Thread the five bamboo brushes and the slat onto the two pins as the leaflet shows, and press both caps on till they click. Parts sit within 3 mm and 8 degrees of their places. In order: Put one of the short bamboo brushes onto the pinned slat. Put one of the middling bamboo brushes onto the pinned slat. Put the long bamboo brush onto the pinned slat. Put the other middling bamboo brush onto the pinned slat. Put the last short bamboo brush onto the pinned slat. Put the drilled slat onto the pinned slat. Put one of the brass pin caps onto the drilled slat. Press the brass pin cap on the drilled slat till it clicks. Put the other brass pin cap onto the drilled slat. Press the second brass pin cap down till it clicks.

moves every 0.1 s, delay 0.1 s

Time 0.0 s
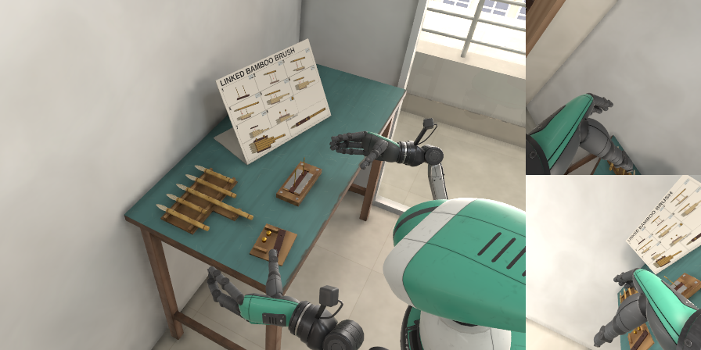C545 R557703470415497447447500585096t515488623i521606624m504606625r487607622l472604602e631768421 L493683369465507594594497535096t515512623i521394624m504394625r487393622l472396602e528747282

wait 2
Ri501500500r500489501l500498501
Ri502500500m501500500r500458494l502476507
Rm502500500r502437467l506446496
Rm502500500r503452448l507440467
Ri501500500l505464455
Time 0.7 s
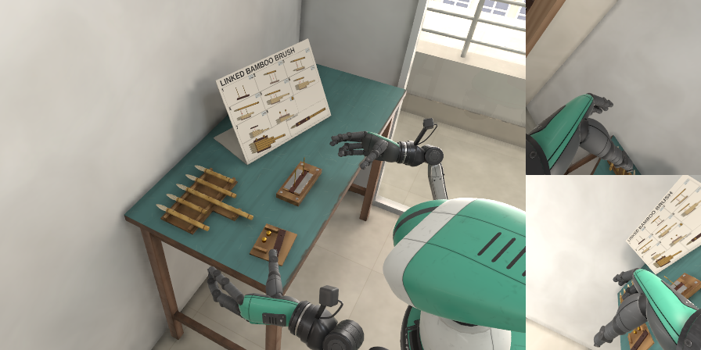C545 R557703470415497447447500585096t515488623i523605624m505606625r488560612l475574609e631768421 L493683369465507594594497535096t515512623i521394624m504394625r487393622l472396602e528747282

Rl501491467
Rl500501486
Rr500500498l500501496
R501498500r500500496l500501497 L501497500e502502505
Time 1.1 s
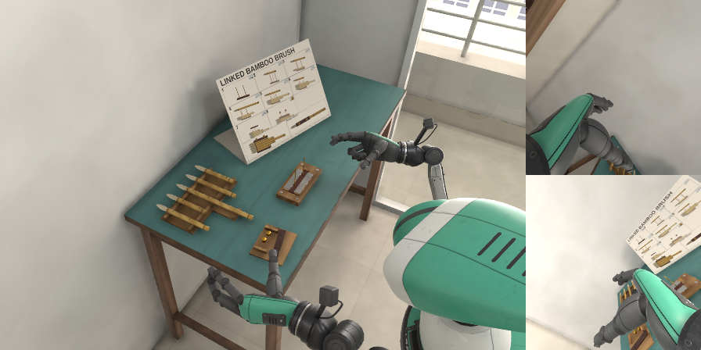C545 R557703470415497447447500585096t515488623i524605624m506606625r490540570l479538563e631768421 L493683369465507594594497535096t515512623i521394624m504394625r487393622l472396602e528747282

R501492500e500494500 L502491500e508503514
R502485500500500501500e501487500 L502484500500500501500e514500520
R502479500e502481500 L502478500e518494520
R502475500e503477502 L502474500e517488520
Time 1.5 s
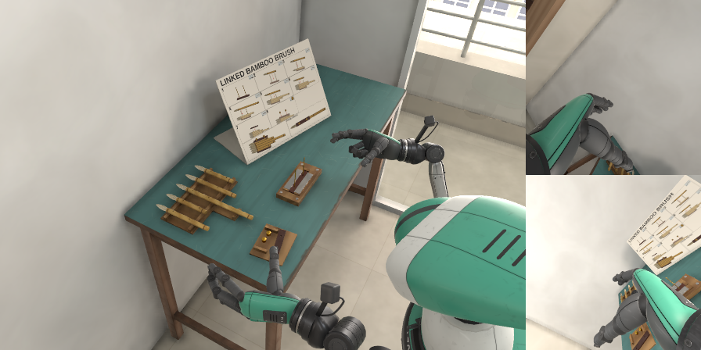C545 R557700470416497447447500585096t515488623i524605624m506606625r490540567l478539560e631766421 L494680369466507594594497535096t515512623i521394624m504394625r487393622l472396602e531747287

R500472499e504475505 L502471500e516484521
R500473500e504476504 L500473500e515483517
R500476500e503477502 L500477500e515483512
R500478500e502478500 L500478500e514482509
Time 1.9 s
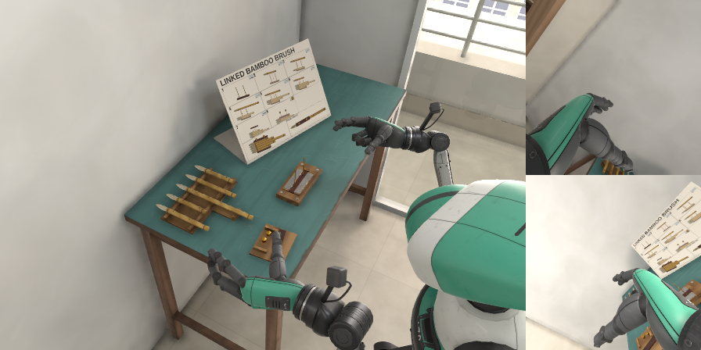C545 R558689470416497446446499584096t515488623i524605624m506606625r490540567l478539560e633756423 L494668369466506594594497535096t515512623i521394624m504394625r487393622l472396602e537741295

R499478500e502478500 L500479500e514482509
R500478500e502477500 L499478500e513481509
R500479500e503477500 L499478500e513481508
R500479500e502478500 L499479500e513481508
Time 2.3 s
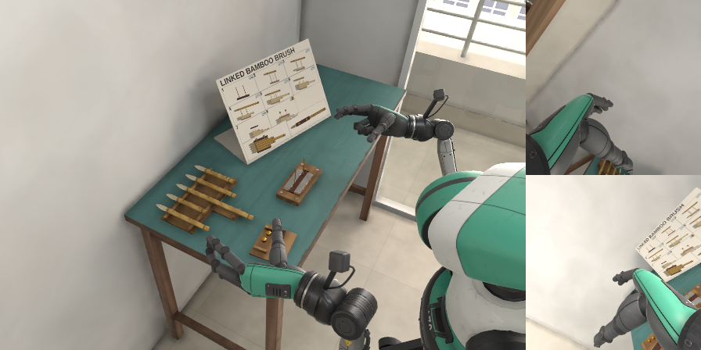C545 R558680470416496446446499584096t515488623i524605624m506606625r490540567l478539560e634747423 L494659369465507594594497535096t515512623i521394624m504394625r487393622l472396602e543733298

R499478500e502478501 L500478500e512481510
R499479500e502478501 L500480500e512482510
R499480500e502479500 L499480500e512482510
R499479500500500499500e502478501 L499480500e512482511
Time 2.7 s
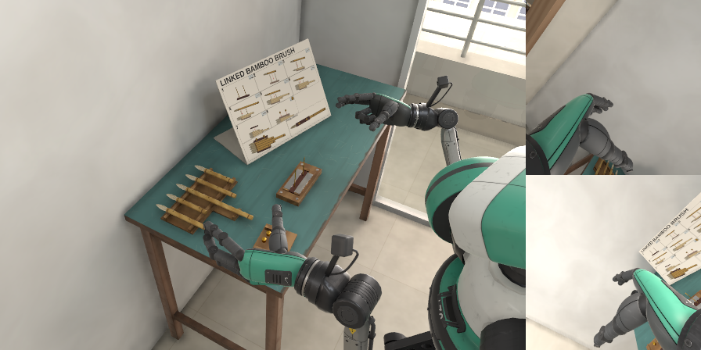C545 R558671470416496447446500584096t515488623i524605624m506606625r490540567l478539560e635738423 L494651369465506594594497535096t515512623i521394624m504394625r487393622l472396602e547726302

R499479500e501478501 L499480500e514482513
R500482500e501479497 L499483500500500499500e516484513
R500489500e501483494 L499490500e517489513
Re501491496 L499496500e514496512
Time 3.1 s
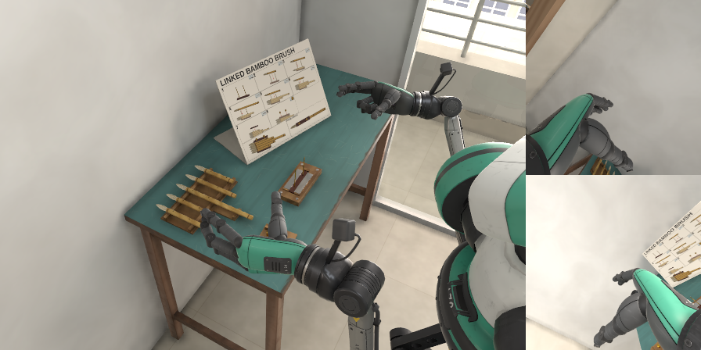C545 R558663470416497446446500584096t515488623i524605624m506606625r490540567l478539560e635729423 L494643369465507594594497535096t515512623i521394624m504394625r487393622l472396602e553718307

Le507501508
R499500500
hold
hold
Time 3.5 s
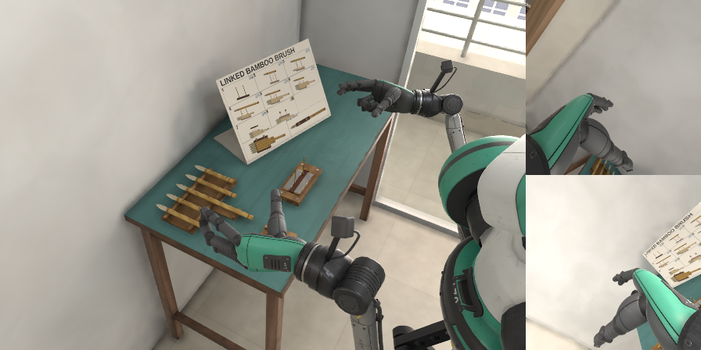C545 R557663470416497447446500584096t515488623i524605624m506606625r490540567l478539560e635727422 L493642369465507594594496535096t515512623i521394624m504394625r487393622l472396602e557717310

hold
B501501500
B505503500
B512506500
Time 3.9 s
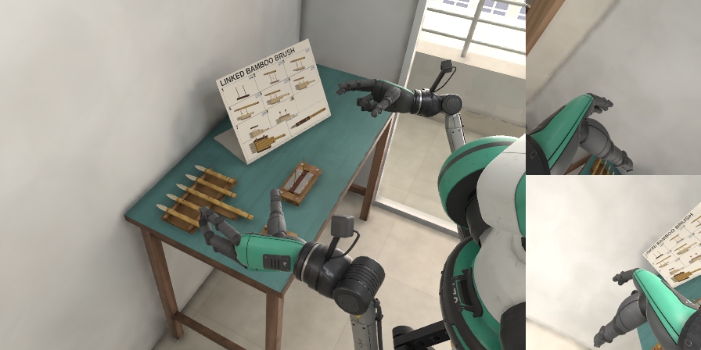C545 R557662470416497447446500584096t515488623i524605624m506606625r490540567l478539560e635727422 L493642369465507594594496535096t515512623i521394624m504394625r487393622l472396602e556717310

B519510500
B524513500
B530516500
B535519500
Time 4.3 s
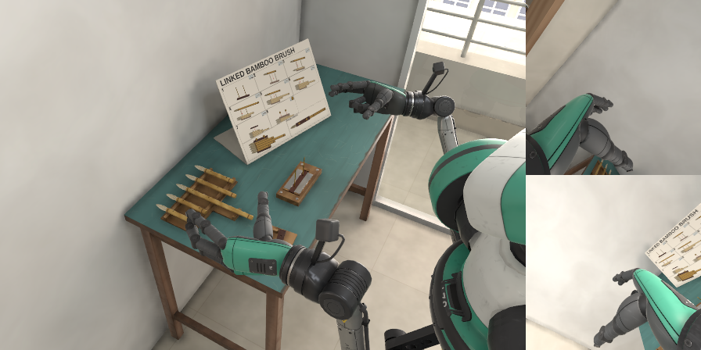C545 R550663467416497447447500584096t515488623i524605624m506606625r490540567l478539560e628727419 L486642366465507594594497535096t515512623i521394624m504394625r487393622l472396602e549717307

B539522500
B542524500
B546525499
B548526499
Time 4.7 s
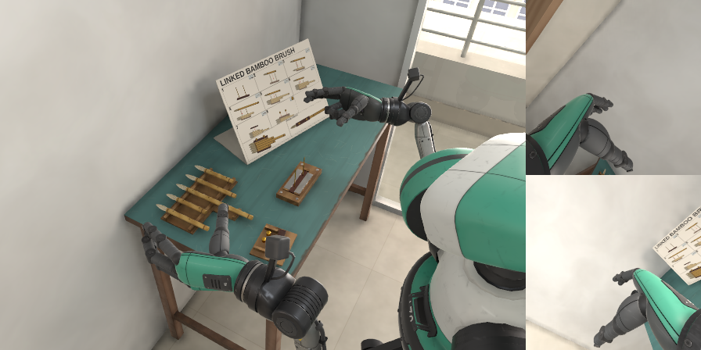C545 R534662460416497446446500584096t515488623i524605624m506606625r490540567l478539560e612727412 L470642359465507594594497535096t515512623i521394624m504394625r487393622l472396602e533717300

B549526500
B549527500
B548526500
B546525500
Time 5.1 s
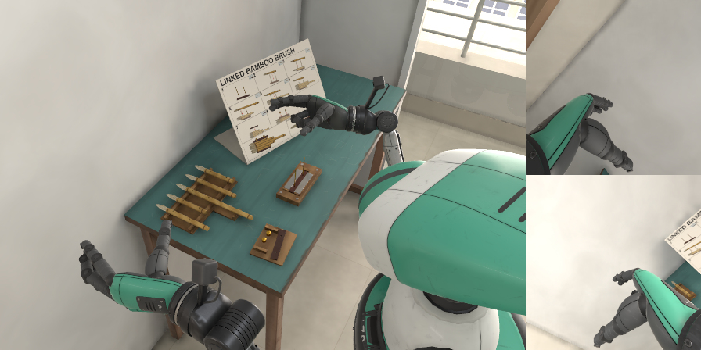C545 R513662452415497447447500585096t515488623i524605624m506606625r490540567l478539560e591727404 L449642351465507594594496535096t515512623i521394624m504394625r487393622l472396602e512717292

B544524500
B541522500
B536520500
B531517500
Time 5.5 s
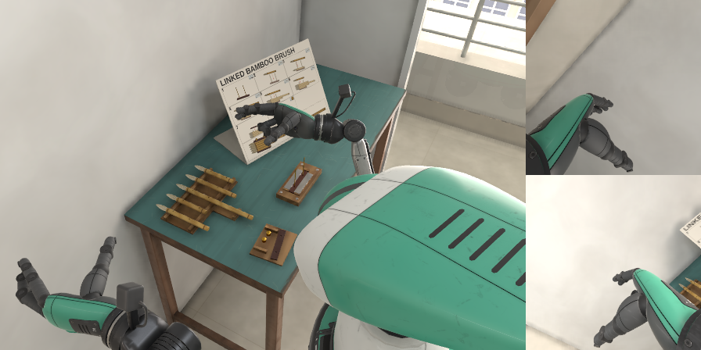C545 R494662444415497447447500585096t515488623i524605624m506606625r490540567l478539560e572727396 L430642343466507594594496535096t515512623i521394624m504394625r487393622l472396602e494717284

B525514499
B520510500
B513507500
B507504500
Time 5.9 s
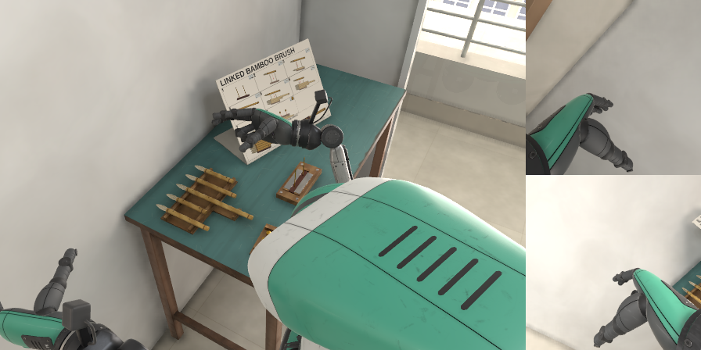C545 R483662439415497447447500585096t515488623i524605624m506606625r490540567l478539560e561727391 L419642338466507594594496535096t515512623i521394624m504394625r487393622l472396602e482717280

hold
hold
hold
hold
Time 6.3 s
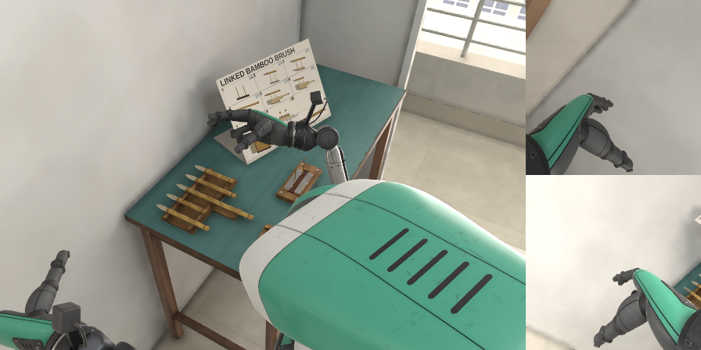C545 R482662438415497447447500585096t515488623i524605624m506606625r490540567l478539560e559727391 L417642338466507594594496535096t515512623i521394624m504394625r487393622l472396602e480717279

hold
R498504506507500496500t500504501i500493501m500496500
R499509513515500492500t500509501i500488501m500491500
R498514521523501487500t500511501i500486500m500488500
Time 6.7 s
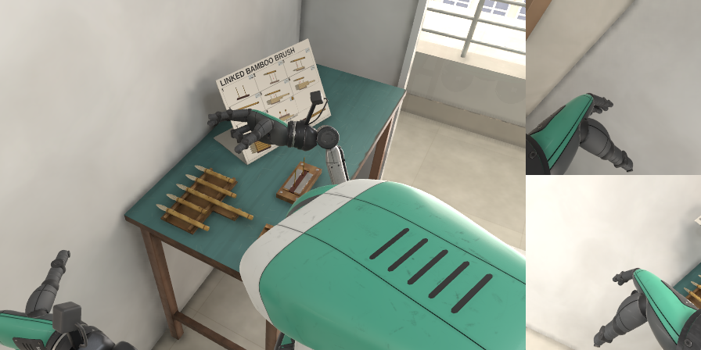C545 R481663439415500447447498585096t515489623i524603625m506605625r490540567l478539560e560727392 L417642338466507594594496535096t515512623i521394624m504394625r487393622l472396602e480717279

R497518526528501485500t500513500i500489500m500488500
R495521528531501483500t500512500i500488500m500488500
R495522528531502482500t500512500i500487500m500488500
R494523528530503481500t500513500i500488500m500488500
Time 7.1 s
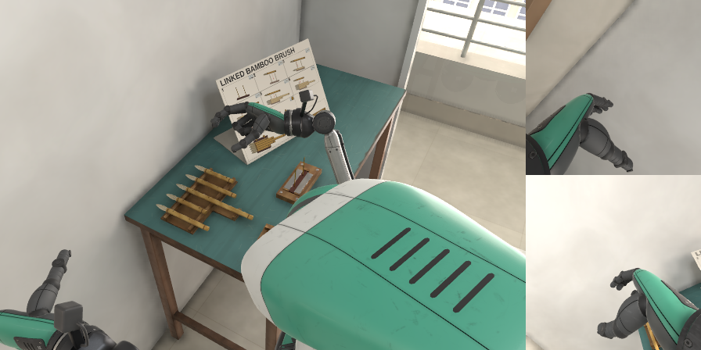C545 R480672449419536454445479581068t515505624i524586625m506590625r490540567l478539560e563722401 L417642338466507594594496535096t515512623i521394624m504394625r487393622l472396602e480717279

R494524528529504480500t500511500i500488500m500488500
R494525529527506480500t500510500i500489500m500488500
R494526530524508481500t500509500i500495500m500489500
R494527530521510481500t500508500i500497500m500495500
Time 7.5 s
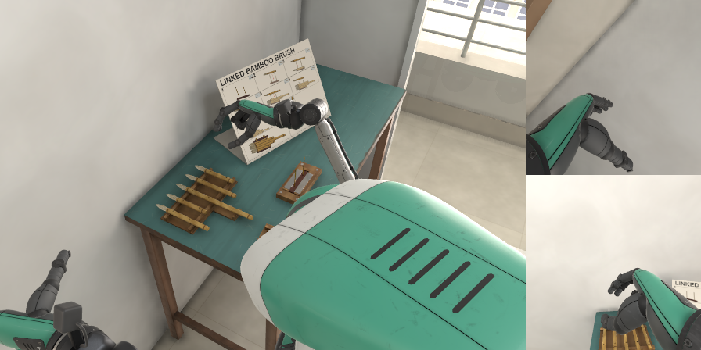C545 R478683462432570479440463571038t515519624i524569625m506574625r490540567l478539560e567716409 L417642338466507594594496535096t515512623i521394624m504394625r487393622l472396602e480717279

R493528530518512482500t500503500m500496500
R493528530514514483500m500499500
R493528531511517484500t500505499i500496499m500496499r500500499l501500499
R493529531507520485500t500502500i500499500m500499500l501500500
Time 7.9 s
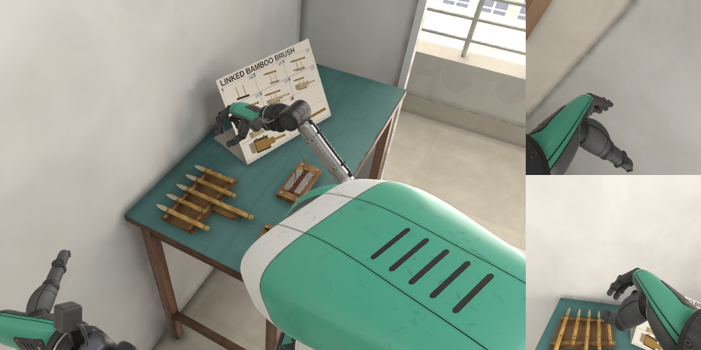C545 R477695475452587508441461570027t515525624i524567625m506567625r490540567l478539560e569711413 L417642338466507594594496535096t515512623i521394624m504394625r487393622l472396602e480717279

R493529531503523487500t500504499i500498499m500498499
R492528532497527490500t500499500i500502500m500501500
R493527532493531493500
R493527532491533495500
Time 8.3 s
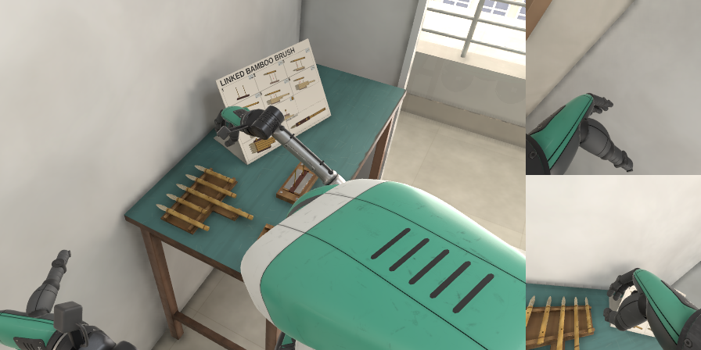C545 R475707489474594523457468584021t515529624i524565625m506565625r490540566l479539560e564708420 L417642338466507594594496535096t515512623i521394624m504394625r487393622l472396602e480717279

R494527532489534496500
R494528531488535497500e460482526
R494530530488535497500
R495533526490533497500
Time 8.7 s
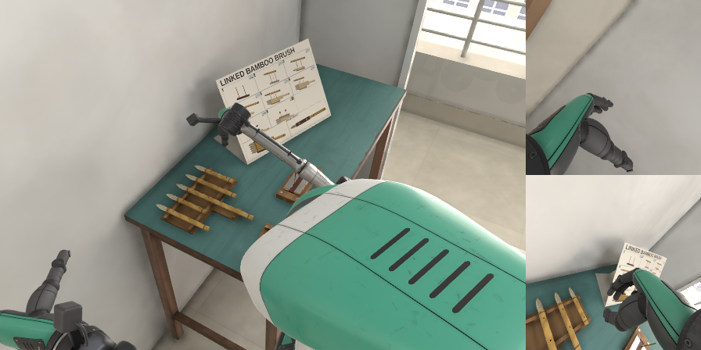C545 R473719502490598516498484599024t515527624i524566625m506566625r490540566l479539560e549704430 L417642338465507594594496535096t515512623i521394624m504394625r487393622l472396602e480717279

R497536522491529497500
R498540516492525498500
R499540511493520499500
R499535505496514500500
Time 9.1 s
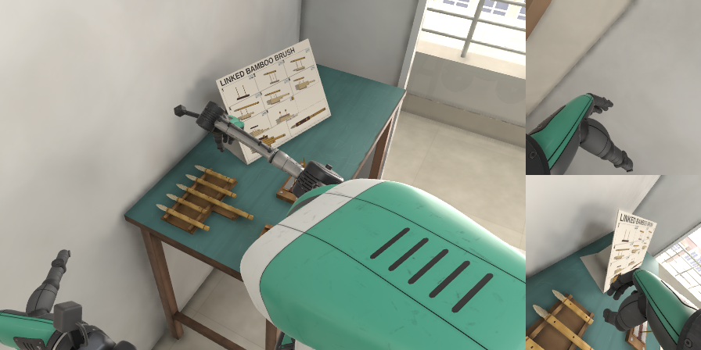C545 R472734511499600505537496593024t515527624i524566625m506566625r490540566l479539560e532698435 L417642338465507594594496535096t515512623i521394624m504394625r487393622l472396602e480717279

R499526501498508500500
R499514499499504500500
hold
hold
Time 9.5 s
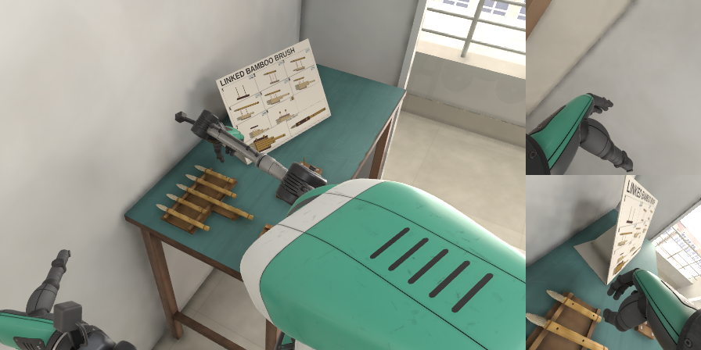C545 R472745512500600500550500587024t515527624i524566625m506566625r490540566l479539560e524698434 L417642338466507594594496535096t515512623i521394624m504394625r487393622l472396602e480717279

R500500499
hold
hold
hold
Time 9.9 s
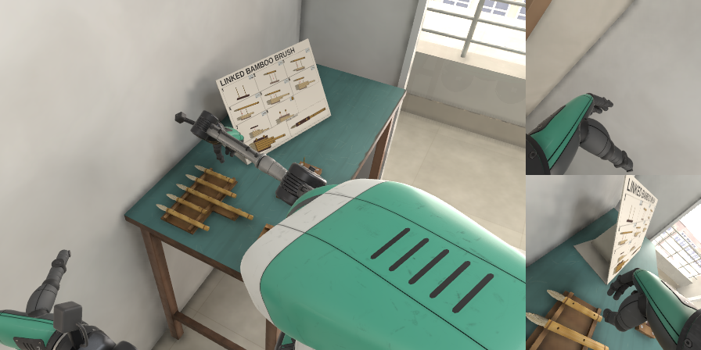C545 R472745512500600500550500586024t515527624i524566625m506566625r490540566l479539560e524698434 L417642338466507594594496535096t515512623i521394624m504394625r487393622l472396602e480717279

R499509499
R497518497500499500500
R496527495
R496530495500498500500
R496532495
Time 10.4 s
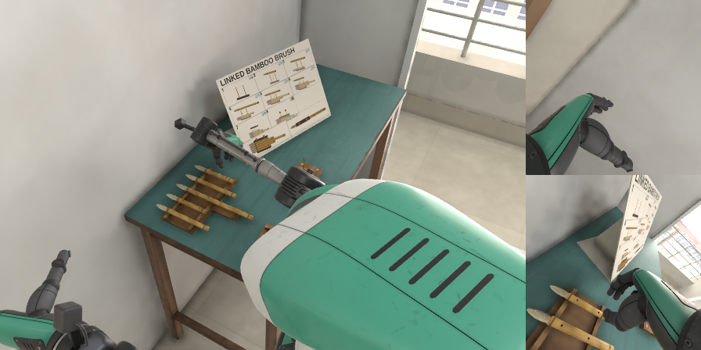C545 R471751511500600500549500587024t515527624i524566625m506566625r490540566l479539560e523700433 L417642338466507594594496535096t515512623i521394624m504394625r487393622l472396602e480717279

R497530497
R498525498
R500518499t500502500i500499500m500498500
R500509500t500504500i500496500m500496500
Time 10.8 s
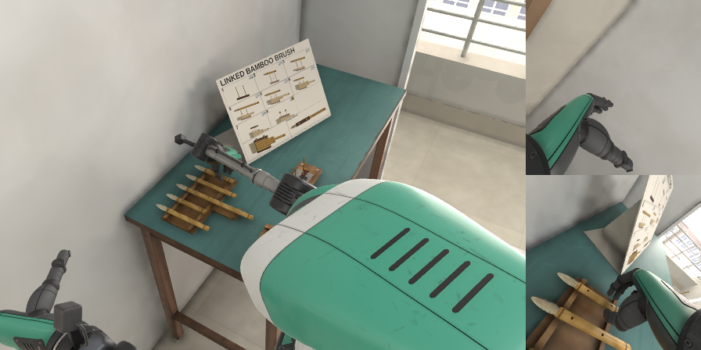C545 R469763510500600500548500588024t515527624i524566625m506566625r490540566l479539560e520703430 L417642338466507594594496535096t515512623i521394624m504394625r487393622l472396602e480717279

Rm500496500
Rt500503500i500496500m500496500
Rt500503500i500496500m500496500
Rt500503500i500496500m500496500
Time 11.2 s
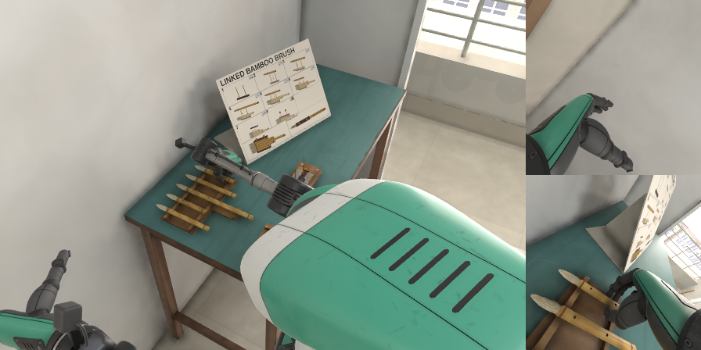C545 R469766510500600500548500588016t515531624i524562625m506562625r490540566l479539560e519703429 L417642338466507594594496535096t515512623i521394624m504394625r487393622l472396602e480717279

Rt500503500i500496500m500496500
Rt500498500i500496500m500501500
Rt500503499i500499499m500499499
Rt501509498i499498499m500497499r500501498l500500498
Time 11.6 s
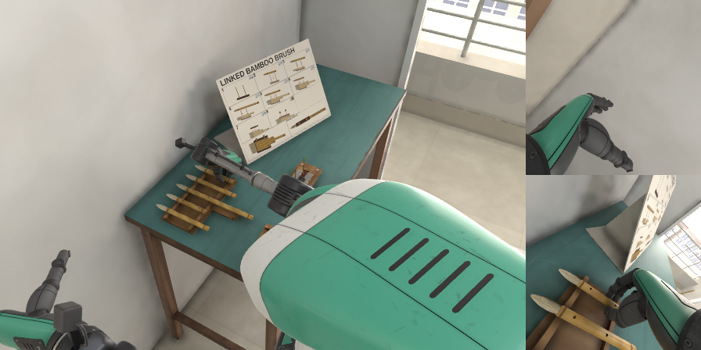C545 R469766510500600500548500588012t515532624i524558626m506559625r490540566l479539560e519703429 L417642338466507594594496535096t515512623i521394624m504394625r487393622l472396602e480717279

Rt501514496i499497499m500494498r500500497
Rt501512497i499496499r500500497l500500497
R500498499i499494498m500493497r500500497
R500489499r500500497l501501498
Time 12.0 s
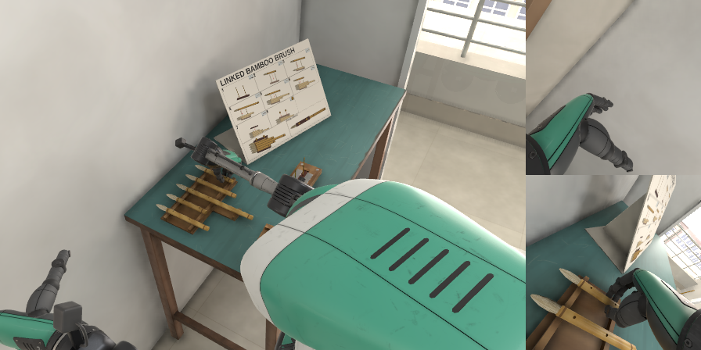C545 R469766510500600500548500588010t516534624i524559625m506559625r490540563l479539557e519703429 L417642338466507594594496535096t515512623i521394624m504394625r487393622l472396602e480717279

R500478500r500500497l501501498
R500467501500499500500
R502460500500497499500r500500497l500500498
R511452500500490500500e533491512
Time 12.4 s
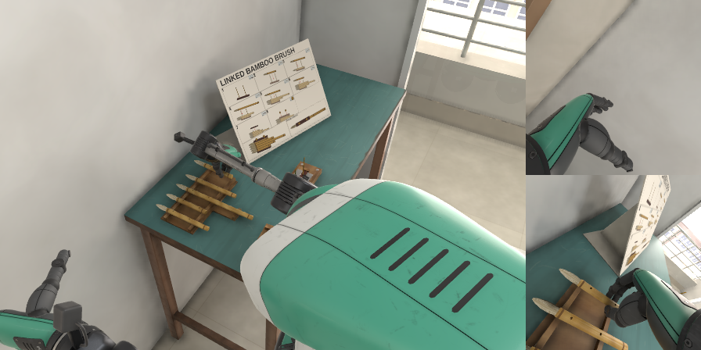C545 R469758510500600500548500588010t516534624i524559625m507558625r491540560l479540555e522702431 L417642338466507594594496535096t515512623i521394624m504394625r487393622l472396602e480717279

R522450499500482500500r499501498l500500498e549492511
R535461498499473500500e558504499
R546476499499466500500e561513486
R554488500499463500500r500501499l500501499e561514479
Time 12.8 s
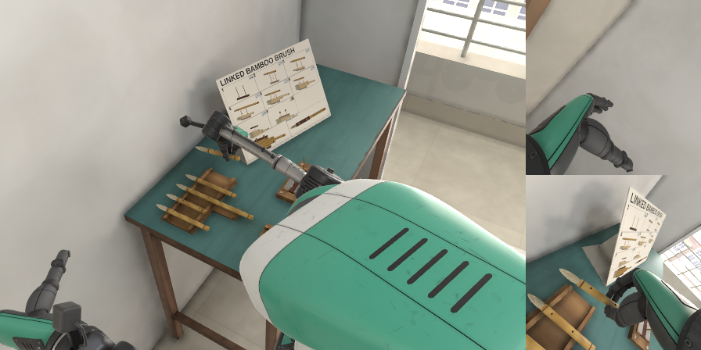C545 R477740509500600500527500596010t516534624i524559625m507558625r490540557l479540552e538701433 L417642338466507594594496535096t515512623i521394624m504394625r487393622l472396602e480717279

R555491501500463500500e557508477
R554494501500463500500
R554495502500463500500r500502499
R554496504500463500500
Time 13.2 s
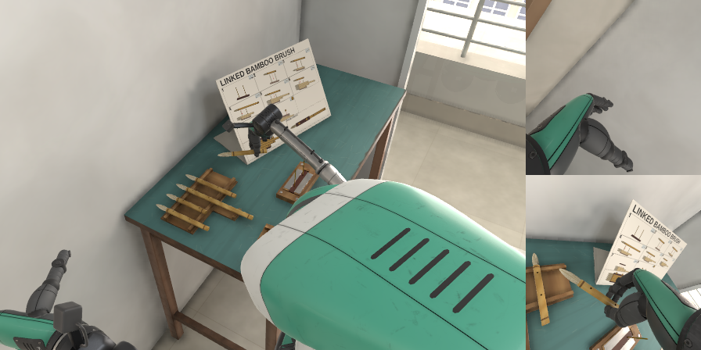C545 R499736509500600500476500597010t516534624i524559625m507558625r490541557l478541551e561705424 L417642338466507594594496535096t515512623i521394624m504394625r487393622l472396602e480717279

R553498506500463500500
R551499507500464501500
R547502507500466501500
R535505505500472501500
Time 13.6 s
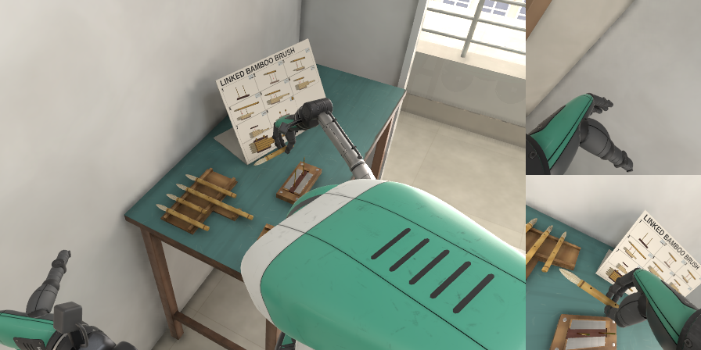C545 R520735511501600500432500573010t516534624i524559625m507558625r490543556l478541551e572702420 L417642338466507594594496535096t515512623i521394624m504394625r487393622l472396602e480717279

R522508503500481500500
R510506501500490500500
hold
R500500500
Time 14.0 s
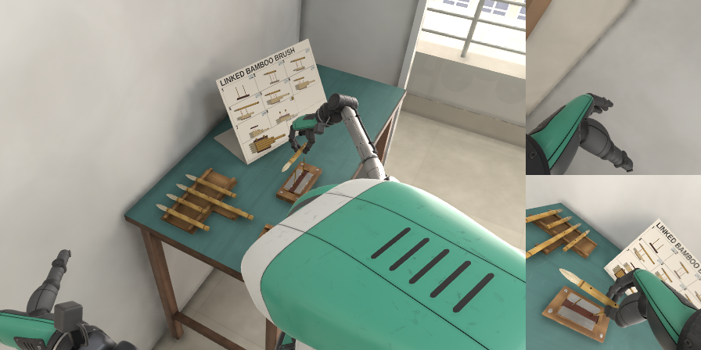C545 R531738513500600500414500551010t516534624i524559625m507558625r490543556l478541551e572699423 L417642338466507594594496535096t515512623i521394624m504394625r487393622l472396602e480717279

hold
hold
R501501499
R501503499501498500500
R502505498501497501500
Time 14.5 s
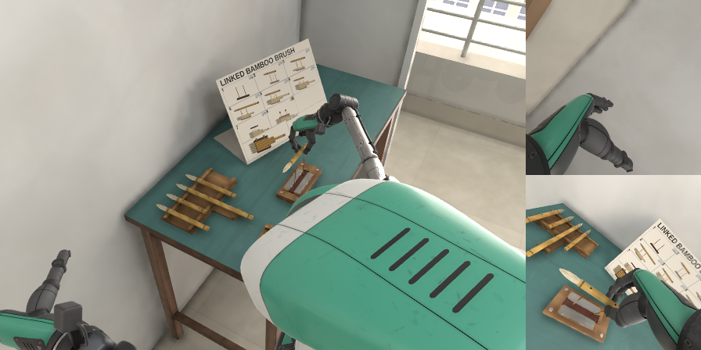C545 R531738513500600500413500550010t516534624i524559625m507558625r490543556l478541551e571699423 L417642338466507594594496535096t515512623i521394624m504394625r487393622l472396602e480717279

R503505498500497501500
R503505497500498501500
R503505498
R503505498
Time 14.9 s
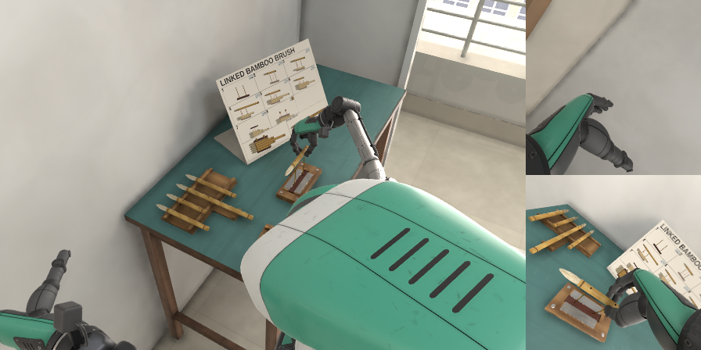C545 R532740512499600501412499547010t516534624i524559625m507558625r490543556l478541551e571700422 L417642338466507594594496535096t515512623i521394624m504394625r487393622l472396602e480717279

R502505498
R501505499
R500505500
R500504501
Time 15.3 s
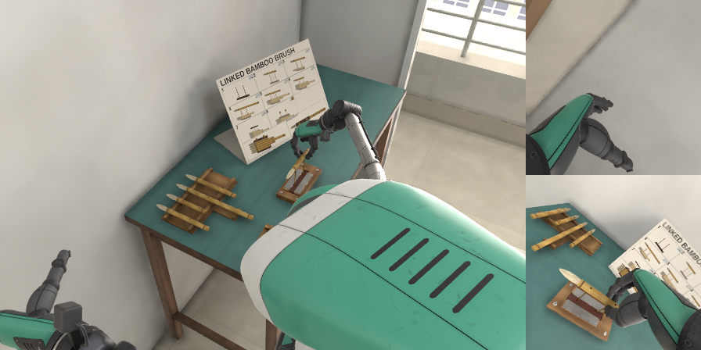C545 R533742511499600501412499547010t516534624i524559625m507558625r490543556l478541551e572701421 L417642338466507594594496535096t515512623i521394624m504394625r487393622l472396602e480717279

R499503501
R500502501
R500502500
R500502500
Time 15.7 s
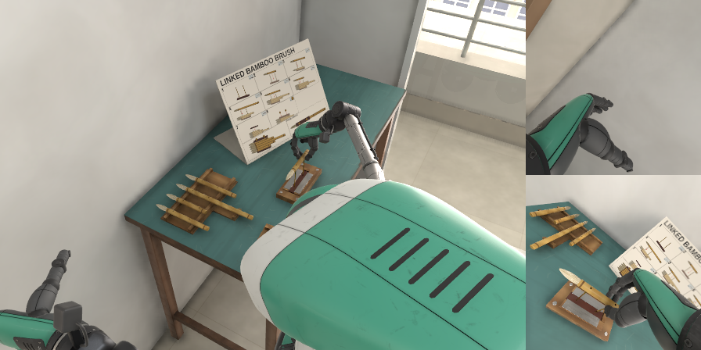C545 R533744512499600501412499547010t516534624i524559625m507558625r490543556l478541551e571701422 L417642338466507594594496535096t515512623i521394624m504394625r487393622l472396602e480717279

R500503500
R500503500
R500503500
hold
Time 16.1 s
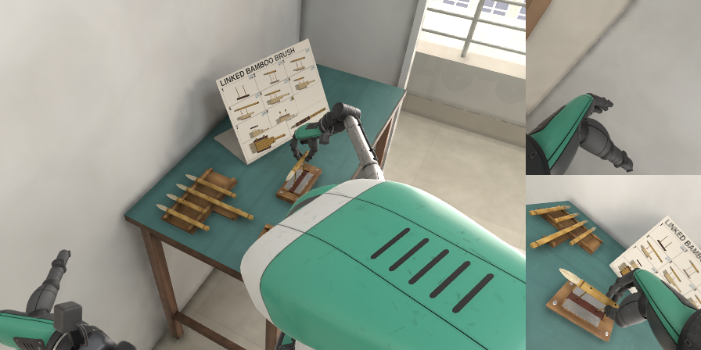C545 R533745512499600501412499547010t516534624i524559625m507558625r490543556l478541551e571701422 L417642338466507594594496535096t515512623i521394624m504394625r487393622l472396602e480717279

hold
hold
R500507499
R500515499
R500522499499500500500
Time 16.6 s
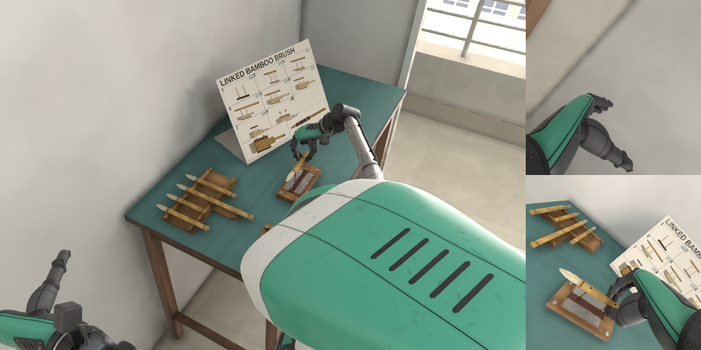C545 R533746512499600501412498547010t516534624i524559625m507558625r490543556l478541551e571702422 L417642338466507594594496535096t515512623i521394624m504394625r487393622l472396602e480717279

R500524500
R499525500
R499525499
R500521499
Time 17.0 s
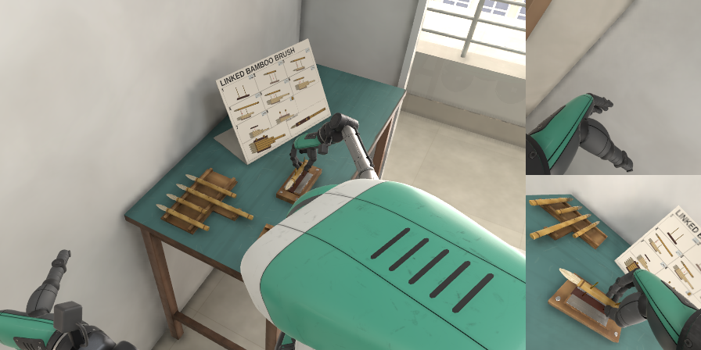C545 R533756512499600500412499547010t516534624i524559625m507558625r490543556l478541551e568704422 L417642338466507594594496535096t515512623i521394624m504394625r487393622l472396602e480717279

R501517499t501508498i500496499m499495498
R500510500t500503499i500499499m500498499
Rt500499500i500501500m500501500
R500500500t500499500i500501500m500502500
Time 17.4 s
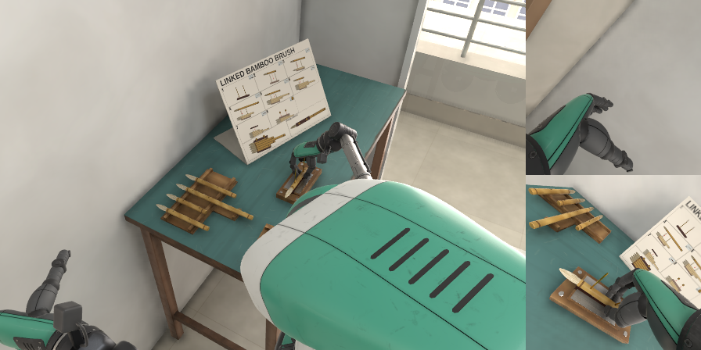C545 R533763511499600500412499547010t516533624i524559625m507558625r490543556l478541551e566705421 L417642338466507594594496535096t515512623i521394624m504394625r487393622l472396602e480717279

Rt500498500i500502500m500502500
Rt500498500i500503500m500502500
Rt500494500i500505500m500506500r500499501l500499501
Rt499494500r500499502l500499504
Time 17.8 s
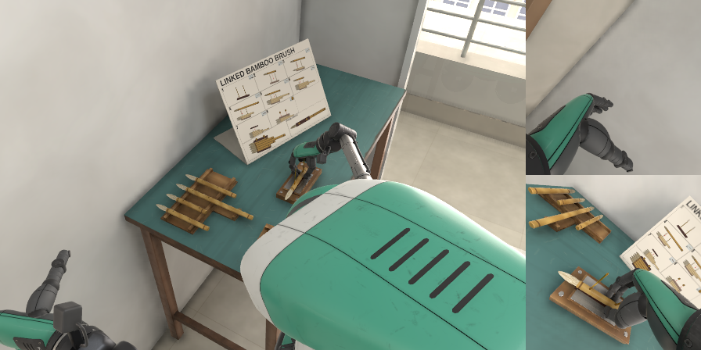C545 R533763511499600500412499547015t516532624i524561625m507561625r490543556l478541551e566705422 L417642338466507594594496535096t515512623i521394624m504394625r487393622l472396602e480717279

Rt499494500i500503500r500498506l500499503
Rt499496500r500499504l501499506
R500498500l501499504
R500489500r500500502l501499504
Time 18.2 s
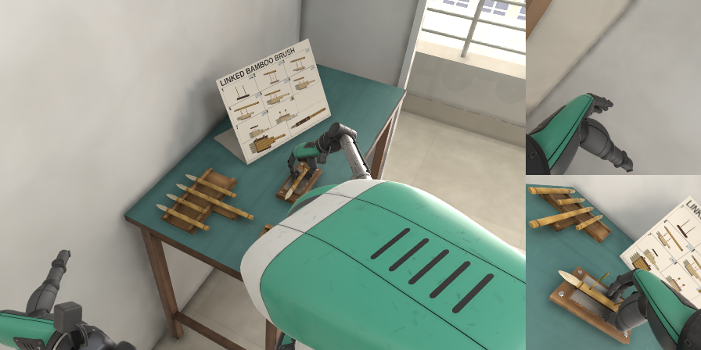C545 R533763511499600500412499547026t515525624i524566625m507566625r490541561l478540556e566705421 L417642338466507594594496535096t515512623i521394624m504394625r487393622l472396602e480717279

R500476500t500501500
R500461500t500503500r500500502l500500501
R498451499500501500500r500500502e514488501
R489453496500508500500e515492496
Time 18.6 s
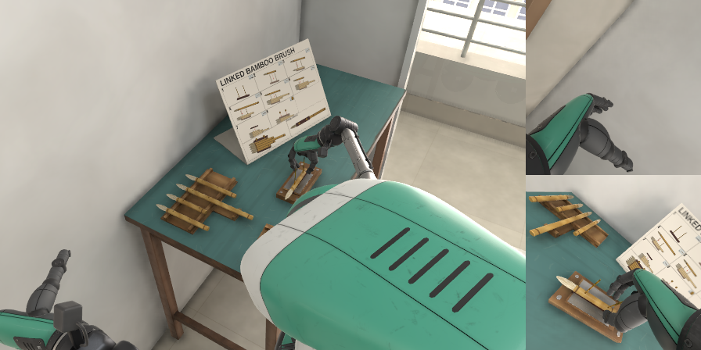C545 R533755512499600500412499547026t515526624i524566625m507566625r490541563l479539559e569704421 L417642338466507594594496535096t515512623i521394624m504394625r487393622l472396602e480717279

R477461493499518500500r500500502
R462475488499528499500
R450485485499534499500
R443492484500537499500
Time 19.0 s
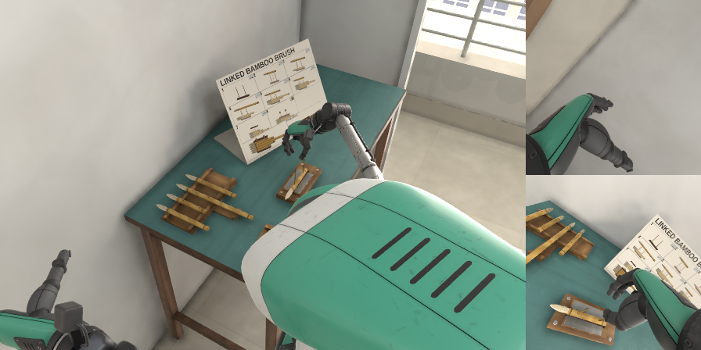C545 R524739509499600500424500565024t515527624i524566625m507566625r490541565l479539559e574703418 L418642338466507594594497535096t515512623i521394624m504394625r487393622l472396602e480717279

R441494485500538500500
R441497487500538500500
R442500488500538500500
R442502490500538500500
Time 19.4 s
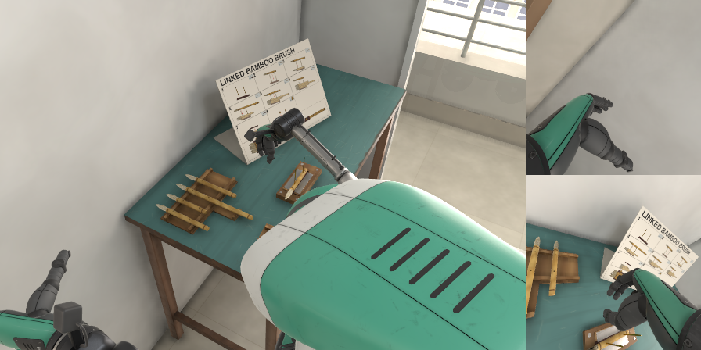C545 R501737502500600500466500594024t515527624i524566625m507566625r490541566l479539559e567706420 L417642338465507594594496535096t515512623i521394624m504394625r487393622l472396602e480717279

R442504491500538500500
R442506493500538499500
R444510493500537499500
R455522494500531500500
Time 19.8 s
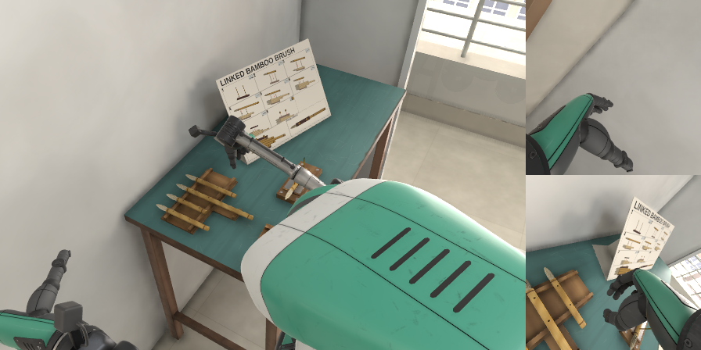C545 R477739499500600499518501598024t515527624i524566625m507566625r490541566l479539559e544705429 L417642338465507594594496535096t515512623i521394624m504394625r487393622l472396602e480717279

R467533495500523500500
R482535496500513500500e470503494
R493526498e488503496
R500515499
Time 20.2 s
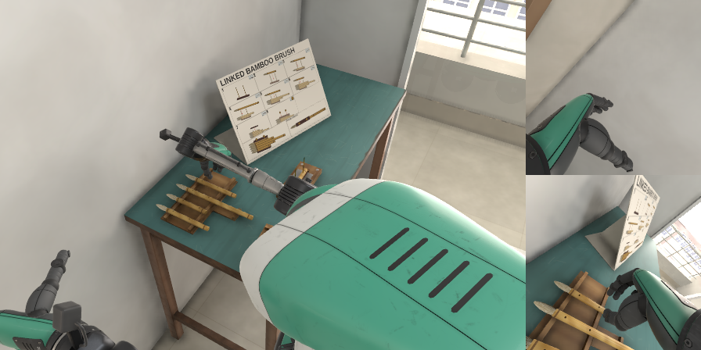C545 R463749497501600500550500586024t515527624i524566625m507566625r490541566l479539559e522704429 L417642338465507594594496535096t515512623i521394624m504394625r487393622l472396602e480717279

hold
hold
hold
hold
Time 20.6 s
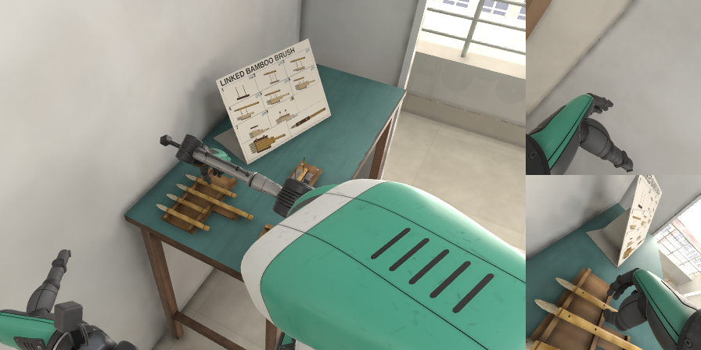C545 R463753497500600500551500586024t515527624i524566625m507566625r490541566l479539559e522705429 L417642338466507594594496535096t515512623i521394624m504394625r487393622l472396602e480717279

R500500500
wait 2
R501507502
R502516504500498500500
R502523504
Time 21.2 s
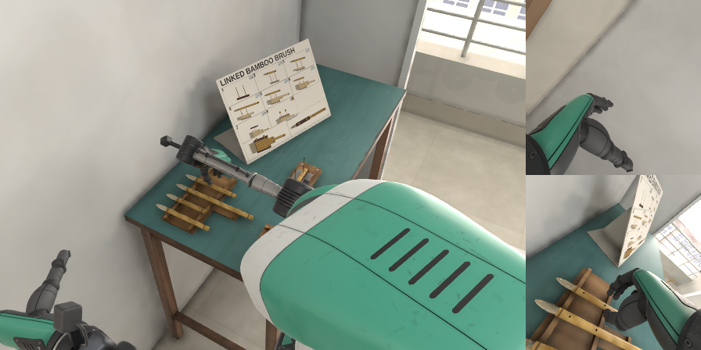C545 R463755497500600500550500586024t515527624i524566625m507566625r490541566l479539559e522705429 L417642338466507594594496535096t515512623i521394624m504394625r487393622l472396602e480717279

R502524504501498500500
R501521502
R500516500t500502500i500498500m500497500
R500508500t500504500i500496500m500495500
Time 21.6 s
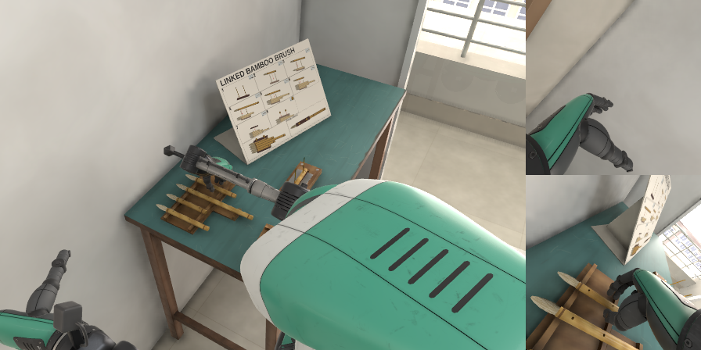C545 R463764499500600500548500588024t515527624i524566625m507566625r490541566l479539559e521707427 L417642338466507594594496535096t515512623i521394624m504394625r487393622l472396602e480717279

R500503500t500504500i500496500m500495500
Rt500504500i500495500m500495500
Rt500504500i500495500m500495500
Rt500504500i500495500m500495500
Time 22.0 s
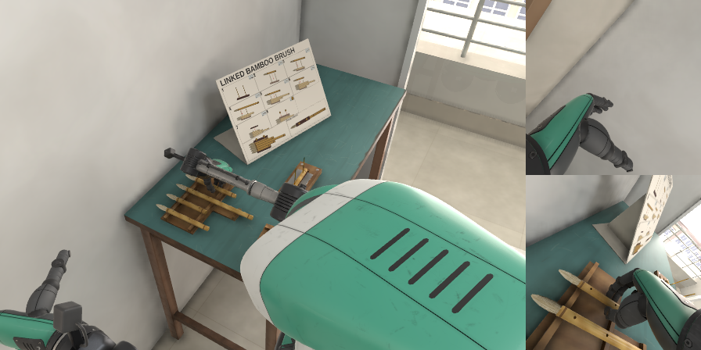C545 R463766499500600500548500588013t515532624i524560625m507560626r490541566l479539559e521707427 L417642338466507594594496535096t515512623i521394624m504394625r487393622l472396602e480717279

Rt500499500i499495500m499500500
Rt500504499i499499500m499498499
Rt501510497i499498498m499496497r500500498l500500498
Rt502514496i499496498m500494497r500500497l501500497
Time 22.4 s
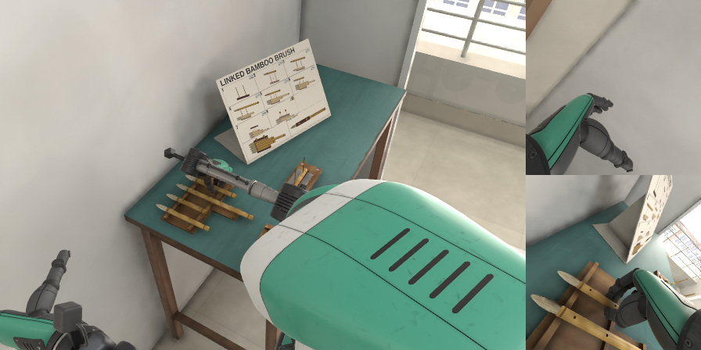C545 R463766499500600500548500588011t515532624i524558626m506558626r490541566l479539559e521707427 L417642338466507594594496535096t515512623i521394624m504394625r487393622l472396602e480717279

R500498500i499495498
R500489500t501511497i499494498m500494498r500500497l501501497
R500477500
R500465500500499500500r500500497l500500498
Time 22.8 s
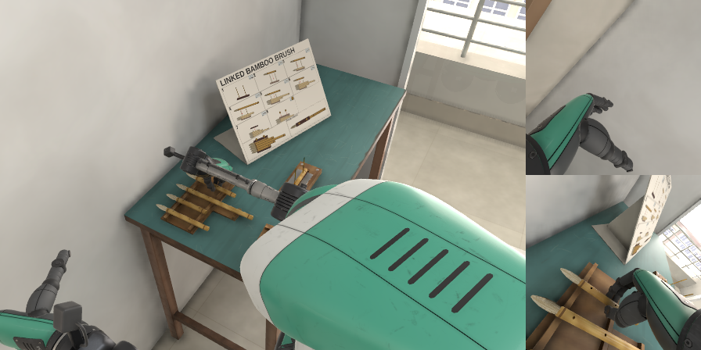C545 R463763499500600501548499588010t515534624i524558625m506558625r490541562l479540556e521707427 L417642338466507594594496535096t515512623i521394624m504394625r487393622l472396602e480717279

R502457500500497500500r499500497l500500498
R513451502499490500500
R525450503499482500500r500501497l500501498
R540462504499473500500e558501500
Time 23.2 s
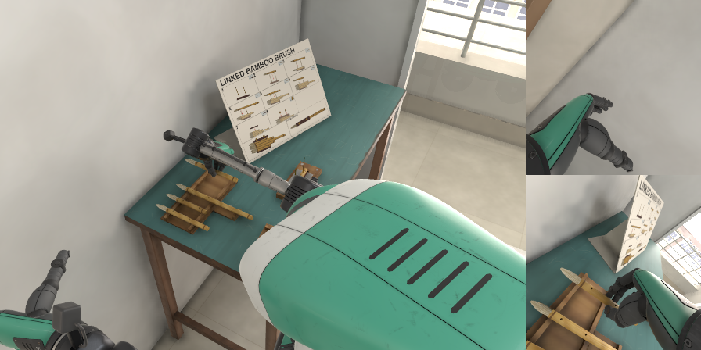C545 R467746499500600500540500592010t515533624i524558625m506558625r490541559l479540553e527704430 L417642338466507594594496535096t515512623i521394624m504394625r487393622l472396602e480717279

R551478505499467500500e565509488
R560489507500463500500r499501499l500501499e567510479
R561492508500462500500e562505476
R561493510500462500500e553500476
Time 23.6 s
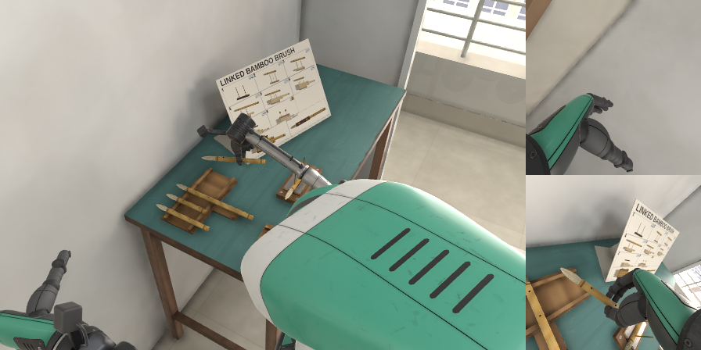C545 R487737501500600500495500600010t515533624i524558625m506558625r490542557l478541551e552706427 L417642338466507594594496535096t515512623i521394624m504394625r487393622l472396602e480717279

R561495511500462500500e544496480
R561497513500462500500e535492485
R560499515500462500500e525488493
R556500515500463501500
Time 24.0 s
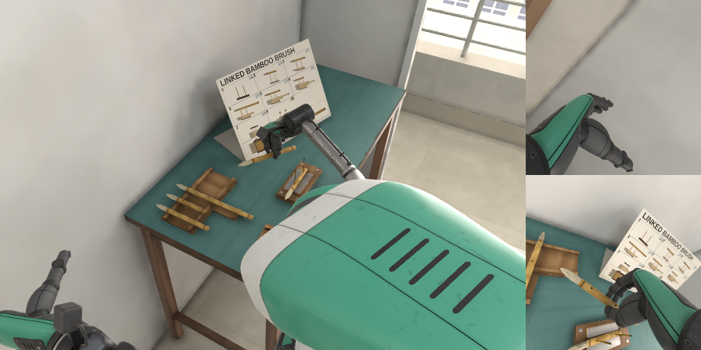C545 R512735506501600500445501584010t515533624i524558625m506558625r490542556l478542551e570705419 L417642338466507594594496535096t515512623i521394624m504394625r487393622l472396602e480717279

R552503514500465501500
R539506511501473501500
R524509507501481501500
R511507503500490500500
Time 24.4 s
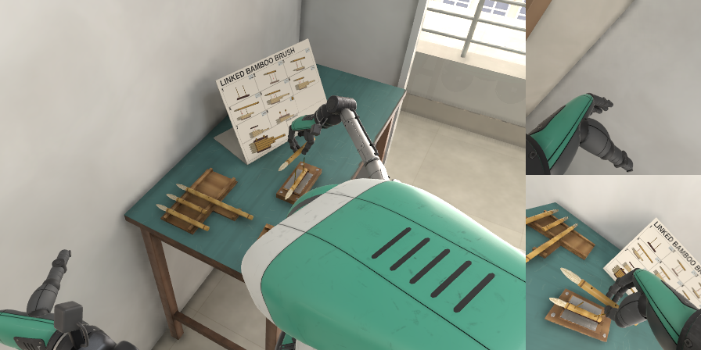C545 R531737511500600500416499554010t515533624i524558625m506558625r490542556l478542551e574699421 L418642338466507594594497535096t515512623i521394624m504394625r487393622l472396602e480717279

Rt500512496r500501499
R500500500
hold
hold
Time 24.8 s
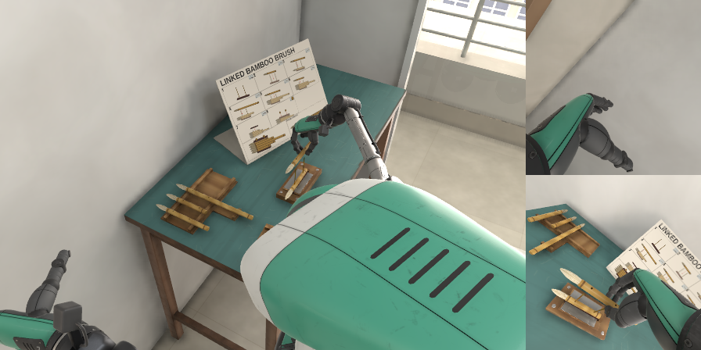C545 R533738512500600500413500549009t515534624i524558625m506558625r490543556l478542551e573698422 L417642338466507594594496535096t515512623i521394624m504394625r487393622l472396602e480717279

R500501500501499500500
R500503499501498500500
R501505498501496501500
R501506498
R501506498
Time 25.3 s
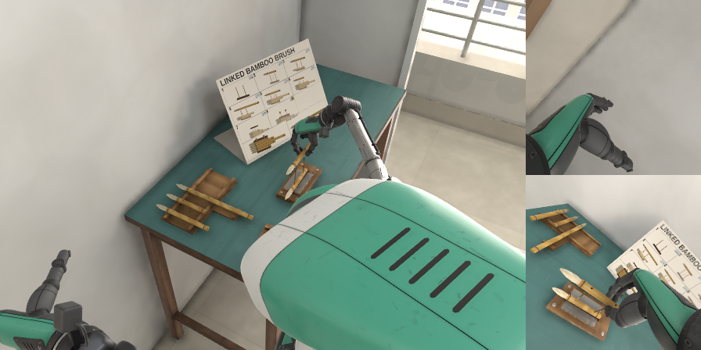C545 R533739511500600501411499546009t515534624i524558625m506558625r490543556l478542551e573699422 L417642338466507594594496535096t515512623i521394624m504394625r487393622l472396602e480717279

R500505498
R500505499
R500505500
R500504501
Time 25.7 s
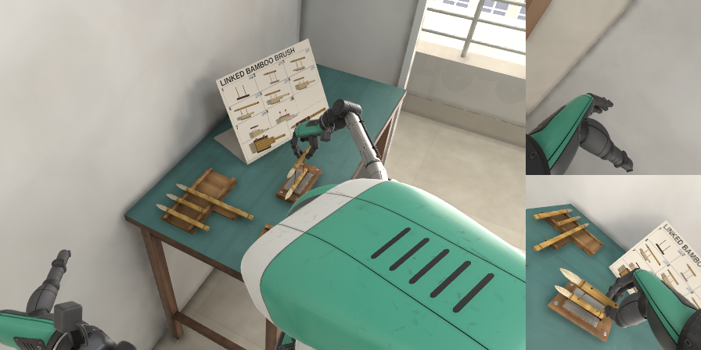C545 R533742511499600501411499545009t515534624i524558625m506558625r490543556l478542551e573700421 L417642338466507594594496535096t515512623i521394624m504394625r487393622l472396602e480717279

R499503501
R499502501
R500502501
R500502500
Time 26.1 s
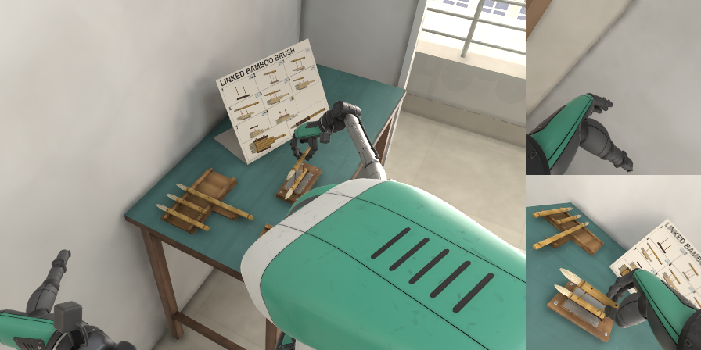C545 R533743511499600501411499545009t515534624i524558625m506558625r490543556l478542551e572700422 L417642338466507594594496535096t515512623i521394624m504394625r487393622l472396602e480717279

R500503499
R500503499
R500503500
hold
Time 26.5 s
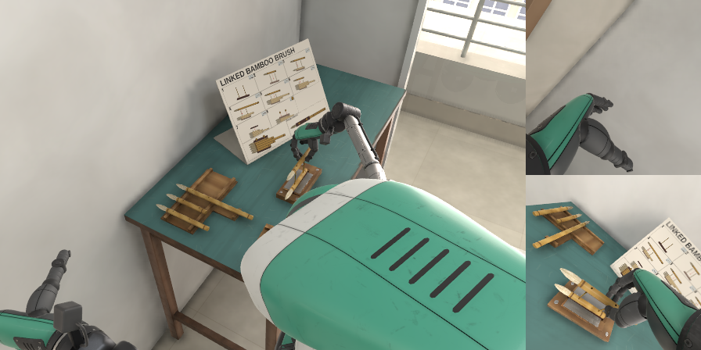C545 R533745511499600501411499545009t515534624i524558625m506558625r490543556l478542551e572700421 L417642338466507594594496535096t515512623i521394624m504394625r487393622l472396602e480717279

hold
hold
R500509500
R500519500
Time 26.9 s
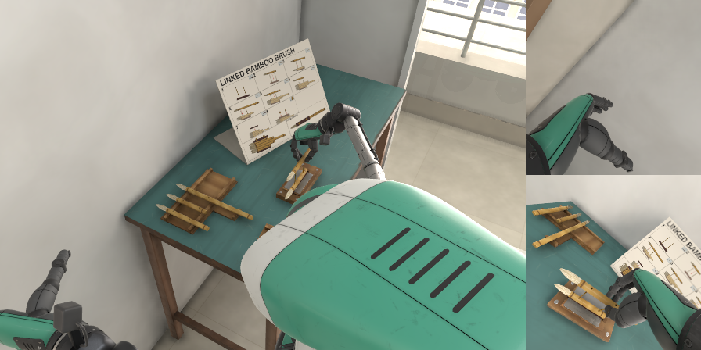C545 R533745511499600501411499545009t515534624i524558625m506558625r490543556l478542551e572701422 L417642338466507594594496535096t515512623i521394624m504394625r487393622l472396602e480717279

R500527499
R500528499
R500526499500499501500
R500521500t500508498i499496499m500495498
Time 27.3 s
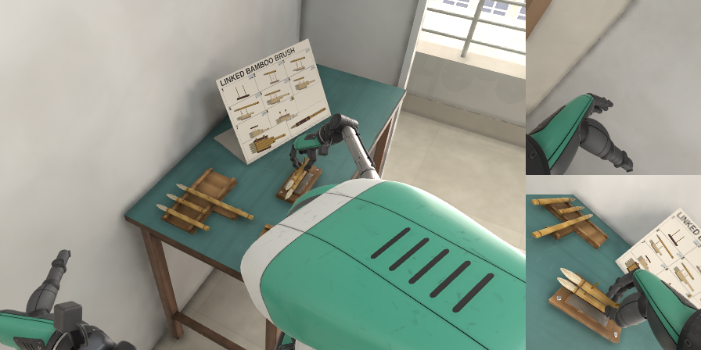C545 R533756511499600501411499545009t515534624i524558625m506558625r490543556l478542551e570703421 L417642338466507594594496535096t515512623i521394624m504394625r487393622l472396602e480717279

R500512500500500500500t500503499i500499499m500498499
Rt500499500i500501500m500501500
R500500499t500499500
Rt500499500i500502500m500502500
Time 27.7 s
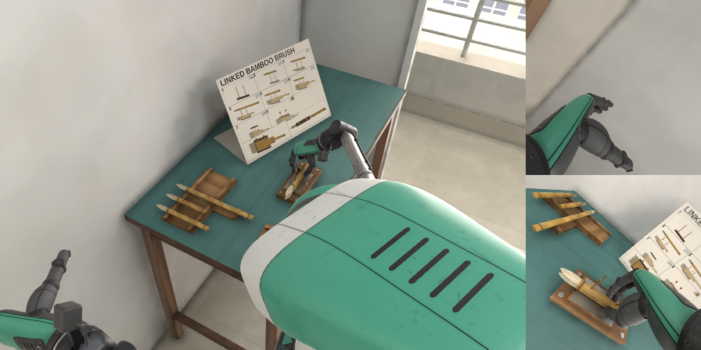C545 R533760511499600501410498545012t515532624i524560625m507559626r490543556l478542551e568704421 L417642338466507594594496535096t515512623i521394624m504394625r487393622l472396602e480717279

Rt500498500i500502500m500503500
Rt500495500i500505500m500507500r500499501l500499501
Rt500496500i500505500r500499502l500500503
Rr500498506l500499503
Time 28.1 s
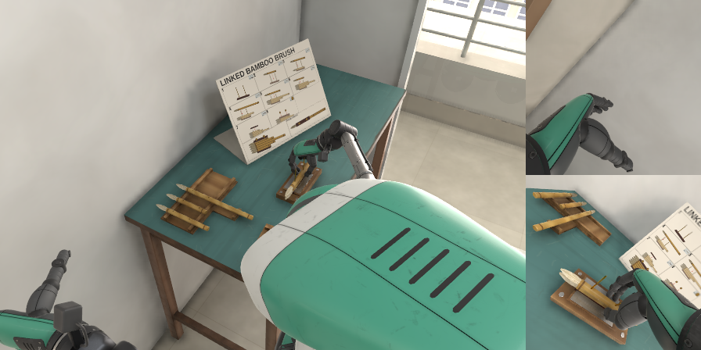C545 R533760511499600501411498545020t515529624i524563625m507564626r490542556l478541552e568704421 L417642338466507594594496535096t515512623i521394624m504394625r487393622l472396602e480717279

Rr500499504l501497504
R500498500l501498504
R500489500r500499503l500500503
R500477500l500501503
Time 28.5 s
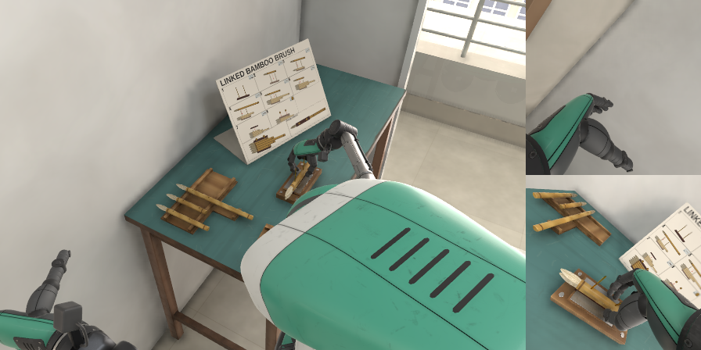C545 R533760511499600501411498545024t515527624i524566625m507567626r490541561l478539557e568704421 L417642338466507594594496535096t515512623i521394624m504394625r487393622l472396602e480717279

R500462500r500499503l501500502
R498453499500502500500r500500502l501500501
R484457493500511500500l501500501
R468468486499523499500r500501501
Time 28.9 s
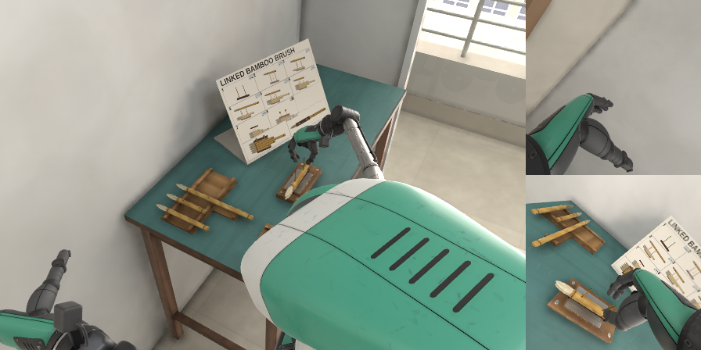C545 R532744511499600501412498547024t515527624i524566625m507567626r490540565l479539559e571702421 L417642338466507594594496535096t515512623i521394624m504394625r487393622l472396602e480717279

R453480479499532499500
R444487476500536500500
R439493475499537500500
R438496477499537500500
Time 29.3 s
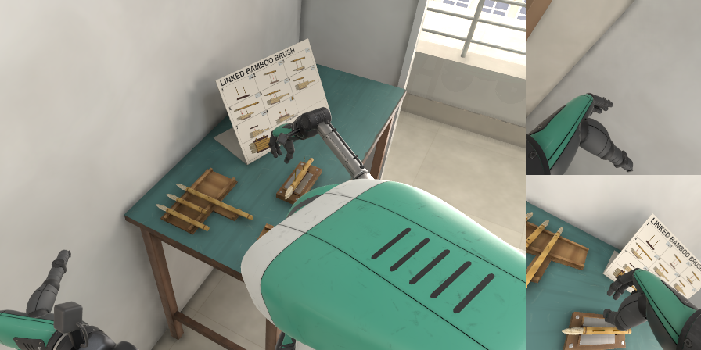C545 R513737502500600501440499580024t515527624i524566625m507567626r490540566l479539560e574705415 L417642338466507594594496535096t515512623i521394624m504394625r487393622l472396602e480717279

R438498479500537500500
R438500481500538500500
R437502482500538500500
R438504484500538500500
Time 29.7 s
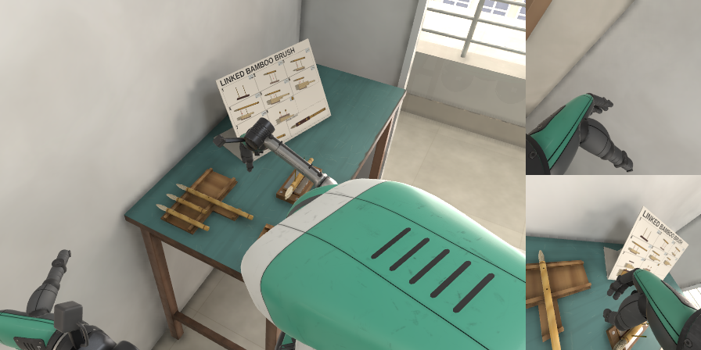C545 R487737494500600500487500599024t515527624i524566625m507567626r490540566l479539560e561709420 L417642338465507594594496535096t515512623i521394624m504394625r487393622l472396602e480717279

R438507484500538500500e430492521
R441510485500536500500e428486518
R453521489500529500500e438490506
R468533492500521500500e452500494
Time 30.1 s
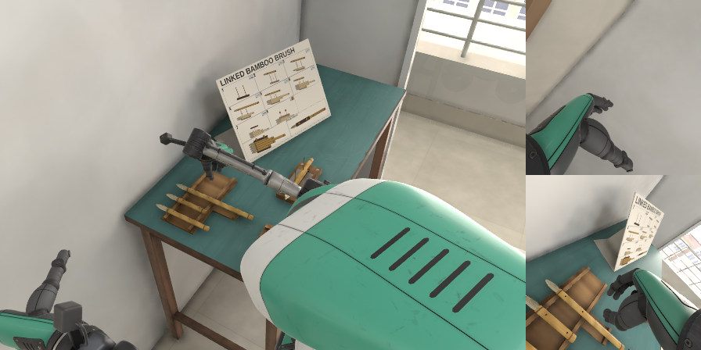C545 R463740488500600500537500593024t515527624i524566625m507567626r490540566l479539560e534706429 L417642338465507594594496535096t515512623i521394624m504394625r487393622l472396602e480717279

R483535494500511500500
R494528497500504500500
R499515499
R500505500500500501500
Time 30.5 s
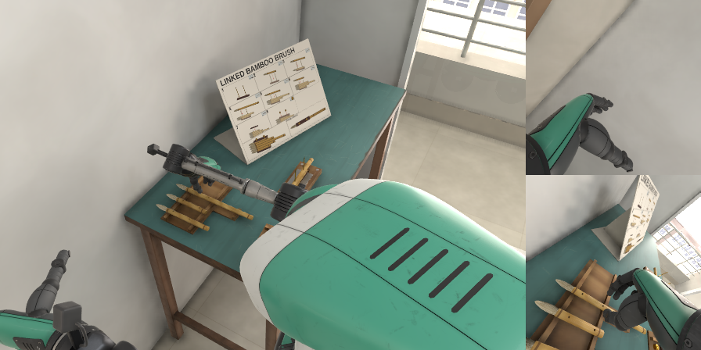C545 R457753486501600500551499586024t515527624i524566625m507567626r490540566l479539560e521707427 L417642338466507594594496535096t515512623i521394624m504394625r487393622l472396602e480717279

hold
hold
hold
R501508501500499500500
R502516503500498500500
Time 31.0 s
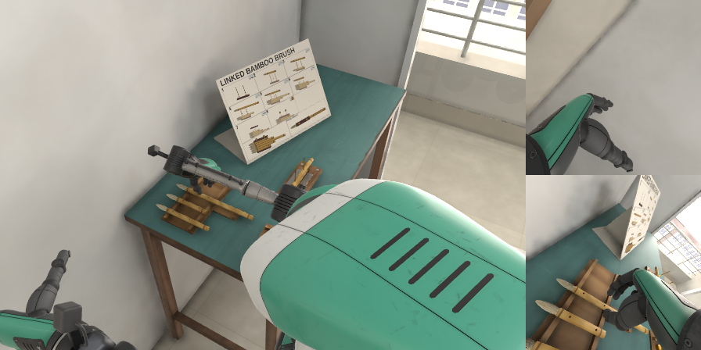C545 R456753486500600500550500586024t515527624i524566625m507567626r490540566l479539560e521707426 L417642338466507594594496535096t515512623i521394624m504394625r487393622l472396602e480717279

R502523503500498500500
R501524503500498500500
R501522501
R501516501t500502500i500498500m500496499
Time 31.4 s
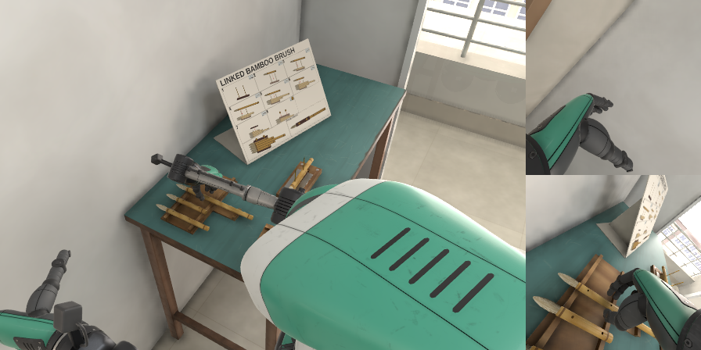C545 R457763487500600500548500588024t515527624i524566625m507567626r490540566l479539560e521709425 L417642338466507594594496535096t515512623i521394624m504394625r487393622l472396602e480717279

R500508500t500505500i500496500m500494499
Ri500496500m500495500
Rt500504500i500495500m500496500
Rt500504500i500496500m500495500
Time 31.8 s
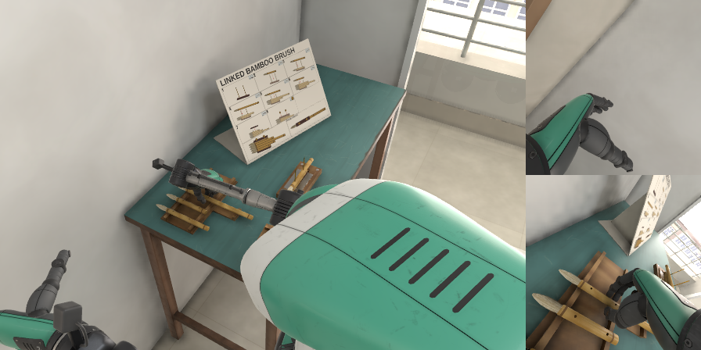C545 R457766487500600500548500588015t515532624i524562625m507561625r490540566l479539560e520710424 L417642338466507594594496535096t515512623i521394624m504394625r487393622l472396602e480717279

Rt500504500i500495500m500495500
Rt500499500i500495500m500501500
Rt500503499i499499500m500498499
Rt501509497i499498499m499496498r500500499l500500498
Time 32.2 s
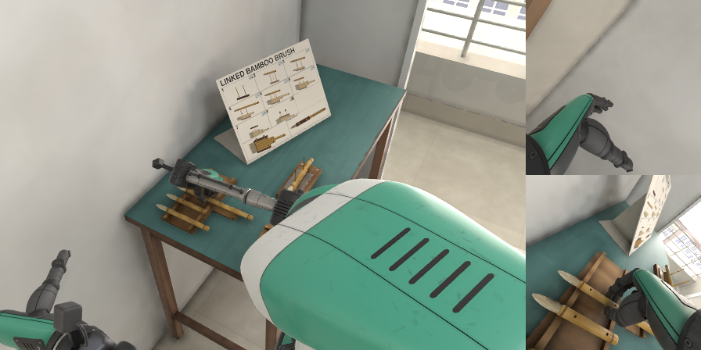C545 R457766487500600500548500588012t515531625i524558626m507559626r490540566l479539560e520710424 L417642338466507594594496535096t515512623i521394624m504394625r487393622l472396602e480717279

Rt501514496i499496498m499494498r500500497
R500498500l501500497
R500489500i499494498m500494498r500500497
R500477500m500493497r500500497l501500498
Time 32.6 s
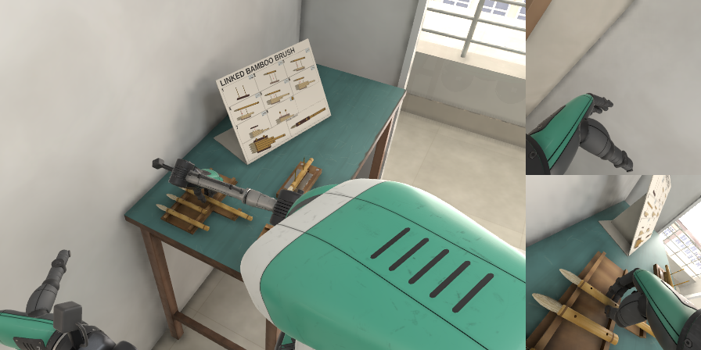C545 R457765487500600500548500588010t515534624i524559626m506559626r490540563l479539557e520710424 L417642338466507594594496535096t515512623i521394624m504394625r487393622l472396602e480717279

R501464500500499500500l500500498
R503456500500497500500r500500497l500500498
R515450504499490500500e528487516
R528451507499482500500r500501497l500501498e546488516
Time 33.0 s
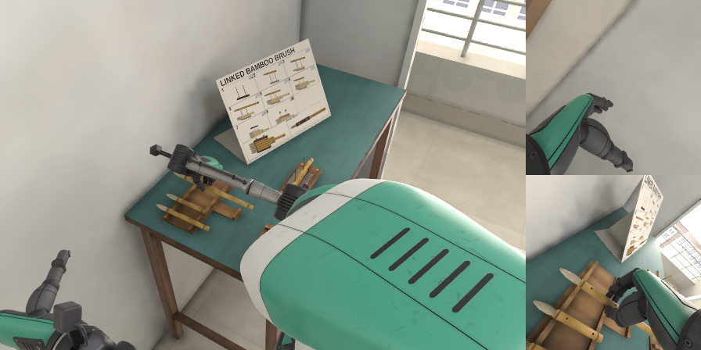C545 R458751487500600500545500589009t515534624i524558625m506558625r490540560l479540554e523707427 L417642338466507594594496535096t515512623i521394624m504394625r487393622l472396602e480717279

R544463510499473500500e561499504
R557479513499467500500e570507490
R565490516499463500500r500501499l500501498e573507480
R567492518500462500500e568502475
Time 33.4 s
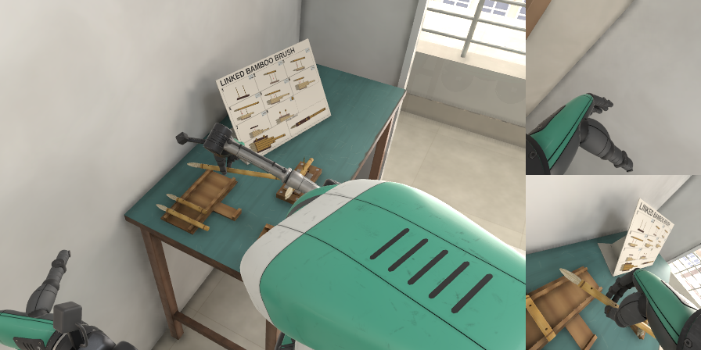C545 R477738492500600499508501600009t515534624i524558625m506558625r490541557l478541553e545706429 L417642338466507594594496535096t515512623i521394624m504394625r487393622l472396602e480717279

R568494520500462500500e558498474
R568495521501462500500r499501499e548493478
R567497523501462500500
R565498525500462501500
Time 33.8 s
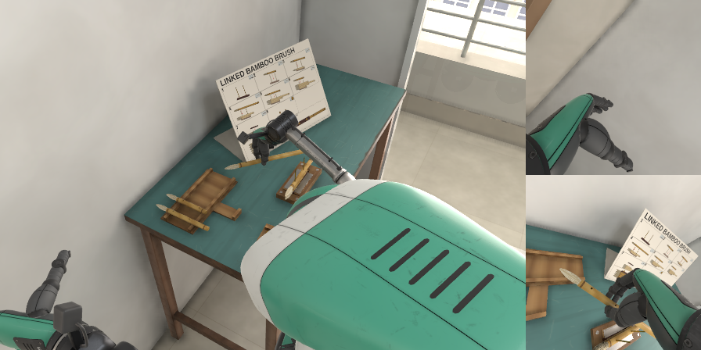C545 R504735500500600500456501590009t515534624i524558625m506558625r490542556l478541551e569706419 L417642338466507594594496535096t515512623i521394624m504394625r487393622l472396602e480717279

R560500525500463501500
R554502523500465501500
R540506517501473501500
R525509511501482501500
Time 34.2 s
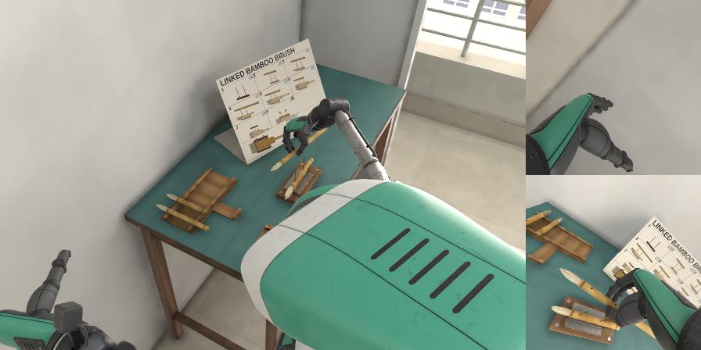C545 R528736510500600499419500558009t515534624i524558625m506558625r490542556l478541551e576700419 L418642338466507594594497535096t515512623i521394624m504394625r487393622l472396602e480717279

R512508505501491500500
hold
hold
hold
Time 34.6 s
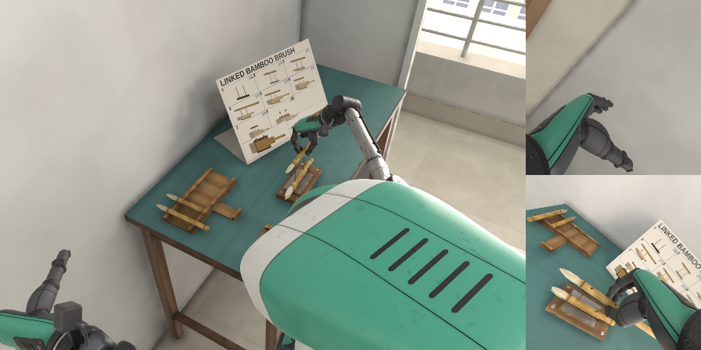C545 R533738512499600500413499549009t515534624i524558625m506558625r490542556l478541551e574698422 L417642338466507594594496535096t515512623i521394624m504394625r487393622l472396602e480717279

hold
hold
R500502498501498501500
R501504497503497503500
R502505497503498503500
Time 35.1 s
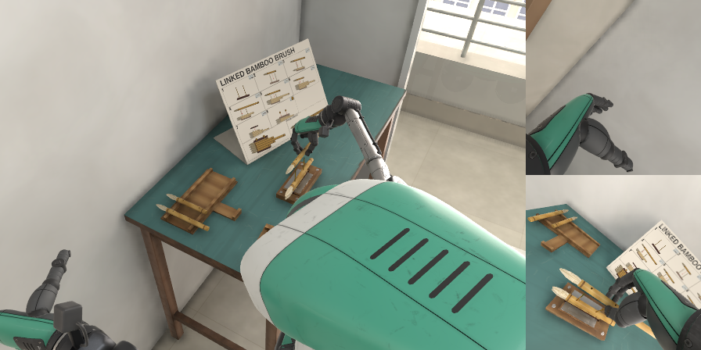C545 R533739511499600501412498547009t515534624i524558625m506558625r490542556l478541551e574698422 L417642338466507594594496535096t515512623i521394624m504394625r487393622l472396602e480717279

R501505497502499502500
R501505498
R500506499
R500505500
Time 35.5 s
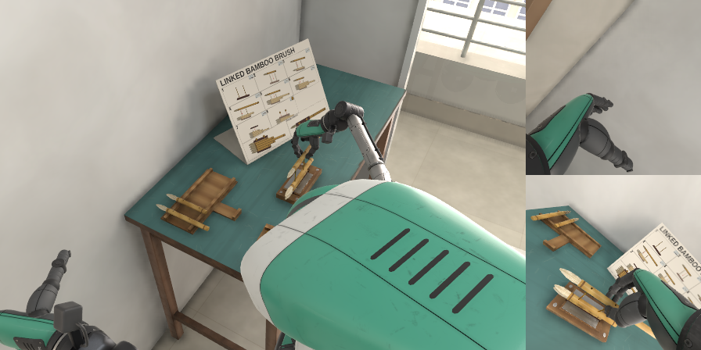C545 R533741511496600504411495546009t515534624i524558625m506558625r490542556l478541551e575700420 L417642338466507594594496535096t515512623i521394624m504394625r487393622l472396602e480717279

R499504500
R500503501
R500502501
R499502501
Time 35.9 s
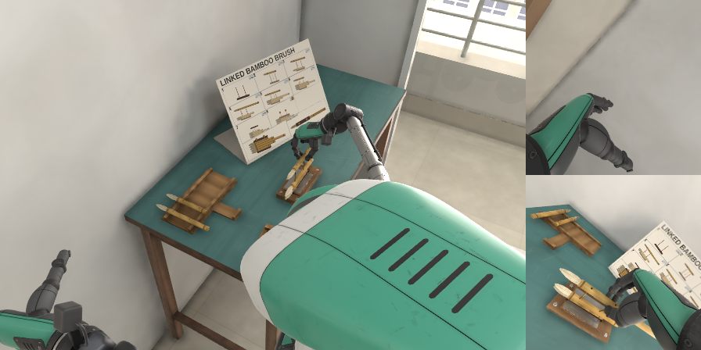C545 R533743511496600503411495546009t515534624i524558625m506558625r490542556l478541551e574701420 L417642338466507594594496535096t515512623i521394624m504394625r487393622l472396602e480717279

R499502500
R500503500
R501503499
R500503500
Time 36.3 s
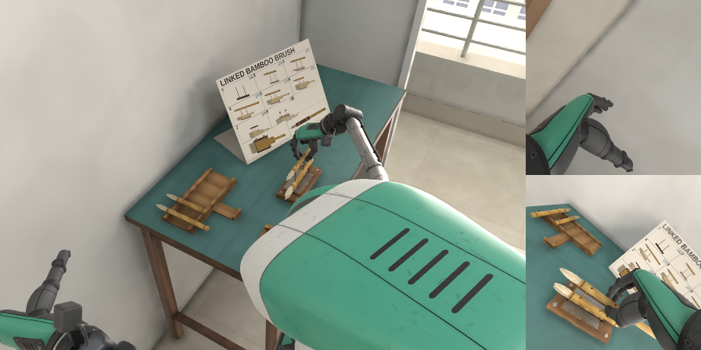C545 R533744511496600504411495546009t515534624i524558625m506558625r490542556l478541551e574701420 L417642338466507594594496535096t515512623i521394624m504394625r487393622l472396602e480717279

R500502500
hold
hold
R500500499t500511497r500501500
R500507499
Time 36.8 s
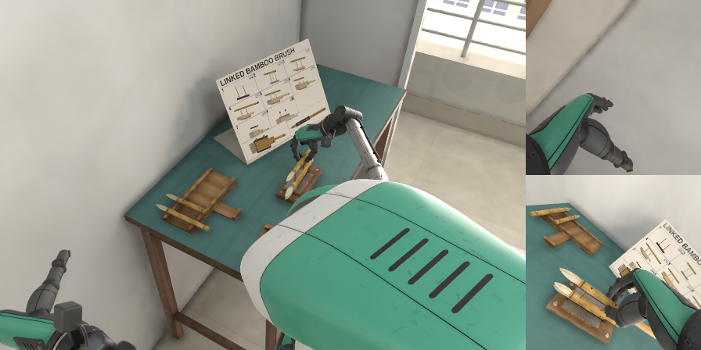C545 R533745511496600504411495546009t515534624i524558625m506558625r490542556l478541551e573701420 L417642338466507594594496535096t515512623i521394624m504394625r487393622l472396602e480717279

R500514500
R500520500
R500522500500500501500
R500521499
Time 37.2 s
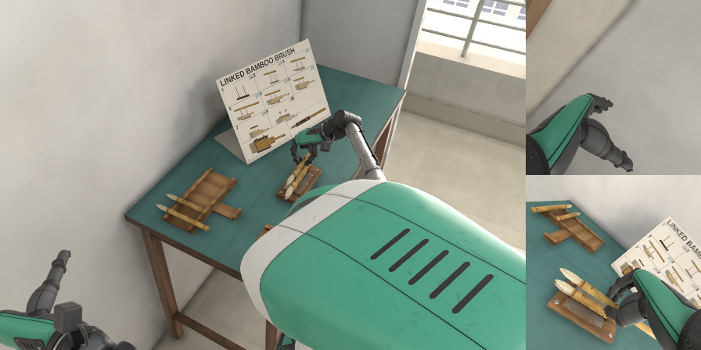C545 R533750511496600503411495546010t515534624i524558625m506558625r490543556l478541551e572703420 L417642338466507594594496535096t515512623i521394624m504394625r487393622l472396602e480717279

R500516499t500509498i499496499m500495498
R500508499501500500500t500503499i500499499m500498499
Rt500499500i500501500m500501500
R500500500t500499500i500501500
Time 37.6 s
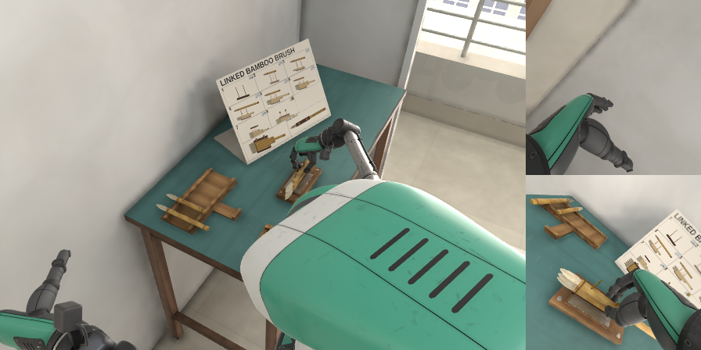C545 R533757511495600504411494546010t515533625i524559625m507558625r490543556l478541551e571705419 L417642338466507594594496535096t515512623i521394624m504394625r487393622l472396602e480717279

Rt500498500i500502500m500502500
Rt500498500i500502500m500503500
Rt500495500i500506500m500507500r500499501l500499501
Rt500496500r500500503l501498503
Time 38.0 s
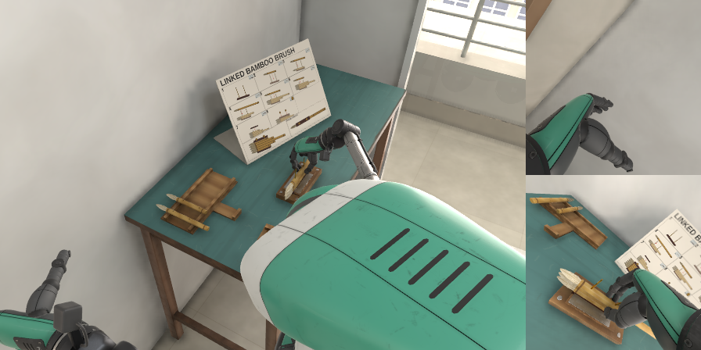C545 R533757511495600504411494546015t515531625i524561625m507561626r490543556l478541551e571705419 L417642338466507594594496535096t515512623i521394624m504394625r487393622l472396602e480717279

Rr500499504l501498505
hold
R500498500r500497504
R500489500r500498504l500500502
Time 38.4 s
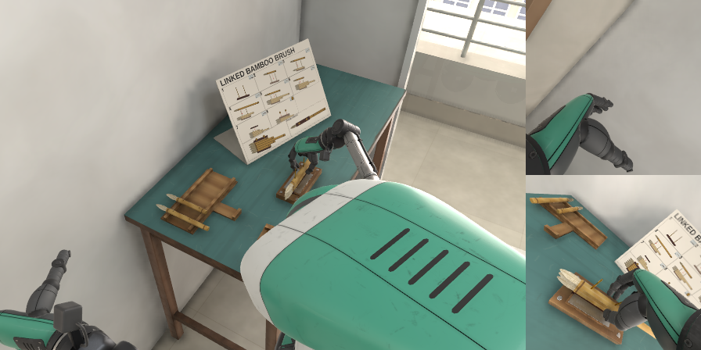C545 R533757511495600504411494546024t515527625i524566626m507567626r490542560l479539555e571705419 L417642338466507594594496535096t515512623i521394624m504394625r487393622l472396602e480717279

R500477500
R499463499500502500500r500500502l500500502
R494456495500505500500r500500502
R477464484499515499500l501500502
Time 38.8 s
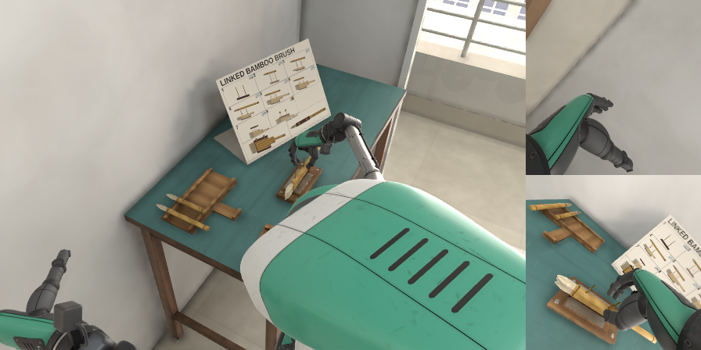C545 R533748511495600504412494547025t515527625i524566626m507567626r490540564l478539558e573703419 L417642338466507594594496535096t515512623i521394624m504394625r487393622l472396602e480717279

R458479473498525499500
R446489466499530499500
R443492465499530500500
R442494465499530500500
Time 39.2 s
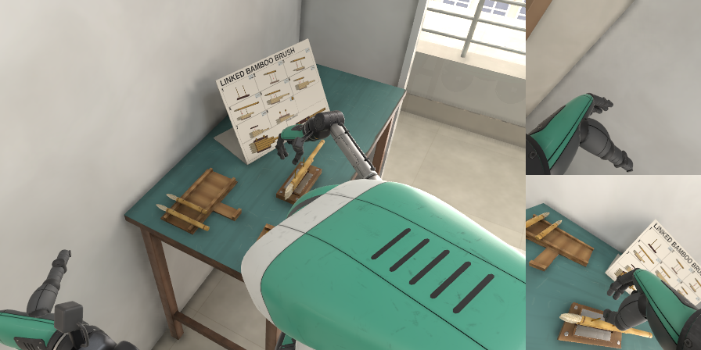C545 R518738501498600504429496570025t515527625i524566626m507567626r490540566l479539559e577706412 L417642338466507594594496535096t515512623i521394624m504394625r487393622l472396602e480717279

R442496466498530500500
R442497468499530500500
R442499469499530500500
R440500471499531500500
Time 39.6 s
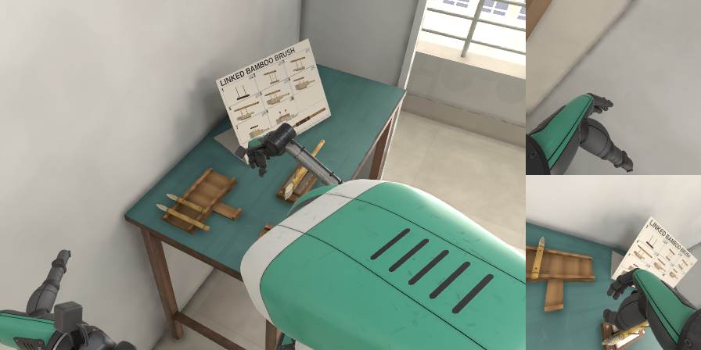C545 R495736487499600503463497593025t515527625i524566626m507567626r490540566l479539560e569711413 L417642338465507594594496535096t515512623i521394624m504394625r487393622l472396602e480717279

R440501472499531500500
R440503473499531500500
R441505473499530500500
R441507474498530500500
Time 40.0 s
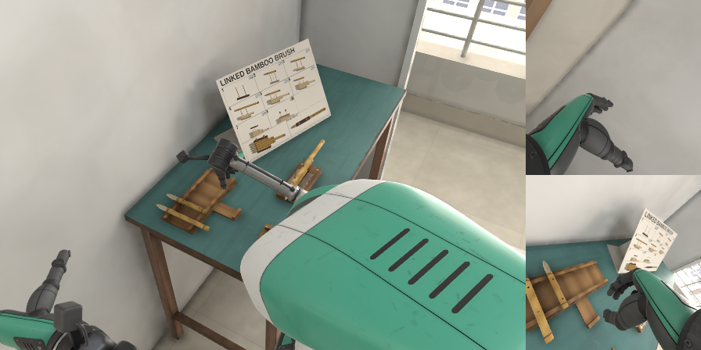C545 R471737476500600502505498600025t515527625i524566626m507567626r490540566l479539560e546714421 L417642338465507594594496535096t515512623i521394624m504394625r487393622l472396602e480717279

R442510474498529500500
R452522478499523500500
R467533484500516500500
R484534492500509501500
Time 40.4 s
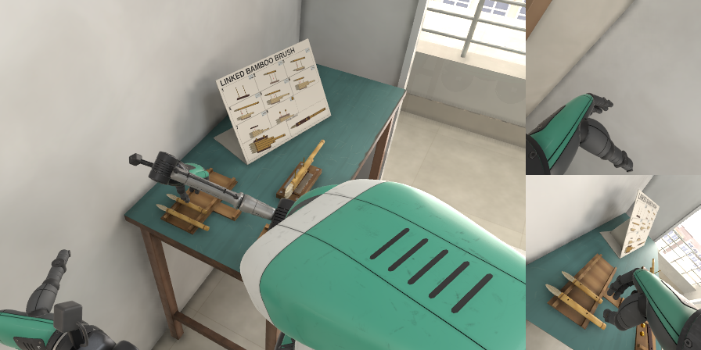C545 R448742466501600500543500590025t515527625i524566626m507567626r490540566l479539560e517714419 L417642338465507594594496535096t515512623i521394624m504394625r487393622l472396602e480717279

R495526497
R500514500
R501506500
hold
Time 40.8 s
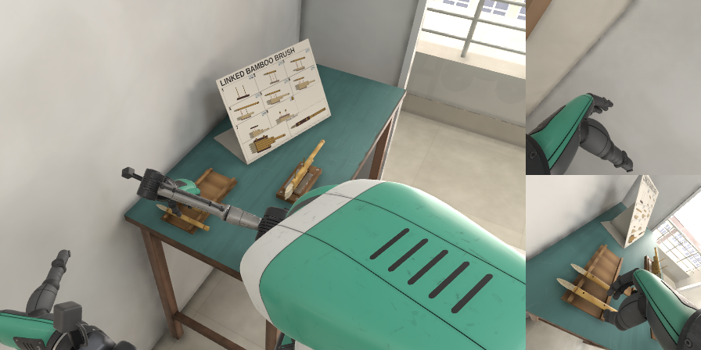C545 R444753464500600500550500586025t515527625i524566626m507567626r490540566l479539560e512715415 L417642338466507594594496535096t515512623i521394624m504394625r487393622l472396602e480717279

hold
hold
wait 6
R501507502
R502516504500499499500
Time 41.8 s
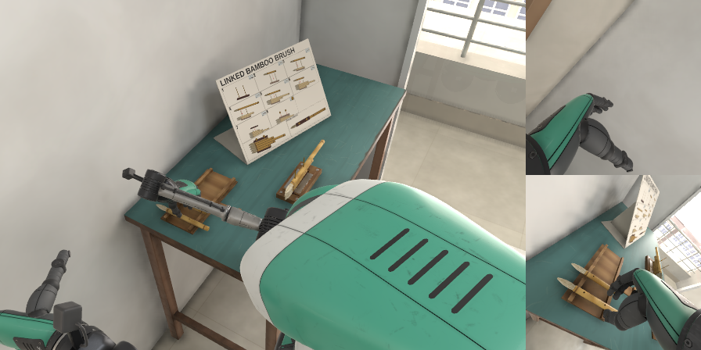C545 R444753464500600500550500587025t515527625i524566626m507567626r490540566l479539560e512715415 L417642338466507594594496535096t515512623i521394624m504394625r487393622l472396602e480717279

R503523505500498499500
R502524504
R502521502
R501516500t500504500i500497500m500496500
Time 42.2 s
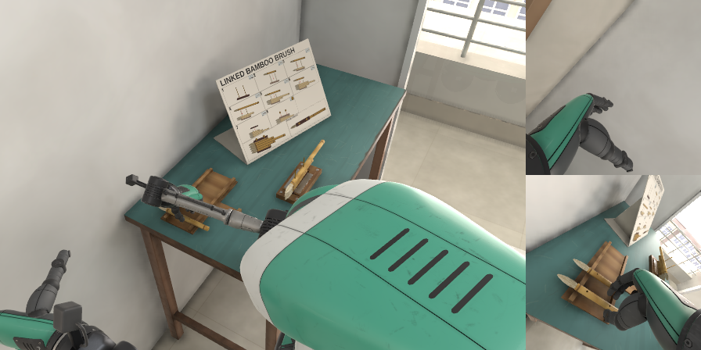C545 R445761466501600500549500587025t515527625i524566626m507567626r490540566l479539560e512716414 L417642338466507594594496535096t515512623i521394624m504394625r487393622l472396602e480717279

R501508500t500506500i500495500m500494500
Rt500506500i500494500m500494500
Rt500505500i500494500m500494500
Rt500505500i500494500m500494500
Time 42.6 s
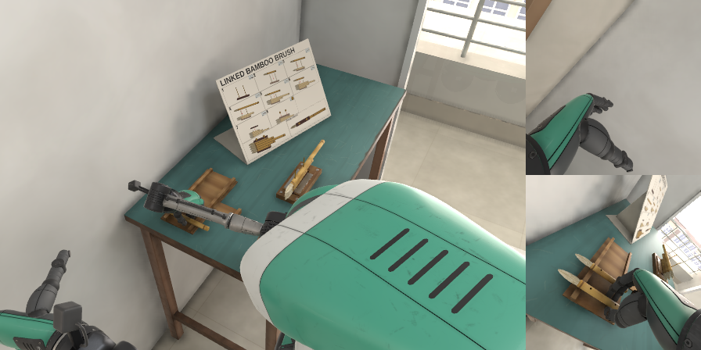C545 R445766466501600500549500587014t515532625i524561626m507561626r490540566l479539560e513717413 L417642338466507594594496535096t515512623i521394624m504394625r487393622l472396602e480717279

Rt500501500m500499500
Rt501506498i499498499m499498498
Rt501511496i499497498m499496497r500501498l500500498
R500499500t502515495i499495498m499494497r500500497
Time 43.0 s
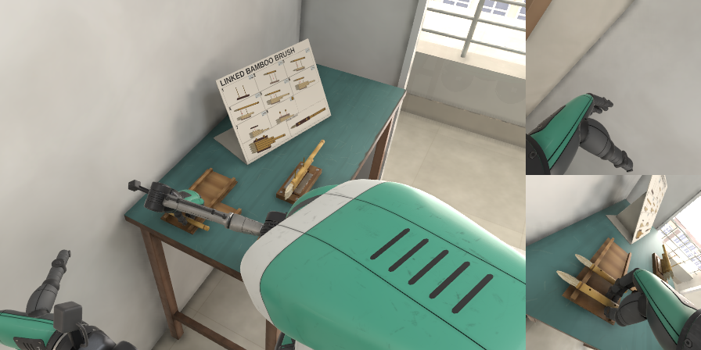C545 R445765466501600500549500587011t515532625i524558626m507559626r490540566l479539560e513717413 L417642338466507594594496535096t515512623i521394624m504394625r487393622l472396602e480717279

R500490500t501513496i499494498r500500497l501500497
R499478500i499493497m500493497r500500497
R499467500500499500500r500500497l501501497
R501459501500498500500r500500497e504492511
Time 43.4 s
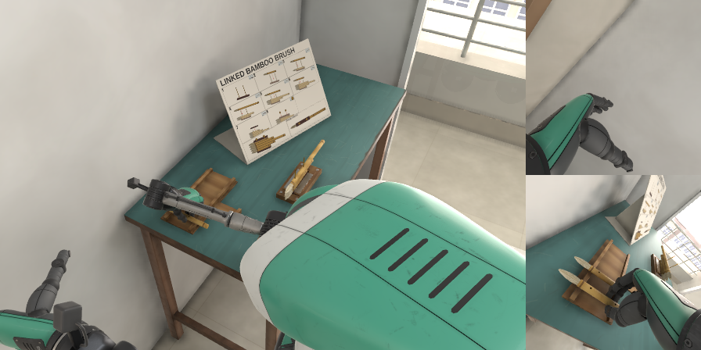C545 R445762466501600500549500587009t515534624i524559625m506559625r490540562l479539556e513717414 L417642338466507594594496535096t515512623i521394624m504394625r487393622l472396602e480717279

R510452504500493500500e515491517
R521450509500488500500i499494498r500501497l500500498
R538463517499481500500
R551478523499475500500
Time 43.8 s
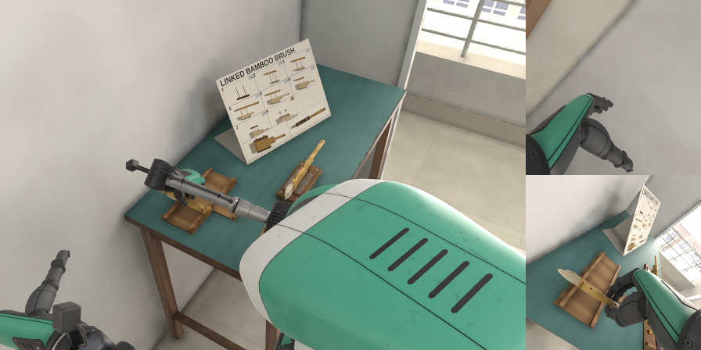C545 R449744467500600501540499591009t515534624i524558625m506559625r490540559l479540554e518714419 L417642338466507594594496535096t515512623i521394624m504394625r487393622l472396602e480717279

R558488525499471500500r500501498l500501498
R559491526500471500500
R559493527500471500500
R559495527500471500500r499502499l500501499
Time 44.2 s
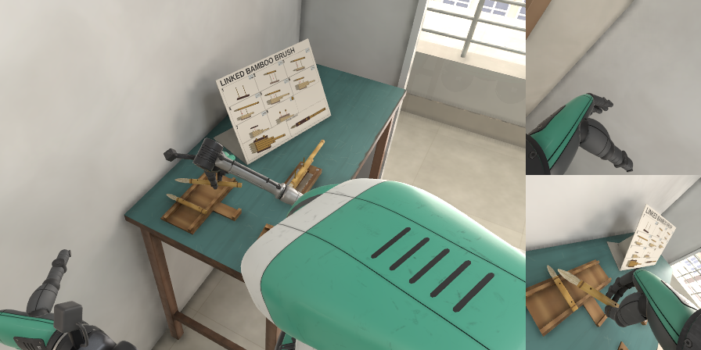C545 R471737477500600500504500600009t515534624i524558625m506559625r490541557l479541551e546712423 L418642338466507594594497535096t515512623i521394624m504394625r487393622l472396602e480717279

R560495529500471500500
R560496530500472500500
R559497532500472500500
R557498533500471500500
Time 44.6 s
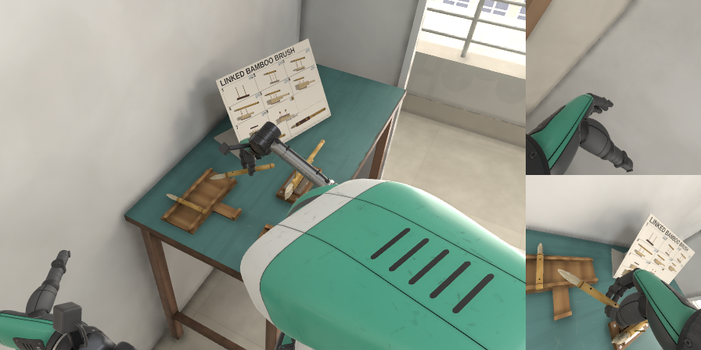C545 R495735488500600499464501593009t515534624i524558625m507559625r490543556l478542550e567710415 L417642338466507594594496535096t515512623i521394624m504394625r487393622l472396602e480717279

R556499534501470500500
R554500533501471501500
R551501531500472501500
R545502528500475501500
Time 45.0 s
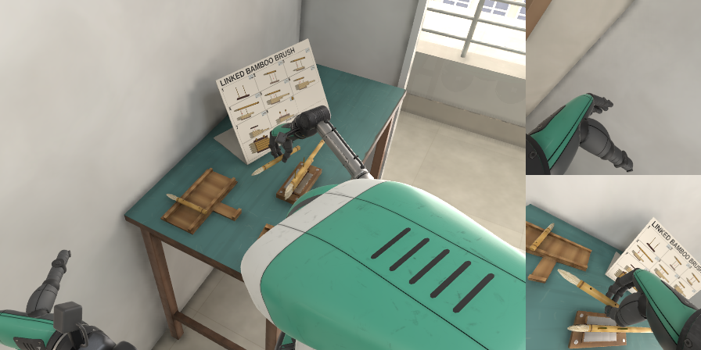C545 R518735502501600500430501572009t515534624i524558625m506559625r490543556l478542550e575704415 L417642338466507594594496535096t515512623i521394624m504394625r487393622l472396602e480717279

R532506520501481500500
R519509512501488500500
R508507505501494500500
hold
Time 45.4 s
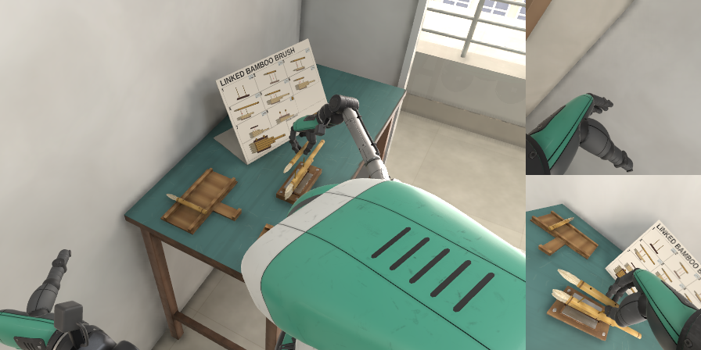C545 R532737511500600500414500550009t515534624i524558625m506559625r490543556l478542550e574699421 L417642338466507594594497535096t515512623i521394624m504394625r487393622l472396602e480717279

hold
R501500499500500499500
hold
R500500500
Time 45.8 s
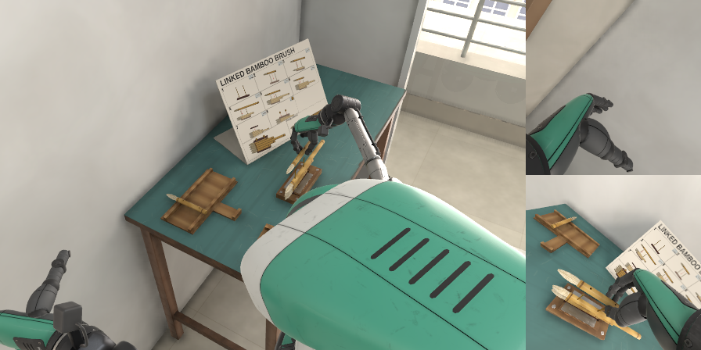C545 R533738511500600501413500549009t515534624i524558625m507559625r490543556l478542550e573699422 L417642338466507594594496535096t515512623i521394624m504394625r487393622l472396602e480717279

hold
hold
hold
R500501500500500501500
R500503499
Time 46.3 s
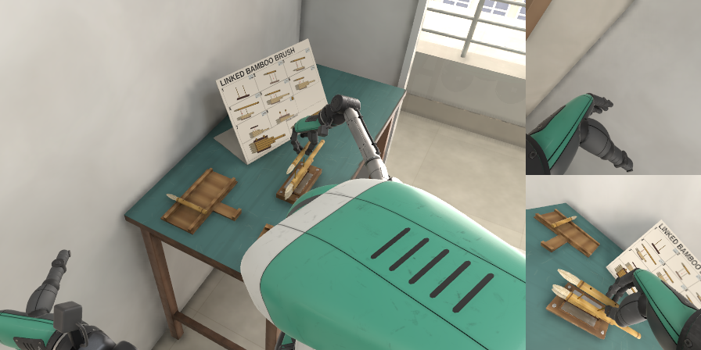C545 R533738511501600501413500549009t515534624i524558625m507559625r490543556l478542550e573699422 L417642338466507594594496535096t515512623i521394624m504394625r487393622l472396602e480717279

R501505499500500502500
R501506499
R501506499
R500506499
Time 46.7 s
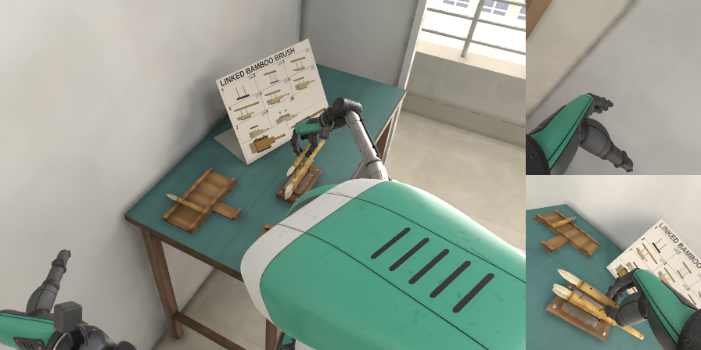C545 R533740511498600501413498549009t515534624i524558625m507559625r490543556l478542550e573700421 L417642338466507594594496535096t515512623i521394624m504394625r487393622l472396602e480717279

R500506499
R500506500
R500505500
R499503501
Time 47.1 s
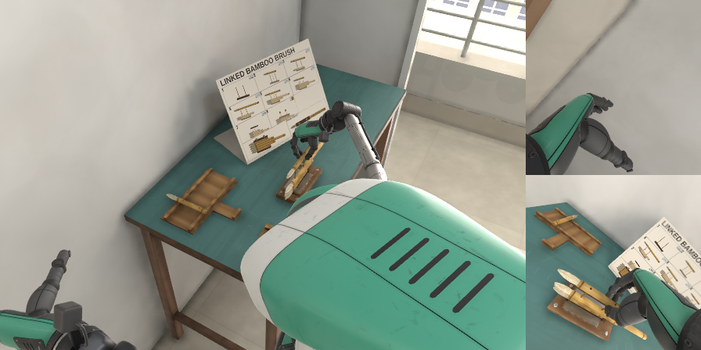C545 R533743511499600501413498549009t515534624i524558625m507559625r490543556l478542550e573701421 L417642338466507594594496535096t515512623i521394624m504394625r487393622l472396602e480717279

R500502501
R500502501
R500502500
R499502500
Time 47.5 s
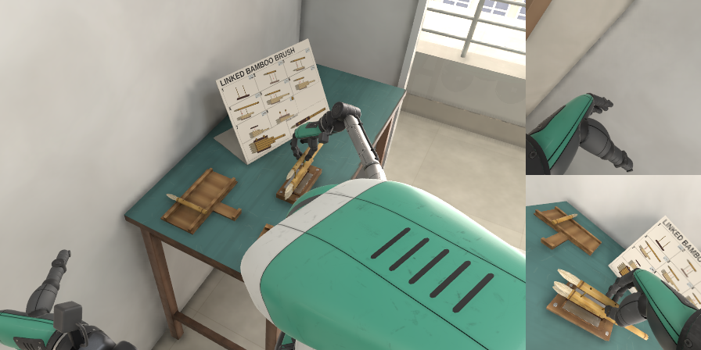C545 R533744511498600500413498549009t515534624i524558625m506559625r490543556l478542550e572701421 L417642338466507594594496535096t515512623i521394624m504394625r487393622l472396602e480717279

R500503500
R500504500
hold
hold
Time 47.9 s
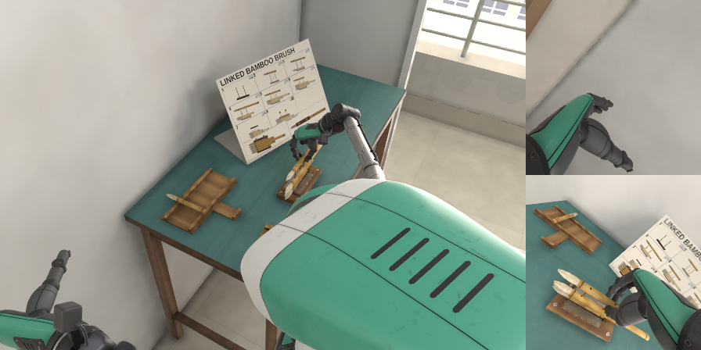C545 R533745511498600501413498549009t515534624i524558625m506559625r490543556l478542550e572701421 L417642338466507594594496535096t515512623i521394624m504394625r487393622l472396602e480717279

hold
R501508499
R501517499
R500521499
R500518500501500500500t501510497i499495499m500495498
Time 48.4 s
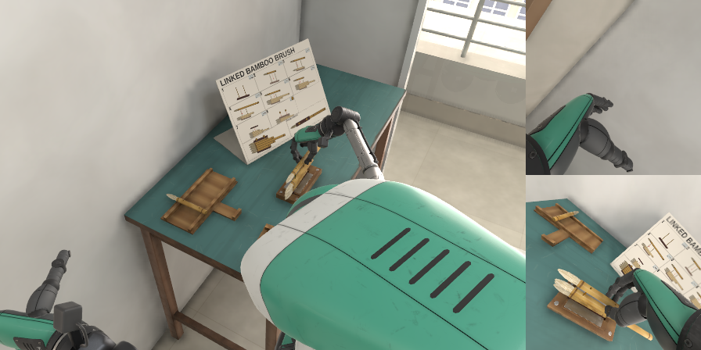C545 R533748511499600500413499549009t515534624i524558625m506559625r490543556l478542550e571702421 L417642338466507594594496535096t515512623i521394624m504394625r487393622l472396602e480717279

R500511500t500503499i499498499m500498499
Rt500499500i500501500m500501500
Rt500499500
Rt500499500i500502500m500502500
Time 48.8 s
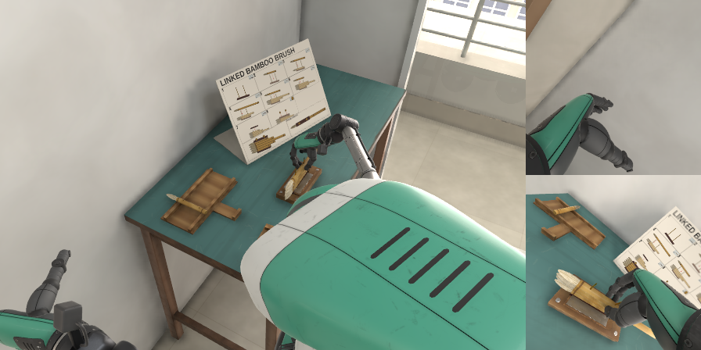C545 R533754511499600501413498549011t515533624i524559625m507559625r490543556l478542550e570704420 L417642338466507594594496535096t515512623i521394624m504394625r487393622l472396602e480717279

R500500500t500498500i500502500m500503500
Rt500495500i500506500m500506500r500499501l500499501
Ri500505500r500499502l501497503
Rr500498506l500499504
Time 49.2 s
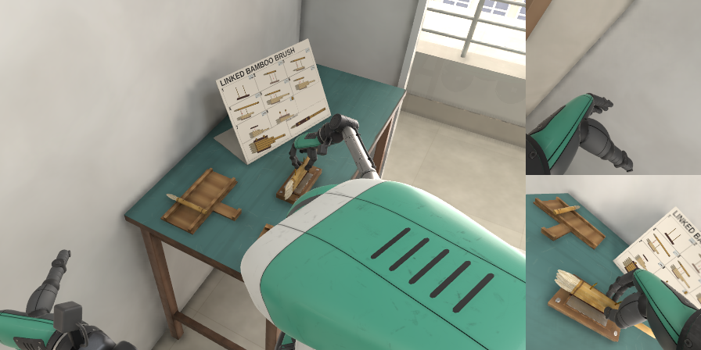C545 R533754511499600501413498549018t515530624i524563625m507563625r490543556l478542551e570704420 L417642338466507594594496535096t515512623i521394624m504394625r487393622l472396602e480717279

Rr500499504l500499503
R500498500l501499505
R500489500r500498503l501499504
R499477499500501500500r500498503l501500504
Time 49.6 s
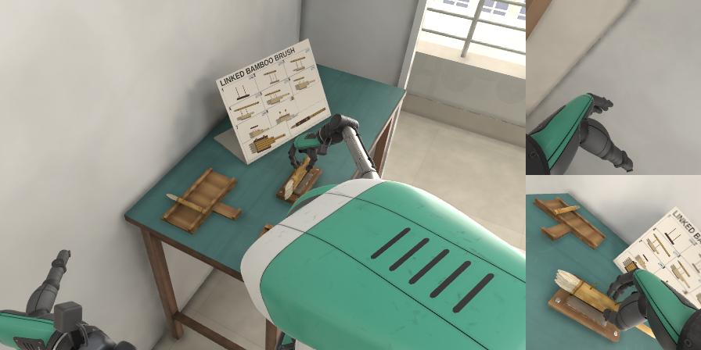C545 R533753511499600501413498549024t515527624i524566625m507566626r490541561l478539556e570704420 L417642338466507594594496535096t515512623i521394624m504394625r487393622l472396602e480717279

R493467495500506500500r500499503l500500502e512495496
R483464490499512499500e514497492
R467472482499521499500r500501501
R452483474499528499500r500501501
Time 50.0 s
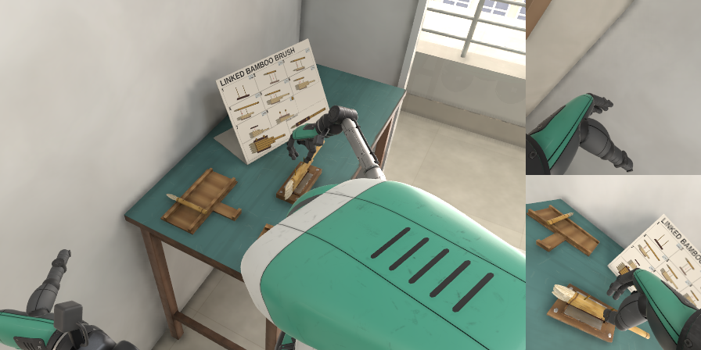C545 R530742509499600501417498556024t515527624i524566625m507566626r490539564l478539559e574702418 L417642338466507594594497535096t515512623i521394624m504394625r487393622l472396602e480717279

R444491470500532500500r500501501
R441493470500533500500
R441496470500533500500r500500501
R440497472500533500500
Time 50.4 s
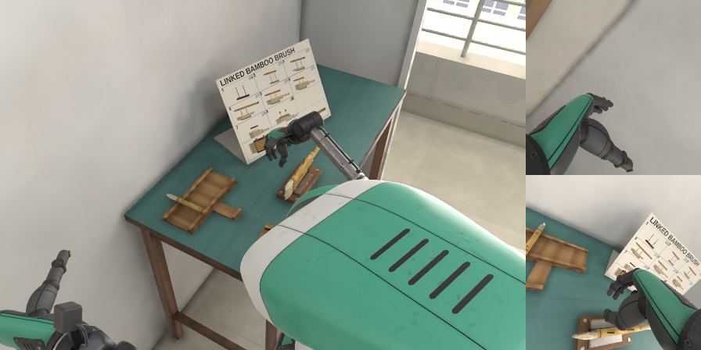C545 R509737498500600501446499584024t515527624i524566625m507566626r490540566l478539559e574707414 L417642338466507594594496535096t515512623i521394624m504394625r487393622l472396602e480717279

R439499474500533500500
R439501475499533500500
R439503476499534500500
R439505478500534500500e431502516
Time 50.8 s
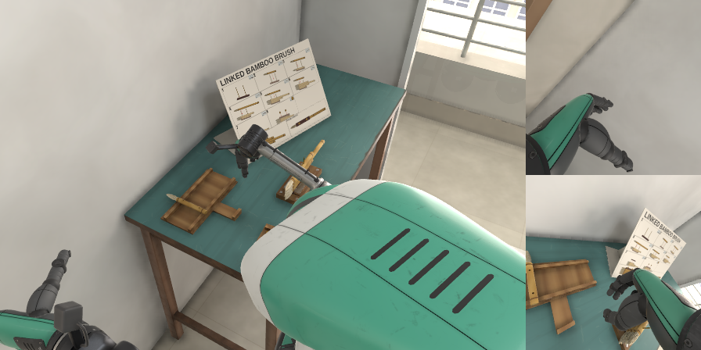C545 R484737487500600501489500599024t515527624i524566625m507566626r490540566l478539559e558711421 L417642338465507594594496535096t515512623i521394624m504394625r487393622l472396602e480717279

R440507478500533500500
R442511478500531500500
R453522482500525500500
R466532487500518500500
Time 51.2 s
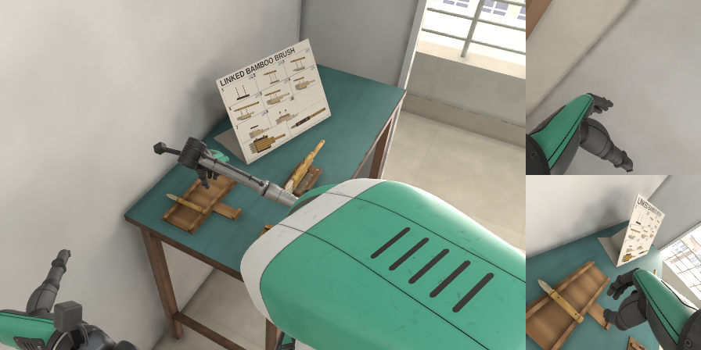C545 R460740478500600500535500594024t515527624i524566625m507566626r490540566l478539559e529711425 L417642338465507594594496535096t515512623i521394624m504394625r487393622l472396602e480717279

R483533493500510501500
R494526498500504501500
R500514500
hold
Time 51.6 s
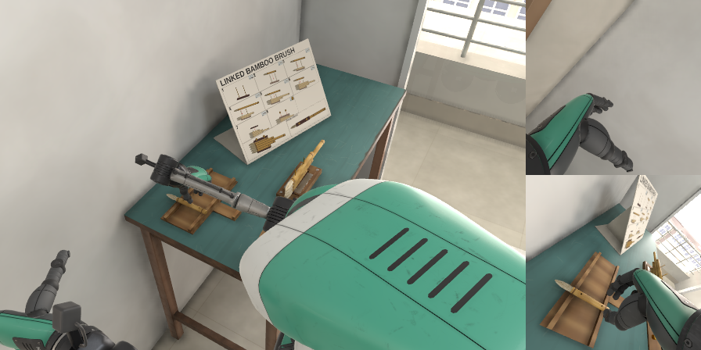C545 R451752475500600500551499586024t515527624i524566625m507566626r490540566l478539559e516712420 L417642338466507594594496535096t515512623i521394624m504394625r487393622l472396602e480717279

hold
R500500500
hold
hold
hold
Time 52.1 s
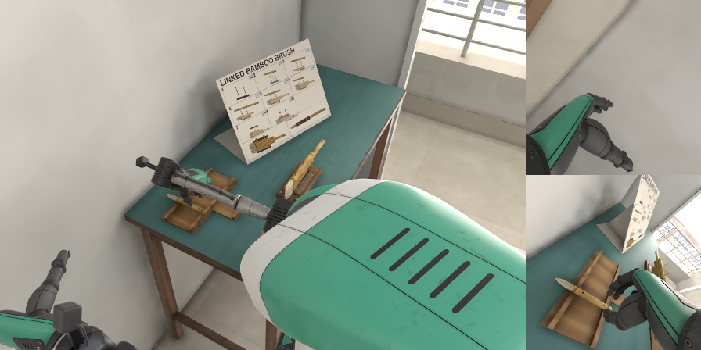C545 R451753475500600500551500586024t515527624i524566625m507566626r490540566l478539559e516713420 L417642338466507594594496535096t515512623i521394624m504394625r487393622l472396602e480717279

R501508501500499500500
R501516503500498500500
R501523504500498500500
R501523504500498500500
R501521502
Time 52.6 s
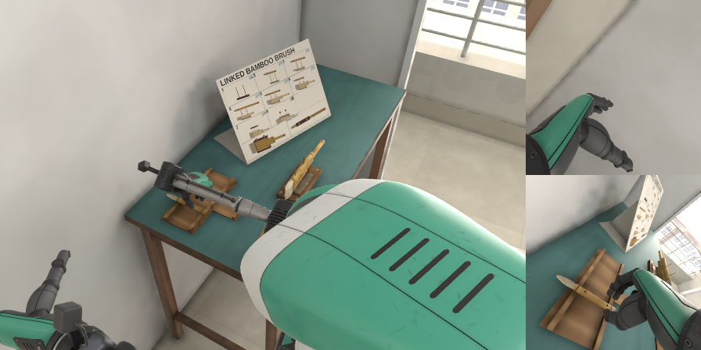C545 R451759476500600500549500587024t515527624i524566625m507566626r490540566l478539559e517714419 L417642338466507594594496535096t515512623i521394624m504394625r487393622l472396602e480717279

R501516501t500503500i500497500m500497500
R500508500t500506500i500495500m500494500
hold
Rt500505500i499495500m500494500
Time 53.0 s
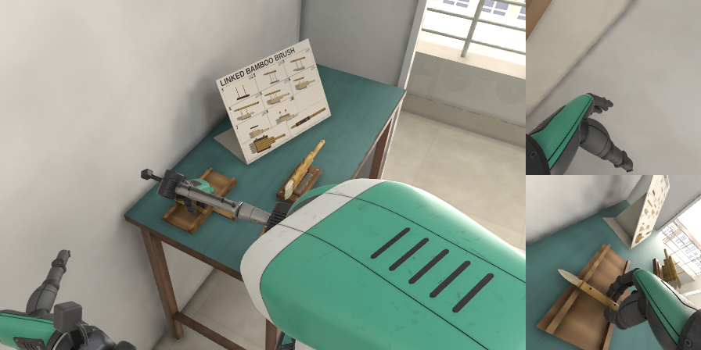C545 R451766477500600500548500588018t515530625i524563625m507563626r490540566l478539559e517714418 L417642338466507594594496535096t515512623i521394624m504394625r487393622l472396602e480717279

Rt500505500i499495500m500494500
Rt501500500i500495500m500499500
Rt501504498i500499499m499498498
Rt501510497i499498499m499496498r500500498l501501499
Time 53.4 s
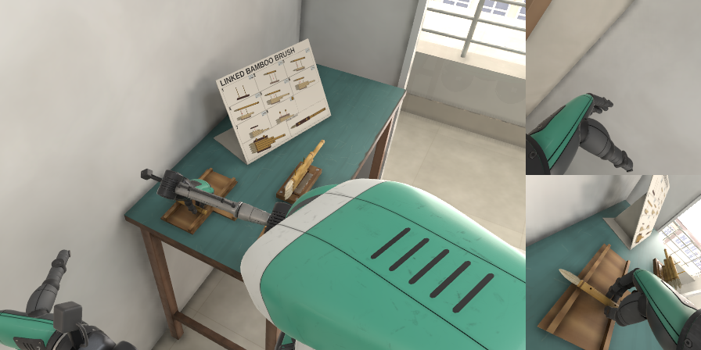C545 R451765477500600500548500588011t515532625i524559626m507559626r490540566l478539559e517714418 L417642338466507594594496535096t515512623i521394624m504394625r487393622l472396602e480717279

Rt501514495i499496498m499494497r500500497l501500497
Rt501513496i499494498r500500497l501500497
R500498500r500500497l501500497
R500489500r500500497
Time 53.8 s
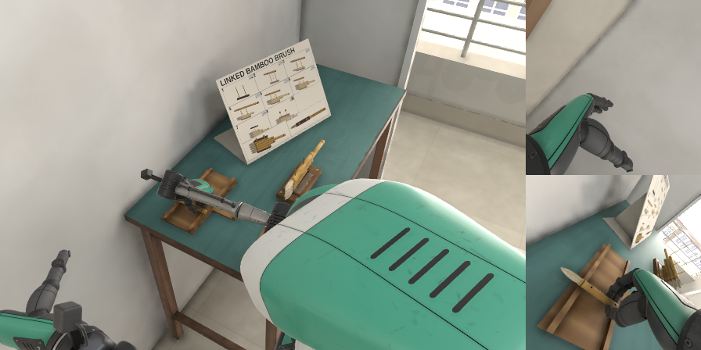C545 R451766477500600500548500588009t515535624i524559625m506559625r490540563l479539557e517714418 L417642338466507594594496535096t515512623i521394624m504394625r487393622l472396602e480717279

R500478500t500512497r500500497l500500498
R500466500r500500497l500500498
R502459500500498500500e506492512
R511451504500492500500r500501497l500501498
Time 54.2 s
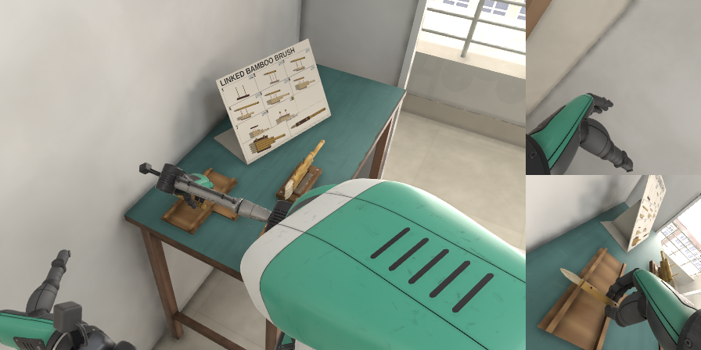C545 R451758477500600500548500588010t515534624i524559625m506559625r490540560l479539554e517714419 L417642338466507594594496535096t515512623i521394624m504394625r487393622l472396602e480717279

R524451509500485500500
R542463515499477500500
R555478519499470500500r500501499l500501499
R561488521499467500500
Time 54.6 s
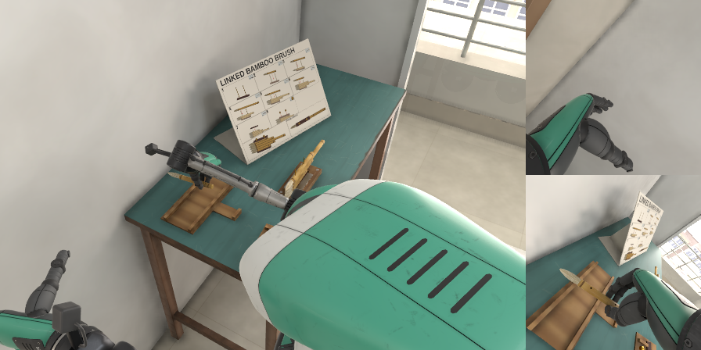C545 R460740480500600500531500595009t515534624i524559625m506559625r490541557l479540552e531710426 L417642338466507594594496535096t515512623i521394624m504394625r487393622l472396602e480717279

R562491522500467500500
R563494523500467500500r499501499l500501499
R563495525500467500500
R562496527500467500500
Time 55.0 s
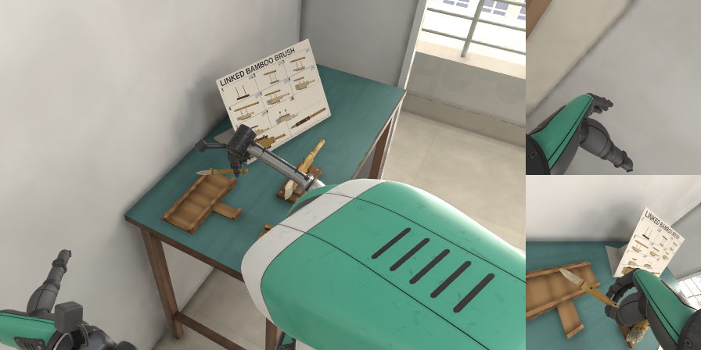C545 R485736488500600499484501599009t515534624i524559625m506559625r490542556l478541551e559710421 L418642338466507594594497535096t515512623i521394624m504394625r487393622l472396602e480717279

R562497529501467500500
R561498530501467501500
R559499530500467501500
R555501528500468500500
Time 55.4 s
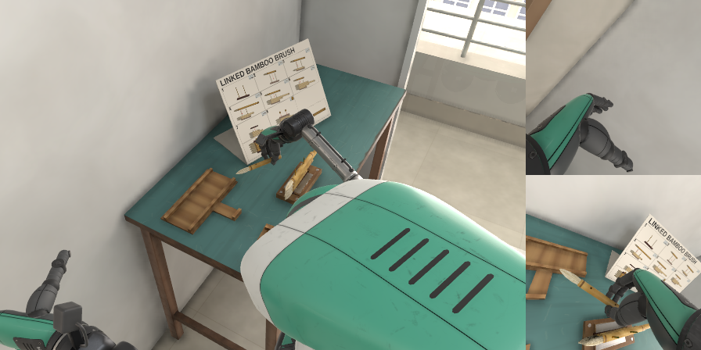C545 R510735500500600500442500582009t515534624i524559625m506559625r490542556l478542551e573706415 L417642338466507594594496535096t515512623i521394624m504394625r487393622l472396602e480717279

R548503525500471500500
R534507518501478501500
R521509511501486501500
R510507505501493500500
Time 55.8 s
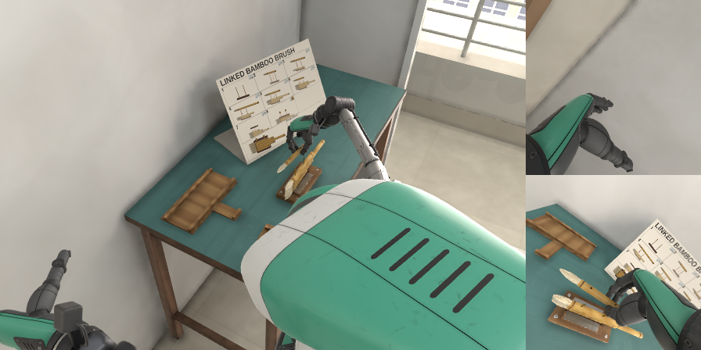C545 R530736510500600500416500554009t515534624i524559625m506559625r490542556l478542551e574699421 L417642338466507594594496535096t515512623i521394624m504394625r487393622l472396602e480717279

hold
hold
R499500499500500499500
hold
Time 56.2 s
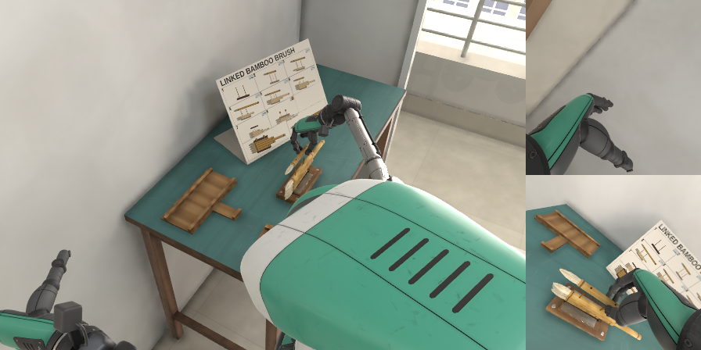C545 R533738512500600501412499548009t515534624i524559625m506559625r490542556l478542551e573699422 L417642338466507594594496535096t515512623i521394624m504394625r487393622l472396602e480717279

R500500500
hold
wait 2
R500501500500499501500
R501503499
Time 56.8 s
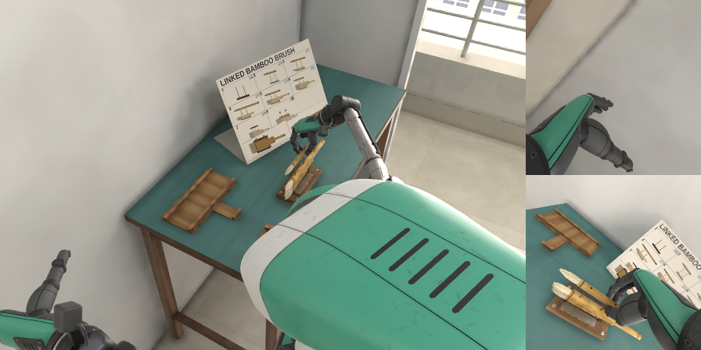C545 R533738511500600500412500548009t515534624i524559625m506559625r490542556l478542551e573698422 L417642338466507594594496535096t515512623i521394624m504394625r487393622l472396602e480717279

R501505498500498502500
R501506498
R501506499
R501505499
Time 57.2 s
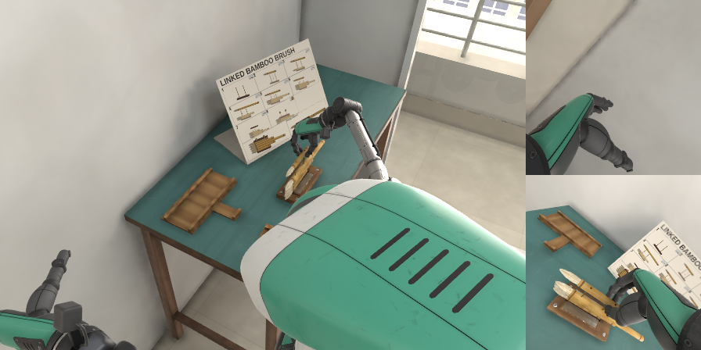C545 R533740511498600500411498546009t515534624i524559625m506559625r490542556l478542551e573699422 L417642338466507594594496535096t515512623i521394624m504394625r487393622l472396602e480717279

R500505500t499512496i499493498m500495498r500501500
R500505500
R500504501
R500503501
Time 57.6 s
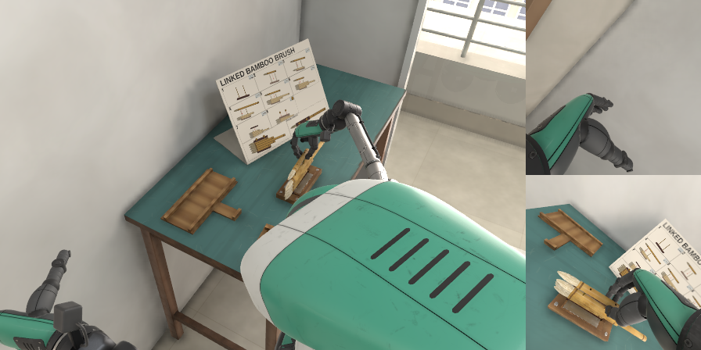C545 R533742511498600500411498546009t513534624i524558625m506559626r490543556l478542551e573700421 L417642338466507594594496535096t515512623i521394624m504394625r487393622l472396602e480717279

R499502501
R499502500
R500502500t502512496m500493498
R500503500
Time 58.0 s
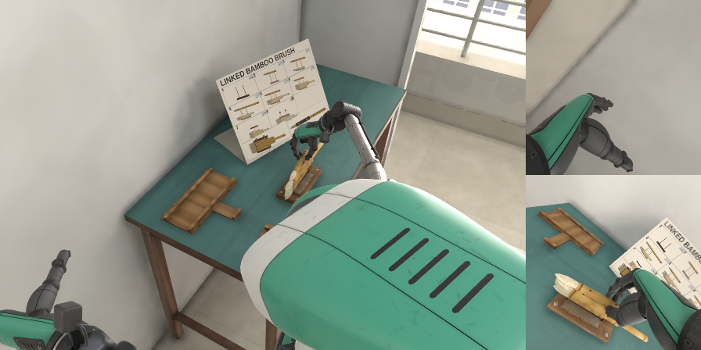C545 R533744511498600500411498546009t513534624i524558625m506559626r490543556l478542551e572700422 L417642338466507594594496535096t515512623i521394624m504394625r487393622l472396602e480717279

R500503500
R500503499
hold
hold
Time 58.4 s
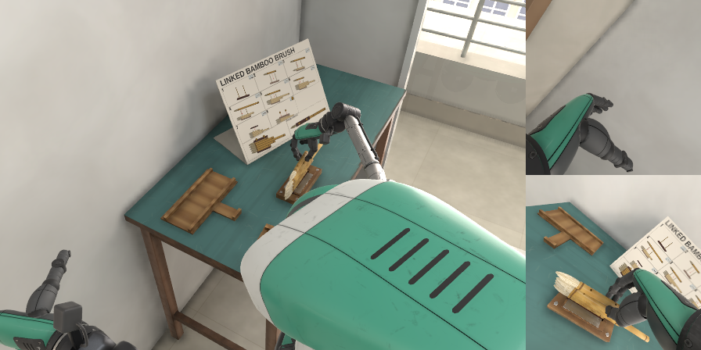C545 R533745511498600500411498546009t513534624i524558625m507559626r490543556l478542551e572701422 L417642338466507594594496535096t515512623i521394624m504394625r487393622l472396602e480717279

hold
R500495500
R500491500
R500488500t503512497m499493497
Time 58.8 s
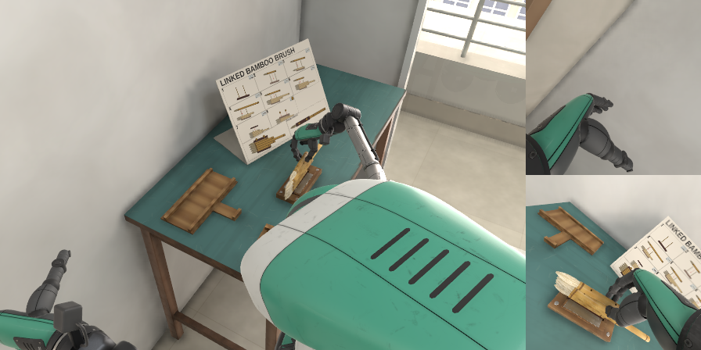C545 R533745511498600500411498546009t513534624i524558625m507559626r490543556l478542551e572701421 L417642338466507594594496535096t515512623i521394624m504394625r487393622l472396602e480717279

R500488500501502500500
R500488499502505501500
R501489498503507502500e510503489
R501493498503506501500
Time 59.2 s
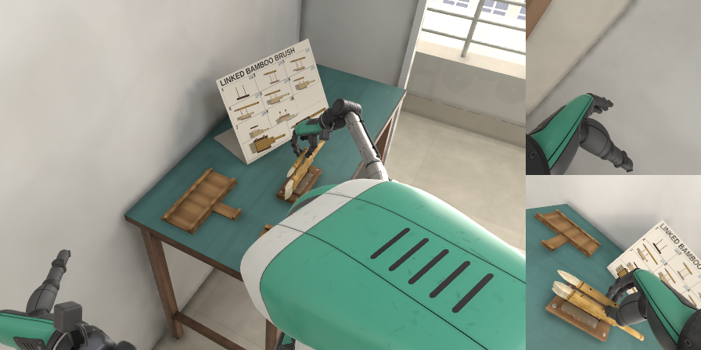C545 R533740511498600502413497549009t514534625i524558625m506559626r490543556l478542551e573700421 L417642338466507594594496535096t515512623i521394624m504394625r487393622l472396602e480717279

hold
hold
hold
hold
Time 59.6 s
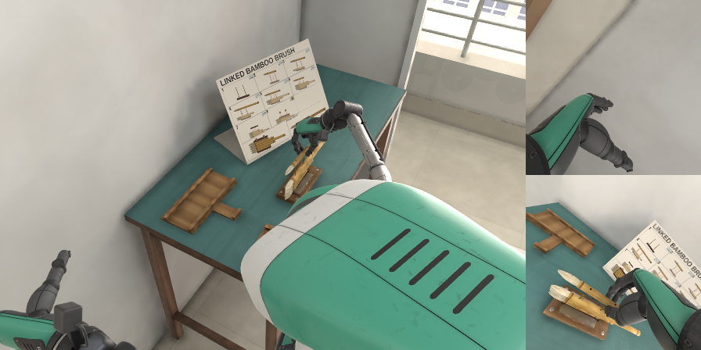C545 R533738511497600505416495553009t515534625i524558625m506559626r490543556l478542551e576701418 L417642338466507594594496535096t515512623i521394624m504394625r487393622l472396602e480717279

hold
hold
R500501500499498500500
R499503500498496499500
R499505500498495498500
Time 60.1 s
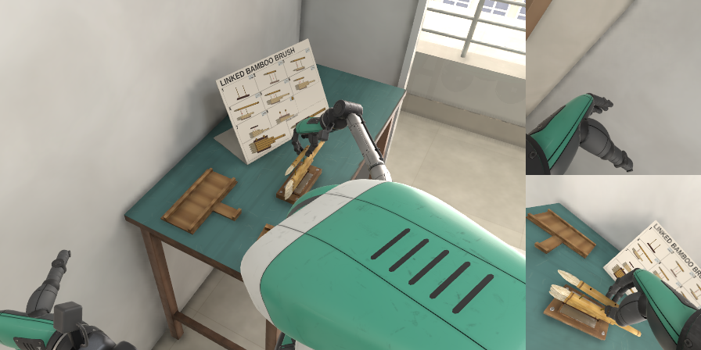C545 R533738511497600504415496552009t515534625i524558625m506559626r490543556l478542551e575701419 L417642338466507594594496535096t515512623i521394624m504394625r487393622l472396602e480717279

R499506500
R500506500
R500506500
R500506500
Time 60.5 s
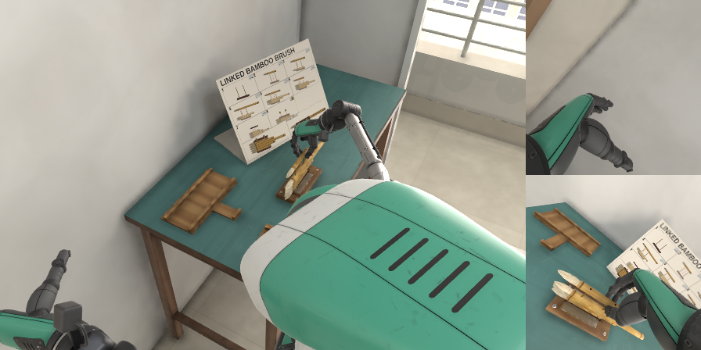C545 R533741511499600502413498549009t515534625i524558625m506559626r490543556l478542551e574700420 L417642338466507594594496535096t515512623i521394624m504394625r487393622l472396602e480717279

R500505500
R499504501
R499503501
R499502501
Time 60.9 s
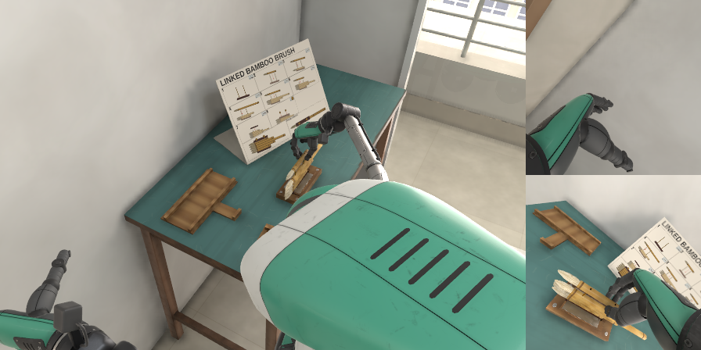C545 R532743511499600502413498549009t515534625i524558625m506559626r490543556l478542551e574701420 L417642338466507594594496535096t515512623i521394624m504394625r487393622l472396602e480717279

R500502500
R500502500
R500503499
R500503499
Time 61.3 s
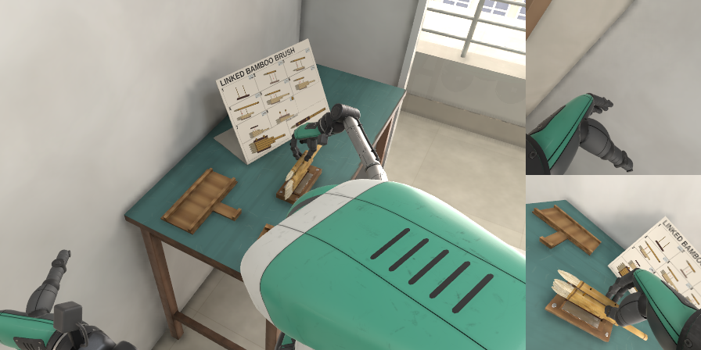C545 R532744511499600502413498549009t515534625i524558625m506559626r490543556l478542551e573701420 L417642338466507594594496535096t515512623i521394624m504394625r487393622l472396602e480717279

R500502500
hold
R500500500
hold
hold
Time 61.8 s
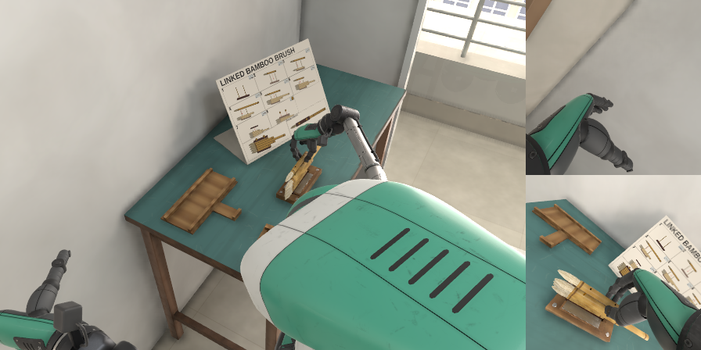C545 R532745511499600502413498549009t515534625i524558625m506559626r490543556l478542551e573701420 L417642338466507594594496535096t515512623i521394624m504394625r487393622l472396602e480717279

R500505500
R501510500
R501512500
R500510500t501510497i499496498m500496498
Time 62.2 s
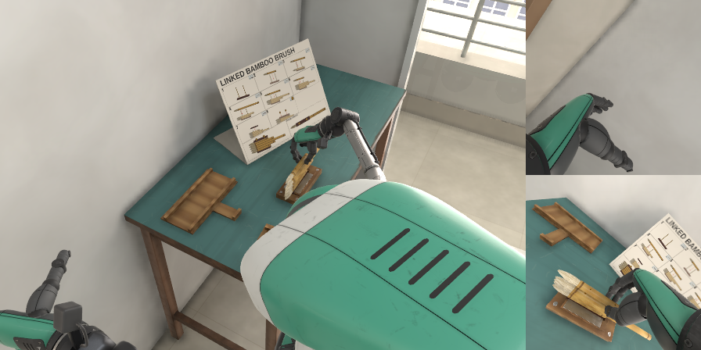C545 R533748511499600502413498549009t515534625i524558625m506559626r490543556l478542551e573702420 L417642338466507594594496535096t515512623i521394624m504394625r487393622l472396602e480717279

R500506499t500503499i499498499m500498499
Rt500499500i500501500m500501500
Rt500499500i500501500m500501500
R500500500t500498500i500502500m500502500
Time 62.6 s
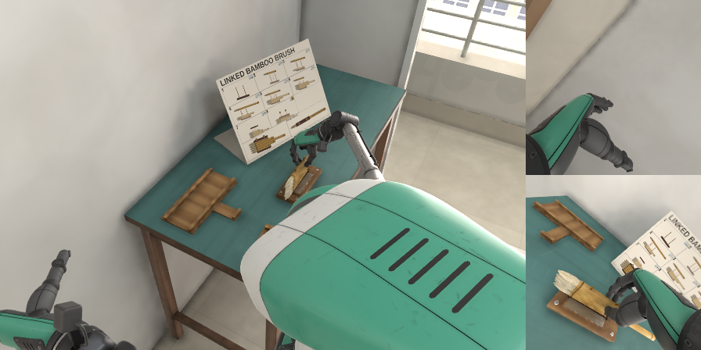C545 R533750511499600502413498549012t514532625i524559625m506560626r490543556l478542551e572703420 L417642338466507594594496535096t515512623i521394624m504394625r487393622l472396602e480717279

Rt500498500i500502500m500503500
Rt500495500i500505500m500506500r500499501l500499501
Ri500505500m500506500r500497503
R500499500i500504500r500498506l501498505
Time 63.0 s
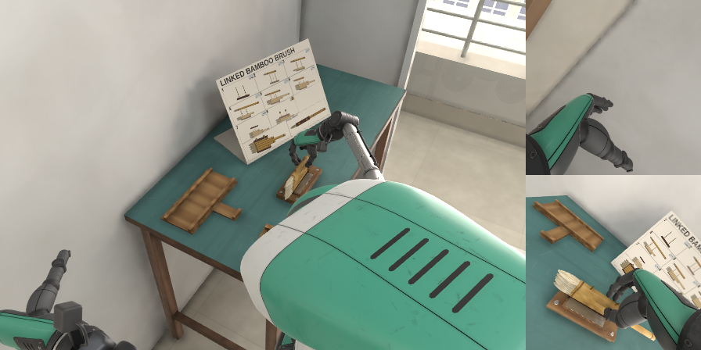C545 R533750511499600502413498549020t514529625i524563625m506564626r490542557l478541551e572703420 L417642338466507594594496535096t515512623i521394624m504394625r487393622l472396602e480717279

Rm500501499r500500505l501499504
R500498500r500500503l501499506
R500493500t501500500r500500502
R500486500r500500502l501499503
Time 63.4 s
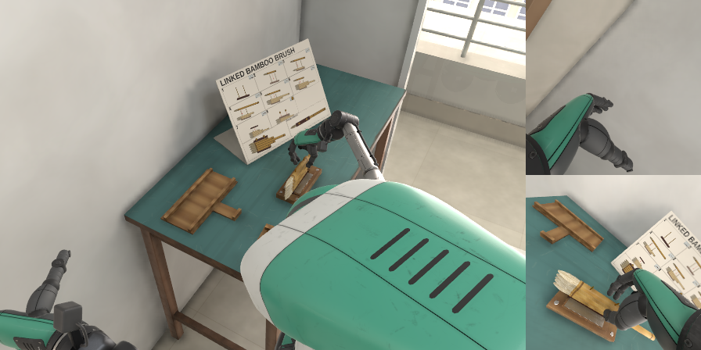C545 R533750511499600502413498549024t514527625i524566625m506566625r490540562l479539557e572702420 L417642338466507594594496535096t515512623i521394624m504394625r487393622l472396602e480717279

R500479500r500500502l500500502
R500475500r500500502
R500477500r500500502
R500483500
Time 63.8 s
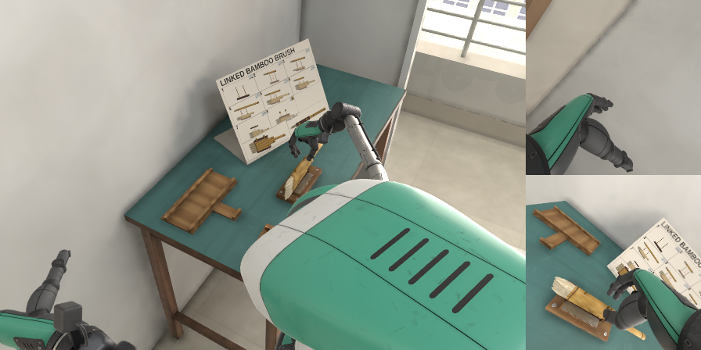C545 R533741511499600503413498549024t515527625i524566625m506566625r490540565l478539560e574701420 L417642338466507594594496535096t515512623i521394624m504394625r487393622l472396602e480717279

R500491500
hold
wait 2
R500500499t500499500i500502501m500499500
Rt500491501i499512502m499493496
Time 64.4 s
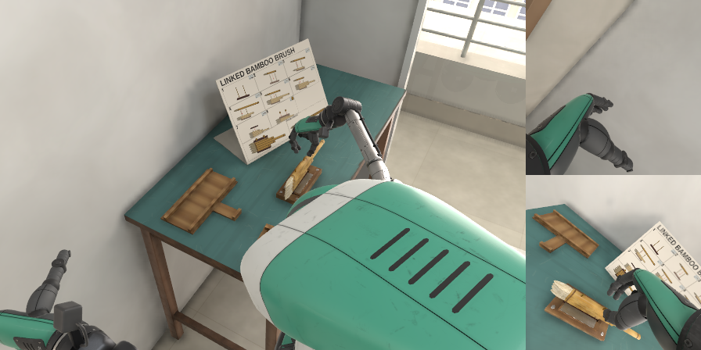C545 R533738511499600502413498549024t515527625i524566625m506566625r490540566l478539560e574699421 L417642338466507594594496535096t515512623i521394624m504394625r487393622l472396602e480717279

Rt500477502i497525502m499481478
Rt500468499i495532499m500480462
Rt500471497i494526496m500487462
Rm501497478
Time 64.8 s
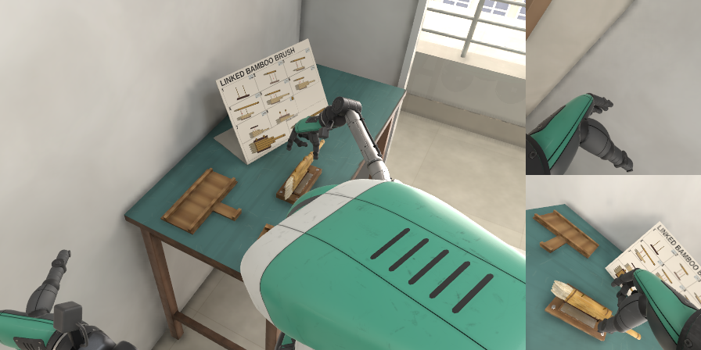C545 R532738511499600502413498549056t515500626i520598627m505545593r490540566l478539560e574699421 L417642338466507594594496535096t515512623i521394624m504394625r487393622l472396602e480717279

Ri496505498m501498491
Rm500500495
Ri499500500m500500495
R498499495t500510502i500495502m500501497
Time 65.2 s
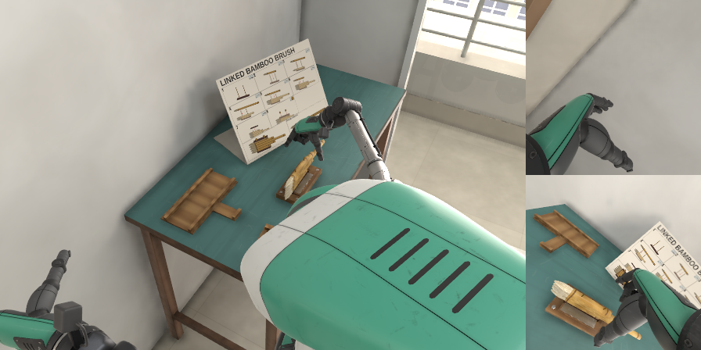C545 R533738511499600502413498549072t515488623i515606624m506543576r490540566l478539560e574699421 L417642338466507594594496535096t515512623i521394624m504394625r487393622l472396602e480717279

R496498485500498500500t500515502i500489502
R492497470500497500500t500514499i500489501
R488495456500495500500t500510495i500488497
R484495445500494501500t500507492i500489491e520512466
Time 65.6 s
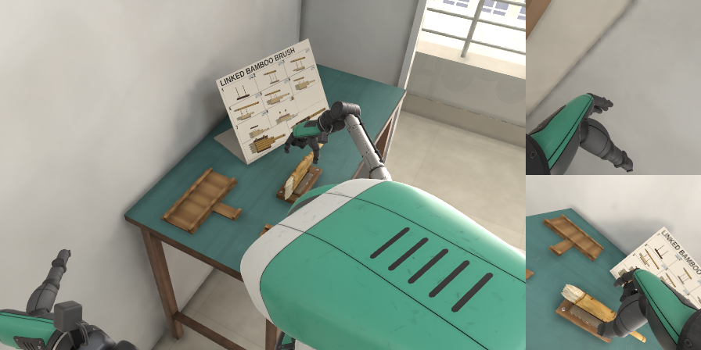C545 R530737503499600503412498547050t515504624i515593625m506544574r490540566l478539560e577702417 L417642338466507594594496535096t515512623i521394624m504394625r487393622l472396602e480717279

R482496440499493501500t500503494i500495494
R481499437499493501500t500502495i500498494
R480502436499493501500t500504498i500497500m500500499l500500499
R481506436499493501500t499500499i500499499m501500500l501500500
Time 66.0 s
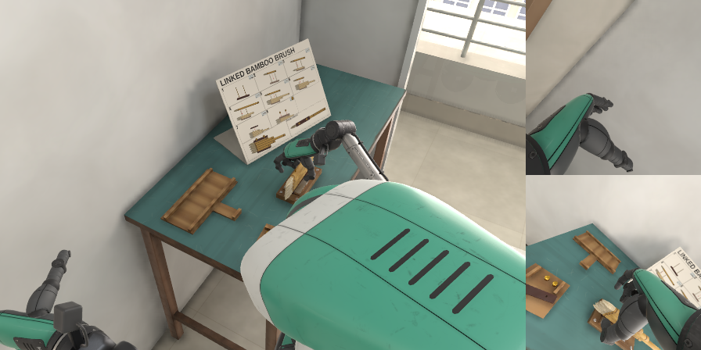C545 R523736479497600503408496538039t515509616i515584617m506544574r490540566l478539560e584707402 L417642338466507594594496535096t515512623i521394624m504394625r487393622l472396602e480717279

R481508436499493501500m500500501
R482517442499494501500t500498500m500500501
R485530453499495500500i500501499
R490540469498496500500
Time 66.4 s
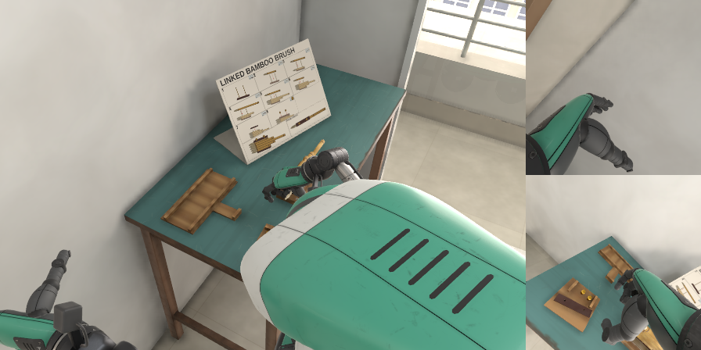C545 R515741454496600502405496530039t514509616i515584617m506544575r490540566l479539560e587710384 L417642338466507594594496535096t515512623i521394624m504394625r487393622l472396602e480717279

R495542485
R499537495
R500530499
R501520500
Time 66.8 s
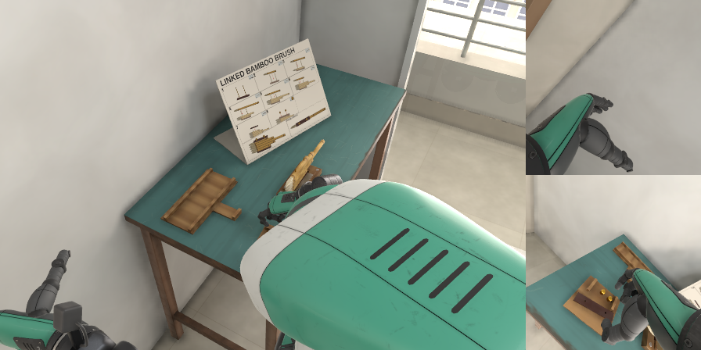C545 R513757448496600501404496528040t515509616i515584616m506544575r490540566l479539560e586713376 L417642338466507594594496535096t515512623i521394624m504394625r487393622l472396602e480717279

R500509500
R500502500
hold
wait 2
R499508496501499500500t501506492i500494492
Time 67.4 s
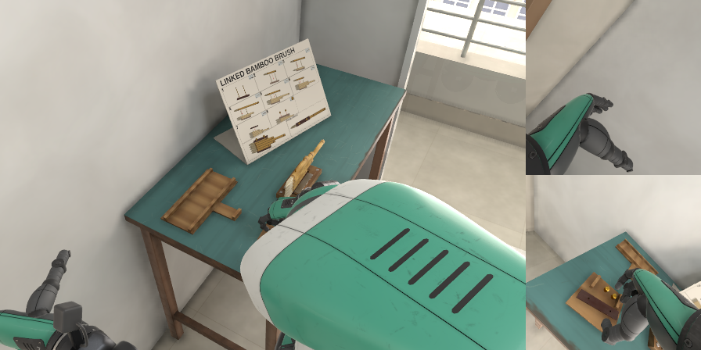C545 R513760448496600501404496528040t515509616i515584616m506544575r490540566l479539560e585714375 L417642338466507594594496535096t515512623i521394624m504394625r487393622l472396602e480717279

R497517492501498500500t502511491i501489492
R496521490t502511493i502489494
R497518491500499500500t501509497i501491498
R498511494500499500500t500500499i500498499m500500499
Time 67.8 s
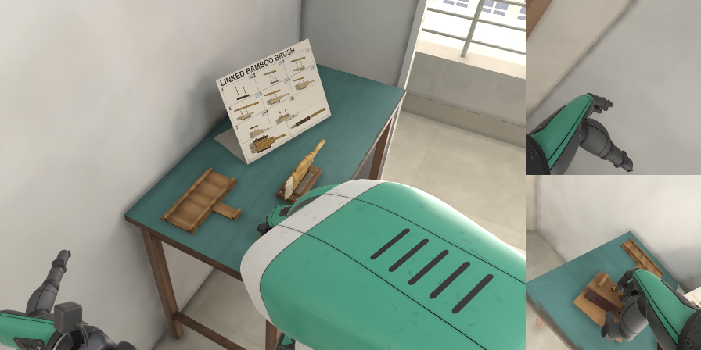C545 R512767446496600502404496526023t517521607i517572608m506544575r490540566l479539560e584715373 L417642338466507594594496535096t515512623i521394624m504394625r487393622l472396602e480717279

Rt500502499i500497499m500500498r500500498l500500498
R500500500t500501500i500498500m500500499r500499500l500499500
R500500500m500500501r500500501l500500501
R500506500t500501500i500499500m500500501r500500501l500500501
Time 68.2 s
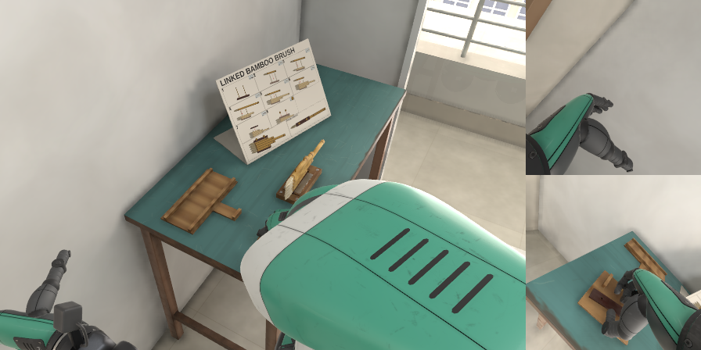C545 R512769445496600502403496525018t517523606i517569607m506544573r490540566l479539559e584716372 L417642338466507594594496535096t515512623i521394624m504394625r487393622l472396602e480717279

R500511500t501505498i501495498m500500498r500501498l500501498e502498502
R500512500t501500500i500499500m499500500r500500499l500500499e505495505
R500509500t500503500i500497500m500500499r500500499l500500499e506494506
R501506500t500500501i500499501m500500501r500500501l500500501
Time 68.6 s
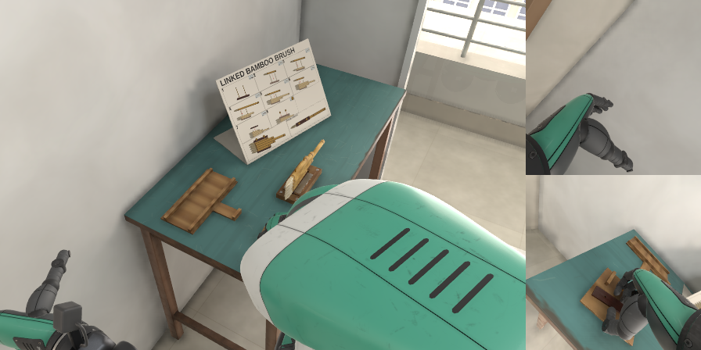C545 R511772445496600501403496525014t517526606i517566607m506544573r490540565l479539559e584715373 L417642338466507594594496535096t515512623i521394624m504394625r487393622l472396602e480717279

Rt500504501i500496501
Rt500504501i500496500
Ri500495500m500500501
Rt501504501i501495500
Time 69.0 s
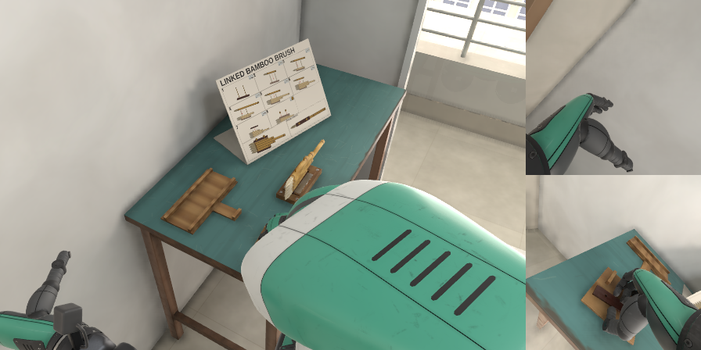C545 R512773444496600502403496525011t517527606i518563608m506543574r490540566l478539559e585714374 L417642337466507594594496535096t515512623i521394624m504394625r487393622l472396602e480717279

Rt500504501i500495501
Ri500495500
Rt500502500i500498499
Rt501504498i501497497m500500498r500500498l501500499
Ri501496497m500500497r500500497l500500497
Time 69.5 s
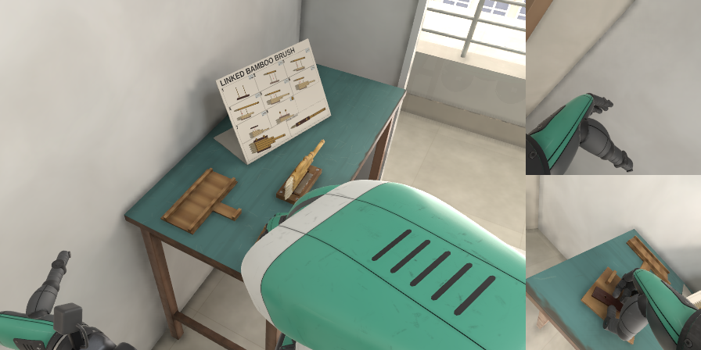C545 R512772444496600502403496525008t517529606i518560608m506543574r490540566l478539559e585714374 L418642337466507594594496535096t515512623i521394624m504394625r487393622l472396602e480717279

Rt500505498i501493497m500500497r500500497
R498503500i501492497m500500497r500500497l500500498
R498498500t500505498i501491497m500500497r500500497l501501498
R498493500
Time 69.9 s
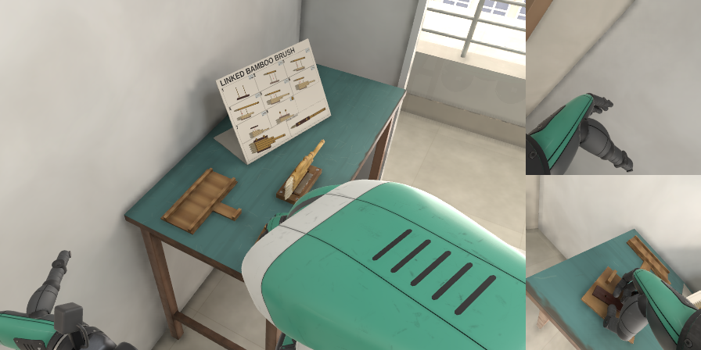C545 R512772444496600502403496525007t518531606i518561608m506543570r490540562l478540556e585714374 L418642337466507594594496535096t515512623i521394624m504394625r487393622l472396602e480717279

R499485501t500507497i502490496m500500497r500501497l500501498
R500478500
R500468500t500508495i502489494m500500497r500501498l500500498
R501458500
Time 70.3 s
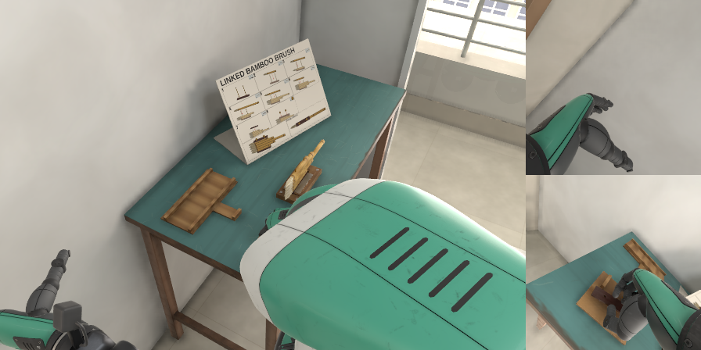C545 R511766445496600501403496525007t518530607i518561609m506543567r490541559l478541554e587713374 L417642338466507594594496535096t515512623i521394624m504394625r487393622l472396602e480717279

R501449502t500509495m500501498r500501498l500501498
R502446507500501500500
R505451522500503500500
R509460538499505500500m500501498r499501499l500500499
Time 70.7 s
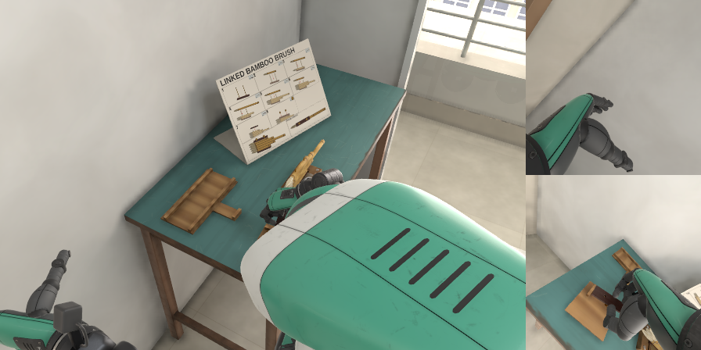C545 R512746446496600502404496526007t518530607i518561609m506544564r490542557l478542552e591708377 L417642338466507594594496535096t515512623i521394624m504394625r487393622l472396602e480717279

R512473552499506500500
R514484559499506500500
R515493562500507499500
R515497562500507499500
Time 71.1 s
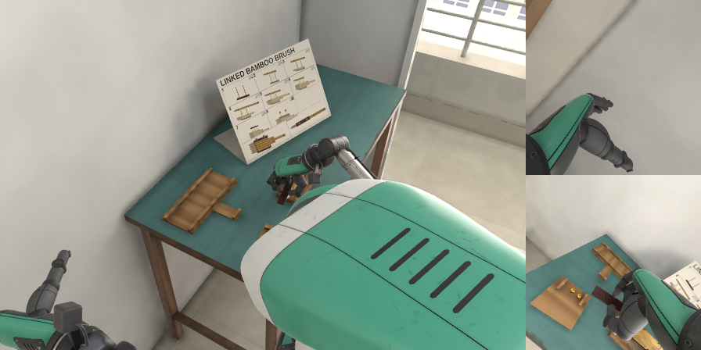C545 R518736468496600501406496534008t518530607i518561609m506545563r490543556l478542551e589705392 L417642338466507594594496535096t515512623i521394624m504394625r487393622l472396602e480717279

R515500561501507499500
R515503560501507499500
R514507556501506499500
R512509550501506499500
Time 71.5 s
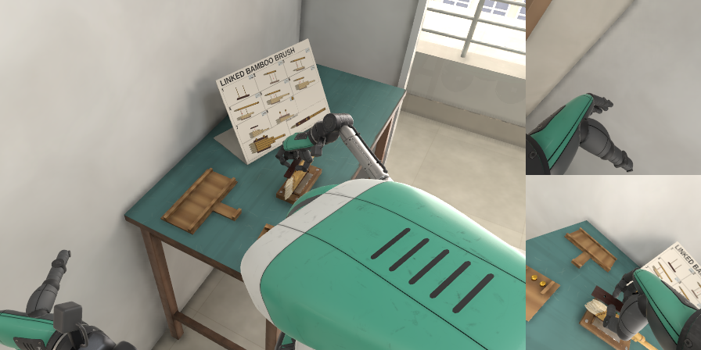C545 R524737492498600500410498543008t518530607i518561609m506545563r490543556l478542551e583702408 L417642338466507594594496535096t515512623i521394624m504394625r487393622l472396602e480717279

R509511536
R506512521501503499500
R503509509
hold
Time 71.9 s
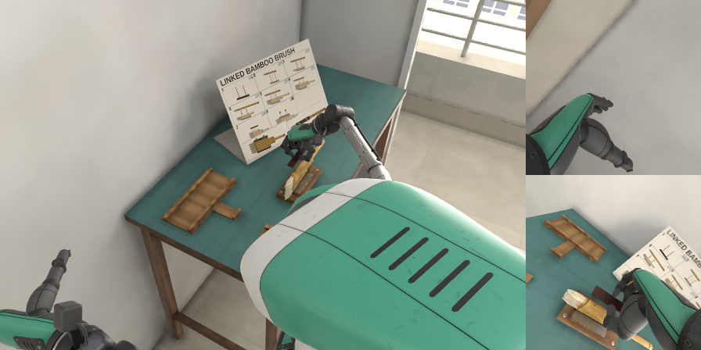C545 R527741505499600500412499547008t518530607i518561609m506545563r490543556l478542551e577700418 L417642338466507594594496535096t515512623i521394624m504394625r487393622l472396602e480717279

hold
hold
hold
hold
R501502499
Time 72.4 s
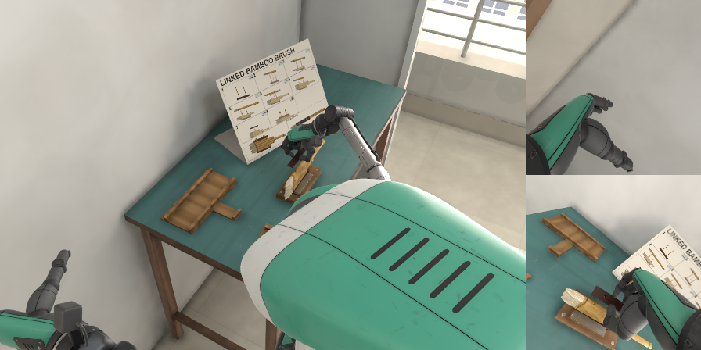C545 R527741506499600501412498547008t518530607i518561609m506545563r490543556l478542551e577700418 L417642338466507594594496535096t515512623i521394624m504394625r487393622l472396602e480717279

R502504499499500500500
R502505499
R501504499498500500500
R502504498
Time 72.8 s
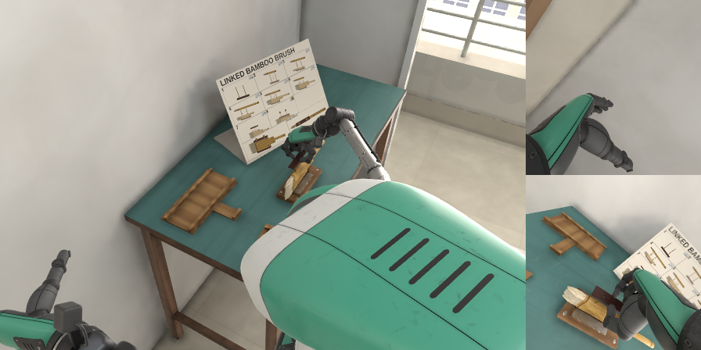C545 R528743505499600500412499547008t518530607i518561609m506545563r490543556l478542551e577700418 L417642338466507594594496535096t515512623i521394624m504394625r487393622l472396602e480717279

R502504498499499500500
R502505498499499500500
R501504499498500500500
R501504500
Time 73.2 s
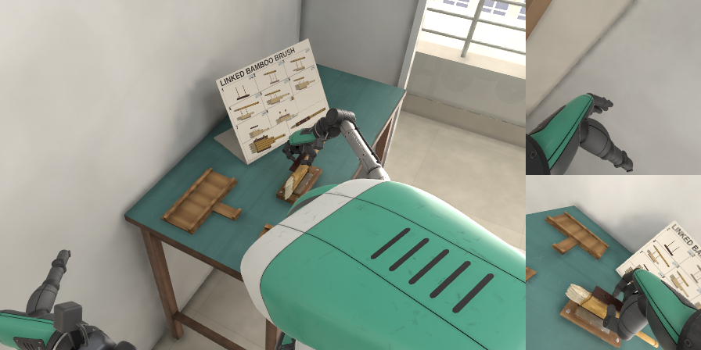C545 R529745504499600498412500547008t518530607i518561609m506545563r490543556l478542551e577701418 L417642338466507594594496535096t515512623i521394624m504394625r487393622l472396602e480717279

R501504500
R501504499
R501504499
R500504500t498509495
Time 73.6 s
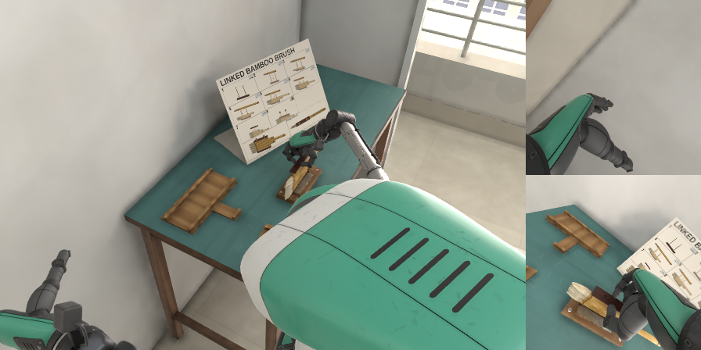C545 R529747504499600497412500547008t518530607i518561609m506545563r490543556l478542551e576701418 L417642338466507594594496535096t515512623i521394624m504394625r487393622l472396602e480717279

R500504500
hold
hold
hold
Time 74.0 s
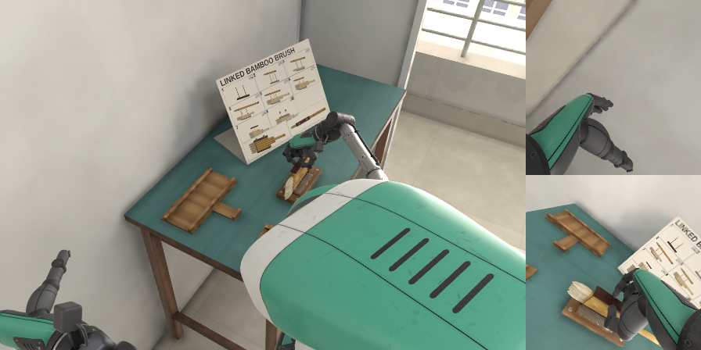C545 R529748504499600497412500547007t516531607i518561609m506545563r490543556l478542551e576701418 L417642338466507594594496535096t515512623i521394624m504394625r487393622l472396602e480717279

R500502500t501507496i502491495
R500503500t500502499i500497499
R499503500t500499500i500501500
R500504499
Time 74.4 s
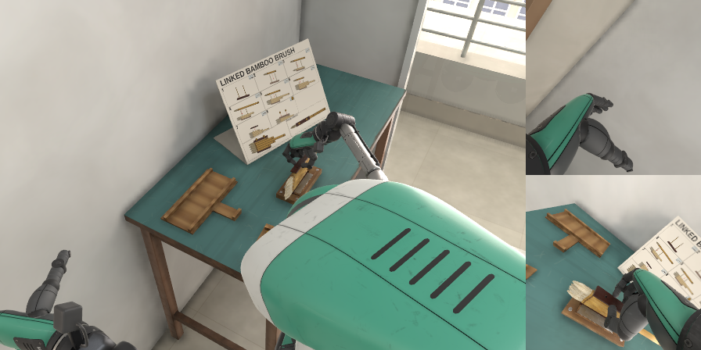C545 R529748504499600497412500547008t516531607i518561609m506545563r490543556l478542551e576701418 L417642338466507594594496535096t515512623i521394624m504394625r487393622l472396602e480717279

R500504500t500498500i500501500
Rt500498500i500502500
Rt500496501i500503500
Rt500496500
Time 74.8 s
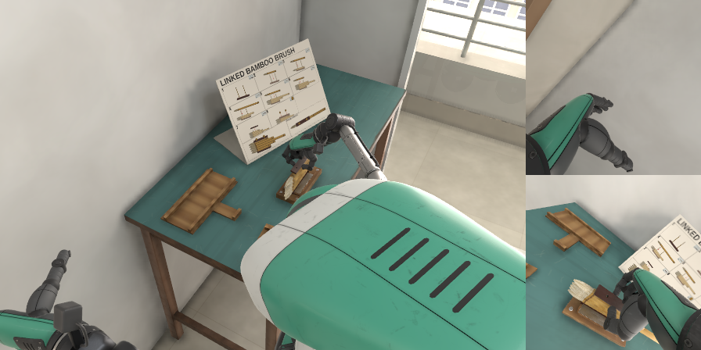C545 R529750504499600497412501547011t516528607i518563609m506545563r490543556l478542551e576702417 L417642338466507594594496535096t515512623i521394624m504394625r487393622l472396602e480717279

Rt500498500
R500497500t500501499i499502499m500499504r500498503l501499503
R500489500t501503499i500501499m500498507r501497504l500499503
R499479497m500498507r500499506l501498506
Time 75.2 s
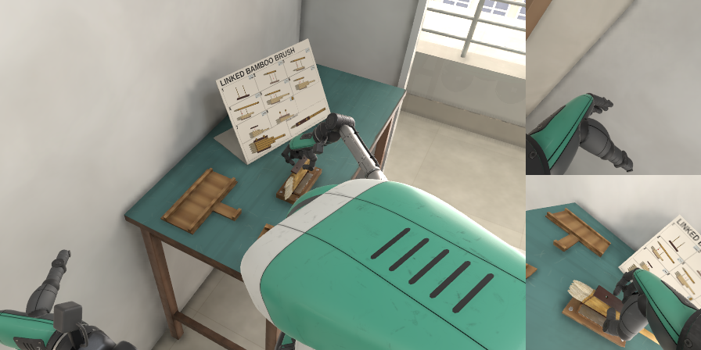C545 R529749504499600497412500547014t516526607i517566608m506544565r490541558l478541553e576702417 L417642338466507594594496535096t515512623i521394624m504394625r487393622l472396602e480717279

R492473484m500500506r500500504
R485472469m500500505r500500502l500500503
R479479454501500500500i500499500r500500502l500500502
R475487446r500500502e519507470
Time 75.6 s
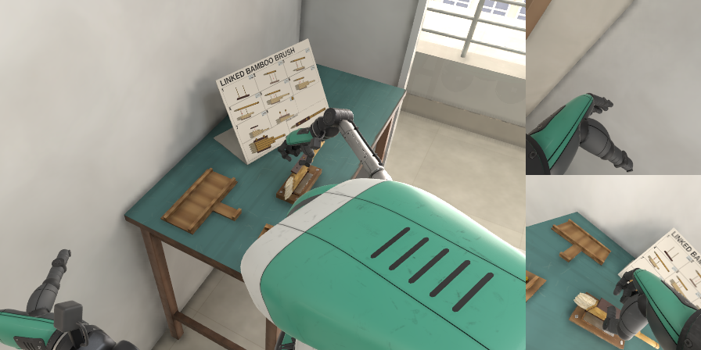C545 R525738496499600498412500547011t517528606i518566608m506543573r490541563l478540558e579701414 L417642338466507594594496535096t515512623i521394624m504394625r487393622l472396602e480717279

R473495442500500499500r500500502
R472501442500500499500r500500502l501500501
R472508443
R474516446500500500500
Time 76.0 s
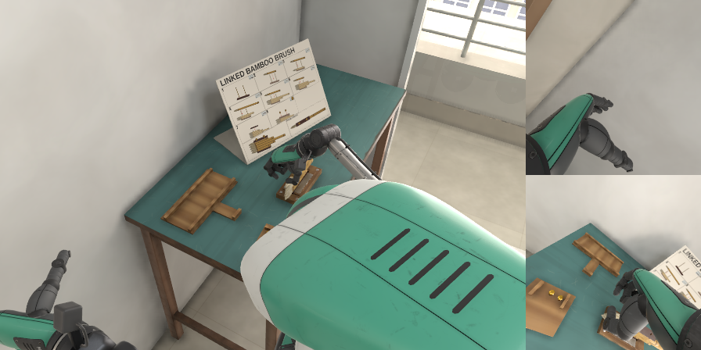C545 R514737473500600500412500547011t517528606i518565608m506543574r490541565l479539559e586704402 L417642338466507594594496535096t515512623i521394624m504394625r487393622l472396602e480717279

R480528458
R486539471500500500500
R493542486
R498539495
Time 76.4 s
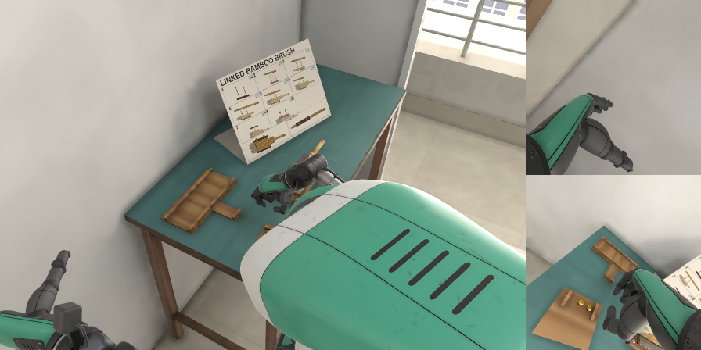C545 R506749457500600500412500548011t517528606i518565608m506543574r490541566l479539559e587709391 L417642338466507594594496535096t515512623i521394624m504394625r487393622l472396602e480717279

R500532500
R500524500
R500513500
hold
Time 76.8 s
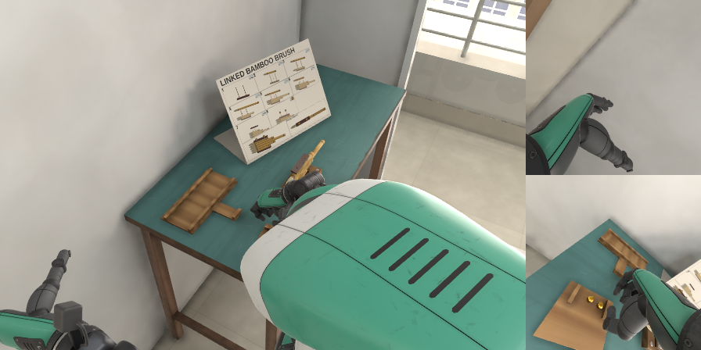C545 R506761457500600500412500547011t517528606i518565608m506543574r490541566l479539559e585712387 L417642338466507594594496535096t515512623i521394624m504394625r487393622l472396602e480717279

hold
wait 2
R500489500t500497500i499504499
R501477500
R501461503t500497500i500503500
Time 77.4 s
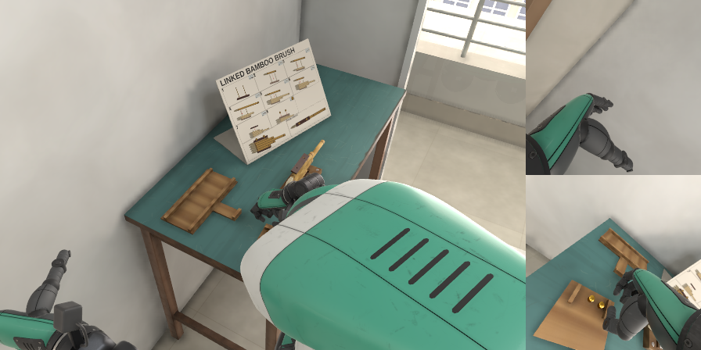C545 R506760457500600500412500548012t517528606i517566608m506543574r490541566l479539559e586712387 L417642338466507594594496535096t515512623i521394624m504394625r487393622l472396602e480717279

R504452508
R510452522
R518461537
R524475550
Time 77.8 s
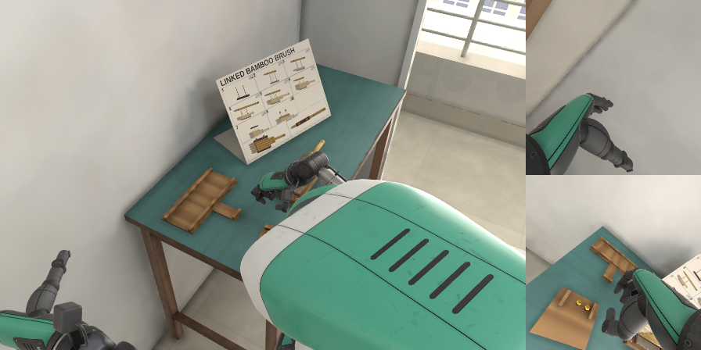C545 R508743461500600500412500547016t517525606i517569608m506543574r490541566l479539559e588708393 L417642338466507594594496535096t515512623i521394624m504394625r487393622l472396602e480717279

R526486555
R527496557
R527502557
R526508553
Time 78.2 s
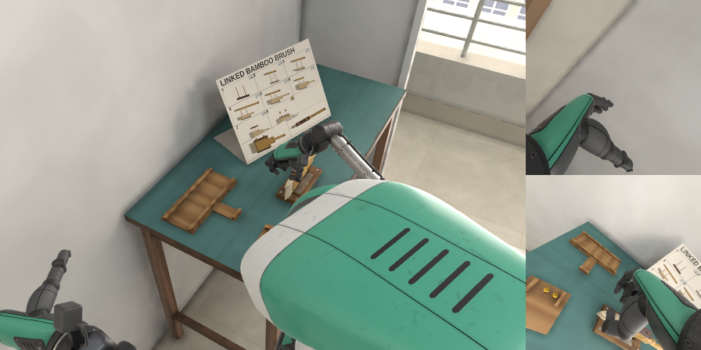C545 R518736482500600499412500547016t517525606i517569608m506543574r490541566l479539559e585703405 L417642338466507594594496535096t515512623i521394624m504394625r487393622l472396602e480717279

R522511546
R516514532
R510514519
R505510508
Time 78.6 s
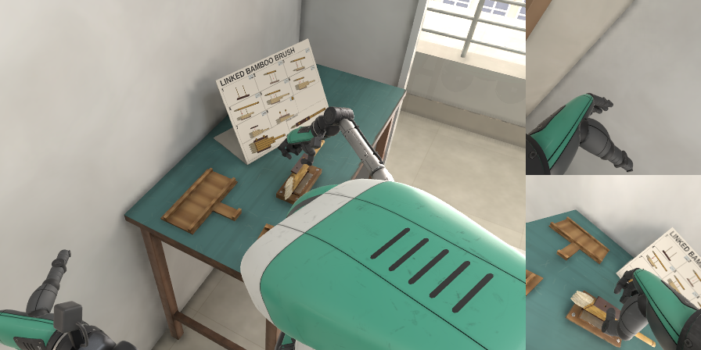C545 R527740501500600499412500547016t517525606i517569608m506543574r490541566l479539559e579700416 L417642338466507594594496535096t515512623i521394624m504394625r487393622l472396602e480717279

R501504503501500500500
R500500500
hold
hold
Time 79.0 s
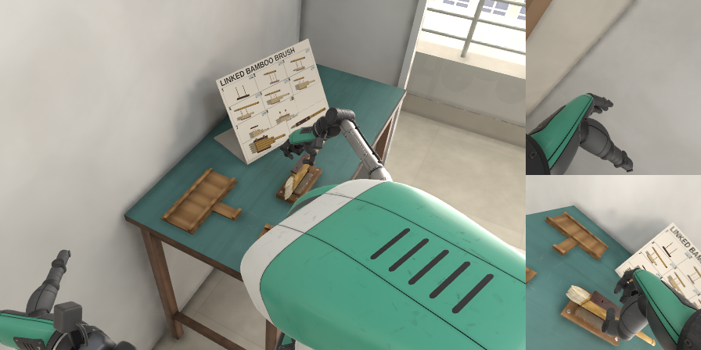C545 R528743503500600500412500547016t517525606i517569608m506543574r490541566l479539559e578700417 L417642338466507594594496535096t515512623i521394624m504394625r487393622l472396602e480717279

hold
R500506500
R500512500
R500515500500501500500
R499512500t500503500i500497500
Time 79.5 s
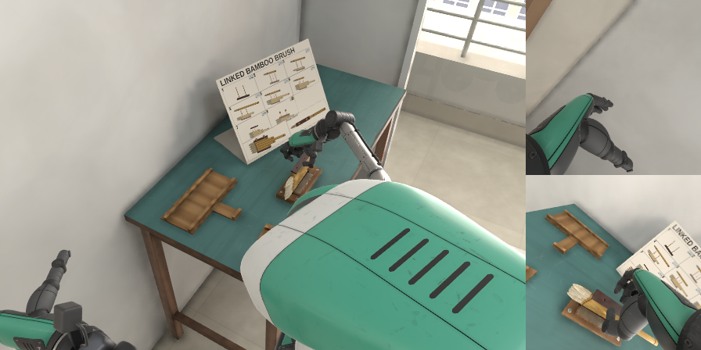C545 R528746503500600500412500547016t517525606i517569608m506543574r490541566l479539559e578701416 L417642338466507594594496535096t515512623i521394624m504394625r487393622l472396602e480717279

R500507500t500505500i500495500
Ri500495500
Ri500495500
Ri500495500
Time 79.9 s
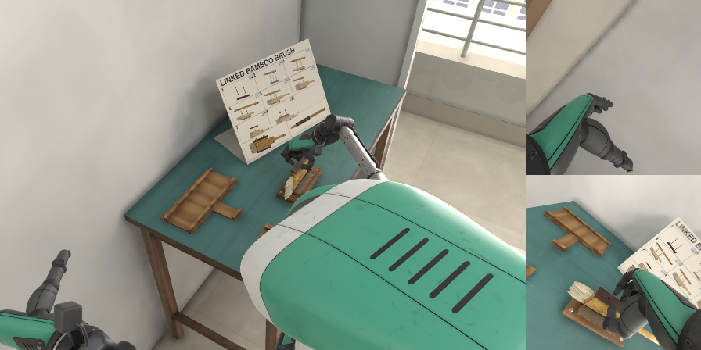C545 R528748503500600500412500548010t517529606i518564608m506543574r490541566l479539559e577702416 L417642338466507594594496535096t515512623i521394624m504394625r487393622l472396602e480717279

Rt500502500i500495500
Rt500503500i500495500
Rt500503500i500495500
Rt501503500i501495500
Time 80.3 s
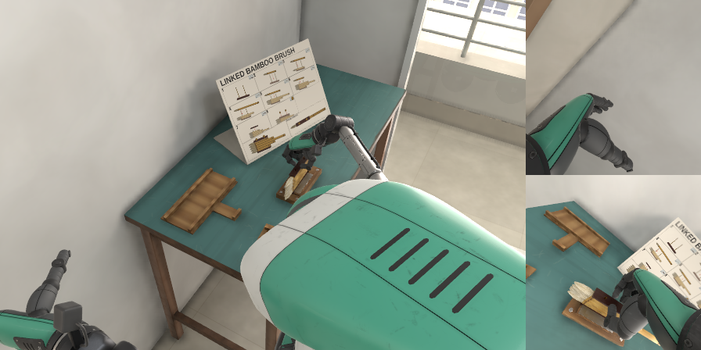C545 R528748503500600500412500548004t517532606i518558608m506543574r490541566l479539559e577702416 L417642338466507594594496535096t515512623i521394624m504394625r487393622l472396602e480717279

Rt501503500i501495500
Rt500504500i501495499
hold
Rt500503500
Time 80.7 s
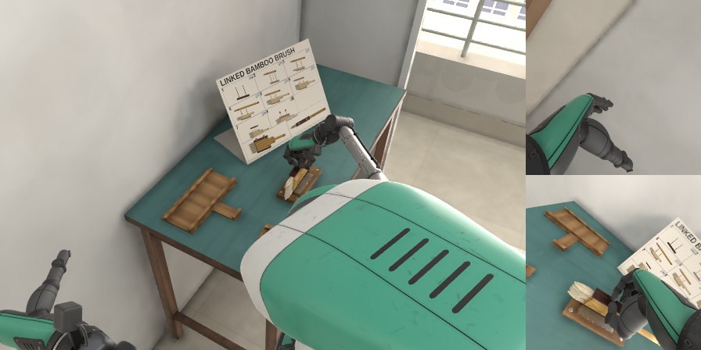C545 R528748503500600500412500548000t518536606i519552608m506543574r490541566l479539559e577702416 L417642338466507594594496535096t515512623i521394624m504394625r487393622l472396602e480717279

Rt500503500i500499500
Rt500504500
Rt500505500
Rt500501499
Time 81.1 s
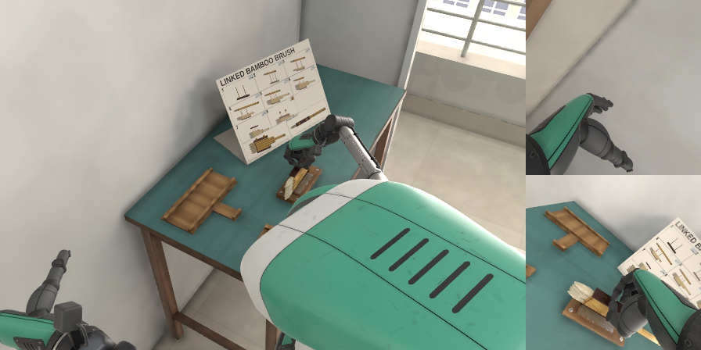C545 R528748503500600500412500548000t517539607i519552608m506543574r490541566l479539559e577702416 L417642338466507594594496535096t515512623i521394624m504394625r487393622l472396602e480717279

Rt500502498i500497498m500500499r500500499l500500499
Rm500500497r500500497l500500497
Rm500500497
Rm500500497r500500497l500500498
Rm500500497r500501498l500501498
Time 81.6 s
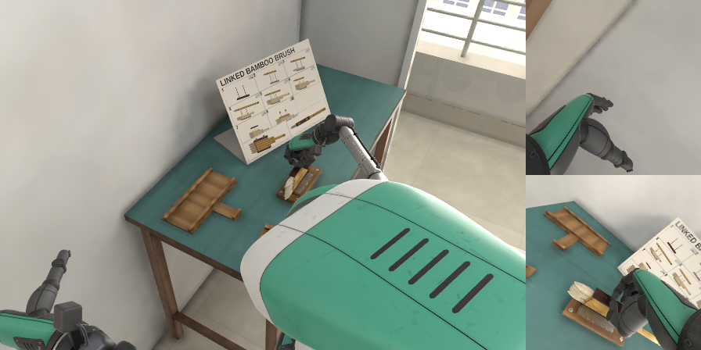C545 R528748503500600500412500548000t517540606i519551607m506543571r490541563l479539557e577702416 L417642338466507594594496535096t515512623i521394624m504394625r487393622l472396602e480717279

R500495499t500501499i500499499m500500499l500501499
R500486499t500496501i499505500m500500502r500500501l500500501
R497478493t500491501i498512501m500501503r500500502l501499503
R490475482t500490500i498513500m500501503
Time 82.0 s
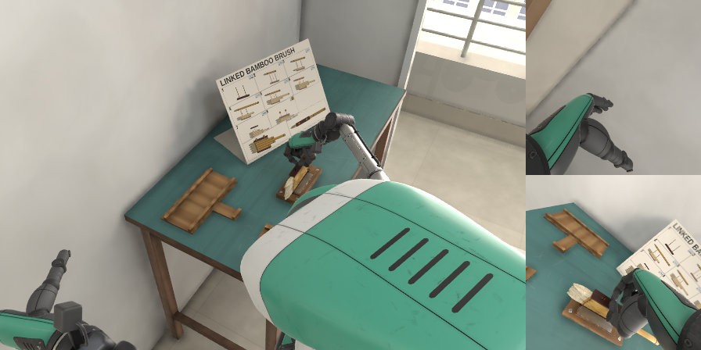C545 R528745503500600500412500548000t517538607i519554607m507543571r490541562l478540556e578702416 L417642338466507594594496535096t515512623i521394624m504394625r487393622l472396602e480717279

R484478466i499509500r500500502l500499502
R478483453m500500502r500500502l500500502
R474490445l500500501e517505472
R472497441t500499500r500499501e514506471
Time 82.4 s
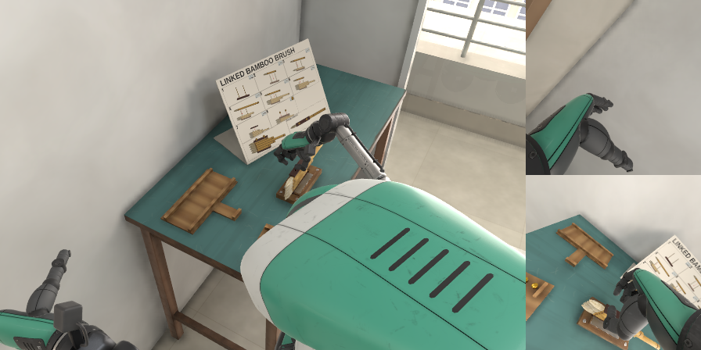C545 R521737488500600501412500548011t517529606i518566608m507544574r490541565l479539559e583702409 L417642338466507594594496535096t515512623i521394624m504394625r487393622l472396602e480717279

R472504441499499500500r500499501
R472511442
R476522450
R483535463
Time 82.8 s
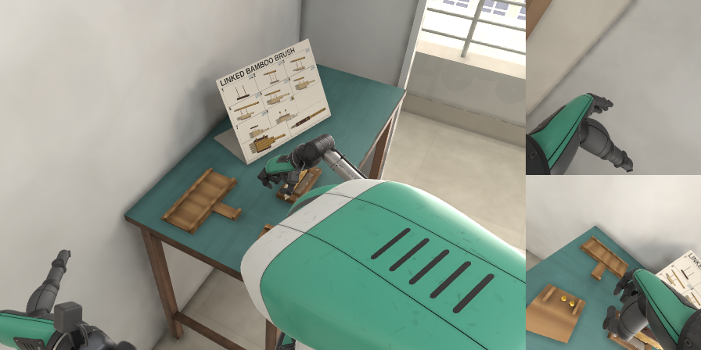C545 R510739465500600501412500548011t517528606i518566608m507544574r490540566l479539559e588705397 L417642338466507594594496535096t515512623i521394624m504394625r487393622l472396602e480717279

R490542479
R495541491500500500500
R499535498
R500529500
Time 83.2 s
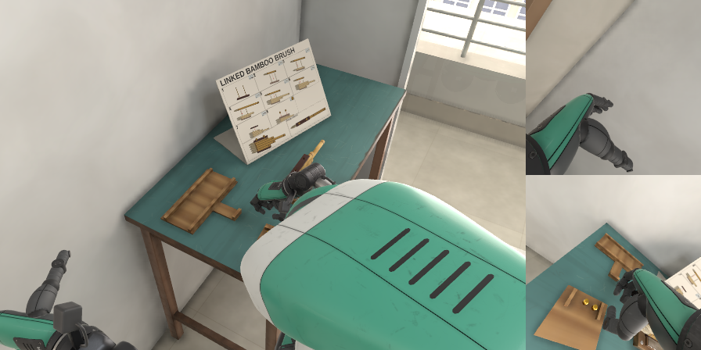C545 R506755457500600500412500548011t517528606i518566608m507544574r490540566l479539559e587710389 L417642338466507594594496535096t515512623i521394624m504394625r487393622l472396602e480717279

R501519500
R500509499
hold
hold
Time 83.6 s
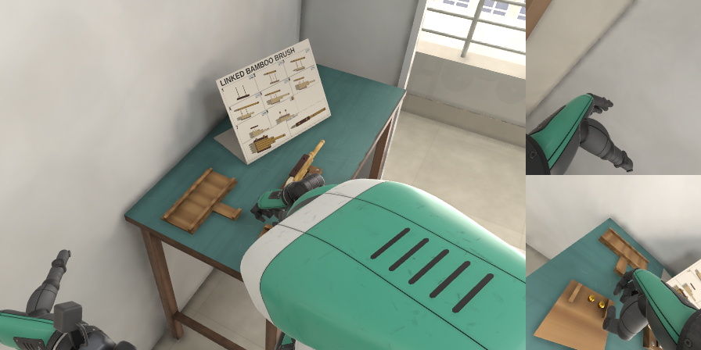C545 R506761457500600500412500548011t517528606i518566608m507544574r490540566l479539559e586712387 L417642338466507594594496535096t515512623i521394624m504394625r487393622l472396602e480717279

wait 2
R500508499
R499516498
R499521498
R499520499500500499500e501498504
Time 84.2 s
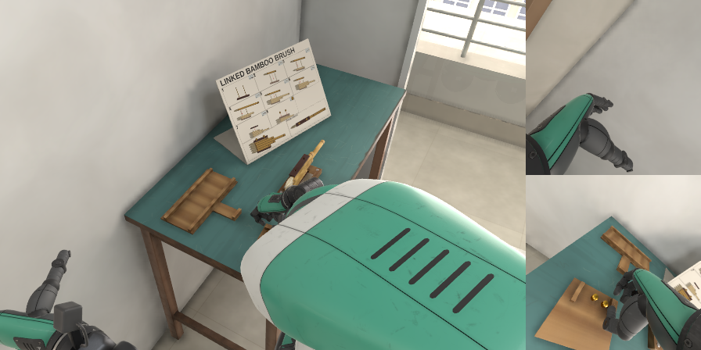C545 R506765457500600500412500548011t517528606i518566608m507544574r490540566l479539559e585712386 L417642338466507594594496535096t515512623i521394624m504394625r487393622l472396602e480717279

R500517499e504494507
R500513500t500503500i500497500e504494507
R500507500t500505500i500495500
hold
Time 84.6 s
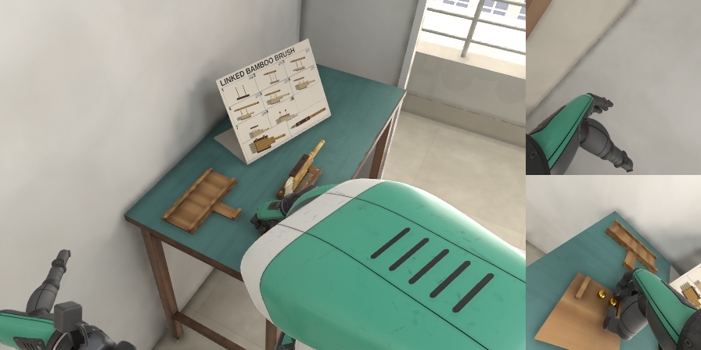C545 R505772456501600500412501548009t517530606i518564608m507544574r490540566l479539559e586711388 L417642338466507594594496535096t515512623i521394624m504394625r487393622l472396602e480717279

Ri500495500
Ri500495500
Rt500502500i500495500
Rt500499499i500499499
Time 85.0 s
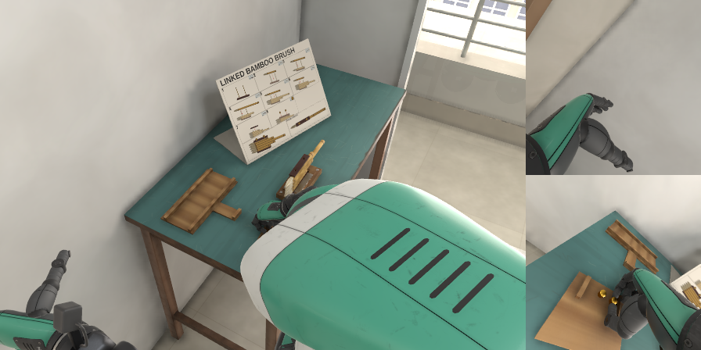C545 R505772456501600500412501548003t517533606i518559608m507544574r490540566l479539559e586711388 L417642338466507594594496535096t515512623i521394624m504394625r487393622l472396602e480717279

Rt501502498i501498498m500500499r500500499l500500499
Rt501504497i501495497m500500497r500500497l501500497
Rt501505498
Rt500506498i501494497m500500497r500500497l501501497
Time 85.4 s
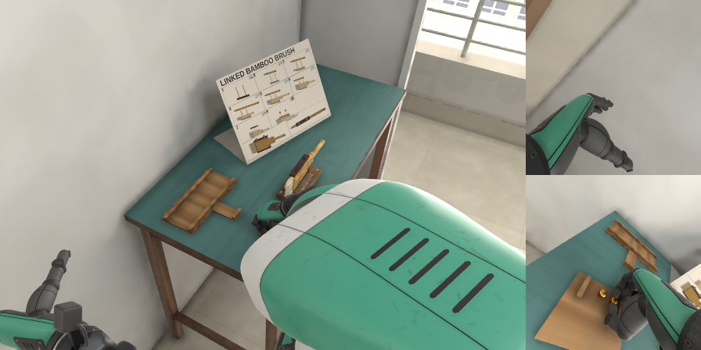C545 R506772456501600500412501548002t518534605i519558607m507544572r490540564l479539558e586711388 L417642338466507594594496535096t515512623i521394624m504394625r487393622l472396602e480717279

Ri501494497m500500497r500500497
R500498500m500500497r500500497l500500498
R500489500i501493497m500500497r500500497l500500498
R500478500
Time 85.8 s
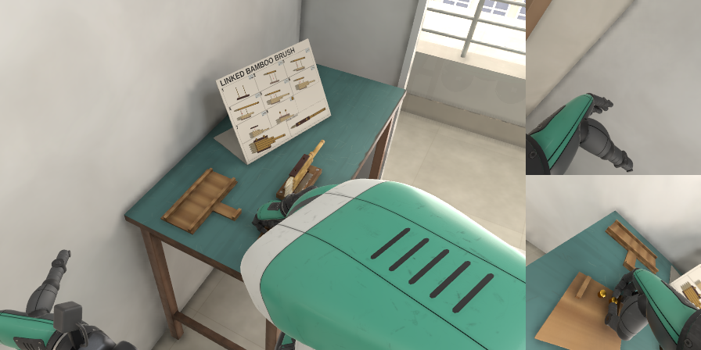C545 R506772456501600500412501548001t517534606i518557607m507544568r490540560l479540555e586711388 L417642338466507594594496535096t515512623i521394624m504394625r487393622l472396602e480717279

R500467500m500500497r500501497l500501498
R500459500
R500450502m500500497l500501498
R502445506m500501498r499501499
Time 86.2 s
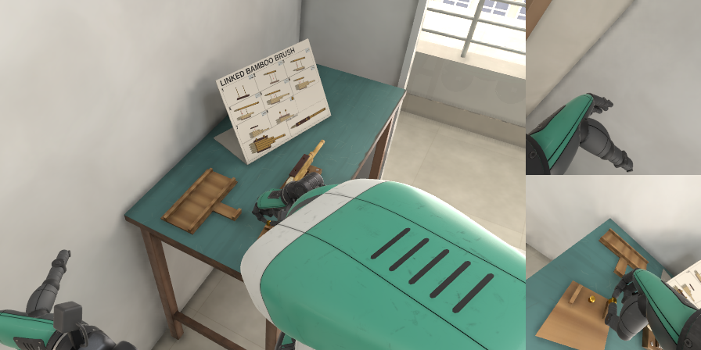C545 R506758456501600500412500548001t517534606i518557608m507544565r491541557l479541552e588708389 L417642338466507594594496535096t515512623i521394624m504394625r487393622l472396602e480717279

R509448520e498496515
R517457535499500501500e492500519
R523471549t501507497m500500499r500502499l500501499e490498525
R527484556t501506498i501495498
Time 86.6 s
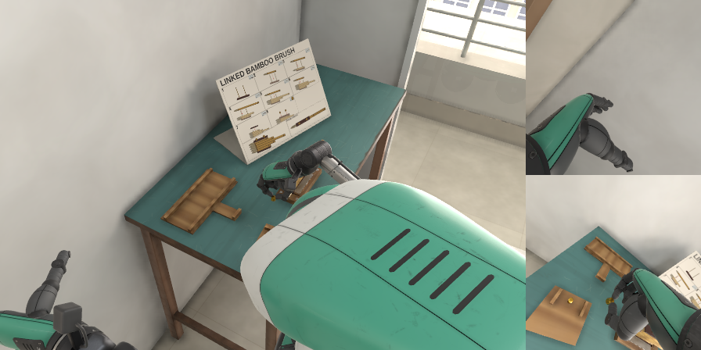C545 R510739466500600500412500548001t517534606i519556608m507545563r490542557l478541551e588706395 L417642338466507594594496535096t515512623i521394624m504394625r487393622l472396602e480717279

R529493559t501506497i501494497
R529497559t501507497
R528501559
R528505558
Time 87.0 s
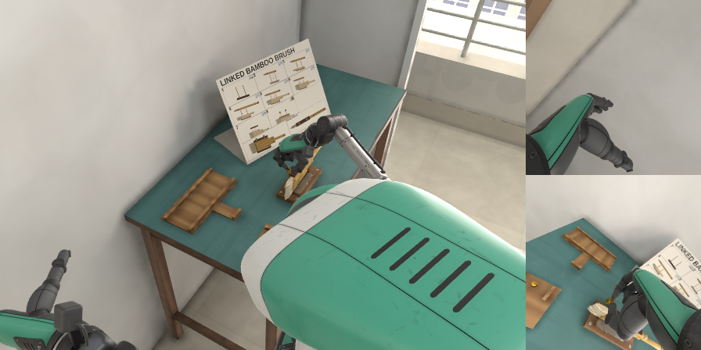C545 R522736490500600499412500547001t517535606i518557608m507545562r490543556l478542550e584702408 L417642338466507594594496535096t515512623i521394624m504394625r487393622l472396602e480717279

R527509555501500500500
R524511548
R517513534
R510513520
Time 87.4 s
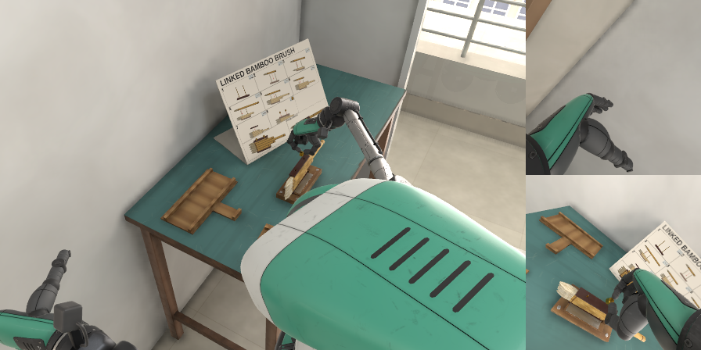C545 R532740511500600499412500547001t518535606i518557608m507545562r490543556l478542550e576697421 L417642338466507594594496535096t515512623i521394624m504394625r487393622l472396602e480717279

R505509509
R502504503
Rt501504498i501495498
Rt501503499i501497499m500500501r500500501l500499501
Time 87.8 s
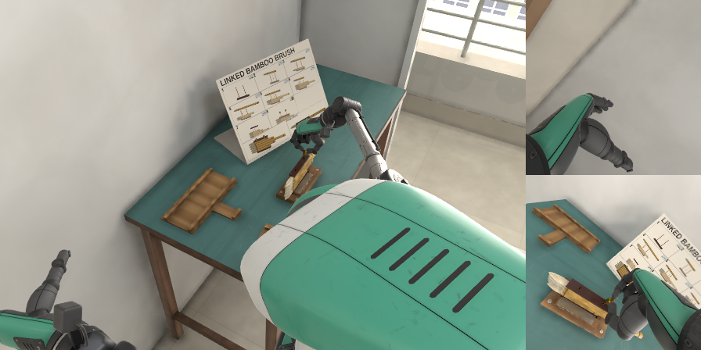C545 R534743515500600500412500547001t518535606i518557608m507545562r490543556l478542550e572696425 L417642338466507594594496535096t515512623i521394624m504394625r487393622l472396602e480717279

Rm500500502r500499502l501499502
Rt500503498m500499503
Rr500499502l501500502
hold
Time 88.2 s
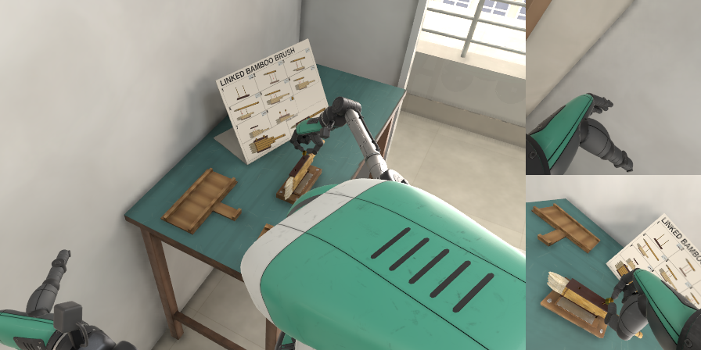C545 R534743515500600500412500548001t518534607i519557608m507544565r490542558l479541552e572696425 L417642338466507594594496535096t515512623i521394624m504394625r487393622l472396602e480717279

hold
R500502500499500498500
R500504500498500497500
R499505501498500496500
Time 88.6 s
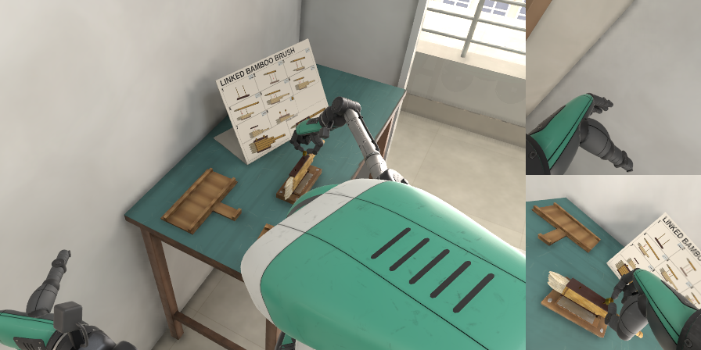C545 R534743515502600499412502547001t518534606i519557608m507544565r490542559l479541553e572695425 L417642338466507594594496535096t515512623i521394624m504394625r487393622l472396602e480717279

R499505500498500496500
R500503500
hold
hold
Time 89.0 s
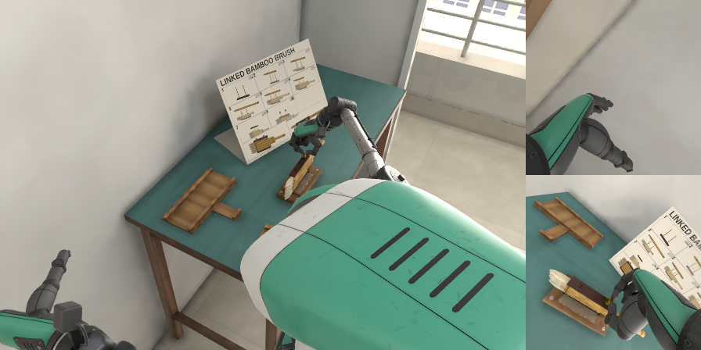C545 R534745515506600497412507547001t518534606i519557608m507544565r490542559l479541553e571694427 L417642338466507594594496535096t515512623i521394624m504394625r487393622l472396602e480717279

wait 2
R499501500
hold
R499501501
hold
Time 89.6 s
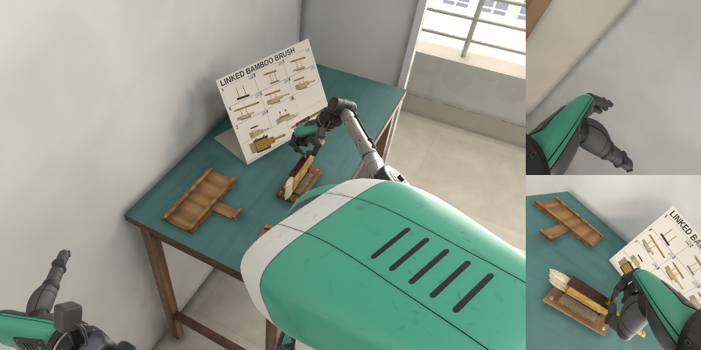C545 R534745515506600497412507547001t518534606i519557608m507544565r490542559l479541553e571694427 L417642338466507594594496535096t515512623i521394624m504394625r487393622l472396602e480717279

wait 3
R500500499
R500501499
R500502499
R500502500
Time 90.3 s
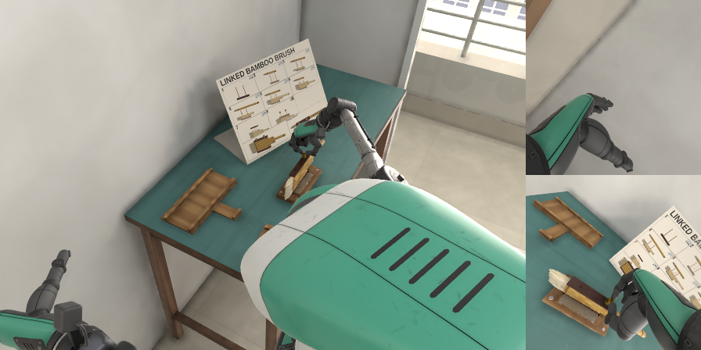C545 R534746515506600497412507547001t518534606i519557608m507544565r490542559l479541553e571694427 L417642338466507594594496535096t515512623i521394624m504394625r487393622l472396602e480717279

R500502500
R500502500
R500502499
hold
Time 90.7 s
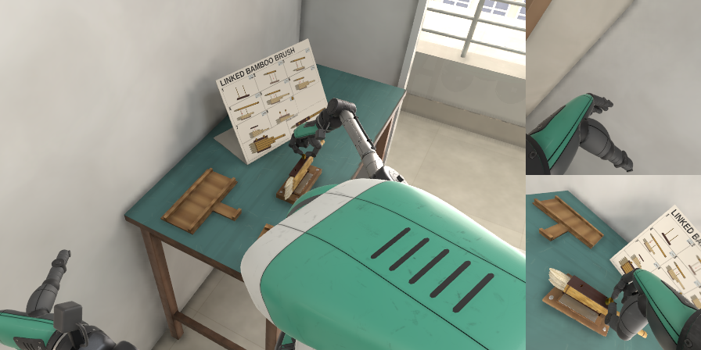C545 R534747515506600497412507547001t518534606i519557608m507544565r490542559l479541553e571695427 L417642338466507594594496535096t515512623i521394624m504394625r487393622l472396602e480717279

hold
hold
Rt500501499i500498499
Rt500499500i500499500
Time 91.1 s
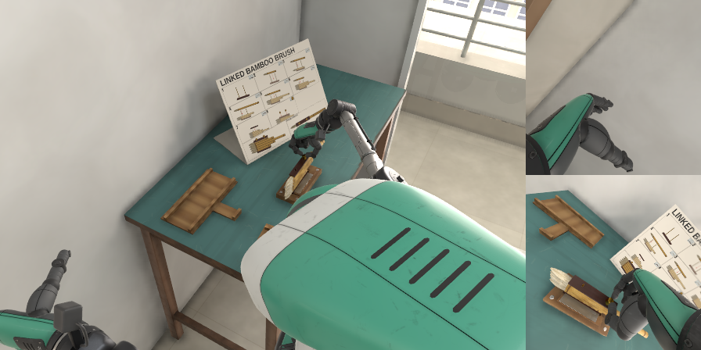C545 R534747515506600497412507547001t518534606i519557608m507544565r490542559l479541553e571695426 L417642338466507594594496535096t515512623i521394624m504394625r487393622l472396602e480717279

Ri500501500
Rt500498500i500502500
Rt500497500i500504500
Rt500497500i499506500m500500504r500500502l500498502
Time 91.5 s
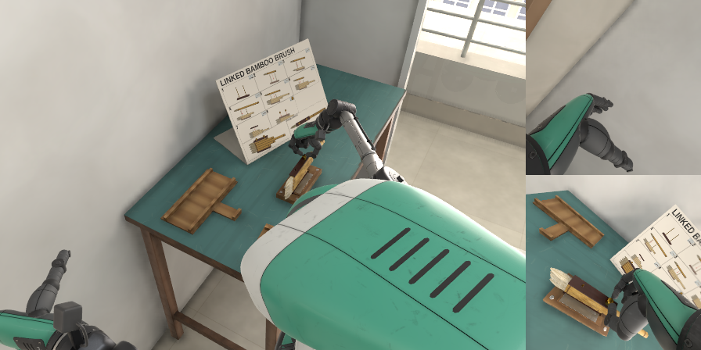C545 R534747515506600497412507547003t518533606i519558608m507544565r490542559l479541553e571695426 L417642338466507594594496535096t515512623i521394624m504394625r487393622l472396602e480717279

Rt500499500m500500506r500500503l500499504
Rm499500506r500500504l500499504
R500498499500500502500m499500504r500500502l500499504
R500493497502500505500m500500503r500500502
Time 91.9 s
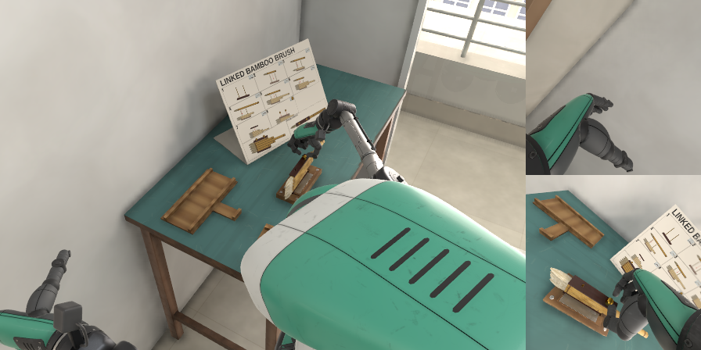C545 R534747515506600497412507547008t518531606i518563608m506544572r490542563l478540557e571695426 L417642338466507594594496535096t515512623i521394624m504394625r487393622l472396602e480717279

R500492496503501506500t500505500i500494499m500500502r500499503
hold
R500498499i501495500
Ri501495500
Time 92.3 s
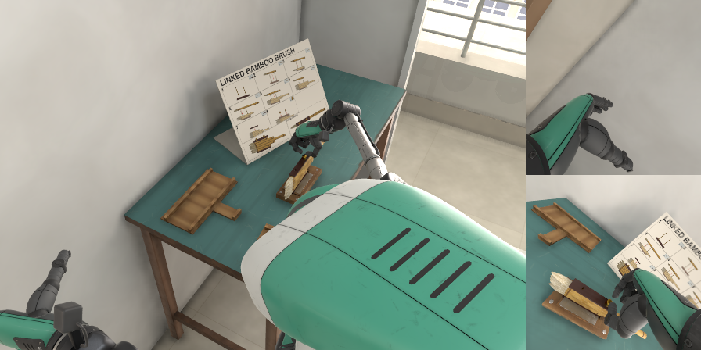C545 R534745514500600500412500548001t518535606i518558608m506543574r490541566l478539559e572697424 L417642338466507594594496535096t515512623i521394624m504394625r487393622l472396602e480717279

R500500500t500501500i501495500
Rt500502500i500495500
Rt500503500i500496500
Rt500503500
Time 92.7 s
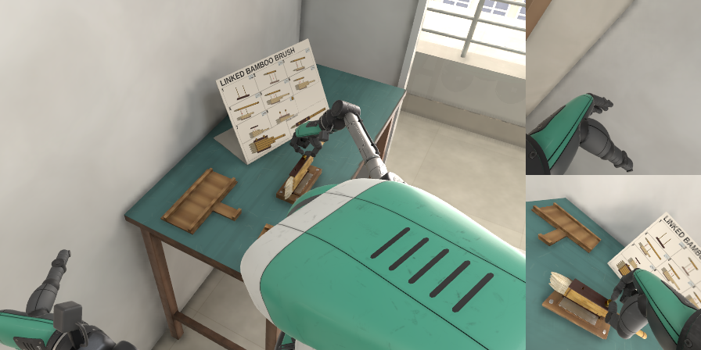C545 R534745514500600500412500548000t518537606i519553608m506544574r490541566l478539559e572697424 L417642338466507594594496535096t515512623i521394624m504394625r487393622l472396602e480717279

R500502500t500504500
R500505500t500504500
R500508500t500500499i500498499
R500509499t500502498i501496498m500500498r500500499l501501499
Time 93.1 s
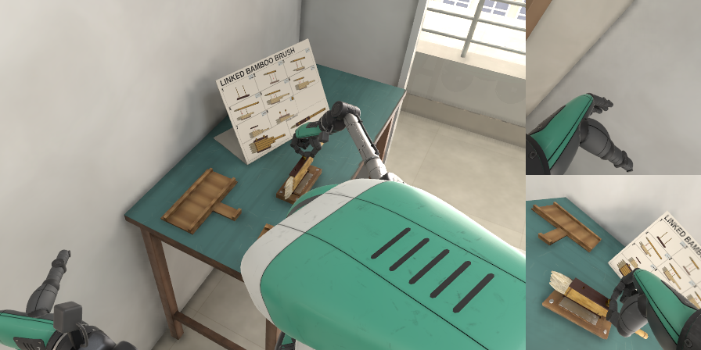C545 R534746514500600500412500548000t517540607i519552608m506544574r490541566l478539559e572697424 L417642338466507594594496535096t515512623i521394624m504394625r487393622l472396602e480717279

R501509499t501503498i501496498m500500497r500500497l501501498
Rt501506498i501494497m500500497l501500497
R501507500t501507498m500500497r500500497l500500497
Ri501494497m500500497r500500497
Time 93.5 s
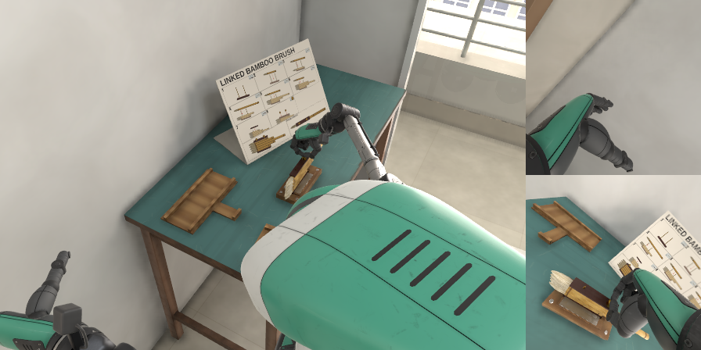C545 R534747514500600500412500548000t517540605i519551607m506544571r490541563l479539557e572698424 L417642337466507594594496535096t515512623i521394624m504394625r487393622l472396602e480717279

Rm500500497r500500497l501501498
R501506499l500500498
R501501499t501503499i500498499m500499500r499500500l501500500
R501495499t501500500i500502500m500500502r500500503l501499502
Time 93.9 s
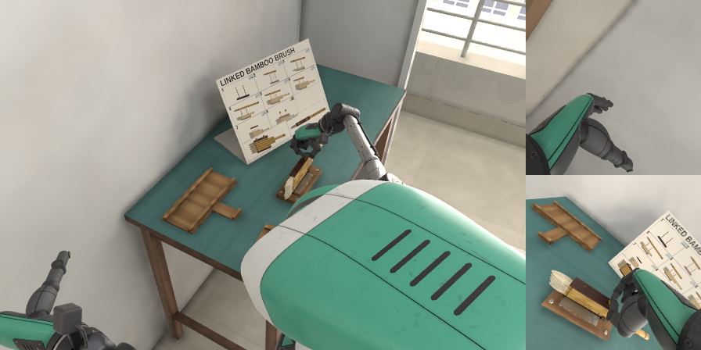C545 R534747514500600500412500548000t517540605i519551607m506544568r490540560l479540554e572698424 L417642337466507594594496535096t515512623i521394624m504394625r487393622l472396602e480717279

R500495500t501492502i499511501m500501504r500500504l500498503
R500496500t500488502i498514501m500501504r500500504l500499503
hold
Rt500495499m500500502r500500502
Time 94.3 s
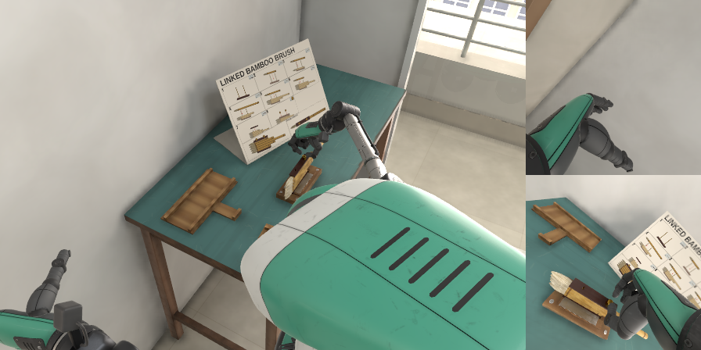C545 R534746514500600500412500548007t518531607i518563608m506544572r490540564l479538558e572697424 L417642338466507594594496535096t515512623i521394624m504394625r487393622l472396602e480717279

Rl500500501
Rm500500501
R500503500l500501501
R500507500
R500509500
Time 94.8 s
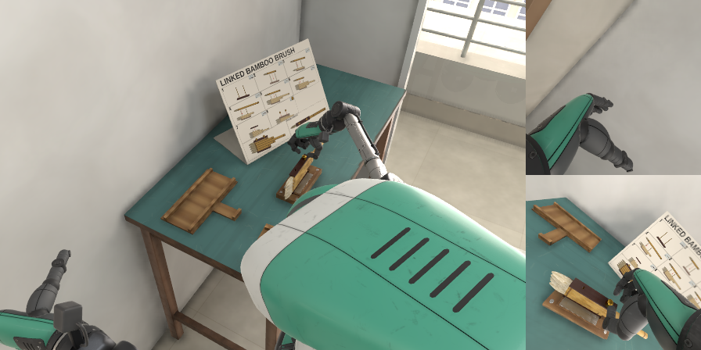C545 R534746514500600500412500548011t518529606i517566608m506544574r490540566l479539559e572697424 L417642338466507594594496535096t515512623i521394624m504394625r487393622l472396602e480717279

R500508500
R500505500
hold
hold
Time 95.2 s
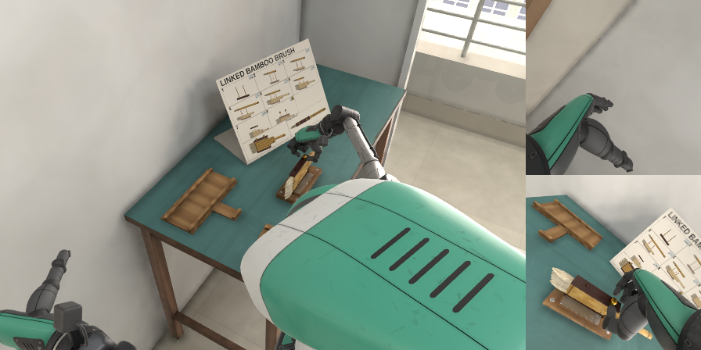C545 R534749514500600500412500548011t518529606i517566608m506544574r490540566l479539559e571698424 L417642338466507594594496535096t515512623i521394624m504394625r487393622l472396602e480717279

Rt500502501i501497500
Rt500505501i501495500
Rt500504500i501495500
Ri500495500
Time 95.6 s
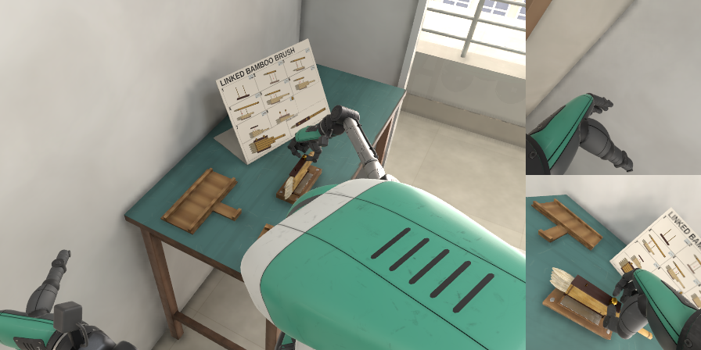C545 R534749514500600500412500548006t518532607i518562608m506544574r490540566l479539559e571698424 L417642338466507594594496535096t515512623i521394624m504394625r487393622l472396602e480717279

Rt499502500i500495500
Rt500502500i501495500
Rt500499499i500499499
Rt501502498i501497498m500499499r500500499l500500499
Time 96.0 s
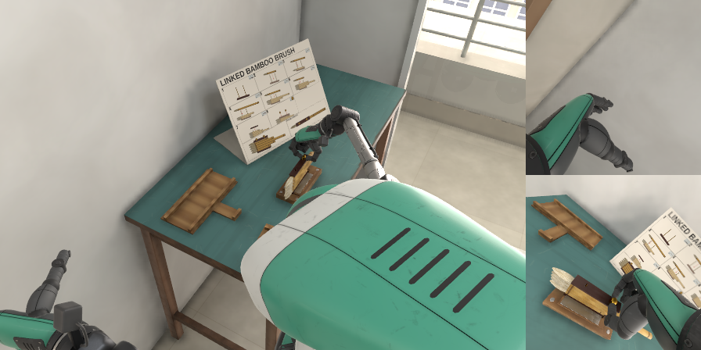C545 R534749514500600500412500548003t517533607i519558609m506544574r490540566l479539559e571698424 L417642338466507594594496535096t515512623i521394624m504394625r487393622l472396602e480717279

Rt501505497i501495496m500500497r500500497l501500497
hold
Rt500506497i501493497m500500497r500500497l501501497
Rm500500497r500500497
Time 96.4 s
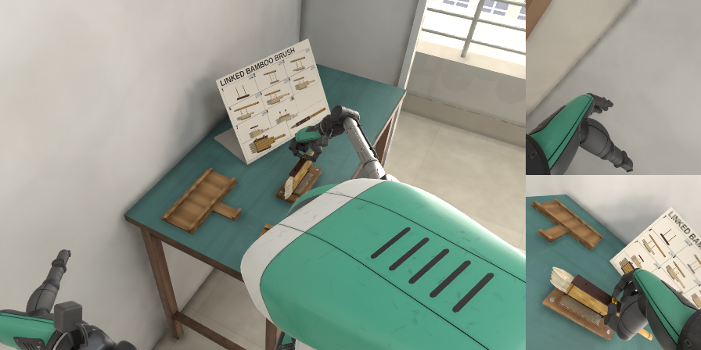C545 R534749514500600500412500548002t518534606i519557607m506544571r490540563l479539557e571698424 L417642338466507594594496535096t515512623i521394624m504394625r487393622l472396602e480717279

Rm500500497r500500497l500500498
R500498500m500500497r500500497l500500498
R500497500
Rm500500497r500501497l500501498
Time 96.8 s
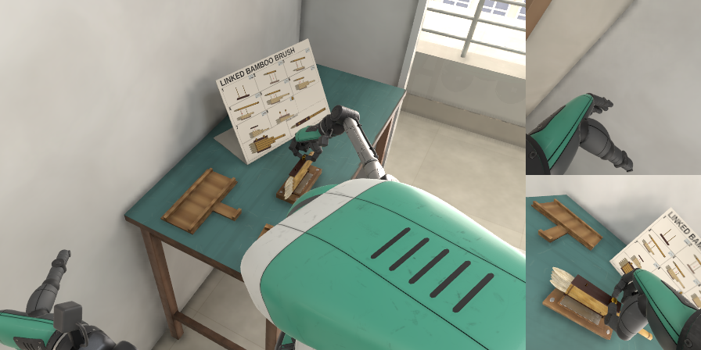C545 R534749514500600500412500548002t518534606i519557608m506544567r491540560l479540554e571698424 L417642338466507594594496535096t515512623i521394624m504394625r487393622l472396602e480717279

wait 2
Rt500503499i500496498
Rt500500499i500499500m500500501r500499501l500500501
Rt500499500i500501500
Rt500498500i500502500r500500501
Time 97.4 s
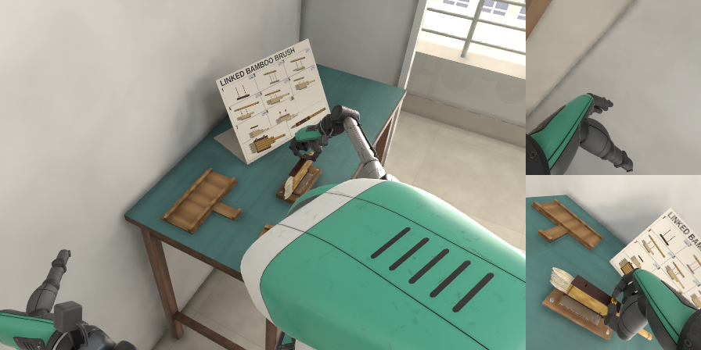C545 R534749514500600500412500548003t518533606i518558609m507544565r491540558l479541553e571698424 L417642338466507594594496535096t515512623i521394624m504394625r487393622l472396602e480717279

Rt500498500i500502499
Rt500497499i500503499
Rt500497500i500503500
Rt500498500i500504500m500500502r500500501l500499501
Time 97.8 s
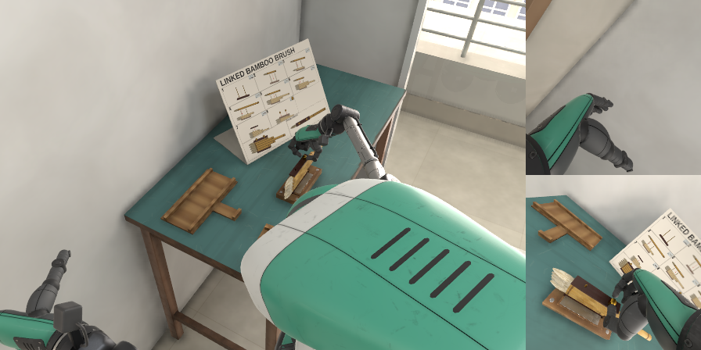C545 R534749514500600500412500548007t518530606i518561608m506544565r491541559l478541553e571698424 L417642338466507594594496535096t515512623i521394624m504394625r487393622l472396602e480717279

R500494499t499498501i499504500m500499505r500499503
R500484499t500499500m500500506r500498503l500500502
R496476491m500500505r500500502l500500502e513494495
R489475477m500500504r500500502
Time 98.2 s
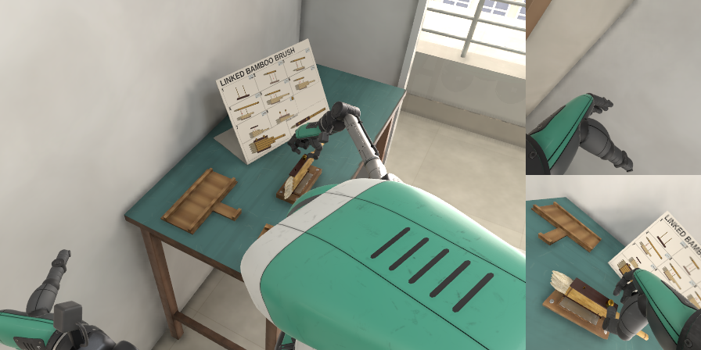C545 R534745514500600500412500548011t518528606i518565608m506543571r491539561l478540555e572698424 L417642338466507594594496535096t515512623i521394624m504394625r487393622l472396602e480717279

R481480461r500500502l500500502
R475485449
R471490442r499501503l501499503
R470494440
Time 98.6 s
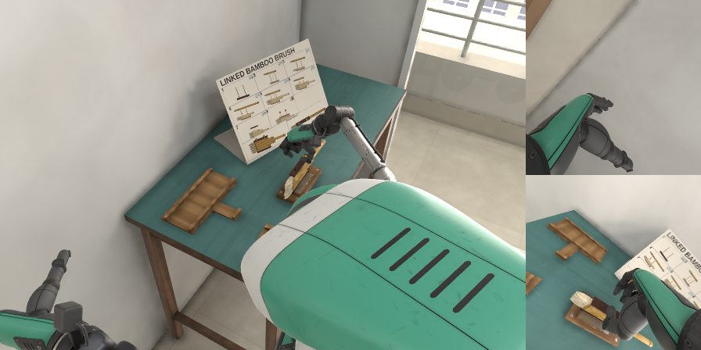C545 R525737497500600500412500548011t518528606i517566608m506543574r491539564l478540557e581699415 L417642338466507594594496535096t515512623i521394624m504394625r487393622l472396602e480717279

R470499440499500500500
R470503440l500500501
R470506440
R470509440499499500500
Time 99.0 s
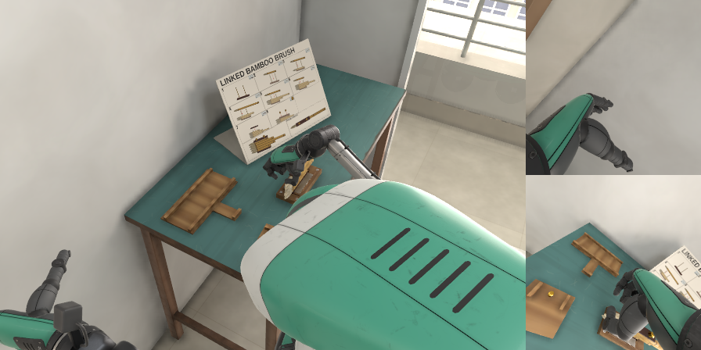C545 R513737473500600500413500548011t518528606i517566608m506543574r490540566l479539559e586704401 L417642338466507594594496535096t515512623i521394624m504394625r487393622l472396602e480717279

R473518447
R479532459
R487541474
R494542488500500500500
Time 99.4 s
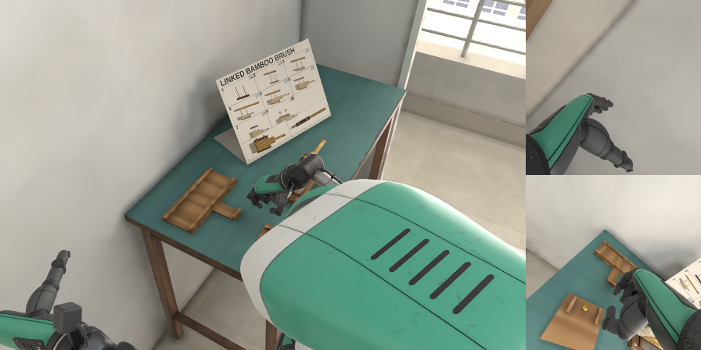C545 R503746453500600500412500548011t518528606i517566608m506543574r490540566l479539560e588708390 L417642338466507594594496535096t515512623i521394624m504394625r487393622l472396602e480717279

R499536497
R500530500
R501520500
R500509500500500500500
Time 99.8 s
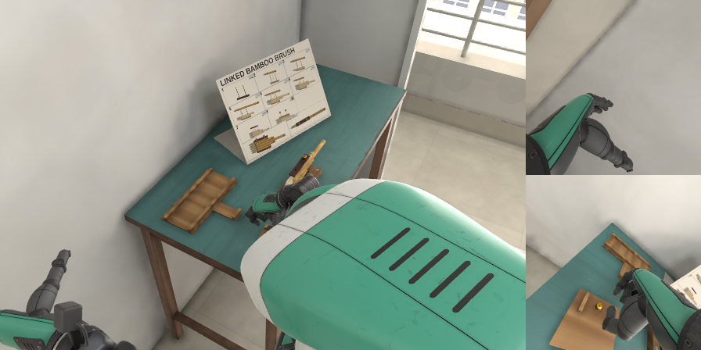C545 R502760451500600500412500548011t518528606i517566608m506543574r490540566l479539560e586711386 L417642338466507594594496535096t515512623i521394624m504394625r487393622l472396602e480717279

R500502500
hold
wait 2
R500508499
R500516498
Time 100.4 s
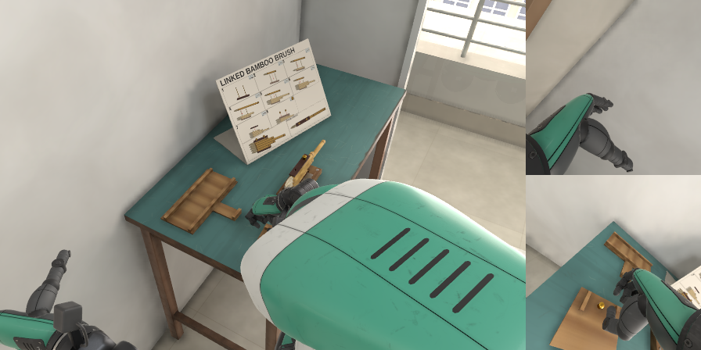C545 R502761451500600500412500548011t518528606i517566608m506543574r490540566l479539560e586712385 L417642338466507594594496535096t515512623i521394624m504394625r487393622l472396602e480717279

R500522497e499501498
R500521497e502497503
R500518499e504495506
R500514500t500503500i501497499e503496507
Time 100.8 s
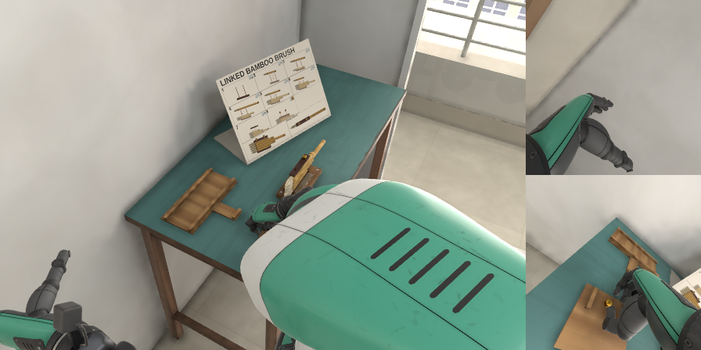C545 R502769450500600500412500548011t518528606i517566608m506543574r490540566l479539560e586712385 L417642338466507594594496535096t515512623i521394624m504394625r487393622l472396602e480717279

Rt500505500i501494499e502497504
hold
R500500500i500495500
Rt500502500i500496500
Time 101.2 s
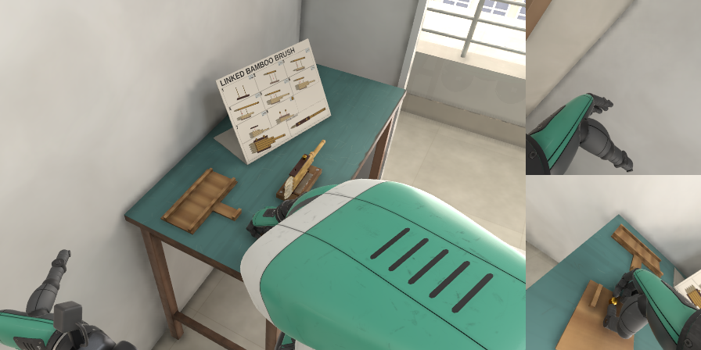C545 R502772451500600500412500548005t518532606i518561607m507543574r490540566l479539560e587711387 L417642338466507594594496535096t515512623i521394624m504394625r487393622l472396602e480717279

Rt500502500i501496500
Rt500499499i500499499
Rt500502498i500497498m500500498r500500498l500500498
Rt501505497i501495497m500500497r500500497
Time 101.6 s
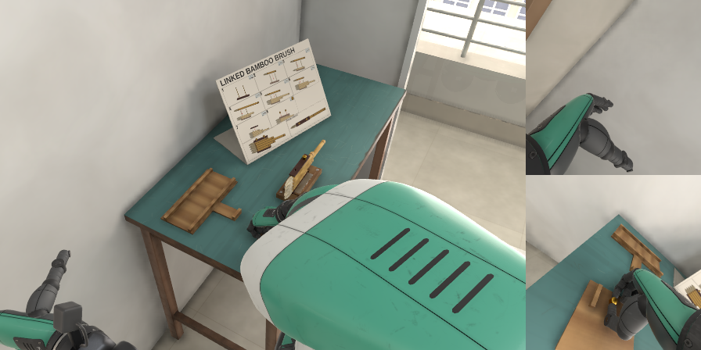C545 R502772451500600500412500548003t518532606i518558607m507543574r490540566l479539560e586711387 L417642338466507594594496535096t515512623i521394624m504394625r487393622l472396602e480717279

Rm500500497r500500497l501500497
Rt500506498i501494498m500500497r500500497
Rm500500497r500500497l501501498
R500497500i501493497m500500497r500500497l501501498
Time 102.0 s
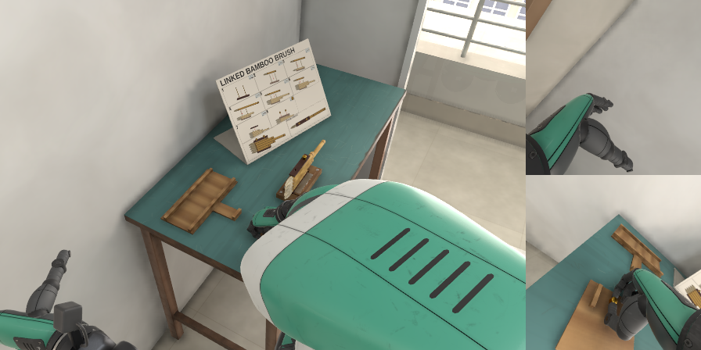C545 R502772451500600500412500548001t518534605i519557607m507543570r490540562l479539556e586711387 L417642338466507594594496535096t515512623i521394624m504394625r487393622l472396602e480717279

R500488500m500500497r500500497l500500498
R500477500m500500497r500501497l500500498
R500464500
R500455500m500500497r500501498l500501498
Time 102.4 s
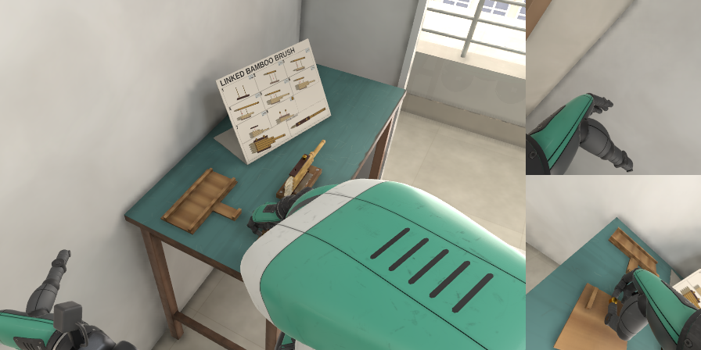C545 R502766451500600500412500548001t518534606i519557608m507543566r490540559l479540553e587710387 L417642338466507594594496535096t515512623i521394624m504394625r487393622l472396602e480717279

R501446503
R504442509e501495511
R512449525m500501499r500501499l500501499e494501514
R520461542
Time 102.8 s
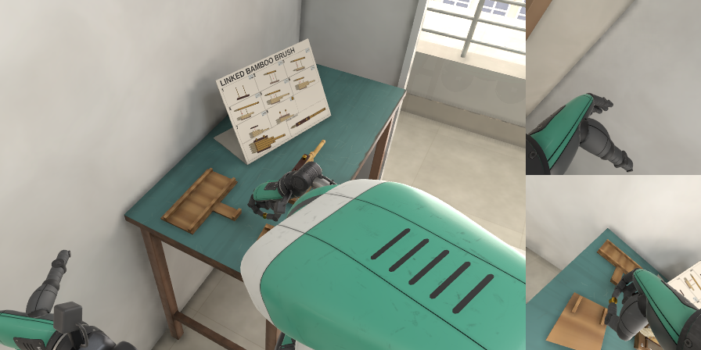C545 R503745453500600500412500548001t518534606i519557608m507543563r490541557l478541552e590706390 L417642338466507594594496535096t515512623i521394624m504394625r487393622l472396602e480717279

R527475555
R529487561t501505498m500501500r499501499
R530496563
R530502562
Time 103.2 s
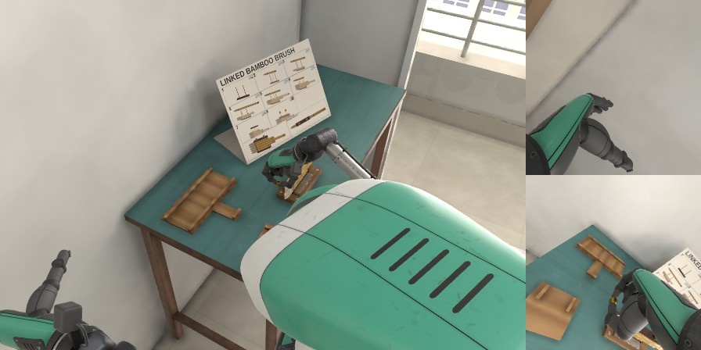C545 R514736475500600499412501548002t518534606i519557608m507545563r490542556l478542551e587704400 L417642338466507594594496535096t515512623i521394624m504394625r487393622l472396602e480717279

R528507557
R525511551501500500500
R519514537
R512515523
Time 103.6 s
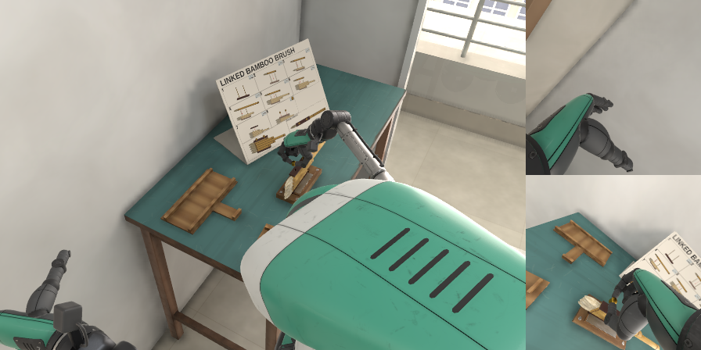C545 R525739498500600499412500548002t518534606i519557608m507545563r489542556l478542551e582700412 L417642338466507594594496535096t515512623i521394624m504394625r487393622l472396602e480717279

R505511510
hold
R500500500
hold
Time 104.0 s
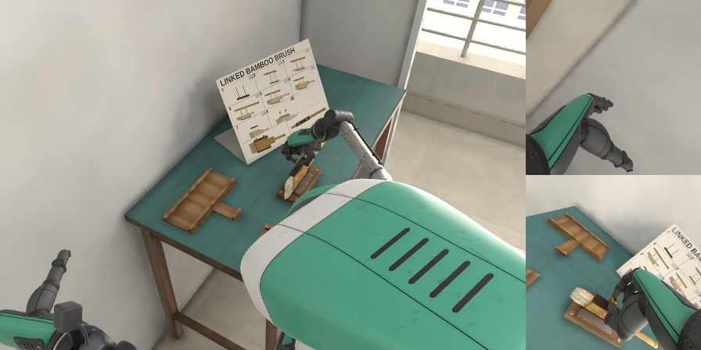C545 R527743502500600500412500548002t518534606i519557608m507545563r489542556l478542551e579700416 L417642338466507594594496535096t515512623i521394624m504394625r487393622l472396602e480717279

hold
R500500500500500501500
R500502498502500503500
R500504497503500506500
R500505496503500506500
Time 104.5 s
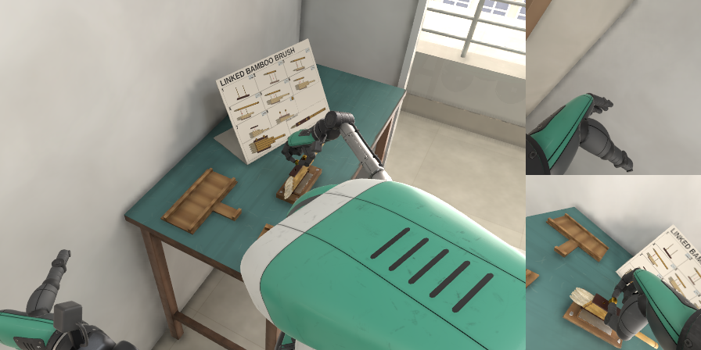C545 R527744501498600502412497548002t518534606i519557608m507545563r489542556l478542551e579701415 L417642338466507594594496535096t515512623i521394624m504394625r487393622l472396602e480717279

R499504497
R499505498
R499506499
R499506500
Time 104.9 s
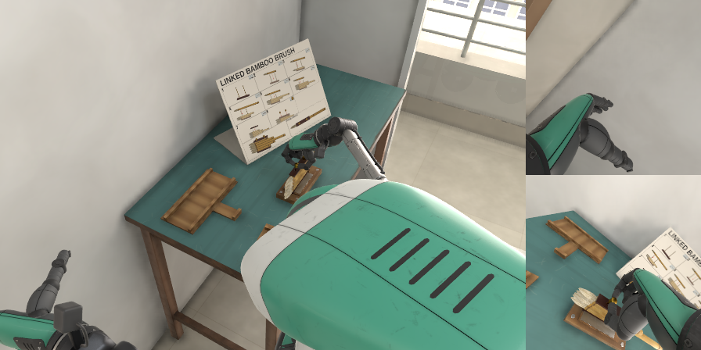C545 R527745500494600504412493547002t518534606i519557608m507545563r489542556l478542551e579704412 L417642338466507594594496535096t515512623i521394624m504394625r487393622l472396602e480717279

R499504501
R500502501
R500502501
R500502500
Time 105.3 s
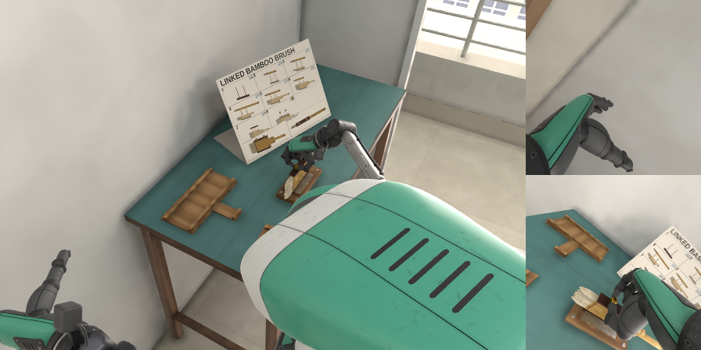C545 R527747501494600503412493548002t518534606i519557608m507545563r489542556l478542551e579704412 L417642338466507594594496535096t515512623i521394624m504394625r487393622l472396602e480717279

R499503500
R500503500
R500503500
R500502499
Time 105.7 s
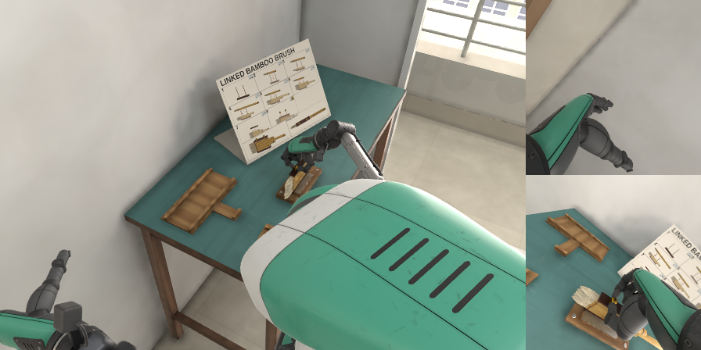C545 R526748501494600503412493547002t518534606i519557608m507545563r489542556l478542551e578705412 L417642338466507594594496535096t515512623i521394624m504394625r487393622l472396602e480717279

hold
R500500500
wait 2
Rt500504498i501494497
Rt500502499i500498499
Rt500499500i500501500
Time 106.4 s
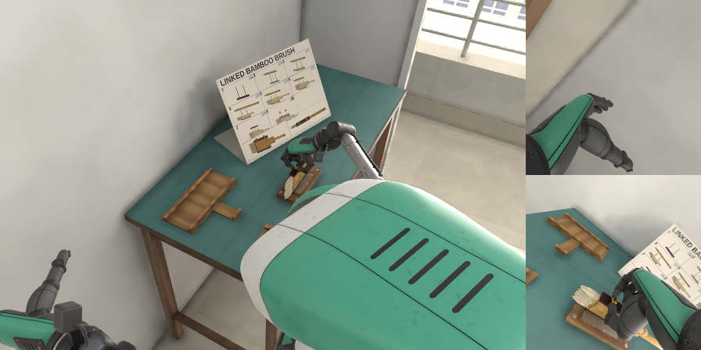C545 R526749501494600503412493548002t518534606i519557608m507545563r489542556l478542551e578705412 L417642338466507594594496535096t515512623i521394624m504394625r487393622l472396602e480717279

Ri500501500
Rt500498500i500501500
Rt500497500i500502499
Rt500496501i500503500
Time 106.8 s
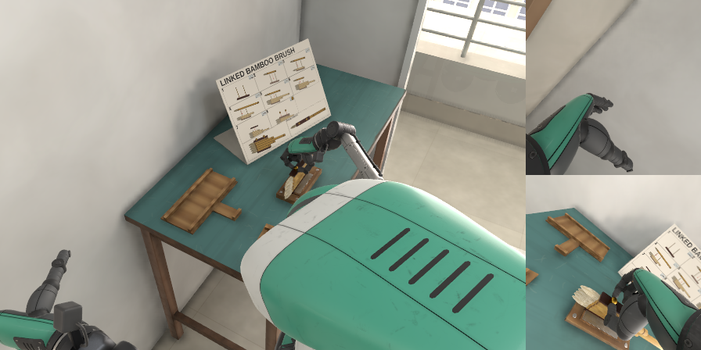C545 R526749501494600503412493548005t518532606i518559608m507545563r489542556l478542551e578705412 L417642338466507594594496535096t515512623i521394624m504394625r487393622l472396602e480717279

Rt500498500i500503500m500500501r500500501l500500501
Rt500501500m500499505r500500503l501498503
R500495500499500498500m500500506r500499503l501497504
R500491500498500496500i499501500m500500506r500498506l500499504
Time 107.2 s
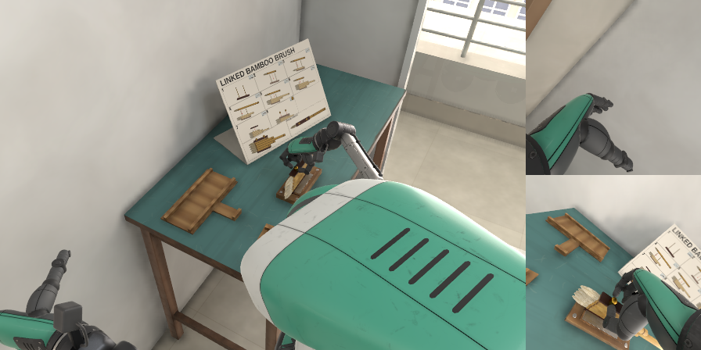C545 R526749501494600503412493548008t518530606i518562608m507544566r490542558l478541553e578705412 L417642338466507594594496535096t515512623i521394624m504394625r487393622l472396602e480717279

R500488500498500496500t499500500m500500505r500500504l500500503
R500490499498500496500m500499505r500500504l500500503
R500493499m500500502
Rm500500502r500500502
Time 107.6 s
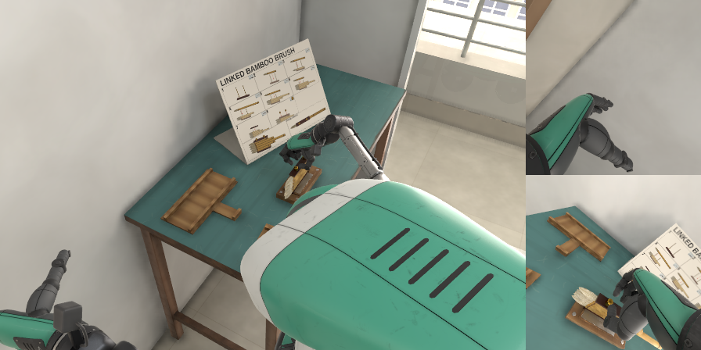C545 R527745500499600501412499548008t517531606i518563608m507544573r490541563l478540558e579702414 L417642338466507594594496535096t515512623i521394624m504394625r487393622l472396602e480717279

Rr500500502l501500501
Rt500502500i500497500r500499502l501499501
Rt500505500i501495500
Ri501495500
Ri501495500
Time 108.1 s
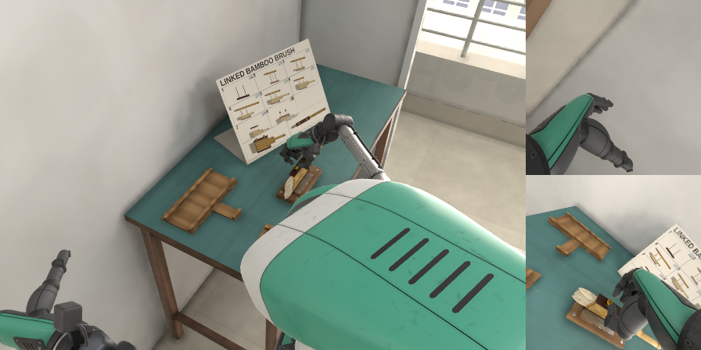C545 R527745500500600500412499548004t517533606i518561608m507544574r490540566l479539559e579702414 L417642338466507594594496535096t515512623i521394624m504394625r487393622l472396602e480717279

Ri500495500
Rt500501500i500495500
Rt500502500i500495500
Rt500503500
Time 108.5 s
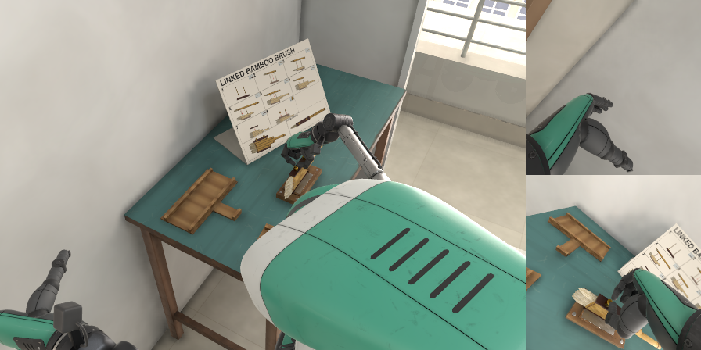C545 R527745500500600500412499548000t517536606i519554608m507544574r490540566l479539559e579702414 L417642338466507594594496535096t515512623i521394624m504394625r487393622l472396602e480717279

R500500500t500503500
R500503500t500504500i500499499
R500507500t500505500
R500509500t500501499i500498499
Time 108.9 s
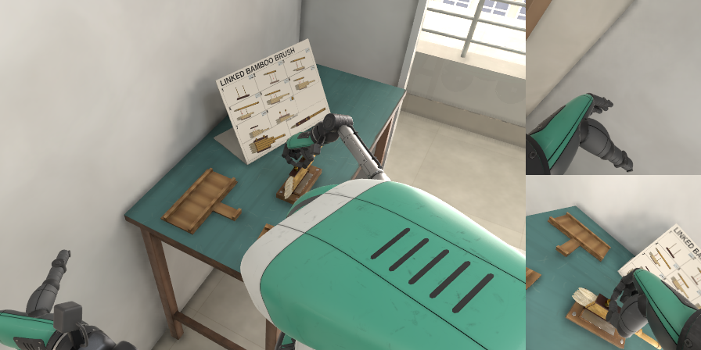C545 R527745500500600500412499548000t517539607i519552608m507544574r490540566l479539559e579702414 L417642338466507594594496535096t515512623i521394624m504394625r487393622l472396602e480717279

R500509500t501501498i501496498m500500498r500500498l500501499
Rt501503497i501495497m500500497r500500497l501501498
R501507500t501506497i501493497m500500497r500500497l501500497
Rm500500497r500500497l501500497
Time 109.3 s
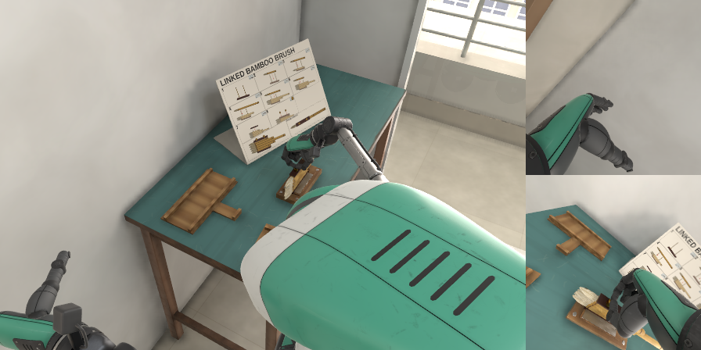C545 R526747500499600501412499548000t517540605i519551607m507544572r490540564l479539558e578702414 L417642337466507594594496535096t515512623i521394624m504394625r487393622l472396602e480717279

Rm500500497r500500497
Rm500500497r500500497l500501498
R501503500t501505498i501495498l500500499
R501497499t501501499i500501499m499500502r500500501l501500501
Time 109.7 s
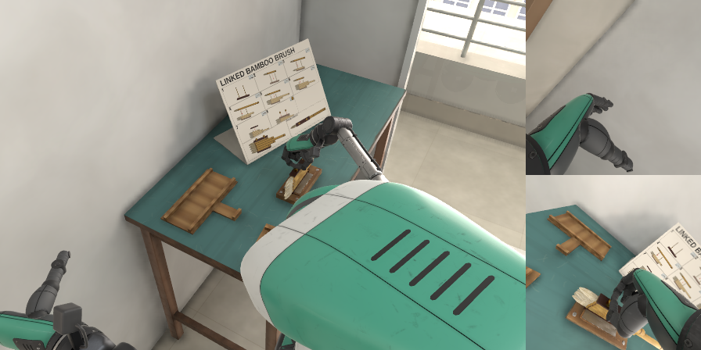C545 R526747501499600501412499548000t517540605i519550607m507544569r490540561l479540555e578702414 L417642337466507594594496535096t515512623i521394624m504394625r487393622l472396602e480717279

R501494499t500498501i499506501r500500504l500499504
Rt500490502i498514501
R500497500t499489502i498513501m500500502r500500502l500500503
Rt500492501m500500502r500500502
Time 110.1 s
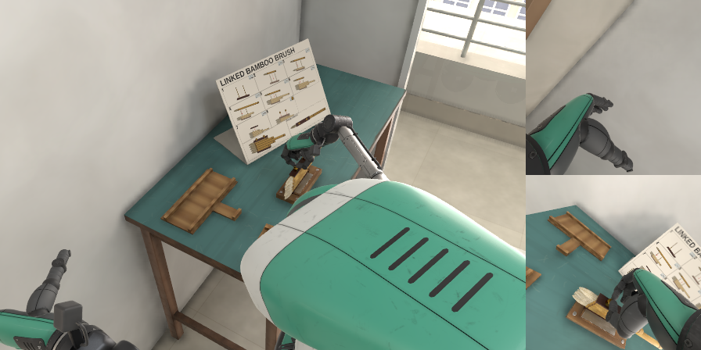C545 R527746500500600500412500548000t518536606i519557607m506544570r490540564l479539558e579702414 L417642338466507594594496535096t515512623i521394624m504394625r487393622l472396602e480717279

Rt500497499m500500502
Rt500499499m500500502l500500501
R500501500
R500505500
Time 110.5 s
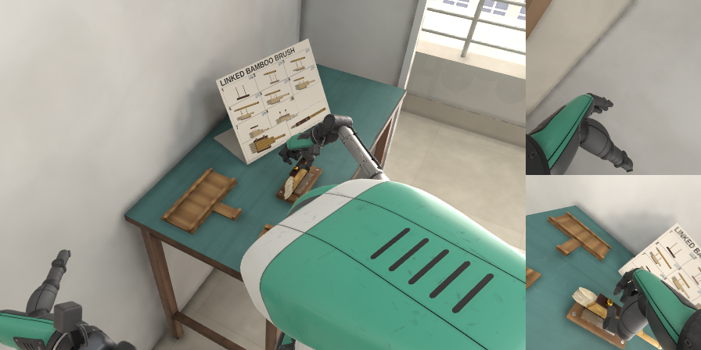C545 R527745500500600500412499548011t517529606i517566608m506544573r490540566l478539559e579702414 L417642338466507594594496535096t515512623i521394624m504394625r487393622l472396602e480717279

R500508499m500500501
R500509499
R500507500
hold
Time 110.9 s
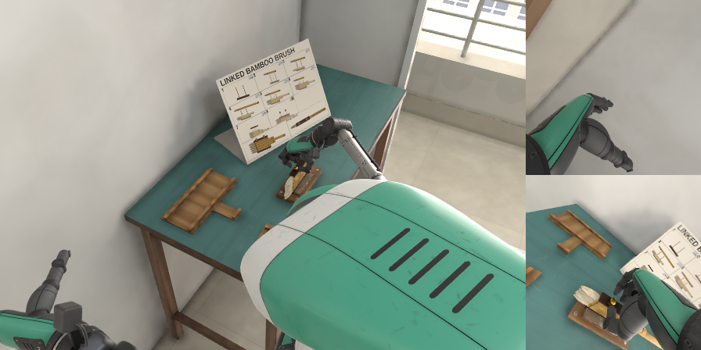C545 R527748500500600500412499548011t517529606i517566608m506544574r490540566l478539560e578703414 L417642338466507594594496535096t515512623i521394624m504394625r487393622l472396602e480717279

R500501500
Rt500502500i500498500
Rt500505500i500495500
hold
Ri501495500
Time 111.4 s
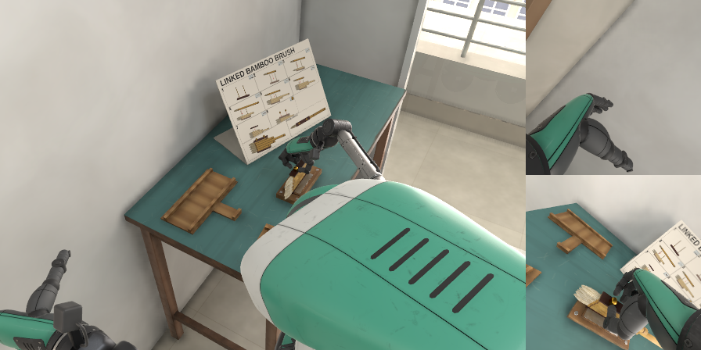C545 R526749500500600500412499548008t517531606i518564608m506544574r490540566l478539560e578703414 L417642338466507594594496535096t515512623i521394624m504394625r487393622l472396602e480717279

Ri501495500
Rt500501500i501495500
Rt500498500i500499499
Rt501501499i500498498m500500499l501500499
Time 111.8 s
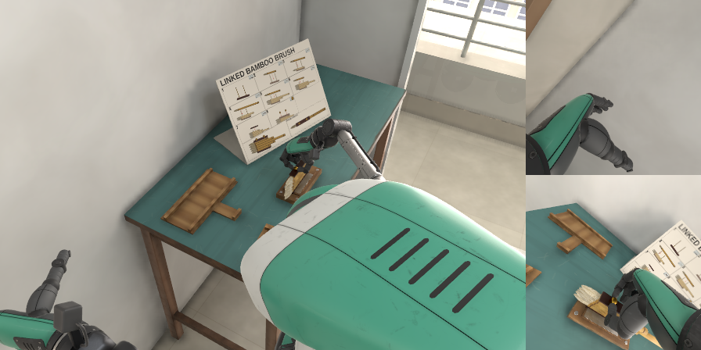C545 R526749500500600500412499548003t517533606i519559608m506544574r490540566l478539560e578703414 L417642338466507594594496535096t515512623i521394624m504394625r487393622l472396602e480717279

Rt501504497i501496497m500500497r500500497l501500497
Rt501506497i501495497
Rm500500497r500500497l501500497
Rt500505498i501494498m500500497r500500497l501500497
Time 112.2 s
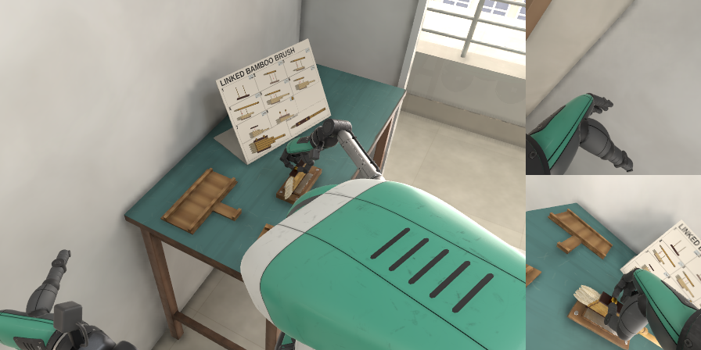C545 R527749500500600500412499548002t518534605i519558607m506544572r490540563l479539557e578703414 L417642338466507594594496535096t515512623i521394624m504394625r487393622l472396602e480717279

Rm500500497
R500498500t500505498i501493498m500500497r500500497l500500498
R500497500m500500497r500501497l500500498
hold
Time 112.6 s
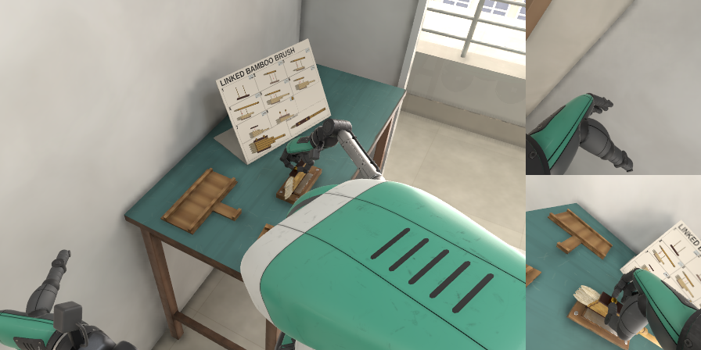C545 R527749500500600500412499548002t518534606i519558608m506544568r490540560l479539554e578703414 L417642338466507594594496535096t515512623i521394624m504394625r487393622l472396602e480717279

Ri501494496m500500497r500501498l500501498
hold
hold
Rt500503498i500496498
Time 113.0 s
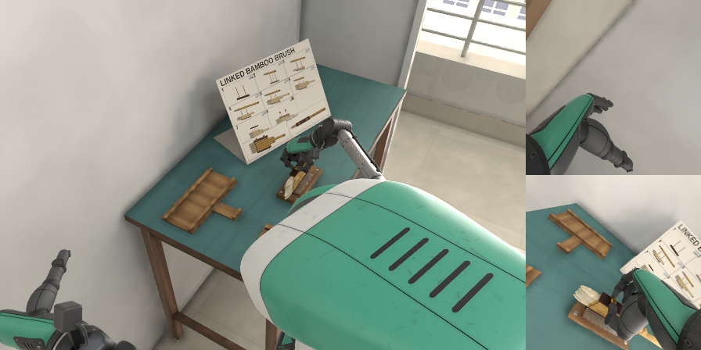C545 R527749500500600500412499548002t518534606i519557608m506544564r490541557l479540552e578703414 L417642338466507594594496535096t515512623i521394624m504394625r487393622l472396602e480717279

Rt500501500i500499500m500500501l500500501
Rt500499500i500501500r500500501
Rt500498500i500502500
Rt500497500i500502499
Rt500497501i500502500
Rt500498500i500505500m500500502r500500501l500499501
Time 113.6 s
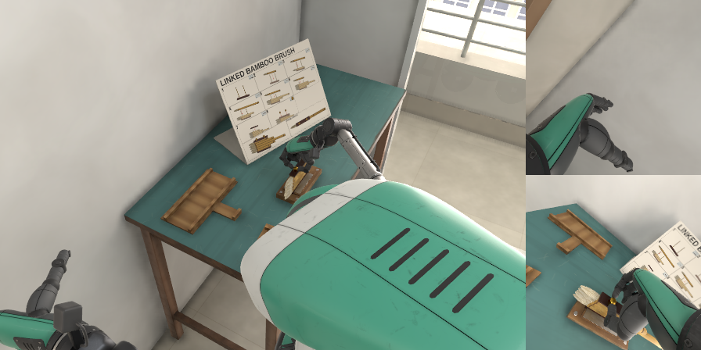C545 R526748500500600501412499548006t518531606i519560608m506544565r491541558l478540553e578703414 L417642338466507594594496535096t515512623i521394624m504394625r487393622l472396602e480717279

Ri499504500m500499505r500499504l500500503
Ri499502499m500500506l500500503
Rm500500506r500499503l500500503
R500495500t500498500i500502500r500500502l500500503
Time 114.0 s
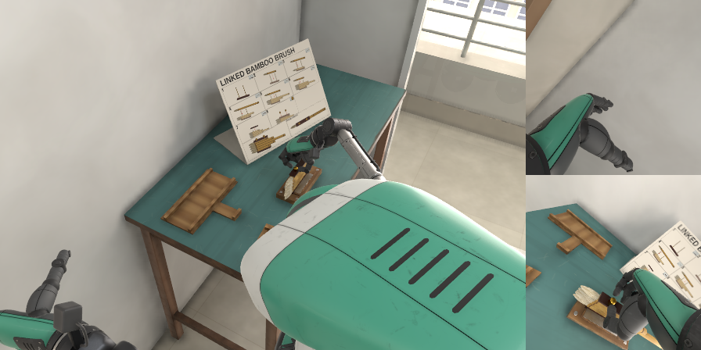C545 R526748500500600500412499548009t518530606i518564608m506544571r491540562l478540556e578703414 L417642338466507594594496535096t515512623i521394624m504394625r487393622l472396602e480717279

R500486500r500500502
R500482500t500499500i500501500m500500501r500500502
R500488499m500500501r499501503l501499502e489511499
Re476525496
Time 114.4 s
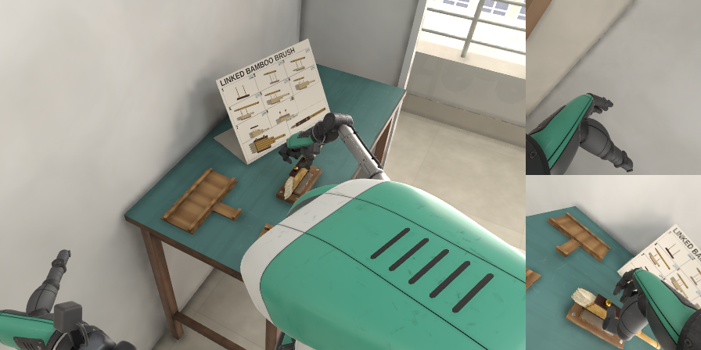C545 R527743500500600501412500548011t518528606i518566608m506543573r491539564l478540558e579702414 L417642338466507594594496535096t515512623i521394624m504394625r487393622l472396602e480717279

Re468530496
Re466526498
Re463523499
R500501499e462519500
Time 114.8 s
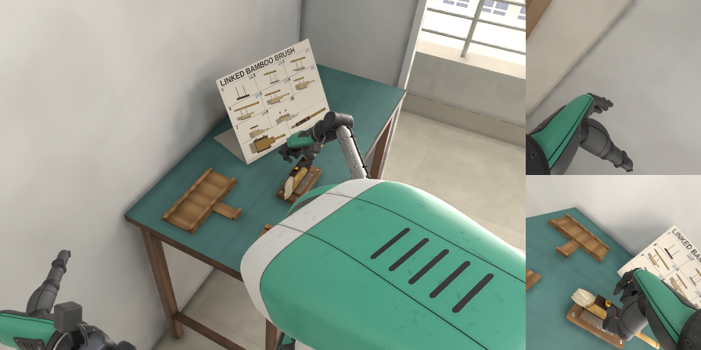C545 R526743501499600501412499548011t518528606i518566608m506543574r490540566l479539560e568712413 L417642338466507594594496535096t515512623i521394624m504394625r487393622l472396602e480717279

R500501499499500499500e461516501
R499500499e460512503
Re460509503
R499500499500499500500e460505504
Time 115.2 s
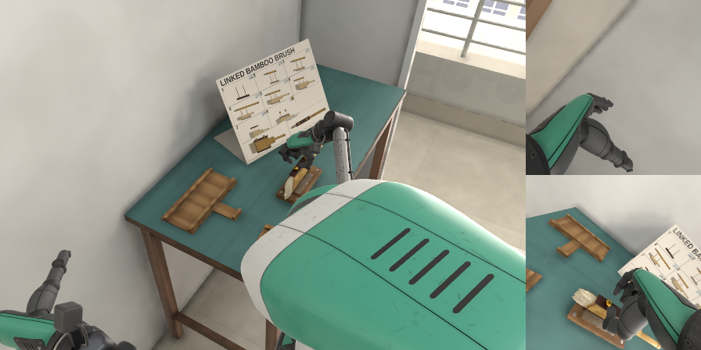C545 R527743500500600500412500548011t518528606i518566608m506543574r490540566l479539560e552719413 L417642338466507594594496535096t515512623i521394624m504394625r487393622l472396602e480717279

Re460501505
Re460498506
Re461494507
R499500500e462492508
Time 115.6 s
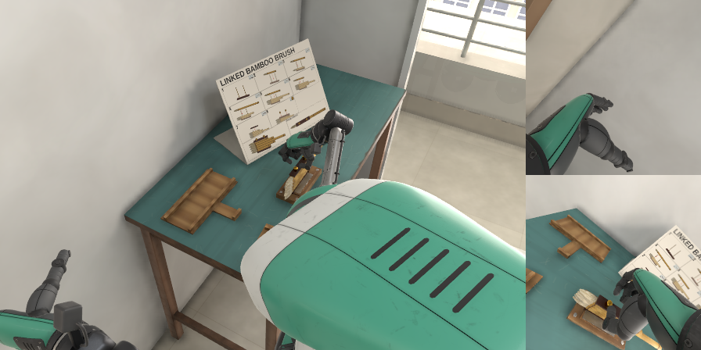C545 R527743500499600500412499548011t518528606i518566608m506543574r490540566l479539560e536720415 L417642338466507594594496535096t515512623i521394624m504394625r487393622l472396602e480717279

Re463488508
R499499500e465486509
Re467482510
Re469480510
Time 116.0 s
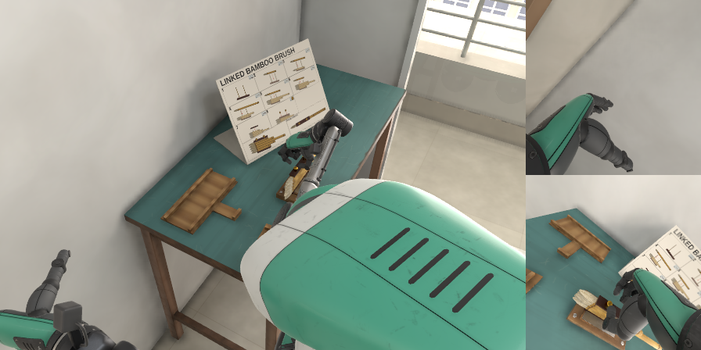C545 R527743500500600500412499548011t518528606i518566608m506543574r490540566l479539560e521716418 L417642338466507594594496535096t515512623i521394624m504394625r487393622l472396602e480717279

R499499500500500500500e471478510
Re472476511
Re474473511
R499499500e477471512
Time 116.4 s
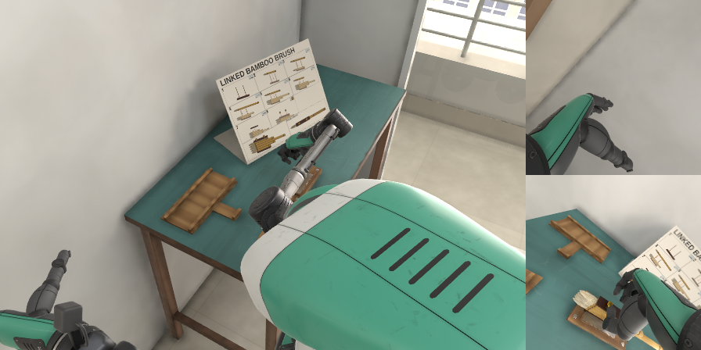C545 R527743500499600500412499548011t518528606i518566608m506543574r490540566l479539560e509707422 L417642338466507594594496535096t515512623i521394624m504394625r487393622l472396602e480717279

Re480469511
R499489498501501500500t499494500i499506500e483474508
R500473494502503502500t498489501i498511500e485481502
R499466482506508506500t497487506i498515506e477489490
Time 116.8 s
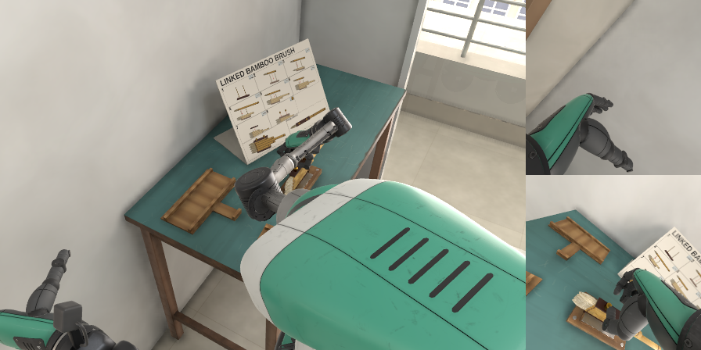C545 R526741500499600501413499549017t517525606i517569608m506544574r490540566l479539560e500695426 L417642338466507594594496535096t515512623i521394624m504394625r487393622l472396602e480717279

R497469466512516511500t497485512i498517514e464491476
R495477453516521516500t499485515i499512515e455488466
R494482448517524518500t502490511i500506509e455481463
R494485448516524517500t502495505i501503503e459474464
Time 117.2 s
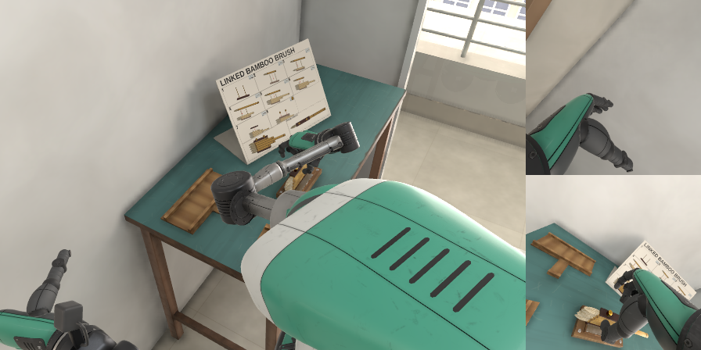C545 R525729486485597521428475565046t514505622i515590624m506544574r490540566l479539560e487691418 L417642338465507594594496535096t515512623i521394624m504394625r487393622l472396602e480717279

R494487450516523517500e464468467
R495489458513519514500t499499500e473469474
R496492469510515511500t500499500i500501500e483473483
R498495481506509506500t499499500
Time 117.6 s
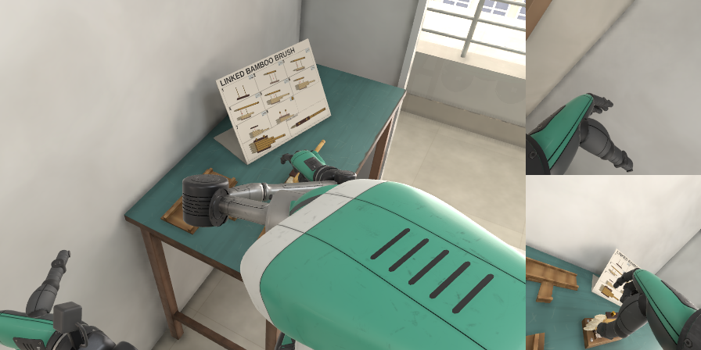C545 R522723469475585547457447573050t515503624i515591625m506544574r490540566l479539560e473679406 L417642338466507594594496535096t515512623i521394624m504394625r487393622l472396602e480717279

hold
hold
hold
hold
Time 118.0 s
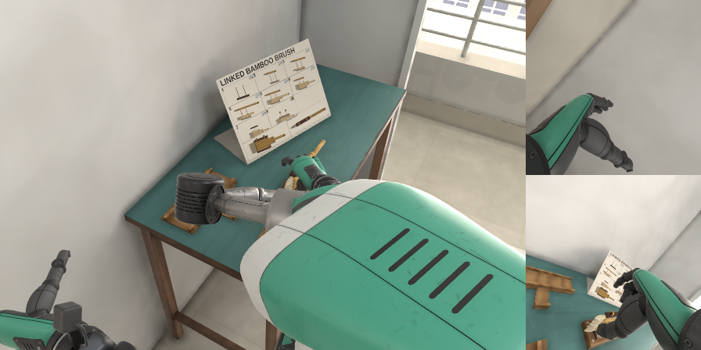C545 R521722466475582551463443573051t515502624i515592625m506544574r490540566l479539560e470674403 L417642338466507594594496535096t515512623i521394624m504394625r487393622l472396602e480717279

hold
hold
hold
hold
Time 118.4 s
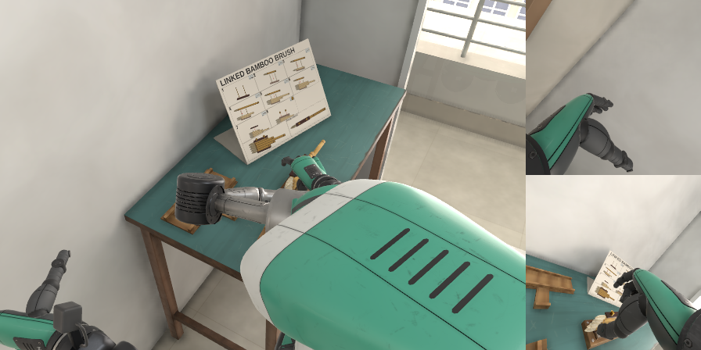C545 R521722466475582551463443574051t515502624i515592625m506544574r490540566l479539560e470674403 L417642338466507594594496535096t515512623i521394624m504394625r487393622l472396602e480717279

hold
hold
hold
hold
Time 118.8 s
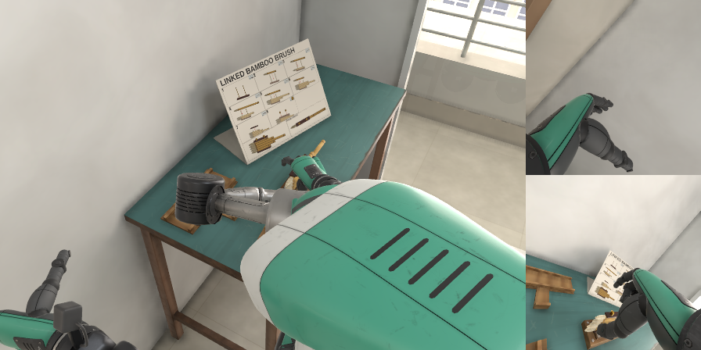C545 R522722466475582551463443574051t515502624i515592625m506544574r490540566l479539560e470675403 L417642338466507594594496535096t515512623i521394624m504394625r487393622l472396602e480717279

done
